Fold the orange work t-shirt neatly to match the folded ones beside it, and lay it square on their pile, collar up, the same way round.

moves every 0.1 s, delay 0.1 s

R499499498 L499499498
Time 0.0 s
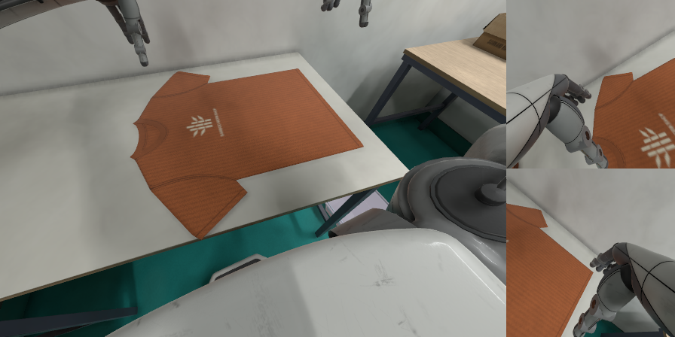C556 R551537388500600500460500592104t509490633i525612635m507613635r489613631e627514310 L432550372500600500540500408104t509510633i525388635m506387635r489387631e380525289 E477555

E510499
L500499499 E535496
L500499499 E568491
R500499499 E599487
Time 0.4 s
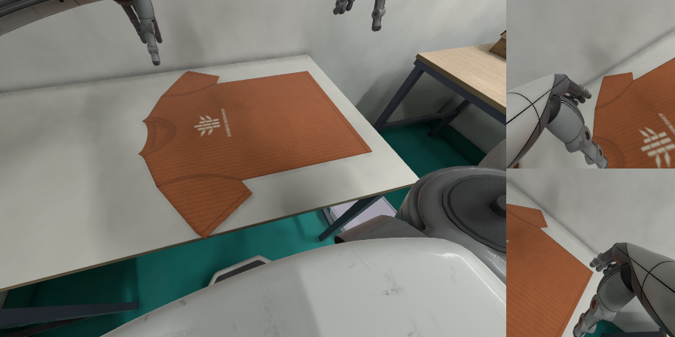C555 R558537385500600500465500594104t509490633i525612635m507613635r489613631e630514304 L439550375500600500536500407104t509510633i525388635m506387635r489387631e383525294 E479555

E618485
E620485
E604487
E572491
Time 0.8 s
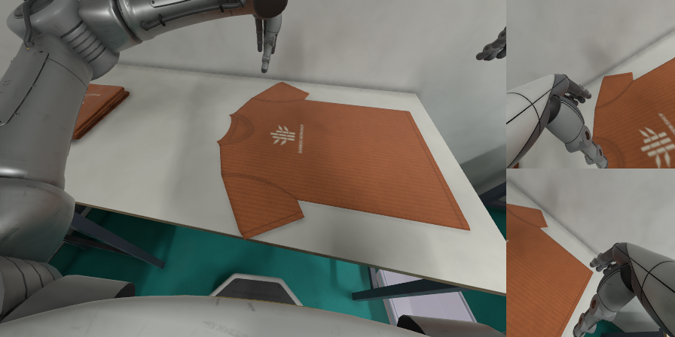C552 R626539335500600500516500599104t509490633i525612635m507613635r489613631e648515228 L518552385500600500485500401104t509510633i525388635m506387635r489387631e429526343 E509551

hold
hold
hold
hold
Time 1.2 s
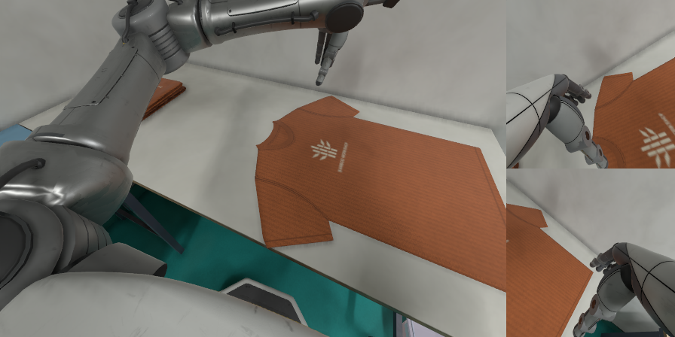C550 R643539309500600500533500594104t509490633i525612635m507613635r489613631e645515201 L545552379500600500467500406104t509510633i525388635m506387635r489387631e450527353 E520550

hold
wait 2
Le506513502
Le513531504
Le521542503
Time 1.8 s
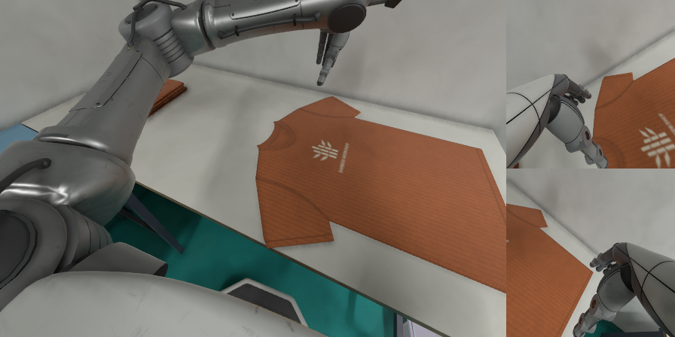C550 R643539308500600500534500594104t509490633i525612635m507613635r489613631e645516200 L546552378500600500466500406104t509510633i525388635m506387635r489387631e452529354 E520550

Le523544501
Re500498502 Le527544498
Le530543494
Re501502503 Le527535493
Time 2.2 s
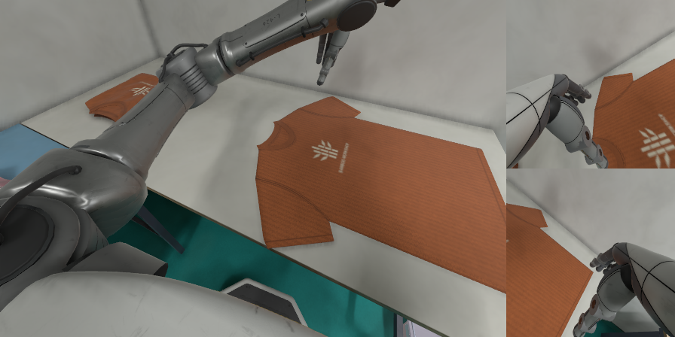C550 R643539308499600500534500594104t509490633i525612635m507613635r489613631e645515200 L546552378500600500466500406104t509510633i525388635m506387635r489387631e460547354 E520550

hold
hold
hold
R498498499
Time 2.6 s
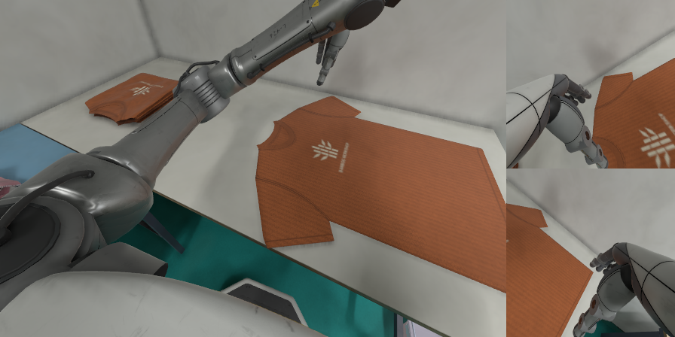C550 R643539308499600500534500594104t509490633i525612635m507613635r489613631e645515200 L546552378500600500466500406104t509510633i525388635m506387635r489387631e467555353 E520550

hold
E509495
E532480
E562462
E584449
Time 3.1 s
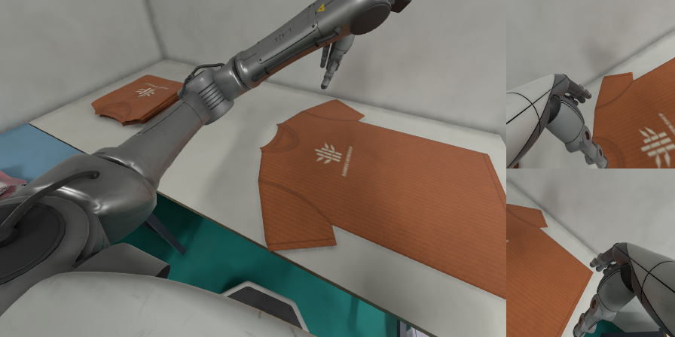C549 R646539302499600500538500593104t509490633i525612635m507613635r489613631e643516193 L552552376500600500463500407104t509510633i525388635m506387635r489387631e472556354 E522549

E586449
E565461
hold
hold
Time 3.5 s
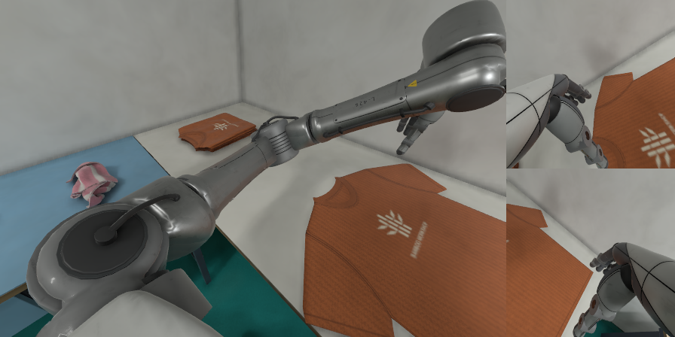C537 R662543246499600500567500575104t509490633i525612635m507613635r489613631e622520145 L598556347500600500434500425104t509510633i525388635m506387635r489387631e515560353 E542537

hold
hold
hold
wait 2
E491502
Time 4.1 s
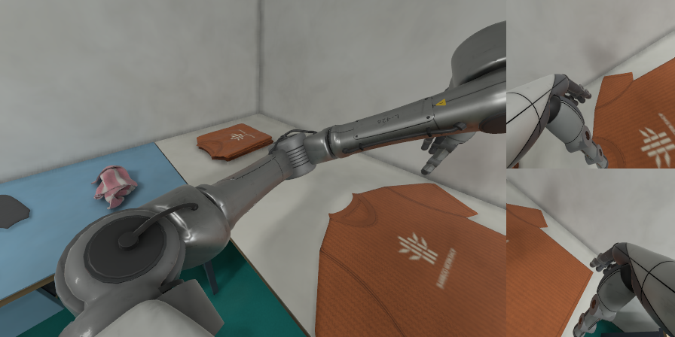C535 R662544237499600500571500571104t509490633i525612635m507613635r489613631e618521138 L604557341500600500430500429104t509510633i525388635m506387635r489387631e522561352 E545535

E469507
E437514
E404521
E377527
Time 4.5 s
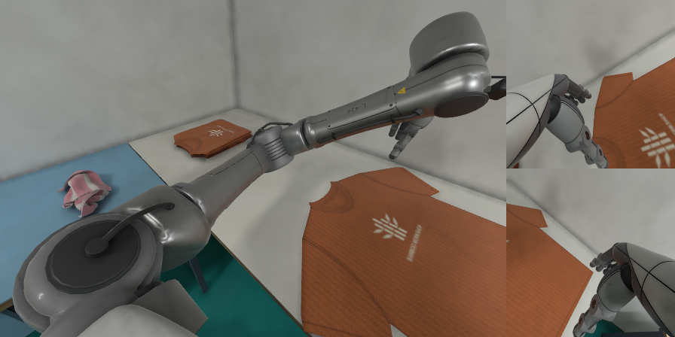C537 R660544255499600500562500578104t509490633i525612635m507613635r489613631e627520152 L591557353500600500438500422104t509510633i525388635m506387635r489387631e508560354 E539536

E362530
E361530
E373527
E397522
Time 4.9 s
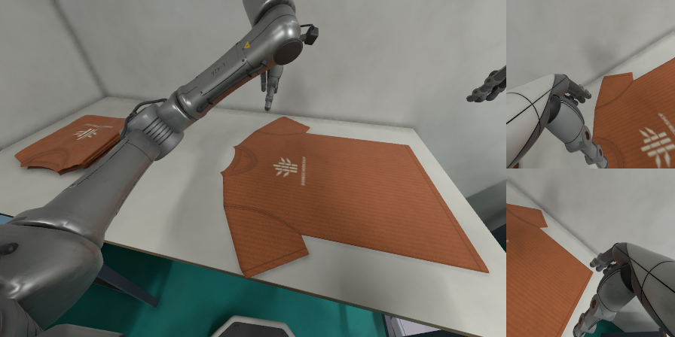C544 R622541338500600500512500599104t509490633i525612635m507613635r489613631e648518233 L511554384500600500489500401104t509510633i525388635m506387635r489387631e440558341 E507543

E432515
hold
hold
hold
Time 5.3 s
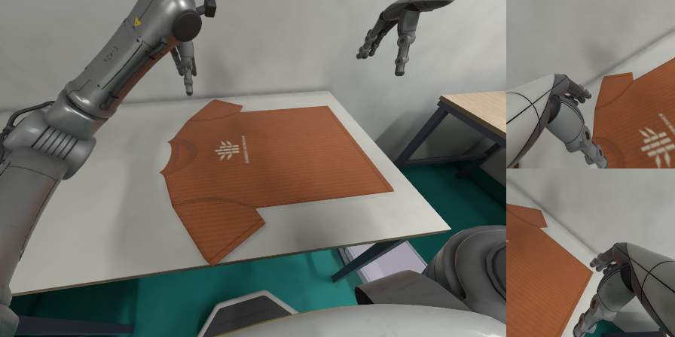C548 R575539375500600500476500597104t509490633i525612635m507613635r489613631e637516286 L456553379500600500525500403104t509510633i525388635m506387635r489387631e404556314 E486548

hold
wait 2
R499499500 L499500499
R500502505t500501500i500499500m500499500r500499500 L496502502t500499500i500501500m500501500r500501500
R502506512m500498500r500498500 L492505506500501500500i500502500m500502500r500502500e493499497
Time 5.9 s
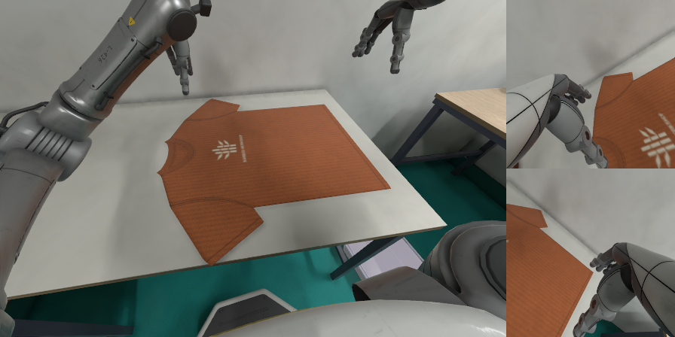C548 R573539377500600500474500597104t509490633i525612635m507613635r489613631e636516289 L453553379500600500526500404104t509510633i525388635m506387635r489387631e403556312 E485548

R503510518500501500500t500505501i500497501m500498500 L490508509t500496501i500502501r500502500e488496495
R503512521t500502500i500498500 L488510510500501500500t500497500i500502500e484493493
R504515523501502500500t500503501i500498501r500498500 L487512511t500497501i500502501r500502500e484492493
R504517525t500508502i500496501m500498501r500496500 L486513512501502499500t500492501i500505501m500502500r500504500e484493493
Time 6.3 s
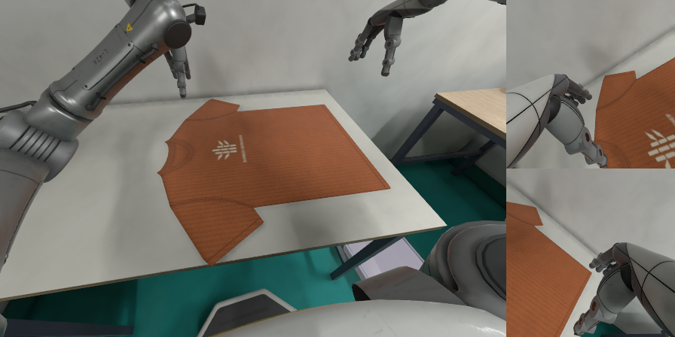C548 R575545386499600499475501597100t509494634i525609636m507611635r489611631e635518293 L449557383499600499525500403100t509506634i525391636m506389635r489389631e398554310 E485548

R505520527501502499500t500502500i500498500m500497500r500498500 L485516513t500498500i500503500m500503500r500503500e488501494
R504521528t500502500i500499500m500499500r500497500 L485518514501502500500t500497500i500501500m500501500r500504500
R504524528500502500500t499512501i500498500m500497500 L486520514500502500500t500487501i500506501m500505500r500503500
R504526527501502500500t500499499i500507498m500498500r500497500 L486521513500502500500t500500499i500501499m500503500
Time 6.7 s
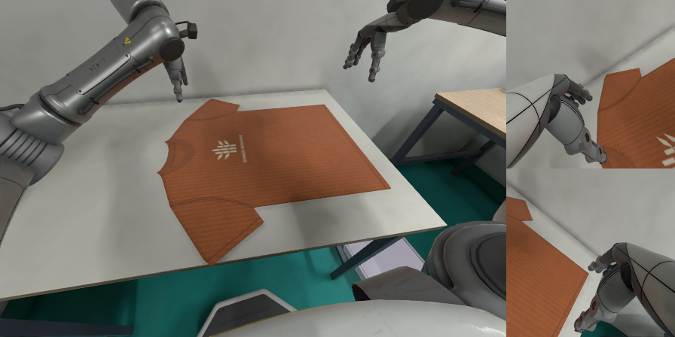C548 R577554398500600499478501597091t510498635i524602638m506608636r489607631e632521301 L443565390500600500522500402092t510501635i525394636m506391635r489394631e393554308 E485548

R504528526501502500500t500499499i500505498m500496500r500496500 L486522512501502500500t500501499i500501499m500505500r500503500
R503528524501502500500t500497498i501502497m500496499r500495500 L487523511501502499500t500503499i500500499m500505500r500505500
R502529523501502500500t500502500i501497498m500496500r500496500 L488523510501502499500t500498500i500504500m500505500
R501531522501502499500t501504500m500495500r500496500 L489524509501502500500t500494500m500502500r500504500
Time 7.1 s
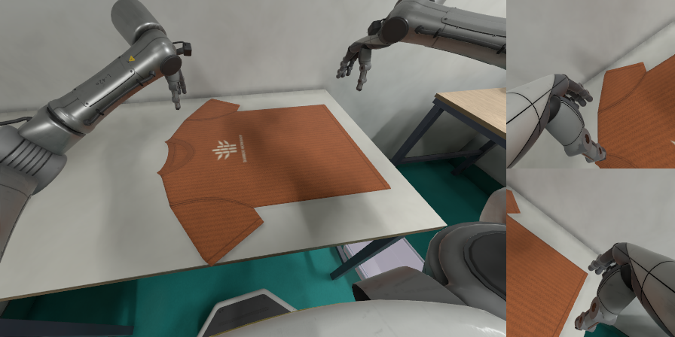C548 R579567410500600499480501598086t510501634i525602637m506603635r489602631e629527308 L437575396500600500519500402084t511499634i525398636m506398635r489399631e391559306 E485548

R500531519501502499500i500500499m500495500r500497500 L491524508t501482500i500510501m500504500r500503500
R499531517501502500500t501503500i500497500m500495500r500496500 L492525507500502500500t500500499i500501500m500503500r500503500
R499530514501502500500t500504500i500496500m500498500 L493523505t500502500m500501500
R498529512t501516500i499489501m500496500 L494523504t499506500i500499499m500502500
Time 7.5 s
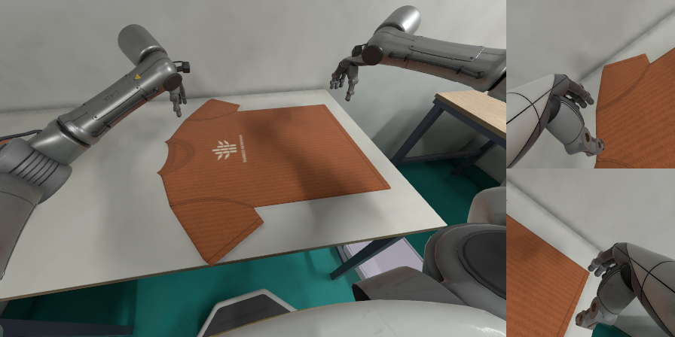C548 R579581419500600499483500599077t511505634i525599635m506597635r489597631e626534314 L433586399500600500516500401072t512491634i525403636m506402635r489402631e391565304 E485548

R498528510501501500500t500501500i500498500m500499500 L496522503e500508498
R498527508 L496521502e500509497
R499525506 L496519502
R498522505 L497517501
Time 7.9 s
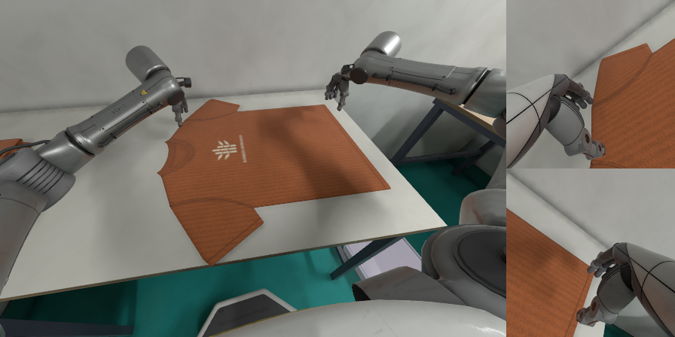C548 R578594423500600500484500599072t512508634i525595636m506596635r489596631e624540318 L432596401500600500516500401074t511494634i525404635m506404635r489403631e390570303 E485548

R499519504i500501500 L498515500
R498515502t500499500 L498511500
R499508500 L499506499
hold
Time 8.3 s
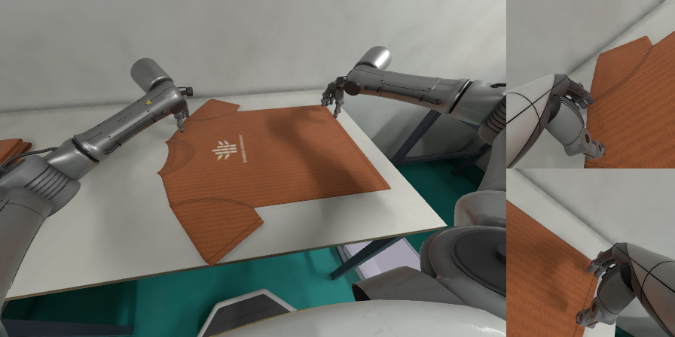C548 R578602425500600500484500599074t511506634i525596636m506596635r489596631e622545320 L431602402500600500516500401074t511494634i525404635m506404635r489403631e390573302 E485548

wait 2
L499499499
hold
R499497498 L499498499
L499498498
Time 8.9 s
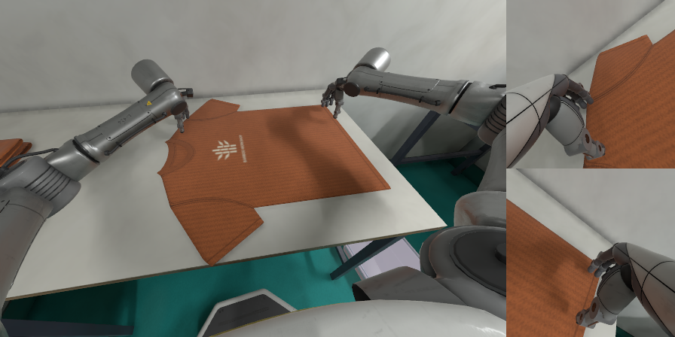C548 R578602425500600500484500599074t511506634i525596636m506596635r489596631e622545320 L431602402500600500516500401074t511494634i525404635m506404635r489403631e390574302 E485548

R499497498 L499498498
hold
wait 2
R499501499 L499501499
R499504499 L499505499
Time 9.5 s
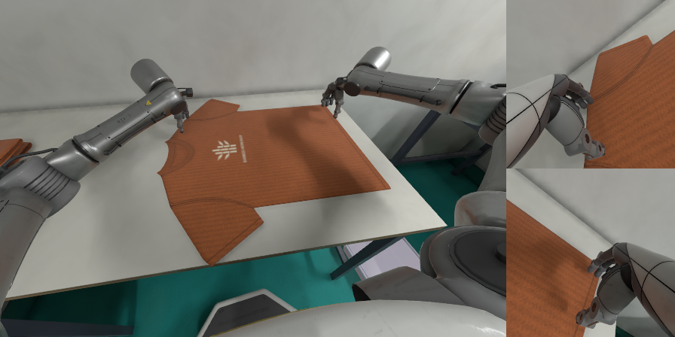C548 R578602425500600500484500599074t511506634i525596636m506596635r489596631e622545320 L431602402500600500516500401074t511494634i525404635m506404635r489403631e390574302 E485548

R499505499 L499508498
R499503499 L500509498
R499502499 L500507499
R500502498 L500505499
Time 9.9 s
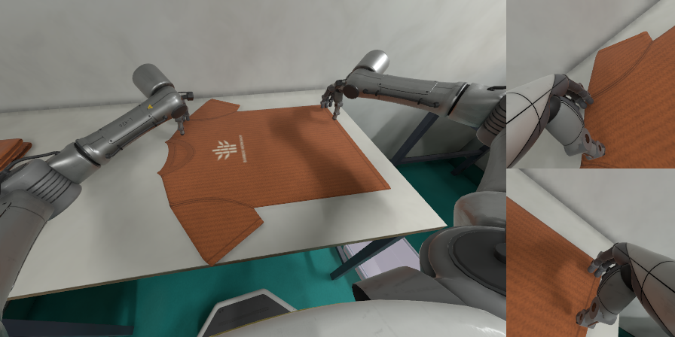C548 R578604425500600500484500599074t511506634i525596636m506596635r489596631e622546320 L431606402500600500516500401074t511494634i525404635m506404635r489403631e390576301 E485548

R500501498 L500504499
L499503499
R499500499
L499500499
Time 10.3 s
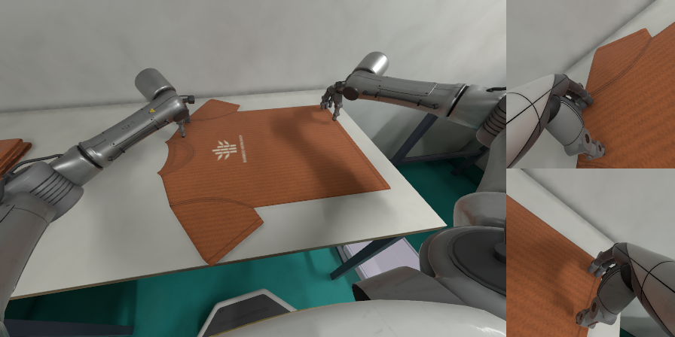C548 R578605425500600500484500599074t511506634i525596636m506596635r489596631e622546320 L431608402500600500516500401074t511494634i525404635m506404635r489403631e391577301 E485548

R499500499 L500501499
hold
R500500499 L500500498
R500500499 L499500498
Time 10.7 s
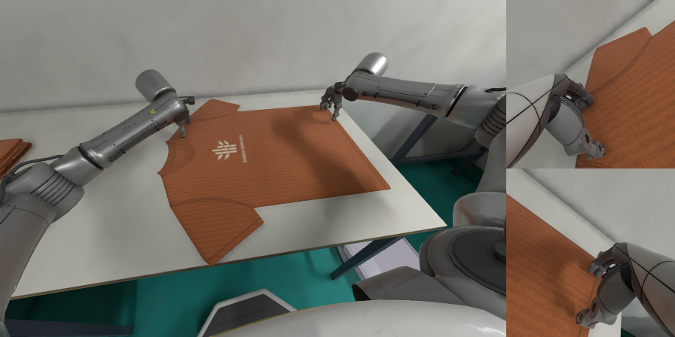C548 R578605425500600500484500599074t511506634i525596636m506596635r489596631e622547320 L431608402500600500516500401074t511494634i525404635m506404635r489403631e391577301 E485548

R499500498 L499501499
R499500498
L500501499
hold
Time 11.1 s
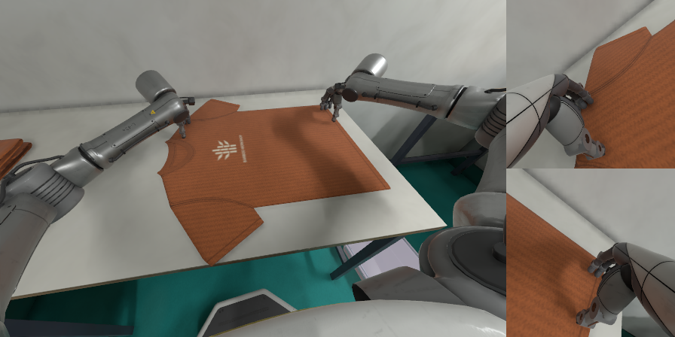C548 R578606425500600500484500599074t511506634i525596636m506596635r489596631e622547320 L431609402500600500516500401074t511494634i525404635m506404635r489403631e391578301 E485548

hold
R499499499
R499502499 Lt500500499
R499504499 L499502498
R500504499 Lm500499500
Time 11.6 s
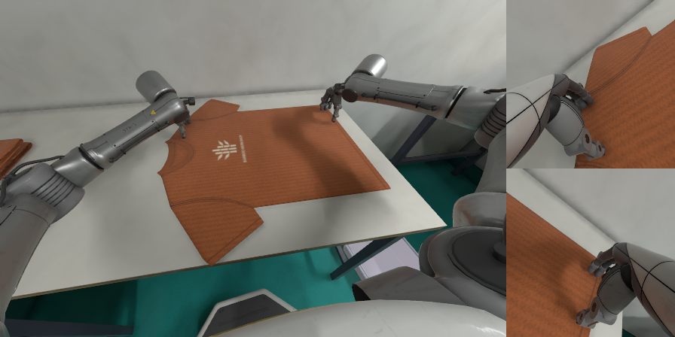C548 R578607425500600500484500599074t511506634i525596636m506596635r489596631e622547320 L431609402500600500516500401074t511494634i525404635m506404635r489403631e391578301 E485548

R500502499
L500502499m500499501
R499500500
Li501501501
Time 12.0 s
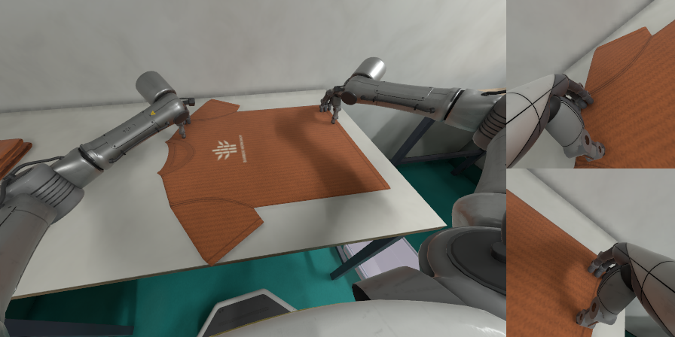C548 R578608425500600500484500599074t511506634i525596636m506596635r489596631e622548320 L431609402500600501516501401074t511494633i525404635m506404635r489403631e391578301 E485548

R499500499 L499503499t500500501
R499500499 Lm501499501
hold
R500500499
R500500499 L500503499t500497500i499499500m500501500r500503500
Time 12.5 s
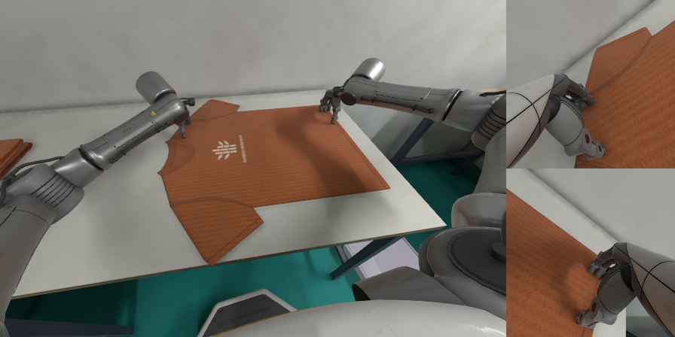C548 R578609425500600500484500599074t511506634i525596636m506596635r489596631e622549321 L431609402500600501516501401074t511494634i525404636m507404635r489403631e390578301 E485548

Lt500491500i499503500m500503500r500505500
Lt501484500i499506500m500505500
Lt500486499i499507500r500503500
Lt500492499m500505500r500504500
Lt500497500i500505500m500506500r500507500
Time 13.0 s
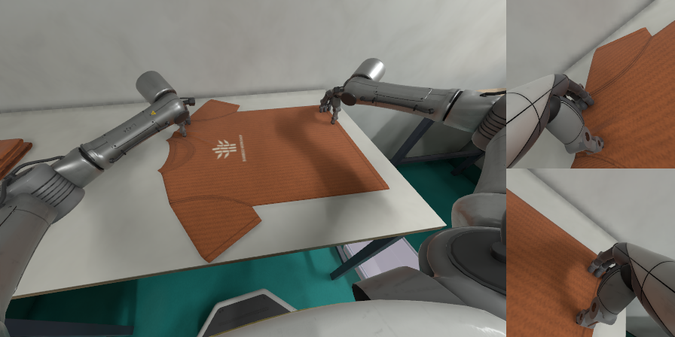C548 R578609425500600501484499599074t511506634i525596636m506596635r489596631e622549321 L431609402500600501516501401059t513483634i524408636m507408635r489408631e391578301 E485548

Rt500499499 Lt499500500r500507500
Lt499500500r500505500
Lm500503500r500504500
Lt499501500
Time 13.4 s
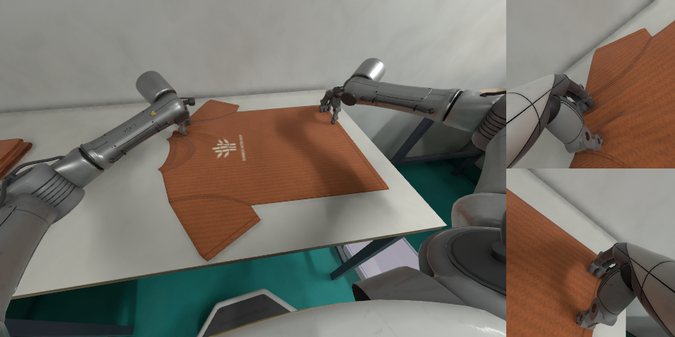C548 R578609425500600501484499599075t511506633i525596636m506596635r489596631e622549321 L431609402500600501516501401054t513481634i524410636m507412635r489416631e391578301 E485548

Rt500500501
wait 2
Lt500501500
Lt500502500
R499500499m500500501
L499502498
R499501499
Rm500499500r500499500 Lr500501500
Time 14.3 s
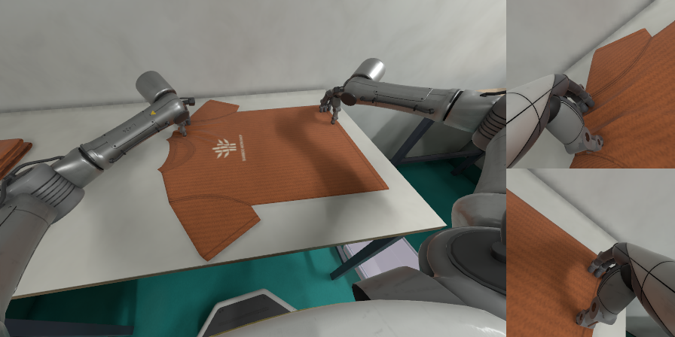C548 R578609425500600501484499599074t511506634i525596636m506596636r489596631e622549321 L431609402500600501516501401055t513483634i525411636m507414635r489418631e391578301 E485548

Rt500502500i500498500m500498500r500498500 Lt500502500i500501499m499500500r500499500
R500501497t500509500i500495500m500497500r500495500 L500503497i500502499r500497500
Rt501523498i499487500m500493499r500495500 L500502496t499505500i500498500m500496500r500491500
R500501496t502536494i499480498m500488498r500495500 L500502496t500502500i500501500m500499500r500495500
R499501496t502534492i499479497m500486498r500494500 L500502497t499503500i501500500m500498500r500496500
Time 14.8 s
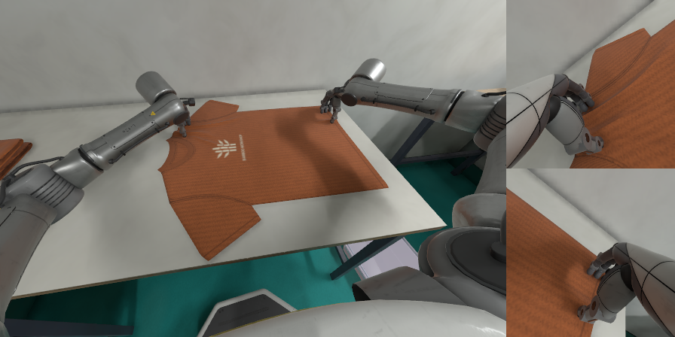C548 R578609425500600501484499599061t513514634i525590636m506593635r489592631e622548320 L431609402500600501516501401057t513485634i525411635m506412635r489414631e390578301 E485548

R499500497t501520495i499484497m500487499r500493500 L500502496t500500501m500500501r500501500
R499499497t498503499i500494499m500494500 L499502496t500498500i500501500r500502500
R500499496t496489504i501502501m500499501r500495500 L499503496t501490499i499505500m500503500r500505500
Rt495477506i501511503m500505502r500499500 L499503496t501479497i499512499m500507499
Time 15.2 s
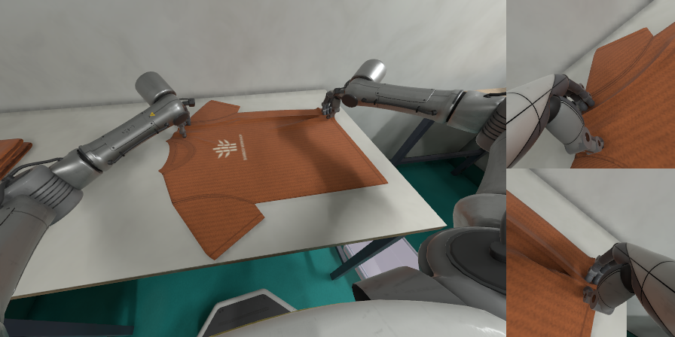C548 R578609424500600500484500599014t518543629i524570633m506577633r489584631e623548320 L431609401500600501516501401058t513485634i525411635m506410635r489413631e390578300 E485548

R500499497t497483505i501507502m500501502r500495500 L499502496t503469493i499518498m500511499r500503500
R500500497t497484502i500508501m500503501r500499500 L499502496t502470491i499520497m500512498r500504500
R500501496t498490501i500503501m500500501r500497500 Lt501483495m500510499r500507500
R500501496t498489501i500504501m500502501r499500500 L500501497t498498500i500506499m500507500r500510500
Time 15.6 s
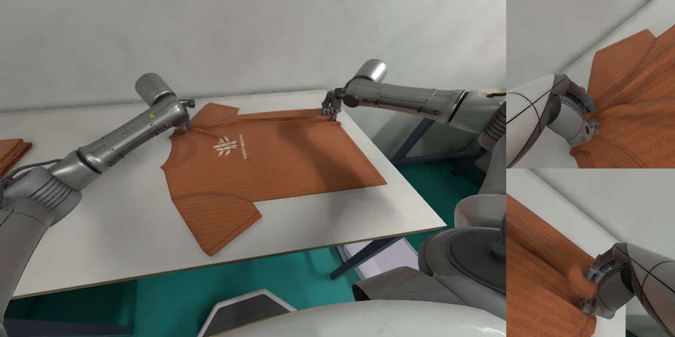C548 R578609423500600501484499599036t515527634i525579635m507579635r489580631e624548319 L431609399500600501516501401015t518455628i524428633m506421634r489417631e389579300 E485548

R500502496t499494501i500501500m500500501r500499500 L500501496t497506504i500501501r500509500
R500502496t499500500i500498499m500499499r500497500 L499501496t497508504i500499501m500501501r500504500
R500501496t501509499i500493499m500496499r500494500 L499502496t497512504i500497501m500499501
R500501497t502520495i499488497m500494498 Lt497516504i501494502m500497502r500497500
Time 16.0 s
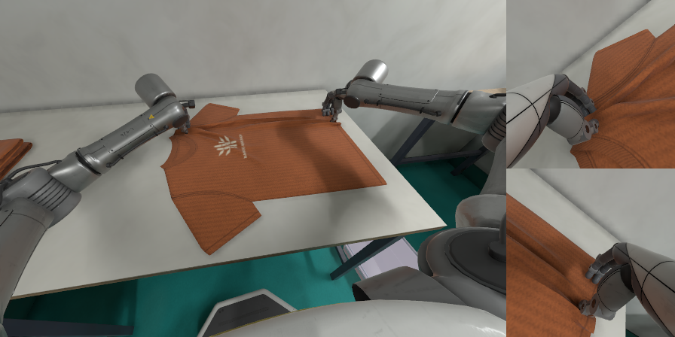C548 R578609422500600500484500599039t514524634i525579635m507579635r489578631e624548318 L432609398500600500516500401012t518458631i524431634m506427634r489427631e389579299 E485548

R500501497t503530491i499483496m500491498r500497500 L499502497t498512503i501497502m500500502r500499500
R499501497t503528489i499483495m500490497r500497500 L499503496t498510502i501497501
R499499497t501518493i499488497m500492498r500496500 L499503496t499505502m500500501
R499499497t499511496i499490497m500494499r500495500 L499503496t500501501i500502500m500503500r500503500
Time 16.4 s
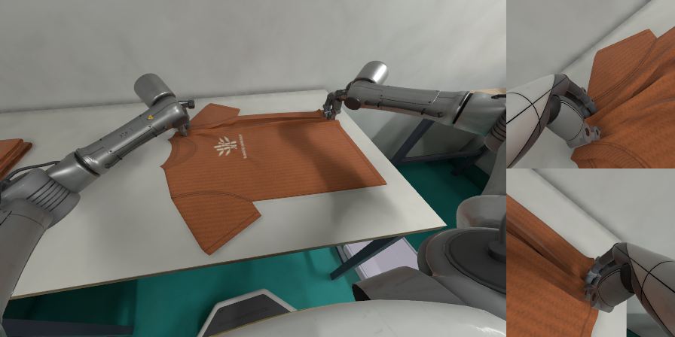C548 R579609421500600500484500599001t519549627i524565632m507569633r489573631e625548318 L432609398500600501516501401025t516468633i525428635m506427635r489426631e388579299 E485548

R500500496t500511496i499489497m500495499r500495500 L499503496t500494499i500504499m500503499r500506500
R500500496t500511495i499488496m499494499r500495500 L500503496t501482494i499511497m500506498r500506500
R500500497t500512495i499487496m499493499r500496500 L500503496t503471489i498517495m500509497r500505500
R500501497t500514493i498485495m500492498r500497500 L500501496t503473488i498515495m500508497
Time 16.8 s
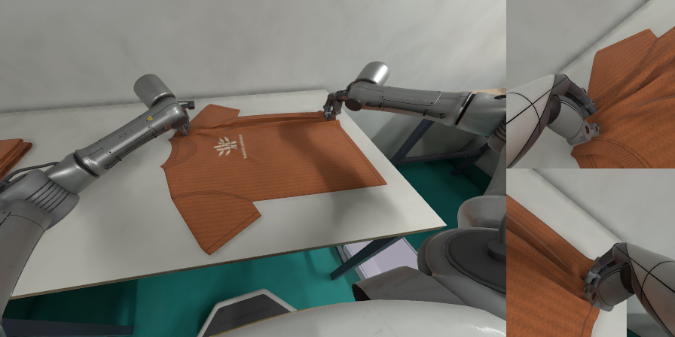C548 R579609420500600501484499599000t519550628i524565633m506566633r489566631e626547317 L432609397500600500516500401007t518457631i524435633m506432634r489432631e388580299 E485548

R500501496t500516493i498485495r500498500 L499501496t501481491i499513496m500507498r500502500
Rt501517492i498484494m500492497r500498500 L499501496t501481491r500502500
R501501496t501517492m499491497r500498500 L500501497t501481491i498515495m500507498r500503500
Rt501518492i498483494r500498500 L500502497t501480490i497516494m499508498r500503500
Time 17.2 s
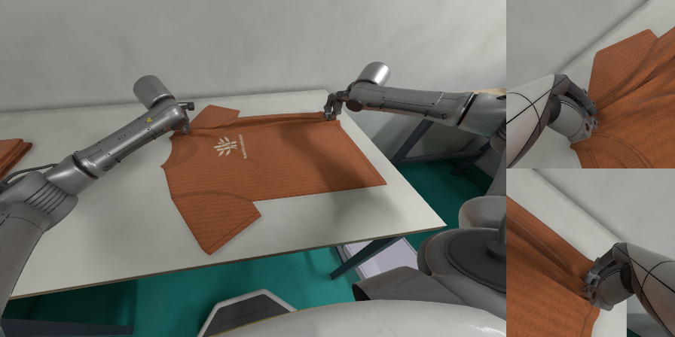C548 R579609419500600501484499599000t519550629i524564634m507566634r489563631e626547316 L432609395500600500516500401000t519452630i525436634m507435633r489435631e387580298 E485548

R500501496t501518492 L500502496t501480490i497517494r500503500
R500501496t501519491i498482493m500491496r500498500 Lt502479490
R500502496t501519490m500490496 L500503496t502478489i498518493m500508497r500502500
Rt501519490i499481492 Lt502478489
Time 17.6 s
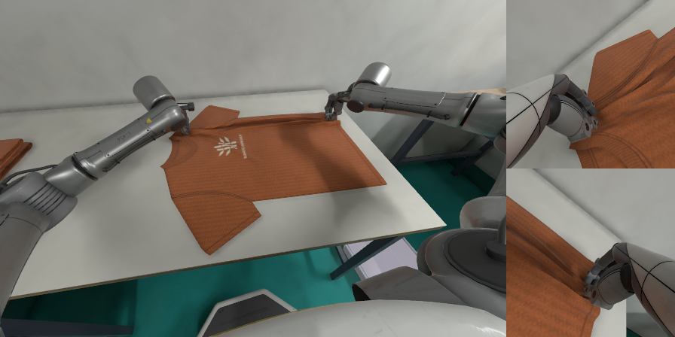C548 R579609418500600501484499599000t519550630i523565635m506565634r489561631e627547315 L432609395500600501516501401000t518452630i524436635m506436634r489439631e387581298 E485548

R500501498t501519490r500499500 L499502498t502477489m500509497r500502500
Rt501520490i498481493 Lt502477489
Rt501520490m500489496 L499503499t502477489i498519493
Rt501520490 Lt502477488
Rt502521490i498481492r500499500 Lt502476488m500509496r500501500
Rt502521489 Lt502476488i497520492m500510496
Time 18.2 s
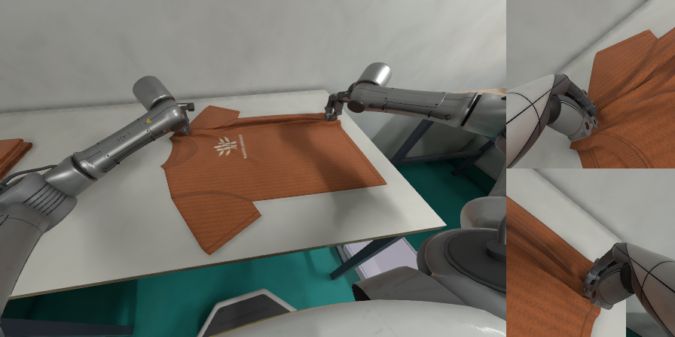C548 R579609418500600501484499599000t519550630i525563635m506564635r489559631e627547315 L432609394500600501516501401000t518452631i524436635m506437635r489441632e387581297 E485548

Rt502521489m500489495r500499500 Lt502476488
Rt502521489i497481492 Lt502476488
Rt502521489 Lt502475488r500501500
Rt502521489 Lt502475488
Rt502521489 Lt502475487
Rt502521489 Lt503475487i498521491m499510495
Rt502521489 Lt503475487
Rt502521489 Lt503475487
Rt502521489 Lt503475487
Rt502521489 Lt503475487
R499501499t502521489 Lt503475487
R499499499t502521489 L498501498t503475487
R500495499t502521489 L498497498t503475487
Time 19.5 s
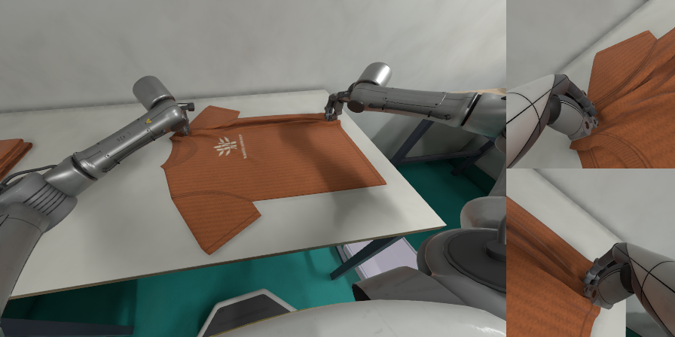C548 R579609418500600501484499599000t519550630i526563635m506564635r489558631e627547315 L432609394500600501516501401000t518452631i523436635m505438635r489442632e387581298 E485548

R500490498499500500500t502521489 L498492497t503475487
R501485497t502521489i496481492 L498487496t503475487
R501483495t502521489m500492497r500499500 L499484495500501500500t503475487
R501483494t502521489m500492497 L499483494t502475487
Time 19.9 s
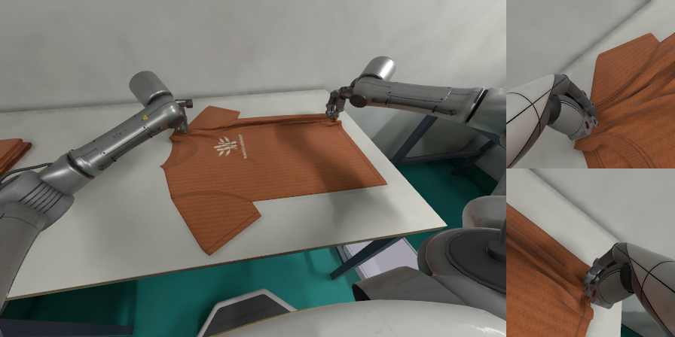C548 R580605417500600500484500599000t519551630i525563635m506560634r489558631e627545314 L432605393500600500516500401000t518452631i523436635m505438634r489442632e386579297 E485548

R501484493t502521489i497480492 L499483492t502475487
R501483491t502521489r500499500 L500484490t502475487
R502481488t502522489 L501483487t502475487
R503481485t502522488i498480491m500492496r500499500 L501482485t502475487
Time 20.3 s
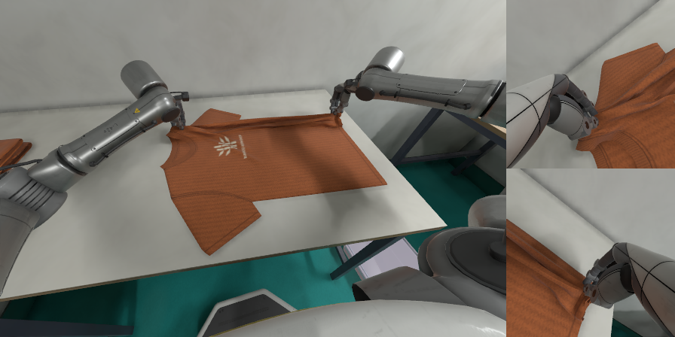C548 R580598414500600500484500599000t519551630i523562635m506560634r489557631e629541312 L432598390500600500515500401000t518452631i522436635m505439634r489442632e384577297 E485548

R503481483t502523488 L500481483t502475487
R503481482t502523488i498479491 L501481483499500500500t502475487
R503480483t502522488 L502480483t502475487
R502479483t502522488 L502479483t502475487
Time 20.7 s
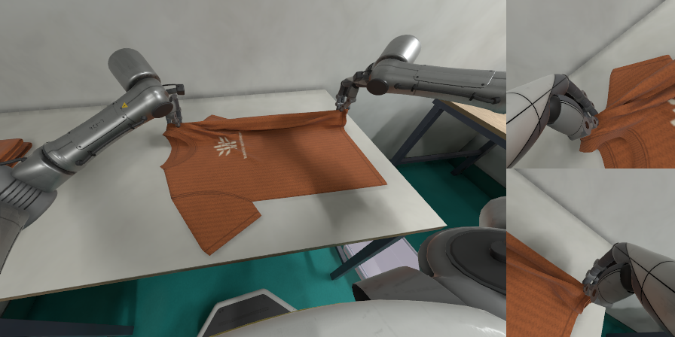C548 R582591408500600500484500599000t519551630i524563636m506560634r489556631e632536306 L433592384500600500515500401000t518452631i522436635m505439634r489442632e382574296 E485548

R502478482t502522488m499491496r500499500 L501479482t502475487
R502478482t502522488 L502479482t502475487
R502478482t502522488 L502479481t502475487e495487500
R502478481t502522488 L502479481t502475487e495486500
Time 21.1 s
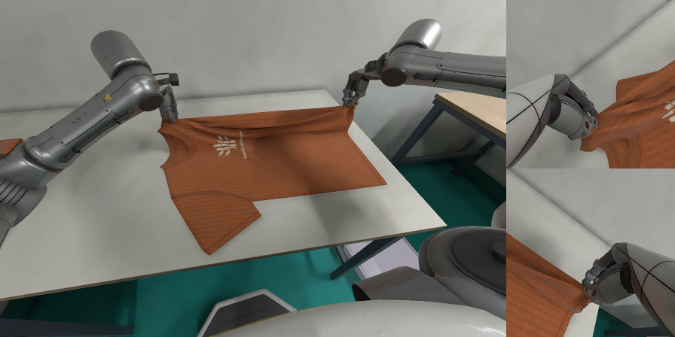C548 R583581400500600500485500599000t519551630i525562636m505559634r489555631e635530300 L434582376500600500515500401000t518452631i522436635m505439634r489442632e380571295 E485548

R502478480t502522488 L502478481t502475487e494485499
R502479480t502522488 L502478481t502475487e492479498
R503479481t502522488 L502479481t502475487e488473495
R502478481t502522488 L502479481t502475487e489470495
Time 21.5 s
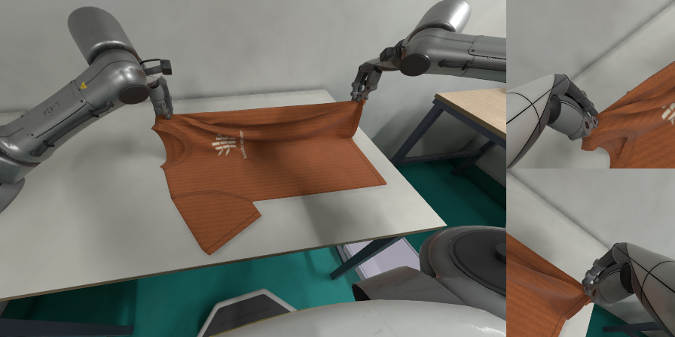C548 R584572391500600500484500599000t519551630i525562636m505558634r489555631e637524292 L435572368500600500515500401000t518452631i522436635m505439634r489442632e376563294 E485548

R502479481t502522488 L502479481t502475487e491470495
R502480481t502522488 L502480481t502475487e491469494
R502480482t502522488 L502481481500500500500t502475487e490470492
R502480482t502522488 L501481482t502475487e493471492
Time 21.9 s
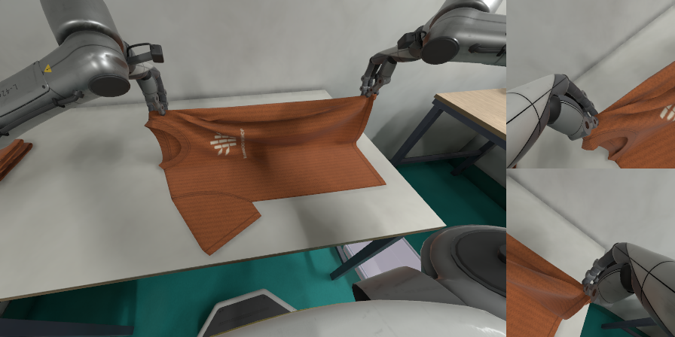C548 R585564384500600500484500599000t519551630i525562636m505558634r489555631e639519285 L437564360500600500515500401000t518452631i522436635m505439634r489442632e371550291 E485548

R502481482t502522488 L501481483t502475487e495474493
R502483483t502522488 L502483483t502475487
R502483484t502522488 L502483483t502475487e498482495
R502484484t502522488 L501484484t502475487e496478492
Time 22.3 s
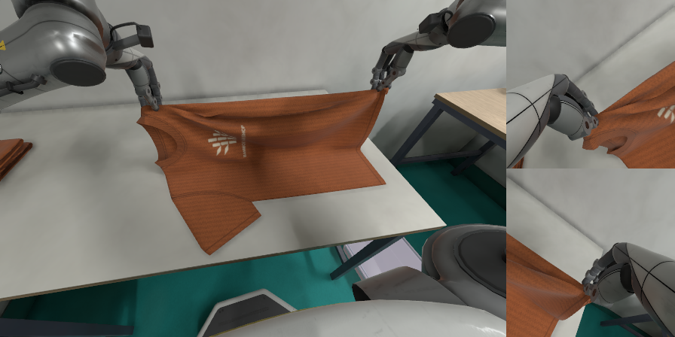C548 R586557378500600500484500599000t519552630i525562636m505558634r489555631e640515278 L438558354500600500515500401000t518452631i522436635m505439634r489442632e368540288 E485548

R502485485t502522488 L501485485t502475487e497478492
R502486486t502522488 L501486486t502475487
R501488488t502522488 L501488488t502475487
R501489489t502522488 L500489489t502475487
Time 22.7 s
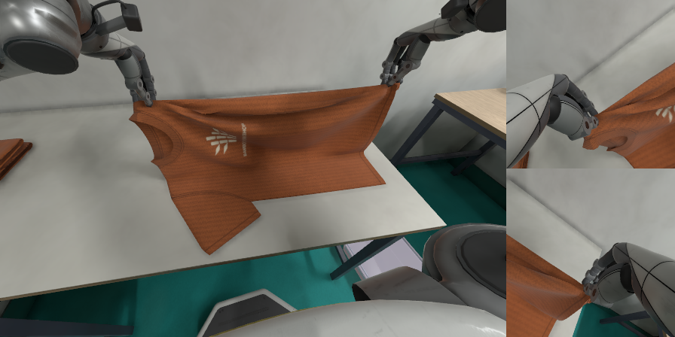C548 R587551372500600500484500599000t519552630i525562636m505558634r489555631e640512272 L439551348500600500515500401000t518452631i522436635m505439634r489442632e367531285 E485548

R500490490t502522488 L500490490t502475487
R500491491t502522488 L500492491t502475487e500489496
R501493494t502522488 L500494494t502475487e500489496
Rt502522488 Lt502475487
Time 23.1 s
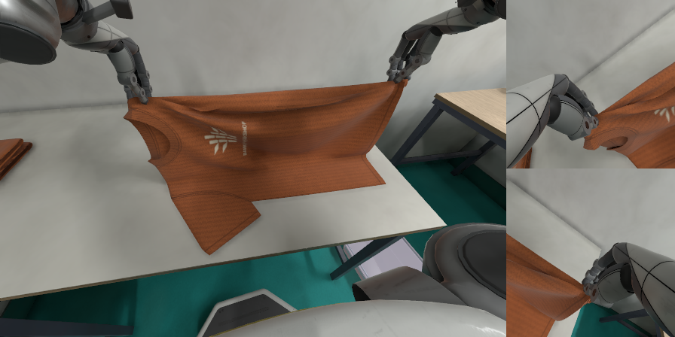C548 R588547368500600500484500599000t519552630i525562636m505558634r489555631e640511268 L439547344500600500515500401000t518452631i522436635m505439634r489442632e366527283 E485548

Rt502522488 Lt502475487
R499499499t502522488 L499500499t502475487
R499499498t502522488 Lt502475487
Rt502522488 Lt502475487
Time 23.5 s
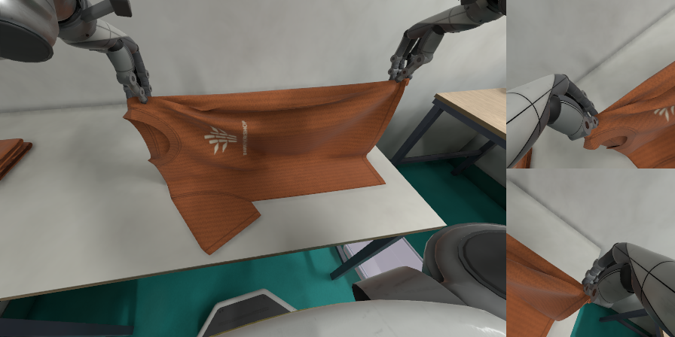C548 R588546367500600500484500599000t519552630i525562636m505558634r489555631e640511268 L439547343500600499515499401000t518452631i522436635m505439634r489442632e366526282 E485548

Rt502522488 Lt502475487
Rt502522488 Lt502475487
Rt502522488 Lt502475487
Rt502522488 Lt502475487
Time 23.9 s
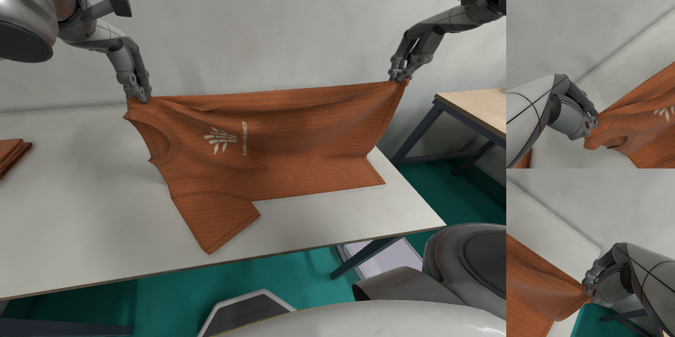C548 R588546367500600500484500599000t519552630i525562636m505558634r489555631e640511268 L439547343500600499515499401000t518452631i522436635m505439634r489442632e366526283 E485548

Rt502522488 Lt502475487
Rt502522488 Lt502475487
Rt502522488 Lt502475487
Rt502522488 Lt502475487
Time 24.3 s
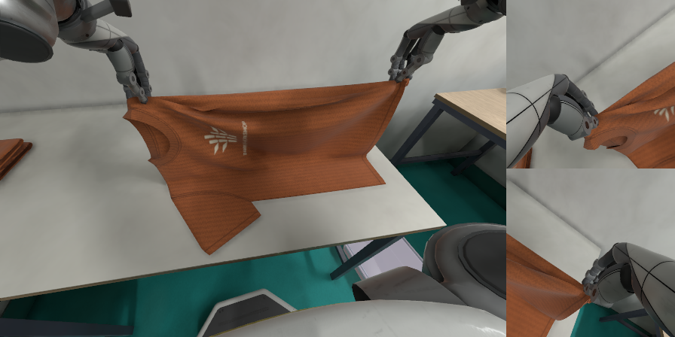C548 R588546367500600500484500599000t519552630i525562636m505558634r489555631e640511268 L439547343500600499515499401000t518452631i522436635m505439634r489442632e366526283 E485548

Rt502522488 Lt502475487
Rt502522488 Lt502475487
R499499499t502522488 Lt502475487
R499502501t502522488 L499502501t502475487
R499505503t502522488 L498505503t502475487
R499507505500500499500t502522488 L498507505t502475487
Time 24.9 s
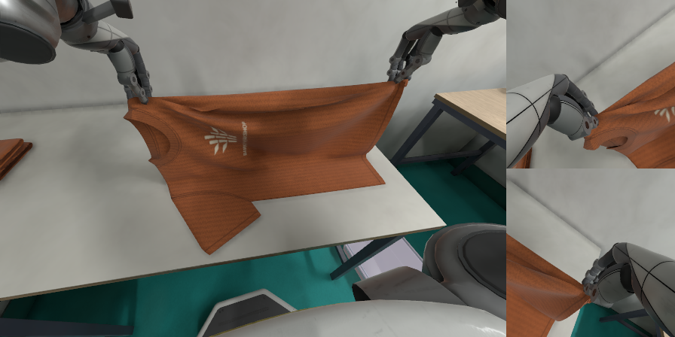C548 R588547368500600500484500599000t519552630i525562636m505558634r489555631e640511268 L439548344500600499515500401000t518452631i522436635m505439634r489442632e366526283 E485548

R498507505t502522488 L498508506t502475487
R498509506t502522488 L498509506t502475487
R498510507t502522488 L498510507t502475487
R498511508t502522488 L498511508t502475487
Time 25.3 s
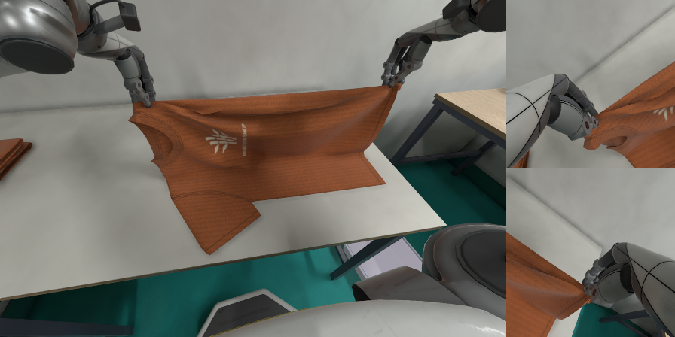C548 R588552371501600499484501599000t519552630i525562636m505558634r489555631e640512271 L439552347500600499515499401000t518452631i522436635m505439634r489442632e366529284 E485548

R498511509t502522488 L498511509t502475487
R498512510t502522488 L497512511t502475487
R497512511t502522488 L497513512t502475487
R497512512t502522488 L497513512t502475487
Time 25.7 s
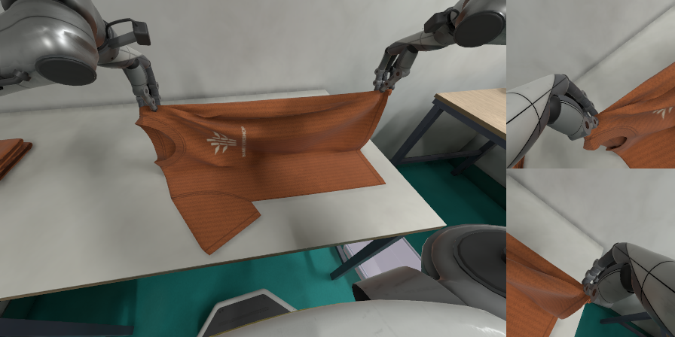C548 R587557375501600499484501599000t519552630i525562636m505558634r489555631e640514276 L438557352500600499515499401000t518452631i522436635m505439634r489442632e366533285 E485548

R497513513t502522488 L497513513t502475487
R498513514t502522488 L497514514t502475487
R497513515t502522488 L496514515t502475487
R497513515t502522488 L496514515t502475487
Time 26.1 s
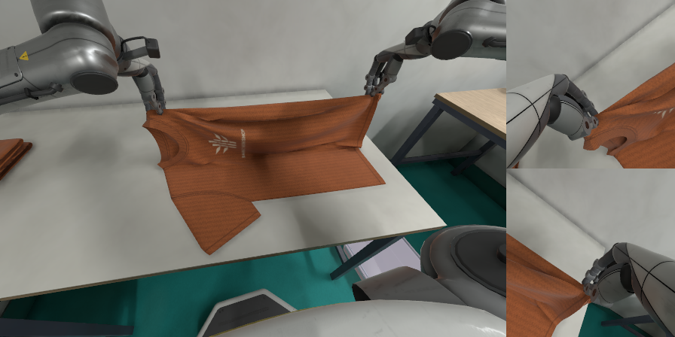C548 R586563382500600499484501599000t519552630i525562636m505558634r489555631e639517282 L437564359500600499515499401000t518452631i522436635m505439634r489442632e367537287 E485548

R496514515t502522488 L497514515501499500500t502475487
R497515516t502522488 L497515516t502475487
R497515517t502522488 L496515517t502475487
R497515516501500500500t502522488 L496516516t502475487
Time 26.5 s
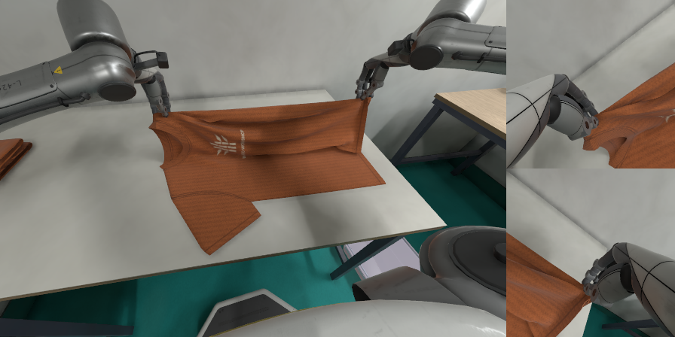C548 R585569388500600499484501599000t519552630i525562636m505558634r489555631e638522289 L436569365500600499516499401000t518452631i522436635m505439634r489442632e369542289 E485548

R496516516t502522488 L497516516t502475487
R496516516t502522488e494510518 L497516516t502475487
R497516517t502522488 L497517516t502475487
R497516517t502522488 L496517516t502475487
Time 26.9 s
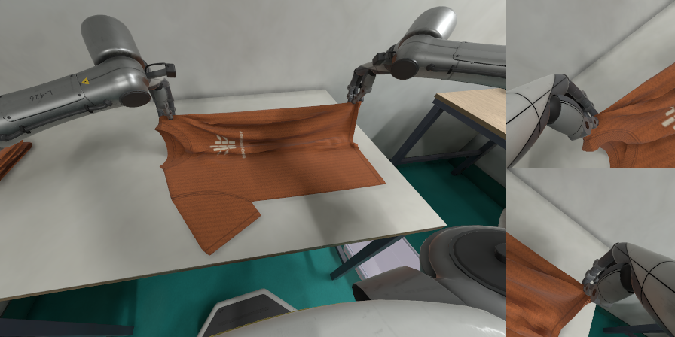C548 R583578397500600499484501599000t519552630i525562636m505558634r489555631e636526296 L435578374500600499516499401000t518452631i522436635m505439634r489442632e371547292 E485548

R497517516t502522488 L496517517t502475487
R497515516t502522488 L497516517t502475487
R497515517t502522488 L497515516t502475487e507507506
R496515517t502522488 L496515516t502475487
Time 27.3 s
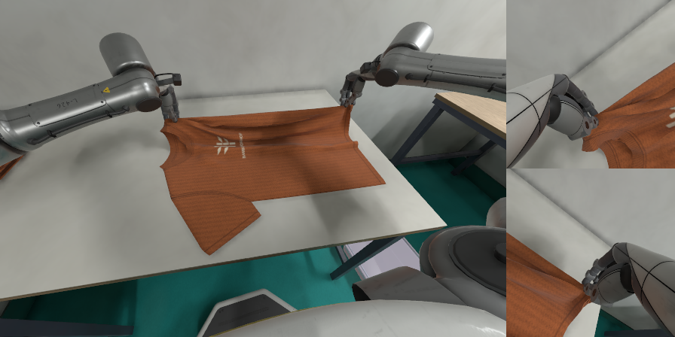C548 R582585405500600499484501599000t519552630i525562636m505558634r489555631e634531303 L433585382500600499516499401000t518452631i522436635m505439634r489442632e374551294 E485548

R496514517t502522488 L496514517t502475487
R497513517t502522488 L496514517t502475487
R497512517t502522488 L497513517t502475487
R497512516t502522488 L497513516t502475487
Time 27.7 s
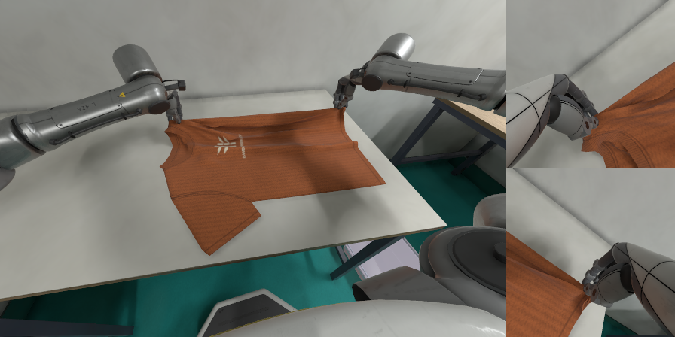C548 R581591412500600499484501599000t519552630i525562636m505558634r489555631e630537310 L432591389500600499516499401000t518452631i522436635m505439634r489442632e377554297 E485548

R497512516t502522488 L497512516t502475487
R497511516t502522488 L496511516t502475487
R497510516t502522488 L497510516t502475487
R497509515t502522488 L497509515t502475487
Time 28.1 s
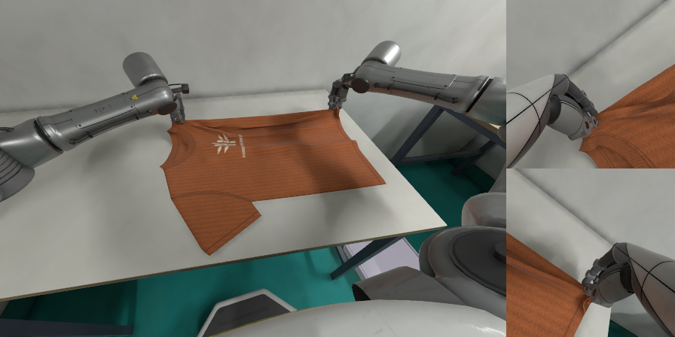C548 R580598421500600499484501599000t519552630i525562636m505558634r489555631e626542316 L431598397500600499516499401000t518452631i522436635m505439634r489442632e381557299 E485548

R496508514t502522488 L497508514t502475487
R497507513t502522488 L497508513t502475487
R497507513t502522488 L497507512t502475487
R497506512t502522488 L497507512t502475487
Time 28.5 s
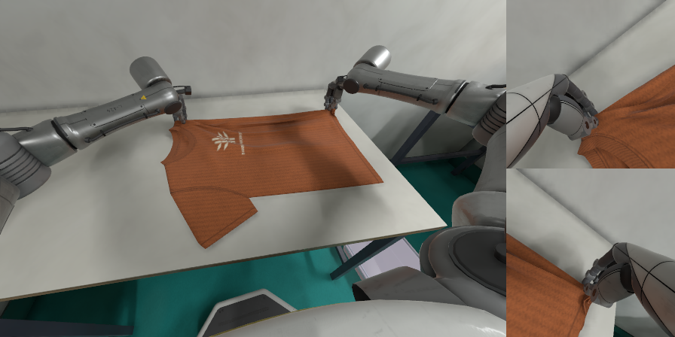C548 R579602427500600499484501599000t519552630i525562636m505558634r489555631e621546321 L430602403500600499516499401000t518452631i522436635m505439634r489442632e386559302 E485548

R498505511t502522488 L497506511t502475487
R498504509t502522488 L498505509t502475487
R498504508t502522488 L498504508t502475487e509499505
R498503507t502522488 L498504507t502475487
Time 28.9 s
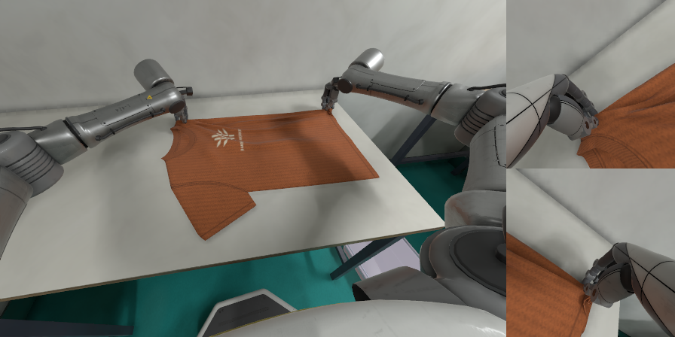C548 R578605432500600500484500599000t519552630i525562636m505558634r489555631e617549325 L429605408500600499516499401000t518452631i522436635m505439634r489442632e389561304 E485548

R498502506t502522488 L498502506t502475487
R499501503t502522488 L499501503t502475487
Rt502522488 Lt502475487
Rt502522488 Lt502475487
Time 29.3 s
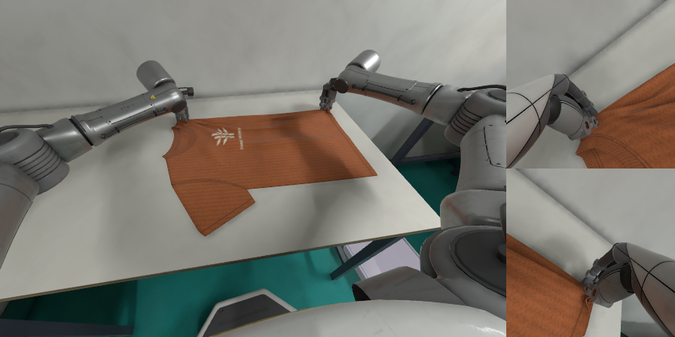C548 R577607435500600500484500599000t519552630i525562636m505558634r489555631e615551327 L428606411500600500516500401000t518452631i522436635m505439634r489442632e392560306 E485548

Rt502522488 Lt502475487
Rt502522488 Lt502475487
Rt502522488 Lt502475487
Rt502521489 L499500499t502476487m501509496
R499499501t500512494i497486494m501496498r500503500 L499499501t501484493i500516494m501506498r500499500
R499499503t499498501i499494498m501501500r500506500 L499499502501501500500t499500500i502506498m500501500r500495500
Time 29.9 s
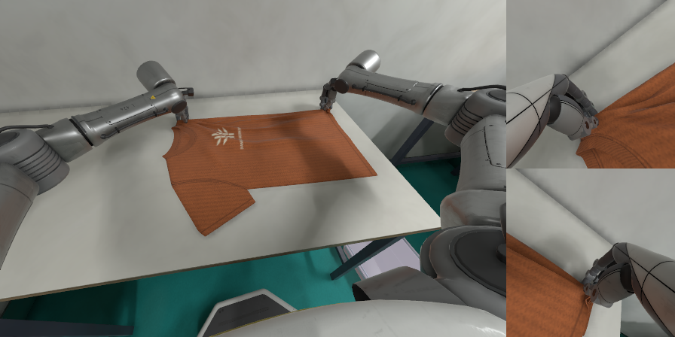C548 R577607435500600500484500599000t519552630i525562636m505558634r489555631e615551327 L428606412500600500516500401000t518452631i522436635m506439634r489442632e392560306 E485548

R499499503t497484504i500503500m501507501r500508500 L499499503t497514503i502497500m500494501r500492499
R498498503t497486504i500501500m500504501r500505500 L498500503t498511503i501500500m500498500r500495500
R498498503t497486503i500505501m500506501r500506500 L499499503t498513502i500495501m500495500r500495500
R498498503t499496501i500502500m500502500r500503500 L499499503t499504500i500499500m500499500r500498500
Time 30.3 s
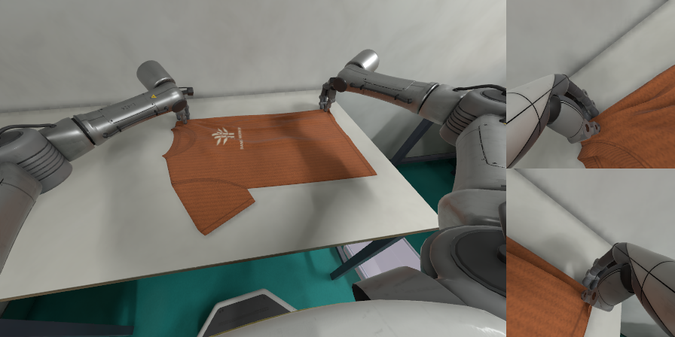C548 R577607437500600500484500599009t517538634i525563635m506563635r489563631e613551328 L428607413500600500515500401012t516463634i525435635m506435635r489435631e393560306 E485548

R499498503t499496500i500504500m500504500r500505500 L499498503t499504500i500496500m500496500r500495500
R499498503t500501500i500501500m500501500r500501500 L499498503t500500499i500499500m500499500r500498500
R498498503t500497500i500504500m500503500r500503500 L499499503t499503500i500496500m500496500r500496500
R498499503t500499500i500501500m500501500r500501500 L499499503t500501500i500498500m500499500r500499500
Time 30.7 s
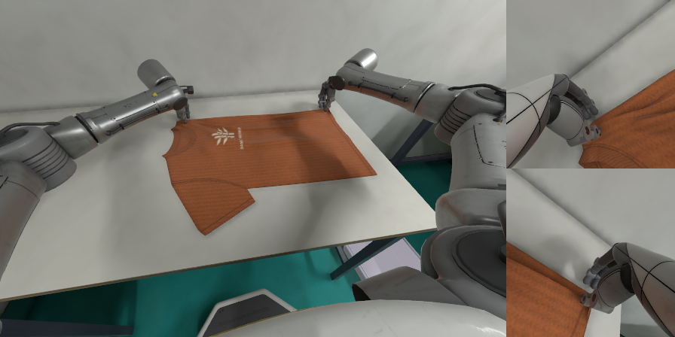C548 R577607439500600500484500599017t516534635i525567636m506567635r489568631e612552330 L428606415500600500515500401019t516467634i525432636m506432635r489431631e395560307 E485548

R499499503t499496500i500504500m500504500r500504500 L499499503t499504500i500495500m500496500r500496500
R499499503t500499500i500501500m500501500r500501500 L499499503t500502500i500498500m500498500r500498500
R499498503t500497499i500504500m500504500r500503500 L499499503t499504500i500496500m500495500r500495500
R499497503t500499499i500501500m500501500r500501500 L498498503t500501500i500499500m500499500r500499500
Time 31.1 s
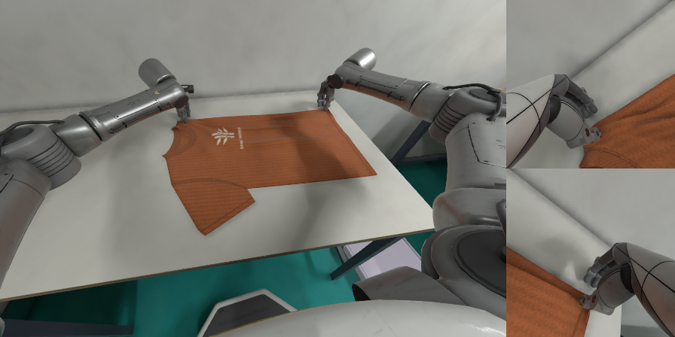C548 R576607441500600500484500599023t515531635i525570636m506570635r489571631e610552331 L428607417500600500515500401027t515471634i525428635m506428635r489427631e397560309 E485548

R498494503t499496500i500504500m500504500r500504500 L499495503t499504500i500496500m500496500r500496500
R498489503t499494500i500506500m500506500r500506500 L499490502t499507500i500493500m500494500r500494500
R499483501t499491500i500509500m500509500r500509500 L499484500t498510500i500490500m500491500r500491500
R500478498t498490500i500510500m500510500r500510500e497489503 L499479498t498510500i500490500m500490500r500490500
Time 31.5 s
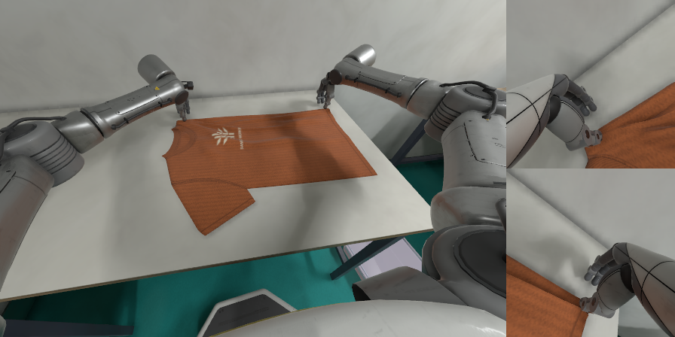C548 R576604443500600500484500599034t514526634i525576636m506576635r489576631e608552332 L427604419500600500515500401039t514477634i525421636m506421635r489421631e398559309 E485548

R500474495t498489500i500510500m500511500r500511500 L500474495t498510500i500490500m500490500r500490500
R500473494t498490500i500509500m500509500r500509500 L500474493m500493500
R500483495i500506500m500506500r500506500 L500484495
R499494497
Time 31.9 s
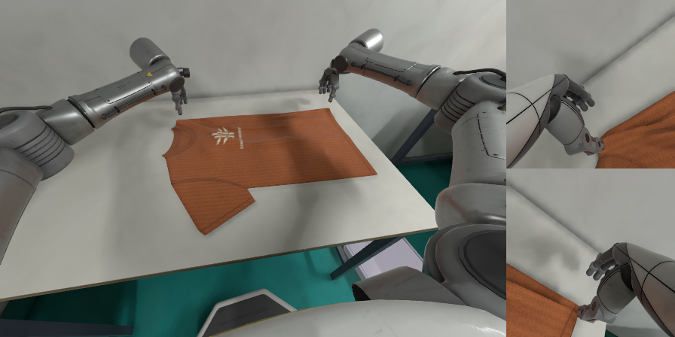C548 R577593441500600500484500599060t512513634i525589636m506589635r489589631e609546332 L427593418500600501515501401062t512488634i525410636m506410635r489410631e397554309 E485548

hold
hold
L499498498
hold
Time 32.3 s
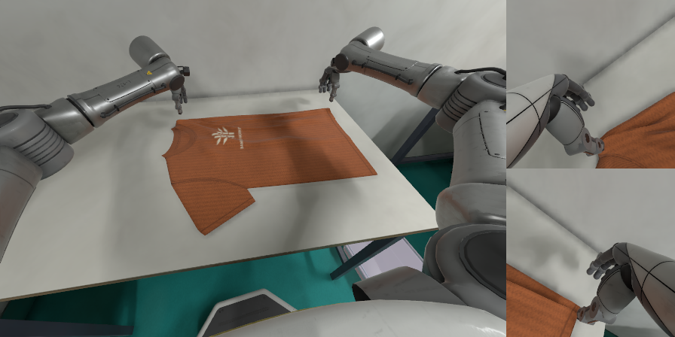C548 R576593441500600500484500599063t512511634i525590636m506590635r488591631e609545331 L427594418500600501515501401062t512488634i525410636m507410635r489410631e397553309 E485548

R500498498 L499498497
hold
hold
R499498497 L500498497
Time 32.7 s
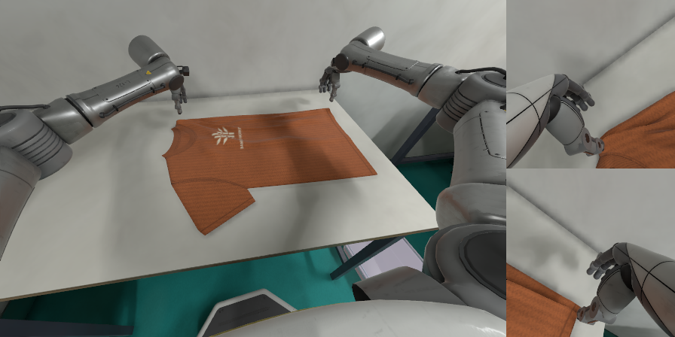C548 R576593441500600500484500599063t512511634i525590636m506590635r488591631e609545331 L427593417500600501515501401062t512488634i525410636m507410635r489410631e396553309 E485548

R500496492 L501496492e497498498
R500493485 L501494486e492497497
R501490479 L501491481e488497494
R501489475500500501500 L502490477499500499500
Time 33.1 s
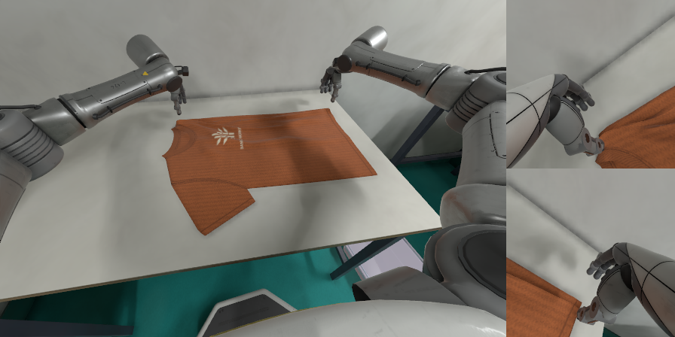C548 R577592437501600500484500599063t512511634i525590636m506590635r488591631e612544329 L428592413500600501515501401062t512488634i525410636m506410635r489410631e393552308 E485548

R502489472 L503490474
R503490469 L503491472
R503492467 L504492469
R503494464 L504494466
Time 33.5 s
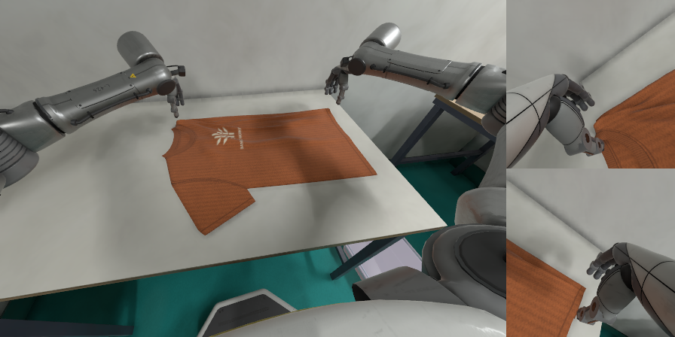C548 R578588427500600501484499599063t512511634i525590636m506590635r488591631e621541321 L429588404500600500515500401063t512489634i525410636m506410635r489409631e385552303 E485548

R503497460 L504497464
R504499458 L505499462e483499487
R505500458e517486472 L505501461
R505501458e516482470 L505501460
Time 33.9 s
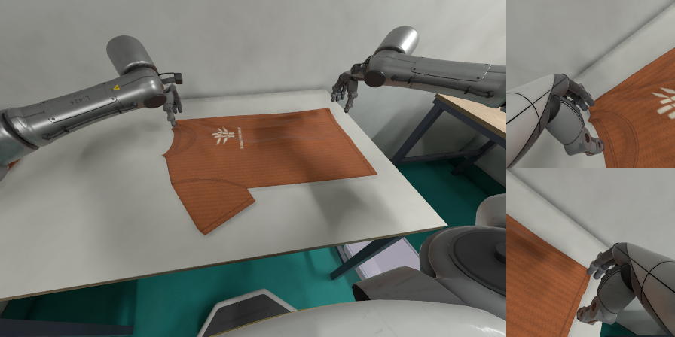C548 R579587410500600501484499599063t512511634i525590636m506590635r488591631e631536309 L432587389500600501515501401063t512489634i525410636m506410635r489409631e377552296 E485548

R505501457 L506501460
R505502458 L506503462
R505504461 L505503464
R505505464 L504505466
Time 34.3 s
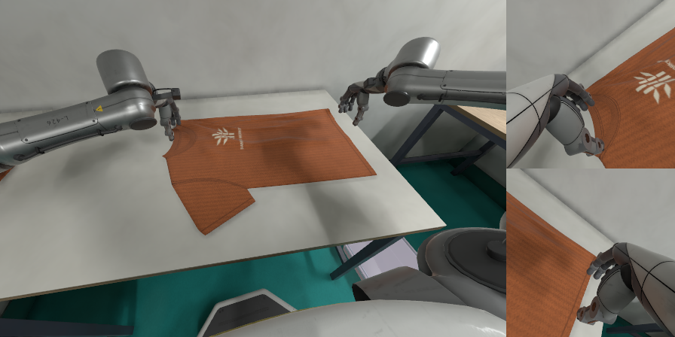C548 R582589391500600501484499599063t512511634i525590636m506590635r488591631e637528294 L435589371500600501515501401063t512489634i525410636m506410635r489409631e370553290 E485548

R504506468 L504507470
R503508471 L504510474499499500500
R503513475 L504513478
R503516479 L502515481
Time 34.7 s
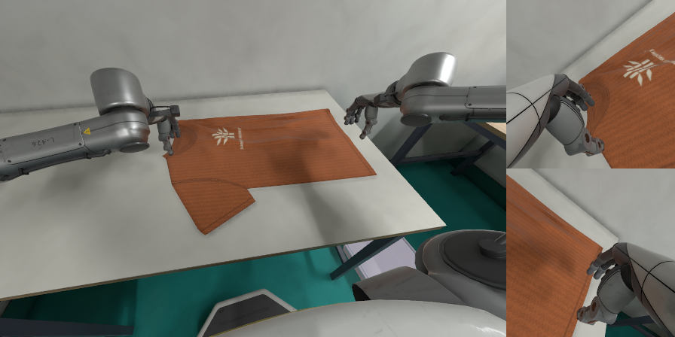C548 R584592379500600501484499599063t512511634i525590636m506590635r488591631e640521283 L436592360500600501516500401063t512489634i525410636m506410635r489409631e366556285 E485548

R502515483 L501514484
R501511487 L501512487
R501506492 L501507493
hold
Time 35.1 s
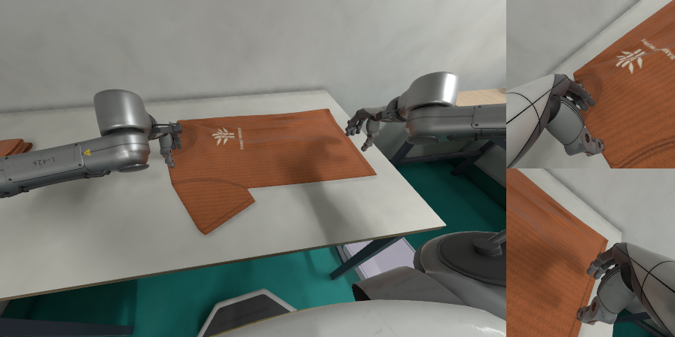C548 R585598372500600500484500599063t512511634i525590636m506590635r488591631e641519279 L437598353500600500516500401063t512489634i525410636m506410635r489409631e364560283 E485548

hold
L499499499
R499499499
hold
L500500499
L500501500
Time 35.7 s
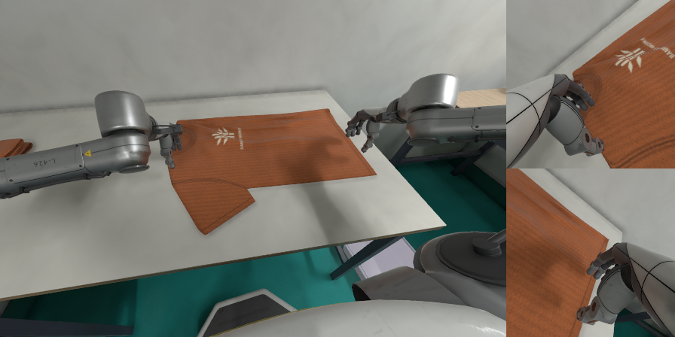C548 R585599371500600500484500599063t512511634i525590636m506590635r488591631e641518279 L437598353500600500516500401063t512489634i525410636m506410635r489409631e364560283 E485548

hold
L499499499
hold
hold
R499500498 L500501498
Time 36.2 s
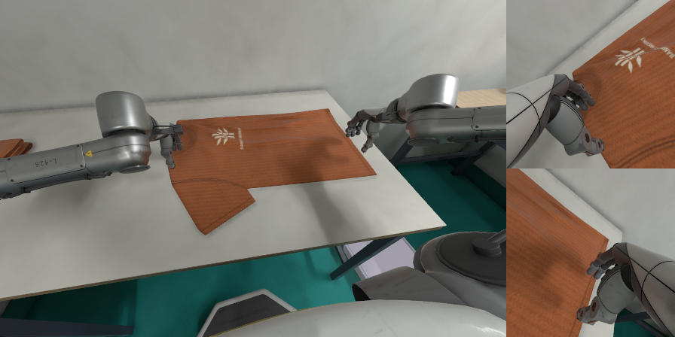C548 R585599371500600500484500599063t512511634i525590636m506590635r488591631e641518279 L438599353500600500516500401063t512489634i525410636m506410635r489409631e364560283 E485548

R499503496 L500504496
R499505495 L500506495
R500506495 L501506495
R500508495 L501507495500501500500
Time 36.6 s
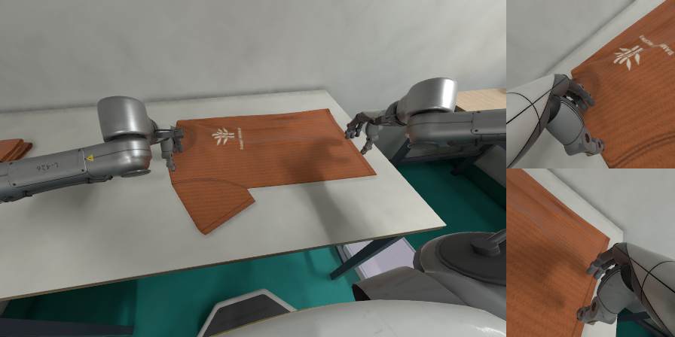C548 R585600370500600500484500599063t512511634i525590636m506590635r488591631e641519279 L438600352500600500516500401063t512489634i525410636m506410635r489409631e364562282 E485548

R499508495 L501508495
R499508496 L500509496
R499509497 L500509497
R500509498 L500509498
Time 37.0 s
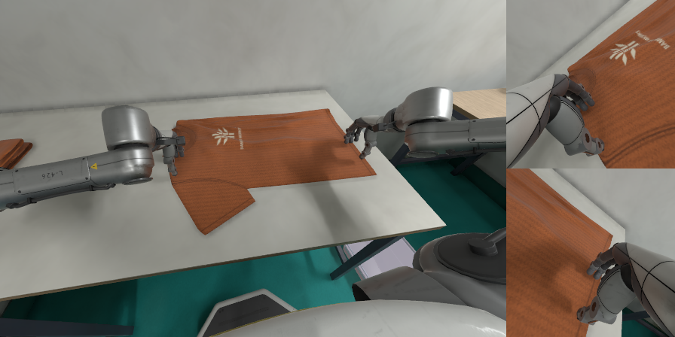C548 R585605368500600500484500599063t512511634i525590636m506590635r488591631e641519279 L438605350500600500515500401063t512489634i525410636m506410635r489409631e364564281 E485548

R500508498 L500508498
R499506499 L500506498e499502499
R499504499 L500504498
L499502499
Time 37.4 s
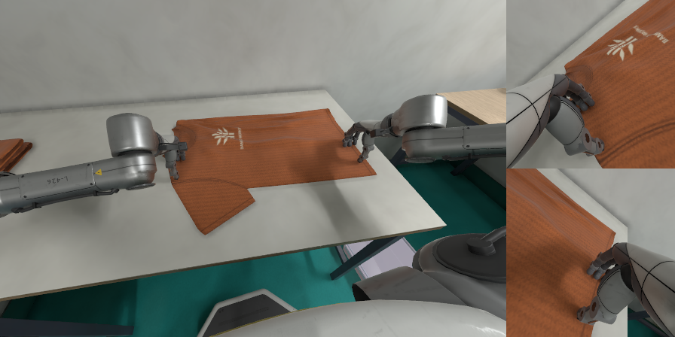C548 R585608368500600500484500599063t512511634i525590636m506590635r488591631e641521280 L438608350500600500515500401063t512489634i525410636m506410635r489409631e364566281 E485548

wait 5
R500500499
hold
hold
hold
hold
R500500499 L500501499
L500502499
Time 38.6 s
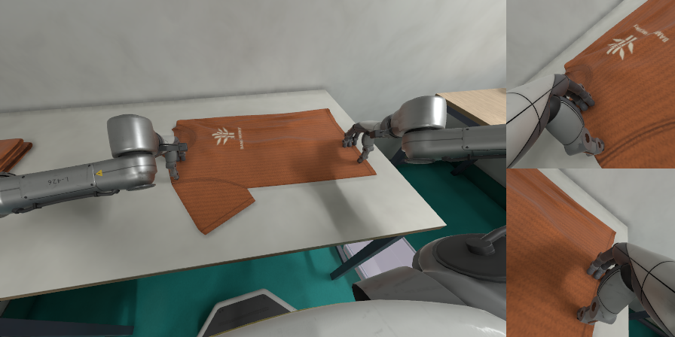C548 R585609368500600500484500599063t512511634i525590636m507591635r488591631e641521280 L438608350500600500515500401063t512489634i525410636m506410635r489409631e364566281 E485548

L499502499
R499501499 L499503499500500500500
hold
Rt500502500i500499500m500498501r500498500 Lt500498500i500502500m500501500r500502500
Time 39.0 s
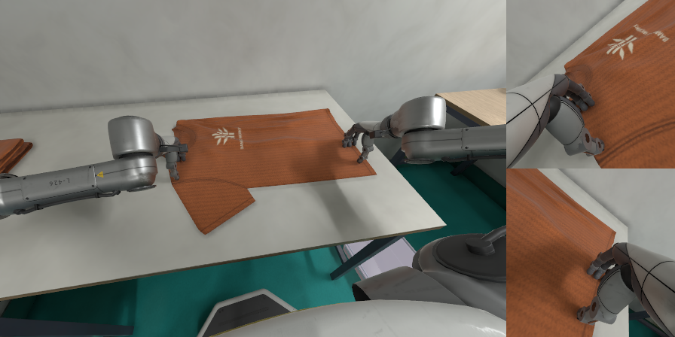C548 R585609368500600500484500599063t512511634i525590636m507591635r488591631e641521281 L438609350500600500515500401062t512489634i525410636m507410635r489409631e364567281 E485548

R499501501t500506500i500498500m500499500r500495500 L499503500t500494500r500505500
Rt501516498i499492499m500496499r500495500 L499503501t501486499i499507500m500503500r500505500
R499500501t502527495i499486498m500493498r500496500 Lt502475496i499513499m500506499r500504500
R499500502t503535491i499480497m500488499r500496500 L499502501t503465491i498521497m500511499r500504500
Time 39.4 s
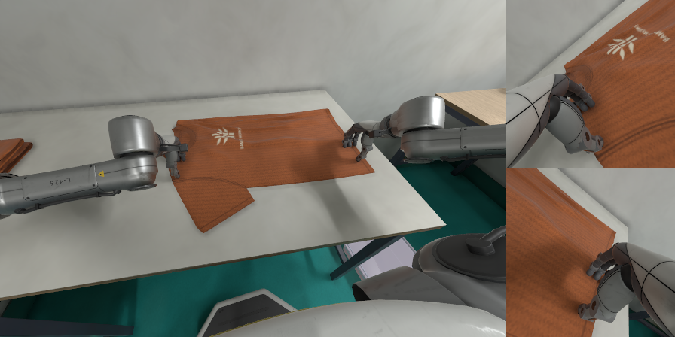C548 R585609369500600500484500599049t514521633i524585635m506588634r489586631e641522281 L438609351500600500515500401051t514480634i525414635m507412635r489414631e364567281 E485548

R499500502t502524493i499484497m500489499r500493500 L499502501t502473492i499519496m500512498r500506500
R499500501t499510498i500491499m500493500r500493500 L499502501t500488496i499511498r500507500
R499500501t497495503i500500501m500498501r500496500 Lt497504502i500500501m500502500r500504500
Rt496484505i501506502m500501501 L500501501t496516506i501494502m500499502
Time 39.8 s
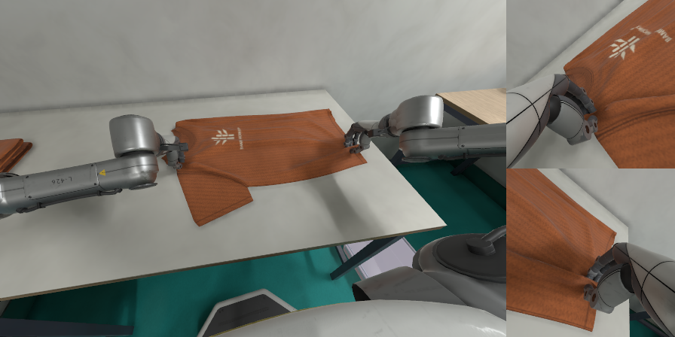C548 R585609370500600500484500599007t519548627i524568632m506576633r489579631e641522282 L438609351500600500515500401007t519452627i524432632m507425633r489420631e364567281 E485548

R499500501t496477506i501510503m500504502r500501500 L499501501t496523506i501489502m500496502r500498500
R499500502t497484504i501507502m500501502r500499500 L499501502t497516504i501491502m500498502r500501500
R499501502t498490502i501506501m500501501 L499502502t498511502i501493502m500498502
R500502502t500498501i501501501r500498500 L499503502t499503501i501497501
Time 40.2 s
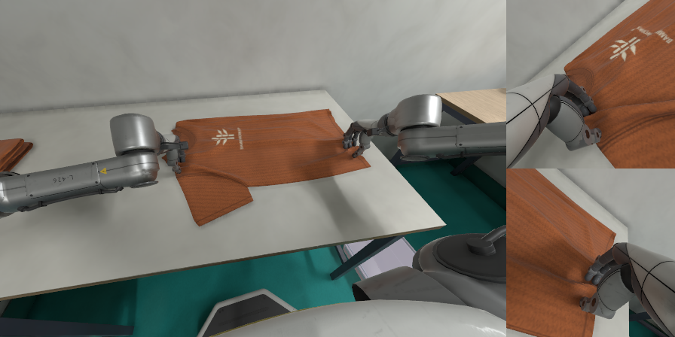C548 R584609371500600500484500599032t515528634i524574635m507577635r489578631e641523283 L438609353500600500515500401031t515472633i524425634m507423634r489421631e365567282 E485548

R500501502t500502500m500500501r500496500 Lt500500501r500503500
Rt501510499i500496500m500498500r500494500 L499503501t501489499i500503500m500501500r500505500
R499501502t502522494i499490497m500494498r500495500 L499503502t502477494i499510498m500505499
R499501502t503531489i498484495m500490497r500496500 L499503502t504466487i498518495m500509497r500504500
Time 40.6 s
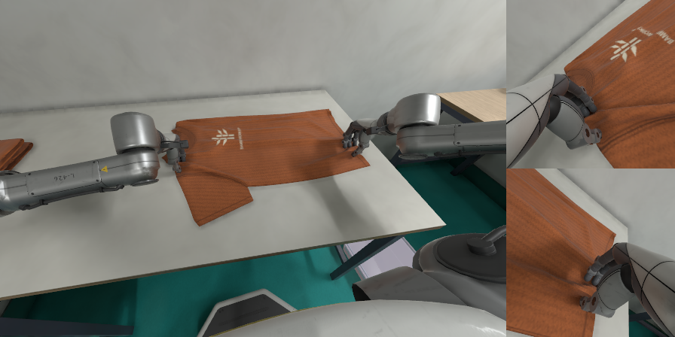C548 R584609372500600500484500599025t516532633i525572635m507575635r489573631e641524284 L438609354500600500515500401027t515469634i525426635m507425635r489426631e365567282 E485548

R499501501t502527489i498484495m500490498r500497500 L499502502t502473488i498516495m500509497r500503500
R499500501t501517492i499489496m500493498r500497500 Lt500485494i499511497m500507499r500504500
R499499501t501517493i499488496m499495499r500496500 L498501501t500486494i499511497
R499500501t501517493i499487496m499495499r500496500 L498501502t500484493i499513496m499506499r500503500
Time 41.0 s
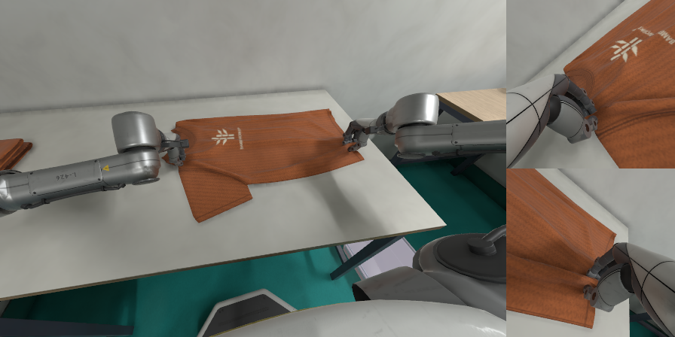C548 R584609373500600500484500599000t519548629i524564633m507566633r489568631e641524284 L438609354500600500515500401001t519451629i524435633m507433633r489431631e365567282 E485548

R499500502t501518492i498485495m500495499 L498502502t501482492i499514495m499507498r500504500
R499500502t501519491i498484495m500494499r500497500 Lt501482492m500507498
R499501502t501519490i498483494m500493498r500497500 L499502502t501482492i499515495m500508498r500503500
R499501502t501520490r500497500 L499503502t501481491i498516495
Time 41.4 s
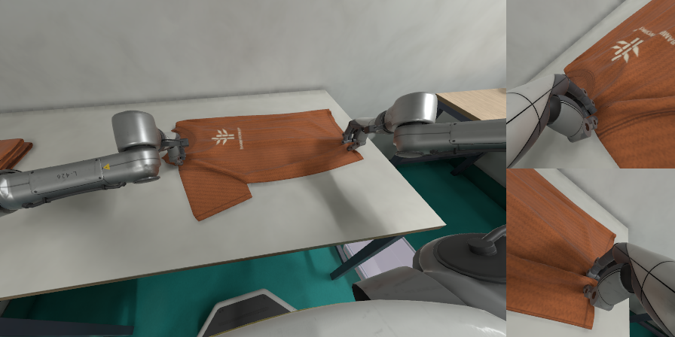C548 R584609374500600500484500599000t519549630i524564634m506564633r489564631e641525285 L438609355500600500515500401000t519451629i524435634m506434634r489435631e365567283 E485548

R500501502t502521490i498483494m500493498 L499503502t501481490m500508497r500502500
R500501502t502522490r500498500 L498503502t502479490i498517494m500508497r500502500
R499501502t502522489i498482493m500493497 L498502503t502479490
R499501502t502523489i497482493m500492497r500498500 Lt502478490m499509497r499502500
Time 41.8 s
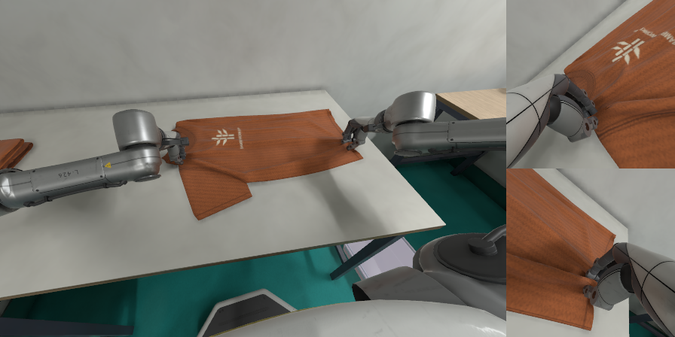C548 R584609375500600500484500599000t518548631i525563635m506563634r489561631e641526286 L438609356500600500515500401000t519452630i524436634m507435634r489437632e365567283 E485548

Rt502523489 L499503501t502478489i498517493
Rt502524489 Lt502477489i498518493r500502500
Rt502524488i498481492r500499500 L499502500t502477489m500509496
R500501499t502524487i498480492m499491496 Lt502477489
Rt502524487r500499500 Lt502477488m500510496
R499501499t502525487r500499500 Lt502477488i498519492r500501500
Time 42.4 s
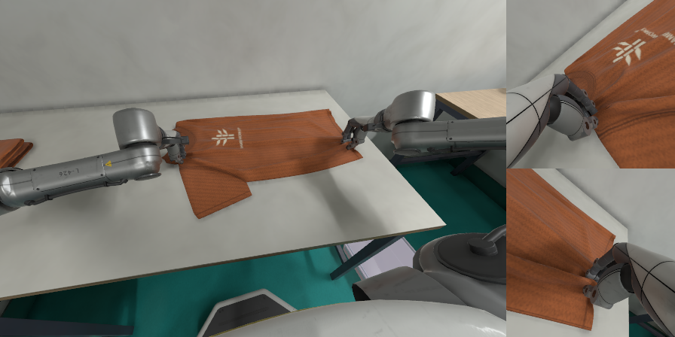C548 R584609376500600500484500599000t518548631i526563635m507562635r489559631e641526286 L437609357500600500515500401000t519451631i524435635m506435635r489439632e366567283 E485548

Rt502525487 Lt502477488
Rt502525487r500499500 Lt502477488
Rt502525487 Lt502477488r500501499
Rt502525487 Lt502476488
Rt502525487 Lt502476488
Rt502525487 Lt502476488r500501500
R499498499t502525487 L499499500t502476488
R499494500t502525487 L499495500t502476488
R500490501t502525487 L498491501t502476487m500511495
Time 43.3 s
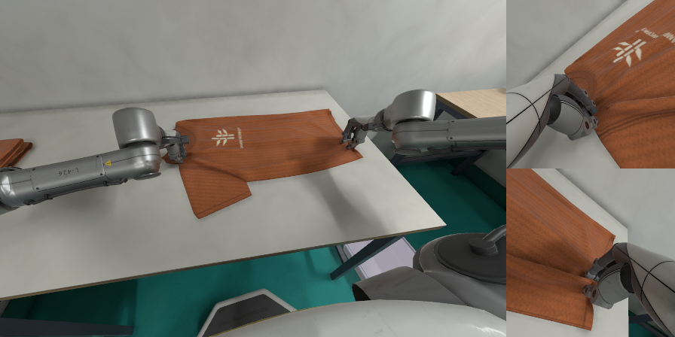C548 R584608375500600500484500599000t518548631i526563635m506562634r489558632e641526286 L437608357500600500515500401000t519451631i525435635m506435635r489440632e366566283 E485548

R500487501t502525487 L498488501t502476487i497520492r500501500
R500486501t502525487 L498486502t502476487
R499486503t502525487 L498486503t502476487i496520492
R499485505500500499500t502525487 L498486504t502476487
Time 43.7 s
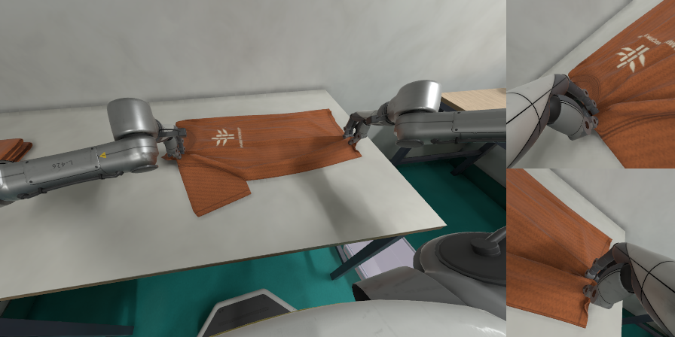C548 R584603376500600500484500599000t518548631i526563635m506562634r489558632e641524285 L437604358500600500515500401000t519451631i526436635m507436635r489440632e366564284 E485548

R499484506t502525487 L498485506t502476487r500501500
R499483508t502525487 L497484508t502475488
R499483509t502525487 L497483509t502475488
R498482510t502525487 L497483509t502475487r500501499
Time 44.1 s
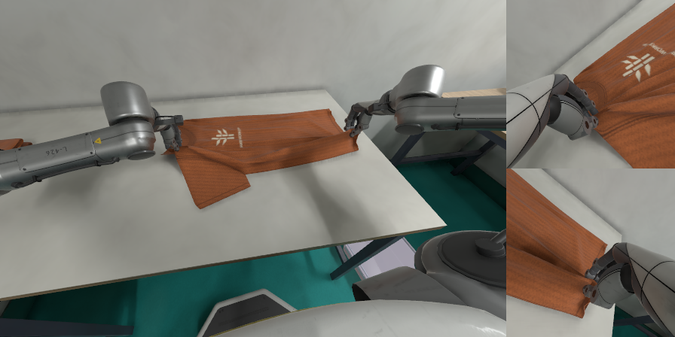C548 R584598379500600500484500599000t518548631i526563635m506562634r489558632e640524285 L436598361500600500515500401000t518451631i525435635m507436635r489441632e366560285 E485548

R498482510t502525487 L497482510t502475486i497521491m499511495r500502499
R498482511t502525487 L497481511t502475486
R498481511t502525487 L497482511t502475486
R498480512t502525487 L497481512t502475486
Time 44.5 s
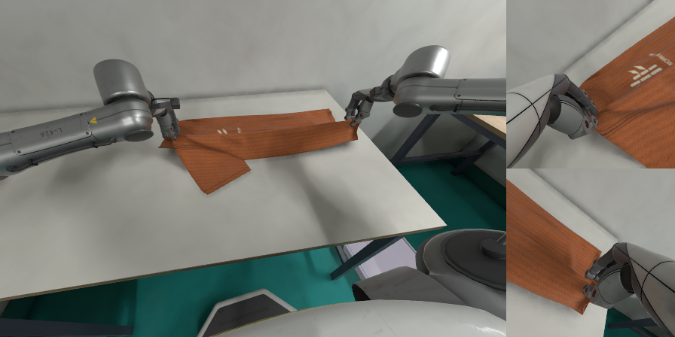C548 R583591384500600500484500599000t518548631i526563635m506562634r489558632e639524288 L435591366500600499515499401000t519451631i524435636m506436635r489442631e368555287 E485548

R498480513t502525487 L497481512t502475487e506486508
R498481513t502525487 L497480512t502475487
R498480513t502525487 L496480513t502475486
R497479514t502525487 L496480514t502475486
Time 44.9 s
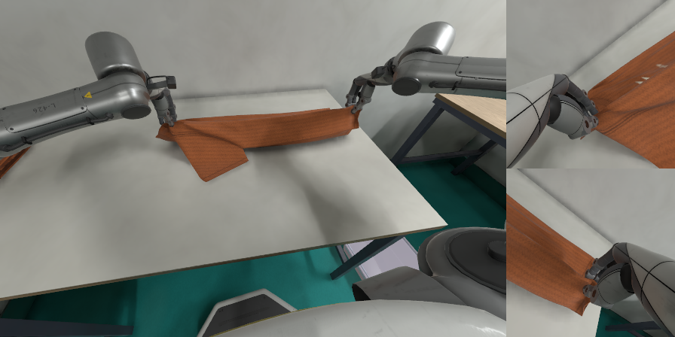C548 R582581391500600500484500599000t518548631i526563635m506562634r489558632e638525292 L434581372500600500515500401000t519451631i524435636m506436635r489442631e369549290 E485548

R497480514t502525487 L497480514t502475486
R497479514t502525487e493501516 L497480513t502475487
R497479514t502525487 L497479514t502475487
R496479514t502525487 L497480514t502475486
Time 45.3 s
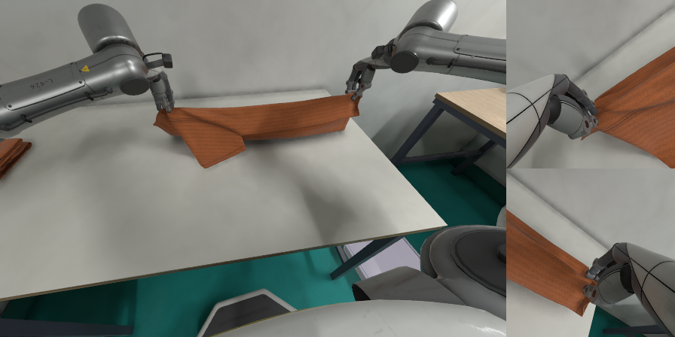C548 R581573398500600500484501599000t518548631i526563635m506562634r489558632e636527297 L433573379500600499515499401000t519451631i524435636m506436635r489442631e372545293 E485548

R497481514t502525487 L497481514t502475486
R497481515t502525487 L497482515t502475486
R497482515t502525487 L497482515t502475487
R497482515t502525487 L497482515t502475487
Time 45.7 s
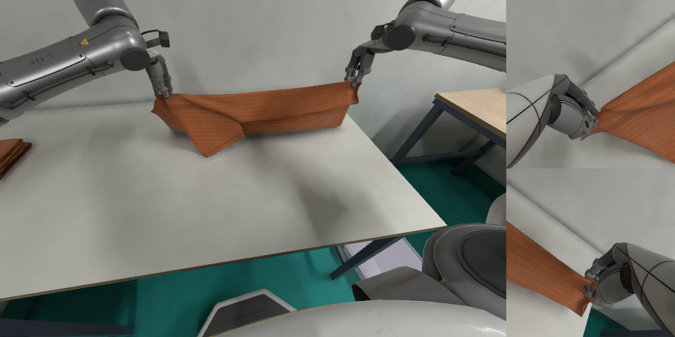C548 R580566404500600499484501599000t518548631i526563635m506562634r489558632e632528304 L432566385500600499515499401000t519451631i524435636m506436635r489442631e377540296 E485548

R496482515t502525487 L496482515t502475487
R496483516t502525487 L496484515t502475486
R496485516t502525487 L497486516t502475486
R497488516t502525487 L496488516t502475486
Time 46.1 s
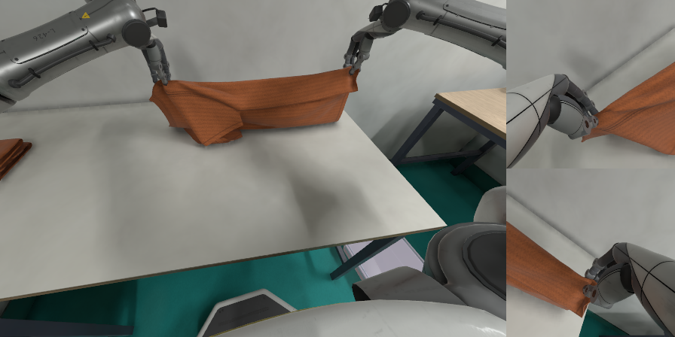C548 R579559411500600500484500599000t518548631i526563635m506562634r489558632e627529311 L431559392500600499515499401000t519451631i524435636m506436635r489442631e381536300 E485548

R497489516t502525487 L497490516t502475487
R497491515t502525487 L497491515t502475487
R497491515t502525487 L496492515t502475487
R497492515t502525487 L497493514t502475486
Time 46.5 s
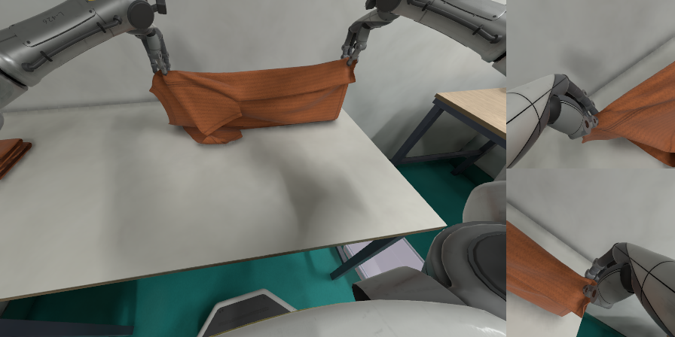C548 R578554419500600499484501599000t518548631i526563635m506562634r489558632e622529318 L429554401500600499515499401000t519451632i524435636m506436635r489442631e387533303 E485548

R497493514t502525487 L497494514t502475486
R497494513t502525487 L497494513t502475486
R497495512t502525487 L497494512t502475487
R497495511t502525487 L497496511t502475487
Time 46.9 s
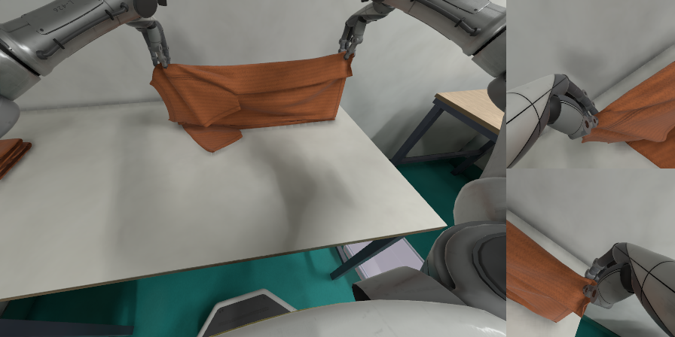C548 R577552425500600499484501599000t518548631i526563635m506562634r489558632e616530324 L428552407500600499515499401000t519451631i524435636m506436635r489442631e393531306 E485548

R497496510t502525487 L497497510t502475487
R497497508t502525487 L498497509t502475486
R498497506t502525487 L498497507t502475486
R499497503t502525487 Lt502475486
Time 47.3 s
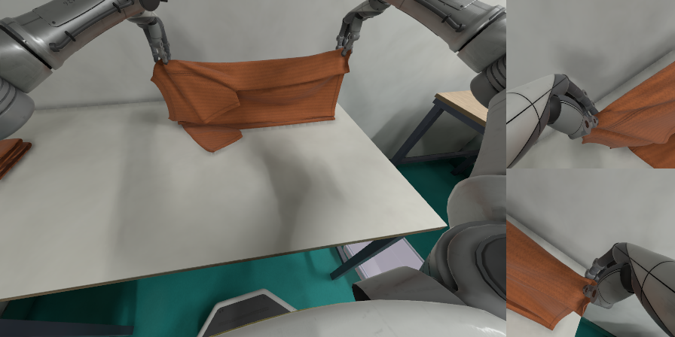C548 R576551431500600500484501599000t518548631i526563635m506562634r489558632e612530328 L427551412500600499515499401000t519451631i524435636m506436635r489442631e398530309 E485548

R499498500t502525487 L499499499t502475487
Rt502525487 Lt502475487
Rt502525487 Lt502475486
Rt502525487 Lt502475486
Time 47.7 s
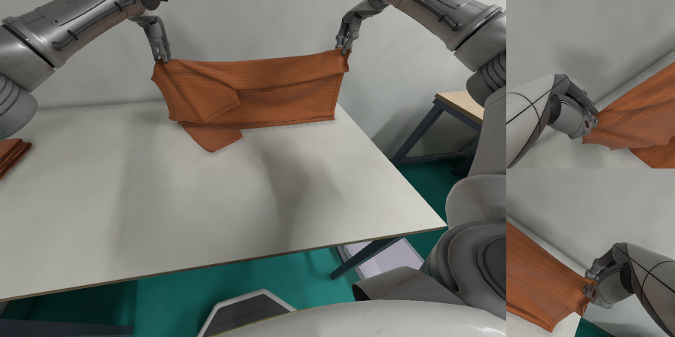C548 R576551432500600500484500599000t518548631i526563635m506562634r489558632e610530329 L427551413500600500515500401000t519451631i524435636m506436635r489442631e399530309 E485548

Rt502525487 Lt502475486
Rt502525487 Lt502475487
Rt502525487 Lt502475487
Rt502525487 Lt502475487
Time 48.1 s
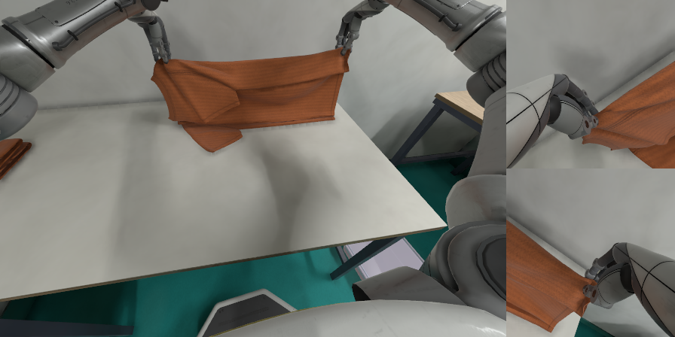C548 R576551432500600500484500599000t518548631i526563635m506562634r489558632e611530328 L427551413500600500515500401000t519451631i524435636m506436635r489442631e399530309 E485548

Rt502525487 Lt502475486
Rt502525487 Lt502475486
Rt502525487 Lt502475486
Rt502525487 Lt502475487
Rt502525487 Lt502475487
Rt502525487 Lt502475486
Rt502525487 Lt502475486
Rt502525487 Lt502475486
R499498500502500500500t502525487 L499498500502500500500t502475487
R499496502504500501500t502525487 L498497502504500501500t502475487
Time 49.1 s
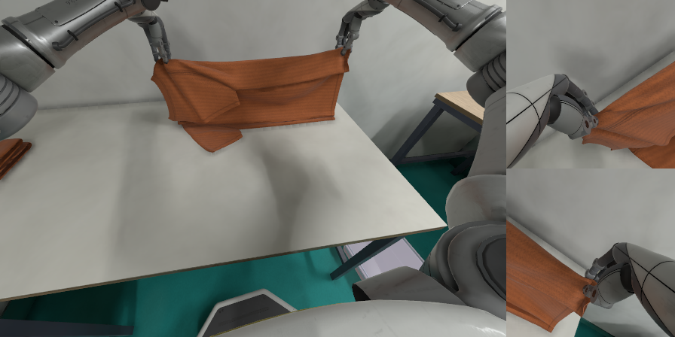C548 R576551432500600500484500599000t518548631i526563635m506562634r489558632e611530328 L427551413500600500515500401000t519451631i524435636m506436635r489442631e399530309 E485548

R499495504505500501500t502525487e500500500 L498496503505499501500t502475487e500500499
R498495504506500501500t502525487 L499495503506499501500t502475486
R498494505508500501500t502525487 L499494504508500501500t502475486
R498495507509500501500t502525487 L498495505509500501500t502475487
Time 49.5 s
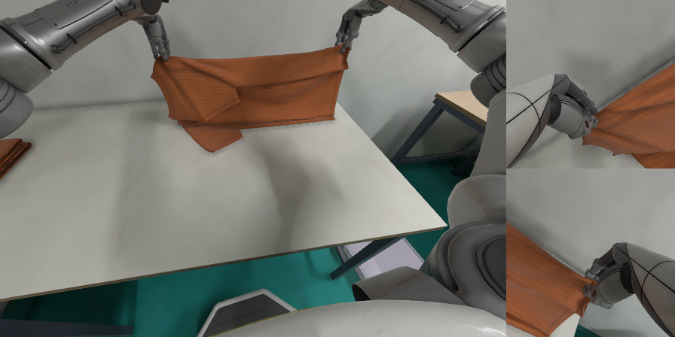C548 R575550434499600507484493599000t518549631i526563635m506562634r489558632e612530327 L427550415499600507516507402000t519451631i524435636m506436635r489442631e397530308 E485548

R498494508509500502500t502525487 L497495506509500501500t502475487
R498494507509500502500t502525487 L497494507509500501500t502475487
R498494507510500502500t502525487 L498494507509500502500t502475487
R498493507510500501500t502525487 L499494506510500502500t502475487
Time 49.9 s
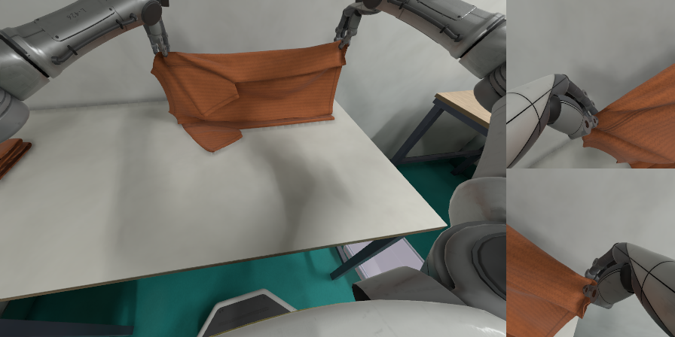C548 R575548438497598520485480597000t518549631i526563635m506562634r489558632e614532326 L426548419497598520516520403000t519451631i524435636m506436635r489442631e395532307 E485548

R498494507509500501500t502525487 L498495506510500501500t502475487
R498495507509500502500t502525487m500491496 L497495506509500501500t502475487
R498495507508500502500t502525487 L497496505508500501500t502475487i498522491
R499496505507500501500t502525487 L498496504507500501500t502475487
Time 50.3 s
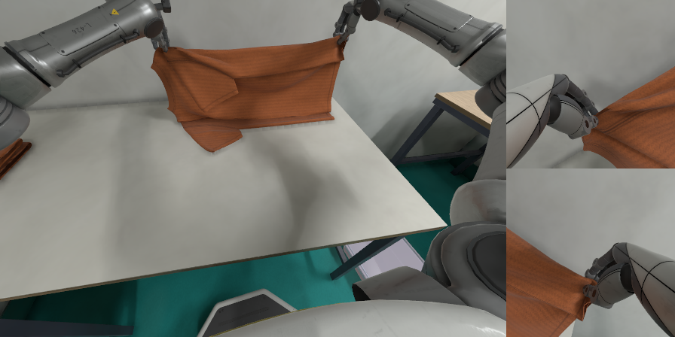C548 R574546442495595531485468594000t518549631i526563635m506562634r489558632e616534325 L426546423495595532515532406000t519451631i524435636m506436635r489442631e393535307 E485548

R499496504506500501500t502525487 L499496503506500501500t502475487m500512495
R499496502505500501500t502525487 L499496502505500501500t503474486
Rt502525487 Lt503474486r500501500
R499498499t502525487 Lt503473486m499512495
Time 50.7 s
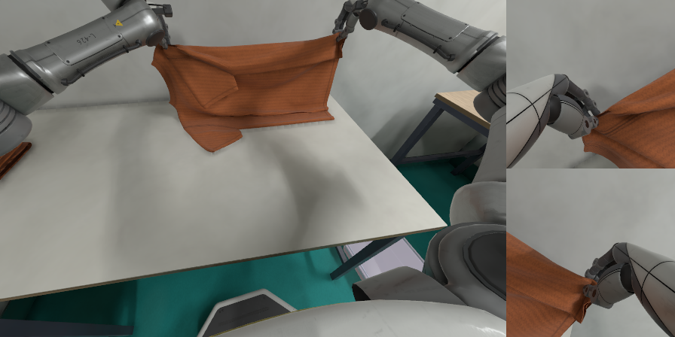C548 R574544446493591541486458590000t519549631i526563635m507562635r489558632e616536325 L425544426493591541514542410000t518452632i527437635m507437636r489442631e392537307 E485548

Rt502525487 Lt503473486
Rt502525487 Lt503473486r500501500
Rt502525487 Lt503473485
Rt502525487 Lt503472485
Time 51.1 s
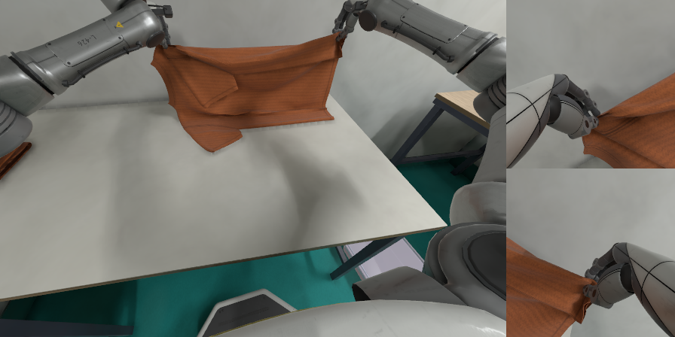C548 R574544446493591542486458590000t519549631i526563635m507562635r489558632e617536325 L425544426493591542514542411000t518452632i527439635m507437636r489443631e392537307 E485548

Rt502525487 Lt503472485
Rt502525487 Lt503472485
Rt502525487 Lt503472485
Rt502525487 Lt503472485
Rt502525487 Lt503472485
Rt502525487i495480492 Lt503472485
Rt502525487 Lt503472485
Rt502525487r500499500 Lt503472485
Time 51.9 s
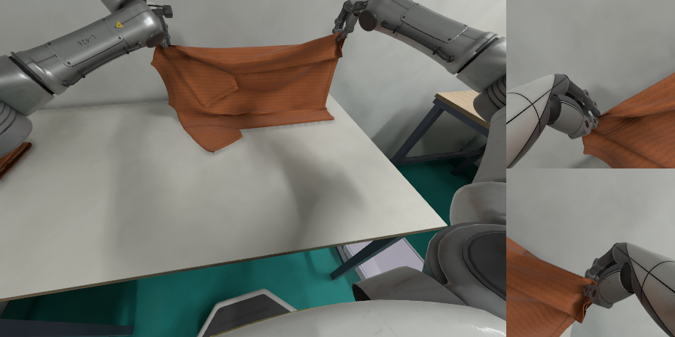C548 R574544446493591542486458590000t519549631i526563635m507562635r489558632e616536325 L425544426493591542514542411000t518452632i527439635m507437636r489443631e392537307 E485548

Rt503525487i498478491m499491496 Lt503472485
Rt503526487 Lt503472485
Rt503526487 Lt503472485
Rt503526486 Lt503472485
Rt503526486m500491496 Lt503472485
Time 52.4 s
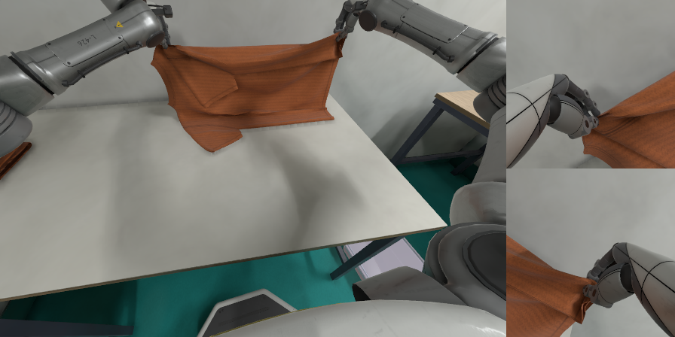C548 R574544446493591542486458590000t518548632i522564636m506561635r489557631e616536325 L425544426493591542514542411000t518452632i527439635m507437636r489443631e392537307 E485548

Rt503526486 Lt503472485
R500500496t503526486 L499501496t503472485
R500502493t503526486 L500503493t503472485
R500503491t503526486 L500504492t503472485
R500504491t503526486 L501504491t503472485
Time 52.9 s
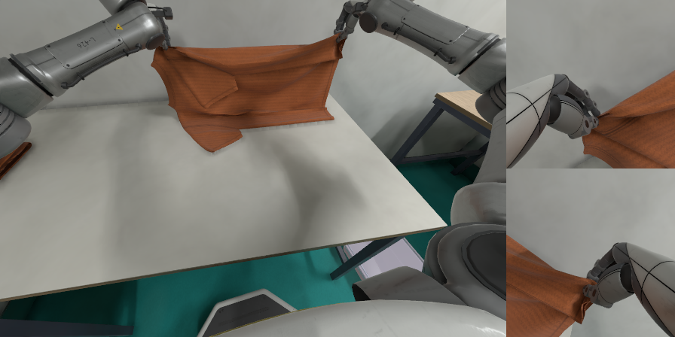C548 R574545445493591542486458590000t518548632i522564636m507561635r489557631e618536324 L425545425493591542514542411000t518452632i527439635m507437636r489443631e391538306 E485548

R501505490t503526486 L501505490t503472485e494503496
R500506489t503526486 L501507489500500499500t503472485
R501507488t503526486e507501493 L500507488t503472485
R501507488t503526486e506499494 L501508488t503472485
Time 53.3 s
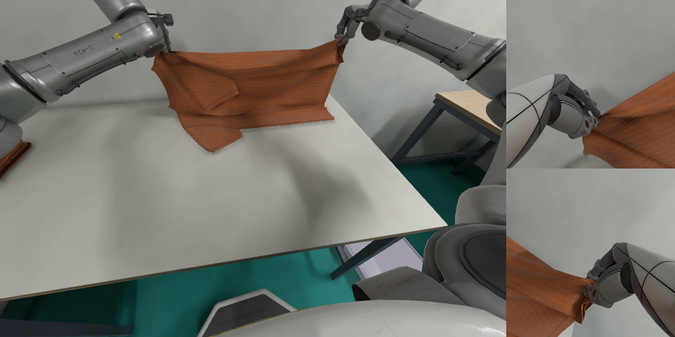C548 R574547441493591542486458590000t518548632i522564636m507561635r489557631e621537321 L426547421493590542515543411000t518452632i527439635m507437636r489443631e387539304 E485548

R501509487500500499500t503526486 L501508487t503472485
R501509486t503526486 L501510487t503472485
R501509486t503526486 L501510486t503472485
R502510486t503526486 L502511485t503472485
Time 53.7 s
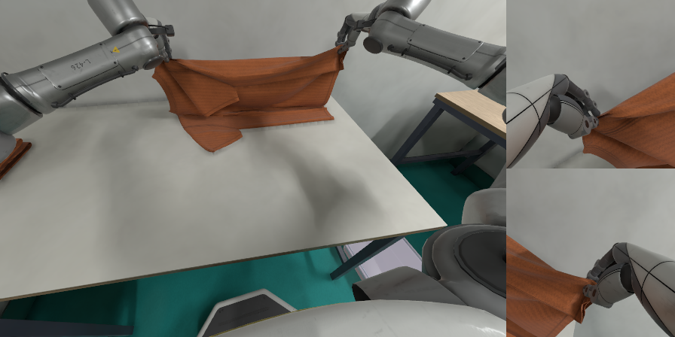C548 R575552436494591542486458589000t518548632i522564636m507561635r489557631e625537316 L427552416493590542515543411000t518452632i527439635m507437636r489443631e384543302 E485548

R502511485t503526486 L502512485t503472485
R502512485t503526486 L501512485t503472485
R501513484t503526486 L501512485t503472485
R502513484t503526486 L502513485t503472485
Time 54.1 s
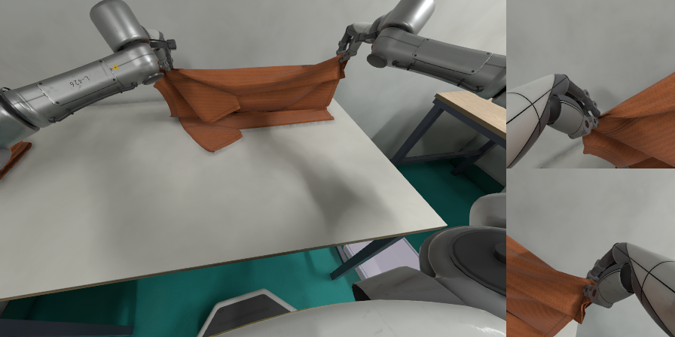C548 R576556431494590542486457589000t518548632i522564636m507561635r489557631e629537311 L428557411493590542515543411000t518452632i527439635m507437636r489443631e380547299 E485548

R502513484t503526486 L502514484t503472485
R502514484t503526486 L501515484t503472485
R501515484t503526486 L501515484t503472485
R502515484t503526486 L502515484t503472485e493507493
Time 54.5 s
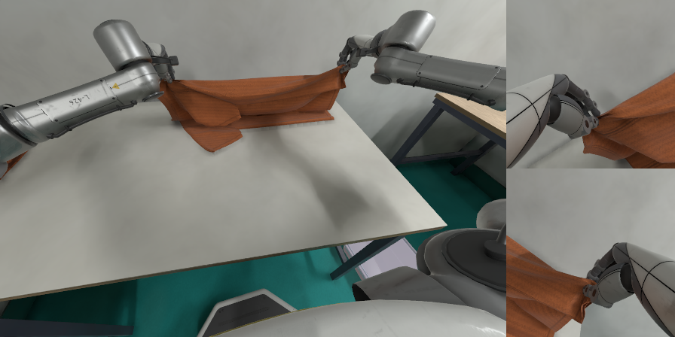C548 R577564424494591542486457589000t518548632i522564636m507561635r489557631e633538306 L429564404493590542515543411000t518452632i527439635m507437636r489443631e376552296 E485548

R502515484t503526486 L502515484t503472485
R502515483t503526486 L501515483t503472485
R502515483t503526486 L501516483500501500500t503472485
R502515483501500500500t503526486 L502516483501501500500t503472485
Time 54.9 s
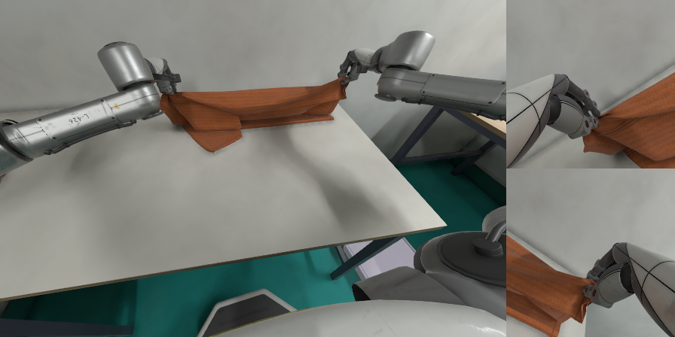C548 R578570418494591542486457589000t518548632i522564636m507561635r489557631e636537300 L430570398493590542515543411000t518452632i527439635m507437636r489443631e373555293 E485548

R502515483502500501500t503526486 L502516483502500500500t503472485
R502516483502500501500t503526486 L502516483502500500500t503472485
R503516483502500500500t503526486 L502516483502500500500t503472485
R502515483502500500500t503526486 L502516483502500500500t503472485
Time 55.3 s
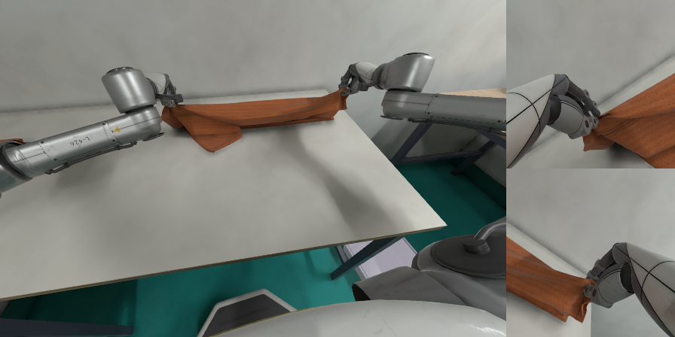C548 R579578410493589544486455588000t518548632i522564636m507561635r489557631e639537294 L431578390494589544514545412000t518452632i527439635m507437636r489443631e370562289 E485548

R502516483502500501500t503526486 L502516483502500500500t503472485
R502515484502500501500t503526486 L501516484502500501500t503472485e496511492
R502515484502500500500t503526486 L502515484t503472485
R502515483502500500500t503526486 L502514484502500500500t503472485
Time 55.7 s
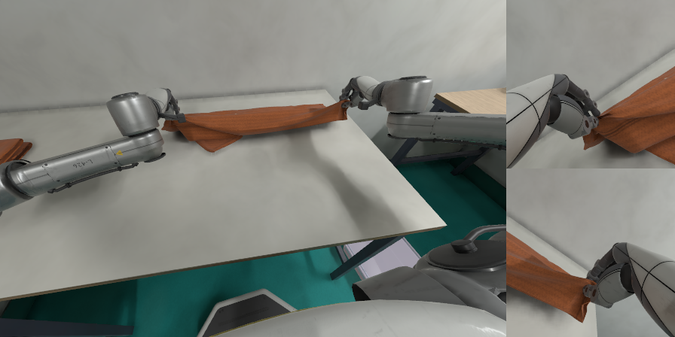C548 R580585404493588547486452587000t518548632i522564636m507561635r489557631e642537289 L432586384493588547514548413000t518452632i527439635m507437636r489443631e368568285 E485548

R502514484t503526486e502500494 L501515484t503473485
R502513484501500500500t503526486e502498494 L501514484501500500500t503473485
R502512484t503526486e502498494 L502513485t503472485
R502513485t503526486 L502513485t503473485
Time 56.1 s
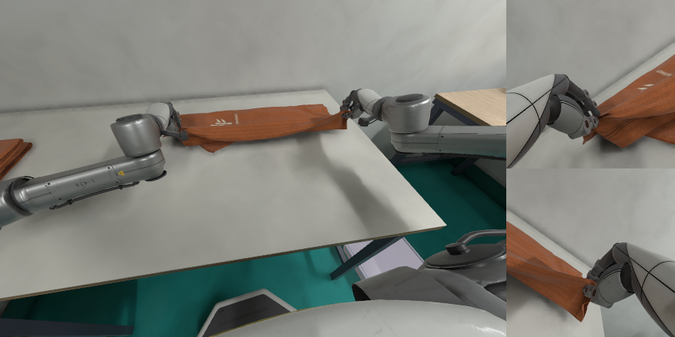C548 R581592397493587550486450586000t518548632i522564636m507561635r489557631e643536286 L433592377493587549514550414000t518452632i527439635m507437636r489443631e366574281 E485548

R502512486t503526486 L501512486t503473485
R502511485t503526486 L501511486t503473485
R502510486t503526486 L502511486t503473485
R502509486t503526486 L501510486t503473485
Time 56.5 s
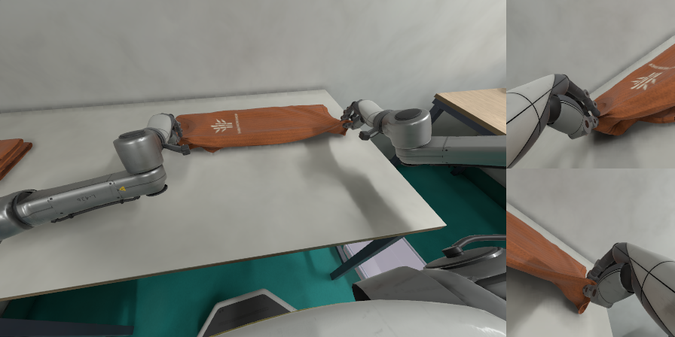C548 R582598391493587550486450585000t518548632i522564636m507561635r489557632e644535283 L434598371493587549514550414000t518452632i527439635m507437636r489443631e366578278 E485548

R502508487t503526486 L501509487t503473485e498505495
R502507487t503526486 L501507487t503473485e498503496
R502506487t503526486 L501507488t503473485
R502505488t503526486 L501506489t503473485
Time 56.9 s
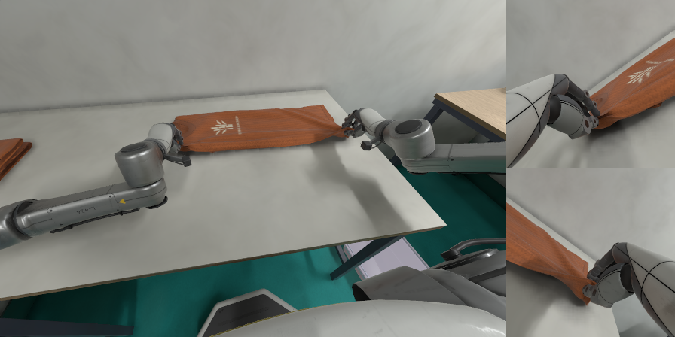C548 R583602386493587550486450586000t518548632i522564636m507561635r489557632e644533281 L435602366493587549514550414000t518452632i527439635m507437636r489443631e365580275 E485548

R501504489t503526486 L501505489t503473485
R501504490t503526486 L501504490t503473485
R502503491t503526486 L501503491t503473485
R502503492t503526486 L501503493t503473485
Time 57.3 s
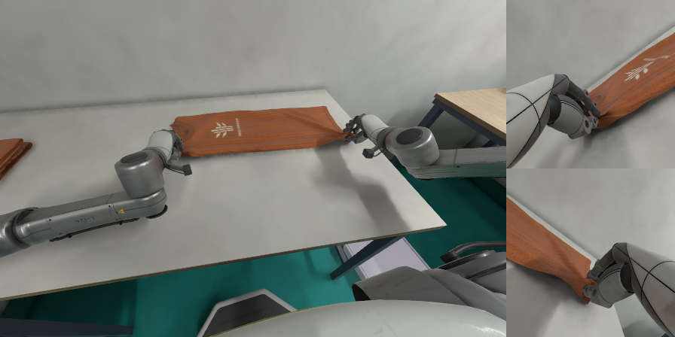C548 R584604382493587550486450585000t518548632i522564636m507561635r489557632e644531280 L436604362493587549514550414000t518452632i527439635m507437636r489443631e364583273 E485548

Rt503526486 L500501495t503473485
Rt503526486 Lt503473485
Rt503526486 Lt503473485
Rt503526486 Lt503473485
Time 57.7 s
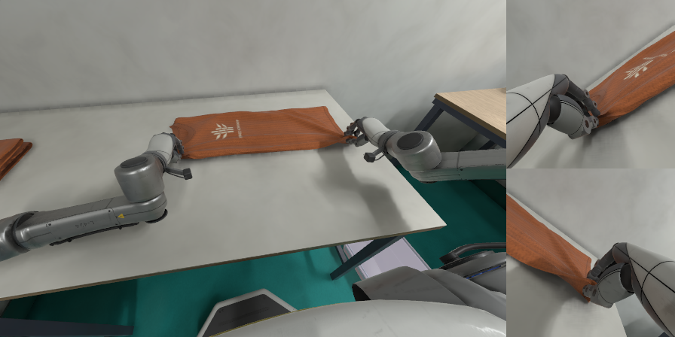C548 R584606380493587549486450586000t518548632i522564636m507561635r489557632e643530280 L436605360493587549514550414000t518452632i527439635m507437636r489443631e364584273 E485548

Rt503526486 Lt503473485
Rt503526486 Lt503473485
Rt503526486 Lt503473485
Rt503526486 Lt503473485
Rt503526486 Lt503473485
Rt503526486 Lt503473485
Rt503526486 Lt503473485
Rt503526486 Lt503473485
Rt503526486 Lt503473485
Rt503526486 Lt503473485
Rt503526486 Lt503473485
Rt503526486 Lt503473485
Rt503526486 Lt503473485
Rt503526486 Lt503473485
Rt503526486 Lt503473485
Rt503526486 Lt503473485
Rt503526486 Lt503473485
Rt503526486 Lt503473485
Rt503526486 Lt503473485
Rt503526486 Lt503473485
Rt503526486 Lt503473485
Rt503526486 Lt503473485
Rt503526486 Lt503473485
Rt503526486 Lt503473485
Rt503526486 Lt503473485
Rt503526486 Lt503473485
Rt503526486 Lt503473485
Rt503526486 Lt503473485
Rt503526486 Lt503473485
Rt503526486 Lt503473485
Rt503526486 Lt503473485
Rt503526486 Lt503473485
Rt503526486 Lt503473485
Rt503526486 Lt503473485
Rt503526486 Lt503473485
Rt503526486 Lt503473485
Rt503526486 Lt503473485
Rt503526486 Lt503473485
Rt503526486 Lt503473485
Rt503526486 Lt503473485
Rt503526486 Lt503473485
Rt503526486 Lt503473485
Rt503526486 Lt503473485
Rt503526486 Lt503473485
Rt503526486 Lt503473485
Rt503526486 Lt503473485
Rt503526486 Lt503473485
Rt503526486 Lt503473485
Rt503526486 Lt503473485
Rt503526486 Lt503473485
Rt503526486 Lt503473485
Rt503526486 Lt503473485
Rt503526486 Lt503473485
Rt503526486 Lt503473485
Rt503526486 Lt503473485
Rt503526486 Lt503473485
Rt503526486 Lt503473485
Rt503526486 Lt503473485
Rt503526486 Lt503473485
Rt503526486 Lt503473485
Rt503526486 Lt503473485
Rt503526486 Lt503473485
Rt503526486 Lt503473485
Rt503526486 Lt503473485
Rt503526486 Lt503473485
Rt503526486 Lt503473485
Rt503526486 Lt503473485
Rt503526486 Lt503473485
Rt503526486 Lt503473485
Rt503526486 Lt503473485
Rt503526486 Lt503473485
Rt503526486 Lt503473485
Rt503526486 Lt503473485
Rt503526486 Lt503473485
Rt503526486 Lt503473485
Rt503526486 Lt503473485
Rt503526486 Lt503473485
Rt503526486 Lt503473485
Rt503526486 Lt503473485
Rt503526486 Lt503473485
Rt503526486 Lt503473485
Rt503526486 Lt503473485
Rt503526486 Lt503473485
Rt503526486 Lt503473485
Rt503526486 Lt503473485
R500498498t502524488i500479491 Lt503475487i495517493
R500498497500499501500t501513495i501486495m500495498r500502500 L500499498t501487494i496511496m499508496r500498500
R500497496t499496501i501496498m500501500r500506500 L500498497501500501500t499503501i497502500m499502499r500494500
R500497496t498488502i499502499m500504500r500509500 L500498496t498512502i498496500m500497499r500491500
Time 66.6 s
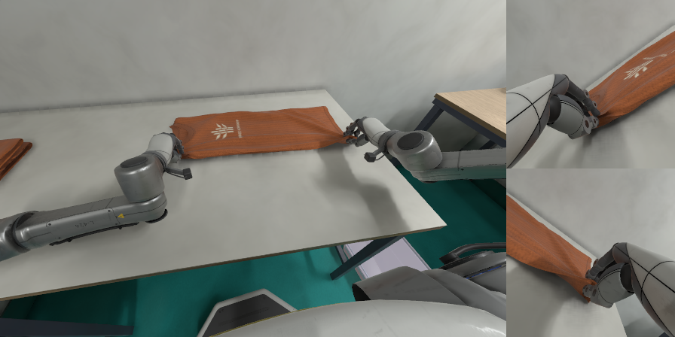C548 R584606380492587549486450586000t518548632i526563636m507561635r489557632e643529280 L436605360493587549514550414000t518452632i527439635m507437636r489443631e364584273 E485548

R500497497t498489502i499501500m500502500r500505500 L500498496i499498500m500499500r500495500
R500497497t498488501i500505500m500504500r500505500 Lt498511501i500494500m500496500r500495500
R500497496t499495500i500503500 L499498497t499504500i500498500m500498500r500498500
R500498496t499495500i500505500m500505500r500505500 L499498497t499504500i500495500m500496500r500495500
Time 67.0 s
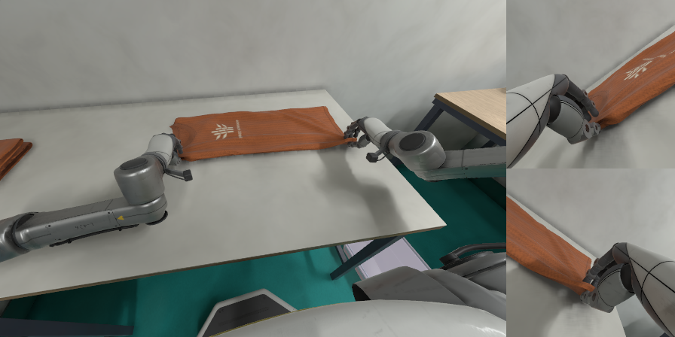C548 R584605379492587549486450585013t516536634i524565635m507565635r489565631e643526280 L436605359492586550513551415012t516464634i525436635m506435635r489435631e364584273 E485548

R500498496t500499500i500502500m500503500r500503500 L500498497t500502500i500497500r500497500
R501497497t499496500i500505500m500505500r500505500 L500498497t499505500i500495500m500495500r500495500
R500497497t500498500i500503500m500503500r500503500 L500498496t500502500i500498500m500497500r500498500
R500497496t499495500i500506500m500505500r500505500 L500498496t499505500i500495500m500495500r500495500
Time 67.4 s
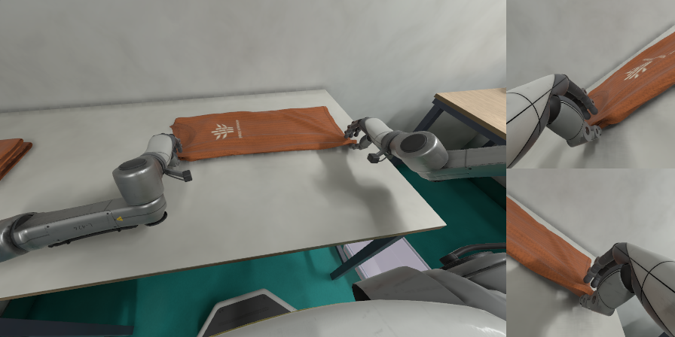C548 R584604378492587549486450586021t515532634i525569635m507569635r489570631e642524280 L436604358492586550513550415020t516468634i525431635m506431635r489431631e364584272 E485548

R500497496t500498500i500502500m500502500r500502500 L500498497t500502500i500497500m500498500r500498500
R500497497t499495500i500505500m500505500r500505500 L500498497t499505500i500495500m500495500r500495500
R501497495t500497500i500502500m500502500r500502500 L500497495t500502500i500498500m500498500r500498500
R501495492t499495500i500505500m500505500r500505500 L500495493t499505500i500496500m500495500r500495500e500496501
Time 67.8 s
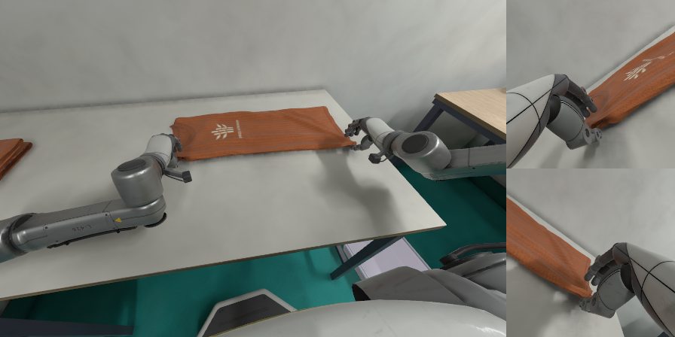C548 R584604377492587549486450586031t515527634i525575635m507575635r489575632e641522280 L436604357492586550513551415030t515472634i525426635m506426635r489425631e364584272 E485548

R501492490t500498500i500502500m500502500r500502500 L500493491499500500500t500502500i500498500m500498500r500498500e498493501
R501488490498500499500t499495500i500505500m500505500r500505500 L501489490497500499500t499505500i500495500m500495500r500495500e498491503
R501485491495500499500t500497500i500502500m500502500r500502500 L501486491495500499500t500502500i500498500m500498500r500498500
R500482494492500499500t499495500i500505500m500505500r500505500 L500483494493500499500t499505500i500495500m500495500r500495500
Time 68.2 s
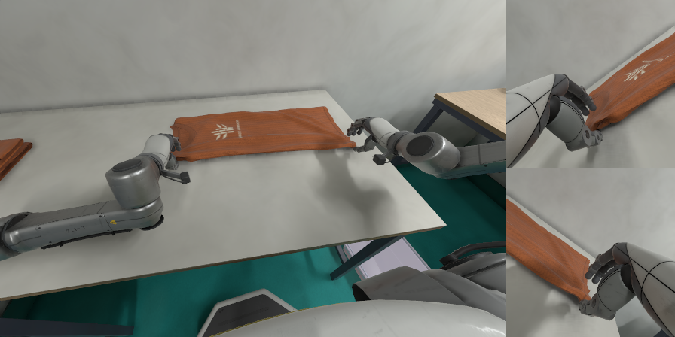C548 R585601374492587548486451586041t514523634i525579635m507579635r489580632e637513280 L437601354492587548514549414039t514477634i525422635m506421635r489421631e363582272 E485548

R500479497490500498500t500498500i500502500m500502500r500502500 L499480497491500499500t500502500i500498500m500498500r500498500
R500477500488500498500t499495500i500505500m500505500r500505500e482470494 L499477500488500498500t499505500i500495500m500496500r500496500
R500477502487500498500t500498500i500502500m500502500r500502500e483474494 L499476502487500498500t500502500i500498500m500498500r500498500
R500478503488500498500t499495500i500504500m500505500r500505500e481475498 L500478503488500498500t499505500i500496500m500496500r500495500
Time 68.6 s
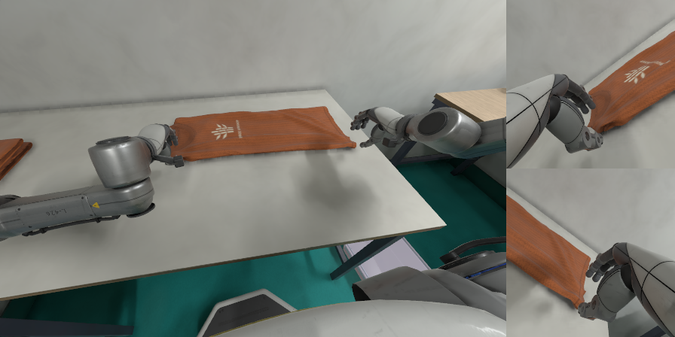C548 R586593372494593535485464592050t513518634i525584635m507584635r489584632e630498278 L437593352495593536515536408047t513481634i525417635m507417635r489417631e363573277 E485548

R499483502491500498500t499495500i500505500m500505500r500505500e483480502 L499484503491500499500t499506500i500494500m500494500r500494500
R498491500 L499492501495500499500t499506500
Lr500497500
hold
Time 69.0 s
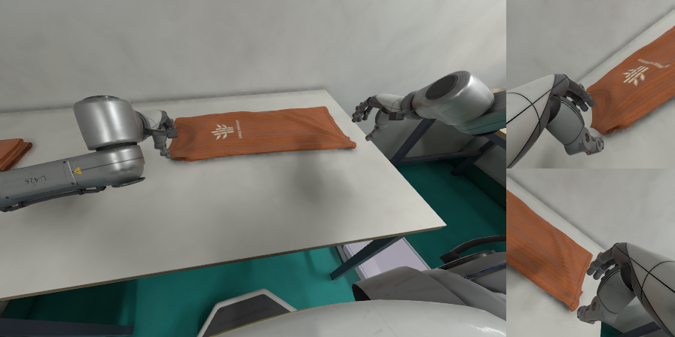C548 R585587373496597522484478596061t512512634i525590635m507590635r489590632e624490277 L437587353497597522515523404060t512487634i525411635m507411635r488410631e363564281 E485548

R500499499
hold
Re505506499
Re509509497
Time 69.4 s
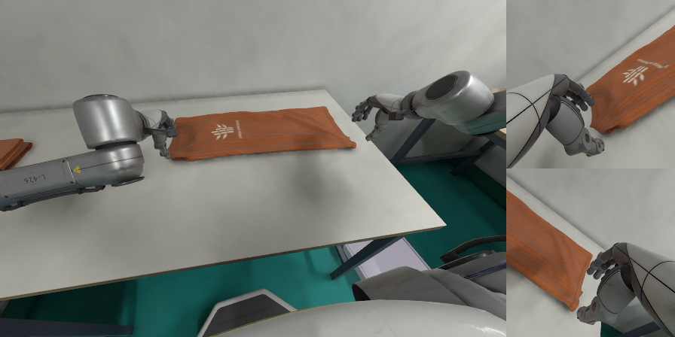C548 R585587373496597522484477596062t512512634i525590635m507590635r489591632e623490277 L437587353497597522515523404062t512489634i525410635m507410635r488409631e363564281 E485548

Re510510497
Re510510498
Re510511497
Re510512497
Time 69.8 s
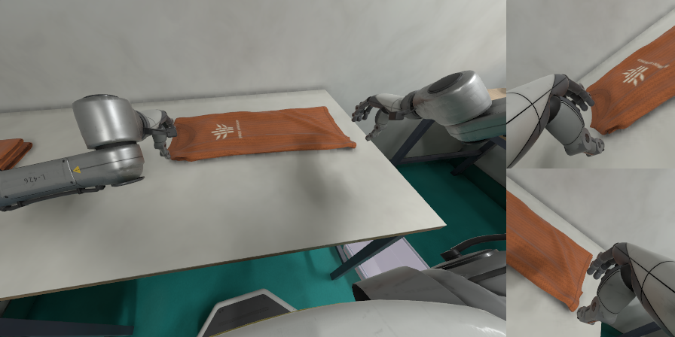C548 R585587373496597522484477596062t512512634i525590635m507590635r489591632e628494275 L437587353497597522515523404062t512489634i525410635m507410635r488409631e363564281 E485548

Re510513497
Re511514497
Re511515497
Re510515498
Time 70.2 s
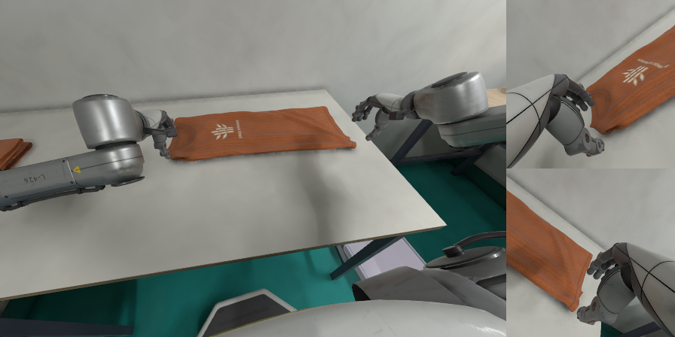C548 R585587373496597522484477596062t512512634i525590635m507590635r489591632e632499273 L437587353497597522515523404062t512489634i525410635m507410635r488409631e363564281 E485548

Re510515498
Re510515498
Re509515499
Re508514499
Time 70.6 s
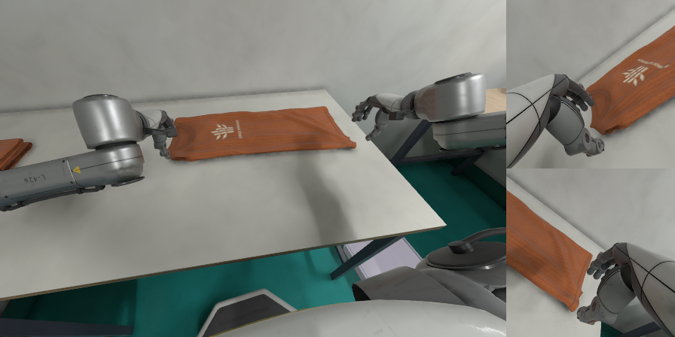C548 R585587373496597522485477596062t512512634i525590635m507590635r489591632e636505271 L437587353497597522515523404062t512489634i525410635m507410635r488409631e363564280 E485548

Re507513499
Re506513500
Re506512500
Re505511501
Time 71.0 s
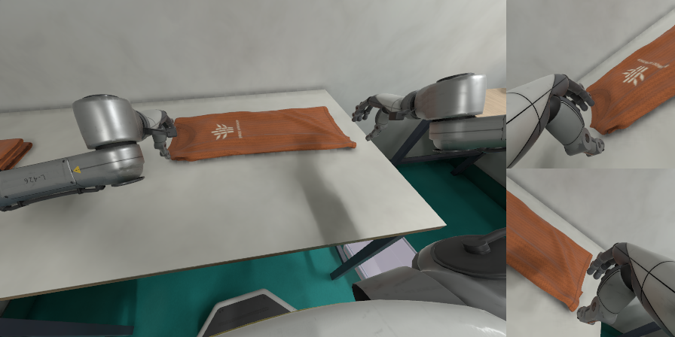C548 R585587373496597523484477596062t512512634i525590635m507590635r489591632e639510270 L437587353497597522515523404062t512489634i525410635m507410635r488409631e363564281 E485548

Re504510501
Re504510501
hold
Re503509501
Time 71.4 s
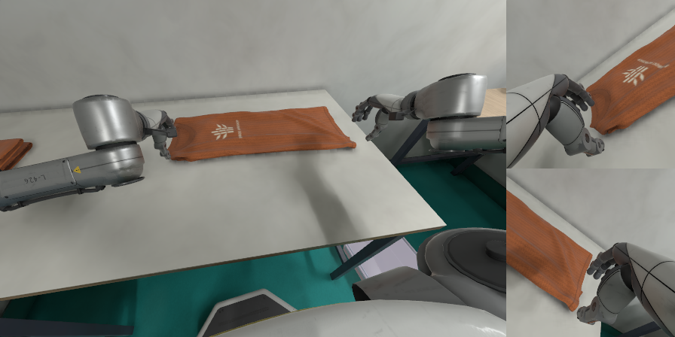C548 R585587373496597523485477596062t512512634i525590635m507590635r489591632e641514269 L437587353497597522515523404062t512489634i525410635m507410635r488409631e363564280 E485548

hold
Re503509501
hold
Re503509501
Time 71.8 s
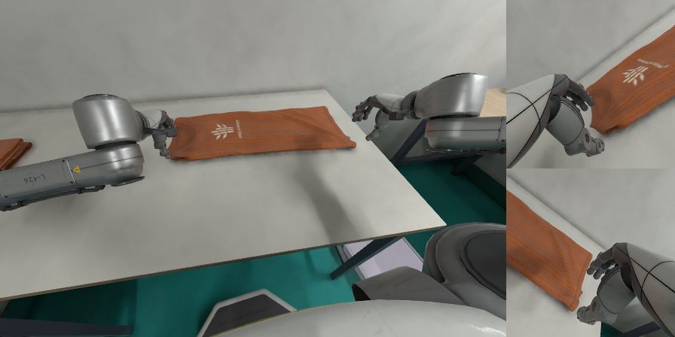C548 R586587373496597522485477596062t512512634i525590635m507590635r489591632e642517269 L437587353497597522515523404062t512489634i525410635m507410635r488409631e363564281 E485548

hold
Re502508501
R498498499 L500498500
R494495499499502500500 L502497503499502501500
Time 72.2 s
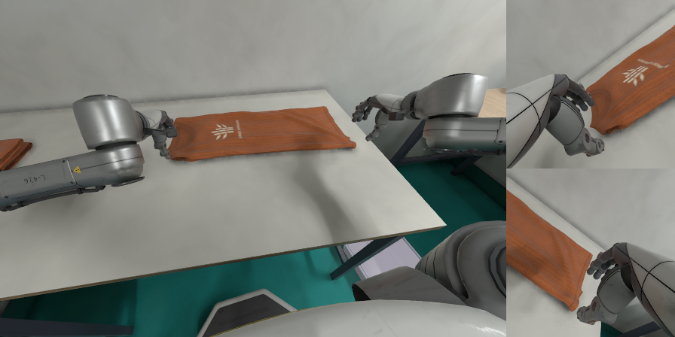C548 R585587373496597522485477596062t512512634i525590635m507590635r489591632e643521268 L437587353497597522515523404062t512489634i525410635m507410635r488409631e363564281 E485548

R490495499498504500500 L504495507499504501500
R486495499498506500500 L506494510499505500500
R484494499498507501500 L508494512498507500500
R482493499498507501500 L509493514497508501500
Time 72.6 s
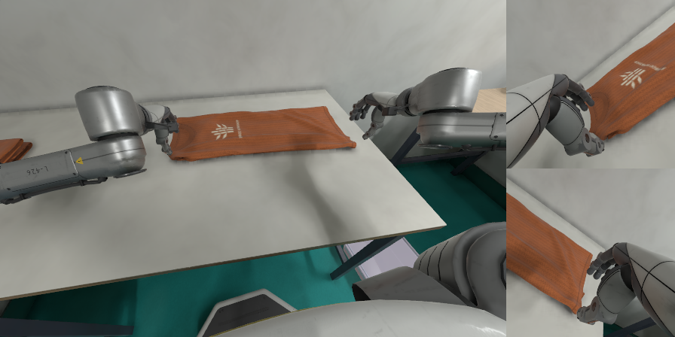C548 R582585373497598520490479597062t512512634i525590635m507590635r489591632e643521272 L439585356497598521510521403062t512489634i525410635m507410635r488409631e365563283 E485548

R480492499498508500500 L510492515498508501500
R478492500497509501500 L511492517498509501500
R476492500497509501500 L512492518497510501500e509489512
R475492499497510501500e486492532 L514493519497510500500e511488513
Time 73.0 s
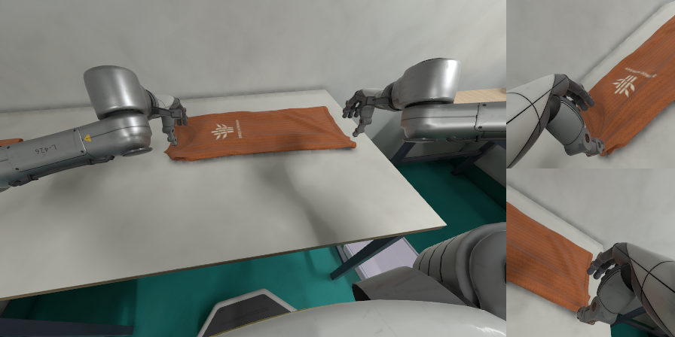C548 R573583373498599517503483599062t512512634i525590635m507590635r489591632e640520281 L444582363497599517497517401062t512489634i525410635m507410635r488409631e368559287 E485548

R474493499497510501500 L514493520497510500500e514491515
R473493499496511501500 L514494521497511501500e516492516
R473496499496511501500 L515496521497512501500
R472497499497511500500 L516497521497512501500
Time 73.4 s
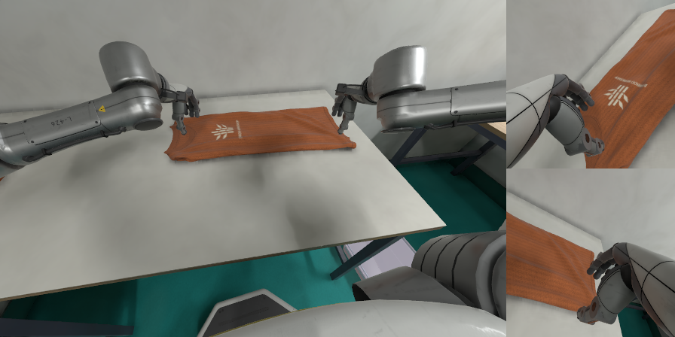C548 R563581373498599512519489598062t512512634i525590635m507590635r489591632e634516295 L450581372498599511481511402062t512489634i525410635m507410635r488409631e373555294 E485548

R471498499497511500500 L516498522498511500500
R471498500497512500500 L516498522499511500500
R471498499498512500500 L516499521499512500500
R471498499498511500500 L517499521499512500500
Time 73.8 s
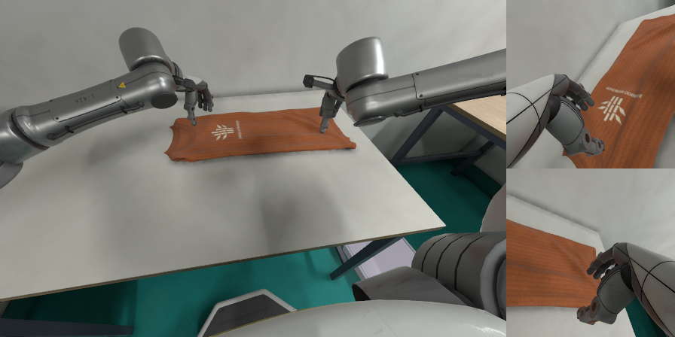C548 R551581373499600508536493593062t512512634i525590635m507590635r489591632e622511310 L457580382498600507464506407063t512489634i525410635m507410635r488409631e381552300 E485548

R472499499498511500500 L516499521499511500500
R473499499498511500500 L516498520499510500500
R474499498498511500500 L516499518499510499500
R475499498498510500500 L515499517499510500500
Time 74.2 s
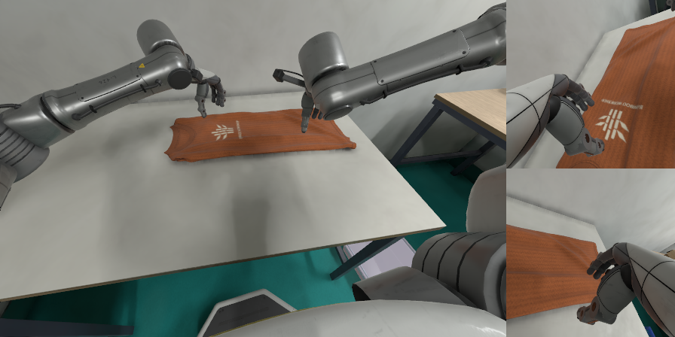C548 R540581372500600505549496587062t512512634i525590635m507590635r489591632e608507322 L464580390499600504450503413063t512489634i525410635m507410635r488409631e391550306 E485548

R476498499498509501500 L514499517499509500500
R478498499499509500500e470493514 L513498516499508500500
R480499499499508500500 L512499514500508500500
R482499499499507500500 L511498512500507500500
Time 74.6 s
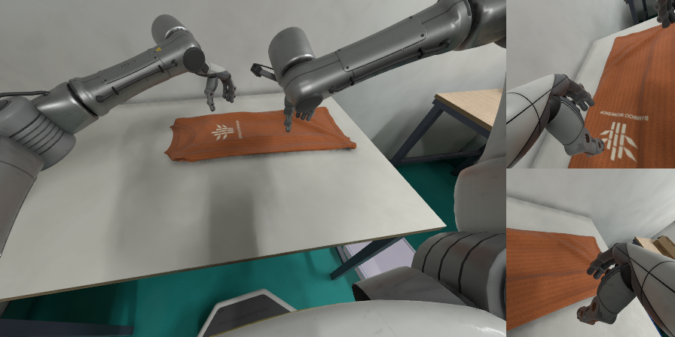C548 R528580372500600502564498577062t512512634i525590635m507590635r489591632e595504329 L472580399500600501437501423063t512489634i525410635m507410635r488409631e401548312 E485548

R484498499499506500500 L509498510500506500500
R487498498499505500500 L508499508500505500500
R490499498499504500500 L506499506500504500500
hold
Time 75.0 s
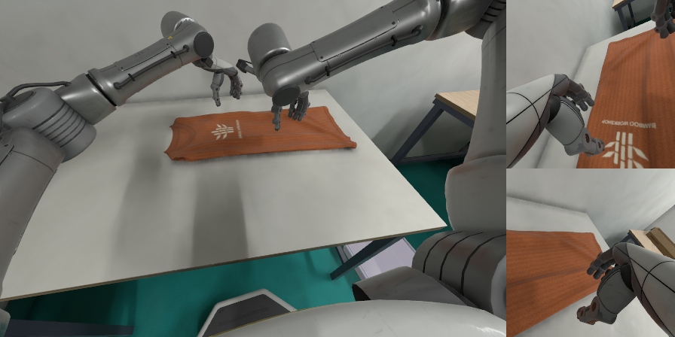C548 R522580372500600500571500571062t512512634i525590635m507590635r489591632e586502333 L476580405500600501429500429063t512489634i525410635m507410635r488409631e410546315 E485548

R498499499
hold
hold
R499499499
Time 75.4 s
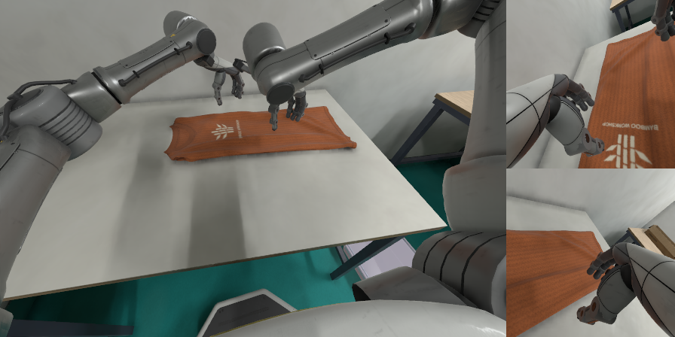C548 R520580372500600500572500569062t512512634i525590635m507590635r489591632e584502334 L477580405500600501428500430063t512489634i525410635m507410635r488409631e412546316 E485548

L498499499 B500501499
R498499500 L497499499500499500500 B500501497
R497499500500499500500 L495499498 B500502496
R496499500 L495499498500499500500 B500503495
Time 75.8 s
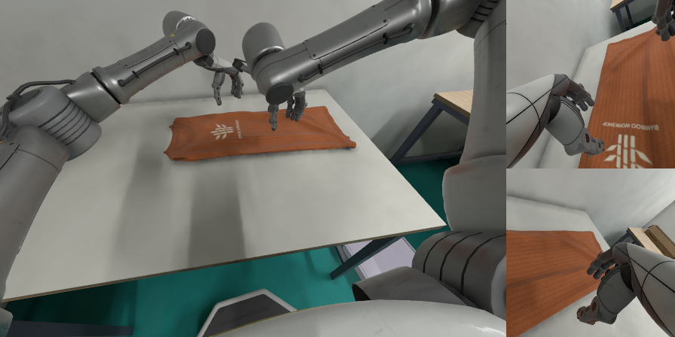C548 R520580372500600500572500570062t512512634i525590635m507590635r489591632e584502334 L476580406500600501429500430063t512489634i525410635m507410635r488409631e412546316 E485548

R495499500501498500500 L494499498500498500500 B500503493
R494499500 L492499497 B501504492
R494499501500498500500 L492499497500498500500 B501505490
R492499501500498500500 L490499497 B500506489
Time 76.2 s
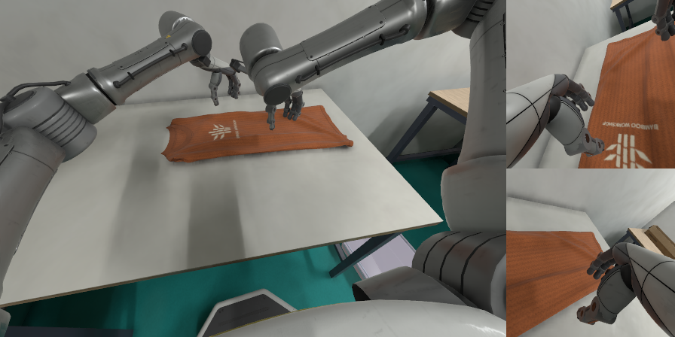C548 R518580373500600501570500571062t512512634i525590635m507590635r489591632e583502334 L474580405499600500430500429063t512489634i525410635m507410635r488409631e409546315 E485548

R492499501500497500500 L489499497500498500500e493499498 B500506488
R491498501500497500500 L489498496500497500500e492498497 B501507487
R491498502500497500500 L488498497500497500500 B501507485
R490499502500497500500 L486499497500497500500 B501508484
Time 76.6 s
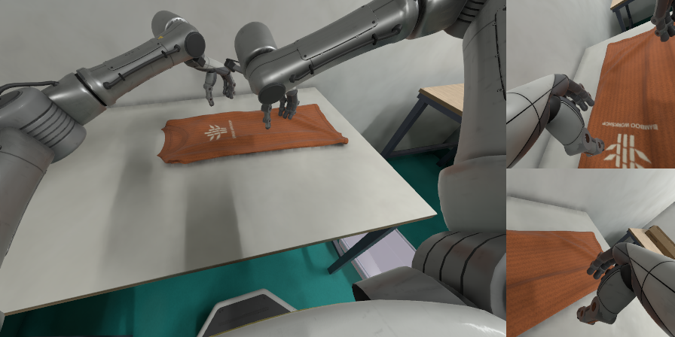C548 R515580374500600500567500574062t512512634i525590635m507590635r489591632e580502336 L469579404499600500433500426063t512489634i525410635m507410635r488409631e405546313 E485548

R490499501500497500500 L486499496500496500500 B501508483
R489499501501497500500 L485499496500496500500 B501509482
R488499502501496500500 L484499495500496500500 B501510481
R487499502500496500500e490501504 L484499495500496500500 B501510480
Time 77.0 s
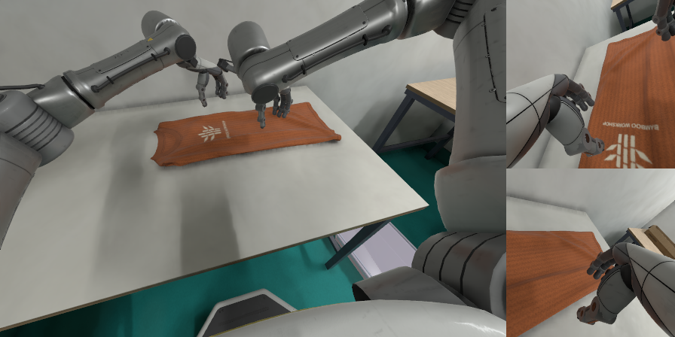C548 R510580375500600500563500577062t512512634i525590635m507590635r489591632e577503337 L463579403499600500437500422063t512489634i525410635m507410635r488409631e401546311 E485548

R486499501500496500500e489499503 L482499495500496500500 B501510479
R487499501500495501500 L483499494500496500500 B501511479
R487499502500495501500 L482499493500496500500 B501511478
R486499502500496500500 L482499493500496500500 B501511477
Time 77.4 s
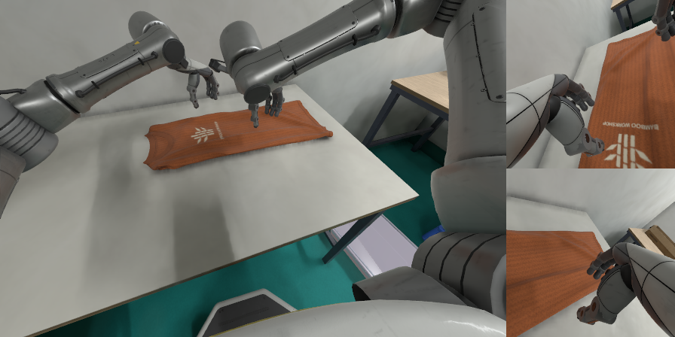C548 R505580376500600500558500582062t512512634i525590635m507590635r489591632e574503338 L455579401499600500443500418063t512489634i525410635m507410635r488409631e395547308 E485548

R485499501500496500500 L482499493500495500500 B501511477
R485499501501495500500 L481499493500495500500 B501512476
R485499500501495500500 L482499492500495500500 B501512476
R485499500500495500500 L481499492500495500500 B501512476
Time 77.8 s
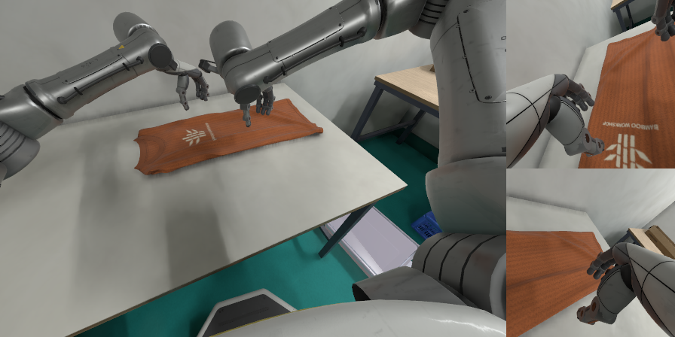C548 R498580377500600500552500586062t512512634i525590635m507590635r489591632e569503340 L447579399499600501449500414063t512489634i525410635m507410635r488409631e388548304 E485548

R485499500500495500500 L482499491500495500500 B501512476
R485499500500495500500 L482499491500496500500e487498491 B502513475
R485499500500495501500 L482499491500496500500 B502513475
R485500499500495501500 L482499491500495500500 B501512475
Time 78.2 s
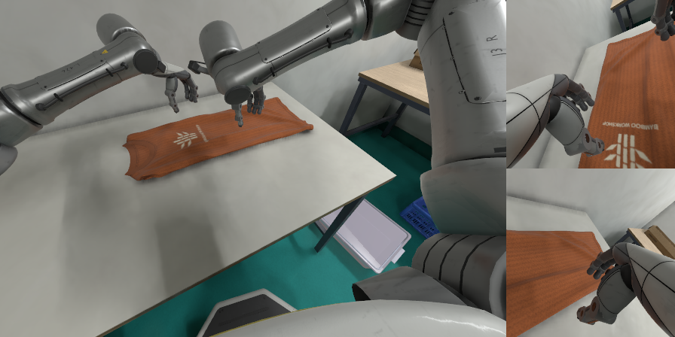C548 R491579378500600500545500589062t512512634i525590635m507590635r489591632e565504341 L439579395499600501455500411063t512489634i525410635m507410635r488409631e382548299 E485548

R486500499500495500500 L482499490500495500500 B501512476
R487499499500495500500e488500502 L483498489500495500500 B501512476
R485499498500496500500 L483499490499495500500 B501512476
R486499498501496501500 L484500490499495500500 B501512476
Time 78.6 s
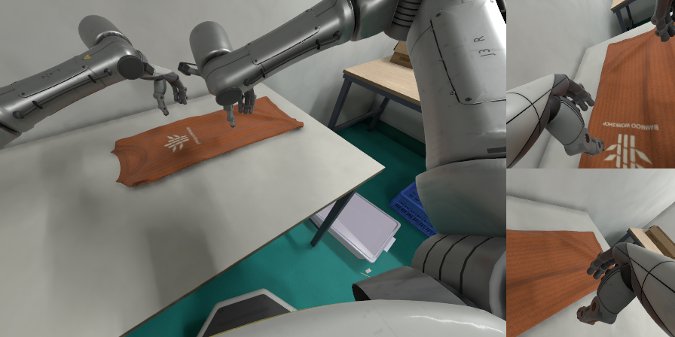C548 R486580378500600500539500592062t512512634i525590635m507590635r489591632e561504341 L432579392500600501461501408063t512489634i525410635m507410635r488409631e376548295 E485548

R487499498501495501500 L485500490500496500500 B501511477
R487499498500495500500 L485499490500496500500 B501511478
R487499498500496500500 L486498490500496500500 B501511479
R488499498500496500500 L486499489500496500500 B501510480
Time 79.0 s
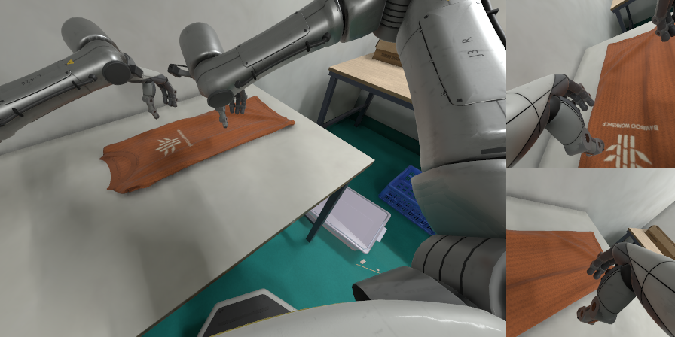C548 R479580377500600500532500595062t512512634i525590635m507590635r489591632e557505342 L425580387500600500468500405063t512489634i525410635m507410635r488409631e371548289 E485548

R488499497500496500500 L487500490500496500500 B501510480
R490499498500496501500 L489499491500496500500 B501510481
R490499498500496501500 L489498491500496500500 B501509482
R490499497500497500500 L490499490500497500500 B501508483
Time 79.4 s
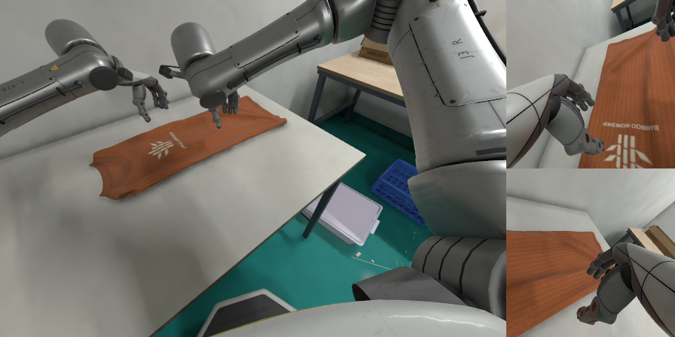C548 R474580377500600500526500596062t512512634i525590635m507590635r489591632e554506342 L419580383500600501474501403063t512489634i525410635m507410635r488409631e366549285 E485548

R491499497500497500500 L491499491499497500500 B501508484
R493499497500497500500 L491499492499497501500 B501508485
R493500497500497500500 L493499493500497501500 B501507486
R494500498 L493499493500498500500 B500506488
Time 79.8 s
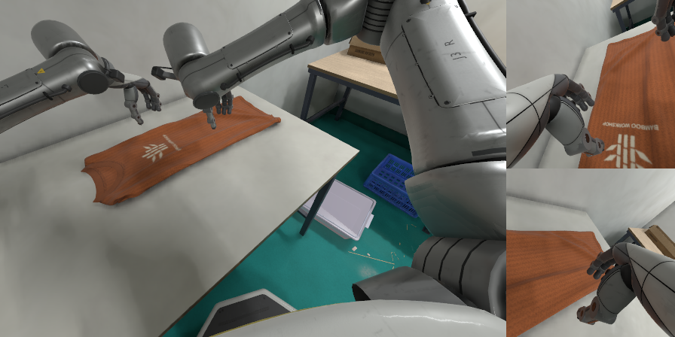C548 R470580376500600500522500598062t512512634i525590635m507590635r489591632e551506342 L415580380499600500479500402063t512489634i525410635m507410635r488409631e363548281 E485548

R495499498501498501500 L494499494500498500500 B500505489
R495498497501498501500 L496499494 B500505490
R497499498500498500500e495499499 L497499495500498500500 B501504492
R497500499 L496499496 B501503494
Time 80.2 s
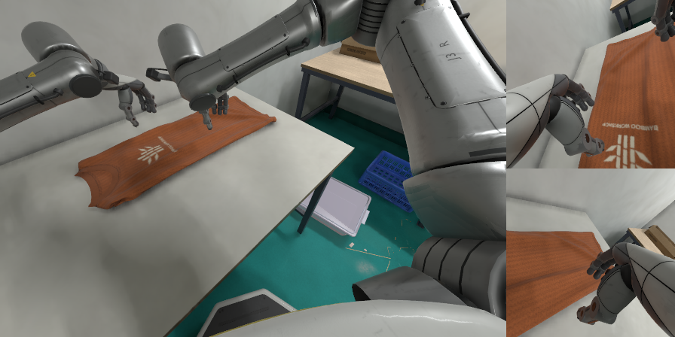C548 R467580375500600500519500598062t512512634i525590635m507590635r489591632e549506343 L412580378500600500481500402063t512489634i525410635m507410635r488409631e361548278 E485548

R498499499 L497499496 B500503495
R499499499 L499499497 B500502496
R500498498500499500500 L500498497500499500500 B500501497
hold
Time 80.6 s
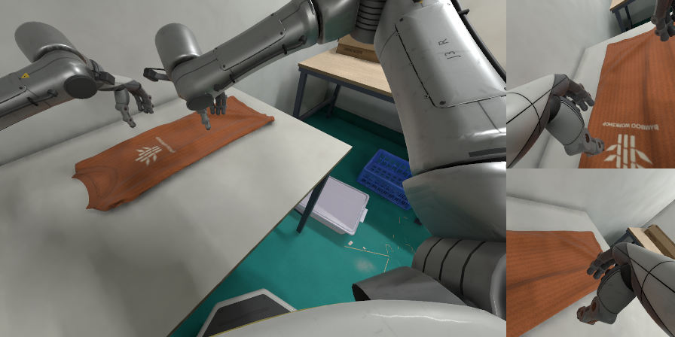C548 R466580375500600500518500598062t512512634i525590635m507590635r489591632e548506342 L410580376500600500483500402063t512489634i525410635m507410635r488409631e360548277 E485548

hold
hold
R499501499500502500500 L502499502500502500500
R498502498500504500500 L503500506500503500500
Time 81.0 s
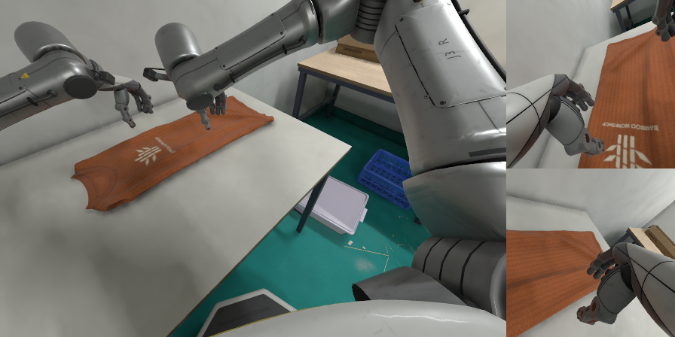C548 R465580375500600500518500598062t512512634i525590635m507590635r489591632e548506342 L410580376500600500483500401063t512489634i525410635m507410635r488409631e360548277 E485548

R497503498500505500500 L504501509500504500500
R496504498500506500500 L504502510500505500500
R495505497500507500500 L504502511500506500500
R495506496501508500500 L505503512501507500500
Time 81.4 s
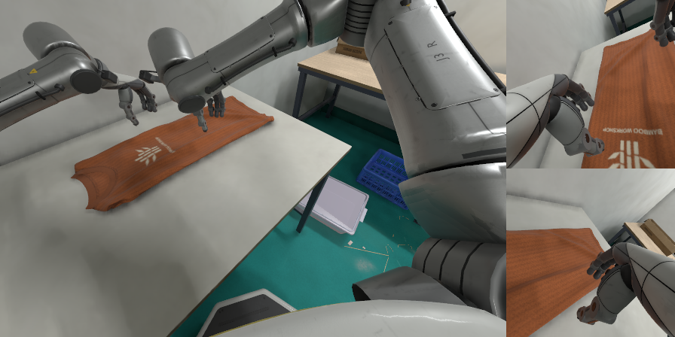C548 R463582374500600499526500597062t512512634i525590635m507590635r489591632e544506342 L411581381500600500476500403063t512489634i525410635m507410635r488409631e362549280 E485548

R495507497501509500500 L505504513501508500500
R494508497500509500500 L505505513500508501500
R494508497500510501500 L506505514500508500500
R495509497500510501500 L506506515501509500500
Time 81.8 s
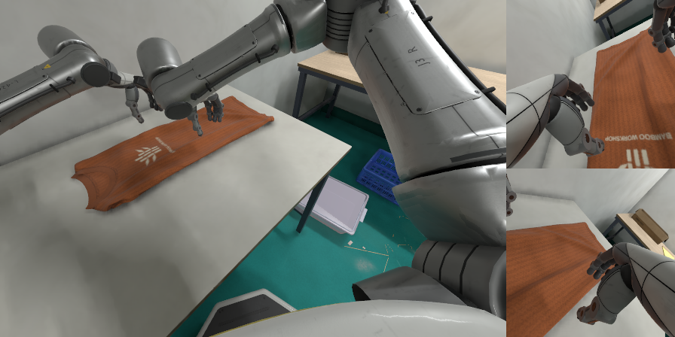C548 R460585373500600500539500592062t512512634i525590635m507590635r489591632e537509342 L413583387500600500465500406063t512489634i525410635m507410635r488409631e366550285 E485548

R495509497500511500500 L506507515501510500500
R495510497500511500500 L506508514500510500500
R495510497500510500500 L505509514500509500500
R496510498500509500500 L505510514501509500500
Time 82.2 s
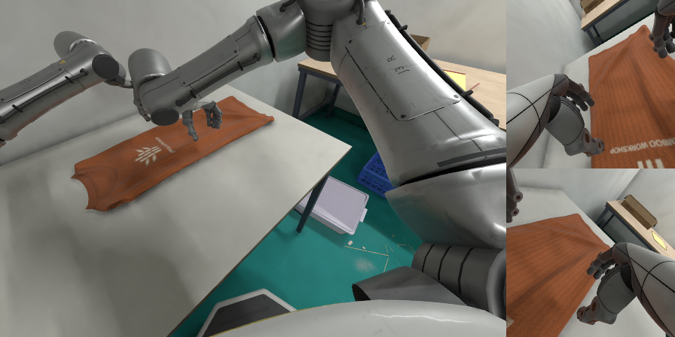C548 R458590372500600500553500585062t512512634i525590635m507590635r489591632e530512342 L415587394500600500451500413063t512489634i525410635m507410635r488409631e371552290 E485548

R496511498500508500500 L506509514501510500500
R496512498500507500500e484508498 L505509513500510501500
R497512499501507500500e486508498 L505510512500508501500
R497511498501506500500 L505511512501507500500
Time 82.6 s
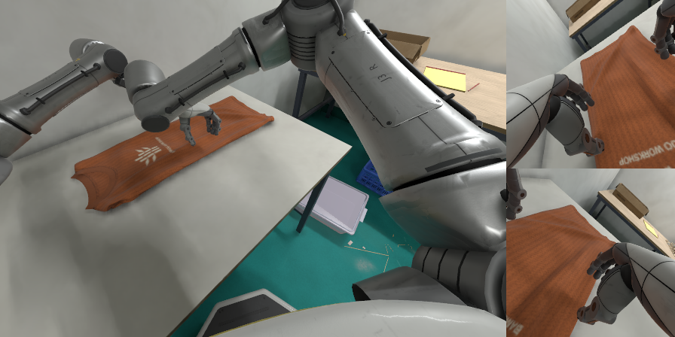C548 R455595372500600500563500578062t512512634i525590635m507590635r489591632e524515341 L417592400500600500439500421063t512489634i525410635m507410635r488409631e378553296 E485548

R498511498500506500500 L504512512501506500500
R498511499500505500500 L504513511500505500500
R500510500500504500500 L504513509500504501500
R501510499 L503513506500504501500
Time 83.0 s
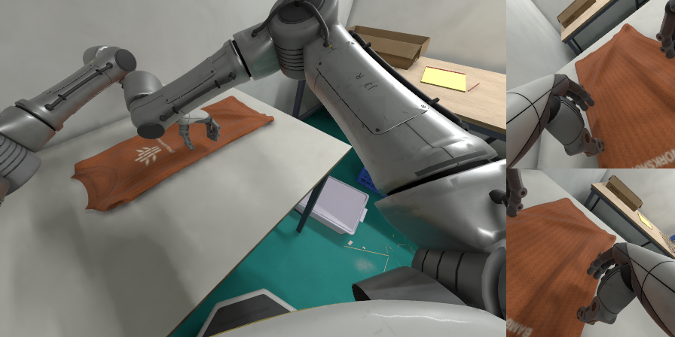C548 R454600371500600500570500572062t512512634i525590635m507590635r489591632e520519341 L418598405500600500432500427063t512489634i525410635m507410635r488409631e385555302 E485548

R501509499 L502512502501503500500
R501508499 L501511499
R501507499 L501511499
R501507499 L501510499
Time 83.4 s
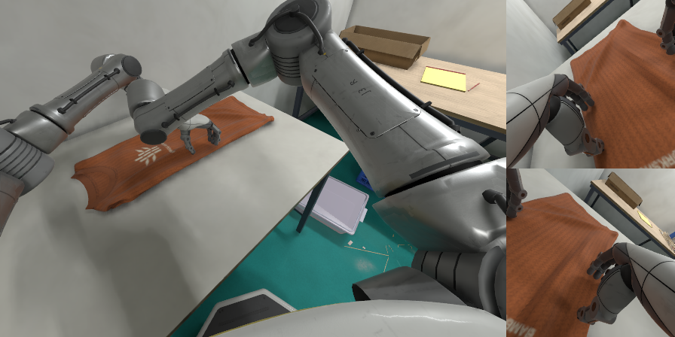C548 R454605371500600500570500571062t512512634i525590635m507590635r489591632e519522341 L419603407500600500430500429063t512489634i525410635m507410635r488409631e388558304 E485548

R501506500 L501508499
R501504499 L501506499
R501502499 L501503498
R501500499
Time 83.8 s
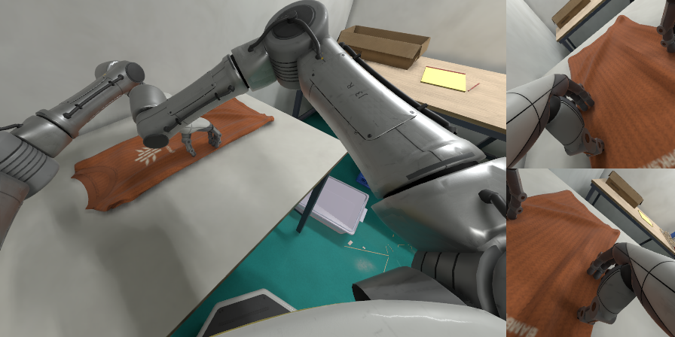C548 R454607371500600500570500571062t512512634i525590635m507590635r489591632e518524341 L419607407500600500430501429062t512489634i525410635m507410635r488409631e389560304 E485548

L501499499
hold
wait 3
R502499499 L502499498
L503499498
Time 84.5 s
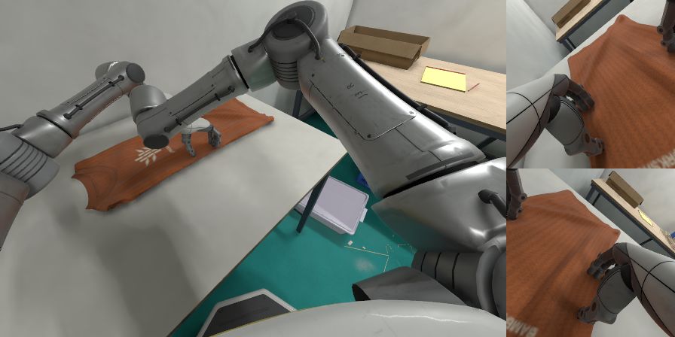C548 R454607371500600500570500571062t512512634i525590635m507590635r489591632e518524341 L419607407500600500430501429062t512489634i525410635m507410635r488409631e389561304 E485548

R502499500
hold
hold
hold
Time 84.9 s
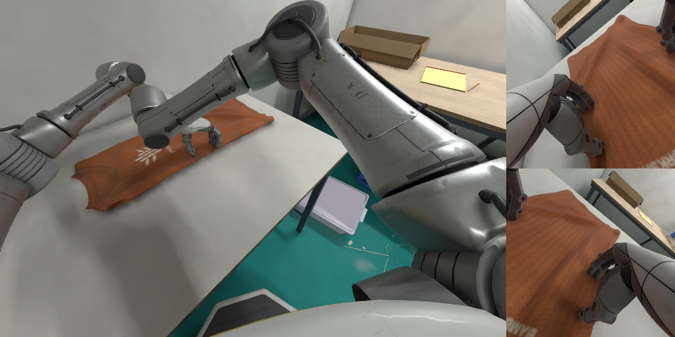C548 R454607371500600500570500571062t512512634i525590635m507590635r489591632e519524342 L419607407500600500430501429063t512489634i525410635m507410635r488409631e388561303 E485548

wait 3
R501500499
L501501499
R501501499
L502501499
Lm500499500
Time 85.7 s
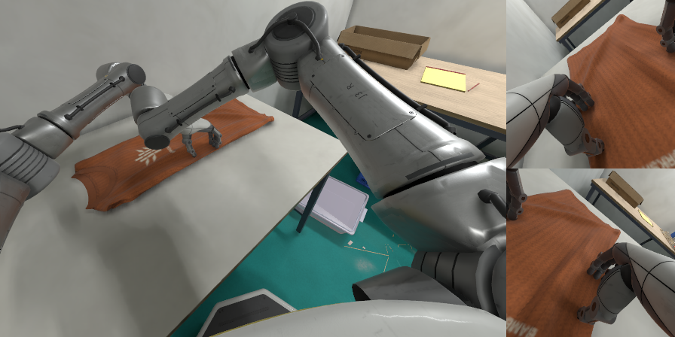C548 R454608371500600500570500571062t512512634i525590635m507590635r489591632e518525342 L419608407500600500430501429063t512489634i525410635m507410635r488409631e389561304 E485548

R502501499 L501501499
L501501499
Rt500502500i500499500r500499500 Lt500499500i500501500m500500501r500501500
R501501500t500504500i500498500r500496500 L501502499t500498500r500503500
Rt501509499i500495500m499498500r500494500 Lt501487499i500507500m500503500r500506500
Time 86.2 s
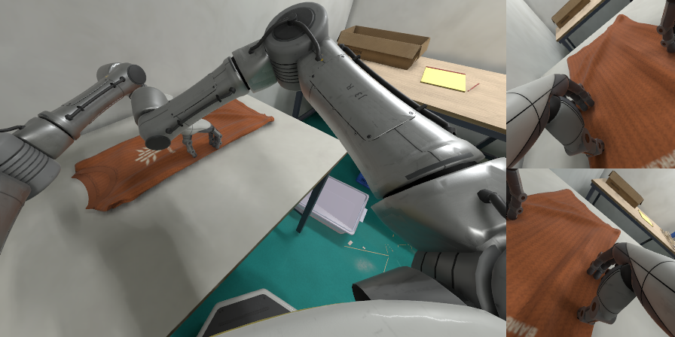C548 R454608371500600500570500571062t512512634i525590635m507590635r489590632e518525342 L419608407500600501430501429063t512489634i525410635m506410635r488409631e389561304 E485548

Rt501515499i500492500m499496500 Lt502477497i499513499m500506499r500506500
Rt501516498i500491500m500495500r500497500 Lt502474495i499515498m500509498r500505500
R501501499t501518497i499489499m500493499r500496500 Lt501480496i499513498m500510499r500506500
Rt500509498m500494499r500494500 Lt499493499i500507500r500508500
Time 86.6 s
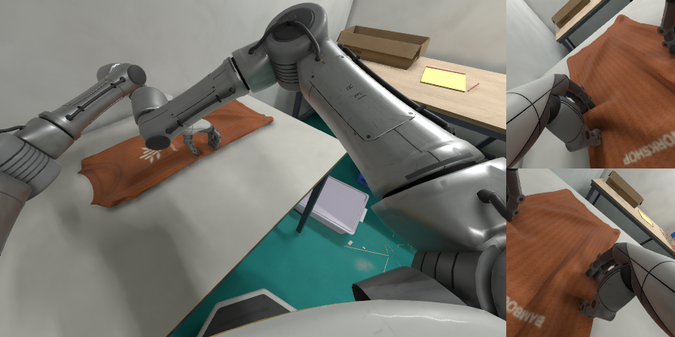C548 R454608372500600500570500571044t514525633i525584635m506586635r489585632e518525342 L419608407500600501430501429034t516469632i524422634m506417634r489416631e389561304 E485548

Rt499502500i500496499m500497500r500496500 L501501498t498502501i500502500m500502500r500505500
R500501499t498492502i501502500m500500501r500501500 Lt497511503i501496501m500498501r500499500
Rt497486502i501505501m500503501r500504500 Lt497517503i501491501m500495501r500494500
R501501499t498486502i500506501r500504500 Lt497517502i501490501m500494501r500494500
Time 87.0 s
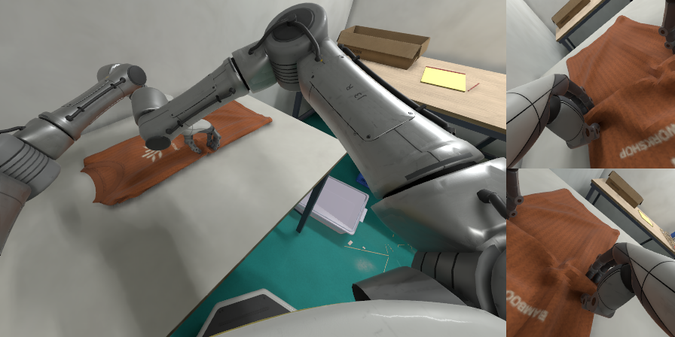C548 R454608372500600500570500571030t516533632i524578634m506581634r489580632e518525342 L419608407500600501430501429023t516464631i524427634m506422634r489423631e389561304 E485548

Rt498488501i500505501 Lt497515501i500491501m500495501
Rt499491501i500505501m500502501 Lt498511501i500493501m500496501
Rt499493500 Lt499508501
Rt500498500i501501500r500499500 Lt499503501i500497501r500501500
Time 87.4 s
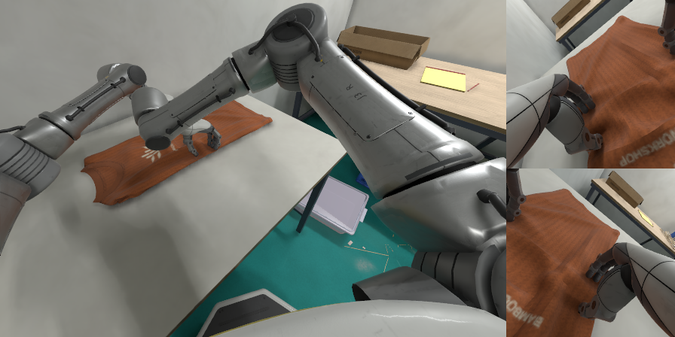C548 R454608372500600500570500571047t513519634i524582635m506583635r489584632e518525342 L419608407500600501430501429048t513481634i525417635m506417635r489416631e389561304 E485548

Rt500503500i500499500r500497500 L500503500t500498500i500501500m500500501r500503500
Rt501514498i500493499m500497499r500494500 Lt501484498i500508499m500504499r500505500
Rt502525495i499487498m500493499 Lt502472494i499514497m500507498
Rt503532491i499482496m500490498 L501502499t503466490i499519496m500510498r500503500
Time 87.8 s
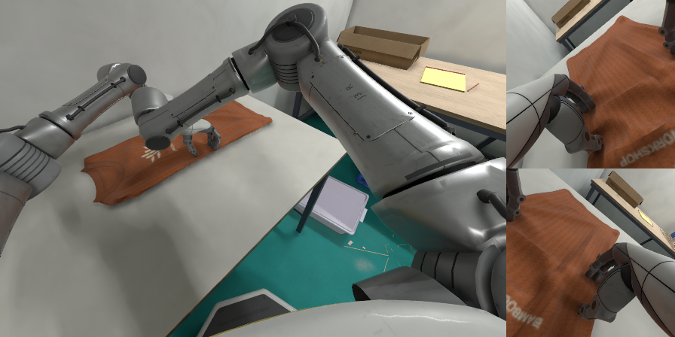C548 R454608372500600500570500571046t514520634i525582635m507583635r489581632e518525342 L419608407500600501430501429047t514480634i525418635m506417635r489419631e389561304 E485548

Rt502524493i499484497m500491499r500496500 Lt502476492i499515497m500509499r500504500
Rt499508499i500492499r500494500 L500501498t499494499i500507499m500506500r500506500
Rt498496503i500498501m500497501r500493500 L500501498t498503503i500503501r500507500
R500501499t497493503r500493500 Lt497506504i500501501m500502501r500506500
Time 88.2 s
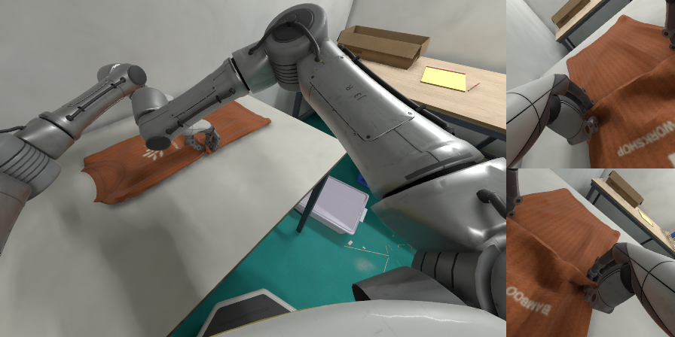C548 R455609372500600500570500571006t519547628i524567633m507573633r489575632e518525342 L419609407500600501430501429008t518453628i524432633m506427633r489425631e389562304 E485548

Rt498493503i500500501m500498501r500494500 L501502499t498507503r500505500
Rt498494503 Lt498506502m500502501r500504500
Rt498495502i501502501m500500501r500499500 Lt498505501i500499500m500501500r500501500
R501502499t498492502i501505501m500502501r500504500 Lt498508502i501496501m500499501r500497500
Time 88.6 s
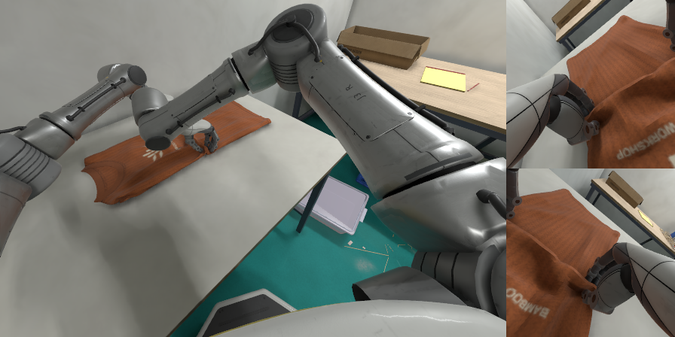C548 R454609372500600500570499571013t517539632i524566634m507570634r489567632e518525342 L419608407501600501430501429013t517460632i524433634m506429634r489432632e389562304 E485548

Rt498489502i501508501m500504501r500508500 Lt498512502i501493501m500497501r500493500
Rt498489502 Lt498511502m500497501
R501502499t498490501i500507501m500504501 Lt498511502i500494502m500497501
Rt499492501i500506501 Lt498509501i500495501m500497500
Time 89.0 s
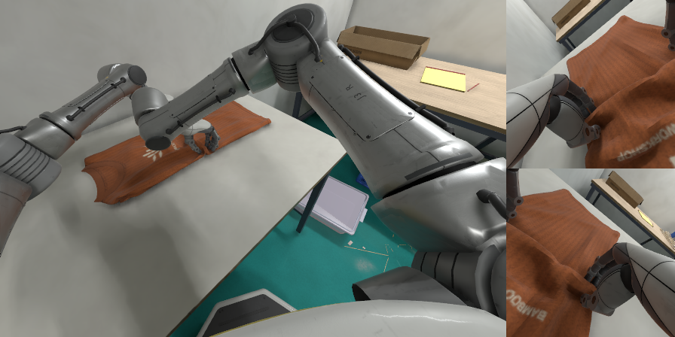C548 R454608372500600501570499571024t516532634i525571635m507573635r489574632e518525342 L419608407500600501430501429024t516468633i525428634m506427635r489426632e389562304 E485548

R501502500t499493501i500505501 Lt499508501m500497501
R501501500t500498500i500503500r500498500 Lt499504501i500498501m500499501r500501500
Rt500503500i501500500m500499500r500497500 L500503499t500499500i500501500r500504500
Rt501511498i500495499m500497499r500495500 Lt501488498i500506499m500503499r500505500
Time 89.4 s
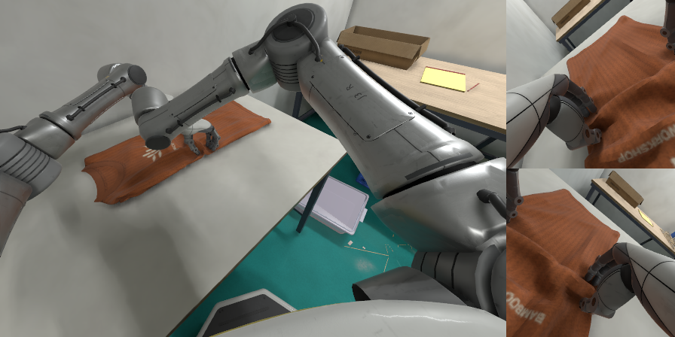C548 R454608372500600500570500571032t515526634i524574635m507575635r489574632e518525342 L419608407500600501430501429031t515473634i525426635m506426635r489426632e389561304 E485548

Rt502520495i499490498m500495499 L500503499t502477494i499512497m500506498r500504500
Rt503526491i498486496m500493498 Lt502475492i499514496m500507498
R501501499t502525490i499486496m500492498r500498500 Lt502477491i499514496m500508498r500503500
Rt501516493i499489497m500493498r500497500 Lt501484493r500503500
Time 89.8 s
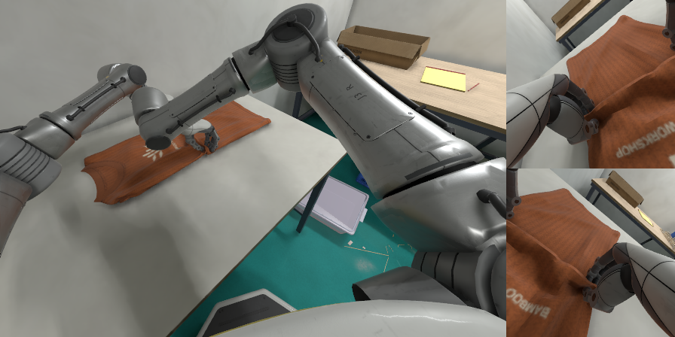C548 R454609372500600500570500571004t518546629i524565633m507569634r489569632e518525342 L419608407500600501430501429007t518456630i524434634m506431634r489431632e389561304 E485548

R500501499t501516493i499487496m499493498r500497500 Lt501482492i498514495m500508498r500504500
Rt501517492i499486495m499492498r500497500 Lt501481492i498515495m500508498r500503500
R501501499t501519492i499485495m500492498r500497500 Lt501479490i498516494m499509497r500503500
Rt501519491m500491497 L500503498t502478490i498517494m499509497
Rt501520490i498484494r500497500 Lt502478490m500510497r500502500
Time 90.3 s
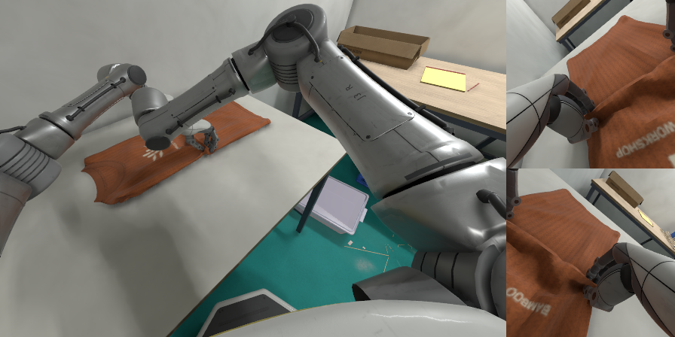C548 R454609372500600500570500571002t518548630i525564634m506567634r489565632e518525342 L419608407501600501430501429005t518455631i525435634m506433634r489435632e389562304 E485548

Rt502521490m500490497 Lt502477490i498518494r500502500
R500502499t502521490i497484494 L501503499499500501500t502477489m500510496r500503500
Rt502521490i497483494r500498499 Lt502476488i497519493m499511496
Rt502522489m499489496 Lt502476488r500503499
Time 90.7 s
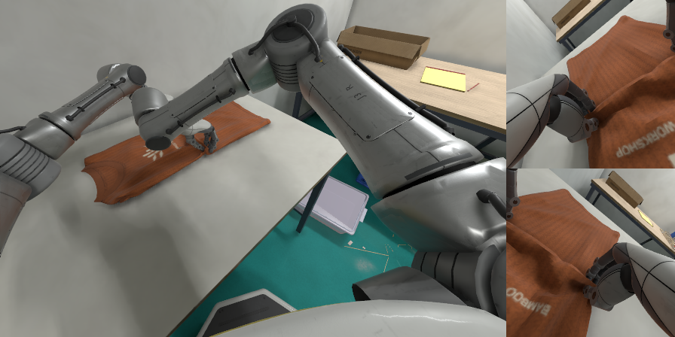C548 R454609372500600500570499571001t518548630i525564634m507566635r489563632e518525342 L419608407500600501430501429004t518455631i526435635m507433635r489437632e389561304 E485548

Rt502523489i498482493r500498500 L500503498t502475488
Rt502523489r500498500 Lt502475488i497519492m500511496
R501502499t502523489m500489496 L500503499t502475488r500502500
Rt502523489 Lt502474487i498520492
Rt502523488 Lt503474487
Rt502524488i497481492 Lt503474487r500502499
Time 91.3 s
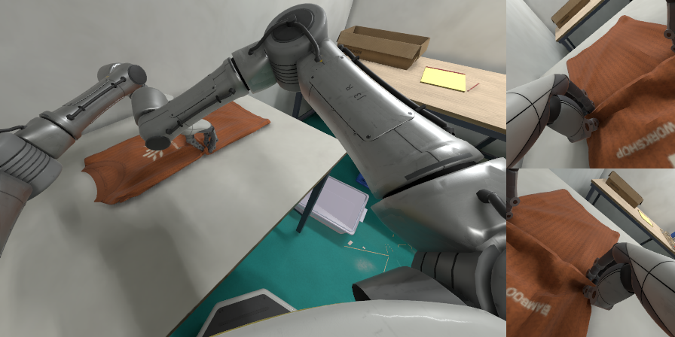C548 R454608372500600501570499571001t518548631i525564635m507566635r489561632e518525342 L419608407500600500430500429003t518455632i525436635m507435635r489439632e389561304 E485548

Rt502524488r500498500 Lt503474487m499511495
R501501499t502524488 Lt503474487
Rt502524488 Lt503474487
Rt502524488 Lt503474487
Rt502524488m499489495 Lt503474487
Rt502524488 Lt503474487
R500500499t502524488 L500501498t503474487
R500496499t502524487 L499498498t503474487
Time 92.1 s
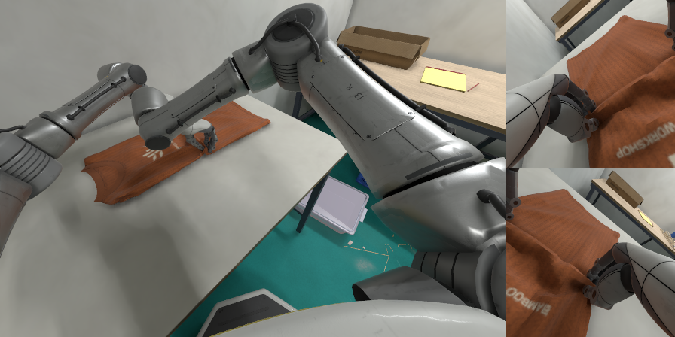C548 R454608372500600500570500571001t518548631i523564635m506565635r489560632e518525342 L419608407500600500430500429003t518455632i526436635m506435635r489439632e389561304 E485548

R500493498t502524487 L499494498t503474487
R500490498500501501500t502524488 L499491497t503474487
R500488497t502524488 L499488496t503473487
R500487497t502524487 L499486496t503473487
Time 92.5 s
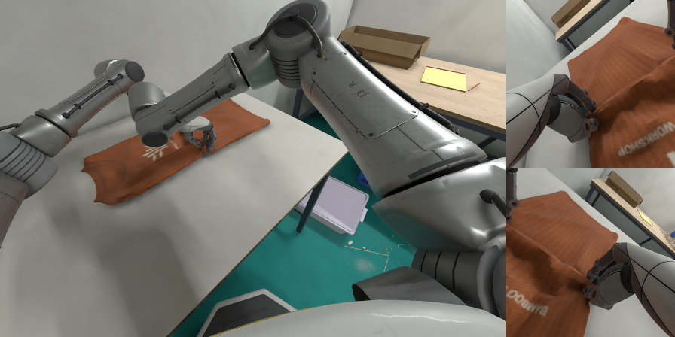C548 R454606371500600500571500571001t518548631i523564635m506565635r489559632e519524341 L419606406500600500430500429003t518455632i526436635m506435635r489439632e388560303 E485548

R499487497t502524487 L498485496500501500500t503473487m500511496
R498486496499500500500t502524487 L497485496t503473487r500502500
R497485495t502524487 L496484495t503473487
R497485494t502524487 L495483494t503473486i495520492r500503499
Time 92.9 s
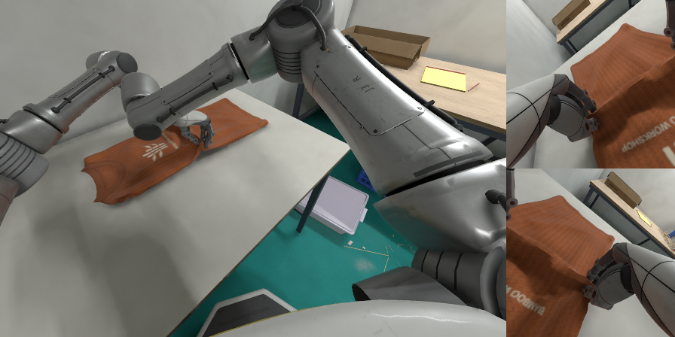C548 R453600370499600499571501571001t518548631i523564635m506565635r489559632e519521341 L417600405500600500429500430003t518455632i526436635m506435636r489439632e387558303 E485548

R496485493t502524487 L494483492t503473486m500512495
R494484492t502524488 L493483491t503473486
R494483491t502524488 L492482492t503472486i499521491m499511495
R494483491t502524487 L493482492t503472486
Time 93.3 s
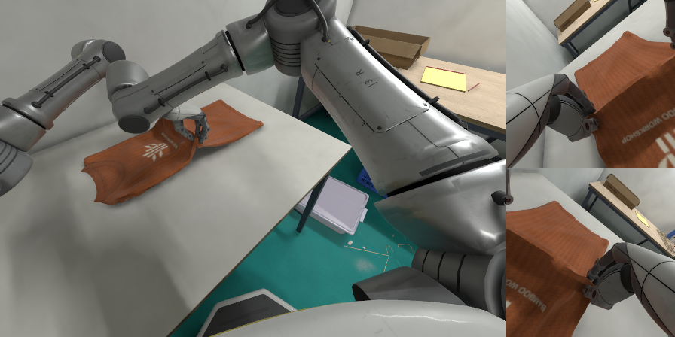C548 R450593367499600499571501571001t518548631i523564635m506565635r489559632e518517339 L414593402500600500429500430002t518455632i523436635m507437635r489441631e383555300 E485548

R494483491t502524487e491490493 L493482491500499500500t503472486r500502500
R493482491501499499500t502524487e489486490 L492481490500498499500t503471486
R493482490t502524487e488482487 L491481490t503471486
R493481491501498499500t502524487e489484488 L491481490501499499500t503471486m500512495
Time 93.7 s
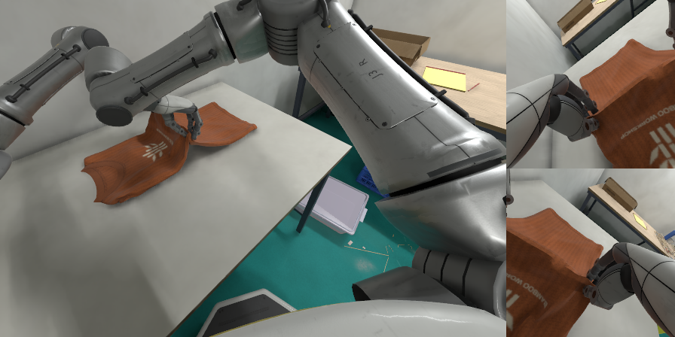C548 R447586363500600500570500571001t518548631i523564635m506565635r489559632e515512336 L410585398501600500430501428002t518455633i527438635m506436636r488442632e379552297 E485548

R494481492501498499500t502524487e491488490 L491480489501498499500t503471486
R493481491501498499500t502524487e491487489 L491480489501498499500t503471486
R493480490t502524487e489483485 L491480489t503471485i494520492r500502499
R493480490501499499500t502524487e489484485 L491481489501498499500t503470485
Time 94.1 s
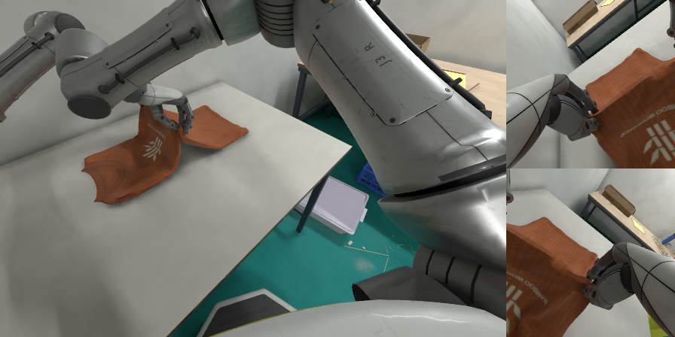C548 R444578360502600502568498573001t518548631i523564635m506565635r489559632e511504331 L405577394502600502432503427002t518455633i527438635m507436636r488442632e374549293 E485548

R493480491501498499500t502524487 L491480488t503470485
R493481491501498499500t502524487 L490480488501498499500t503470485i498522490r500502500
R493481491501498499500t502524487 L491481489501498499500t503471485m499512494e492490491
R493481490501497500500t502524487e492490488 L491481489500497500500t503471485
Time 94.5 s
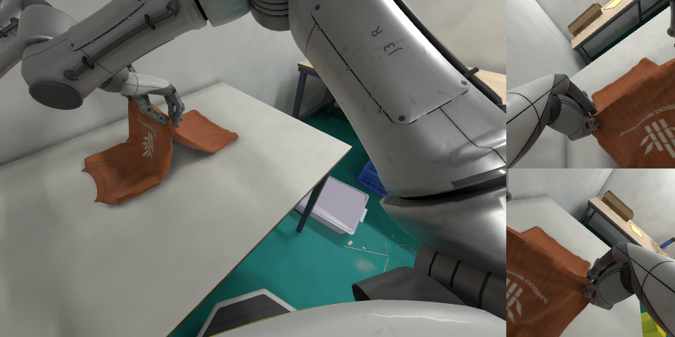C548 R440570356503600503566495575001t518548631i523564635m506565635r489559632e508498325 L401569390503600504434505425001t518455633i525437636m507437636r488443632e369546289 E485548

R493480490501497500500t502524487e492485483 L492480488500497500500t503471485i496521491
R494480490500497500500t502524487e492487484 L492481488500497500500t503470485
R493481491500497500500t502524487 L491481488500497499500t503470485
R494482492500497499500t502524487 L492482489500497499500t503470485m499513494r500502499
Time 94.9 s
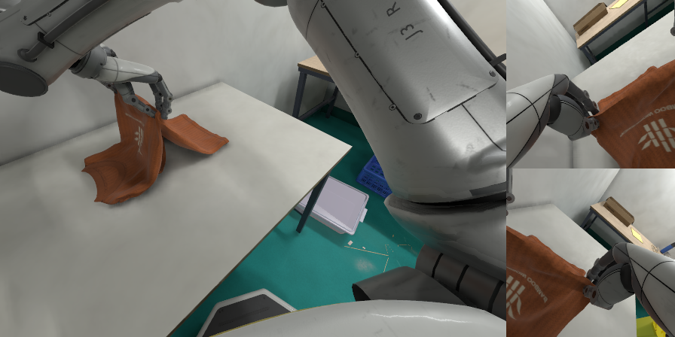C548 R437562353503600504563495577001t518548631i523564635m506565635r489559632e505491319 L397562386503600504437505422001t518455633i527439636m506437636r488443632e366541284 E485548

R494482492501497499500t502524487 L492482490501497500500t504470485
R494482491501496500500t502524487 L493483489501497500500t504469485
R495483491501496500500t502524487 L492483489500497500500t504469485
R495483492500497500500t502524487 L493483489500497500500t504469484
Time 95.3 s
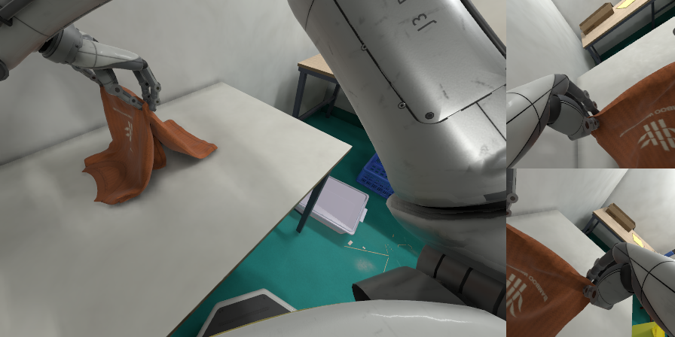C548 R433554349504600505558493581001t518548631i523564635m506565635r489559632e504488315 L393554381504600505442507419001t518455633i527439636m506437636r488443632e363538279 E485548

R495484493500498500500t502524487 L494484490500497500500t504469484
R495485493500497500500t502524487 L493485490500497500500t504469484i494521491
R496486493501497500500t502524487e495493489 L494486491500498500500t504469484
R497486493501498500500t502524487e494492487 L494487491500498499500t504470484m500513494
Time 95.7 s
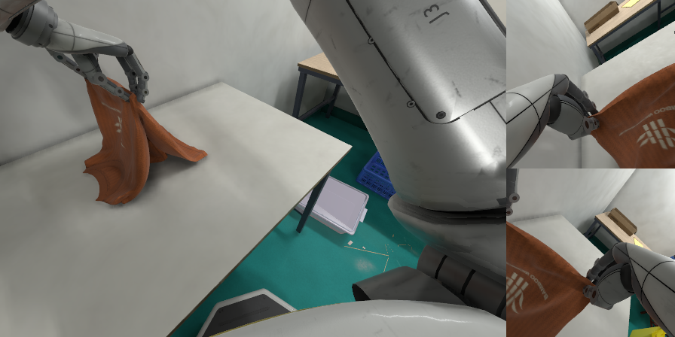C548 R431547346504600505555493583001t518548631i523564635m506565635r489559632e503486312 L389547377504600506445507416001t518455633i523438636m506437636r488444632e361535276 E485548

R497487493500498500500t502524487e495497493 L495488491501498499500t504470484
R497488494500498500500t502524487e496502500 L496488492501498500500t504470484
R497489495500498500500t502524488e497505503 L496489494500498500500t504470484
R498490495500498500500t502524488e497506503 L497490494500498500500t504470484
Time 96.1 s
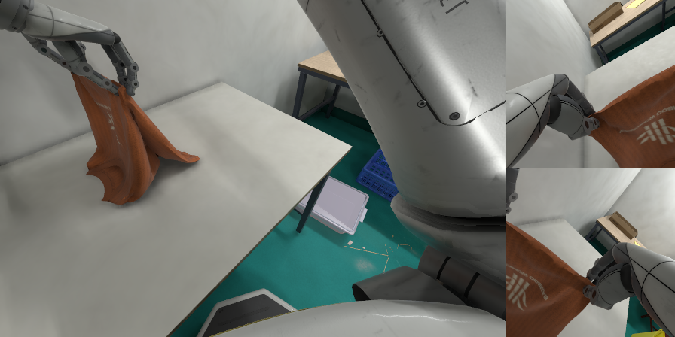C548 R429542344505600506552492585001t518548631i523564635m506565635r489559632e502483309 L386543374505600507448508415001t518455633i520438636m506438636r488444631e359533273 E485548

R498492495501498500500t502524487e497506503 L498491494t504470484
R499492496t502524487m500489495e497506504 L498492494500499500500t504470484
R500495497500499500500t502524487i499480492e497506503 L498494496500499500500t504470484
Rt502524487e497505502 Lt504470484
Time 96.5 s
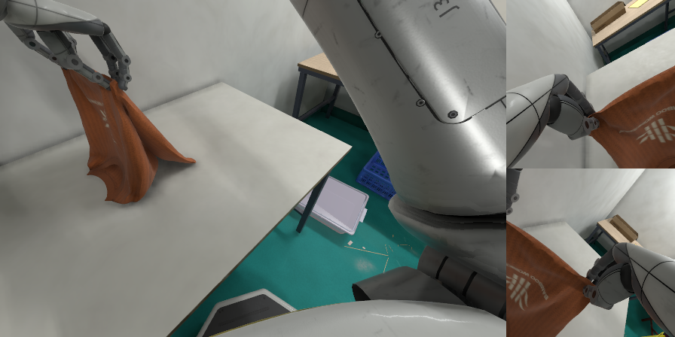C548 R427539342505600507550492586000t518548631i523564635m506565635r489559632e502485310 L385540371505600507450508414001t518455633i520438636m506438636r488444631e358532271 E485548

Rt502524487 Lt504470484
Rt502524487 Lt504470484
Rt502524487 L502499499t504470484
Rt502525487 Lt504470484
Rt502525487 Lt504470484
Rt502525487 Lt504470484
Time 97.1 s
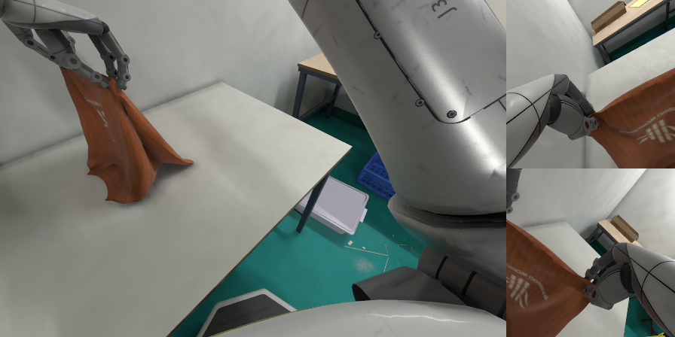C548 R427539342505600507550492586000t518548631i526563635m506565636r489558632e502485311 L385539371505600507450508414001t518455633i520438636m506438636r488444631e358531271 E485548

Rt502525487m500488495 Lt504470484
Rt502525487 Lt504470484
Rt502525487r500499500 Lt504470484
Rt502525487 Lt504470484
Rt502525487 Lt504470484
Rt502525487 Lt504470484
R501498499t502525487 Lt504470484
R501495499t502525487e497499500 L501495499t504470484e500496501
R502490499t502525487e497493500 L501490499t504470484e500490501
R502483498t502525487e498487501 L502483498t504470484e500485501
R502477498t502525487e497483501 L502477498t504470484e501481502
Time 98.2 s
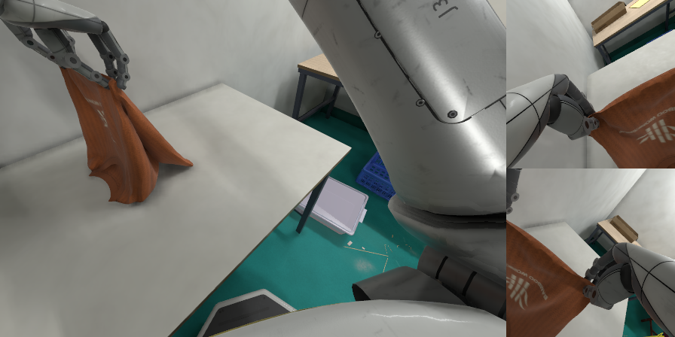C548 R427539342505600507550492586000t518548631i526563635m506565636r489558632e502486310 L385539371505600507450508414001t518455633i520438636m506438636r488444631e358531270 E485548

R502473499t502525487e497480500 L502472499t504470484e502477503
R502473499t502525487e497480499 L502472500t504470484e503477504
R502478499t502525487e497482500 L501477499t504470484e501480503
R501480499t502525487e497483501 L501480499t504470484e501482502
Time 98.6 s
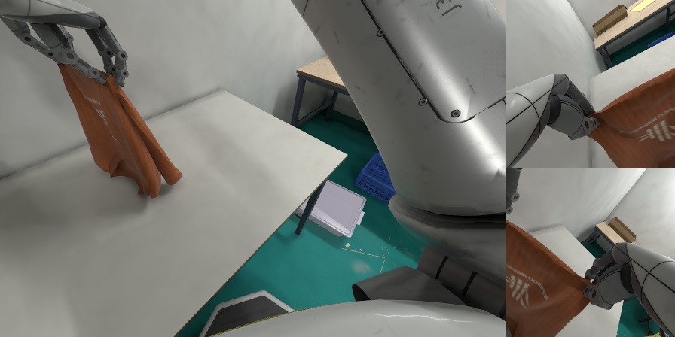C548 R427537342505600507550492586000t518548631i526563635m506565636r489558632e502485310 L385538371505600506450508414001t518455633i520438636m506438636r488444631e358531271 E485548

R501478500t502525487e497482500 L501478499t504470484e501480502
R502478499t502525487e497483500 L502477499t504470484e501480502
R502480499t502525487e497484501 L502479499t504470484e501482502
R502480499t502525487e497483501 L502480499t504470484e501482502
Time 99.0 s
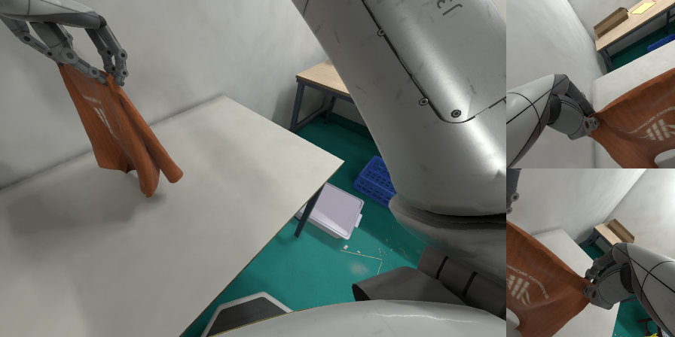C548 R427537342505600507550492586000t518548631i526563635m506565636r489558632e502484310 L385538371505600507450508414001t518455633i520438636m506438636r488444631e358530271 E485548

R502480499t502525487e497483501 L502480499t504470484e501482502
R502479499t502525487e497483501 L502479499t504470484e501482502
R501479499t502525487e497483501 L502478499t504470484e501481502
R501482499t502525487e497483501 L501481499t504470484e500482501
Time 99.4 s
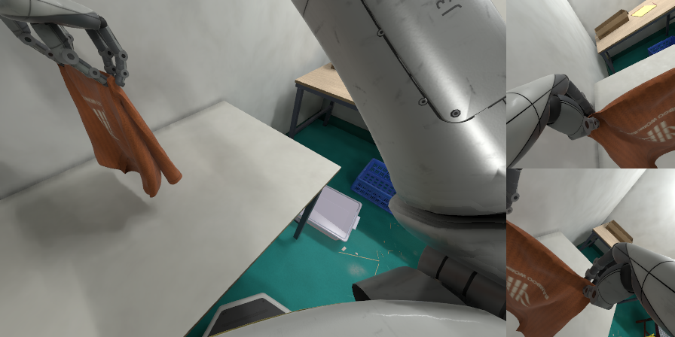C548 R427537342505600507550492586000t518548631i526563635m506565636r489558632e502484310 L385538371505600507450508414001t518455633i520438636m506438636r488444631e358530271 E485548

R502488498t502525487e497488502 L501488499t504470484e499487501
Rt502525487e497496502 Lt504470484
Rt502525487 Lt504470484
Rt502525487 Lt504470484
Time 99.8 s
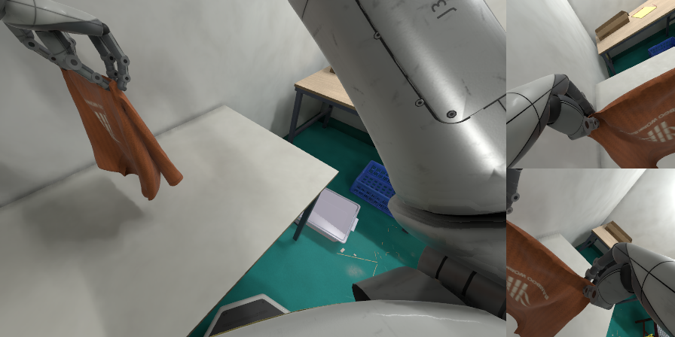C548 R427539342505600507550492586000t518548631i526563635m506565636r489558632e502485311 L385540371505600507450508414001t518455633i520438636m506438636r488444631e358531270 E485548

Rt502525487 Lt504470484
Rt502525487 Lt504470484
R502498499t502525487 Lt504470484
Rt502525487 Lt504470484
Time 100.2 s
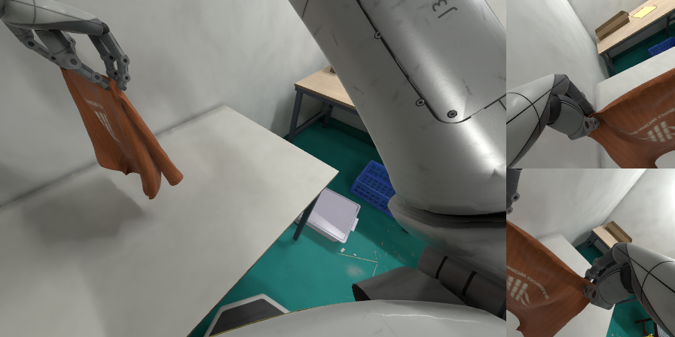C548 R427539342505600507550492586000t518548631i526563635m506565636r489558632e502485310 L385540371505600507450508414001t518455633i520438636m506438636r488444631e358531270 E485548

Rt502525487 Lt504470484
Rt502525487 Lt504470484
Rt502525487 Lt504470484
Rt502525487 Lt504470484
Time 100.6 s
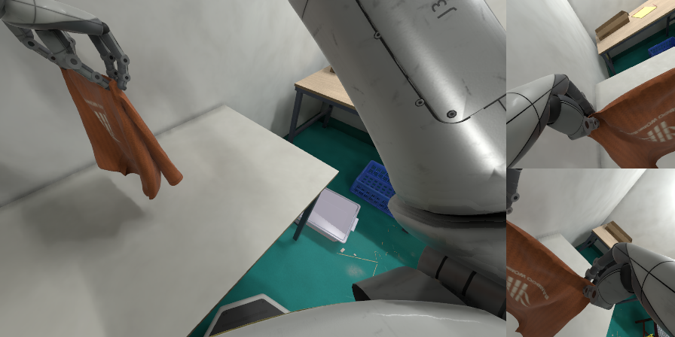C548 R427539342505600507550492586000t518548631i526563635m506565636r489558632e502485310 L385540371505600507450508414001t518455633i520438636m506438636r488444631e358531270 E485548

Rt502525487 Lt504470484
Rt502525487 Lt504470484
Rt502525487 Lt504470484
Rt502525487 Lt504470484
Rt502525487 Lt504470484
Rt502525487 Lt504470484
Rt502525487 Lt504470484
Rt502525487 Lt504470484 E510499
Rt502525487 Lt504470484 E533497
Rt502525487 Lt504470484 E565494
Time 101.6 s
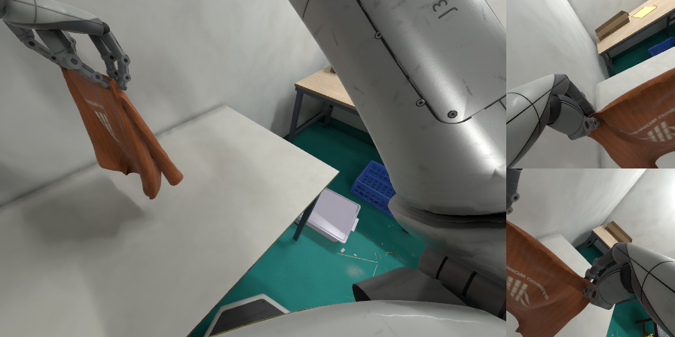C548 R428539342505600507551492586000t518548631i526563635m506565636r489558632e502485310 L386540372505600506449508414001t518455633i520438636m506438636r488444631e358531271 E486548

Rt502525487 Lt504470484 E598491
Rt502525487 Lt504470484 E624489
Rt502525487 Lt504470484 E641487
Rt502525487 L501498498t504470484 E646487
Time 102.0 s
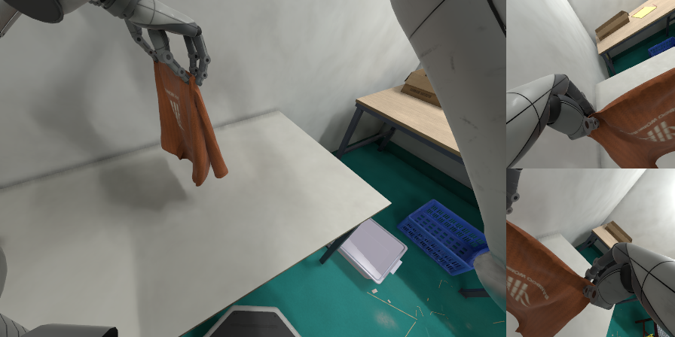C546 R472540360507600504578492563000t518548631i526563635m506565636r489558632e530486304 L443540402507600504422508437001t518455633i520438636m506438636r488444631e381531317 E506546

Rt502525487 Lt504470484 E639488
Rt502525487 Lt504470484 E620489
Rt502525487 Lt504470484 E592492
Rt502525487 Lt504470484 E556495
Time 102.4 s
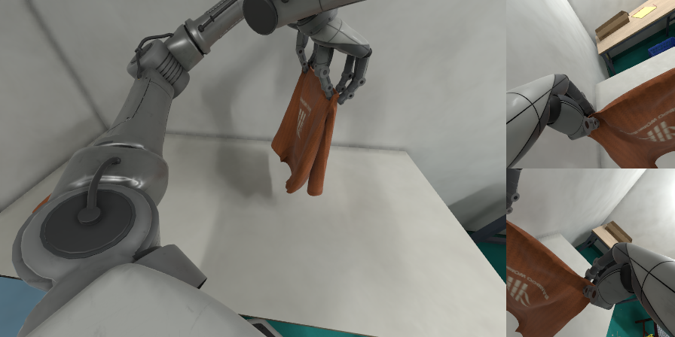C543 R550541351508600500599492507000t518548631i526563635m506565636r489558632e566487272 L551541403508600500401508493001t518455633i520438636m506438636r488444631e452532368 E541543

Rt502525487 Lt504470484
Rt502525487 Lt504470484
Rt502525487 Lt504470484
Rt502525487 Lt504470484
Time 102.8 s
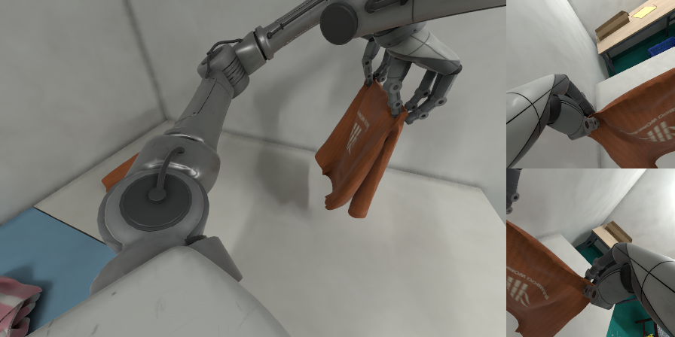C542 R573541339508600498599492488000t518548631i526563635m506565636r489558632e573487258 L583542389508600498401508512001t518455633i520438636m506438636r488444631e479533374 E552542

Rt502525487 Lt504470484
Rt502525487 Lt504470484
Rt502525487 Lt504470484
R498499498500499500500t502525487 L497499499501499500500t504470484
R495499499501498500500t502525487e494498501 L493499499501498500500t504470484
R493499499502497500500t502525487e493496500 L489499500501496500500t504470484
R491499499502496500500t502525487 L486498500501495499500t504470484
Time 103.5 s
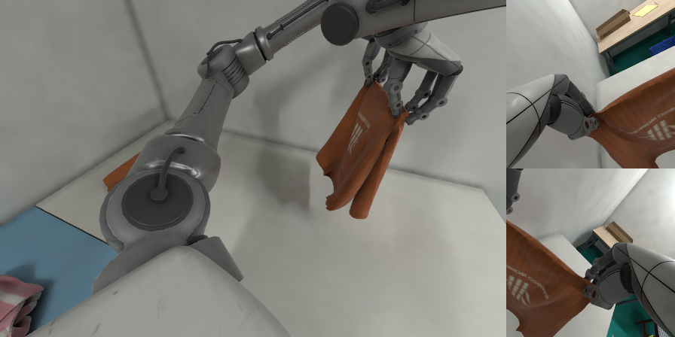C542 R572541339508600499599492489000t518548631i526563635m506565636r489558632e572486257 L582542389508600499401508511001t518455633i520438636m506438636r488444631e478533374 E552542

R490499499501495500500t502525487 L485498500502495499500t504470484
R489499500502494500500t502525487 L483499502502495500500t504470484
R488500501502494499500t502525487 L481500503502494500500t504470484
R487500501502493499500t502525487 L479499502502493500500t504470484
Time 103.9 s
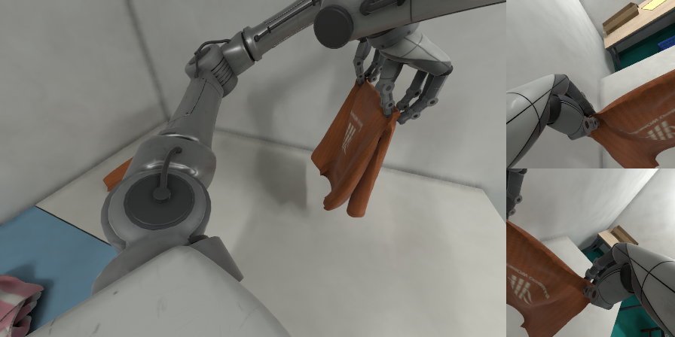C542 R568541340508600502600492496000t518548631i526563635m506565636r489558632e572484256 L576542391509600502400508504001t518455633i520438636m506438636r488444631e471533375 E552542

R485500502502493500500t502525487 L477499502502493500500t504470484
R485500502503493500500t502525487 L476499503502493500500t504470484
R485500501503492500500t502525487 L475500503502492500500t504470484
R485500501503492500500t502525487 L475500502502492500500t504470484
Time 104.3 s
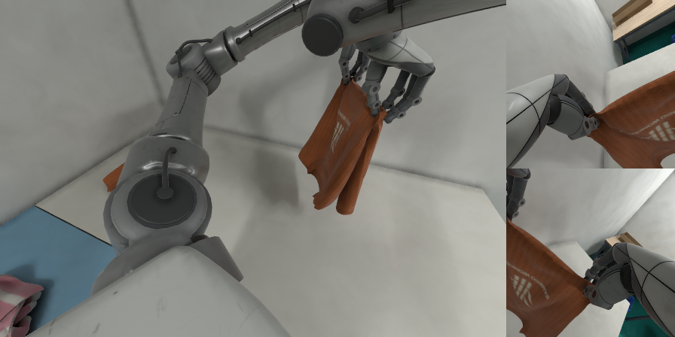C542 R562542341509599505599491506000t518548631i526563635m506565636r489558632e571484256 L566542393509599506401509493001t518455633i520438636m506438636r488444631e460532374 E552542

R485500502503492500500t502525487 L476499502503492500500t504470484
R485500502503492500500t502525487 L475499503503492500500t504470484
R485500502502492500500t502525487 L475499503502492499500t504470484
R485500502502492500500t502525487 L476500502502492499500t504470484
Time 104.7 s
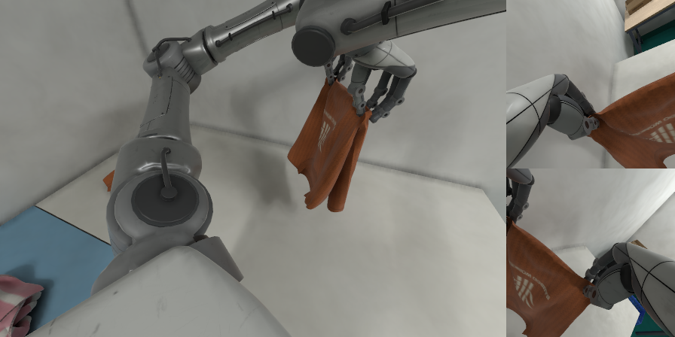C542 R556542343508599510598490518000t518548631i526563635m506565635r489558632e571483256 L555543395508599511402510481000t518455633i520438636m506438636r488444631e447530371 E552542

R485500502503492500500t502525487 L477500502502493500500t504470484
R487500502503493500500t502525487 L478499502502493500500t504470484
R488500502502493500500t502525487 L480500501502493500500t504470484
R488500501502494500500t502525487 L482500501502494500500t504470484
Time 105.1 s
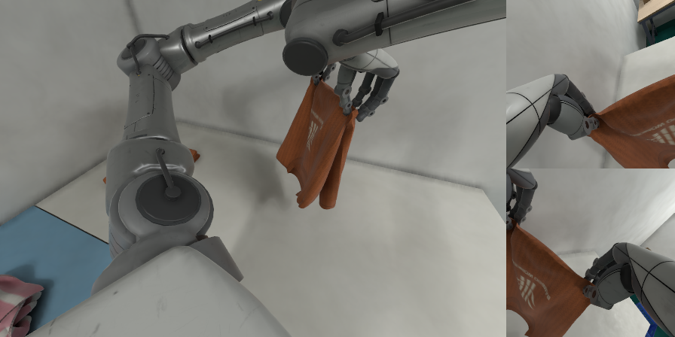C542 R550543345507599515595489529000t518548631i526563635m506565635r489558632e571483256 L545543397508599514405512471000t518455633i520438636m506438636r488444631e437528367 E552542

R490499501502495500500t502525487e502505505 L484499501502495501500t504470484
R491500501502495500500t502525487 L486499500502496501500t504470484
R493500500502496500500t502525487 L489499500501496500500t504470484
R495500500501497500500t502525487 L491499500501497500500t504470484
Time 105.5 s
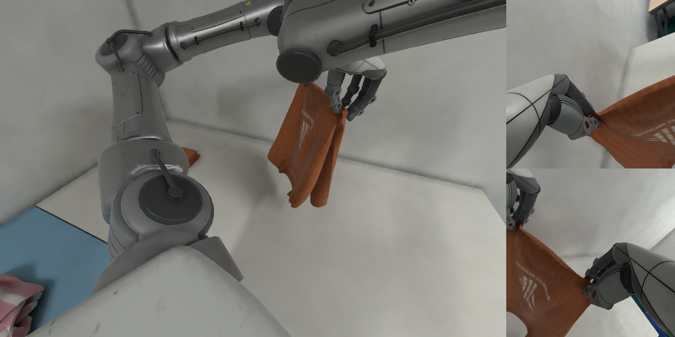C542 R545544347506598518592488536000t518548631i526563635m506565635r489558632e572485257 L538544398506598518408512464000t518455633i520438636m506438636r488444631e430525364 E552542

R497499499t502525487 Lt504470484
Rt502525487 L498498499t504470484
Rt502525487 Lt504470484
Rt502525487 Lt504470484
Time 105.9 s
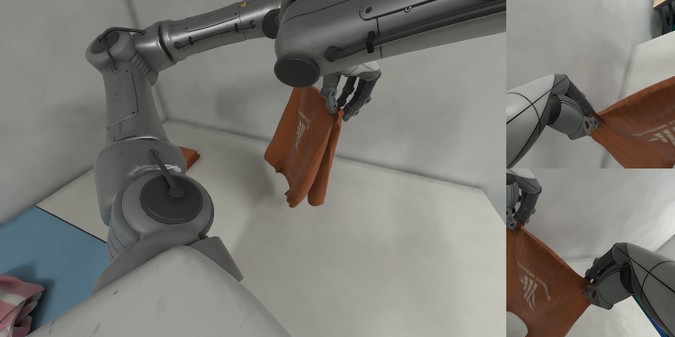C542 R544544347506598518591487539000t518548631i526563635m506565636r489558632e571485257 L536544398506598519409513461000t518455633i520438636m506438636r488444631e428524362 E552542

Rt502525487 Lt504470484
Rt502525487 Lt504470484
R500498498t502525487 Lt504470484
R500498497t502525487 Lt504470484
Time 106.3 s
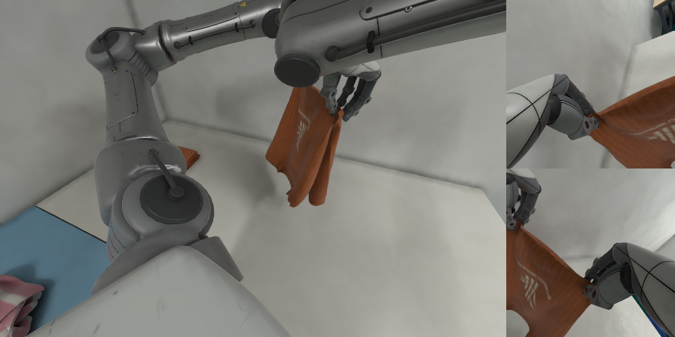C542 R544544347506598518591487538000t518548631i526563635m506565636r489558632e571485257 L536544398506598519409513461000t518455633i520438636m506438636r488444631e427524362 E552542

Rt502525487 L500499498t504470484
Rt502525487 Lt504470484
Rt502525487 Lt504470484
Rt502525487 Lt504470484
Rt502525487 Lt504470484
Rt502525487 Lt504470484
Rt502525487 Lt504470484
Rt502525487 Lt504470484
Rt502525487 L499498498500499499500t504470484 B500501503
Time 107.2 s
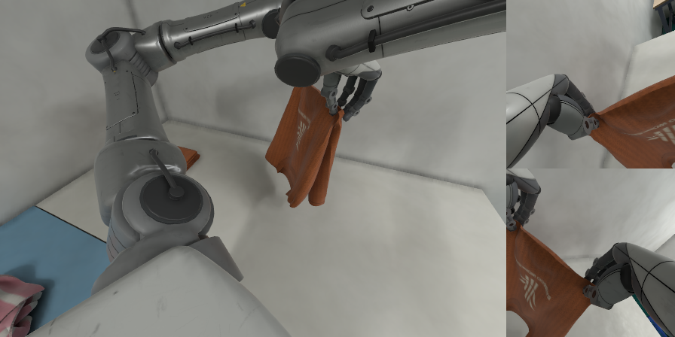C542 R544544347506598518591487538000t518548631i526563635m506565636r489558632e572485257 L536544398506598519409512461000t518455633i520438636m506438636r488444631e427524362 E552542

Rt502525487 Lt504470484 B501502509
Rt502525487 Lt504470484 B502504519
Rt502525487 Lt504470484 B502506529
Rt502525487 Lt504470484 B502507538
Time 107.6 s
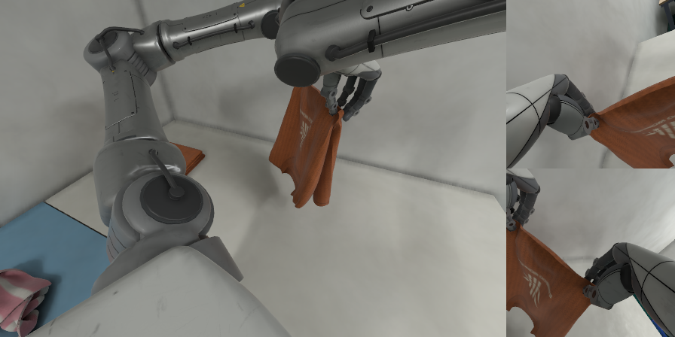C542 R543544347506598518591487538000t518548631i526563635m506565636r489558632e571485256 L536544398506598519409513461000t518455633i520438636m506438636r488444631e428524363 E552542

Rt502525487 Lt504470484 B503509546
Rt502525487 Lt504470484 B504511554
Rt502525487 Lt504470484 B505512561
Rt502525487 Lt504470484 B505513567
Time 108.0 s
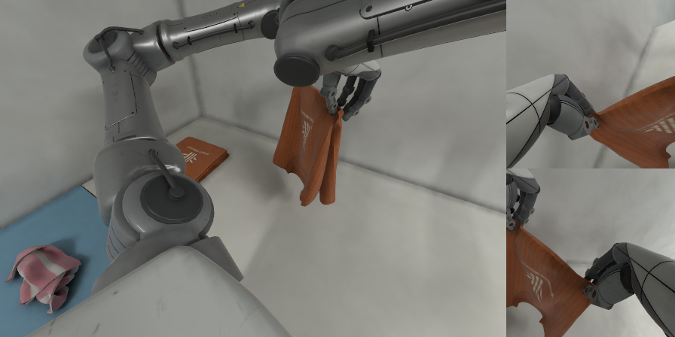C542 R543544347506598518591487538000t518548631i526563635m506565635r489558632e572485254 L536544398506598519409513461000t518455633i520438636m506439636r488444631e430524363 E552542

Rt502525487 Lt504470484 B505515572
Rt502525487 Lt504470484 B505516576
Rt502525487 Lt504470484 B505516578
Rt502525487 Lt504470484r500501500 B505516581
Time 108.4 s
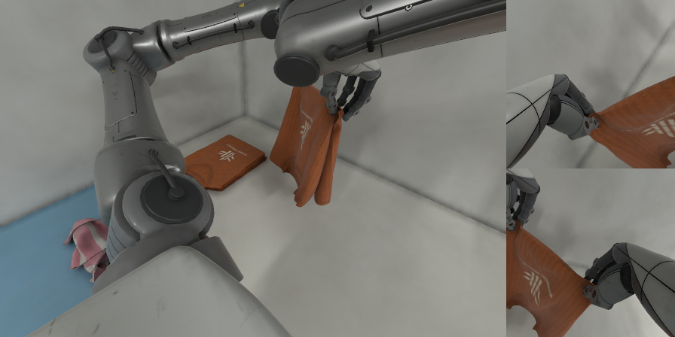C542 R543544347506598518591487538000t518548631i526563635m506565635r489558632e572485253 L536544398506598518409513461000t518455633i520438636m506439635r488444631e431524363 E552542

Rt502525487 Lt504470484 B505516580
Rt502525487 Lt504470484 B505516580
Rt502525487 Lt504470484 B505516578
Rt502525487 Lt504470484 B505516575
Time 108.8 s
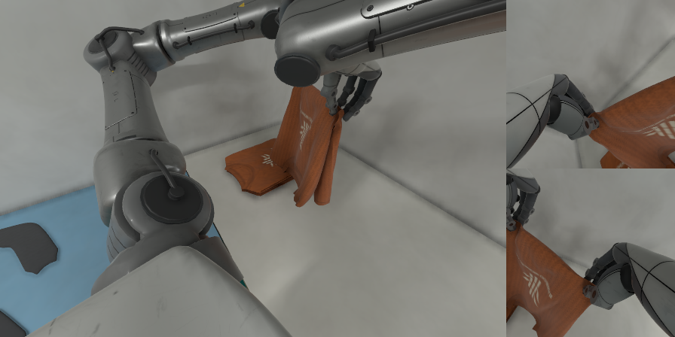C542 R544544347506598518591487538000t518548631i526563635m506565635r489558632e573484253 L536544398506598518409513461000t518455633i520438636m506439635r488444632e431524363 E552542

Rt502525487 Lt504470484 B505515571
Rt502525487 Lt504470484 B504513566
Rt502525487 Lt504470484 B504511559
Rt502525487 Lt504470484 B504510552
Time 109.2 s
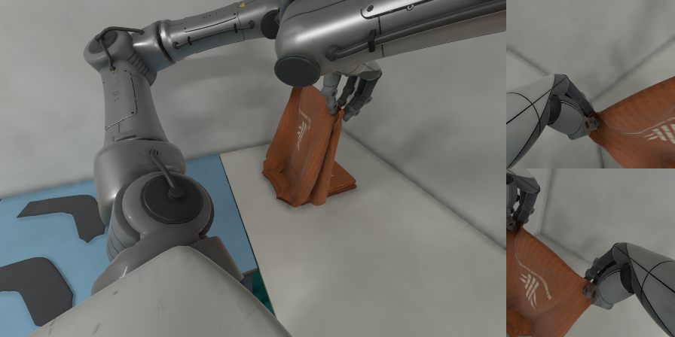C542 R544544347506598518591487538000t518548631i526563635m506565635r489558632e573484253 L536544398506598518409513461000t518455633i520438636m506439635r488444632e430524362 E552542

Rt502525487 L501498497501500501500t504470484 B503509544
Rt502525487 Lt504470484 B502507535
Rt502525487 Lt504470484 B502505526
Rt502525487 Lt504470484 B502503517
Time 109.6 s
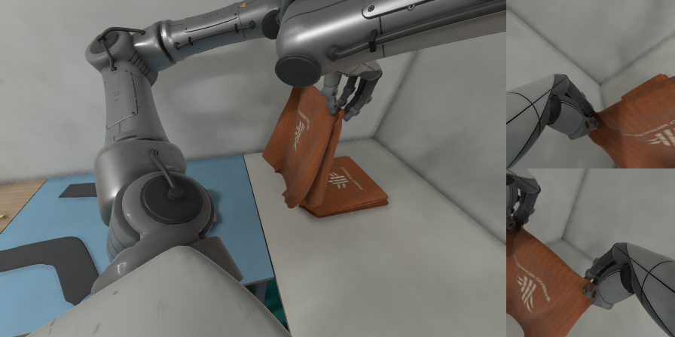C542 R544544347506598518591487538000t518548631i526563635m506565635r489558632e572484255 L536544398506598519409513461000t518455633i520438636m506439635r488444632e429524362 E552542

Rt502525487 Lt504470484
Rt502525487 Lt504470484
Rt502525487 Lt504470484
Rt502525487 Lt504470484
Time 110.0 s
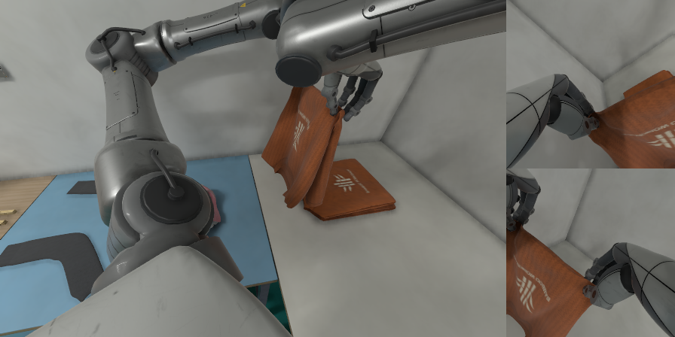C542 R544544347506598518591487538000t518548631i526563635m506565635r489558632e572485256 L536544398506598519409513461000t518455633i520438636m506439635r488444632e427524362 E552542

Rt502525487 Lt504470484
Rt502525487 Lt504470484
Rt502525487 Lt504470484
Rt502525487 Lt504470484
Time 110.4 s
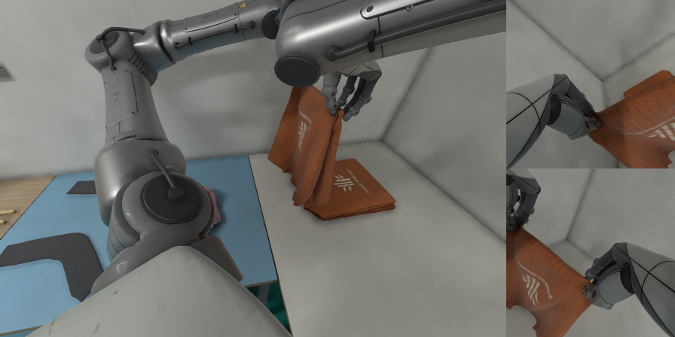C542 R544544347506598518591487538000t518548631i526563635m506565635r489558632e572485257 L536544398506598519409513461000t518455633i520438636m506439635r488444632e427524362 E552542

Rt502525487 Lt504470484
Rt502525487 Lt504470484
Rt502525487 Lt504470484
Rt502525487 Lt504470484
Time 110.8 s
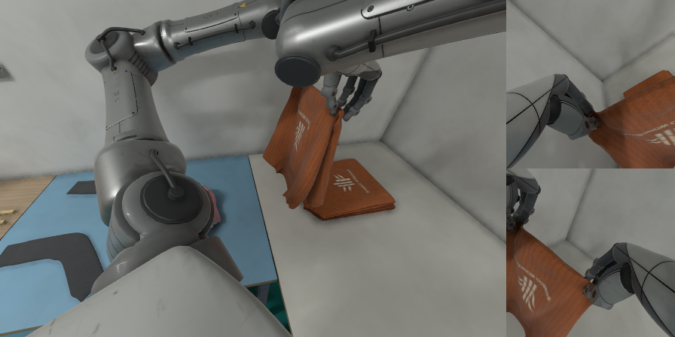C542 R544544347506598518591487538000t518548631i526563635m506565635r489558632e572485257 L536544398506598519409513461000t518455633i520438636m506439635r488444632e427524362 E552542

Rt502525487 Lt504470484
Rt502525487 Lt504470484
Rt502525487 Lt504470484
Rt502525487 Lt504470484
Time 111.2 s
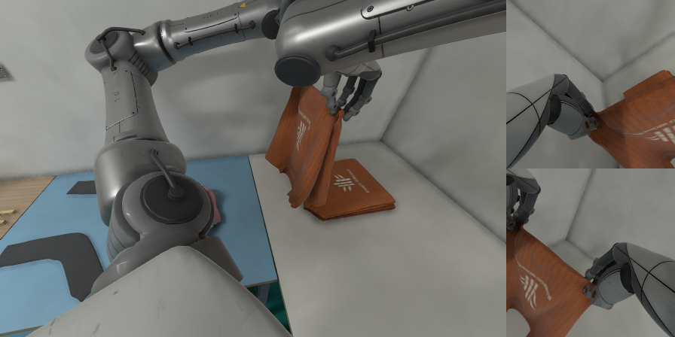C542 R544544347506598518591487538000t518548631i526563635m506565635r489558632e572485257 L536544398506598519409513461000t518455633i520438636m506439635r488444632e427524362 E552542

Rt502525487 Lt504470484
Rt502525487 Lt504470484
Rt502525487 Lt504470484
Rt502525487 Lt504470484
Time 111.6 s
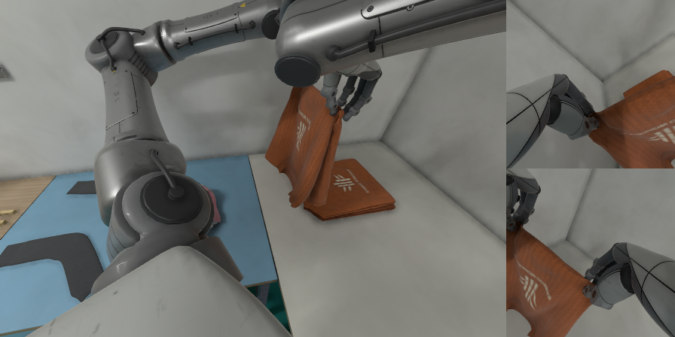C542 R544544347506598518591487538000t518548631i526563635m506565635r489558632e572485257 L536544398506598519409513461000t518455633i520438636m506439635r488444632e427524362 E552542

Rt502525487 Lt504470484
Rt502525487 Lt504470484
Rt502525487 Lt504470484
Rt502525487 Lt504470484
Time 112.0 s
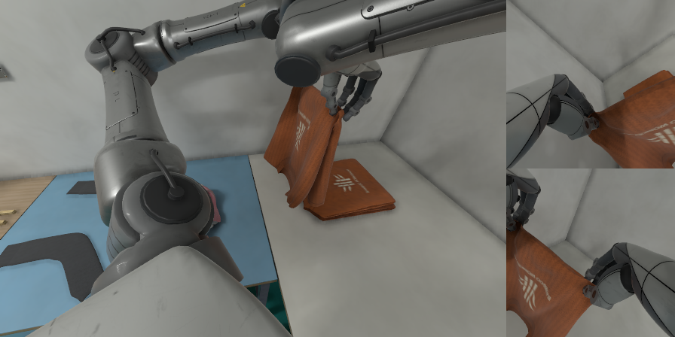C542 R544544347506598518591487538000t518548631i526563635m506565635r489558632e572485257 L536544398506598519409513461000t518455633i520438636m506439635r488444632e427524362 E552542

Rt502525487 Lt504470484
Rt502525487 Lt504470484
Rt502525487 Lt504470484
Rt502525487 Lt504470484
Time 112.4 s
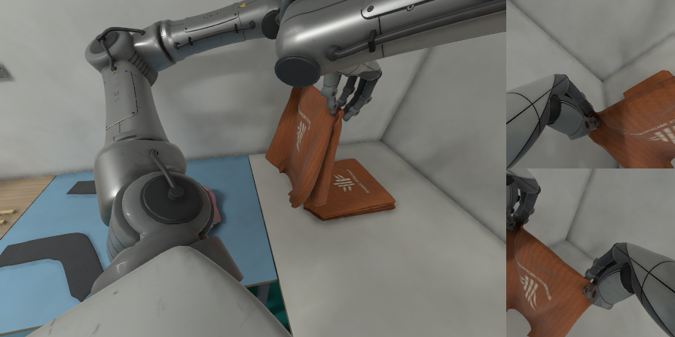C542 R544544347506598518591487538000t518548631i526563635m506565635r489558632e572485257 L536544398506598519409513461000t518455633i520438636m506439635r488444632e427524362 E552542

Rt502525487 Lt504470484
Rt502525487 Lt504470484
Rt502525487 Lt504470484
Rt502525487 Lt504470484
Rt502525487 Lt504470484
R500500498t502525487 L499500498t504470484
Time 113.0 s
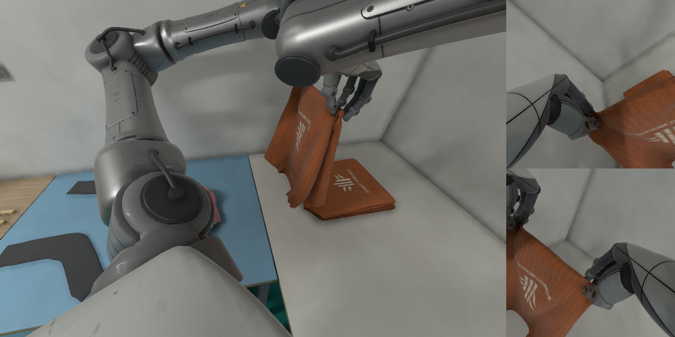C542 R544544347506598518591487538000t518548631i526563635m506565635r489558632e572485257 L536544398506598519409513461000t518455633i520438636m506439635r488444632e427524362 E552542

R499502499t502525487 L498502499t504470484
R498505499500499500500t502525487 L497504499t504470484
R498506500t502525487 L496505499500499500500t504470484
R499507500t502525487 L495507499t504470484
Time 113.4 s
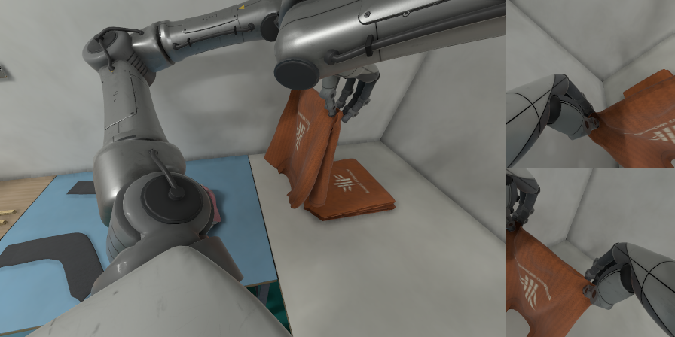C542 R543545347506598518591487539000t518548631i526563635m506565635r489558632e572485257 L535545398506598519409513461000t518455633i520438636m506439635r488444632e426524362 E552542

R499508500501499500500t502525487 L495508499500499500500t504470484
R499509499501498500500t502525487 L496508499t504470484
R499510499t502525487 L497509499500499500500t504470484
R499511500500499500500t502525487 L497510499t504470484
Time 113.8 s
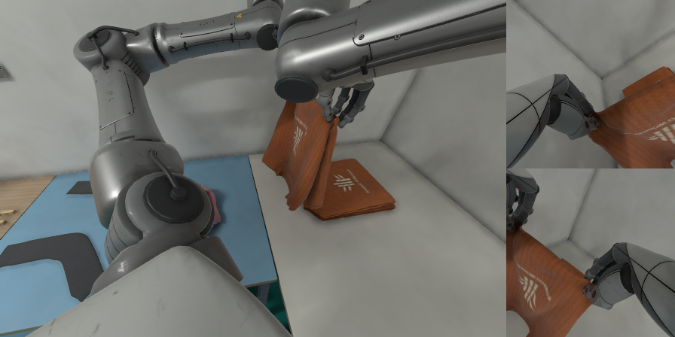C542 R543549348506598519591487540000t518548631i526563635m506565635r489558632e572487258 L533549399505598519409513460000t518455633i520438636m506439635r488444632e424523360 E552542

R499512500500499500500t502525487 L497511500500499500500t504470484
R500513499t502525487 L498513499t504470484
R501515498500499500500t502525487 L500514499500499500500t504470484
R501515498t502525487 L502515499t504470484
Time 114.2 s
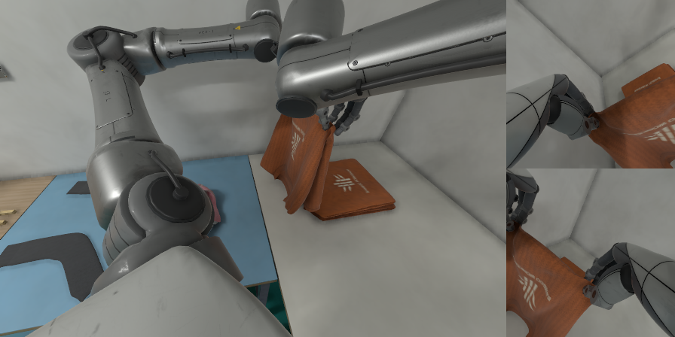C542 R543555349506598519590487541000t518548631i526563635m506565636r489558632e573490260 L532555399505598518410513458000t518455633i520438636m506439635r488444632e422523359 E552542

R502514499t502525487 L503514498t504470484
R505512499t502525487 L504512499t504470484
R510509500t502525487e505505501 L508510500t504470484
R514507501t502525487e507505500 L513507501t504470484
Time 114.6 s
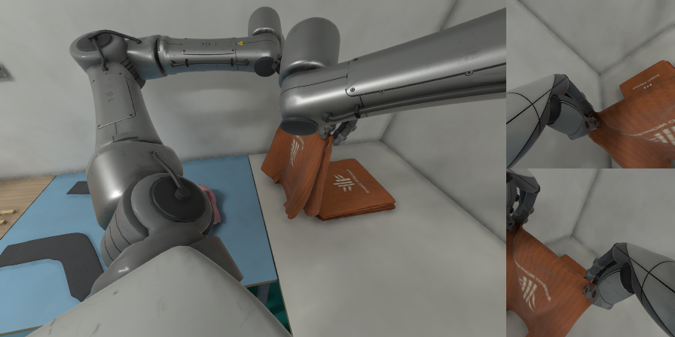C542 R544562349505598518590487542000t518548631i526563635m506565636r489558632e575493262 L533561399505598518410512458000t518455633i520438636m506439635r488444632e422525359 E552542

R516505501501500501500t502525487e509506500 L517505502501500500500t504470484
R518505501t502525487 L518504502t504470484
R518503502500501501500t502525487 L517504501501501501500t504470484
R517503502t502525487 L517503502t504470484
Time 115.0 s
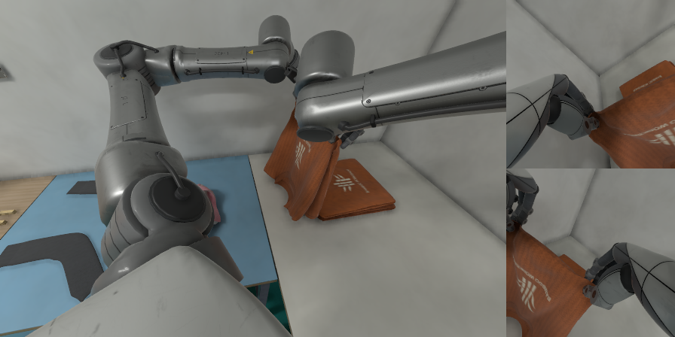C542 R550564350505598519590488542000t518548631i526563635m506565636r489558632e579495261 L539564401505598519410512458000t518455633i520438636m506439635r488444632e428530364 E552542

R516503501500501501500t502525487 L517503502500501501500t504470484
R516504501t502525487 L517503501t504470484
R517505501500500501500t502525487 L517504501500501501500t504470484
R517505502500500501500t502525487 L516505502t504470484
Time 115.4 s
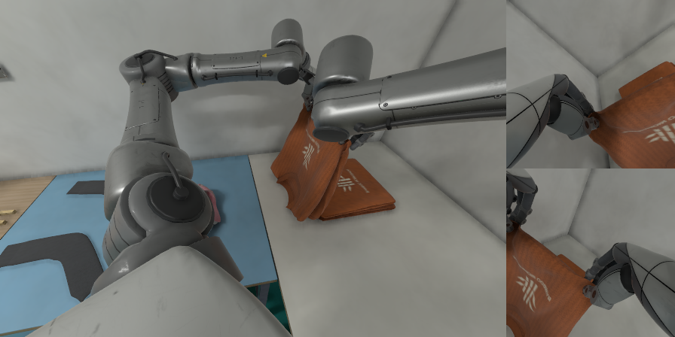C542 R558567351503598518591489540000t518548631i526563635m506565636r489558632e583497260 L548567402504598518409511459000t518455633i520438636m506439635r488445632e436535369 E552542

R516505502501501501500t502525487 L515506501t504470484
R514506501t502525487 L515506501501500501500t504470484
R514507501t502525487e505506501 L514506501t504470484
R514507501500500501500t502525487 L514507501t504470484
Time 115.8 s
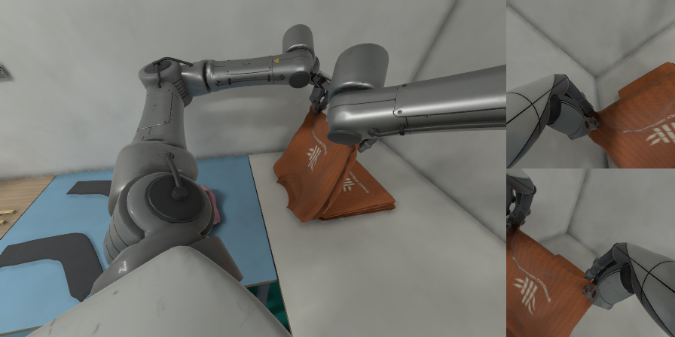C542 R565570353502598519591490540000t518548631i526563635m506565635r489558632e587500259 L554570404502598518409509460000t518455633i520438636m506439635r488445632e444539372 E552542

R513507500500501501500t502525487 L513507501500501500500t504470484
R512507500t502525487 L512507501t504470484
R511506501t502525487 L512506501501501500500t504470484
R511506501501500500500t502525487 L511506500t504470484
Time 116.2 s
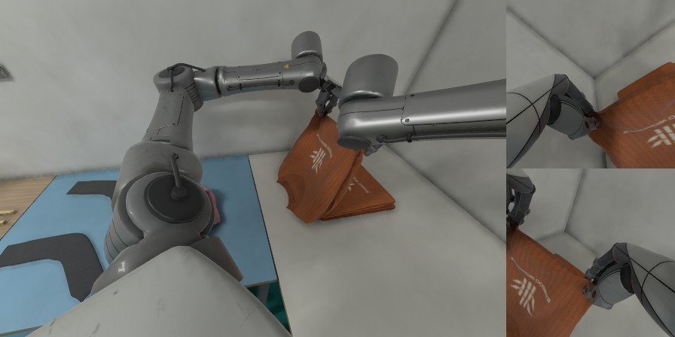C542 R571574354502598518592491539000t518548631i526563635m506565635r489558632e590503259 L560574405502598518408509461000t518455633i520438636m506439635r488445632e450543374 E552542

R511506500t502525487 L510506500t504470484
R510506499t502525487 L509506500501500500500t504470484
R508506500501501500500t502525487 L509505500t504470484
R507506500t502525487 L508505500501500500500t504470484
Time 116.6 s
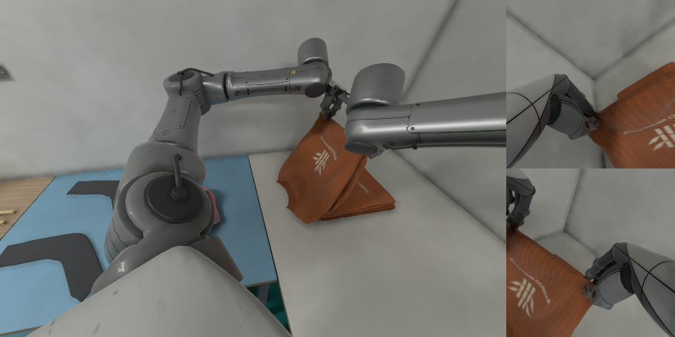C542 R575577355502598519592491539000t518548631i526563635m506565635r489558632e592505259 L565577406502598519408509462000t518455633i520438636m506439635r488445632e454546375 E552542

R506505499t502525487 L506505500t504470484
R506504499t502525487 L506504499t504470484
R505503499501500500500t502525487 L505503499501501500500t504470484
R504502499t502525487 L503502499t504470484
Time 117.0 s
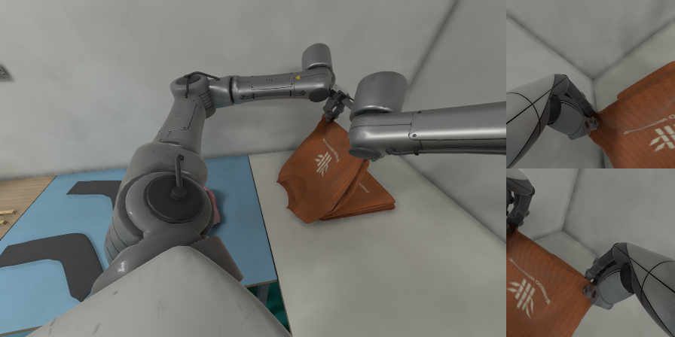C542 R578580356502598519592491538000t518548631i526563635m506565635r489558632e594507259 L568580406502598520408509462000t518455633i520438636m506439635r488445632e457548375 E552542

R502501499t502525487 L501501499t504470484
Rt502525487 L500499499t504470484
Rt502525487 Lt504470484
Rt502525487 Lt504470484
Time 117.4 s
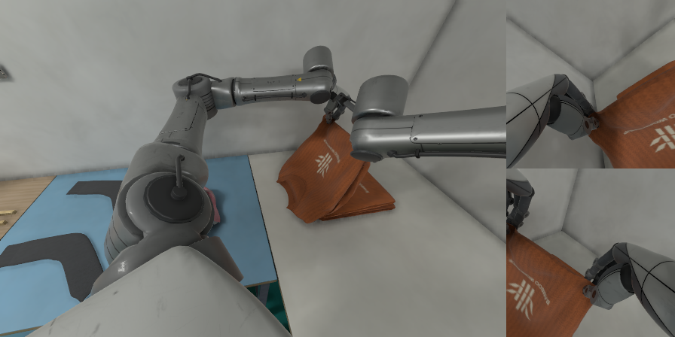C542 R580581356502598520592491538000t518548631i526563635m506565635r489558632e595508259 L569581407502598520408509463000t518455633i520438636m506439635r488445632e458549375 E552542

Rt502525487 Lt504470484
Rt502525487 Lt504470484
Rt502525487 Lt504470484
Rt502525487 Lt504470484
Rt502525487 Lt504470484
R501500498t502525487 L502499498t504470484
R504501499t502525487 L505501499t504470484
R507503500t502525487 L507503500t504470484
R509504500t502525487e501504501 L508504500t504470484
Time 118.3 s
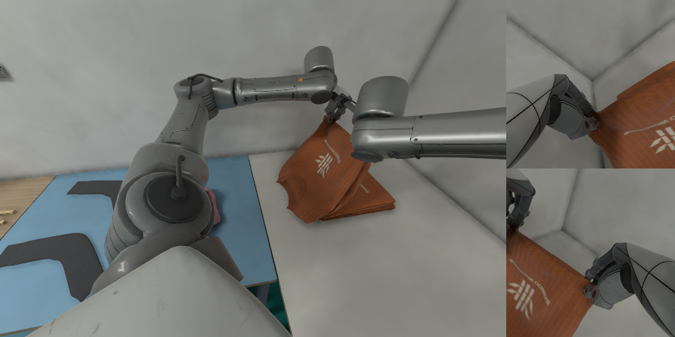C542 R580581356502598520592491538000t518548631i526563635m506565635r489558632e595509259 L570581407502598520408509463000t518455633i520438636m506439635r488445632e459549376 E552542

R510505500501501500500t502525487 L510505500t504470484e512503502
R510505500t502525487 L511506500t504470484
R512507500t502525487 L512506501501501500500t504470484
R513508501501500500500t502525487 L513507501t504470484
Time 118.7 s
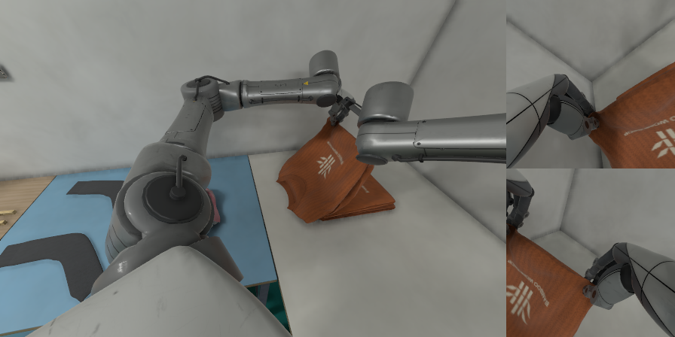C542 R585584357502598520593491537000t518548631i526563635m506565636r489558632e596510259 L574584408501598520408509463000t518455633i520438636m506439635r488445632e463551376 E552542

R514508501t502525487 L514508501t504470484
R514508501501501500500t502525487 L514509501501500499500t504470484
R514510501t502525487 L514510501t504470484
R515512501501500499500t502525487 L514511501501500499500t504470484
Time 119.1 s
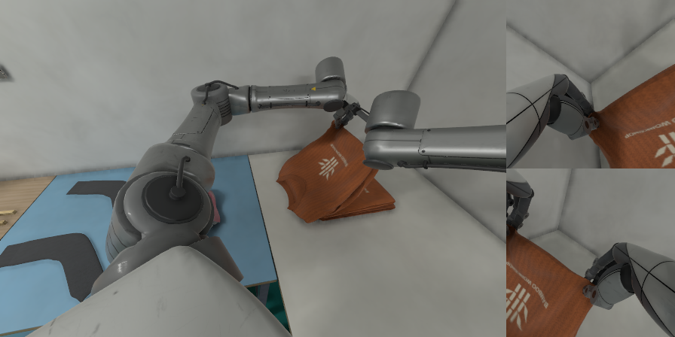C542 R591588358502598521593491536000t518548631i526563635m506565636r489558632e599514258 L580588409502598521407509464000t518455633i520438636m506439635r488445632e469554376 E552542

R515512501t502525487 L515511501t504470484
R515513501501500500500t502525487 L515513501502500500500t504470484
R515514501t502525487e503512502 L515514502t504470484
R516515501501500499500t502525487 L515515501501500499500t504470484
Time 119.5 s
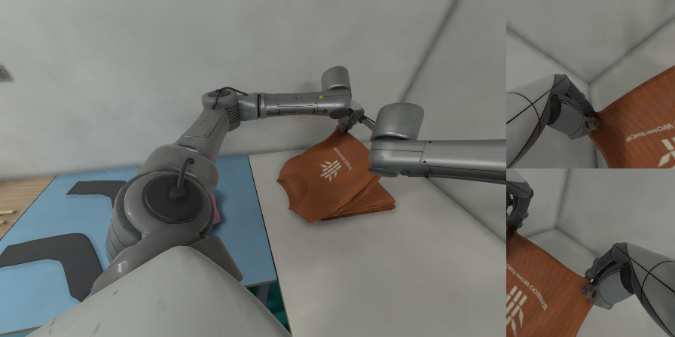C542 R596593359502598522593490536000t518548631i526563635m506565636r489558632e601519258 L586593410502598521407510464000t518455633i520438636m506439635r488445632e475558376 E552542

R515515501t502525487 L515515501t504470484
R515516501502500499500t502525487 L514515502501500499500t504470484
R514516502t502525487 L515516501t504470484
R515516502t502525487 L515516501501501499500t504470484
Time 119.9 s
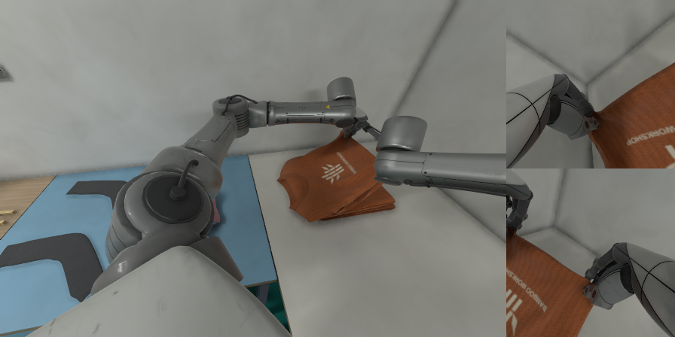C542 R604601361503597523593488536000t518548631i526563635m506565636r489558632e603524258 L594601412503597523407511464000t518455633i520438636m506439635r488445632e482563374 E552542

R515517501501501499500t502525487 L514516502t504470484
R514517501t502525487e500516504 L514516501501500498500t504470484
R513517501501501499500t502525487 L514516501501500498500t504470484
R513515501t502525487 L513517501501501499500t503470484
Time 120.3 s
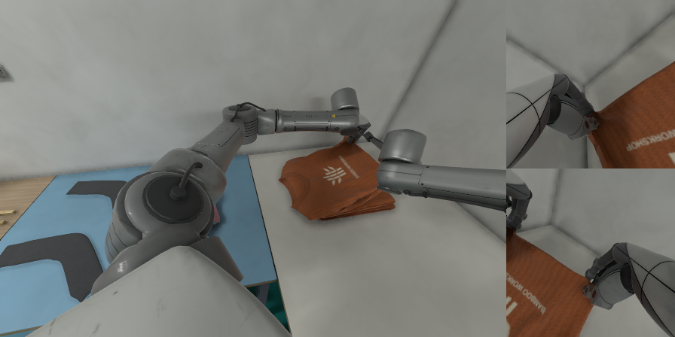C542 R610608362504597524593487535000t518548631i526563635m506565636r489558632e604531259 L599608413504597523407512465000t518455633i520438636m506439635r488445632e488568373 E552542

R513516500500501499500t502525487 L513517501501501499500t503470484
R513517501500501498500t502525487 L513516501t503470484
R512516501501500498500t502525487 L512515501501500498500t503470484
R512515500t502525487 L512515501t503470484
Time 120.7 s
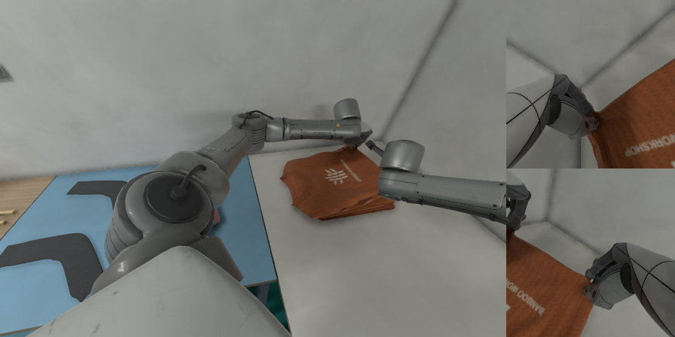C542 R616616363506597523593486533000t518548631i526563635m506565636r489558632e604538260 L606616414506597524407514466000t518455633i520438636m506439635r488445632e494572370 E552542

R512514500502500499500t502525487e499517503 L511515500501500499500t503470484
R511514500t502525487e498516503 L511514500502500499500t503470485
R510514500t502525487e497516503 L510513500t503470485e516505493
R509513500501500500500t502525487 L509512500t503470484e517503493
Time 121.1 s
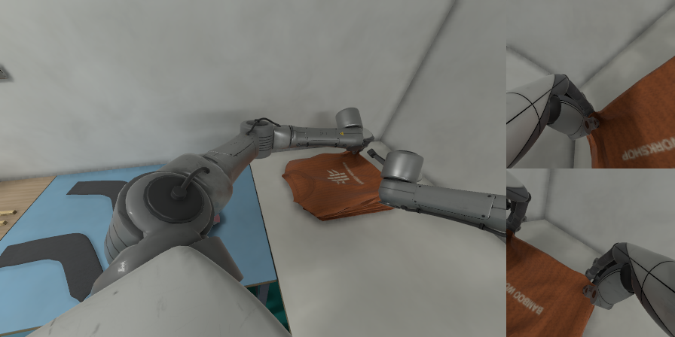C542 R622624365508597525593484533000t518548631i526563635m506565636r489558632e605543261 L612624415507597525407516466000t518454633i520438636m506439635r488445632e500576367 E552542

R509511501t502525487 L509510500501500499500t503470484e516506491
R508511500501500499500t502525487 L507511500t503470484
R507510499t502525487 L507510500t503470485
R507508499t502525487 L506509500t503470485
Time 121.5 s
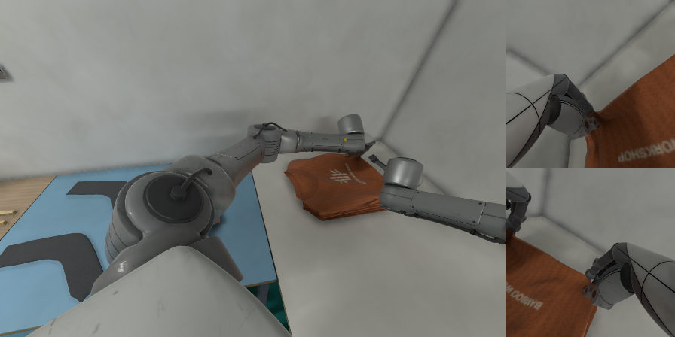C542 R626630365508596526593484533000t518548631i526563635m506565636r489558632e604549261 L616630416508596526407517467000t518454633i520438636m506439635r488445632e505578365 E552542

R506507500t502525487 L506507499t503470485
R505506500t502525487 L505506499t503470485
R504504499t502525487 L504504499t503470485
Rt502525487 L501502499t503470485
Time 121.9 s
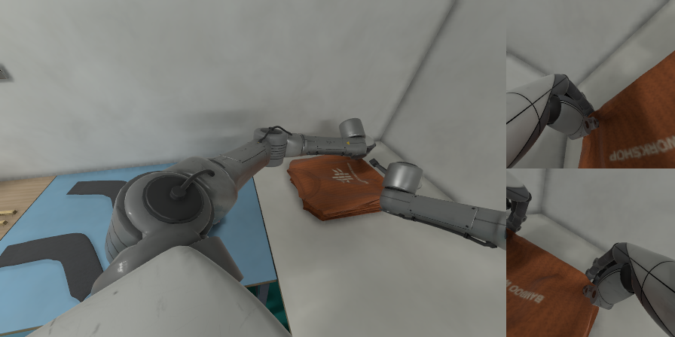C542 R628633366508596526593483533000t518548631i526564635m506565636r489558632e604553262 L618633417508596526407517467000t518454633i520437636m506439636r488445632e509580362 E552542

Rt502525488 Lt503470485
Rt502525488 Lt503470485
Rt502525487i496480492 Lt503470485
Rt502525487 Lt503470485
Rt502525487r500499499 Lt503470485
Rt503525487m500487495 Lt503470485
Rt503525487i496479491r500499500 Lt503470485
Rt503525487 Lt503470485i502523490
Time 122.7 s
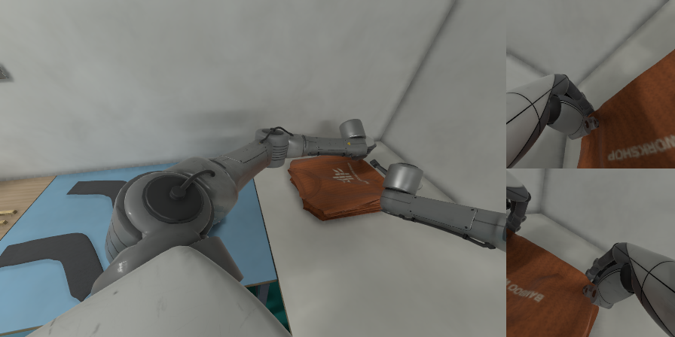C542 R629634366508596526593483533000t518548632i526564636m507565636r489558631e604554262 L619634417508596526407517467000t518454633i520437636m506439636r488444632e510580362 E552542

Rt503526487 Lt503470485
Rt503526487 Lt503470484i497522490m500512494r500502500
Rt503526486 Lt504470484i491516492
Rt503526486 Lt504470484i490516493
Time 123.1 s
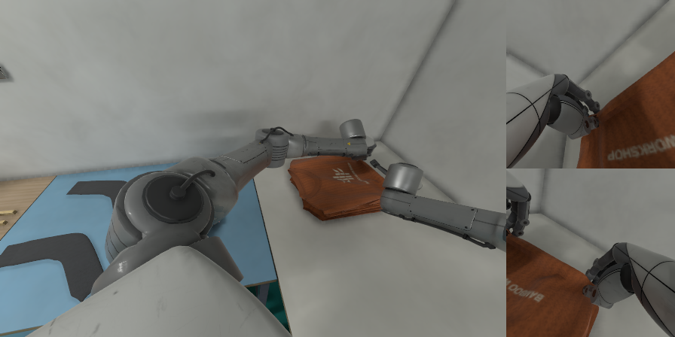C542 R629634366508596526593483533000t518548632i525564636m507565636r489557632e604554262 L619634417508596526407517467000t518454633i531443635m506439636r488444632e510580362 E552542

Rt503526486 Lt503470485
Rt503526486 Lt503470485i492518492
Rt503526486 Lt503470485i494520491
Rt503526486 Lt503470485i498522490
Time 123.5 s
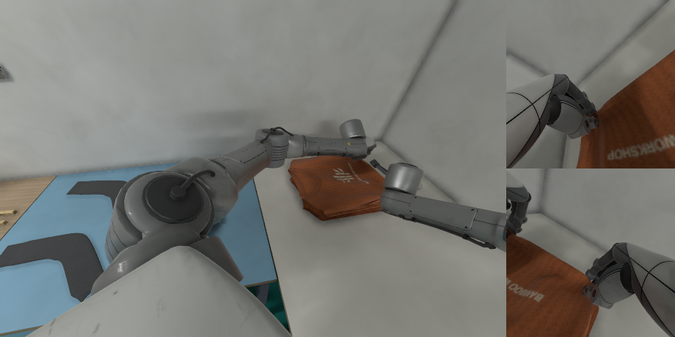C542 R629634366508596526593483533000t518548632i525564636m507564636r489557632e604554262 L619634417508596526407517467000t518453633i523439636m507439636r488446632e510580362 E552542

Rt503526486 Lt504470484i503523490m500511495
Rt503526486 Lt504469484
Rt503526486 Lt504470484
Rt503526486 Lt504470484
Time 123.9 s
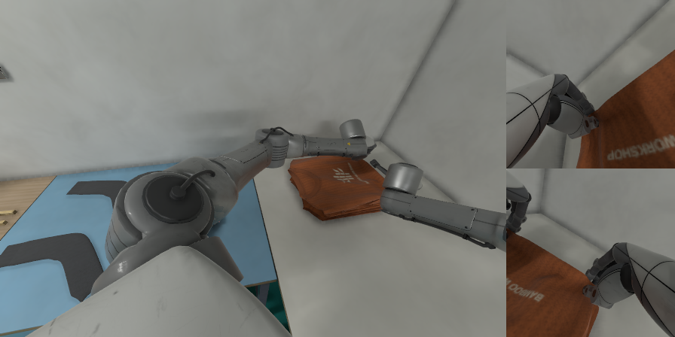C542 R629634366508596526593483533000t518548632i525564636m507564636r489557632e604553262 L619634417508596526407517467000t518453633i521438636m507440636r488446632e510580362 E552542

Rt503526486 Lt504470484
Rt503526486 Lt504470484
Rt503526486 Lt504470484
Rt503526486 Lt504470484
Rt503526486 Lt504470484
Rt503526486 Lt504470484
Rt503526486 Lt504470484
Rt503526486 Lt504470484
Rt503526486 Lt504470484
Rt503526486 Lt504470484
Rt503526486 Lt504470484
Rt503526486 Lt504470484
Rt503526486 Lt504470484
Rt503526486 Lt504470484
Rt503526486 Lt504470484
Rt503526486 Lt504470484
Rt503526486 Lt504470484
Rt503526486 Lt504470484
Rt503526486 Lt504470484
Rt503526486 Lt504470484
Rt503526486 Lt504470484
Rt503526486 Lt504470484
Rt503526486 Lt504470484
Rt503526486 Lt504470484
Rt503526486 Lt504470484
Rt503526486 Lt504470484
Rt503526486 Lt504470484
Rt503526486 Lt504470484
Rt503526486 Lt504470484
R501499499t502524488i496480492 L500500499t503472486i500522490m499511495
R502498499t501513495i498486495m499491496r500502500 L501499499t501484493i501514494m499506497r500497500
R503498499t499496501i500496499m499498499r500506500 L503498499t499500499i504505498m500501499r500493500
R504497499t498489502i501501499m499501499r500508500 L503498500t498510501i503497499m501495500r500489500
R504497499t498489502i499500499m500500499r500505500 L503497499t499507501i502500499m501499499r500494500
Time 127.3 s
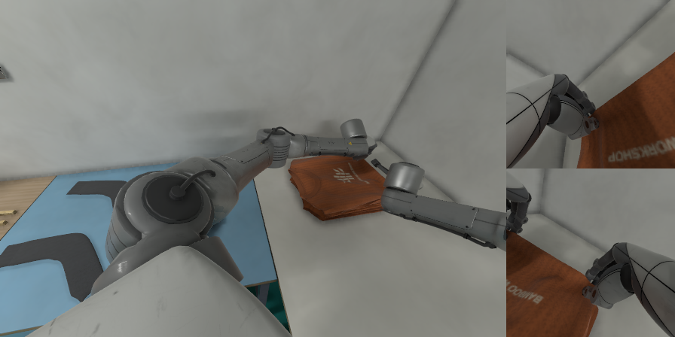C542 R630634366508596526593483533003t518544633i525563636m506564636r489561632e604553262 L620633417508596526407517466001t518456633i524439636m506439636r488441632e511580361 E552542

R503497499t498488502i499505500m500504500r500505500 L503497499t498509501i501495500m500496499r500495500
R503496499i500503500m500502500r500502500 L502497499t499507501i501497500
R503496499t499491500i500505500m500505500r500505500 L502496499t498510500i500494500m500495500r500495500
R503497499t499497500i500502500m500502500r500502500 L503496498t499506500i499498500m500498500r500497500
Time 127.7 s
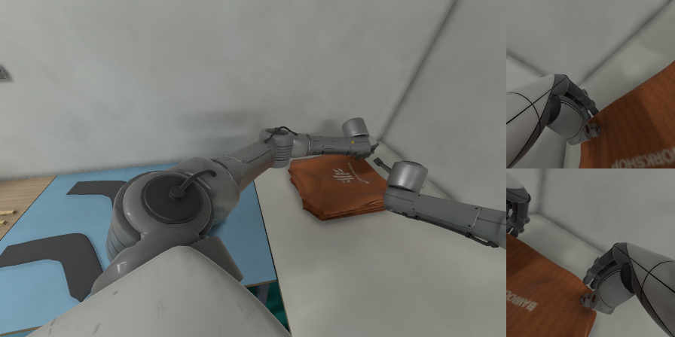C542 R632633367508596526593483533019t515532635i525567635m506567635r489567632e604553261 L621633417508596526407517466015t516466634i525434635m506434635r488434632e513579361 E552542

R503499499t500498500i500504501m500505500r500505500 L503497498t499507500i499495500m500496500r500495500
R503499499t500501500m500503500r500503500 L503498499t499505500i500497500
R503499498t500498500i500505500m500505500r500506500 L503499499t499507500i500494500m500494500r500494500
R503499498t500500499i500502500m500502500r500502500 L503499498t499504500i500497500m500497500r500497500
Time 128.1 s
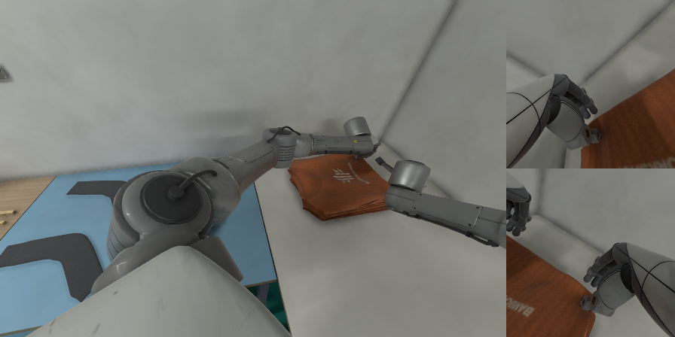C542 R633632367508596526593483533027t515529635i525571636m506572635r489572632e604554261 L623632418508596526407517467028t515474634i525429635m507429635r488429632e515578360 E552542

R503499498t499496500i500504500m500504500r500504500 L502498498t499506500i500495501m500495501r500495500
R503497499t500499500i500501500m500501500r500501500 L502497498
R502493499t499496500i500504500m500504500r500504500 L501494499t499507499i500494500m500494500r501494500
R501489499t500499500i500502500m500501500r500501500 L500489498t500503500i500497500m500497500r501497500
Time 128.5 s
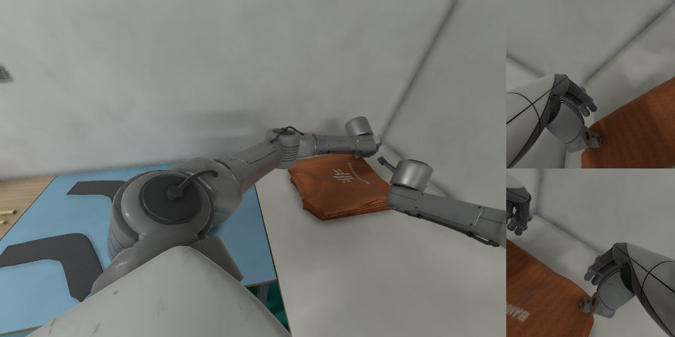C542 R634632367508596526593483533033t515526634i525575636m506575635r489576632e604554261 L624632418508596526407517466040t514480634i525424636m507424636r488423632e517578358 E552542

R500485498t499496500i500505500m500504500r500504500e498491503 L499484498i500495500m500495500r500495499
R498481497t500499500i500501500m500501500r500501500 L497480497t500499501i500497500
R496477495t499496500i500504500m500504500r500504500 L495477495t500502500i500494500m500494500r500494500
R493476493t500499500i500501500m500501500r500501500 L493476493t500501500i500498500m500498500r500498500
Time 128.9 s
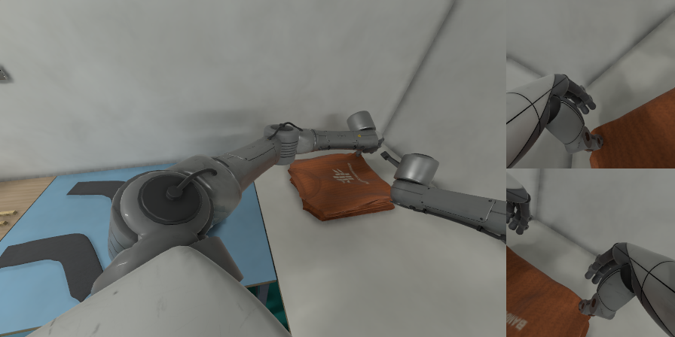C542 R634626367508596526593483533039t514523634i525579636m506579636r489579632e605549261 L624626418508596526407517466048t513482634i525418636m507418636r489417631e516575360 E552542

R492474492t499496500i500504500m500504500r500504500 L491474492t499503500i500495500m500496500r500496500
R489475491t500499500i500501500m500501500r500501500 L489474490t500501500i500499500m500499500r500499500
R487477490t499496500i500504500m500504500r500504500e502481496 L487476490t499504500i500496500m500495500r500496500
R489482492t499493500i500506500m500506500r500506500e500486498 L488482492t499506500i500493500m500493500r500493500
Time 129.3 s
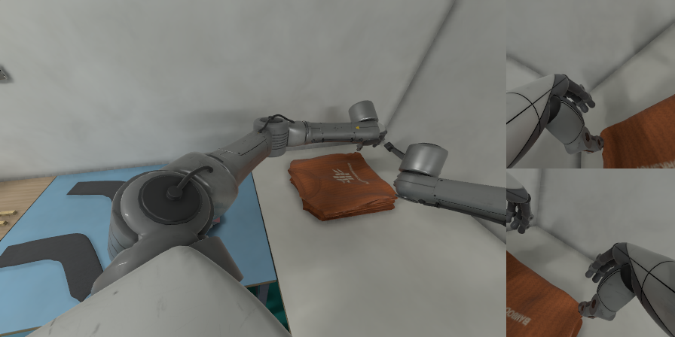C542 R630615364509596526593483533046t514520634i525582636m506582636r488583632e608540258 L620615415508596526407517466054t513485634i525414636m507414636r489413631e509572365 E552542

R494491495t498490500i500509500m500509500r500509500e499495500 L494491495t499507500m500493500r500493500e497494503
Rt499491500i500508500m500509500r500509500
hold
hold
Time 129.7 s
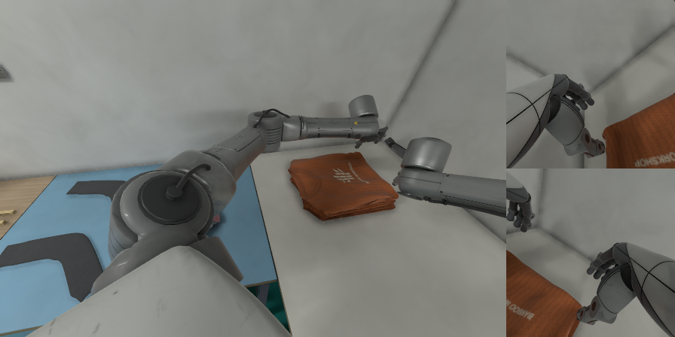C542 R628611363509596526593483533064t512511635i525591636m507591636r488592632e608535257 L618611413508596526407517466068t512491634i525407636m507407636r489406631e505569367 E552542

hold
hold
R499498499
hold
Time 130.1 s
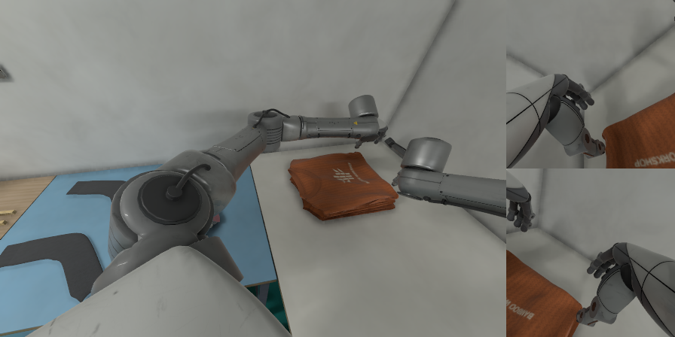C542 R628611363508596526593483533069t512508634i525593636m507594636r488594632e608535256 L618611413508596526407517466069t512492634i525407636m507407636r489406631e505569367 E552542

hold
hold
R497495494t500499500i500502500m500501500r500501500 L494494497500501500500t500501500i500498500m500499500r500499500
R495490490499499500500t500497500i500504500m500503500r500503500 L489489497499501501500t500502500i500497500m500498500r500498500
R493485487498499500500 L484485496t500502500m500497500r500497500
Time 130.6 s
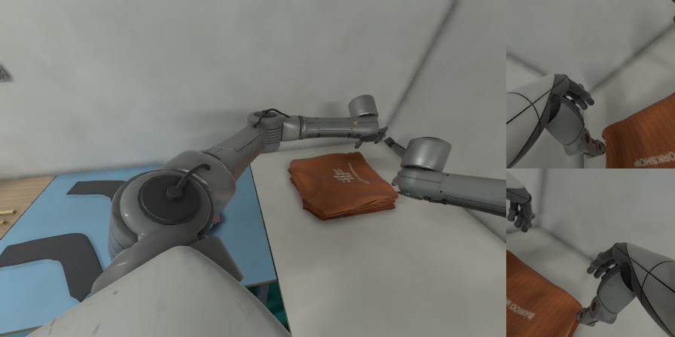C542 R628611362508596526593483533069t512508634i525593636m507594636r488594632e608534256 L618611413508596526407517467069t512492634i525407636m507407636r489406631e504569368 E552542

R492484484498499500500t500497500m500503500r500503500 L482482495498501500500t500502500i500498500
R492483482497498501500t500497500i500503500m500503500r500503500 L479482495498501500500t499503500i500497500m500497500r500497500
R491481480497498501500t499496500i500503500m500503500r500503500e504481490 L476480495497501501500
R490479478497498500500t499496500i500504500m500504500r500504499e503477488 L474479494497501502500t499504500i500496500m500496500r500496500
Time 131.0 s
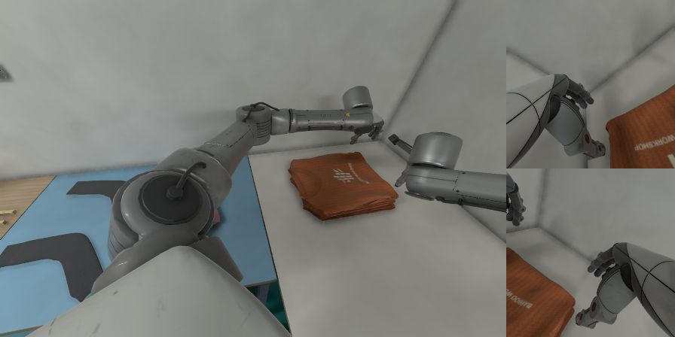C542 R625605356507597523592484536077t511505634i525597636m507598636r488598632e611527252 L610604412508597524407516468075t511495634i525403636m507403636r489403631e496565371 E552542

R489480475496498500500i500503500e503478487 L471478494497501501500
R488481474496498501500t499495499i500505499m500505499r500505500e503479486 L469478494497502501500t499505500i500495500m500495500r500495500
R487480473496498501500 L468479494496502502500i500497500r500497500
R486481471496497501500t499495500i500505500m500505500r500504500 L466480493496501502500t499505500i500495500m500495500r500495500
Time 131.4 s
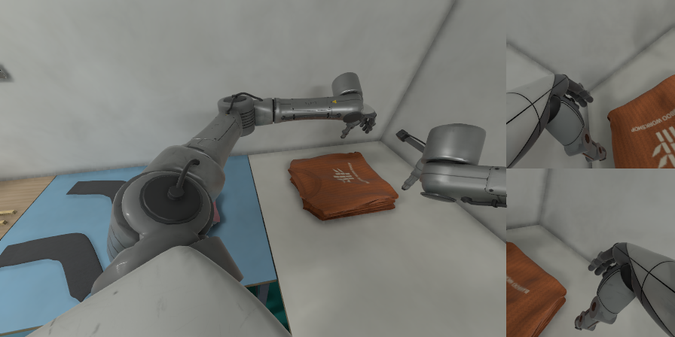C542 R620596346507598519591486539086t510500634i525602636m507602635r488603631e613516245 L598595410507598520406513469085t510500634i525398636m507399636r489398631e483560375 E552542

R486483469496497501500t500499500i500501500m500501500r500501500 L465481493496501501500
R486484468496497501500t500498500i500502500m500503500r500503500 L464481493496501501500t500503500i500497500m500497500r500496500
R486485468495496501500t500498500i500502500m500503500r500503500e502481481 L462483493496501502500t500502500i500498500m500497500r500497500
R486485468495496501500i500503500e501480480 L462484493496502503500
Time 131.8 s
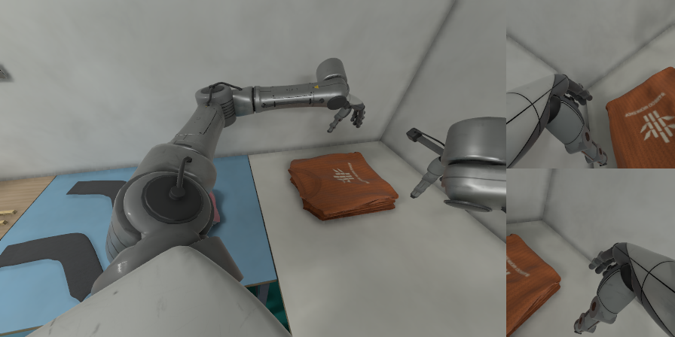C542 R614589333505599514589489543094t510496634i525606635m507606635r488607631e615507235 L583587407506599515405510470096t509505634i525393636m507394636r488393631e469554376 E552542

R485486467496496502500t500499500e501482479 L462484493496502502500t500502500i500498500m500497500r500498500
R485487467496496502500t500499500i500501500m500501500r500502500 L462485493496501502500
R486487468496496501500t500498500i500502500m500502500 L463486493496501502500t500502500i500499500r500498500
R487489469496497501500 L464488493496501502500i500499500
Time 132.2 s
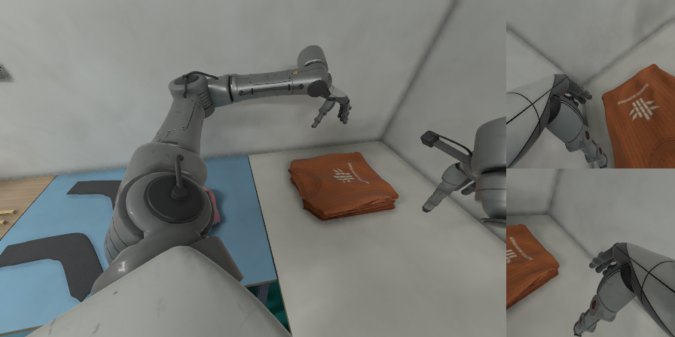C542 R608584321503599510587493549100t509493634i525609635m507609635r488609631e616499225 L568582404504599510404507472100t509507634i525390636m507390636r488390631e454547375 E552542

R487491470496497501500t500499500m500502500r501501500 L465489494496501502500t500501500m500498500r500498500
R487492471497497501500t500499500 L467490494497501502500
R488493473497497501500t500499500i500501500r500502500e499490483 L470492494497501502500t500501500i500499500
R490495476497498501500m500501500e498490486 L473493494497500501500e480485491
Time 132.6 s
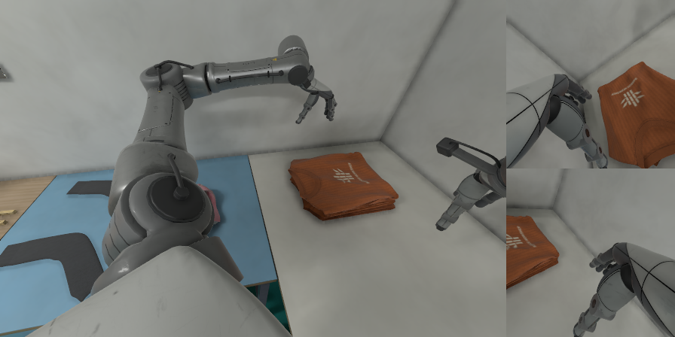C542 R602579307502600505584496554104t509491633i525611635m507611635r489612631e617494216 L551577402502600505404503473104t509509633i525389635m507388636r488388631e441540371 E552542

R491496478497498501500t500499500 L475494495497500501500t500501500i500499500r500499500
R492496481498498501500 L479495496
R494498485498498501500 L484497497498501501500
R497499491 L491498498
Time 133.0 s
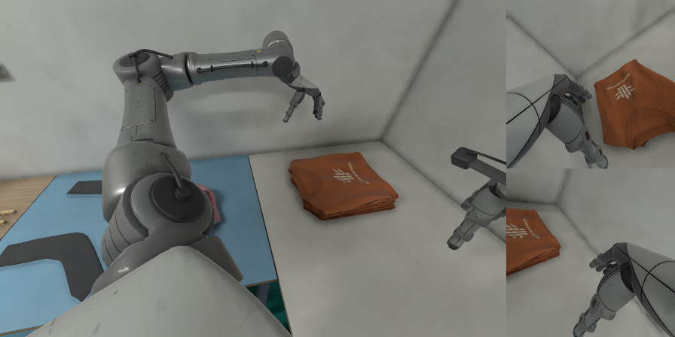C542 R598577298501600501582499557104t509490633i525611635m507612635r488613631e617490210 L540575400500600501404501474104t509510633i525388635m507388636r488387631e432534367 E552542

hold
hold
hold
L500498498
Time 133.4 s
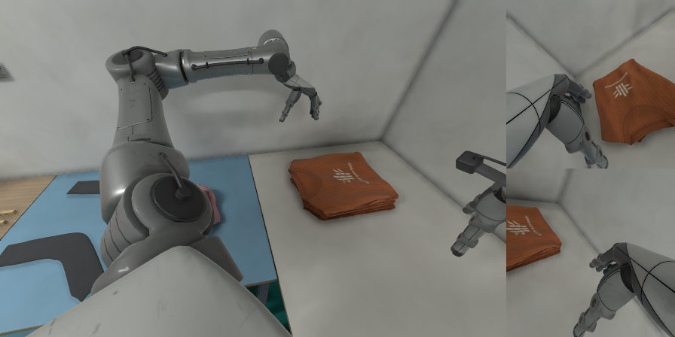C542 R597577296500600500582500557104t509490633i525611635m507612635r488613631e617490209 L538574400500600500403500475104t509510633i525388635m507388636r488387631e430533366 E552542

hold
hold
L500498498
hold
hold
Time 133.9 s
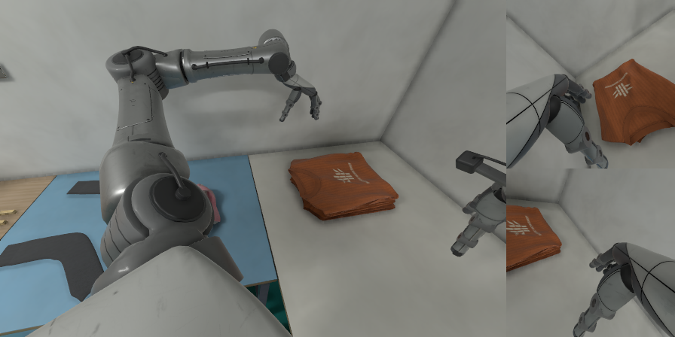C542 R597577296500600500582500557104t509490633i525611635m507612635r488613631e617490209 L538574400500600500403500475104t509510633i525388635m507388636r488387631e430533366 E552542

hold
L501501498500497500500r500501500
L503504499500494500500t500499501i500502501m499501500r500502500
L504507500501492500500
L504509501501491500500t500497501
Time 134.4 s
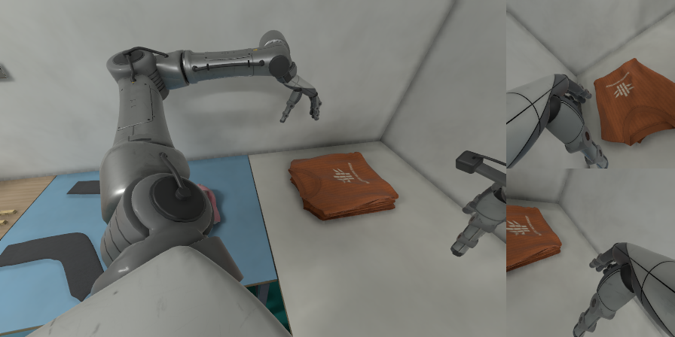C542 R597577296500600500582500557104t509490633i525611635m507612635r488613631e617490209 L539575399500600500404500472104t509510633i525388635m507388636r488387631e431533367 E552542

L504510501500490500500t500499500i500498499m500499499r500502500
L504511500500489500500t500493502i499502500m500502500r500504500
L505512501501488500500t500502499i500497499m500501500r500501500
L506513501501487499500t500499500i500499499m500504500r500503500
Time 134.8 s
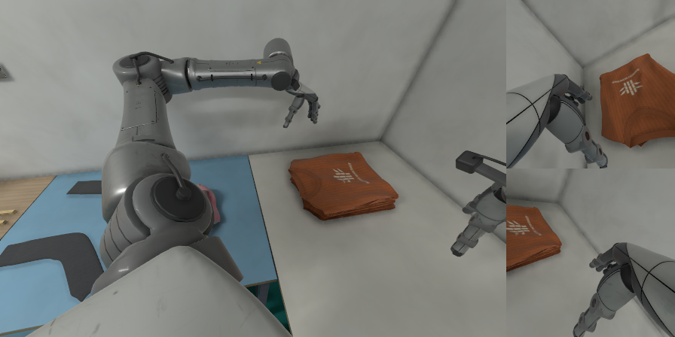C542 R597577296500600500582500557104t509490633i525611635m507612635r488613631e617490209 L541579400500600500409500458100t509507634i525392636m506389635r488390631e432535368 E552542

L507514501500486499500t500498500m500505500r500503500
L506515501500485500500t501496500i500499499m500505500r500505500
L507516501500485500500i500496498m500505500
L507516501501484500500t500498499i501497498m500505500r500504500
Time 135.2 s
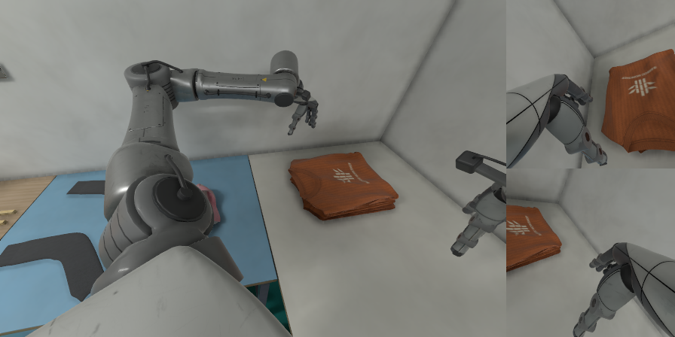C542 R597577296500600500582500557104t509490633i525611635m507612635r488613631e617490209 L544587402500600500421500438091t510503634i524397637m506394635r488395631e435540370 E552542

L507517502501483500500t501497500i501495498r500503500
L507517502500483500500t500496500i500493498m500501500r500501500
L507518501500483500500t500484501i500501500m500505500r500501500
L506518501501483500500t500498500i500494498m500503500r500503500
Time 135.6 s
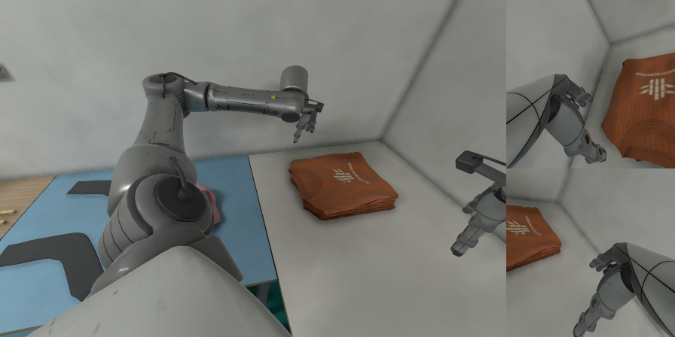C542 R597577296500600500582500557104t509490633i525611635m507612635r488613631e617490209 L546593403500600500437500422086t510500634i525397638m506399635r488398631e441547372 E552542

L507518501501483500500t500499500i501497498m500504500r500505500e521515505
L507518501500482500500t500500499i501498497m500504500r500505500e525517505
L507518501500483501500i500502498r500505500e525519504
L506518501501484501500t500497500i500503498m501503500e524517503
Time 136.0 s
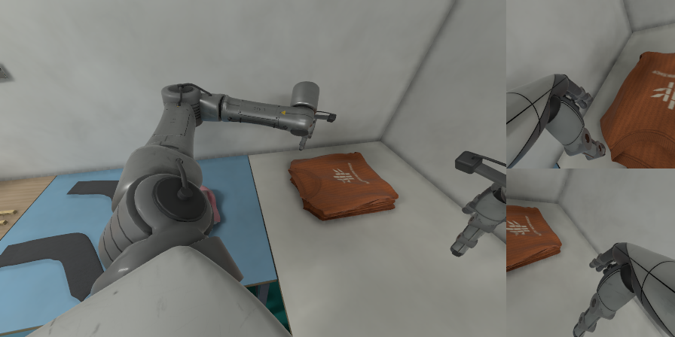C542 R597577296500600500582500557104t509490633i525611635m507612635r488613631e617490209 L550603404501600500463500407077t511494634i525397637m506404635r489403631e450555374 E552542

L506517501501486500500i500505499e522516502
L506517501500487500500i500504500m500502500r500502500
L506517501500488500500t500499500i500505500r500501500
L505516501501489500500i500505500r500501500
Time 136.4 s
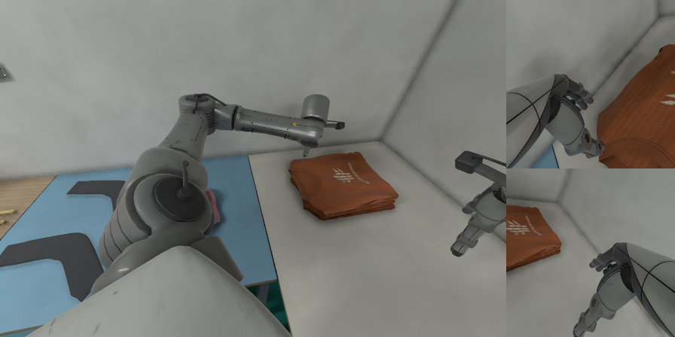C542 R597577296500600500582500557104t509490633i525611635m507612635r488613631e616490209 L553611406500600500485500401069t512491634i525403635m507407635r489407631e458561375 E552542

L504515501501490500500i500501500
L504514501500490500500t500492500i500503500m500503500r500501500
L504513500500490500500t500499500i500501500m500501500
L504511500501491500500t500497500i500503500m500502500r500501500
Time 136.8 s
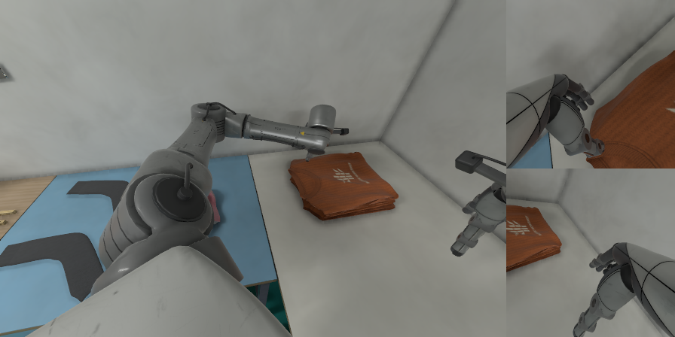C542 R597577296500600500582500557104t509490633i525611635m507612635r488613631e616490209 L555618407500600500501500400064t512488634i525407636m506409635r489408631e465567375 E552542

L504510500501493500500t500503500m500499500
L503509500500493500500t500502500m501500500r500501500
L502508500500494500500m501500500
L502506499500495500500m500501500
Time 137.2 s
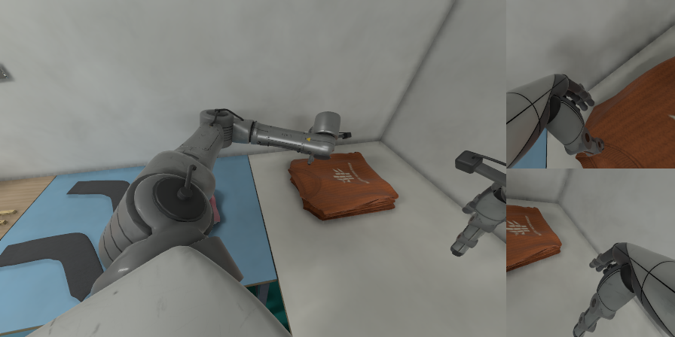C542 R597577296500600500582500557104t509490633i525611635m507612635r488613631e616490209 L556624407500600500513500401062t512488634i525410636m507409635r489408631e470571374 E552542

L501503499m499500500
hold
hold
hold
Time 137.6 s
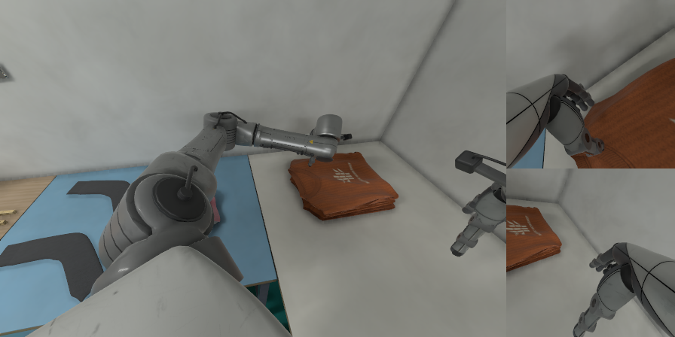C542 R597577296500600500582500557104t509490633i525611635m507612635r488613631e616490209 L557626408500600500518500402063t512489634i525410636m506410635r489409631e471573374 E552542

hold
hold
L500499499
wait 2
L501500499
L502502499
L503503499
L504504499
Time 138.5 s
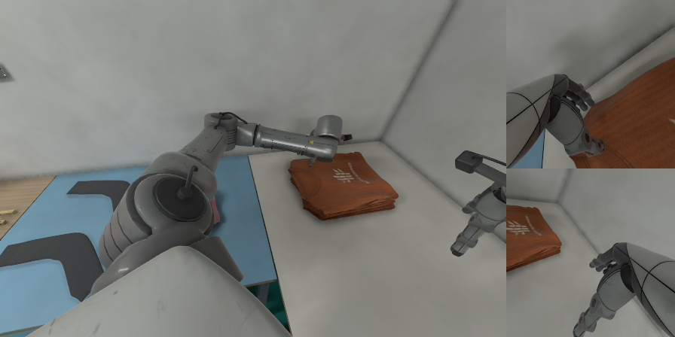C542 R597577296500600500582500557104t509490633i525611635m507612635r488613631e616490209 L557627408500600500518500402063t512489634i525410636m506410635r489409631e472574374 E552542

L504505499
L503506499
L502507499500500501500
L502507499
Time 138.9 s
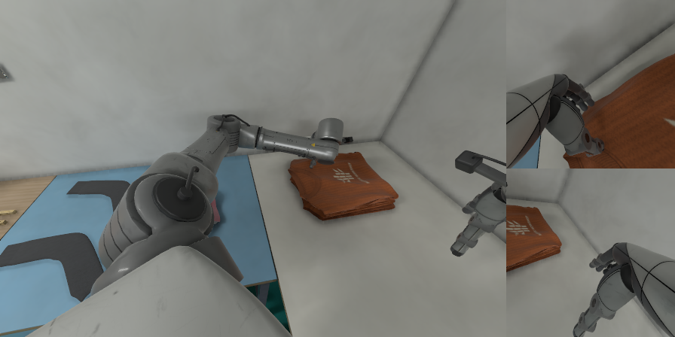C542 R597577296500600500582500557104t509490633i525611635m507612635r488613631e616490209 L559629408500600500518500402063t512489634i525410636m506410635r489409631e474575373 E552542

L502506499
L501506499
L500505498
L500503498
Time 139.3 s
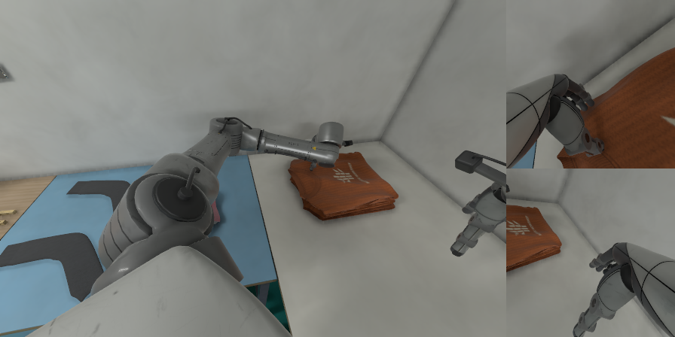C542 R597577296500600500582500557104t509490633i525611635m507612635r488613631e616490209 L560633408499600500518500402063t512489634i525410636m506410635r489409631e475577373 E552542

L500501499
hold
hold
hold
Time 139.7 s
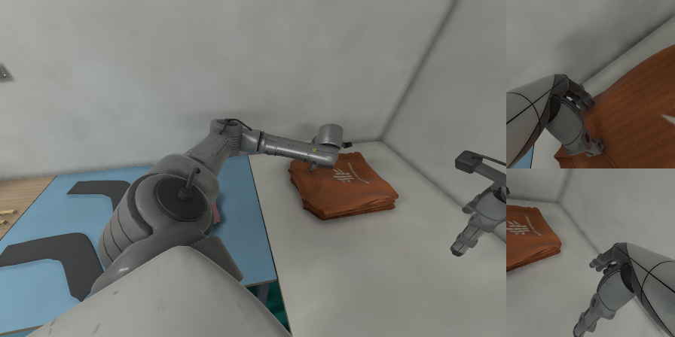C542 R597577296500600500582500557104t509490633i525611635m507612635r488613631e616490209 L560634408499600500518500402063t512489634i525410636m506410635r489409631e475578372 E552542

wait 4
L500500498
hold
L500500499
L500500499
hold
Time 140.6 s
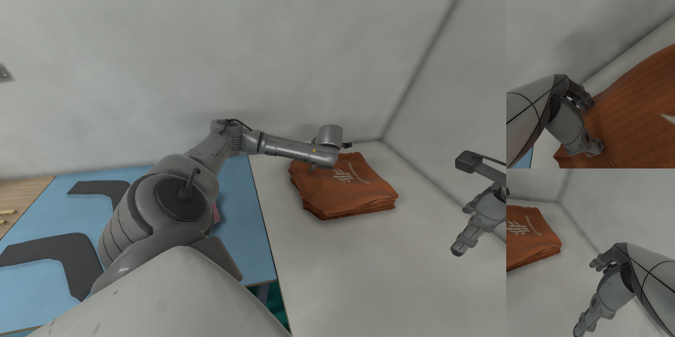C542 R597577296500600500582500557104t509490633i525611635m507612635r488613631e616490209 L560635408499600500518500402063t512489634i525410636m506410635r489409631e475578372 E552542

L499500499
L499501499
hold
hold
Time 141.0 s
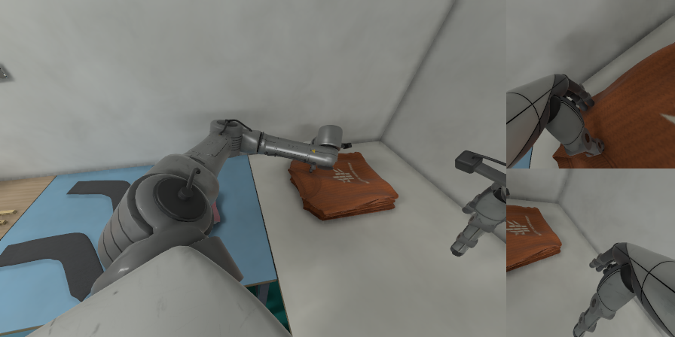C542 R597577296500600500582500557104t509490633i525611635m507612635r488613631e616490209 L560635408499600500518500402063t512489634i525410636m506410635r489409631e475578372 E552542

L500500498t500499500i500502500m500502500r500502500
L500501497t500494500i500504500r500505500
L500501496t501481498i499510499m500506499r500506500
L500501496t503468494i499518498m500510498r500505500
L500501497t503464491i499520497m500512498r500506500
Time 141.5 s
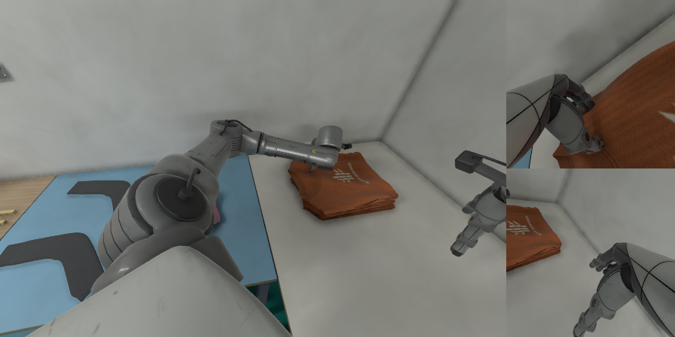C542 R597577296500600500582500557104t509490633i525611635m507612635r488613631e616490209 L560635407500600500518500402047t514479634i524417635m506414635r489414631e476579372 E552542

L501501497t501476493i499516497m500511498r500507500
L501501495t499493498i500511498m500508500r500507500
L501500494t497506503i500502500m500502501r500503500
Lt496516505i501497501m500498501
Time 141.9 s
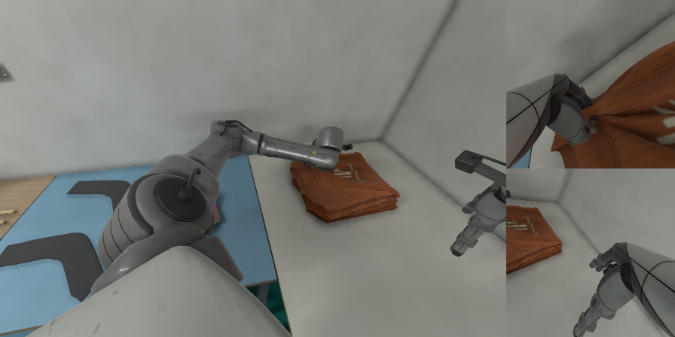C542 R597577296500600500582500557104t509490633i525611635m507612635r488613631e616490209 L560636407499600500518500402010t518454628i524429634m506426634r489422631e476579372 E552542

L501500495t496522505i501492501m500495501r500498500
L500501495t497517504i501495501m500498501r500501500
L500501495t498513502i501497501r500501500
L500502495t499505502r500502500
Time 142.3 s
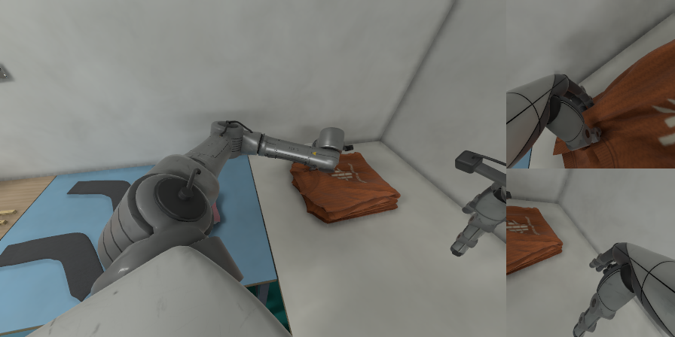C542 R597577296500600500582500557104t509490633i525611635m507612635r488613631e616490209 L561636406500600500518500402032t515471633i525423635m506422635r489422631e476579372 E552542

L500502495t499502501m501500500r500503500
L500502495t500490498i499506499m500503499r500504500
L501502495t502478493i499514497m500508498r500504500
L501502495t503469488i498520494m500512496
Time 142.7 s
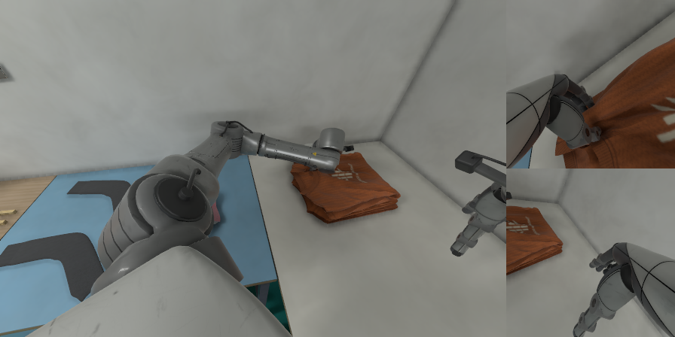C542 R597577296500600500582500557104t509490633i525611635m507612635r488613631e617490209 L561635405500600500518500402028t516467633i525422635m506422635r489426632e476579372 E552542

L501502495t502476490i498518495m500510497r500503500
L500500495t500484494i499515496m500507499r500503500
L500500494t500486494m500507499r500503500
L500501495t500484493i499516495m499508498r500504500
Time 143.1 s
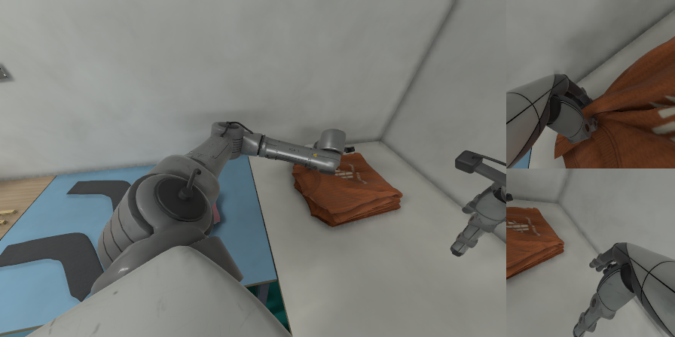C542 R597577296500600500582500557104t509490633i525611635m507612635r488613631e616490209 L561636403499600500518500402005t519451629i524430634m507430633r489429632e476580372 E552542

L501502495t501483492i498517495m499509498r500505500
L501502495t501482492
L501501494t501482491i499518494m500510497
L501502494t501481491i499519494r500503499
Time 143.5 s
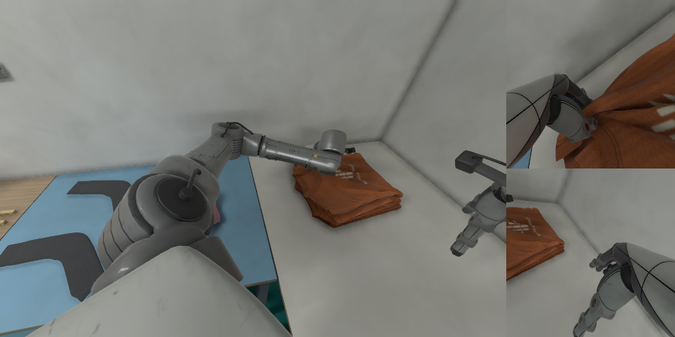C542 R597577296500600500582500557104t509490633i525611635m507612635r488613631e617490209 L561636402499600501518501402004t519451630i524431635m506431635r489432632e476580372 E552542

L501502495t501481491m500510497r500504499
L501501495t501480491
L501501494t501480490i498520493m500511496
L501502494t502479490r500503499
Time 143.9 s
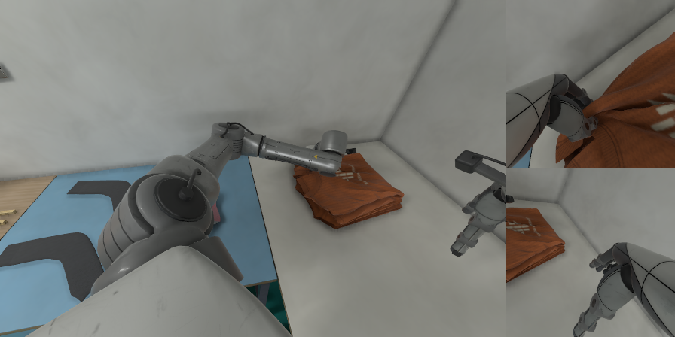C542 R597577296500600500582500557104t509490633i525611635m507612635r488613631e617490209 L561636401499600501518501402003t519451630i525431635m506432635r489434632e477580372 E552542

L501501496t502479489i498520493r500504499
Lt502479489
Lt502479489m499511496
Lt502479489
Lt502479489
Lt502478489
Lt502478489i498520492
Lt502478489
Lt502478489
Lt502478489
Lt502478489
Lt502478489
Lt502478489
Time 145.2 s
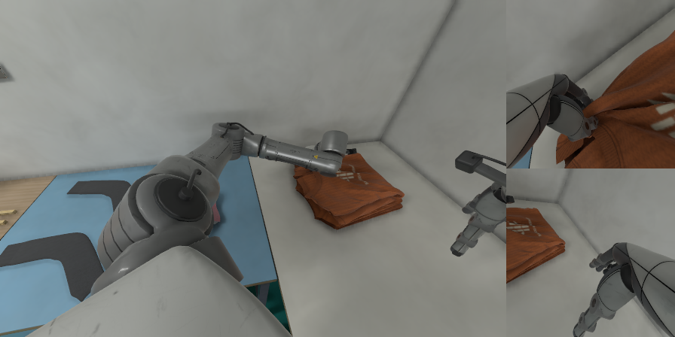C542 R597577296500600500582500557104t509490633i525611635m507612635r488613631e617490209 L561635401499600501518501402003t519451631i525432635m506433635r489435632e477580372 E552542

Lt502478489
Lt502478489
L501500497t502478489
L501498497499500499500t502478489
L501495497t502478489
L500493498498500499500t502478489i497520493m500511496
L500491498t502478489
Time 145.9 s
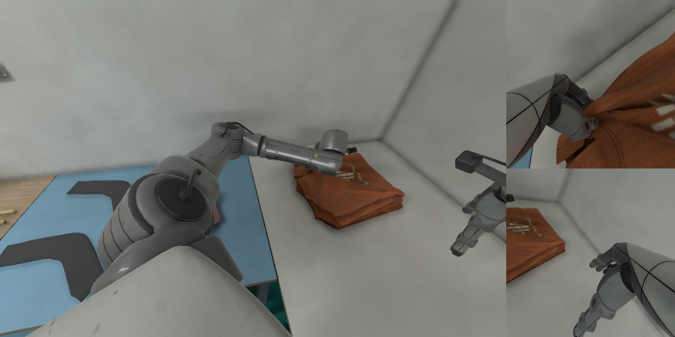C542 R597577296500600500582500557104t509490633i525611635m507612635r488613631e616490209 L561635400500600500518500402003t518452631i525432635m506433635r489435632e476580372 E552542

L500489499498500500500t502477489r500503500
L500488499498499500500t502477488i498521492r500503500
L500488499497499499500t502476488
L501488498496499499500t502476488m500511496r500503499
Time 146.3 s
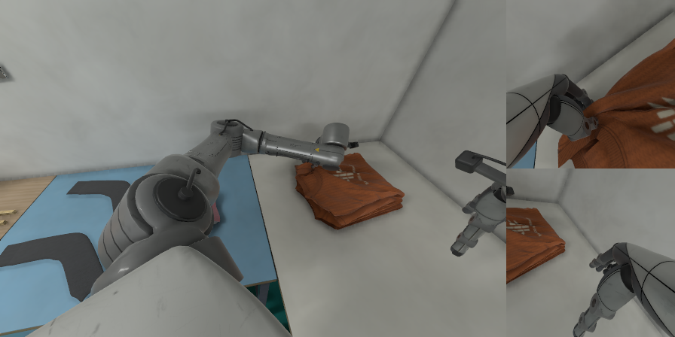C542 R597577296500600500582500557104t509490633i525611635m507612635r488613631e616490209 L561630400501600496519496402002t518452631i525433636m506434635r489436632e476578372 E552542

L502487497495498499500t502476488
L504487496495498499500t502476488
L505487494495498499500t502475487m499511495r500503499
L505487492495498499500t502475487
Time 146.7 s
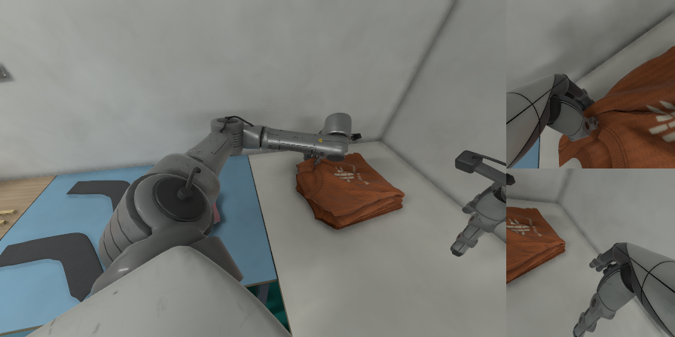C542 R597577296500600500582500557104t509490633i525611635m507612635r488613631e616490209 L563625399503599489521488403002t518452631i525433635m507434636r489437632e477576373 E552542

L505487492494498499500t502475487
L505488492494498498500t502475487r500503499
L505489492494497498500t502475487
L505490492494498499500t502475487e508492501
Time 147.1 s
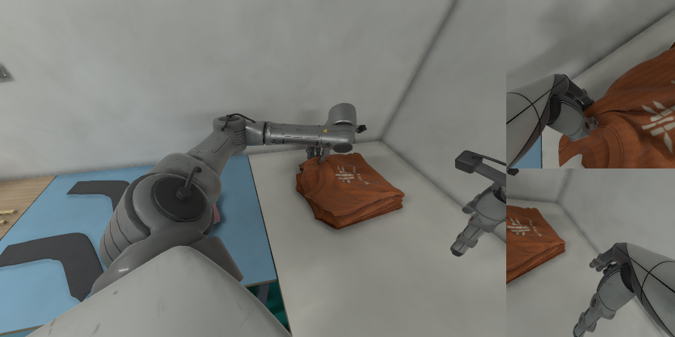C542 R597577296500600500582500557104t509490633i525611635m507612635r488613631e616490209 L565621396505598480524480405002t518453631i525433635m506435635r488437632e479575373 E552542

L506490492494498499500t502475487e507490501
L506490492495498498500t502475487e506491501
L506491492495498498500t502475487e505491501
L505492492495499498500t502475487e506489502
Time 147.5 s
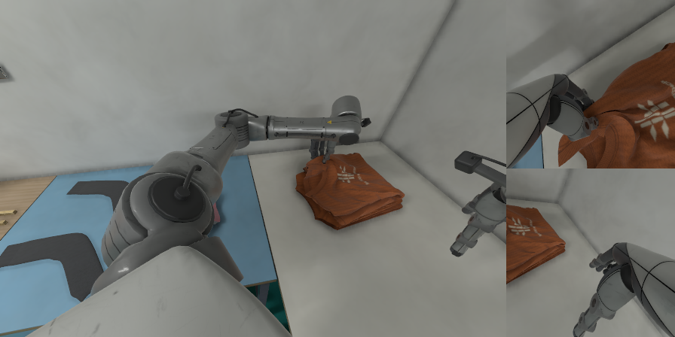C542 R597577296500600500582500557104t509490633i525611635m507612635r488613631e616490209 L568617392508596472527471408002t518453631i525433635m506435635r488437632e481572373 E552542

L505492492495499498500t502475487e506491501
L505493492495498499500t502475487e505493500
L506493492495498499500t502475487e507492500
L505495493496499499500t503475487e506494500
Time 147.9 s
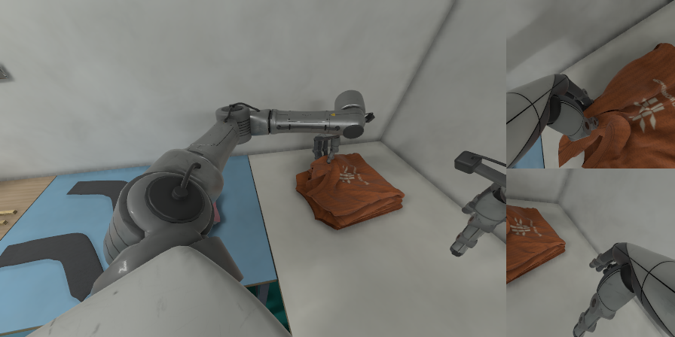C542 R597577296500600500582500557104t509490633i525611635m507612635r488613631e616490209 L570615389511593466528464411002t518453631i525433635m506435635r488437632e483567374 E552542

L505495494497499498500t503475487
L504496494497499498500t503475487
L503496494497499499500t503475487
Lt503475487
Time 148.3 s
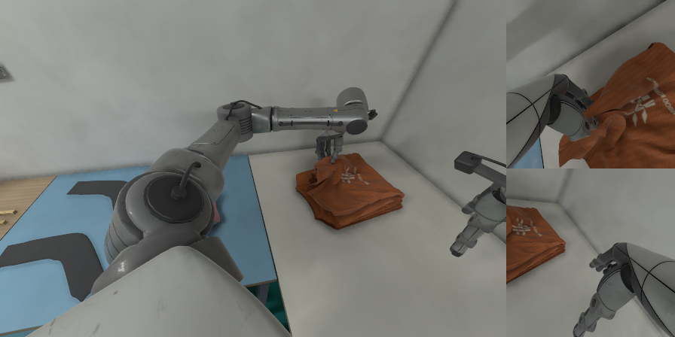C542 R597577296500600500582500557104t509490633i525611635m507612635r488613631e616490209 L573613387514591460529458414002t518453632i525434635m506435635r488437632e484566374 E552542

Lt503475487
L500499498t503475487
Lt503475487
Lt503475487
Lt503475487
Lt503475487
Lt503475487
Lt503475487
Lt503475487
Lt503475487
Lt503475487
Lt503475487
Lt503475487
Lt503475487
L499501499t503475487
L499503499499500500500t503475487
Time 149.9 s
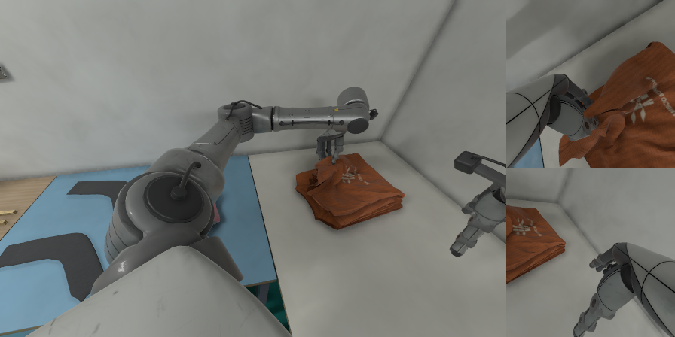C542 R597577296500600500582500557104t509490633i525611635m507612635r488613631e616490209 L573613386514590460529457414002t518453632i525434635m506435635r488437632e485566374 E552542

L499505499t503475487
L499505500t503475487
L498506500499500499500t503474487
L498507500t503474487
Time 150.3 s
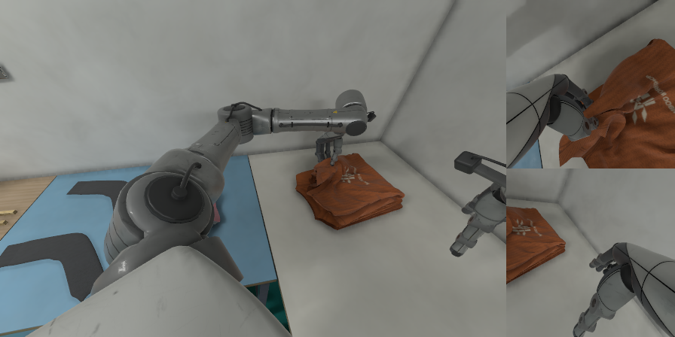C542 R597577296500600500582500557104t509490633i525611635m507612635r488613631e616490209 L573616387514590459529456415002t518453632i525434635m506435635r488437632e484567374 E552542

L497507501t503474487
L497507501499500500500t503474487i497521492
L497508501t503474487r500503499
L496508502t503474487
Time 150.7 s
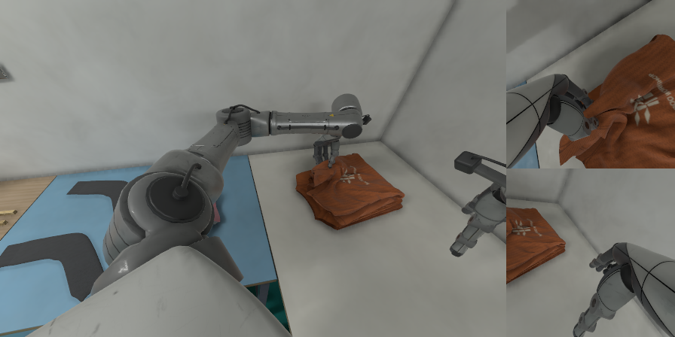C542 R597577296500600500582500557104t509490633i525611635m507612635r488613631e616490209 L572619387515589457529455416003t518453632i526434636m506435635r488437632e483569374 E552542

L495508502499500499500t503474487
L495508503t503473486m500511495
L495508504t503473486
L494507504500500500500t503473487
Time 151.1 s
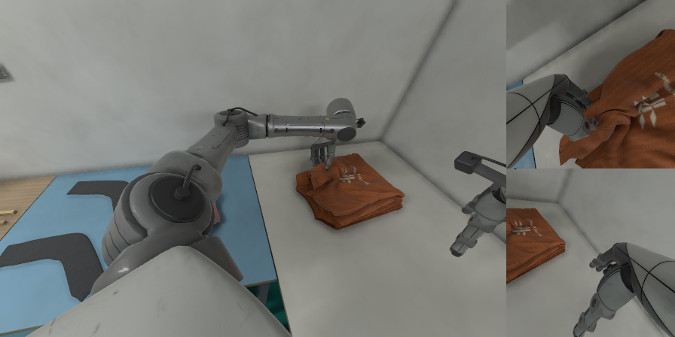C542 R597577296500600500582500557104t509490633i525611635m507612635r488613631e616490209 L570623389515588456529453416003t518453632i526434636m506435635r488437632e481571374 E552542

L494507504t503473487
L494507505t503473486
L493506506t503473486r500504499
L493505506t503473486
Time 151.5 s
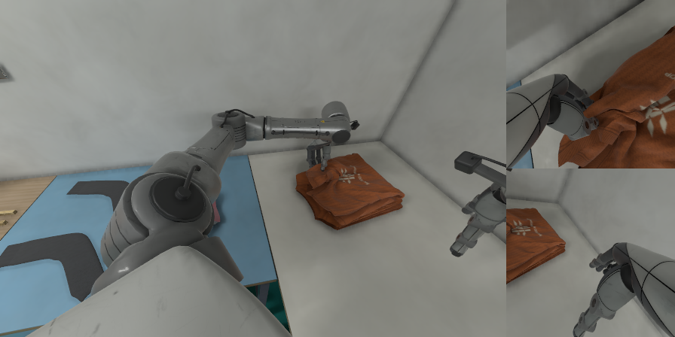C542 R597577296500600500582500557104t509490633i525611635m507612635r488613631e616490209 L567627392515588456529453416002t518453632i526434636m506435635r488437632e479572374 E552542

L494504506t503473486
L494504506t503473486
L493504506t503473486
L493503506501500500500t503473486
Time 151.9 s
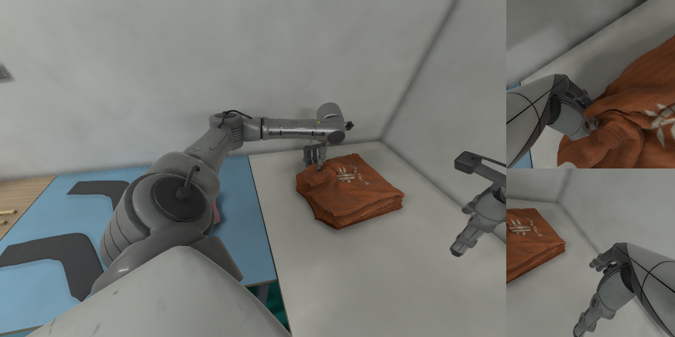C542 R597577296500600500582500557104t509490633i525611635m507612635r488613631e616490209 L565629395515588456529453416003t518453632i526434636m506435635r488438632e477573374 E552542

L494503505502500501500t503473486
L495502505502500501500t503473486
L496501505502500500500t503473486
L496501504502500500500t503473486m500512495
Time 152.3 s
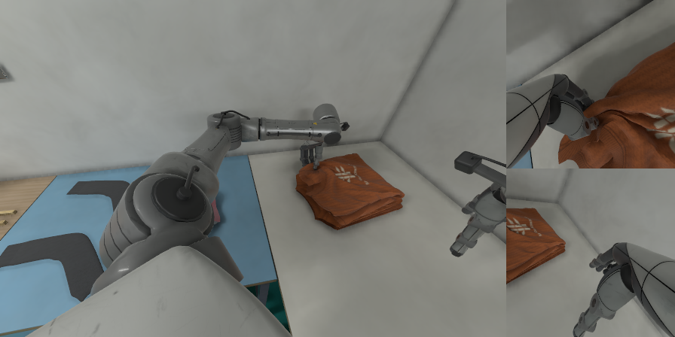C542 R597577296500600500582500557104t509490633i525611635m507612635r488613631e616490209 L562631398514589458529455416003t518453632i526434636m506435635r488438632e475573374 E552542

L496501503502500501500t503473486
L496501503t503473486
L497500502t503473486
L498500501501500500500t503473486
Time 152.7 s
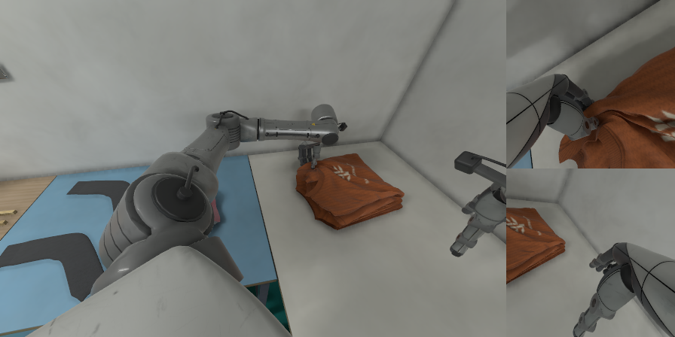C542 R597577296500600500582500557104t509490633i525611635m507612635r488613631e616490209 L561632400514590459529457415002t518453632i526434636m507435636r488438633e474573374 E552542

Lt503473486
L499499499t503473486
Lt503473486
Lt503473486
Lt503473486
Lt503473486
Lt503473486
Lt503473486
Lt503473486
Lt503473486
Lt503473486
Lt503473486
Lt503473486
Lt503473486
Lt503473486
Lt503473486
Lt503473486
Lt503473486
Lt503473486
Lt503473486
Lt503473486
Lt503473486
Lt503473486
Lt503473486
Lt503473486
Lt503473486
Lt503473486
Lt503473486
Lt503473486
Lt503473486
Lt503473486
Lt503473486
Lt503473486
Lt503473486
Lt503473486
Lt503473486
Lt503473486
Lt503473486
Lt503473486
Lt503473486
Lt503473486
Lt503473486
Lt503473486
Lt503473486
Lt503473486
Lt503473486
Lt503473486
Lt503473486
Lt503473486
Lt503473486
Lt503473486
Lt503473486
Lt503473486
Lt503473486
Lt503473486
Lt503473486
Lt503473486
Lt503473486
Lt503473486
Lt503473486
Lt503473486
Lt503473486
Lt503473486
Lt503473486
Lt503473486
Lt503473486
Lt503473486
Lt503473486
Lt503473486
Lt503473486
Lt503473486
Lt503473486
Lt503473486
Lt503473486
Lt503473486
Lt503473486
Lt503473486
Lt503473486
Lt503473486
Lt503473486
Lt503473486
Lt503473486
Lt503473486
Lt503473486
Lt503473486
Lt503473486
Lt503473486
Lt503473486
Lt503473486
Lt503473486
Lt503473486
Lt503473486
Lt503473486
Lt503473486
Lt503473486
Lt503473486
Lt503473486
Lt503473486
Lt503473486
Lt503473486
Lt503473486
Lt503473486
Lt503473486
Lt503473486
Lt503473486
Lt503473486
Lt503473486
Lt503473486
Lt503473486
Lt503473486
Lt503473486
Lt503473486
Lt503473486
Lt503473486
Lt503473486
Lt503473486
Lt503473486
Lt503473486
Lt503473486
Lt503473486
Lt503473486
Lt503473486
Lt503473486
Lt503473486
Lt503473486
Lt503473486
Lt503473486
Lt503473486
Lt503473486
Lt503473486
Lt503473486
Lt503473486
Lt503473486
Lt503473486
Lt503473486
Lt503474487
L499499500t502480491i497517494m499509496
L498499502t501485494i497514495m499508497
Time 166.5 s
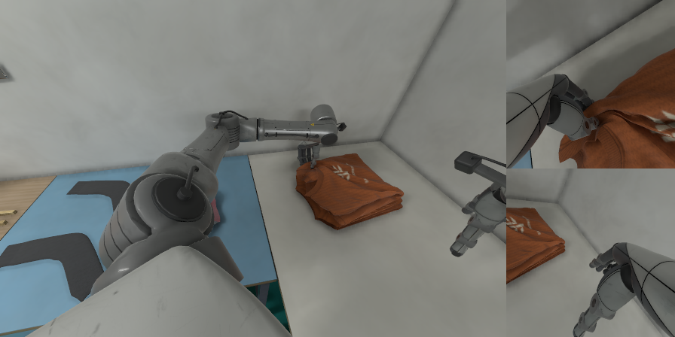C542 R597577296500600500582500557104t509490633i525611635m507612635r488613631e616490209 L560632401514591460529458414002t518453632i526434636m507435636r488438633e474573374 E552542

L498498504t501488495i497513496m499507497r501503499
L498498504t500497499i498508498m500505498r501500499
L498498503t498509501i500501499m500499499r500495499
L498498503t499507502i500502500m500501500r500498499
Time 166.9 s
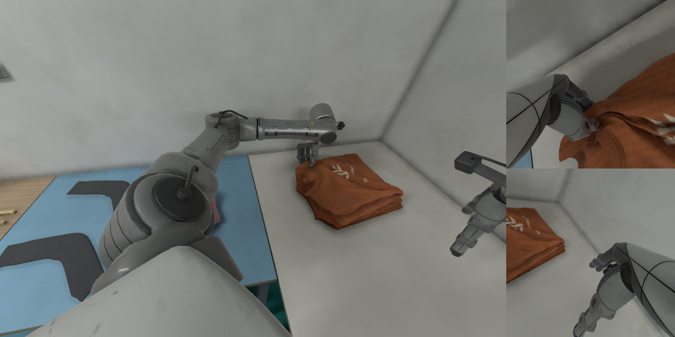C542 R597577296500600500582500557104t509490633i525611635m507612635r488613631e616490209 L560632403514590460529457414005t518456633i524435636m506436636r489438632e474573374 E552542

L498498504t498509501i501498500m500497500r500496499
L498498503i500499500m500499500r500499500e503496501
L498498503t499508500i500496500m500496500r500496500
L498498503t500501500i500499500m501500500r500499500
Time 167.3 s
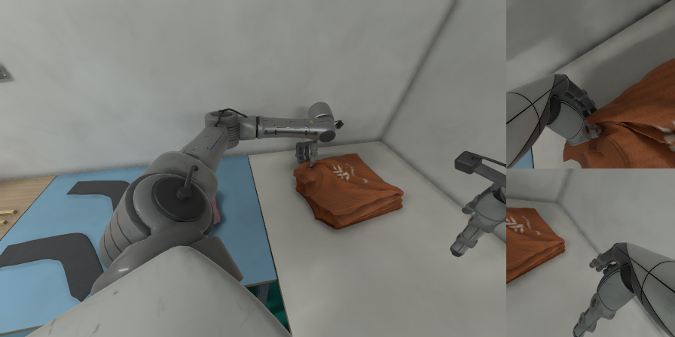C542 R597577296500600500582500557104t509490633i525611635m507612635r488613631e616490209 L559632404514591460529457414016t516466634i525435636m506434635r489434631e473572374 E552542

L498498503t500501500i500496500m500497500r500496500
L499498503t500498500i500499500m500499500r500499500
L499498503t500502500i500496500m500496500r500496500
L498498503t500499500i500499500m500499500r500499500
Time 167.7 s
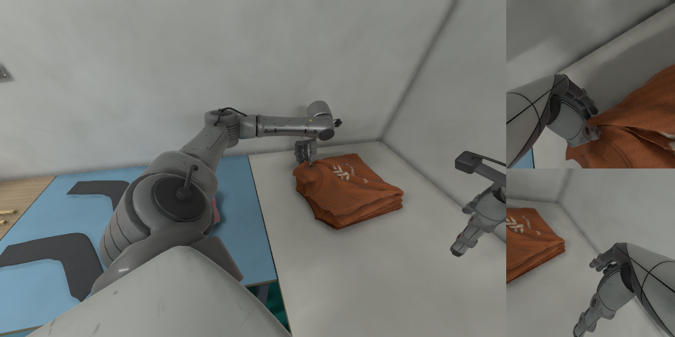C542 R597577296500600500582500557104t509490633i525611635m507612635r488613631e616490209 L558631406514591460529458414021t515468634i525431636m507431635r489431631e473571374 E552542

L498495504t500503500i500497500m500497500r500497500
L498490504t500500499i500501500m499500500r500500501
L498485505t499503500i500497500m500497500r500497500
L497481505t500501500i500499500m500500499r500500499
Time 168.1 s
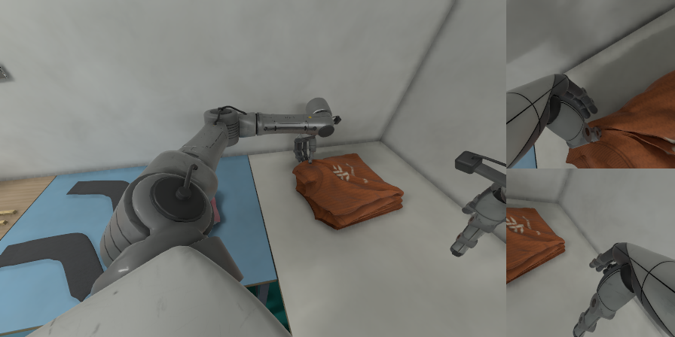C542 R597577296500600500582500557104t509490633i525611635m507612635r488613631e616490209 L558629409514591460529457414025t515470634i525429636m506429635r489428632e473570374 E552542

L497478503500501500500t499504500i500496500m500497500r500497500
L496476499500503500500t500501500i500499500m500499500r500499500
L493474496500505500500t499503500i500497500m500496500r500496500
L489473494500506500500t500501500i500499500m500499500r500499500
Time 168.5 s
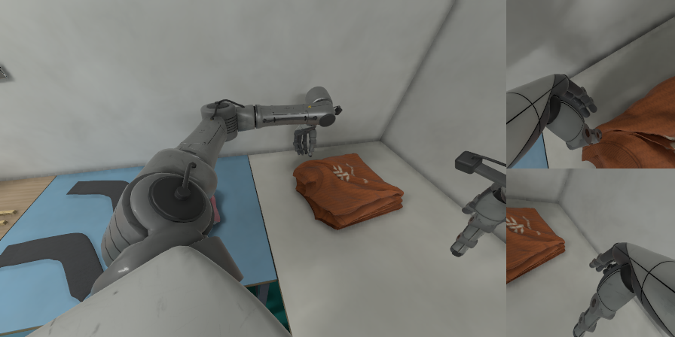C542 R597577296500600500582500557104t509490633i525611635m507612635r488613631e616490209 L556621410513591460528457414030t515473634i525426636m506426635r489426631e472566375 E552542

L485472493500506500500t499503500i500497500m500496500r500496500
L482472491500506501500t500501500i500499500m500500501r500499500
L481472491500507501500t499503500i500497500m500497500r500497500
L481473491500508500500t500501500i500500499m501500500r500501500
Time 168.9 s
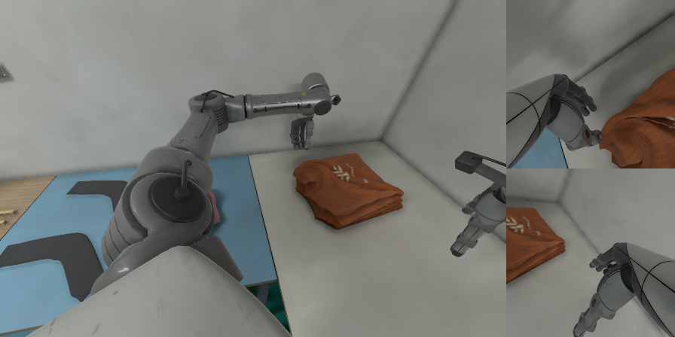C542 R597577296500600500582500557104t509490633i525611635m507612635r488613631e616490209 L550609408509591459520458411035t514475634i525424636m506423635r489422631e465560376 E552542

L481474491499508500500t499503500i500497500m500497500r500497500
L481475491499508500500t500501500i500499500m500499500r500499500e483483499
L480477490500508500500t499503500i500496500m500496500r500496500
L480478490500507500500t500501500i500499500m500499500r501500500
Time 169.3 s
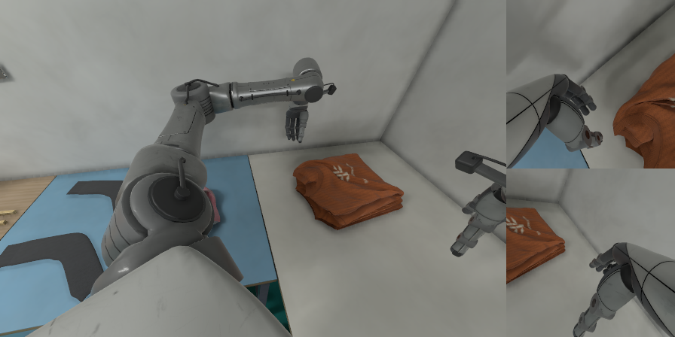C542 R597577296500600500582500557104t509490633i525611635m507612635r488613631e617490209 L541597404504591458508458410040t514477634i525421635m507421635r489420631e456553375 E552542

L480479491499507500500t499503500i500497500m500497500r500497500
L481481491499507500500t500501500i499500500m499500500r500499500
L482484491500506501500t499504500i500497500m500497500r500496500
L483486492500505501500t500501500i500499500m500500499r499500500
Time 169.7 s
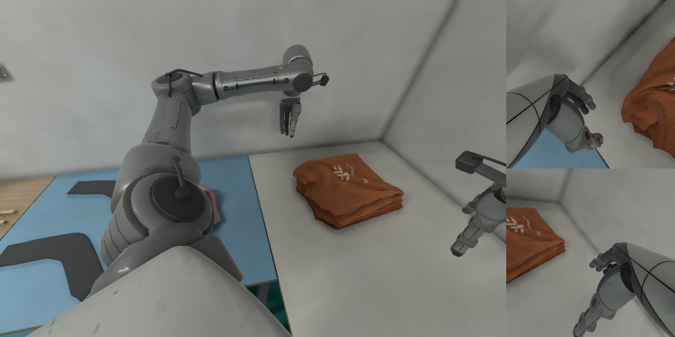C542 R597577296500600500582500557104t509490633i525611635m507612635r488613631e617490209 L532589400499591458498458409045t514480634i524419635m506419635r489418631e447546374 E552542

L486488492499504500500t500503500i500497500m500497500r500497500
L489490493500504500500t499505500i500494500m500494500r500494500
L492494496t499509500i500491500m500491500r500491500
Lt498510500i500490500m500489500r500490500
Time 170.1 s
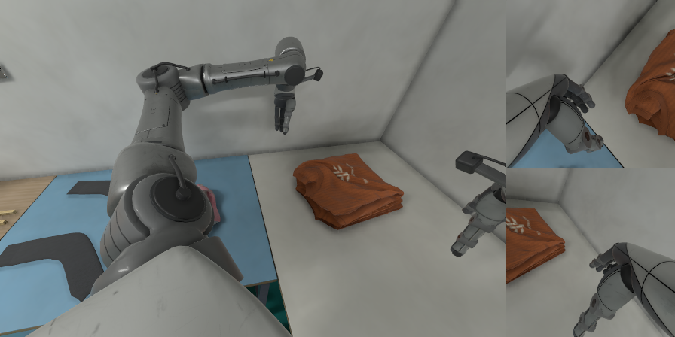C542 R597577296500600500582500557104t509490633i525611635m507612635r488613631e617490209 L527585398497591458493458409052t513483634i525415635m506415635r489414631e440542372 E552542

Lt498511500i500490500m500489500r500490500
L500499498t498511499i500489500m500489500r500489500
Lt499509499i500491500m500491500r500491500
Lm500495500
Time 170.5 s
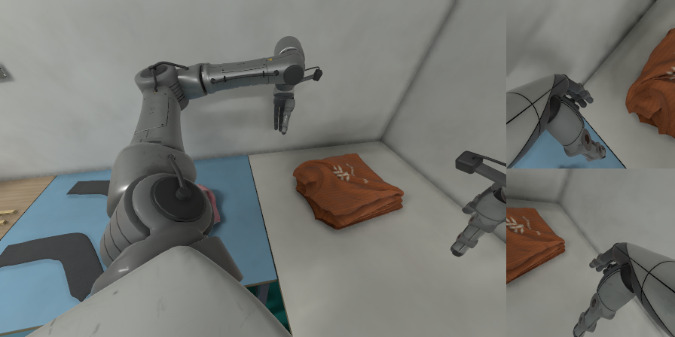C542 R597577296500600500582500557104t509490633i525611635m507612635r488613631e617490209 L526585397496591458493458409083t511498634i525399636m506399635r488399631e440541371 E552542

Rm500499500r500499500
R499501501t500503501i499500500
R498503505500501500500t500499500i500501499
R497505509t500502500i500498500m500497500r500497500
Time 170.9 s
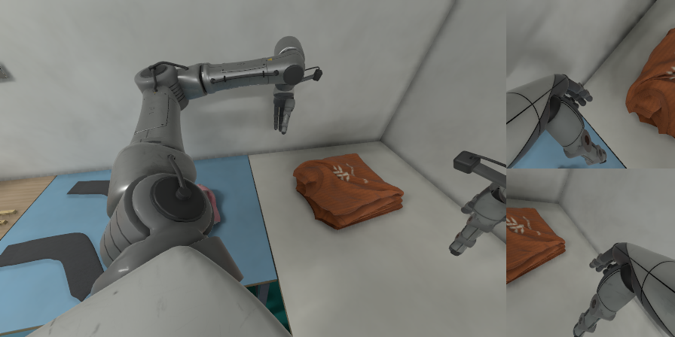C542 R597577296500600500582500557104t509491633i525610635m507612635r488612631e617490209 L526585398496591458493458409090t510502633i525396635m506396635r488395631e440541371 E552542

R496506511t500504501i501500500m500498500r500494500
R495507513501501500500t500501500i500505498m500499500r500499500
R495508514501502500500t501503500i500503499m500497500r500499500
R494510515t501504500i500498499m500495500r500496500
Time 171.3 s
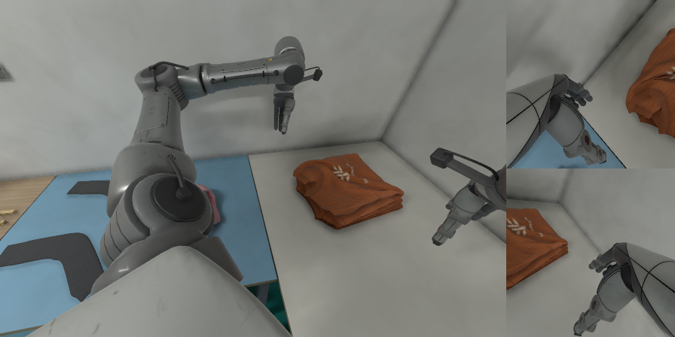C542 R595581302500600500583500556099t509494634i525607636m507609635r489609631e616492216 L526585397496591458493458409090t510502633i525396635m506396635r488395631e440541371 E552542

R493511517500501500500t501505500i500495499m500495500e494507525
R493512518500502500500t501504500i500496498m500495500r500495500e492507527
R493512519t501504500m500494500r500495500
R493513520501501500500t501504500i501496499m500495500r500495500
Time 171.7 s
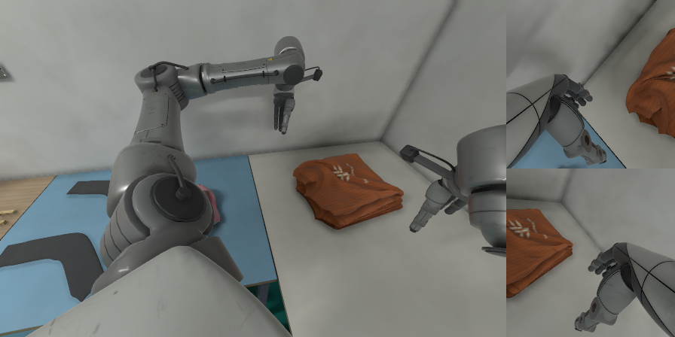C542 R593586309500600500584500554087t510499634i524600636m507604635r489604631e613495226 L526585397496591458493458409090t510502633i525396635m506396635r488395631e440541371 E552542

R492514521501502500500t501505500m500495500r500495500
R492515521t501507500i500494500m500495500r500495500
R491515522500502500500t501505500i500494500m500495500r500495500
R491516522501502500500t501506500i500495500m500493500r500493500e488514527
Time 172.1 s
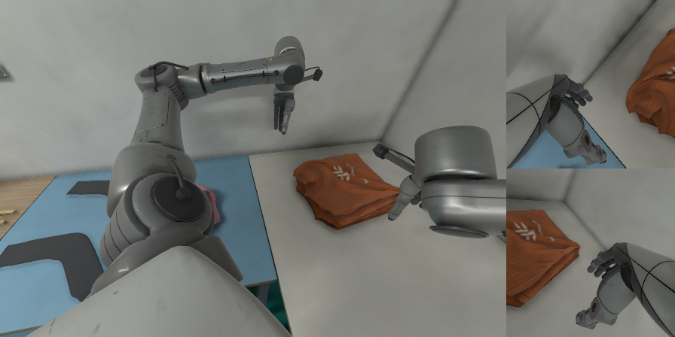C542 R589593320500600500586500552072t511507634i525595635m507596635r489596631e610500237 L526585397496591458493458409090t510502633i525396635m506396635r488395631e440541371 E552542

R491517522501502500500i500494500
R491517522501502500500t501507500i500492500m500493500r500493500
R491517522501502500500t501508500i500495500m500495500r500495500
R491517522501502499500t502510500i500494500m500493500r500493500
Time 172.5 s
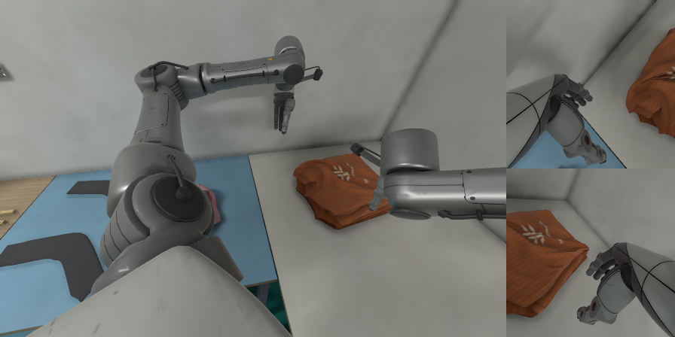C542 R585601331499600500587501549057t513514634i525586635m507588635r489588631e605507249 L526585397496591458493458409090t510502633i525396635m506396635r488395631e440541371 E552542

R491517521500502499500t502510500i500495500m500492500r500492500
R491517521t502510500i500492500m500490500r500490500
R491517522501502500500t501508500i500491500m500490500r500495500e485519521
R491517521t501508500i500490500m500489500r500495500e483519521
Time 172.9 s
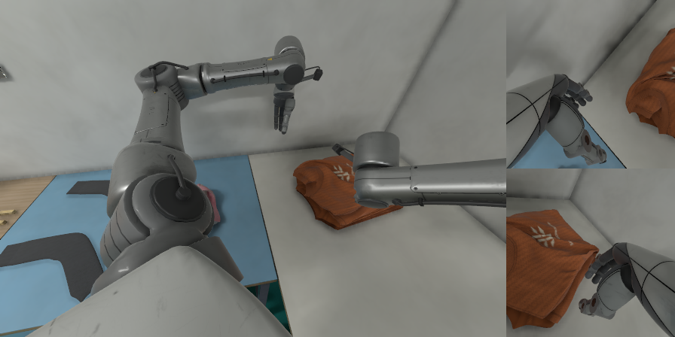C542 R581609341500600499588500547035t515526634i525578635m507577635r489577631e599515259 L526585397496591458493458409090t510502633i525396635m506396635r488395631e440541371 E552542

R491516521501501500500t500502500i500495500m500495500r500494500
R491516520501501500500t501504500i500495500m500495500r500491500
R491516518501502500500i500495500m500495500r500495500
R492515516i500495500m500495500r500495500
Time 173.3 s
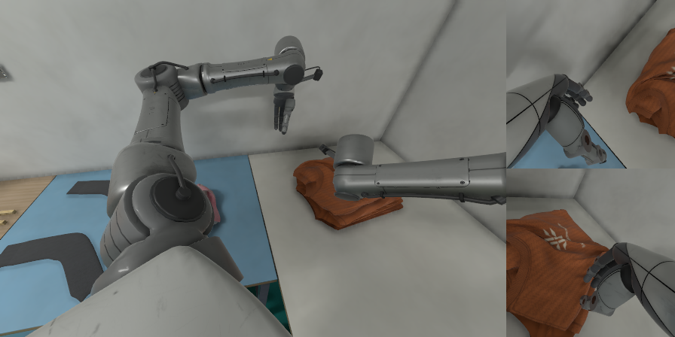C542 R577616350500600499590501544021t515532634i525569635m507568635r489569632e592523267 L526585397496591458493458409090t510502633i525396635m506396635r488395631e440541371 E552542

R493515514501501500500t501503500i500495500m500495500r500495500
R494515511501501500500t501504500i500495500m500495500r500495500
R496514509i500495500m500495500r500494500
R497514507t501504500i500494500m500495500r500494500e488514509
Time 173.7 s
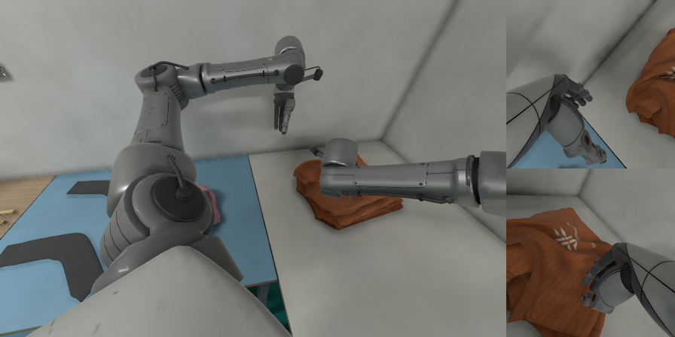C542 R575624357500600500590501543010t516536634i525563636m507561635r489564632e587531272 L526585397496591458493458409090t510502633i525396635m506396635r488395631e440541371 E552542

R497514505t501504500i500494500m500495500r500494500e489514508
R498512503i500494500m500496500r500495500e494518506
R498511501t501504501e499519503
R499506500t501504500e499513502
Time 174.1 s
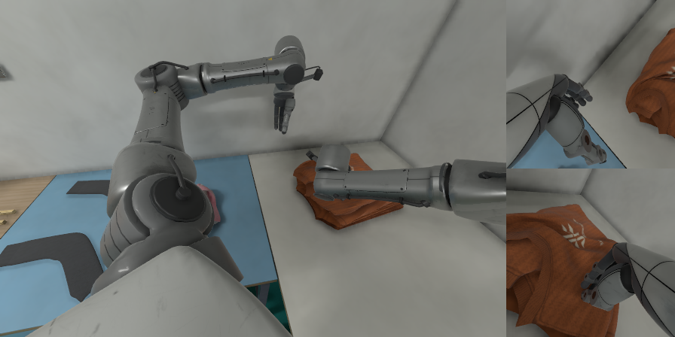C542 R574630359500600500590500543000t517540634i525556636m507555636r489556632e584537274 L526584397496591458493458409090t510502633i525396635m506396635r488395631e440541371 E552542

R500502499t501505500m500499500r500499500e498508502
Rt501506500i500496499m500496500r500496500
hold
Rt501506499i499497499m500499499
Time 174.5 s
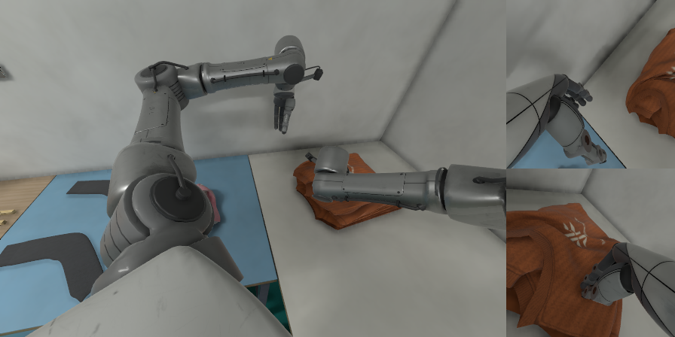C542 R573631360500600500590500543000t517544635i526554636m507554636r489553632e584540275 L526584397496591458493458409090t510502633i525396635m506396635r488395631e440541371 E552542

R500499498500501500500t501510497i498494498m500496498
Rt502515495i497491497m499495498
Rt502518493i497489496m499493497
Rt502518493
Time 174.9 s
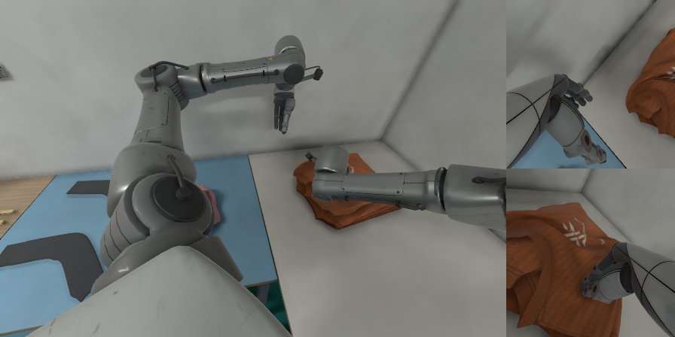C542 R574631360500600500591500542000t517545635i526553635m507553636r489552632e584540275 L526584397496591458493458409090t510502633i525396635m506396635r488395631e440541371 E552542

R500503498t502517494
R500505498t502517494
R500503499t502517493
R499501499t502517493
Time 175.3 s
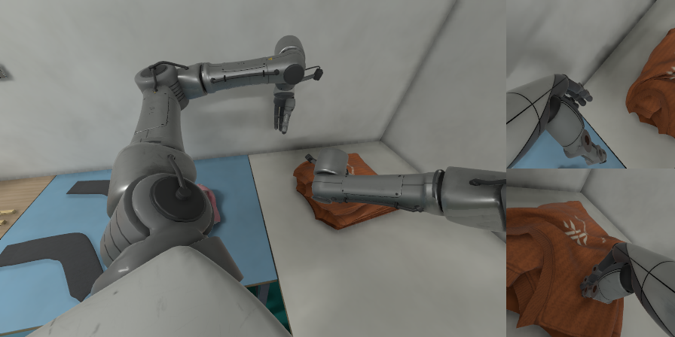C542 R574633360500600500591500542000t518545635i526552635m506551635r489552632e584541275 L526584397496591458493458409090t510502633i525396635m506396635r488395631e440541371 E552542

R499501498t502517494
Rt502517494
Rt502518494
R500499499t502518494
R500500499t502518494
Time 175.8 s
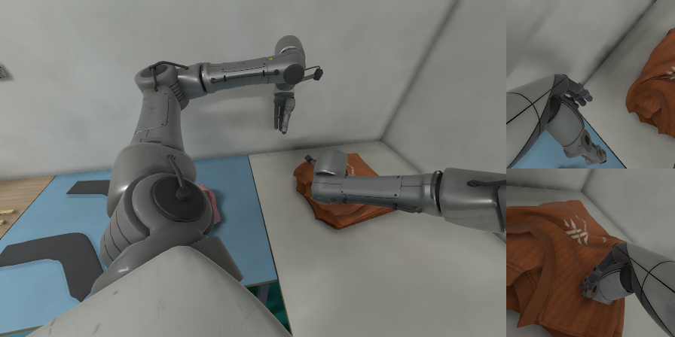C542 R573633360500600500591500542000t518545635i526552635m506551635r489552632e584542275 L526584397496591458493458409090t510502633i525396635m506396635r488395631e440541371 E552542

Rt502518494
Rt502518493
R500499498t502518493
R501499495t502518493
R502500493t502518494
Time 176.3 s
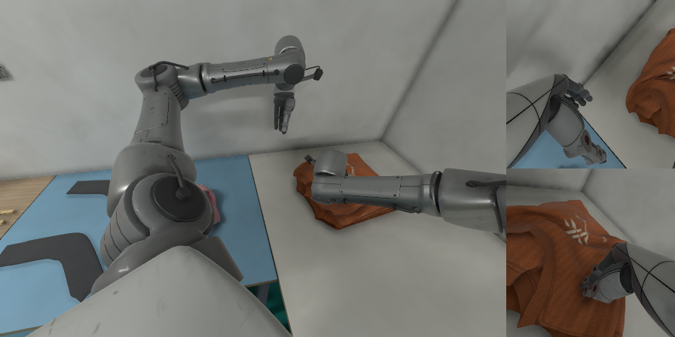C542 R573634360500600500591500542000t518545635i526552635m506551635r489552632e584542275 L526584397496591458493458409090t510502633i525396635m506396635r488395631e440541371 E552542

R502500493t502518494
R502500493t502518494
R502499493t502518493
R502500492t502518493
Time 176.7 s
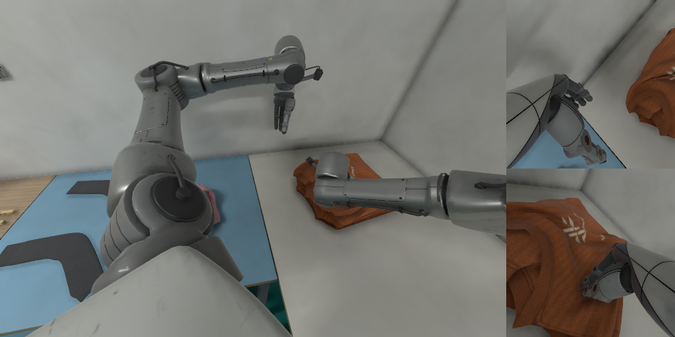C542 R574634357500600500591500542000t518545635i526552635m506551635r489552632e586541274 L526584397496591458493458409090t510502633i525396635m506396635r488395631e440541371 E552542

R502500492t502518493
R501500493t502518493
R502499493t502518494
R502500493t502518494
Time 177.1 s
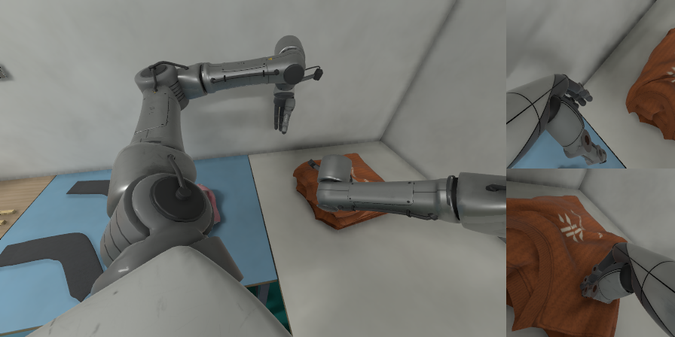C542 R575634355500600500591500542000t518545635i526552635m506551635r489552632e588540273 L526584397496591458493458409090t510502633i525396635m506396635r488395631e440541371 E552542

R502500492t502518494
R502500492t502518493
R502500493t502518493
R502500493t502518493
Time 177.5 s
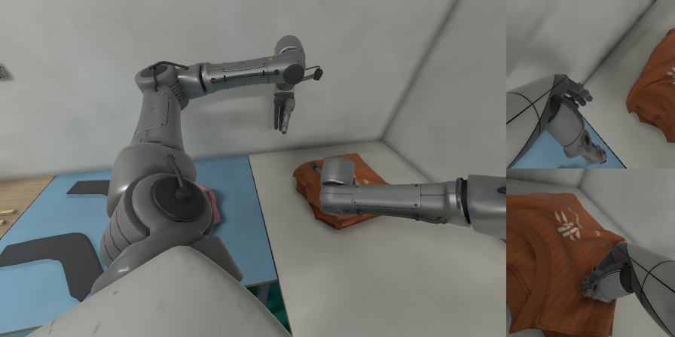C542 R576634352500600500591500542000t518545635i526552635m506551635r489552632e590540271 L526584397496591458493458409090t510502633i525396635m506396635r488395631e440541371 E552542

R502500493t502518493
R502500493t502517494
Rt502517494
Rt502517494
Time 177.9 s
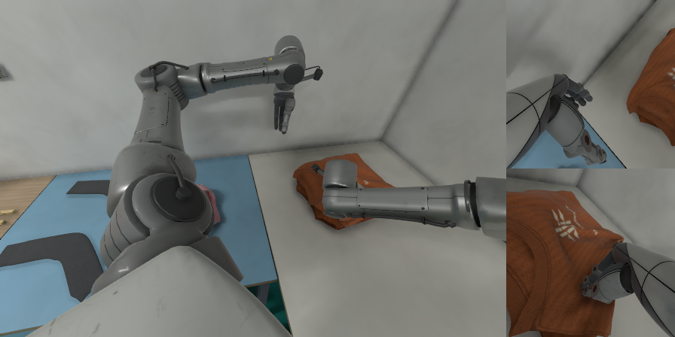C542 R577634350500600500591500542000t518545635i526552635m506551635r489552632e592539270 L526584397496591458493458409090t510502633i525396635m506396635r488395631e440541371 E552542

Rt502518494
Rt502518494
R500499498t502518494
Rt502518493
Rt502518493
Rt502518493
Rt502518494
Rt502518494
Rt502518494
Rt502518493
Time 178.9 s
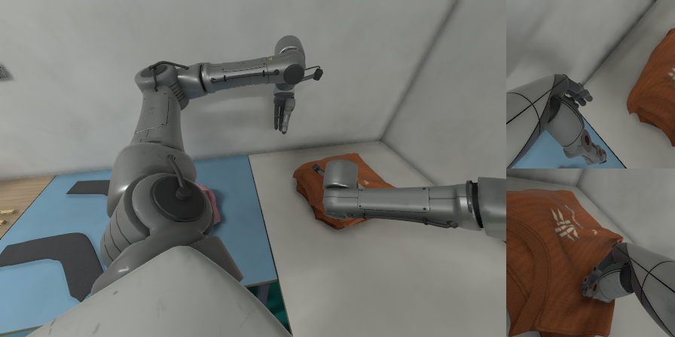C542 R577634350500600500591500542000t518545635i526552635m506551635r489552632e592539270 L526584397496591458493458409090t510502633i525396635m506396635r488395631e440541371 E552542

Rt502518493
Rt502518493
Rt502518494
Rt502518494
Rt502518494
Rt502518493
Rt502518493
Rt502518493
Rt502518494
Rt502518494
Rt502518494
Rt502518493
Rt502518493
Rt502518493
Rt502518494
Rt502518494
Rt502518494
Rt502518493
Rt502518493
Rt502518493
Rt502518494
Rt502518494
Rt502518494
Rt502518493
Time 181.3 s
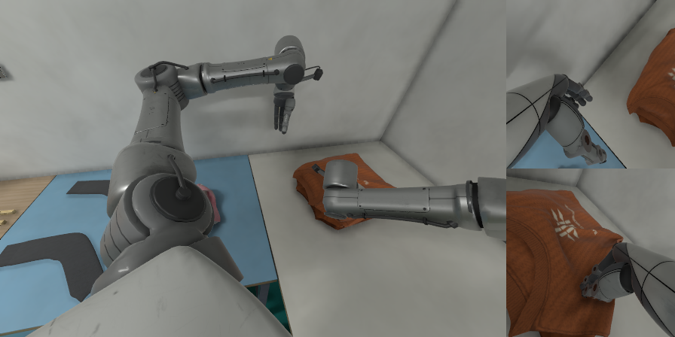C542 R577634350500600500591500542000t518545635i526552635m506551635r489552632e592539270 L526584397496591458493458409090t510502633i525396635m506396635r488395631e440541371 E552542

Rt502518493
Rt502518493
Rt502518494
Rt502518494
Rt502518494
Rt502518493
Rt502518493
Rt502518493
Rt502517494
Rt502517494
Rt502518494
Rt502518494
Rt502518493
Rt502518493
Rt502518493
Rt502517494
Rt502517494
Rt502518494
Rt502518494
Rt502518493
Rt502518493
Rt502517493
Rt502517494
Rt502518494
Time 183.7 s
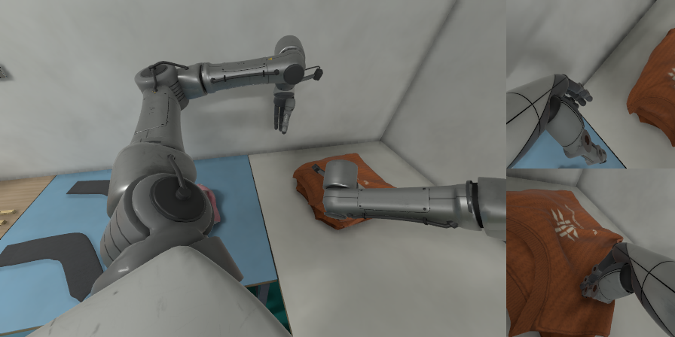C542 R577634350500600500591500542000t518545635i526552635m506551635r489552632e592539270 L526584397496591458493458409090t510502633i525396635m506396635r488395631e440541371 E552542

Rt502518494
Rt502518494
Rt502518493
Rt502518493
Rt502518493
Rt502517494
Rt502517494
R500497498500499500500t502517494
R500492498500498500500t502518494
R500488498500497500500t502518494
R501486497500497500500t502518494
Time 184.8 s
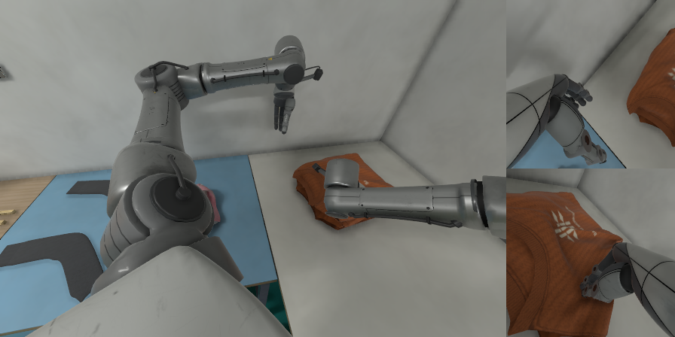C542 R577633350500600500590500543000t518545635i526552635m506551635r489552632e592538270 L526584397496591458493458409090t510502633i525396635m506396635r488395631e440541371 E552542

R501487496501496500500t502518493
R501490496503493499500t502518493
R502492494504491499500t502517493e510492492
R503493492505490500500t502517494
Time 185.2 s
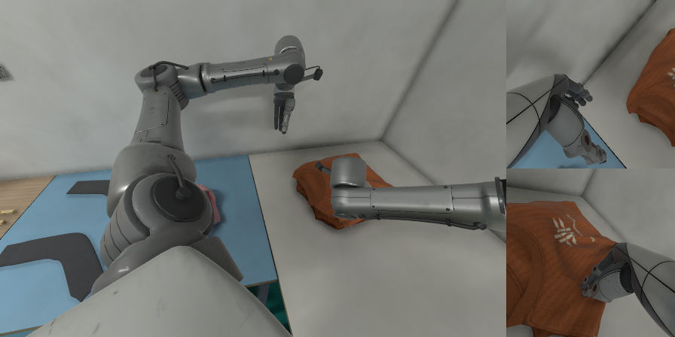C542 R578628349501600502586498551000t518546635i526552635m506551635r489552632e596534267 L526584397496591458493458409090t510502633i525396635m506396635r488395631e440541371 E552542

R504493490506489500500t500501499i499501500m500504500r500504500
R504494488506488500500i499502500
R504494487506489500500i499502500
R505495486506489500500
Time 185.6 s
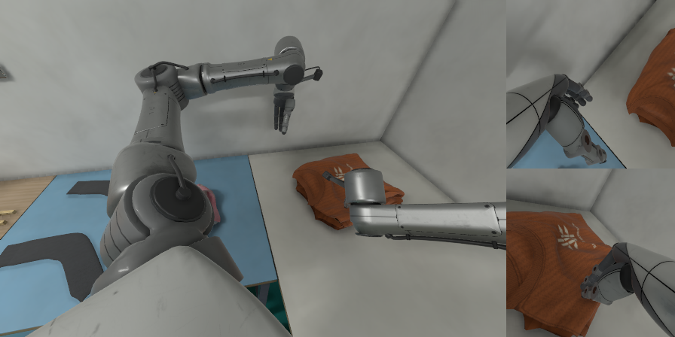C542 R579625345500599511576493565000t517543635i525553635m506554635r489555632e603531261 L526585397496591458493458410090t510502633i525396635m506396635r488395631e440541371 E552542

R505495485506488500500t501504499i500501500
R505496485506488500500t501505499m500499500e520501479
R505497485505489500500t501504499e518503480
R505497486505489500500t501503499i500502500e519506478
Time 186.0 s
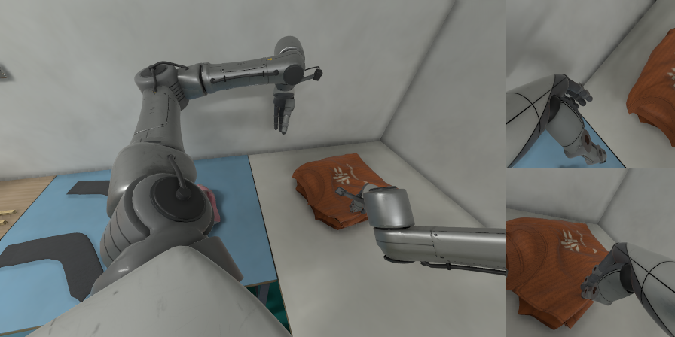C542 R581624340498598520564486576000t517543635i525553635m506555635r489555632e613531252 L526585397496591458493458409090t510502633i525396635m506396635r488395631e440541371 E552542

R504498487506489499500i501503500e520511477
R503500487507489499500e519515478
R504502487508488498500e518518477
R503504486508488497500
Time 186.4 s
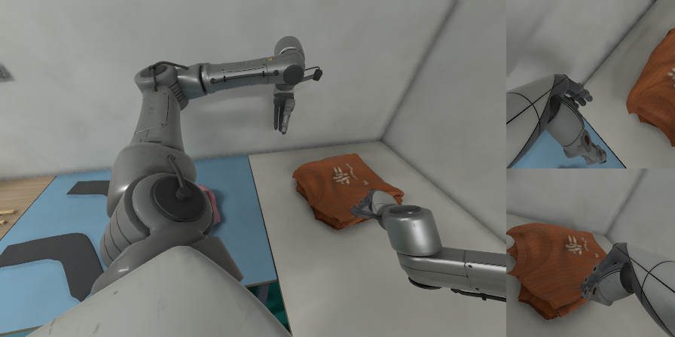C542 R583624335496596528550477584000t517543635i525553635m506554635r489555632e621535242 L526585397496591458493458409090t510502633i525396635m506396635r488395631e439541371 E552542

R503506486508489497500
R503507487508489498500
R503508487508488498500
R503509488508488497500e512527475 Le502502501
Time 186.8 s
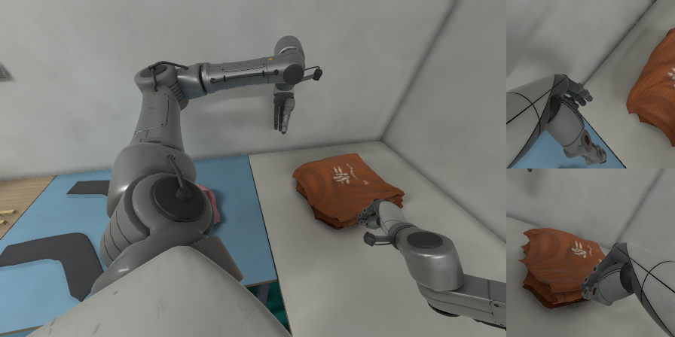C542 R584626330495593537535467587000t517543635i525553635m506554635r489555632e628544231 L526584397496591458493458409090t510502633i525396635m506396635r488395631e439541371 E552542

R503510490508489497500t501502499e509527477
R502510493508489497500e507531477
R501509495508490497500t501503499e505530479
R500510497506492497500t501504499e502525486
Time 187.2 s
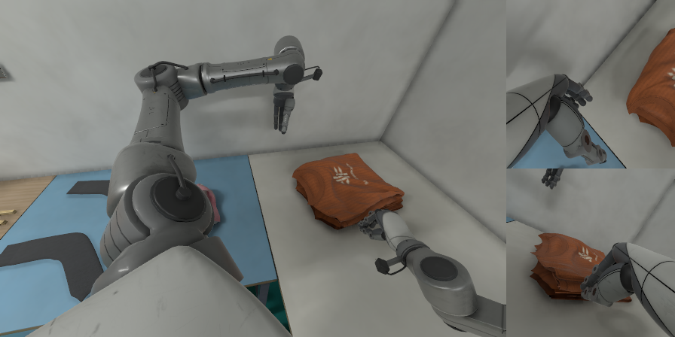C542 R585630327493588547518455588000t517542635i525553635m506554635r489555632e632556221 L526584397496591458493458409090t510502633i525396635m506396635r488395631e439541371 E552542

R499511499504494498500e500523491
R499511501503494498500e499520494
R499511501503494498500
R498511500504495497500
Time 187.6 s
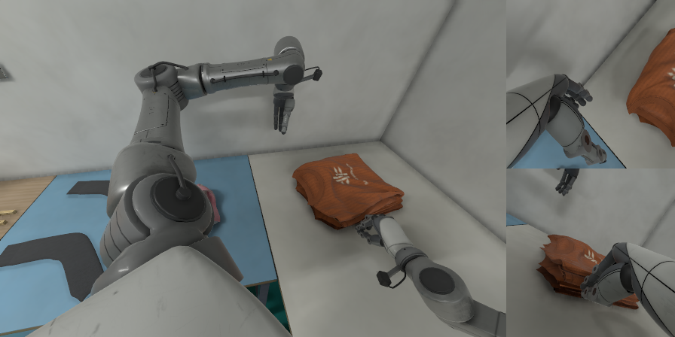C542 R585635327491585552507449586000t517543635i525553635m506554635r489556632e633565216 L526585397496591458493458409090t510502633i525396635m506396635r488395631e439541371 E552542

R498511501504495497500t501503499
R498511502503494498500i501503500
R498510502503495498500i501503500
R498508503502497498500i501503500
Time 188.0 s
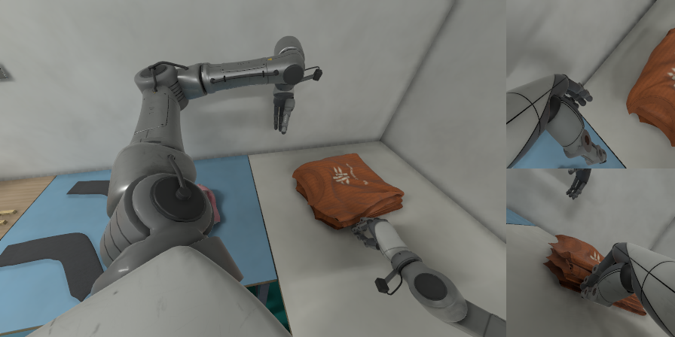C542 R584641328490583555496444583000t517543635i525553635m506554635r489556632e631575214 L526585397496591458493458409090t510502633i525396635m506396635r488395631e439541371 E552542

R497507505e495509506
R496505508e495507509
R496504507t502509497i500497498m500495499r500496500e495507508
Rt503515495i499494497m500493498e497505505
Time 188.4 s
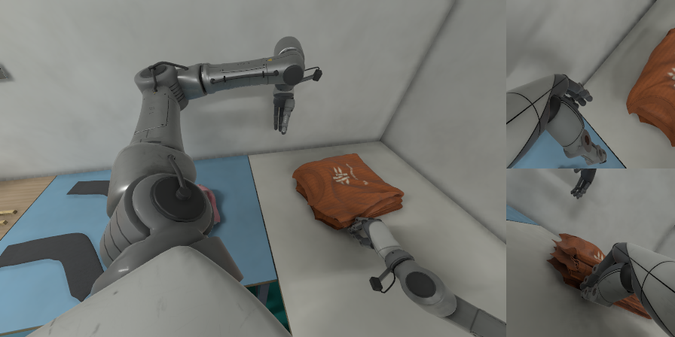C542 R583644332490582556494443582000t517543635i525553635m506554635r489555632e629580215 L526585397496591458493458409090t510502633i525396635m506396635r488395631e439541371 E552542

Rt504518494i498492497
Rm500495498 L500498498
Rt503518494i497493497
hold
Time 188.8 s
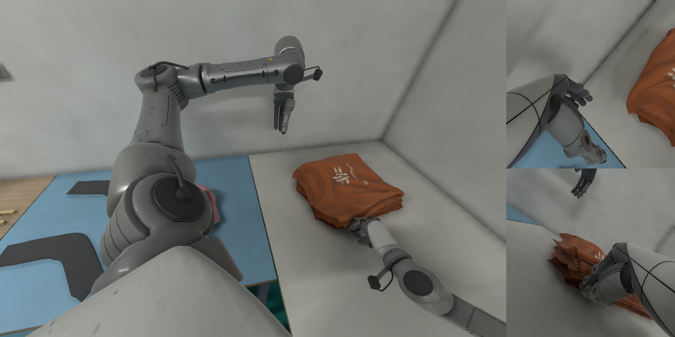C542 R582644332490582556494443582000t518545634i527552635m507551636r489552632e629580216 L526584397496591458493458409090t510502633i525396635m506396635r488395631e439541371 E552542

R500499499
R501499500t502517494i496490496
Rt502517494i496490496
Rt502517494
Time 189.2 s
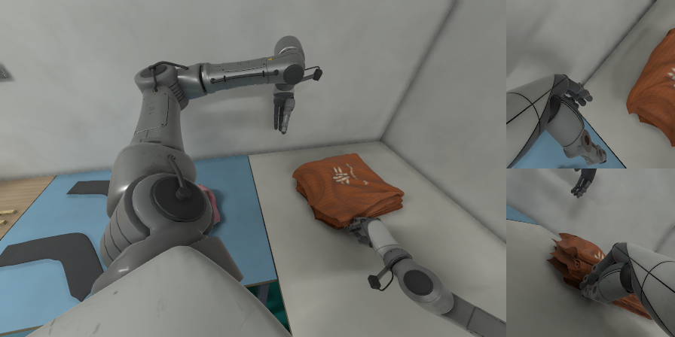C542 R583644332490582556494443582000t518546635i526553635m507552636r489552632e629580216 L526585397496591458493458409090t510502633i525396635m506396635r488395631e439541371 E552542

Rt502517494
Rt502517494
Rt502517494
Rt502517494
Rt502517494
Rt502517494
Rt502517494
Rt502517494
Rt502517494
Rt502517494
Rt502517494
Rt502517494m499495497
Rt502517494
Rt502517494
Rt502517494
Rt502517494
Rt502517494
Rt502517494
Rt502517494
Rt502517494
Rt502517494
Rt502517494
Rt502517494
Rt502517494
Rt502517494
Rt502517494
Rt502517494
Rt502517494
Rt502517494
Rt502517494
Rt502517494
Rt502517494
Rt502517494
Rt502517494
Rt502517494
Rt502517494
Rt502517494
Rt502517494
Rt502517494
R498499500t502517494
R496499501501500500500t502517494
R495498502t502517494
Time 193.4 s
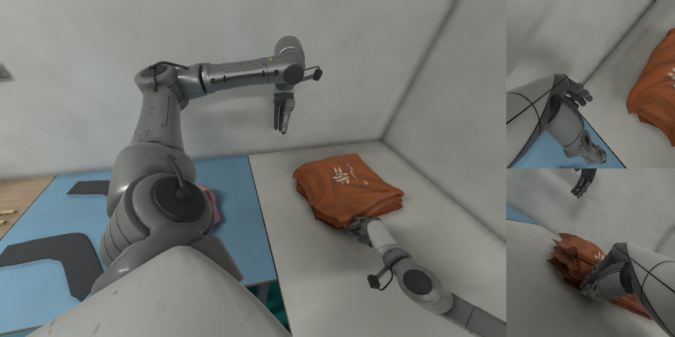C542 R582644333490582556494443582000t518546635i526553635m507551636r489552632e629581216 L526585397496591458493458409090t510502633i525396635m506396635r488395631e439541371 E552542

R495498503t502517494
R495499504t502517494
R496499504t502517494e497500508
R497499504t502517494e498498507
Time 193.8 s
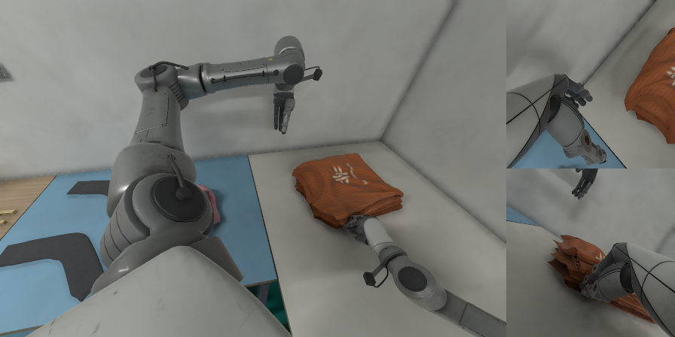C542 R580644334490582557494442582000t518546635i526553635m507551635r489552632e628581218 L526585398496591458493458409090t510502633i525396635m506396635r488395631e439541371 E552542

R496500504t502517494
R496500504t502517494
R496500504t502517494
R496500504t502517494
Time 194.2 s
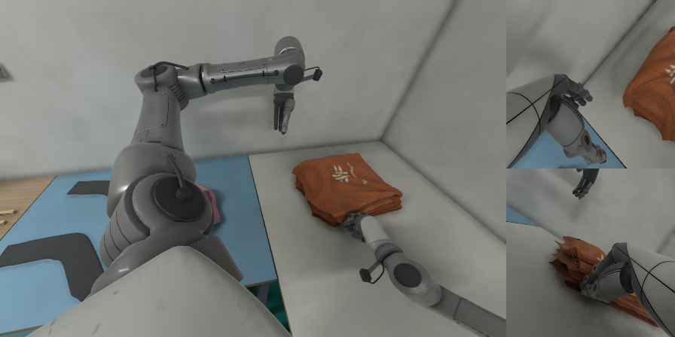C542 R579644336490582557494442582000t518546635i526553635m507551635r489552632e627581221 L526585398496591458493458409090t510502633i525396635m506396635r488395631e439541371 E552542

R496500504t502517494
R496500504t502517494
R496499504t502517494
R496499504t502517494
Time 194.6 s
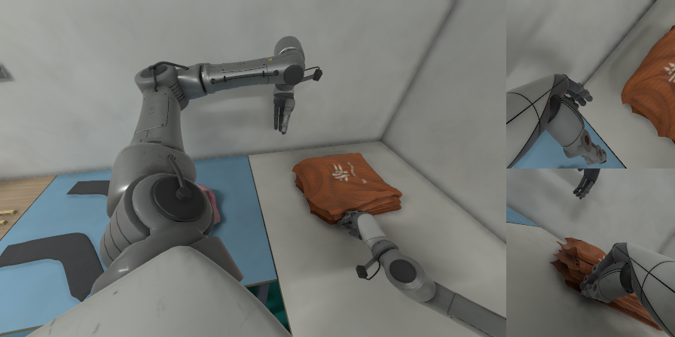C542 R578644338490582557494442582000t518546635i526553635m507551635r489552632e626581223 L526585398496591458493458409090t510502633i525396635m506396635r488395631e440541371 E552542

R496500504t502517494
R496500503t502517494
R496499503t502517494
R496499504t502517494e497499508
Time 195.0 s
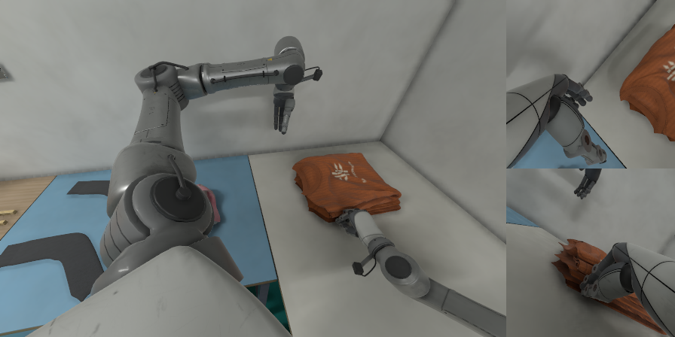C542 R576644340490582557494442582000t518546635i526553635m507551635r489552632e625581225 L526585397496591458493458409090t510502633i525396635m506396635r488395631e440541371 E552542

R496500504t502517494e497499508
R496499504t502517494
R496499504t502517494
Rt502517494
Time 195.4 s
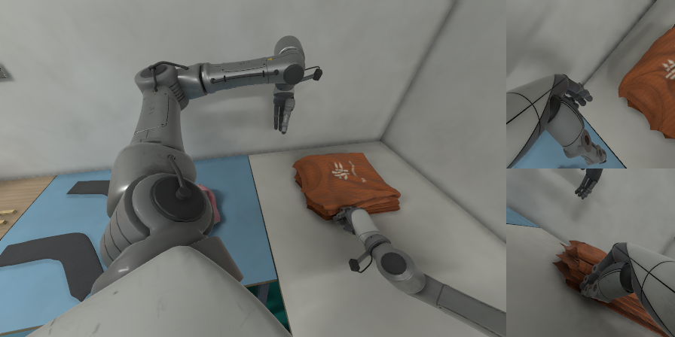C542 R575644342490582557494442582000t518546635i526553635m507551635r489552632e624581227 L526584397496591458493458409090t510502633i525396635m506396635r488395631e440541371 E552542

Rt502517494
Rt502517494
Rt502517494
Rt502517494
Rt502517494
Rt502517494
Rt502517494
Rt502517494
Rt502517494
Rt502517494
Rt502517494
Rt502517494
Rt502517494
Rt502517494
Rt502517494
Rt502517494
Rt502517494
Rt502517494
Rt502517494
Rt502517494
Rt502517494
Rt502517494
Rt502517494
Rt502517494
Rt502517494
Rt502517494
Rt502517494
Rt502517494
Rt502517494
Rt502517494
Rt502517494
Rt502517494
Rt502517494
Rt502517494
Rt502517494
Rt502517494
Rt502517494
Rt502517494
Rt502517494
Rt502517494
Rt502517494
Rt502517494
Rt502517494
Rt502517494
Rt502517494
Rt502517494
Rt502517494
Rt502517494
Rt502517494
Rt502517494
Rt502517494
Rt502517494
Rt502517494
Rt502517494
Rt502517494
Rt502517494
Rt502517494
Rt502517494
Rt502517494
Rt502517494
Rt502517494
Rt502517494
Rt502517494
Rt502517494
Rt502517494
Rt502517494
Rt502517494
Rt502517494
Rt502517494
Rt502517494
Rt502517494
Rt502517494
Rt502517494
Rt502517494
Rt502517494
Rt502517494
Rt502517494
Rt502517494
Rt502517494
Rt502517494
Rt502517494
Rt502517494
Rt502517494
Rt502517494
Rt502517494
Rt502517494
Rt502517494
Rt502517494
Rt502517494
Rt502517494
Rt502517494
Rt502517494
Rt502517494
Rt502517494
Rt502517494
Rt502517494
Rt502517494
Rt502517494
Rt502517494
Rt502517494
Rt502517494
Rt502517494
Rt502517494
Rt502517494
Rt502517494
Rt502517494
Rt502517494
Rt502517494
Rt502517494
Rt502517494
Rt502517494
Rt502517494
Rt502517494
Rt502517494
Rt502517494
Rt502517494
Rt502517494
Rt502517494
Rt502517494
Rt502517494
Rt502517494
Rt502517494
Rt502517494
Rt502517494
Rt502517494
Rt502517494
Rt502517494
Rt502517494
Rt502517494
Rt502517494
Rt502517494
Rt502517494
Rt502517494
Rt502517494
Rt502517494
Rt502517494
Rt502517494
Rt502517494
Rt502517494
Rt502517494
Rt502517494
Rt502517494
Rt502517494
Rt502517494
Rt502517494
Rt502517494
Rt502517494
Rt502517494
Rt502517494
Rt502517494
Rt502517494
Rt502517494
Rt502517494
Rt502517494
Rt502517494
Rt502517494
Rt502517494
Rt502517494
Rt502517494
Rt502517494
Rt502517494
Rt502517494
Rt502517494
Rt502517494
Rt502517494
Rt502517494
Rt502517494
Rt502517494
Rt502517494
Rt502517494
Rt502517494
Rt502517494
Rt502517494
Rt502517494
Rt502517494
Rt502517494
Rt502517494
Rt502517494
Rt502517494
Rt502517494
Rt502517494
Rt502517494
Rt502517494
Rt502517494
Rt502517494
Rt502517494
Rt502517494
Rt502517494
Rt502517494
Rt502517494
Rt502517494
Rt502517494
Rt502517494
Rt502517494
Rt502517494
Rt502517494
Rt502517494
Rt502517494
Rt502517494
Rt502517494
Rt502517494
Rt502517494
Rt502517494
Rt502517494
Rt502517494
Rt502517494
Rt502517494
Rt502517494
Rt502517494
Rt502517494
Rt502517494
Rt502517494
Rt502517494
Rt502517494
Rt502517494
Rt502517494
Rt502517494
Rt502517494
Rt502517494
Rt502517494
Rt502517494
Rt502517494
Rt502517494
Rt502517494
Rt502517494
Rt502517494
Rt502517494
Rt502517494
Rt502517494
Rt502517494
Rt502517494
Rt502517494
Rt502517494
Rt502517494
Rt502517494
Rt502517494
Rt502517494
Rt502519493i497489496
R499498496t503528488i495484493m499492496
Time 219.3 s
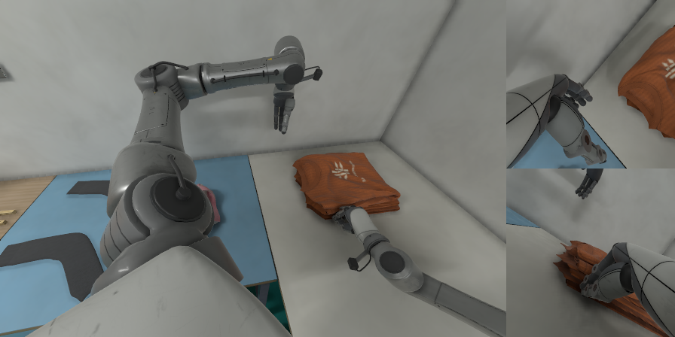C542 R574644343490582557494443582000t518546635i526553635m507551635r489552632e624581228 L526584397496591458493458409090t510502633i525396635m506396635r488395631e440541371 E552542

R499497491501501499500t504534483i494481491m499490495
R499495487501503499500t504532485i494482492m499491495
R498494485501503499500t504534482i493480490m498490494
R496493484501503499500t503528486i496484492m497493495r500501500e504493496
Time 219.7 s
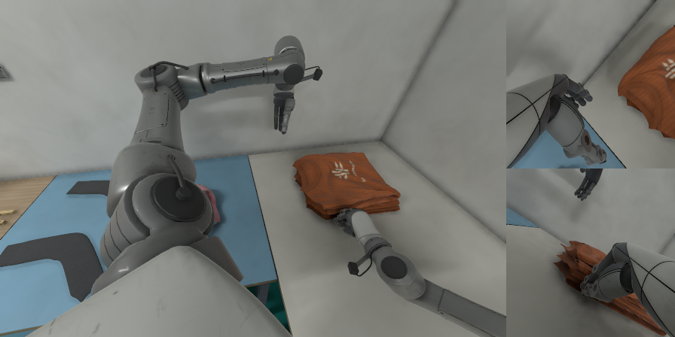C542 R574643339492581558496442581000t518547635i525554636m508551635r489552632e625579227 L526584397496591458493458409090t510502633i525396635m506396635r488395631e439541371 E552542

R494493483501504498500t502515494i498491496m499497498e503493498
R493492486501505498500t500498499i500500499m500505500r500505500e501495501
R491492489502505498500t500497500i501500500m500504501r500503500e499499503
R486490492503507498500t499494500i500503500m499506501r500505500e496502508
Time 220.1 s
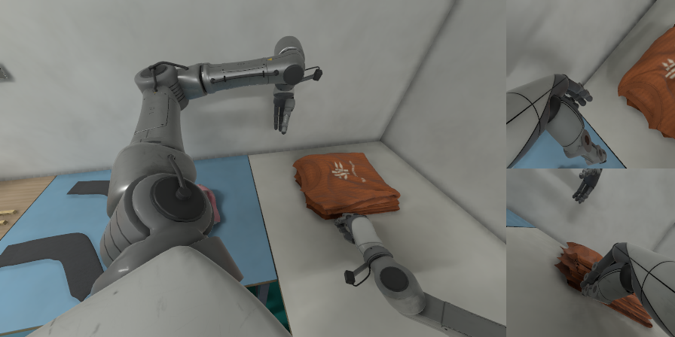C542 R572640333498580560499440580000t518547634i526557636m506553635r489555632e627577225 L526585397496591458493458409090t510502633i525396635m506396635r488395631e440541371 E552542

R481489494503511499500t499496500i500501500m500504501r500502500e491509513
R477488496504513499500t499495500i500504499m500506500r500505500e486515518
R473487497504514499500t500498500i500501500m500502500r500502500e481520522
R472488499504514499500t499496500i500504500m500504500r500504500e476524524
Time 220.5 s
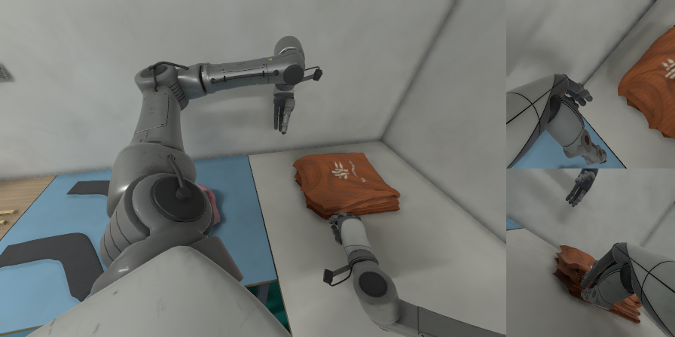C542 R564635331509577563511436576002t517541634i525560636m506559635r489559631e623580230 L526585397496591458493458409090t510502633i525396635m506396635r488395631e440541371 E552542

R472489500504514499500t500498500i500502500m500502500r500502500e472526525
R477491503504515499500t499496501i499504500m500505500r500505500e470527524
R483493506504515499500t500499500i499501500m500502500r500502500e469525522
R488496509504513498500t499497500i500503500m500504500r500504500e471520519
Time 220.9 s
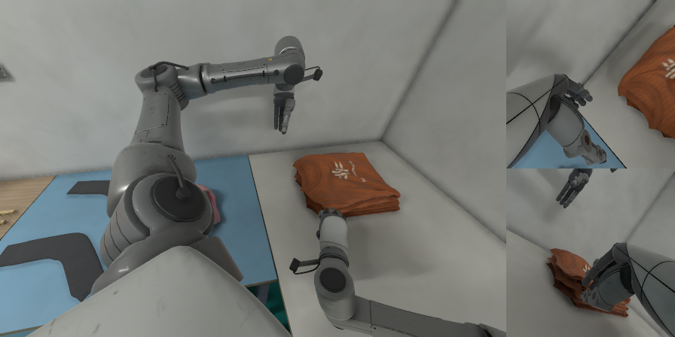C542 R554631332524574563526432569009t516538635i525563636m506563635r489563631e612591240 L526585397496591458493458409090t510502633i525396635m506396635r488395631e440541371 E552542

R492498511503511498500t500500499i500500499m501500500r500501500e474515517
R494499514502510499500t500497500i500503500m500503500r500503500e475512517
R495500516502510499500t500499500i500501500m500501500r500501500e475510517
R496500518502510499500t499496500i500505500m500504500r500504500
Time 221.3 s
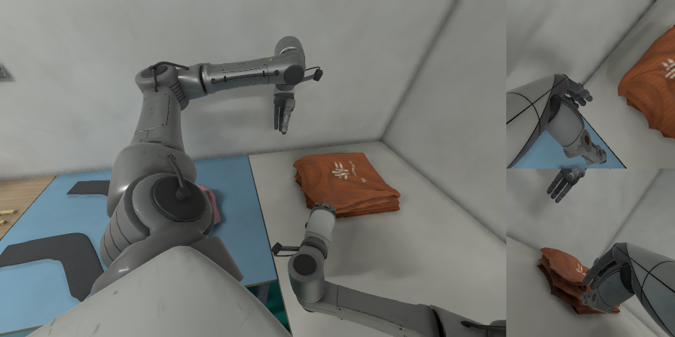C542 R551630338535571561536429561013t516536634i525565635m506565635r489566631e601598248 L526585397496591458493458409090t510502633i525396635m506396635r488395631e440541371 E552542

R497500519502509499500t500499500i500501500m500501500r500501500
R498501519502508499500t499496500i500504500m500504500r500504500
R499501519501507499500t500499500i500501500m500501500r500501500
R500501518501507499500t499496500i500504500m500504500r500504500
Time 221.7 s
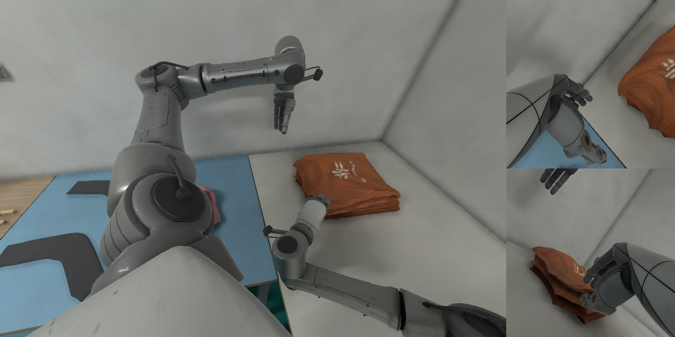C542 R551631347545569557542427554020t516533634i525569635m506569635r489570632e590601254 L526585397496591458493458409090t510502633i525396635m506396635r488395631e440541371 E552542

R501501517502506499500t500499500i500501500m500501500r500501500e481499512
R502501514501505499500t499496500i500504500m500504500r500504500
R502501511501504499500t499494500i500506500m500506500r500506500
R501500506t499491500i500509500m500509500r500508500
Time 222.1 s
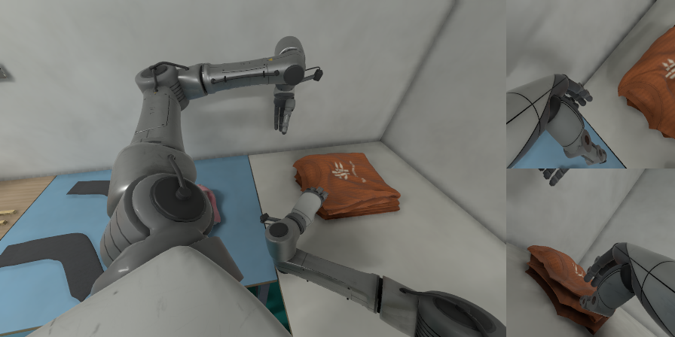C542 R552632354551567554546426549027t515529634i525572635m506572635r489573632e582602259 L526585397496591458493458409090t510502633i525396635m506396635r488395631e440541371 E552542

R500499502m500506500
Ri500503500
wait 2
R501500498
R503500498
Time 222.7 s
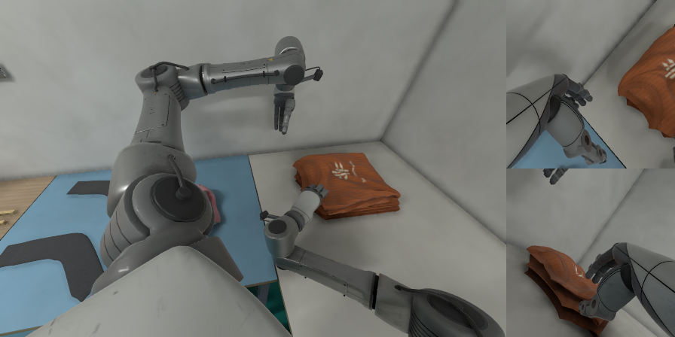C542 R552632355551567554546426548042t514522634i525580635m506580635r489580632e580602260 L526585397496591458493458409090t510502633i525396635m506396635r488395631e440541371 E552542

R504500499
R505500499
R506500499500501500500
R506499500
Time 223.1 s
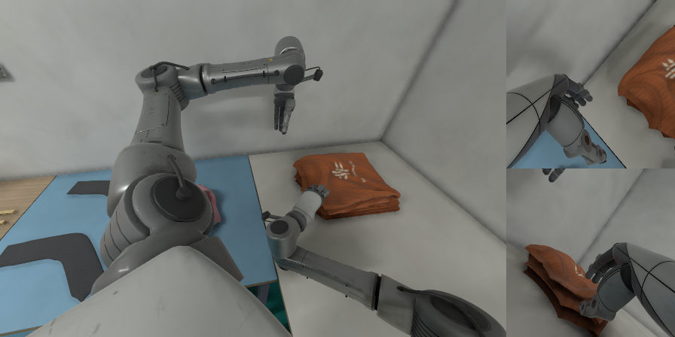C542 R553633355551567554546426548042t514522634i525580635m506580635r489580632e581602259 L526585397496591458493458409090t510502633i525396635m506396635r488395631e440541371 E552542

R506499500
R505499500
R505499501
R506499502
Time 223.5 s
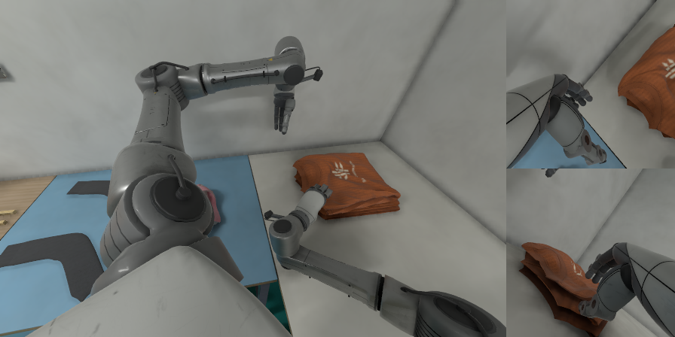C542 R556633356552567553547426548042t514522634i525580635m506580635r489580632e582602259 L526585397496591458493458409090t510502633i525396635m506396635r488395631e440541371 E552542

R506499502
R505499503
R503499504t500501500
R502499504
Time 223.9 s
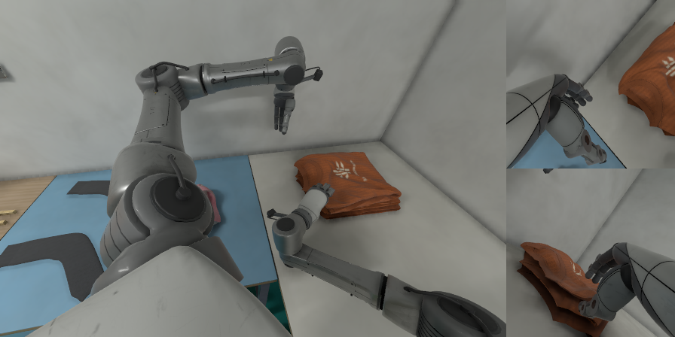C542 R558633357551567553547426548042t514521634i525580635m506580635r489580632e583601259 L526585397496591458493458409090t510502633i525396635m506396635r488395631e440541371 E552542

R500499504e498496504
R500499505
R500499505
R500499505
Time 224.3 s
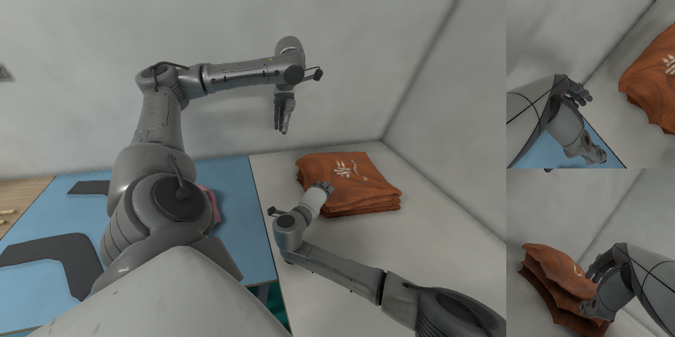C542 R558632360552567553547426548042t514522634i525580635m506580635r489580632e582600260 L526585397496591458493458409090t510502633i525396635m506396635r488395631e440541371 E552542

R499498504
R499498504
hold
hold
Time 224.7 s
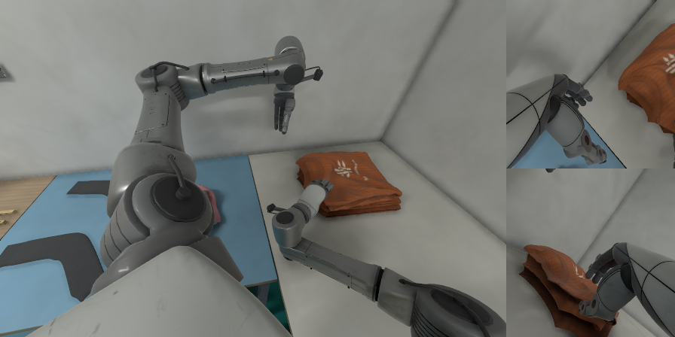C542 R558632362552567553547426548042t514522634i525580635m506580635r489580632e581600261 L526585397496591458493458409090t510502633i525396635m506396635r488395631e440541371 E552542

Rt500499500
R500499499
hold
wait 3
R499497498499500501500
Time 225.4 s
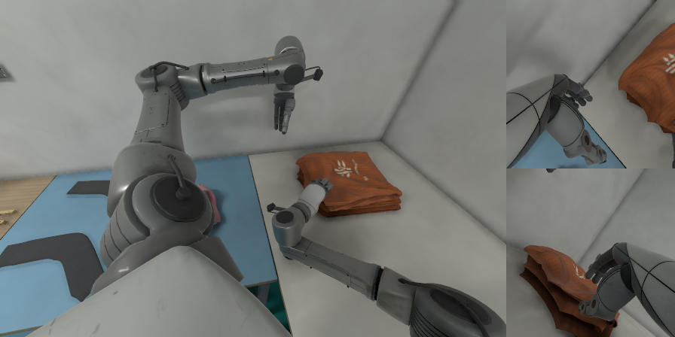C542 R558632362552567553547426548041t514522634i525580635m506580635r489580632e580599261 L526585397496591458493458409090t510502633i525396635m506396635r488395631e440541371 E552542

R499495497498499502500t500498501
R500495497t500499500
R501497496499500501500
R502498494t500501500
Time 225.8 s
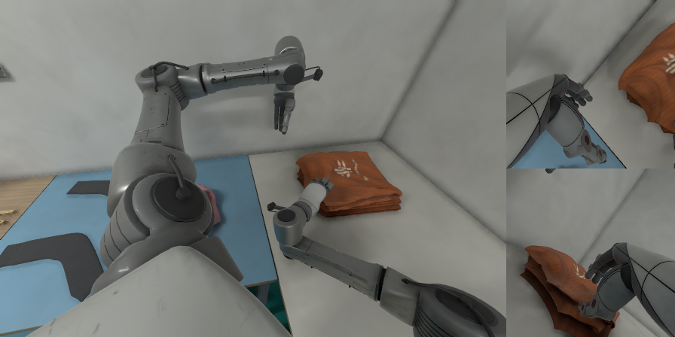C542 R558631362550569552548428550043t514521634i525580635m506580635r489580632e582599261 L526585397496591458493458409090t510502633i525396635m506396635r488395631e440541371 E552542

R502498493
R502499494
R502499495
R503499497
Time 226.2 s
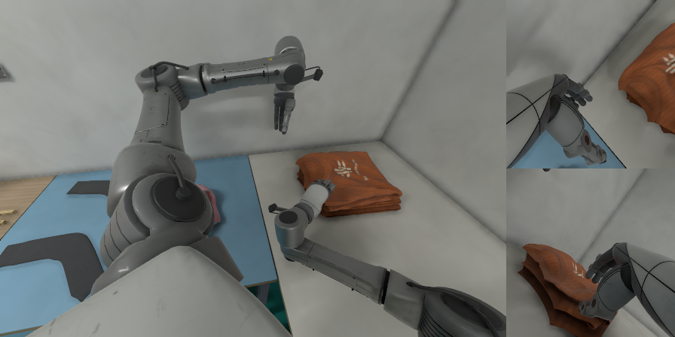C542 R559631359550570552548428550042t514522634i525580635m506580635r489580632e583599260 L526585397496591458493458409090t510502633i525396635m506396635r488395631e440541371 E552542

R504499499
R505499500
R506499500
R506499501
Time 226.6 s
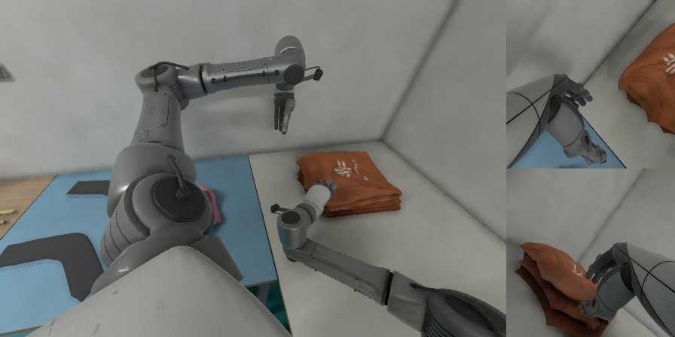C542 R560631360550570552548428550042t514522634i525580635m506580635r489580632e584599259 L526585397496591458493458409090t510502633i525396635m506396635r488395631e440541371 E552542

R505499502e501495503
R503498502
R501498503
R500498504
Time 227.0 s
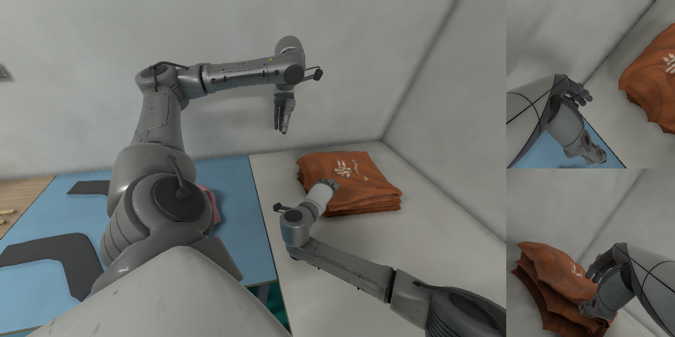C542 R562631361550570552548428550042t514522634i525580635m506580635r489580632e585598259 L526585397496591458493458409090t510502633i525396635m506396635r488395631e440541371 E552542

R499498504
R499498504
R498498505
R497498504
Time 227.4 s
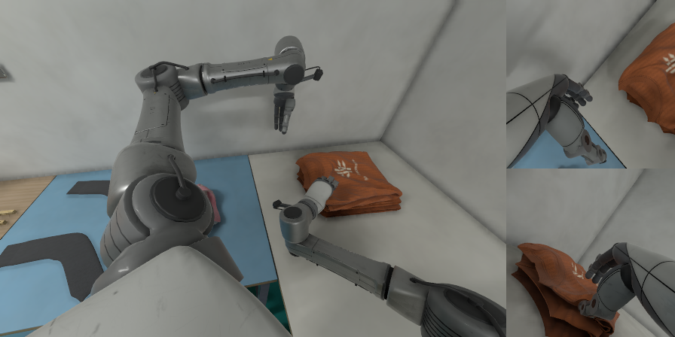C542 R562631363550570552548428550042t514522634i525580635m506580635r489580632e584597260 L526585397496591458493458409090t510502633i525396635m506396635r488395631e440541371 E552542

R497498504
R498498503
R499498502
hold
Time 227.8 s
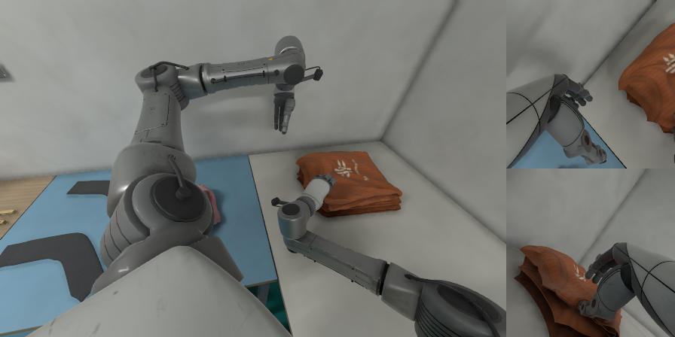C542 R561630366550570552548428550042t514522634i525580635m506580635r489580632e582597262 L526585397496591458493458409090t510502633i525396635m506396635r488395631e440541371 E552542

hold
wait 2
R500499499499500501500
R500499500498501503500t500501500
R501499500497501504500e499496503
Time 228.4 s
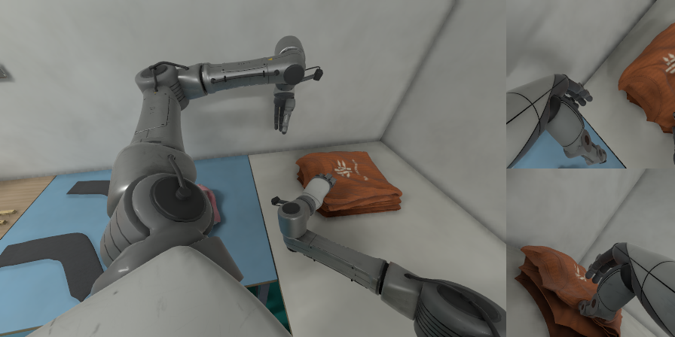C542 R561630366549571551549429551042t514522634i525580635m506580635r489580632e582597262 L526585397496591458493458409090t510502633i525396635m506396635r488395631e440541371 E552542

R501500500496502505500m500499500r500499500e500492505
R502500500495502506500i500499500e501488507
R501499500494502507500t500501500e502485507
R502499500493502508500i500499500m500499500e502483508
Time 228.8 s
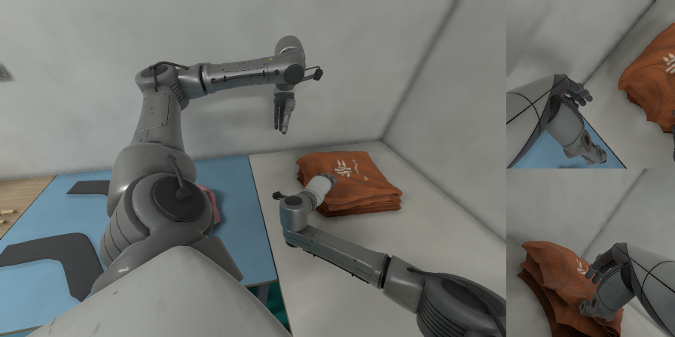C542 R562631366544578545556437554040t514522634i525579635m506579635r489579632e582594263 L526585397496591458493458409090t510502633i525396635m506396635r488395631e440541371 E552542

R502500501493503508500t500501500r500499500e501482509
R502501501493503509500t500501500i500499500m500499500e501482509
R502500500492503509500t500501500r500499500e501481508
R502499500492503509500t500503500r500497500e500481508
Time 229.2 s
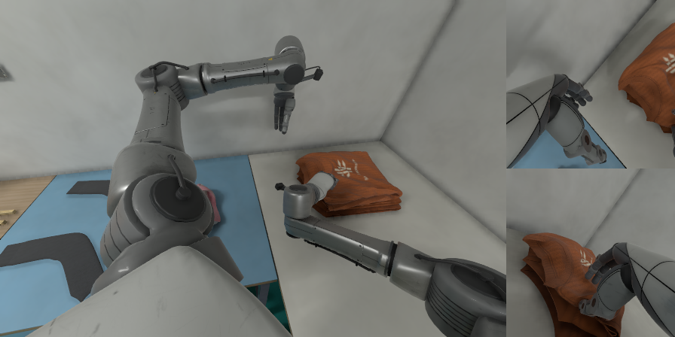C542 R562632367535587534566451558038t514523634i525578635m506578635r489578632e584586267 L526584397496591458493458409090t510502633i525396635m506396635r488395631e440541371 E552542

R501500500492503509500t500501500m500499500r500499500e500481507
R502501500492503509500i500499500e499481508
R502500500492502509500t500501500r500499500e500480507
R501500500493502508500t500500499i500499500r500500499e498481507
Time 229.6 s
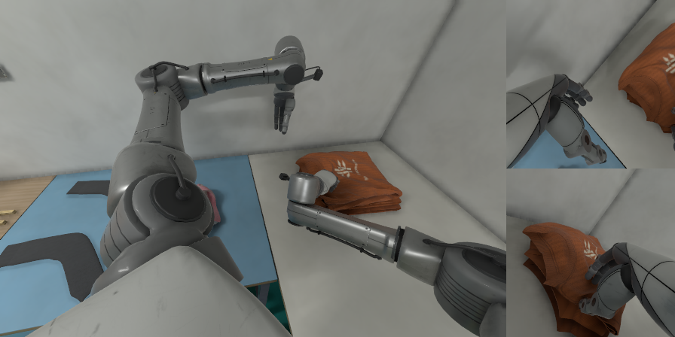C542 R563633367525594523573466559036t514525634i525578635m506577635r489577632e584578270 L526585397496591458493458409090t510502633i525396635m506396635r488395631e440541371 E552542

R501500500494503507500t500501500m500499500r500499500e496482507
R501500500494503507500t500502500r500498500e496485506
R501500500494502507500t501509498i500496499m500498499r500495500e496489505
R501499499495501505500t501516497i499492499m500496499e497491503
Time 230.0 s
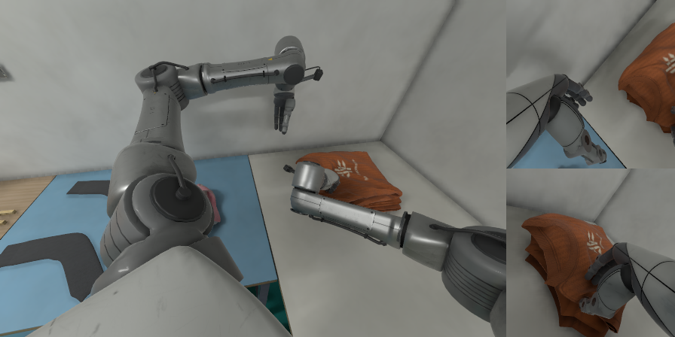C542 R563634367515598512578481559034t515526634i525577635m506576635r489576631e584570272 L526585397496591458493458409090t510502633i525396635m506396635r488395631e440541371 E552542

R501499499497501504500t501514497i499492499m500496499e497491503
R501499499498501502500t500507498i500496499r500498500
Rt499500500i500499500m500498500r500497500
Rt498496502i501501501r500497500
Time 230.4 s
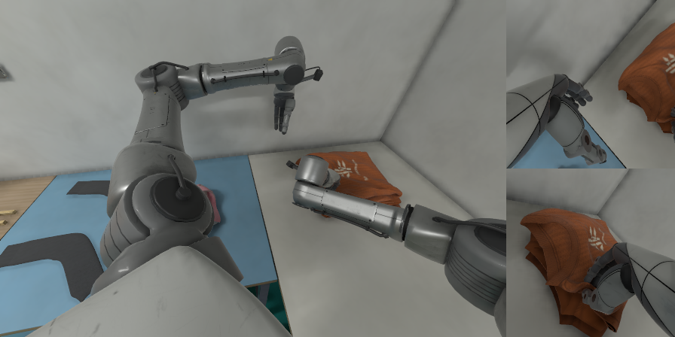C542 R563635367509599507580489559013t517541631i524568634m506572634r489571631e583567273 L526585397496591458493458409090t510502633i525396635m506396635r488395631e440541371 E552542

Rt498494502i500502501m500500501
Rm500500501r500497500
Ri500501500m500499500
Rt499498501m500499500
hold
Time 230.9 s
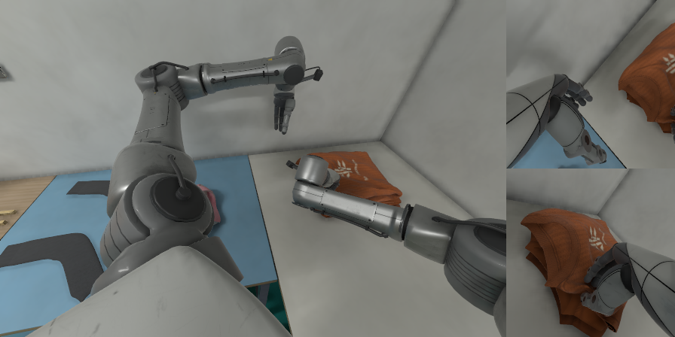C542 R563635367509599506580489559020t516534633i524570635m506570635r489567631e583567273 L526585397496591458493458409090t510502633i525396635m506396635r488395631e440541371 E552542

hold
Rr500499500
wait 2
Rt500499500r500501500
R499499498t499497500i500501500m500501500r500504500
Rt499496500i500502500m500502500r500506500
Rr500506500
Rt500498500i500501501r500503500
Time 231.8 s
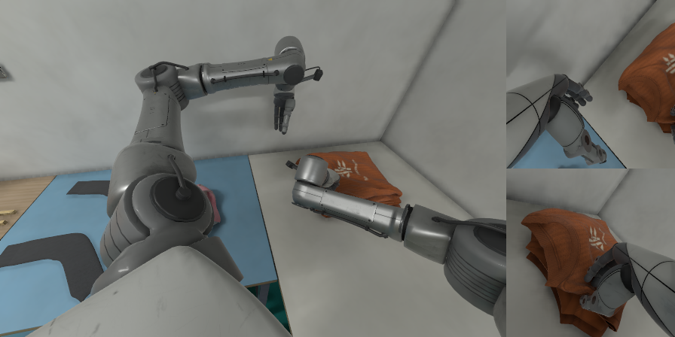C542 R563635367509599506580489559026t515530634i524572635m506572635r489571631e583567273 L526585397496591458493458409090t510502633i525396635m506396635r488395631e440541371 E552542

Rt500501500i500501500r500499500
Ri500498500m500498500
R500499498t501507499r500495500
Rt501515496i500493498m500496499
Rt502521493i499490497m500495498r500496500
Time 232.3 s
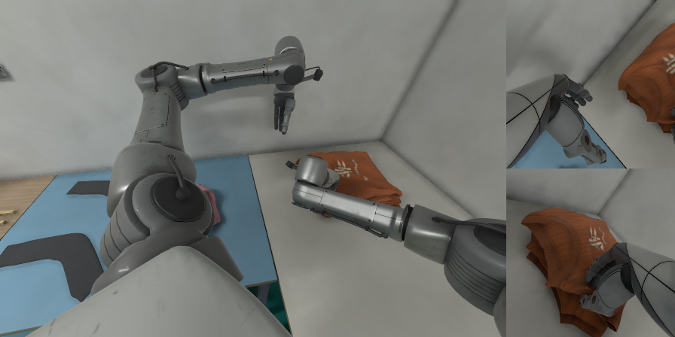C542 R563635367509599506580489559020t516534634i525570635m506571635r489569631e583567273 L526585397496591458493458409090t510502633i525396635m506396635r488395631e440541371 E552542

Rt502521493i499488497m500494498
Rt501516493i499490497m500494498r500498500
Rt501517492i499488496m500493498r500498500
R499499498t501518492i498487496m500493498r500497500
Rt501519491i498486495m500492498
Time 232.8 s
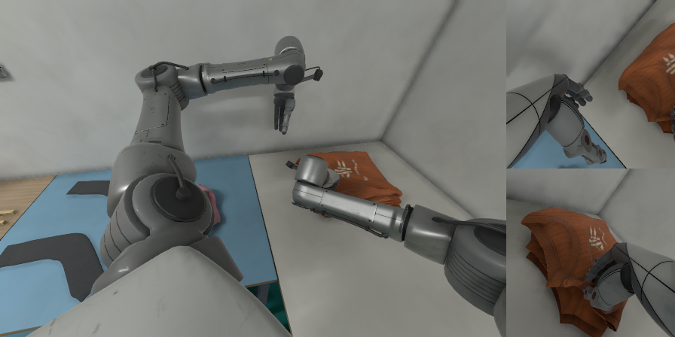C542 R563635367509599506580489559001t518548630i524564634m507566634r489566631e583567273 L526585397496591458493458409090t510502633i525396635m506396635r488395631e440541371 E552542

Rt502521490i498485494m499491497r500497500
Rt502522489i499484494r500497500
R499499498t502522489m499491497
Rt502522489i498483494r500498500
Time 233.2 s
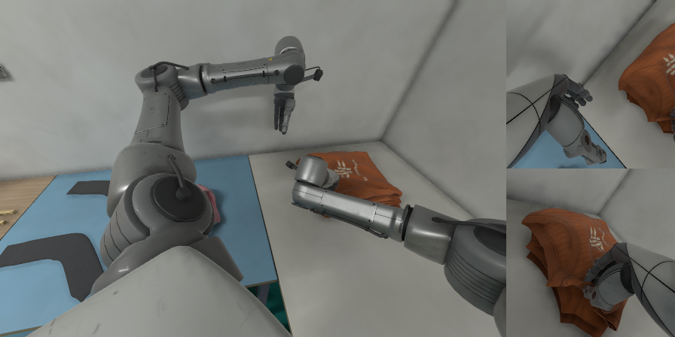C542 R563635367509599506580489559000t518548631i525564634m506565634r489563632e583567273 L526585397496591458493458409090t510502633i525396635m506396635r488395631e440541371 E552542

Rt502523488m500490496r500497499
Rt502524488i497483493
Rt502524488m500490496
Rt502524488i498482493
Rt502524488r500498500
Rt502524488
Rt502525488r500497500
Rt502525488
Rt502525488m500489496
Rt502525487
Rt503525487i496481492r500497499
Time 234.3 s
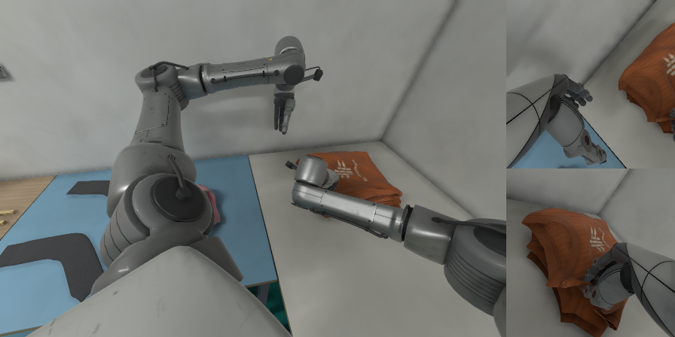C542 R562635367509599506580489559000t518547631i526563635m506564636r489561633e583567273 L526585397496591458493458409090t510502633i525396635m506396635r488395631e440541371 E552542

Rt503526487
Rt503526487
Rt503526487m499489495
Rt503526487i497480492r500497499
Rt503526487
Rt503526487m500488495
Rt503526487
Rt503527486r500497499
R499498498501500500500t503527486
R499495498502500499500t503527486
R500493498502499498500t503527486
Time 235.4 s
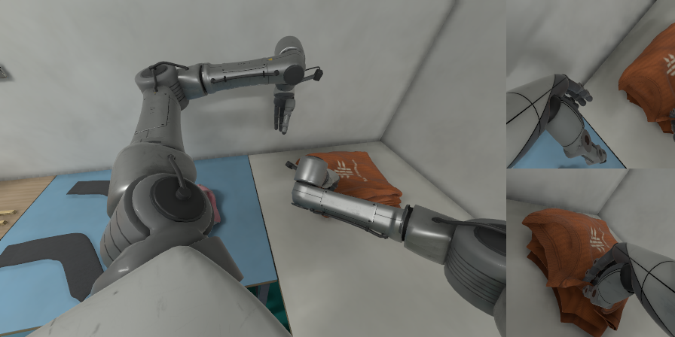C542 R562635367509599507580489559000t518547632i525564636m506564636r489560632e584567273 L526585397496591458493458409090t510502633i525396635m506396635r488395631e440541371 E552542

R500491499502499497500t503527486
R499489499503499496500t503527486
R499487500504498495500t503527486
R500487500504498495500t503527486
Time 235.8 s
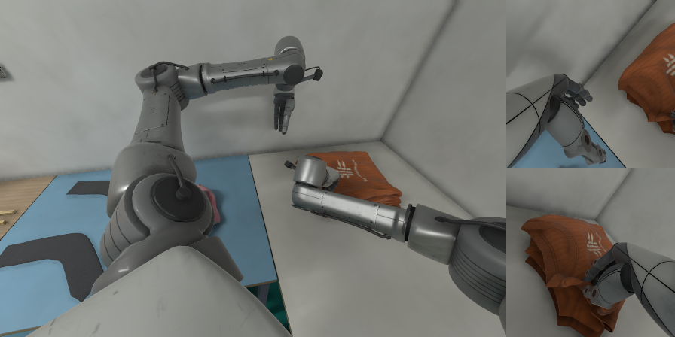C542 R562631367513599511579483559000t518547632i525564636m506564636r489560632e584565273 L526585397496591458493458409090t510502633i525396635m506396635r488395631e440541371 E552542

R500487501504498495500t503527486e498491503
R501486501505498494500t503527486
R501485502505498493500t503527486
R501486503505498493500t503527486
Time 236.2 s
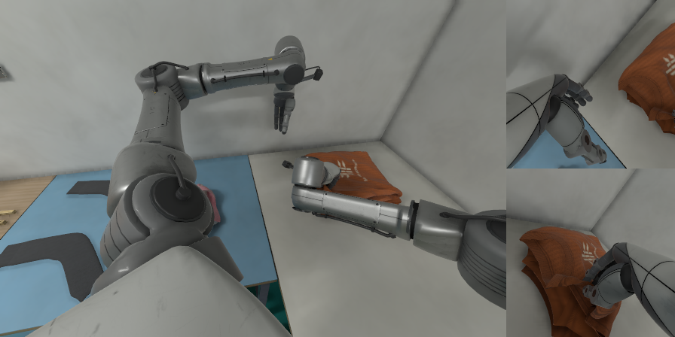C542 R563626368521596518575473560000t518548632i525564636m506564636r489559632e585561273 L526585397496591458493458409090t510502633i525396635m506396635r488395631e440541371 E552542

R501486504506497493500t503527486i496479491
R501485505507497493500t503527486
R502485507507497493500t503526486
R502487508506497493500t503526486
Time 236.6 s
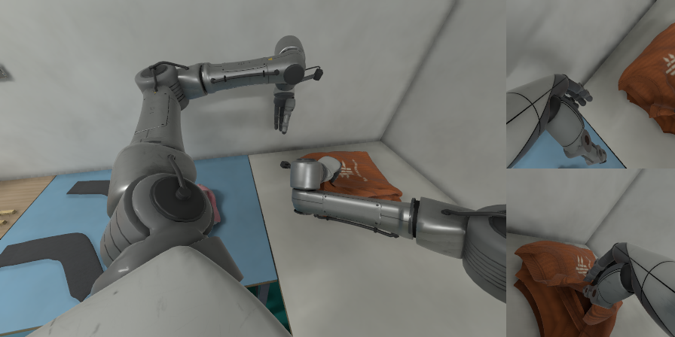C542 R564619371530592527569460560000t518548632i524564636m506563636r489559632e585559274 L526584397496591458493458409090t510502633i525396635m506396635r488395631e440541371 E552542

R503488508506497493500t503526486
R503488508506497494500t503526486
R502489508506497495500t503526486e495496503
R503490508505497495500t503526486
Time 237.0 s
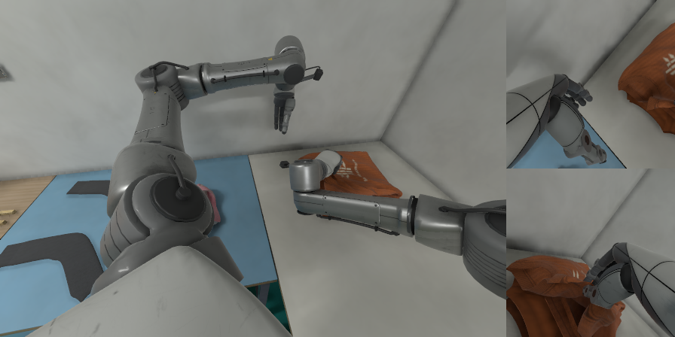C542 R565614375537585536562448559000t518548632i523564636m506563636r489558632e584558275 L526585397496591458493458409090t510502633i525396635m506396635r488395631e440541371 E552542

R503490508505497495500t503526486
R503491507505498496500t503526486
R503492508504498497500t503526486
R503493507504498497500t503526486
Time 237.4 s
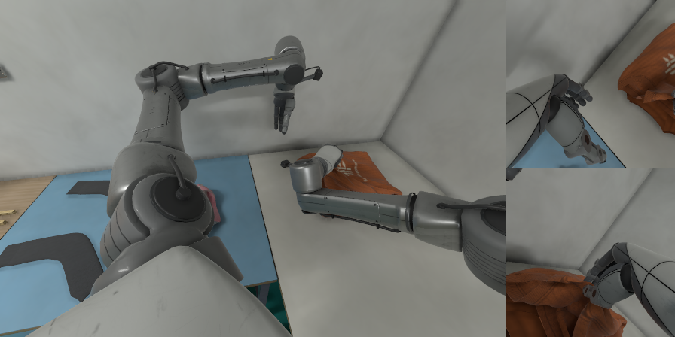C542 R566611379541580543556440558000t518548632i523564636m506563636r489558632e582556275 L526585397496591458493458409090t510502633i525396635m506396635r488395631e440541371 E552542

R502494506504498497500t503526486
R502495505503499497500t503526486e496509501
R502496504502499498500t503526486e497512501
R502497503502499499500t503526486e499510499
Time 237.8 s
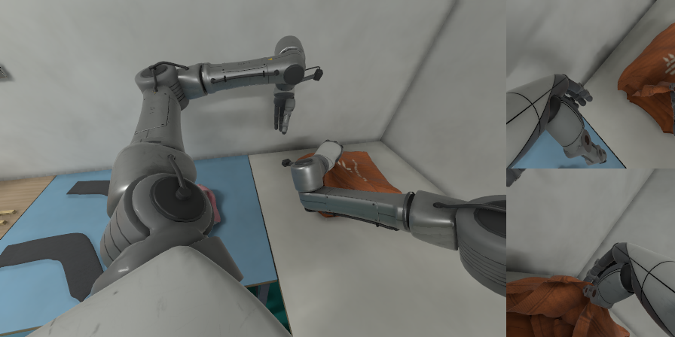C542 R568608384544576548551435556000t518548632i523564636m506563636r489558632e581557276 L526585397496591458493458409090t510502633i525396635m506396635r488395631e440541371 E552542

Rt503526486
Rt503526486
Rt503526486
Rt503526486
Rt503526486
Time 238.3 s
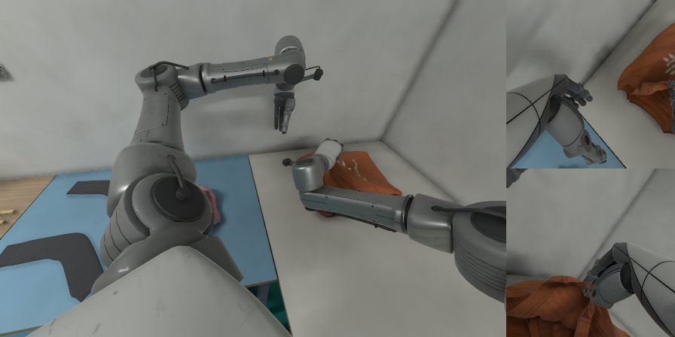C542 R568607385544575550550433555000t518548632i523564636m506563636r489558632e582559275 L526584397496591458493458409090t510502633i525396635m506396635r488395631e440541371 E552542

Rt503526486
R501498499t503526486 L499499499500502499500t500499500i500501500m500501500r500502500
Rt503526486 L499499501501504498500
R501497500500499499500t503526486 L498500503502505497500t500498500i501500500r500502500
R501497502t503526486 L498501504503506497500i500502500m500502500
R501497502501499500500t503526486 L498501504504507496500t500498500i499500500m500501500r500502500
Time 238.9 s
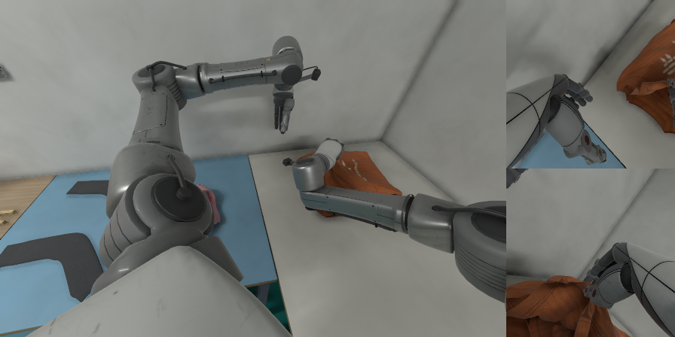C542 R569607385544574550550433555000t518548632i523564636m506563636r489558632e582559275 L526585398496591460487459409088t510501633i525397636m506397635r488397631e438541370 E552542

R501497502501498500500t503526486 L498501505504508496500t500493501i499503500m500502500
R502496502t503526486 L498502505504508495500t500498500i500501500
R502496503500498499500t503526486 L498503505505509495500t500496500r500501500
R502496503501498499500t503526486 L497503506505510494500t500489500i500505501m500503500r500503500
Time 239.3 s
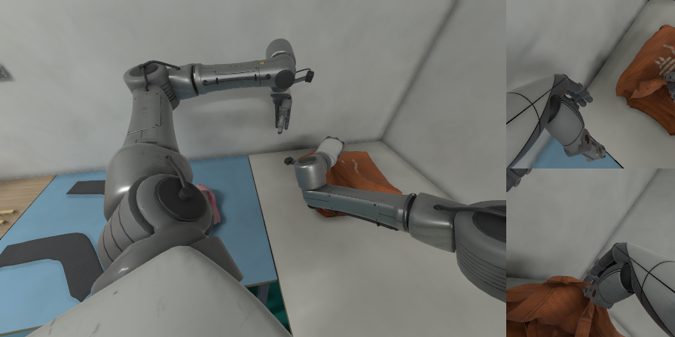C542 R570606387543574551548433556000t518548632i523564636m506563636r489558632e582559275 L525586401498594465475466410081t511496634i524399635m506399635r488399631e434540369 E552542

R502496503501498499500t503526486 L497503507505511494500t500500501i500503500
R503497504501498500500t503526486 L497504507506512494500t500502500i500503500m500504500r500503500
R503497504501498500500t503526486 L498505507506512493500
R503497504500498500500t503526486 L498505507506512493500t500499500m500503500r500503500
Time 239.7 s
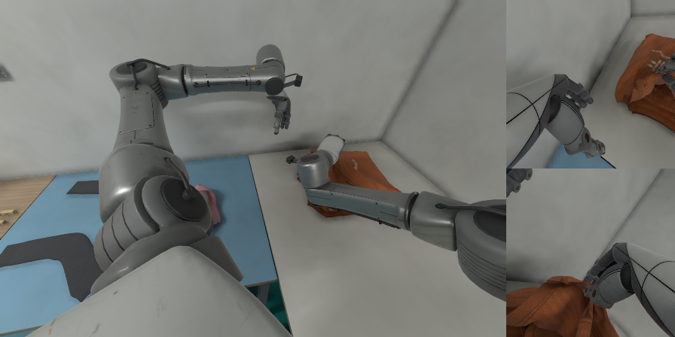C542 R571605390543573553546432557000t518548632i523564636m506563636r489558632e582559275 L524588405500596473457476413075t511494634i524403636m506402635r489402631e428538366 E552542

R503496504500498499500t503526486 L498505506506513493500t499500500i500499500m500501500
R503497504501497499500t503526486 L497505506507513493500t500491500i500504500m500503500r500503500
R504497504501497499500t503526486 L497506506507513492500t500501500i500500499m500501500r500501500
R504498505501497500500t503526486 L498507505506514492500t500499500i500502500m500504500r500503500
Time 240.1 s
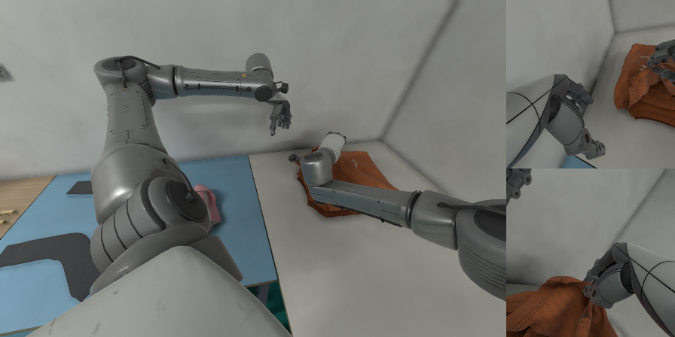C542 R572604392542573555544431558000t518548632i523564636m506563636r489558632e582558275 L524591408505598480441487421074t511493634i525403636m506404635r489405631e423535362 E552542

R504498505501498500500t503526487 L499507504506514493500m500501500
R504499504501498499500t503526487 L499507504506513493500t501489499i500506500m500503499r500504500
R504499504501497499500t503526486 L499508503506512493500t500501500i500501500m500501500r500501500
R504498504t503526486e495500503 L499508503506512493500t500501500i500502500m500504500r500503500
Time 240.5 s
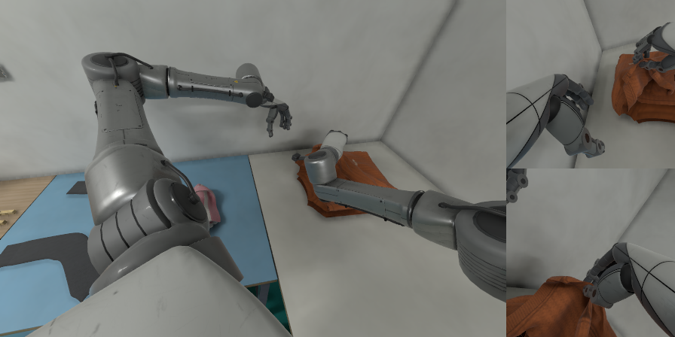C542 R574604395540572557541430559000t518548632i523565636m506563636r489558632e582559275 L524595412513598489423503436065t512489634i524407636m506408635r489408631e419533360 E552542

R504498505501498500500t503526486 L499509503506512493500t499500500m500500501
R503498505501497500500t503526486 L499509504505512494500t501487499i500506500m500502500r500504500
R504499504t503526486 L500509503505512494500t500500499i501500500r500501500
R505499504501498500500t503526486 L500509503506511494500t500501500i500502500m500505500r500503500
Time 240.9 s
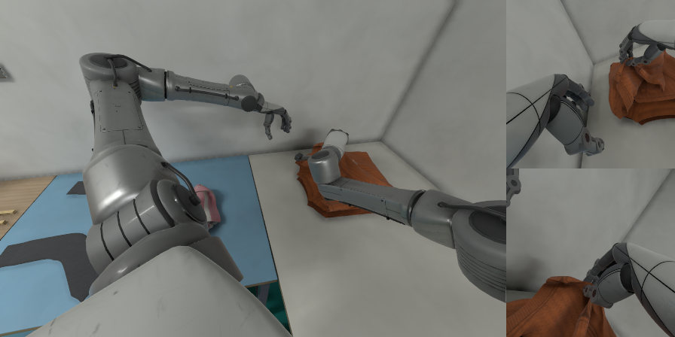C542 R575604398538571559538430560000t518548632i523565636m506563636r489558632e582559275 L524599414522597494413516453059t513485634i524410636m506410635r489412631e418534360 E552542

R504498503501498499500t503526486 L500509503506511494500t500501500i500504500
R504498503501498499500t503526486 L501509502505511494500t501489500i500506500m500501500r500503500
R504499504501498500500t503526486 L501509501505511495500t500499500i500501500m500501500r500501500e503521505
R504499503501498500500t503526486 L501509501505510495500t500499500i500501500m500504500r500502500e504521505
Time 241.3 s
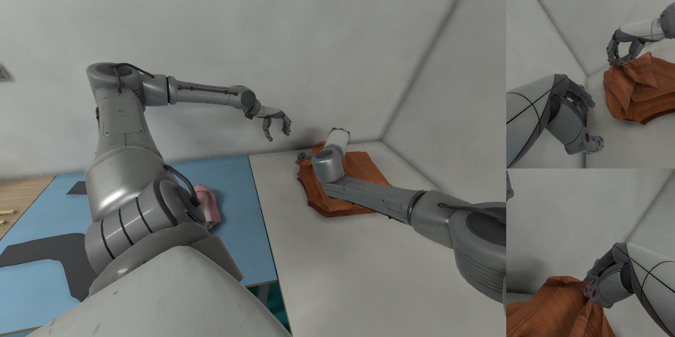C542 R577604401537570561536429560000t518548632i523565636m506563636r489558632e582560275 L524604416530595497409528469051t513482634i525414636m506414635r489415631e418539361 E552542

R504498502500498500500t503526486 L501508501505510495500t499500500i500502500m500501500r500502500e503524504
R504498502500498500500t503526486 L500508500504509496500t501489499i500507499m500502499r500503500e503528505
R503498502501498500500t503526486 L500507500504508496500t500499500i500503500m500502500
R502499502t503526486 L500507500504507496500t500499500i500501500m500501500r500502500
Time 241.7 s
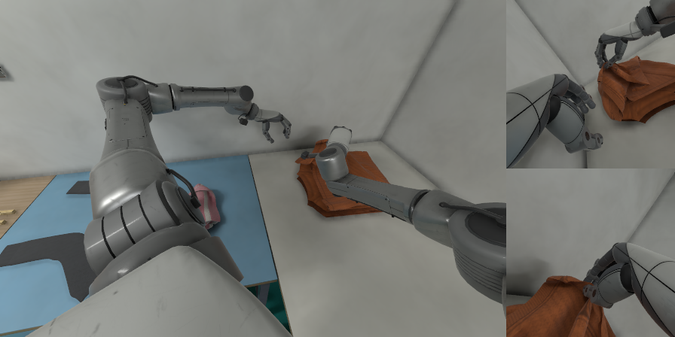C542 R579604403535570562534429561000t518548632i523565636m506563636r489558632e581560275 L525608417536593499408536485045t514478634i525418635m506416635r489417631e419547362 E552542

R502499501t503526486 L501507500503507497500t499503500i500500501m500502500
R502499501500499499500t503526486 L501505500503506497500t500501500i500501500m500502500r500501500
R502499501t503526486 L501504499502505497500t500497500i500503500m500501500
R501498499501499500500t503526486 L500502498501504499500t500500501i500501499m500501500
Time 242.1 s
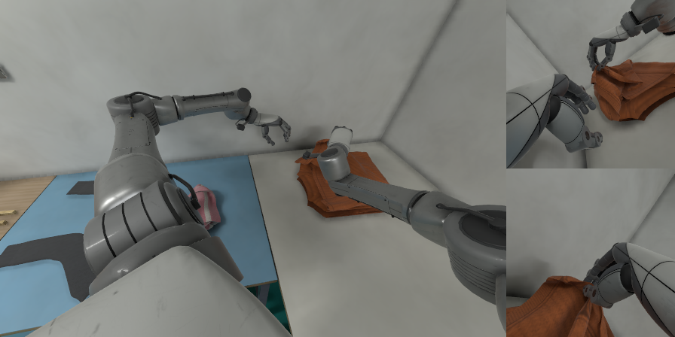C542 R580604404535570563533428561000t518548632i523565636m506563636r489558632e581562275 L526611418541591500409541496043t514478634i525419636m506418635r489419631e419557362 E552542

R501498498t503526486 L500500498501502500500t500501500
Rt503526486 L500499499i500499500
Rt503526486 Lt500501500
Rt503526486
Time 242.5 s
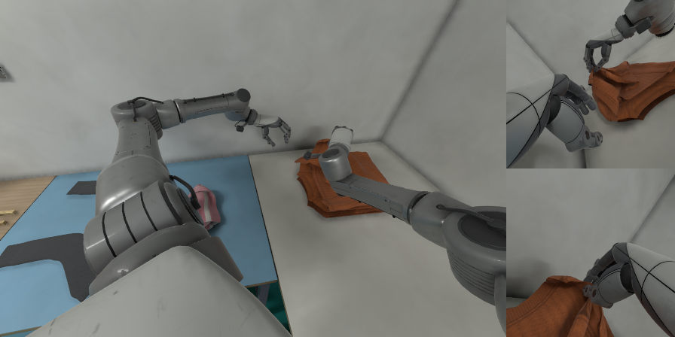C542 R581604405534569564532428561000t518548632i523565636m506563636r489558632e581562275 L526613418542591499409542501042t514478634i525421635m506420635r489419631e420560362 E552542

Rt503526486
Rt503526486
R499498497t503526486
Rt503526486
Rt503526486
Rt503526486
Rt503526486
Rt503526486
Rt503526486
Rt503526486
R499499496t503526486
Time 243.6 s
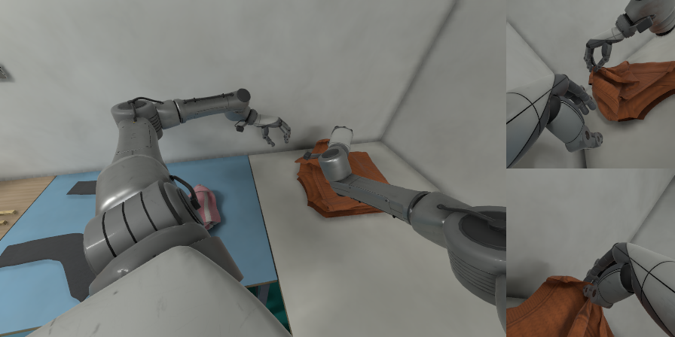C542 R580604404534569564532428561000t518548632i523565636m506563636r489558632e581562275 L526613418542591499409542500043t514479634i525420635m506420635r489419631e420560362 E552542

R498500493499501500500t503526486
R497500491499502500500t503526486
R497501491500502501500t503526486
R497502490499502501500t503526486
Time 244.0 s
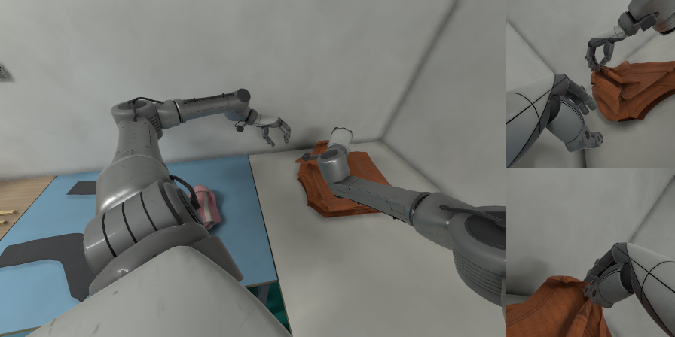C542 R579605402535570563533428561000t518548632i523565636m506563636r489558632e582561275 L526613418542591499409542500043t514479634i525420635m506420635r489419631e420560362 E552542

R497502489499502500500t503526486
R496501489499502500500t503526486
R495502488499503501500t503526486
R495503487499503501500t503526486e502507498
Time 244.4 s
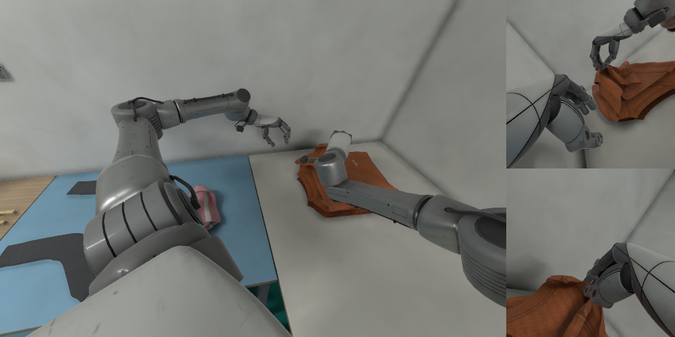C542 R578606398536571560536430561000t518548632i523565636m506563636r489558632e584561274 L526613418542591499409542500043t514479634i525420635m506420635r489419631e420560362 E552542

R495504486499503501500t503526486e502510498
R496504486499503501500t503526486
R495504486499503500500t503526486
R494504486499503500500t503526486
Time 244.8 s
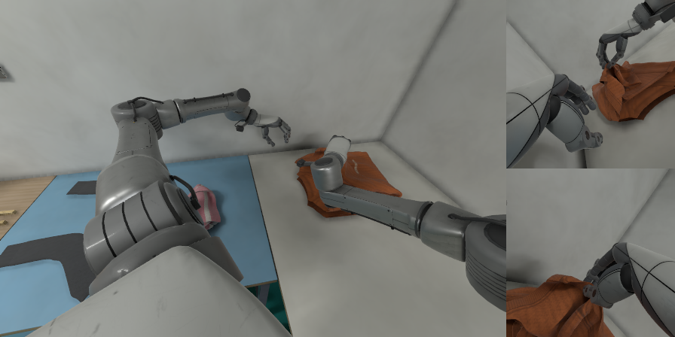C542 R577608393537572558540431561000t518548632i523565636m506563636r489558632e587563272 L526612418542591499409542500042t514479634i525420635m506420635r489419631e420560362 E552542

R494505485499504501500t503526486
R494506485498504501500t503526486
R495506485498504501500t503526486
R495506484498504501500t503526486
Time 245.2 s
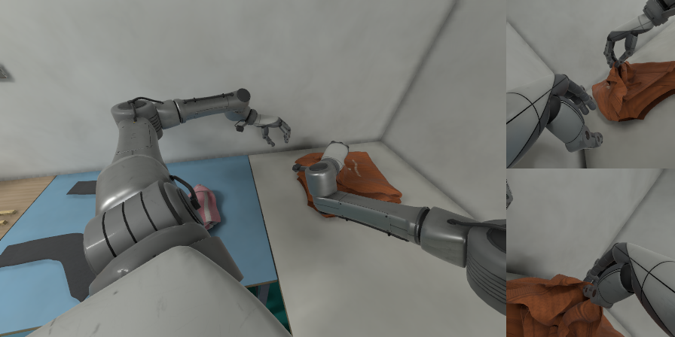C542 R574611387540574554543433560000t518548632i523565636m506563636r489558632e588565271 L526613418542591499409542500042t514479634i525420635m506420635r489419631e420560362 E552542

R494506484498504501500t503526486e498503501
R494506485499504502500t503526486e497503502
R494507485499504502500t503526486
R494508485498504501500t503526486
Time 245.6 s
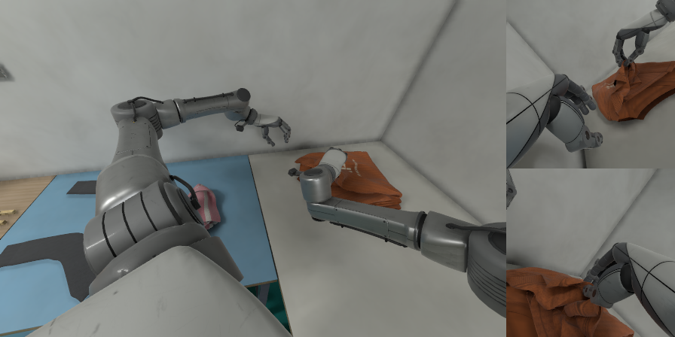C542 R572614381541576550548435559000t518548632i523565636m506563636r489558632e588566271 L526612418542591499409542500042t514479634i525420635m506420635r489419631e420560362 E552542

R495508485498504501500t503526486
R495508485498504502500t503526486
R495508485498504502500t503526486
R494507485498504501500t503526486
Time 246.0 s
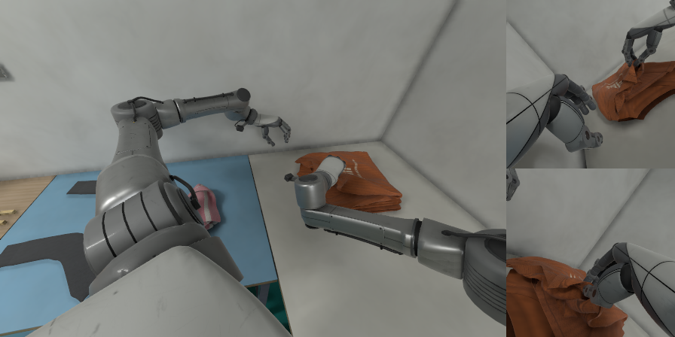C542 R569618374542579545554438557000t518548632i523565636m506563636r489558632e589569270 L526612418542591499409542500042t514479634i525420635m506420635r489419631e420560362 E552542

R494507485498504501500t503526486
R495507486498504501500t503526486e497504500
R496508486498503501500t503526486
R495507486499503502500t503526486
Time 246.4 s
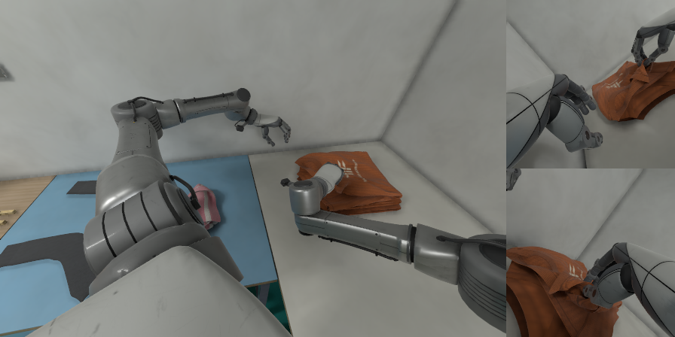C542 R567622369543580541558440556000t518548632i523565636m506563636r489558632e588572270 L526612418542591499409542500042t514479634i525420635m506420635r489419631e420560362 E552542

R496506486499504502500t503526486
R496506487499503501500t503526486
R496506488498503501500t503526486
R497505488498503501500t503526486
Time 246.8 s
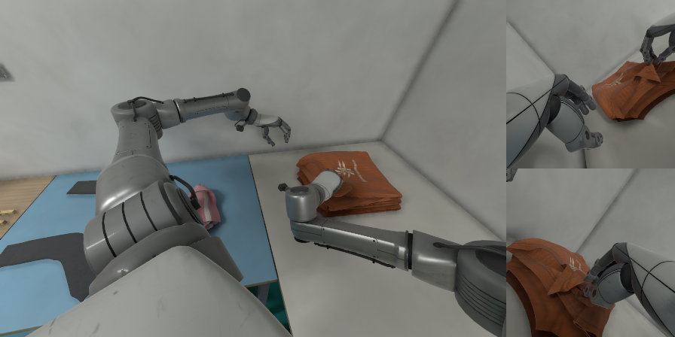C542 R566625363543582538562443554000t518548632i523565636m506563636r489558632e588575269 L526612418542591499409542500042t514479634i525420635m506420635r489419631e420560362 E552542

R497505488499503501500t503526486
R497505489499503501500t503526486
R497504490499502502500t503526486e499501500
R498503491499502501500t503526486e498500501
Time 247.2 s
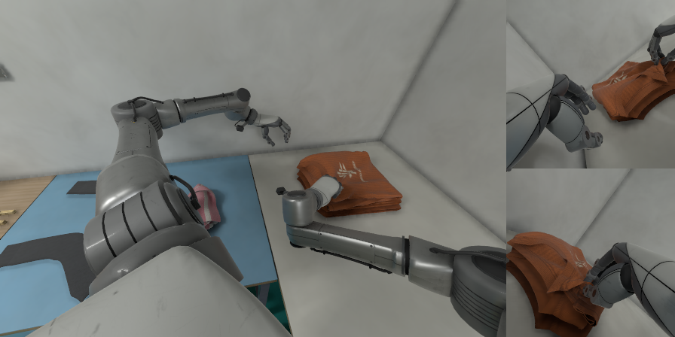C542 R564628358543584534565445553000t518548632i523564636m506563636r489558632e588577268 L526612418542591499409542500042t514479634i525420635m506420635r489419631e420560362 E552542

R498503492499502501500t503526486
R498502493499502501500t503526486
R499502494t503526486
R499501496500501500500t503526486
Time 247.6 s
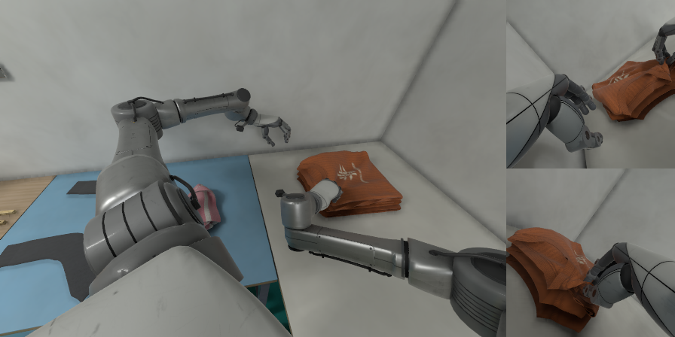C542 R564630355542585532567447551000t518548632i523564636m506563636r489558632e588578267 L526612418542591499409542500042t514479634i525420635m506420635r489419631e420560362 E552542

Rt503526486
Rt503526486
Rt503526486
Rt503526486
Rt503526486
Rt503526486
Rt503526486
Rt503526486 Lt501496500i500495500m500499501
Rt503526486 Lt503480500i502474499m500487502r500494501
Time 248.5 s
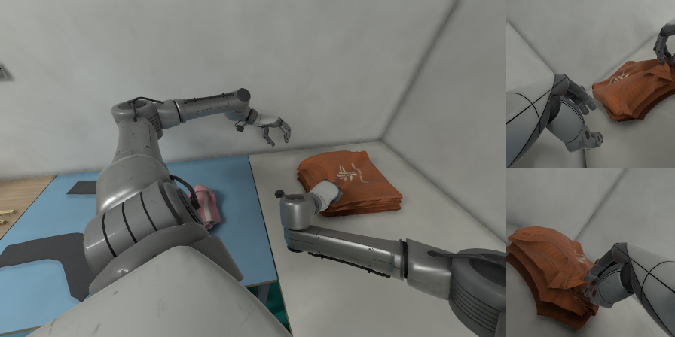C542 R563630355543585532568447551000t518548632i523564636m506563636r489558632e588579267 L526612418542591499409542500042t514478634i525420635m506420635r489419631e420560362 E552542

Rt503526486 Lt508453492i503451490m500453500r498476501
Rt503526486 Lt514432474i503444478m499434487r495444489
Rt503526486 Lt513440468i502456472m498437473r494443481
Rt503526486 Lt507467478i501476480m499465477r495458477
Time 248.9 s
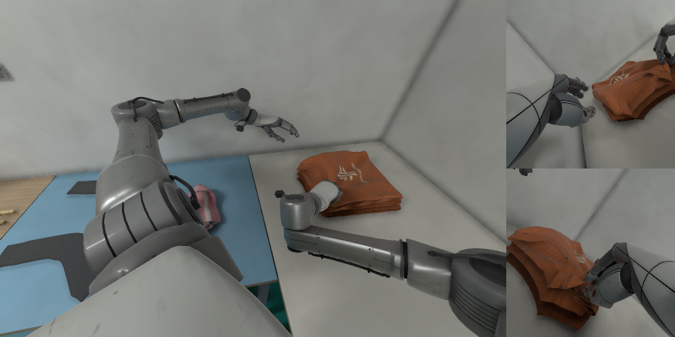C542 R563630355543585532568447551000t518548632i523564636m506563636r489558632e588579267 L526612418542591499409542500045t522432627i528370625m506372635r487388632e420560362 E552542

Rt503526486 Lt503489491i500489489m499486488r497485489
Rt503526486 Lt501495495m500495495r498491491
Rt503526486 Lt501496496i500499499r499495494
Rt503526486
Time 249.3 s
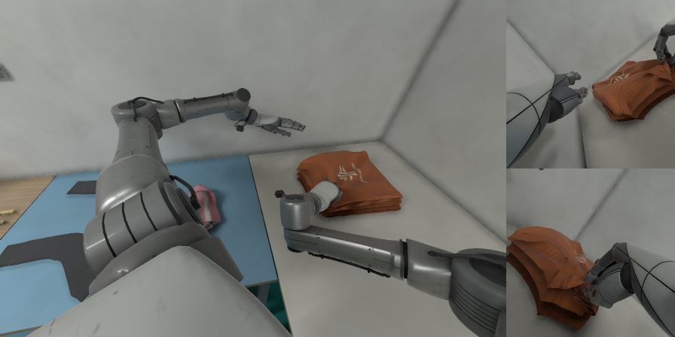C542 R563630355543585532568447551000t518548632i523564636m506563636r489558632e588579267 L526612418542591499409542500041t530398603i529345604m505335611r481346608e420560362 E552542

Rt503526486
Rt503526486
Rt503526486
Rt503526486
Rt502521490i499481493m500490495 L502498498
Rt500508497i500488496m500494497r500502500 L505499498500499500500
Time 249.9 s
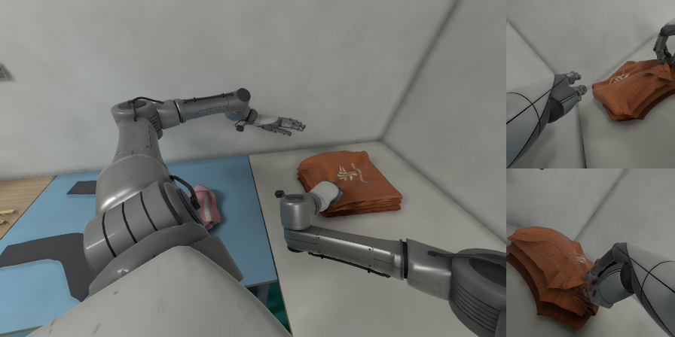C542 R563630355543585532568447551000t518548632i523564636m506563636r489558632e588579267 L526612418542591499409542500039t530395601i529345604m505334610r481344605e420560362 E552542

R500499498t498492502i501499499m500501499r500507500 L507499498
Rt498490502m500499499r500503499 L509499497499500500500
Rt498488502i500502500m500501499r500505500 L510500497
Rt499494501i500501501m500501500r500501500 L511501497500499500500
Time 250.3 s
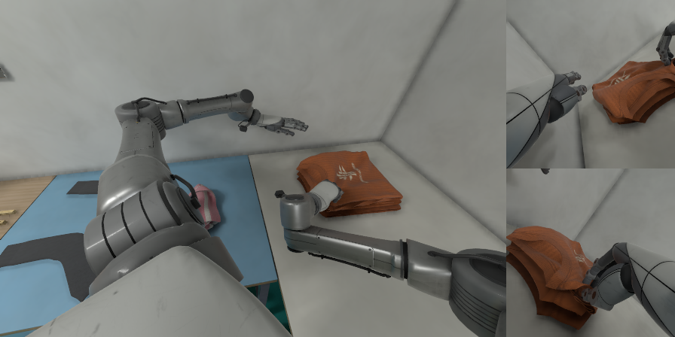C542 R563630355543585532568447551005t517542633i525563635m507564635r489563631e588579267 L529613418542591499409542499039t530395601i529345604m505334610r481344605e422561363 E552542

R499495498t499495500i500504500m500504500r500505500 L513501497500499501500
R498490498t500501500i500501500m500501500r500501500 L514500498499499501500
R498486498t500497500i500504500m500504500r500504500 L515501498
R497483497t500499500i500501500m500501500r500501500 L515501497499499500500
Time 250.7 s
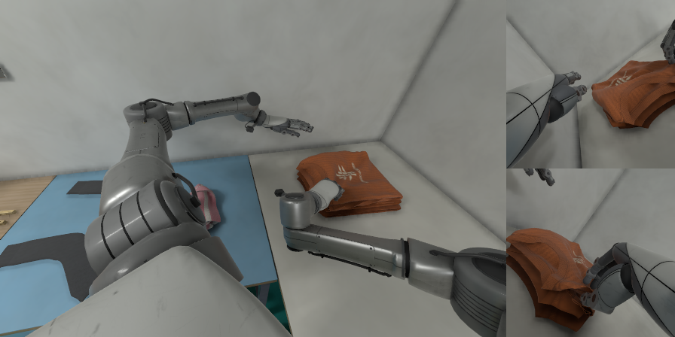C542 R563628354543585532568447551015t516535634i525566635m507566635r489567631e588578268 L535614418541591498409541498039t530395601i529345605m505334610r481344605e425562365 E552542

R497482497t499496500i500504500m500504500r500504500 L516501497
R499482496500499500500t500499500i500501500m500501500r500501500 L516502497500499500500e514502506
R501482493500498500500t499497500i500504500m500504500r500504500e508488499 L517502497499498501500e515503506
R503483489501497500500t500499500i500501500m500501500r500501500e513487496 L518502497e515506505
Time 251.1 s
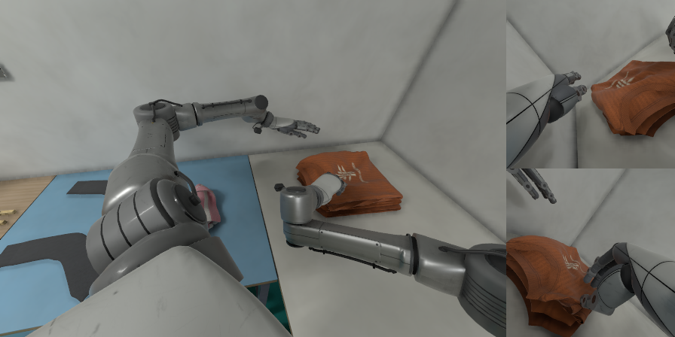C542 R562621354542585532567447552021t515532634i525569635m507569635r489570631e590575268 L542615417541591497409541496039t530395601i529345605m505334610r481344605e430563367 E552542

R505483483501496500500t499496500i500504500m500504500r500504500 L519503496499499500500
R508483478500495499500t500499500i500501500m500501500r500501500 L519503497499499500500
R510484473500495499500t499496500i500504500m500503500r500503500 L519502497
R511486470501495500500t500499500i500501500m499500500r500501500e526492481 L518503497499499501500
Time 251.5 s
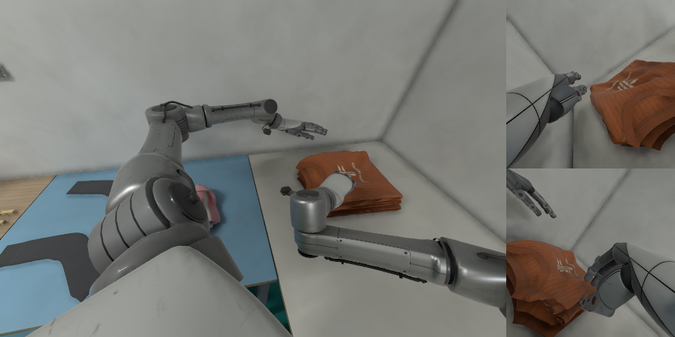C542 R564614347541584535564446555027t515529634i525572635m507573635r489573631e598570264 L550617417540592496408540494039t530395601i529345605m505334610r481344605e436565369 E552542

R511489470501495500500t499496500i500503500m500503500r500504500e524492481 L518503497499498501500
R511493470500495499500t500499500i500501500m500501500r500501500e523493480 L519504497
R511496471500495499500t499496500i500503500m500504500r500503500e521494480 L518505497500499500500
R512496473500496499500t500499500i500501500m500501500r500500499e521494479 L518505497499499500500
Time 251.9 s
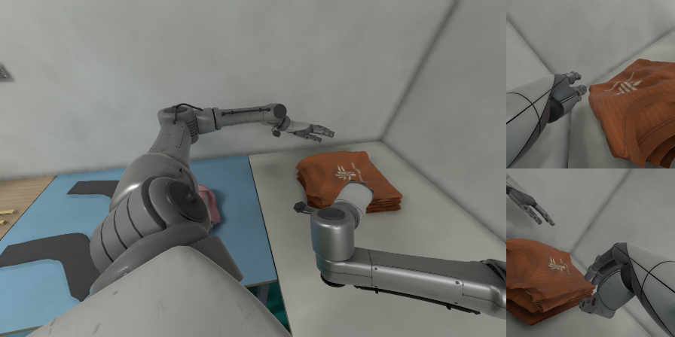C542 R569610335538584539559445559032t515526634i525575635m507575635r489576632e609567255 L558619416539592495408538491039t530395601i529345605m505334610r481344605e443567371 E552542

R514497474500496499500t499497500i500503500m500504500r500503500e521495477 L518504498499499500500
R515497474501496500500t500499500i500501500m500501500r500501500e521494475 L518505497499499500500
R515497474501496500500t499497500i500504500m500503500r500504500e521492474 L517504497
R516498474500496499500t500499500i500501500m500500501r500501500e519494473 L516505497499499500500
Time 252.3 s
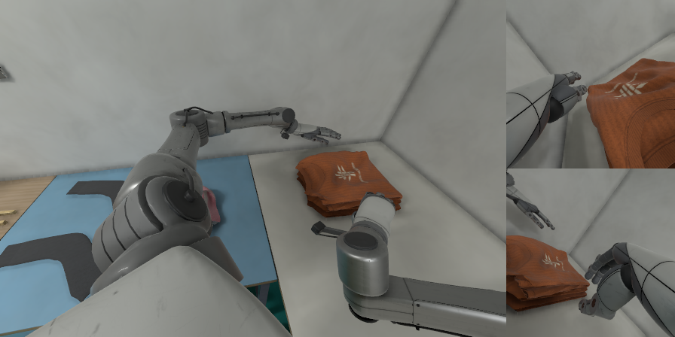C542 R575608323536583543554444563038t514524634i525578635m506578635r488578631e618564245 L567622415539592493408538489039t530395601i529345605m505334610r481344605e450570372 E552542

R516498475500496499500t499497500i500503500m500503500r500503500e519494471 L515504498
R516498476501496500500t500499500i500499500m500501500r501500500e517492471 L515505498499499500500
R517499477501496500500t499497500i500503500m500503500r500503500e516491470 L514505497
R517499479500497499500t500499500i500501500m500500499r500501500e515493470 L514504497500499500500
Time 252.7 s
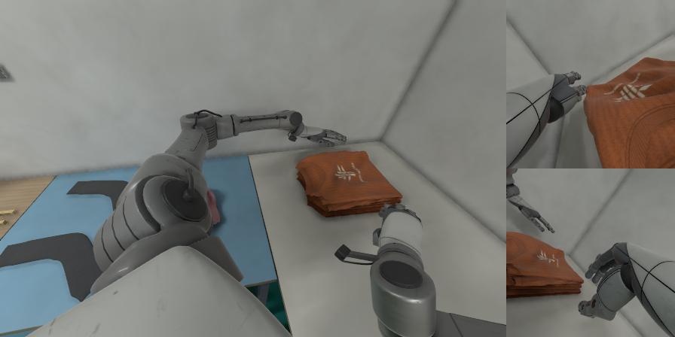C542 R582607313533582546549443566042t514521634i525580635m507580635r489581631e627561233 L573625415539592492408537487039t530395601i529345605m505334610r481344605e456573373 E552542

R516499480500497499500t499497500i500504500m500503500r500503500e513492471 L512504497500498500500
R515499481501497500500t500500499i499500500m500501500r500500501e512493470 L511504498499499500500
R513499483501497500500t500497500i500503500m500504501r500503500e510494472 L510503498
R512499485t500499500i501500500m500501500r500501500e509493475 L510503498500499500500
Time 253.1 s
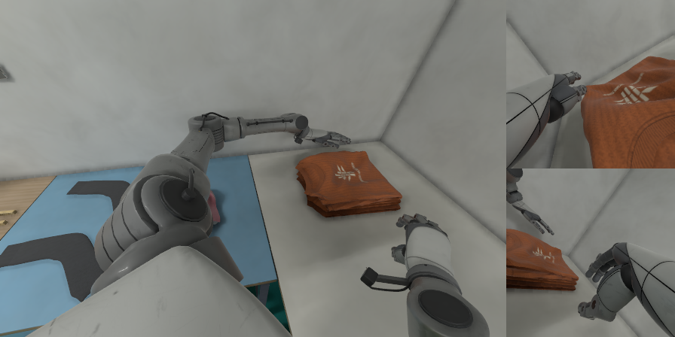C542 R589607305532581549545442567047t514520634i524582635m507583635r489583632e632557220 L579627415538592491408537486039t530395601i529345605m505334610r481344605e461575373 E552542

R511499487500498500500t499496500i500504500m500503500r500504500e507493477 L508502499500499500500
R509500488500498500500t499494500i500506500m500506500r500506500e505494481 L506502498
R506499492t499491500i500509500m500509500r500509500 L504501497
Rt498490500i500510500m500510500r500510500
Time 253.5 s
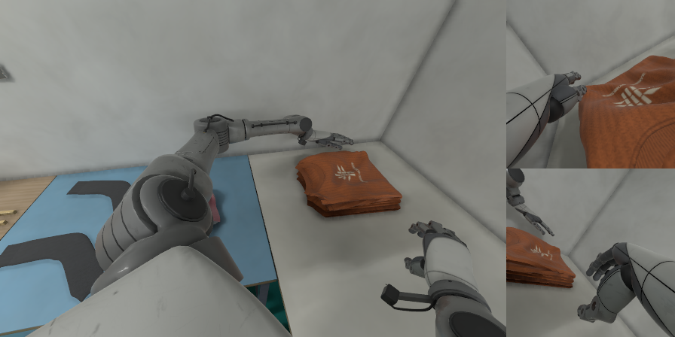C542 R593607300531581550543442569055t513515634i525587635m507587635r489587632e635555210 L582629415538592491408537485039t530395601i529345605m505334610r481344605e465576373 E552542

Rt498489500i500511500m500510500r500511500
Rt498489500i500511500m500511500r500511500
Rt498489500i500510500m500511500r500510500
Rt498490499i500508500m500511500r500510500
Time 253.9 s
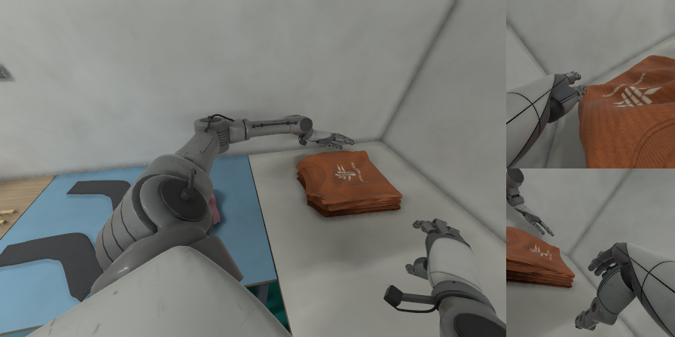C542 R594607300531581550543442569087t510500634i525603636m507602636r489603632e636554209 L582629415539592491408537485039t530395601i529345605m505334610r481344605e465576373 E552542

Rt499492499i500507500m500509500r500508500
R500500499i500505499
hold
R500500499
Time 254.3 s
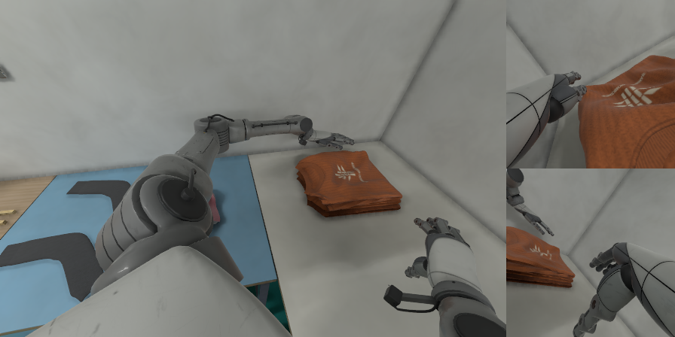C542 R594607300531581549543442569104t509490633i525612635m507613636r489612632e636554209 L582629415539592491408537485039t530395601i529345605m505334610r481344605e465576373 E552542

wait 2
L500499499
L500501499
L500503498
L499505498
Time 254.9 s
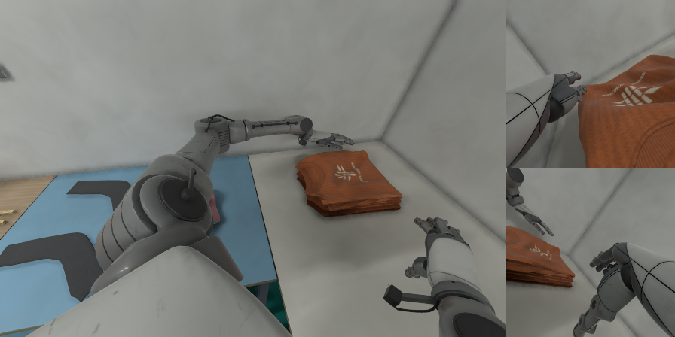C542 R594607300531581549543442569104t509490633i525612635m507613636r489613632e636554209 L582629415539592491408537485039t530395601i529345605m505334610r481344605e465577373 E552542

L499504499
L500504499
L500504498
L500505498
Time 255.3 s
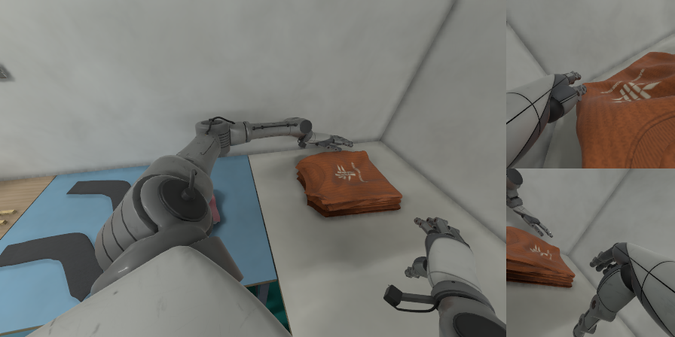C542 R594607300531581549543442569104t509490633i525612635m507613636r489613632e636554209 L582632415539592491408537485039t530395601i529345605m505334610r481344605e466578373 E552542

L500505498
L499504498
L499504499
L500504499
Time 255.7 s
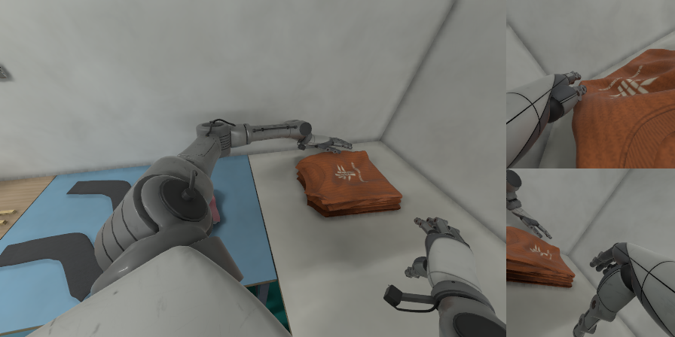C542 R594607300531581549543442569104t509490633i525612635m507613636r489613632e636554209 L582635415539592491408537485039t530395601i529345605m505334610r481344605e466580372 E552542

L500504498
L500503498
L500504499
L500504498
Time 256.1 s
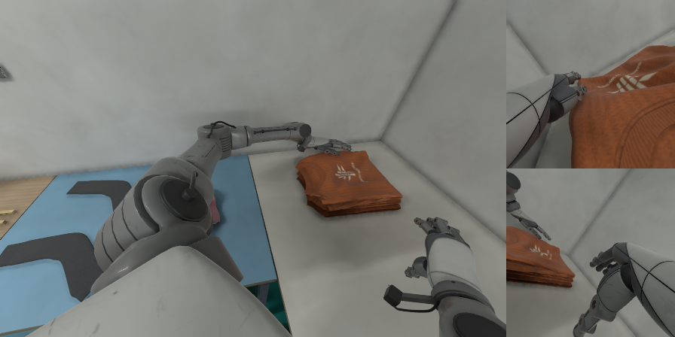C542 R594607300531581549543442569104t509490633i525612635m507613636r489613632e636554209 L582637415539592491408537485039t530395601i529345605m505334610r481344605e467581372 E552542

L500504498
L499504499
L499505499
L500505498
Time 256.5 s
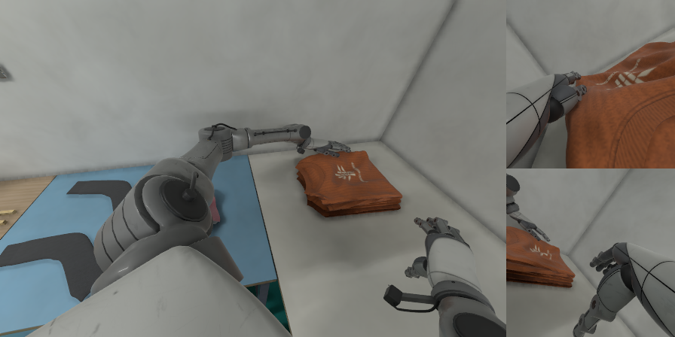C542 R594607300531581549543442569104t509490633i525612635m507613636r489613632e636554209 L582639415539592491408537485039t530395601i529345605m505334610r481344605e467583371 E552542

L500504498
L500504498
L500504498
L500504499
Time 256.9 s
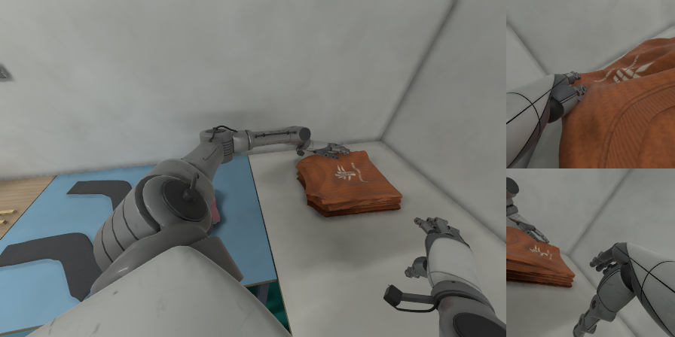C542 R594607300531581549543442569104t509490633i525612635m507613636r489613632e636554209 L582642415539592491408537485039t530395601i529345605m505334610r481344605e468584371 E552542

L499504499
L499504498
L500503498
hold
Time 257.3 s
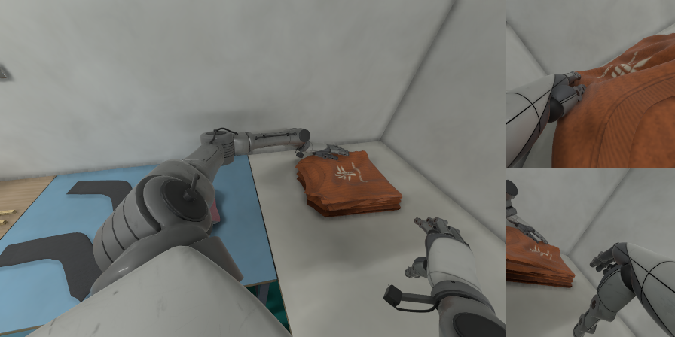C542 R594607300531581549543442569104t509490633i525612635m507613636r489613632e636554209 L582644415539592491408537485039t531395600i529345605m505334610r481344605e469586370 E552542

L500500499
Lt500502501
Lt500502502
hold
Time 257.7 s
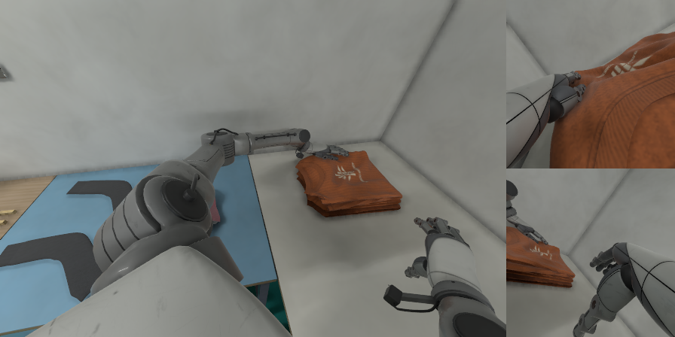C542 R594607300531581549543442569104t509490633i525612635m507613636r489613632e636554209 L582645415539592491408537485038t531394599i529345605m505334610r481344605e469586370 E552542

hold
Lt499502502
hold
Lt499502503
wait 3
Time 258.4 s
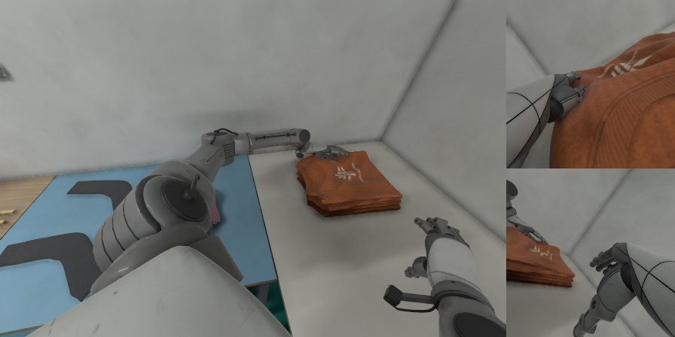C542 R594607300531581550543442569104t509490633i525612635m507613636r489613632e636554209 L582645415539592491408537485039t530395601i529345605m505334610r481344605e469586370 E552542

hold
hold
hold
hold
Lt499502502
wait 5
Lt499502503
hold
hold
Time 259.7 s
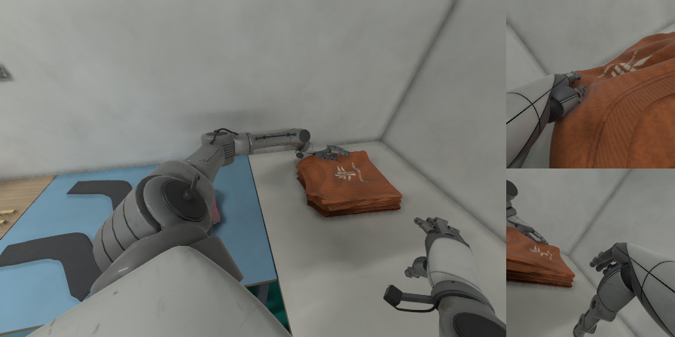C542 R594607300531581550543442569104t509490633i525612635m507613636r489613632e636554209 L582645415539592491408537485040t530396601i529345605m505334610r481344605e469586370 E552542

hold
hold
hold
hold
hold
hold
Lt500502502
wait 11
Lt500501502
hold
hold
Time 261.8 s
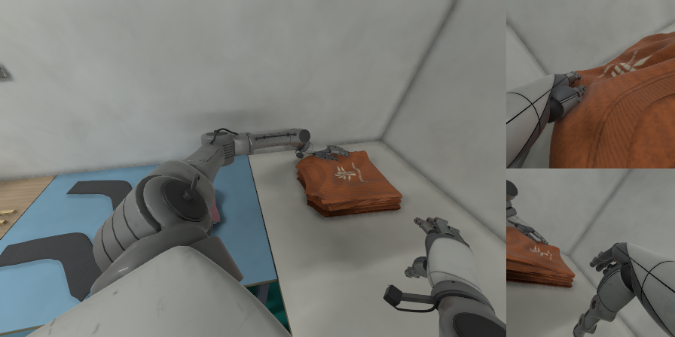C542 R594607300531581550543442569104t509490633i525612635m507613636r489613632e636554209 L582645415539592491408537485040t530396601i529345605m505334610r481344605e469586370 E552542

hold
hold
L500501498
L500502498
L500503499
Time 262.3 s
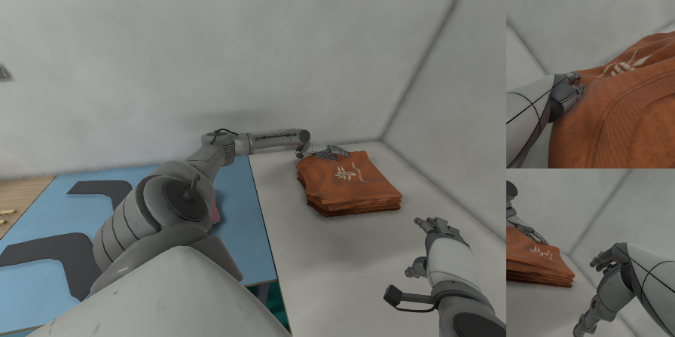C542 R594607300531581550543442569104t509490633i525612635m507613636r489613632e636554209 L582645415539592491408537485039t531395601i529345605m505334610r481344605e469587370 E552542

L500504499
L500504498t499503503
L500504498
L499504499t499504504
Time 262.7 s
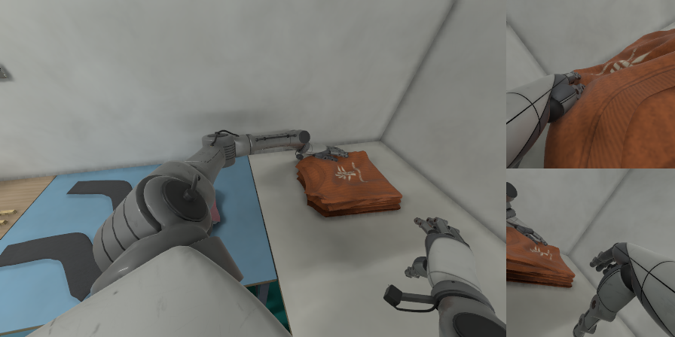C542 R594607300531581550543442569104t509490633i525612635m507613636r489613632e636554209 L582646415539592491409537485039t531395600i529345605m505334610r481344605e470588369 E552542

L499504498
L500504498t499502502
L500504499t499503503e506500499
Lt499504504e505499499
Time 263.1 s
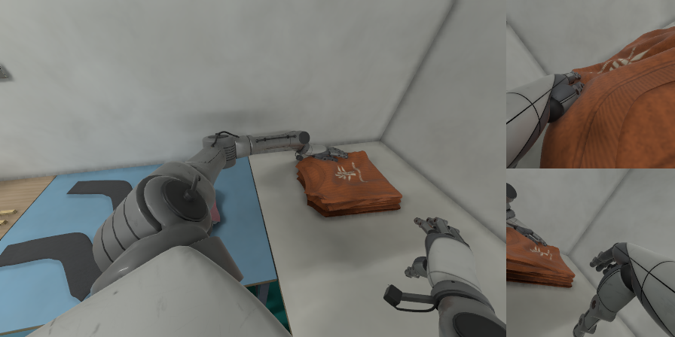C542 R594607300531581550543442569104t509490633i525612635m507613636r489613632e636554209 L583648415539592491409538485037t531392597i529345605m505334610r481344605e470589369 E552542

Lt499505505
L499502498t498509510
Lt498508508
Lt498507508
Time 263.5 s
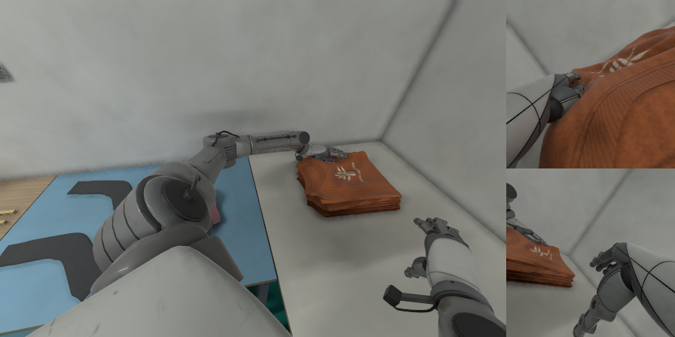C542 R594608300531581550543442569104t509490633i525612635m507613636r489613632e636555209 L583648415539592491409538485037t531393597i529345605m505334610r481344605e470588369 E552542

Lt498507508
hold
Lt498506509
hold
Lt498507509
Lt498509510
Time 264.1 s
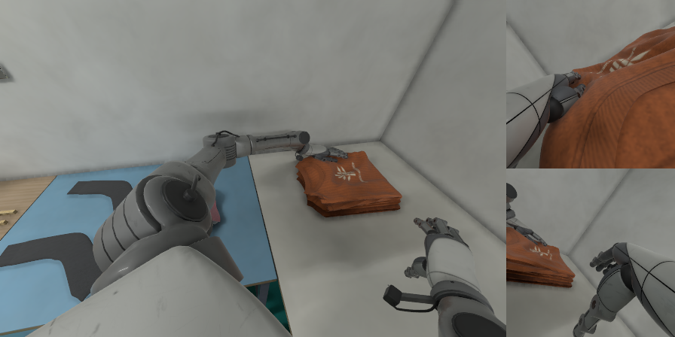C542 R594608300531581550543442569104t509490633i525612635m507613636r489613632e636555210 L583648415539592491409538485038t531394599i529345605m505334610r481344605e470588369 E552542

hold
L499501498t497510511
L499497499
L499493499500500501500
L500490498
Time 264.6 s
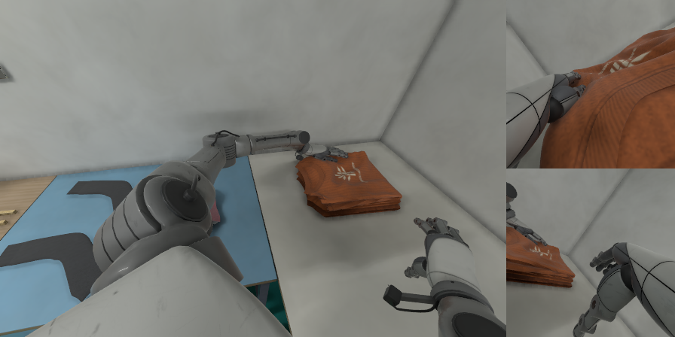C542 R594608300531581550543442569104t509490633i525612635m507613636r489613632e636555209 L583647415539592491409538485040t530396601i529345605m505334610r481344605e470588370 E552542

L501488498
L501486499t499504504
L502484499t500501501
L503484499t500499499
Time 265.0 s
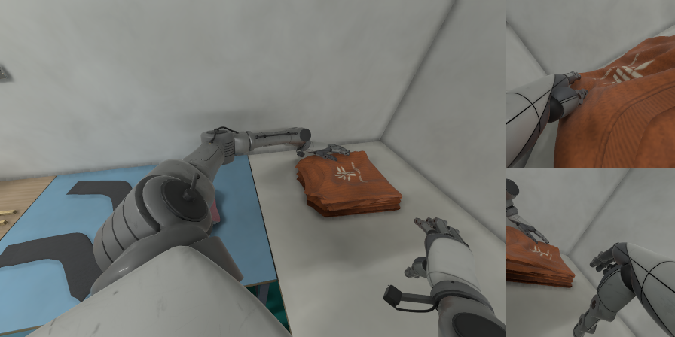C542 R594607300531581549543442569104t509490633i525612635m507613636r489613632e636555209 L583643415539592491408537485046t529402608i529345605m505334610r481344605e469585370 E552542

L504487499t501496496
L506488498501500501500t502494494
L510488497503499502500t501495494
L513489496503499502500e512489503
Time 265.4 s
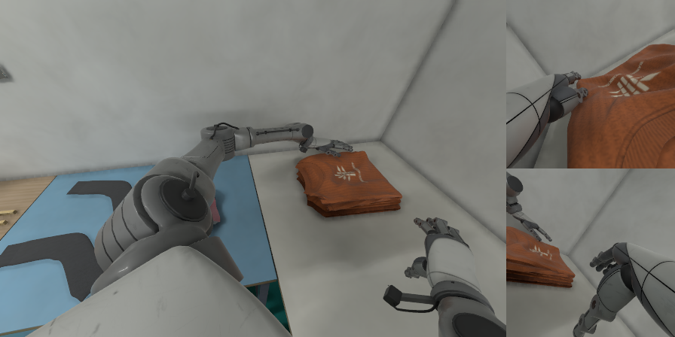C542 R594607300531581549543442569104t509490633i525612635m507613636r489613632e636555209 L585637415538592492408536485043t530399605i529345605m505334610r481344605e470582371 E552542

L516490496503500502500
L516492496503500502500
L515495497
L514497498502499501500
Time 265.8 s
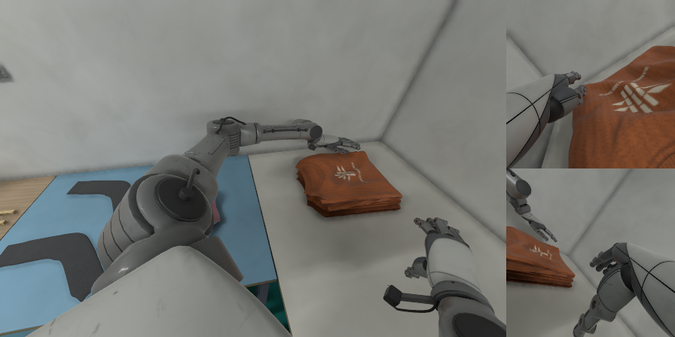C542 R594607300531581549543442569104t509490633i525612635m507613636r489613632e636555209 L590634414535593495407534486040t530396601i529345605m505334610r481344605e474578373 E552542

L512499499
L511498500
L509500499
L507500500
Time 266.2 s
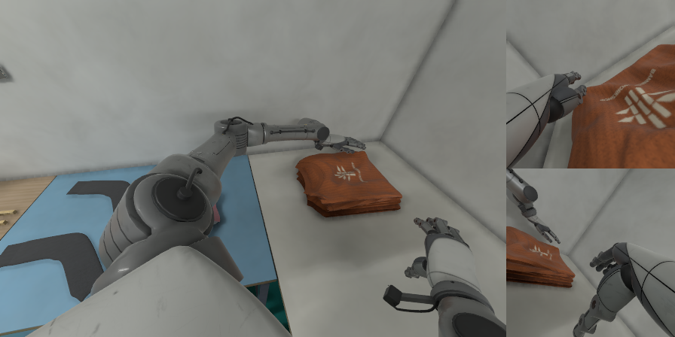C542 R594607300531581549543442569104t509490633i525612635m507613636r489613632e635555209 L597633414534594497407533486040t530396601i529345605m505334610r481344605e480578372 E552542

hold
hold
hold
hold
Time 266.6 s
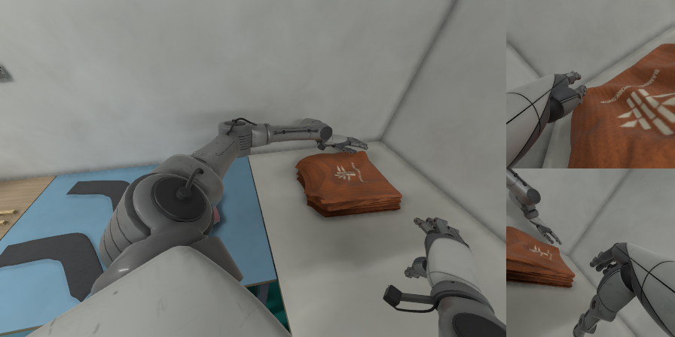C542 R594607300531581549543442569104t509490633i525612635m507613636r489613632e635555209 L599634415534594498407533486040t530396601i529345605m505334610r481344605e483578371 E552542

L500499498
L500501498
L500503498
L500504499
L500504499
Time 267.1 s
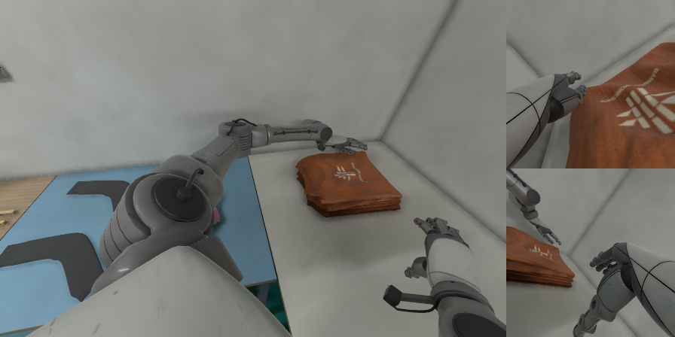C542 R594607300531581549543442569104t509490633i525612635m507613636r489613632e635555209 L599635415534594498407533486040t530396601i529345605m505334610r481344605e483579371 E552542

L499504498
L499504498
L499504498
L500504498
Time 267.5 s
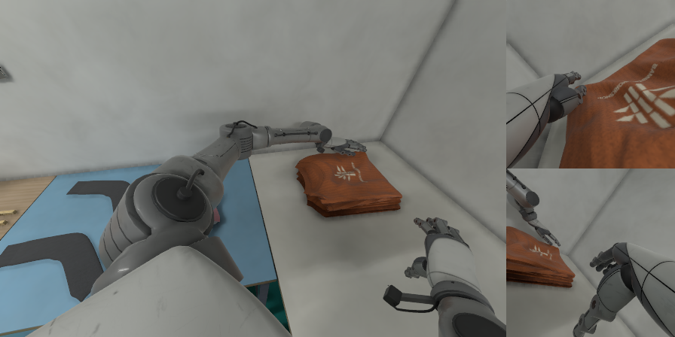C542 R594607300531581549543442569104t509490633i525612635m507613636r489613632e635555209 L599637415534594498407533486040t530396601i529345605m505334610r481344605e484580371 E552542

L500504498
L499504498
L499504499
L500504499
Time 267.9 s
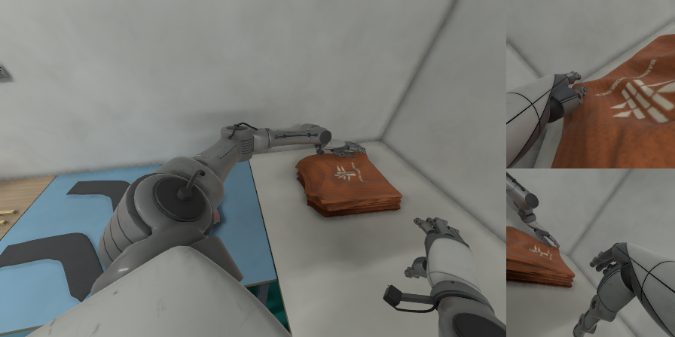C542 R594607300531581549543442569104t509490633i525612635m507613636r489613632e635555209 L599639415534594498407533486040t530396601i529345605m505334610r481344605e484582370 E552542

L500504498
L499504498
L499504498
L500504498
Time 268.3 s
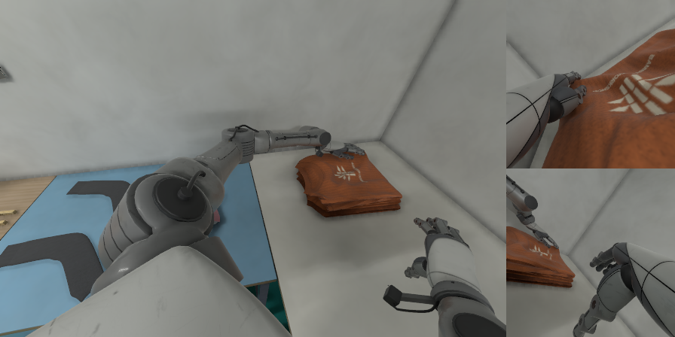C542 R594607300531581549543442569104t509490633i525612635m507613636r489613632e635555209 L599642415534594498407533486040t530396601i529345605m505334610r481344605e485583369 E552542

L500504498
L500504498
L499504499
L499504499
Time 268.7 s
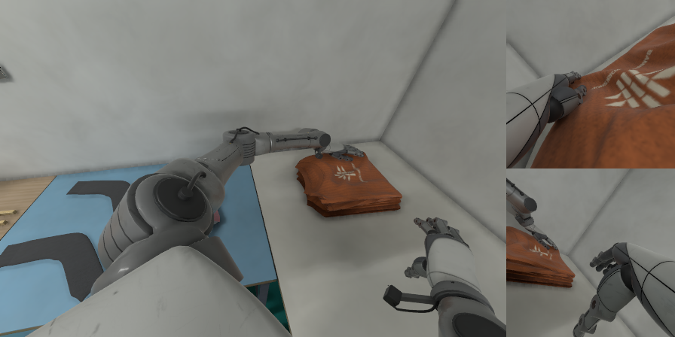C542 R594607300531581549543442569104t509490633i525612635m507613636r489613632e635555209 L599645415534594498407533486040t530396601i529345605m505334610r481344605e486585369 E552542

L499504498
L500505498
L500505498t500500501
L499504498
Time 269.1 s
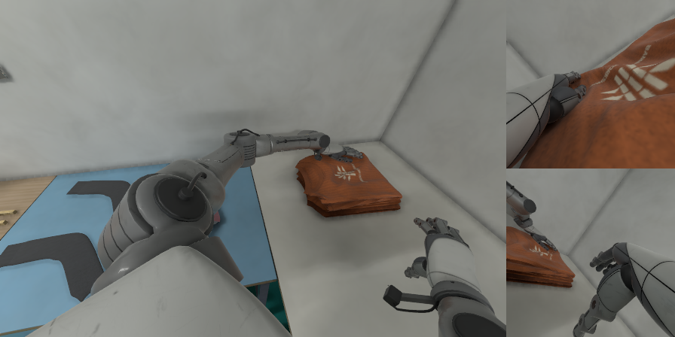C542 R594607300531581550543442569104t509490633i525612635m507613636r489613632e636555209 L599647415534594498407534486039t531395600i529345605m505334610r481344605e487586368 E552542

L499503498
L500504498t499503503
L500504498
L500503498t499505506
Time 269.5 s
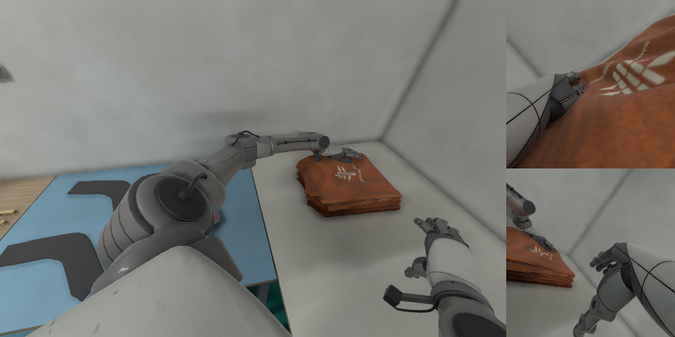C542 R594607300531581550543442569104t509490633i525612635m507613636r489613632e636555209 L599648415535594498407534485037t531393598i529345605m505334610r481344605e487587368 E552542

Lt498506507m500501501
Lt498506508
Lt498507508
Lt498507509
Lt498508509m500501502
Lt498508510
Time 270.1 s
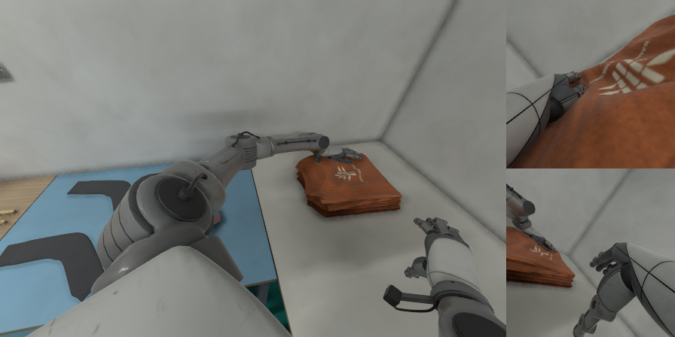C542 R594607300531581550543442569104t509490633i525612635m507613636r489613632e636555210 L599649415535594498407535485037t531393597i529345605m505334609r481344605e487588368 E552542

L500499498t498509510
L499494498m500501501e503492503
L499489498t498509509m500501500
L498485498t498507507m500500499
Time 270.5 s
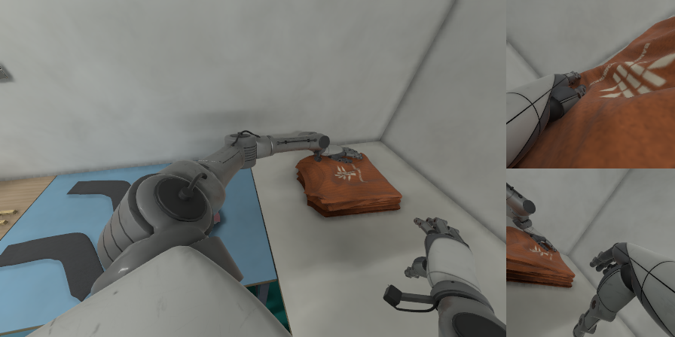C542 R594607300531581550543442569104t509490633i525612635m507613636r489613632e636555209 L599648415535594498407535485039t531395600i529345605m505334611r481344605e487586368 E552542

L497481498t499503503
L497479498t500499499
L496480498t501495496
L493482497500501500500t501494495
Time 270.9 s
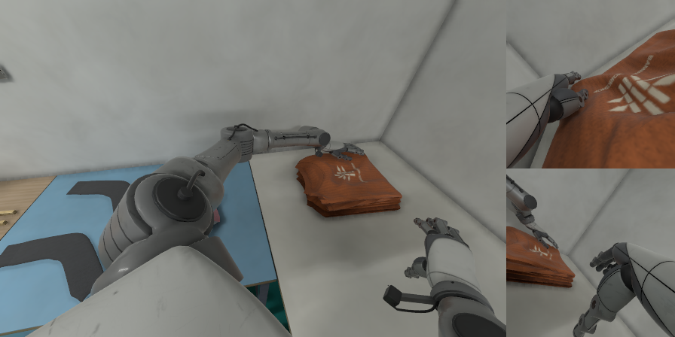C542 R594608300531581550543442569104t509490633i525612635m507613636r489613632e635555209 L598641415534594498407533486045t529401606i529345605m505335610r481344605e484582370 E552542

L487485496
L481485495500501501500
L476487494
L473490494500501500500
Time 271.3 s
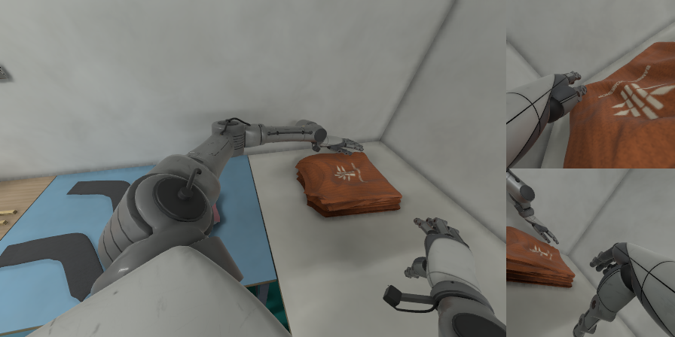C542 R594608300531581550543442569104t509490633i525612635m507613636r489613632e635555209 L593634414534594498407533487040t530396602i529345605m505335610r481344605e476578372 E552542

L473494494
L475496495500501500500e479493502
L475498496
L476498496
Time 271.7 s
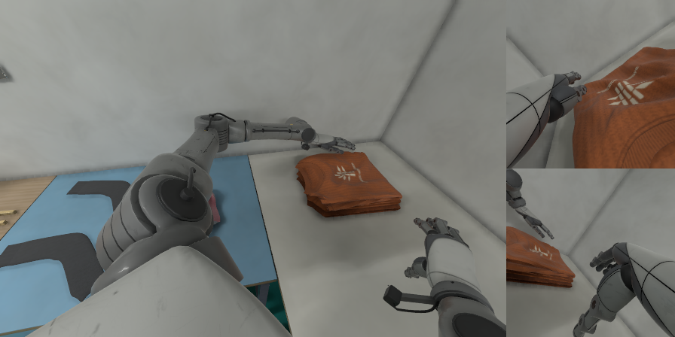C542 R594607300531581550543442569104t509490633i525612635m507613636r489613632e636555209 L582631412534594498406533488039t530396601i529345605m505335610r481344605e464574374 E552542

L476499496
L477499496
L478499497
L480499498
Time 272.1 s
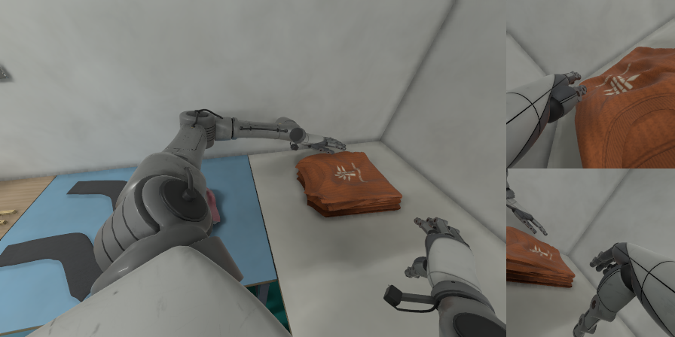C542 R594607300531581550543442569104t509490633i525612635m507613636r489613632e636554209 L571631411534594498406533488039t530396601i529345605m505335610r481344605e454571373 E552542

L482499497
L483499498
L486499498
L489500498
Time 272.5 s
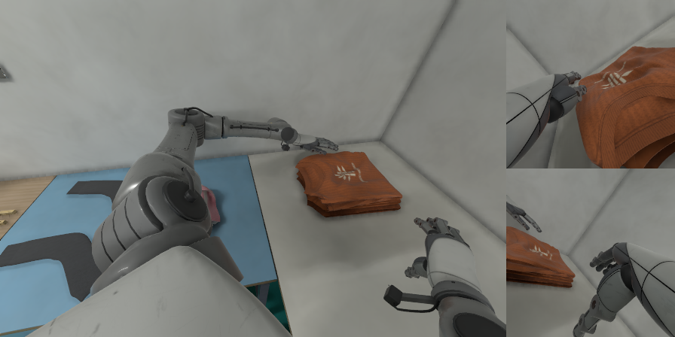C542 R594607300531581550543442569104t509490633i525612635m507613636r489613632e636554209 L563631411533594498406533488039t530396601i529345605m505335610r481344605e447569372 E552542

L494499498
hold
hold
hold
L499501498
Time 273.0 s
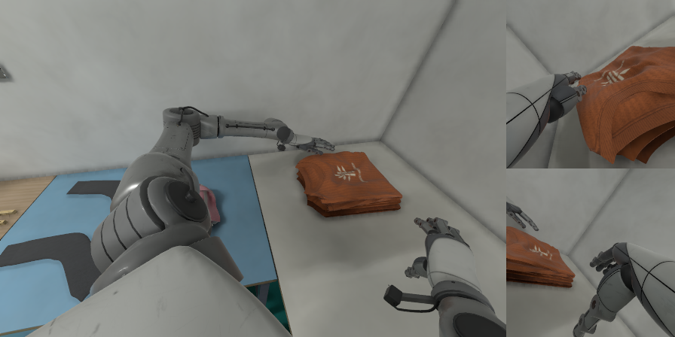C542 R594607300531581549543442569104t509490633i525612635m507613636r489613632e636554209 L560632410533594497406533488039t530396601i529345605m505335610r481344605e444569372 E552542

L499503498
L500504499
L500504499
L500504499
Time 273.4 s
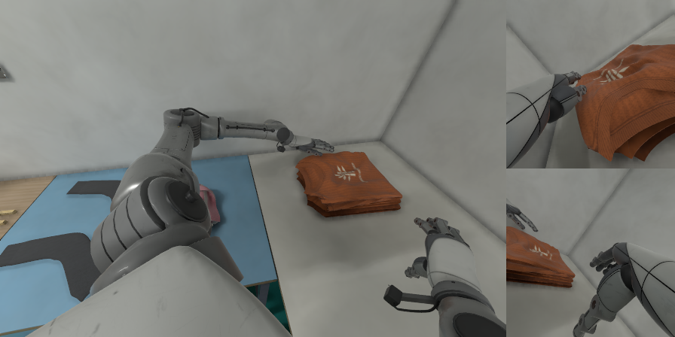C542 R594607300531581549543442569104t509490633i525612635m507613636r489613632e636554209 L560633410533594497406533488039t530396601i529345605m505335610r481344605e444570372 E552542

L500504498
L500505498
L500505498
L500504499
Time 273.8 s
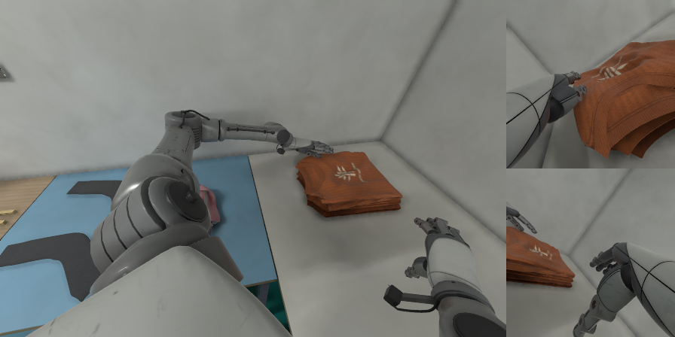C542 R594607300531581549543442569104t509490633i525612635m507613636r489613632e636554209 L560636410533594497406533488039t530396601i529345605m505335610r481344605e445571371 E552542

L499504499
L499504498
L500505498
L500505499
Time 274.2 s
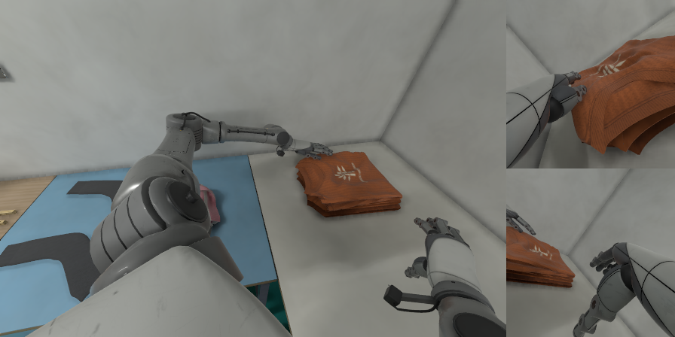C542 R594607300531581549543442569104t509490633i525612635m507613636r489613632e636554209 L560638410533594497406533488039t530396601i529345605m505335610r481344605e445573371 E552542

L500504499e504502500
L500504498
L500504498
L499505498
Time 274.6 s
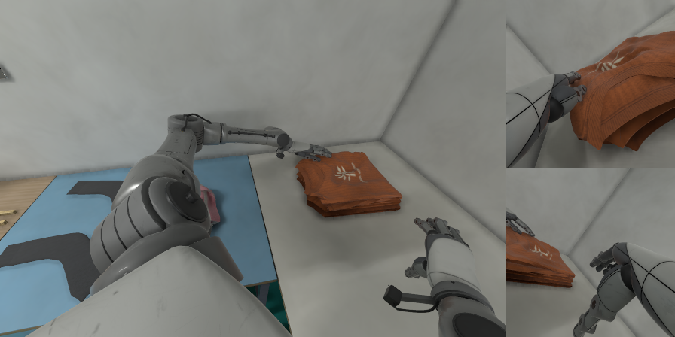C542 R594607300531581549543442569104t509490633i525612635m507613636r489613632e636555209 L560641410533594497406533488039t530395601i529345605m505335610r481344605e446574371 E552542

L500504499
L500504499
L500504499
L500504499
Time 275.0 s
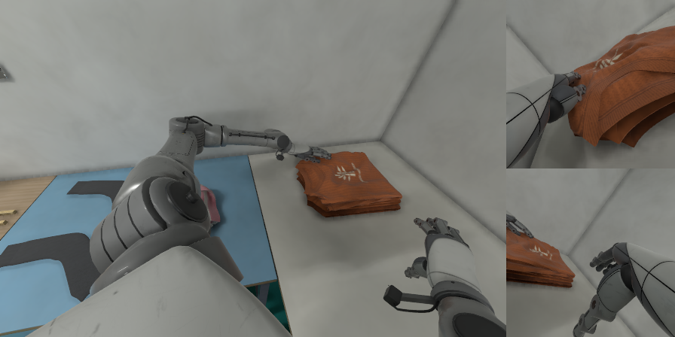C542 R594608300531581549543442569104t509490633i525612635m507613636r489613632e636555209 L560644410533594497406533488038t531394600i529345605m505335610r481344605e446575371 E552542

L500505498
L500505498t499502502
L500505499t499503503
L500505499
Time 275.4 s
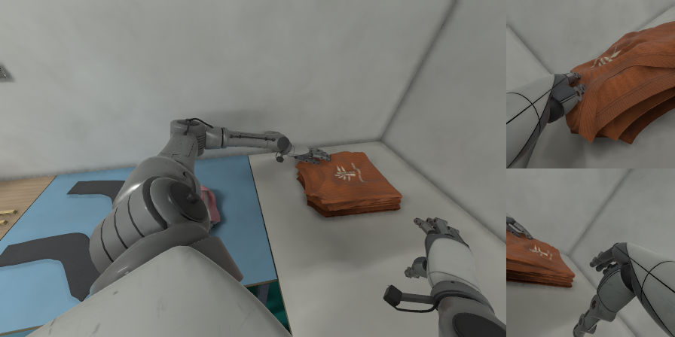C542 R594607300531581550543442569104t509490633i525612635m507613636r489613632e636555209 L560646410534594497406533488037t531393598i529345604m505335610r481344605e447577370 E552542

L499506499t499504505
L499505499t499505506
L500499499500500500500t498506507
L500498499500500501500t498507509
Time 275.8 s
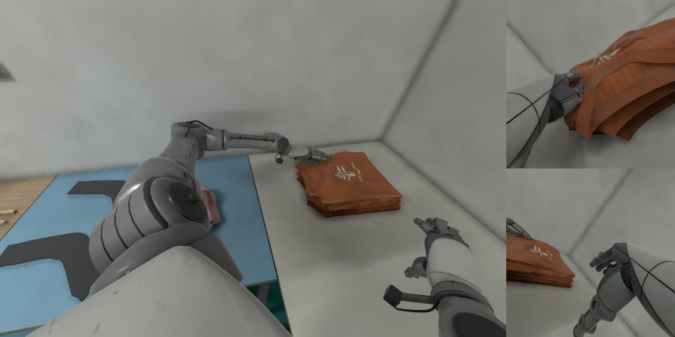C542 R594607300531581550543442569104t509490633i525612635m507613636r489613632e636555209 L560647411535594497407534488036t531392597i529345604m505334610r481344605e447579370 E552542

Lt498507509
hold
Lt498507508
hold
Lt498507508
Lt498508509
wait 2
Lt498508509
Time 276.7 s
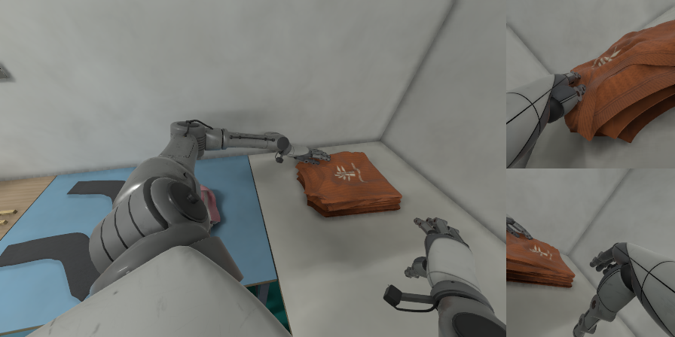C542 R594608300531581550543442569104t509490633i525612635m507613636r489613632e636555209 L560646411535594497407534488039t531395600i529345604m505334610r481344605e447578370 E552542

hold
Lt498509509
L499500498
L499495498t498509510
L499491499
L499487499
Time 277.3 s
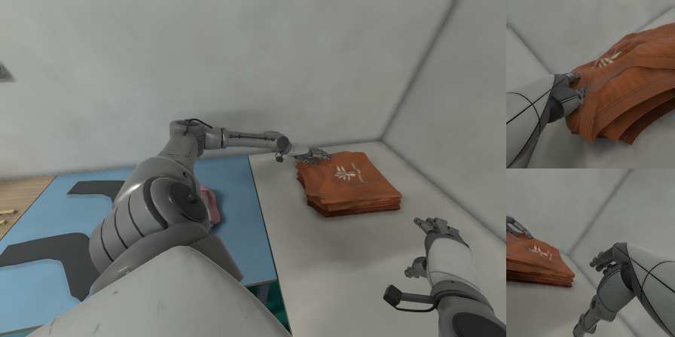C542 R594608300531581550543442569104t509490633i525612635m507613636r489613632e636555209 L560645410535594497407534488041t530397602i529345604m505334610r481344605e446577370 E552542

L498484498t499505504
L497481498500500501500t499502502
L497480498t500500499
L497479498t501498498
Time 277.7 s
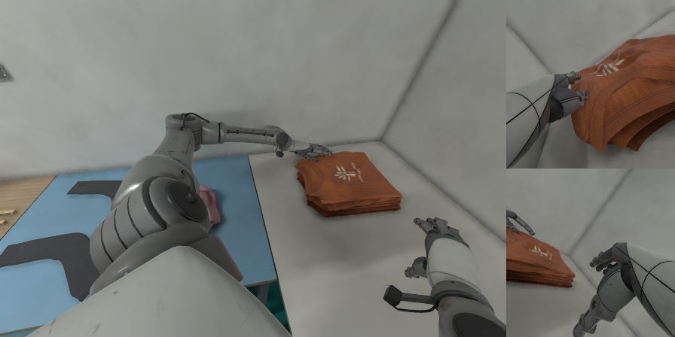C542 R594607300531581549543442569104t509490633i525612635m507613636r489613632e636555209 L559638410533594497406533488046t529402608i529345604m505335610r481344605e445573371 E552542

L494478498t501495495
L491477498t501496497
L487477499t501496496
L484478499t501497497
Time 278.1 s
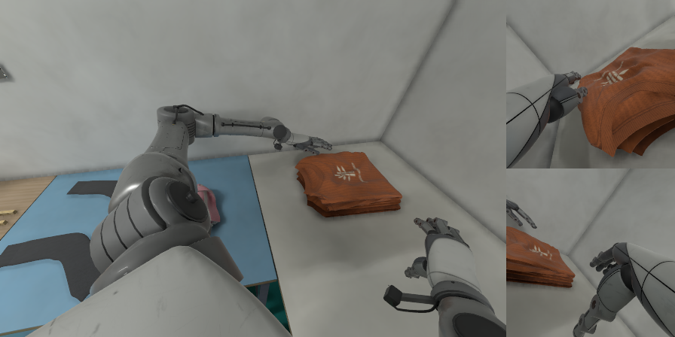C542 R594607300531581550543442569104t509490633i525612635m507613636r489613632e636555209 L556629410533594497406533488042t530398604i529345604m505335610r481344605e441567371 E552542

L481478499
L480478499e486481497
L479480499
L479480499500501500500
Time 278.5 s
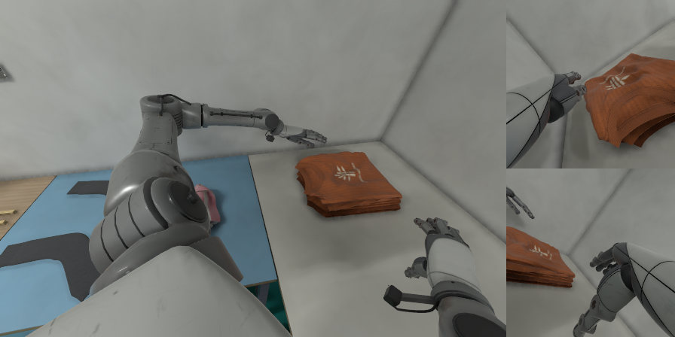C542 R594608300531581550543442569104t509490633i525612635m507613636r489613632e636555209 L548620410533594497406533488039t530395601i529345604m505335610r481344605e434559369 E552542

L479482498501501500500
L478482499501501499500
L478483499501501499500
L478484499
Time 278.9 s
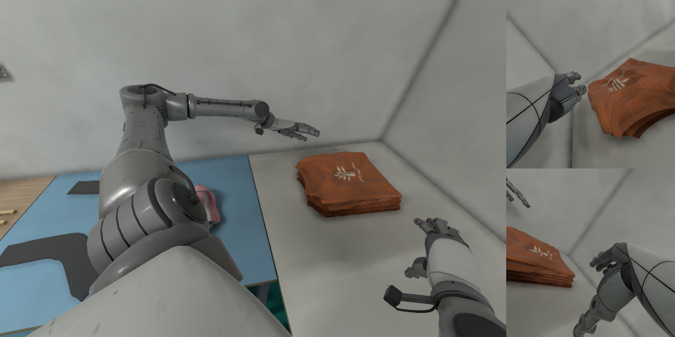C542 R594608300531581550543442569104t509490633i525612635m507613636r489613632e636555209 L539613410534594498406534489039t530395601i529345604m505335610r481344605e426552366 E552542

L478484499501500500500
L478485499501501500500
L478487499501501500500
L478488499501501500500
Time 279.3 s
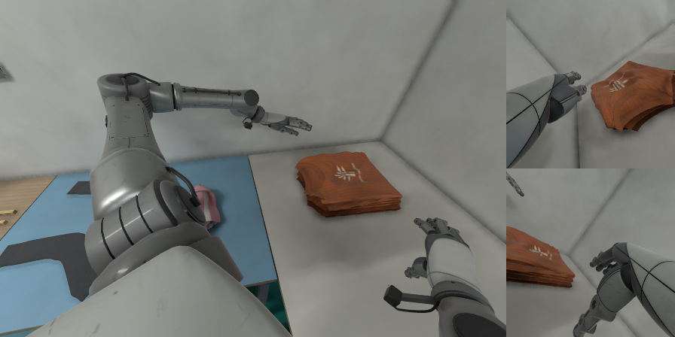C542 R594608300531581550543442569104t509490633i525612635m507613636r489613632e636555209 L530607410535594500407535491039t530395601i529345604m505335610r481344605e420544363 E552542

L479489499501501500500
L481490499501500499500
L482491498
L484492498501501500500
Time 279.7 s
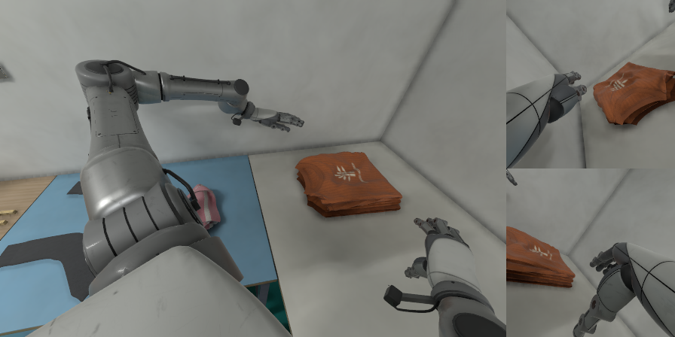C542 R594608300531581550543442569104t509490633i525612635m507613636r489613632e636555209 L520602411536593502407536492039t530395601i529345604m505335610r481344605e415537359 E552542

L485493498
L487495499
L490496499
hold
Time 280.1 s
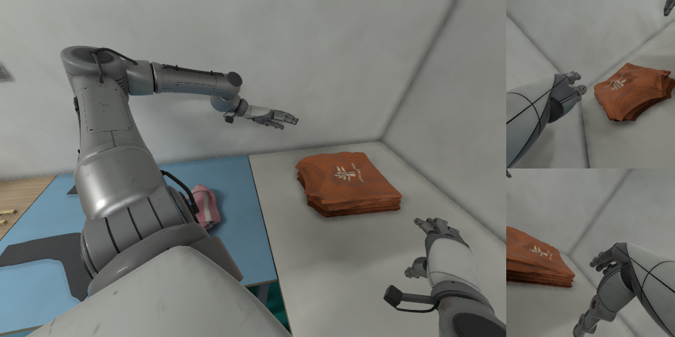C542 R594608300531581550543442569104t509490633i525612635m507613636r489613632e636555209 L515600411536593502407536493039t530395601i529345604m505335610r481344605e414530356 E552542

hold
hold
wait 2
L498498497
hold
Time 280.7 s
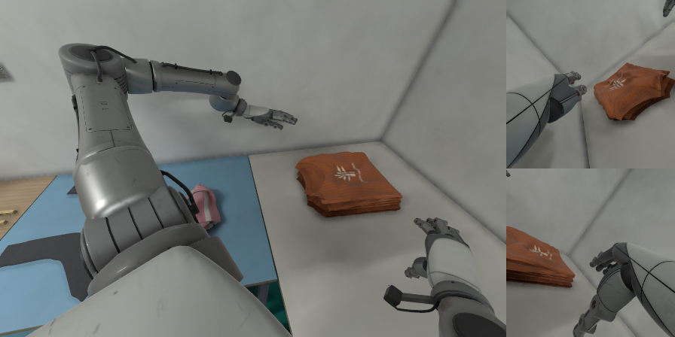C542 R594608300531581549543442569104t509490633i525612635m507613636r489613632e636555209 L514600411536593502407536493039t530395601i529345604m505335610r481344605e414529356 E552542

hold
hold
Lt500502502i500501502
Lt495519517i499510510m500506506r501502502
Lt488555533i498521519m501520516r503511511
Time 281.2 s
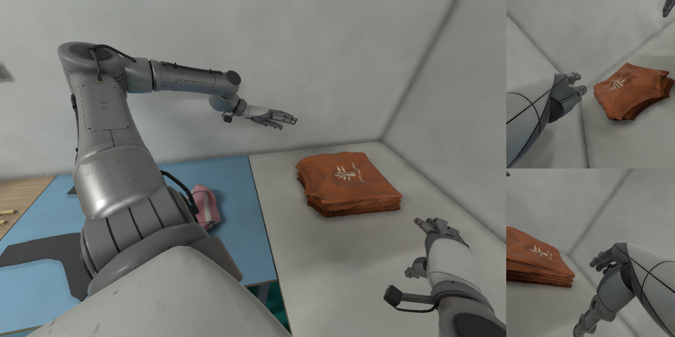C542 R594608300531581549543442569104t509490633i525612635m507613636r489613632e636555209 L514600410536593502407536493040t530397603i529346606m505335610r481344605e414528355 E552542

Lt483589531i497529522m502535521r505526520
Lt484588514i498527517m502540516r506529519
Lm501527509r505528513
Lt496529495i499512505m500516503r503517507
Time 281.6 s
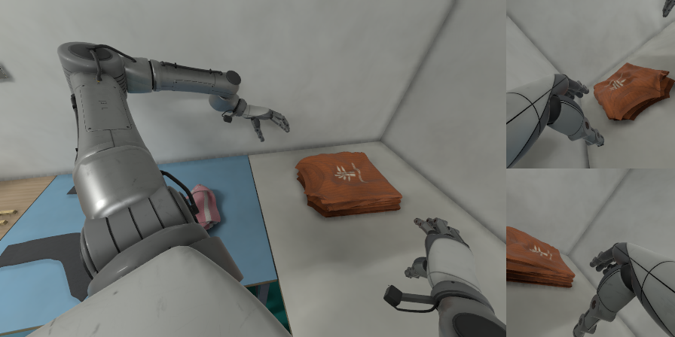C542 R594608300531581549543442569104t509490633i525612635m507613636r489613632e636555209 L514600410536593502407536493097t511492637i526379631m507377634r487373627e414529355 E552542

Lt498512497r501509503
hold
hold
Lr500501500
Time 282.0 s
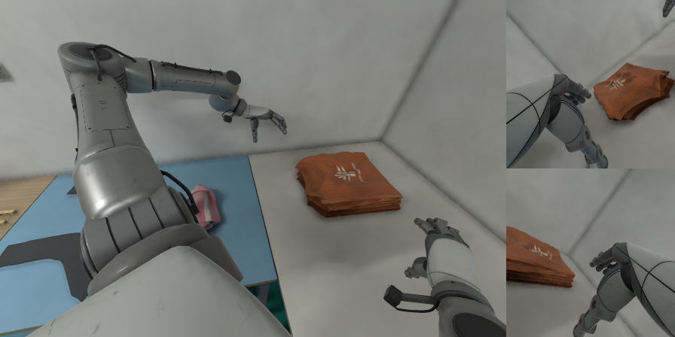C542 R594608300531581549543442569104t509490633i525612635m507613636r489613632e636555209 L514600410536593502407536493104t509510633i525387635m507387635r489386631e414529355 E552542

hold
hold
hold
hold
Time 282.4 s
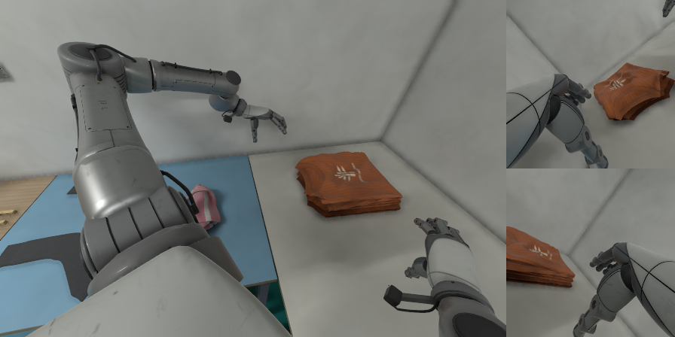C542 R594608300531581549543442569104t509490633i525612635m507613636r489613632e636555209 L514600410536593502407536493104t509510633i525387635m507387635r489387631e414529355 E552542

hold
hold
hold
hold
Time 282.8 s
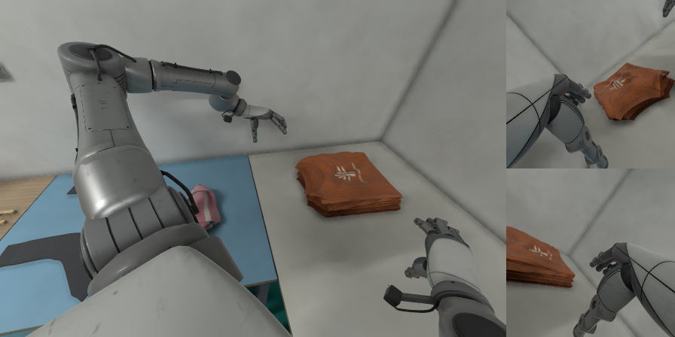C542 R594608300531581549543442569104t509490633i525612635m507613636r489613632e636555209 L514600410536593502407536493104t509510633i525387635m507387635r489387631e414529355 E552542

done
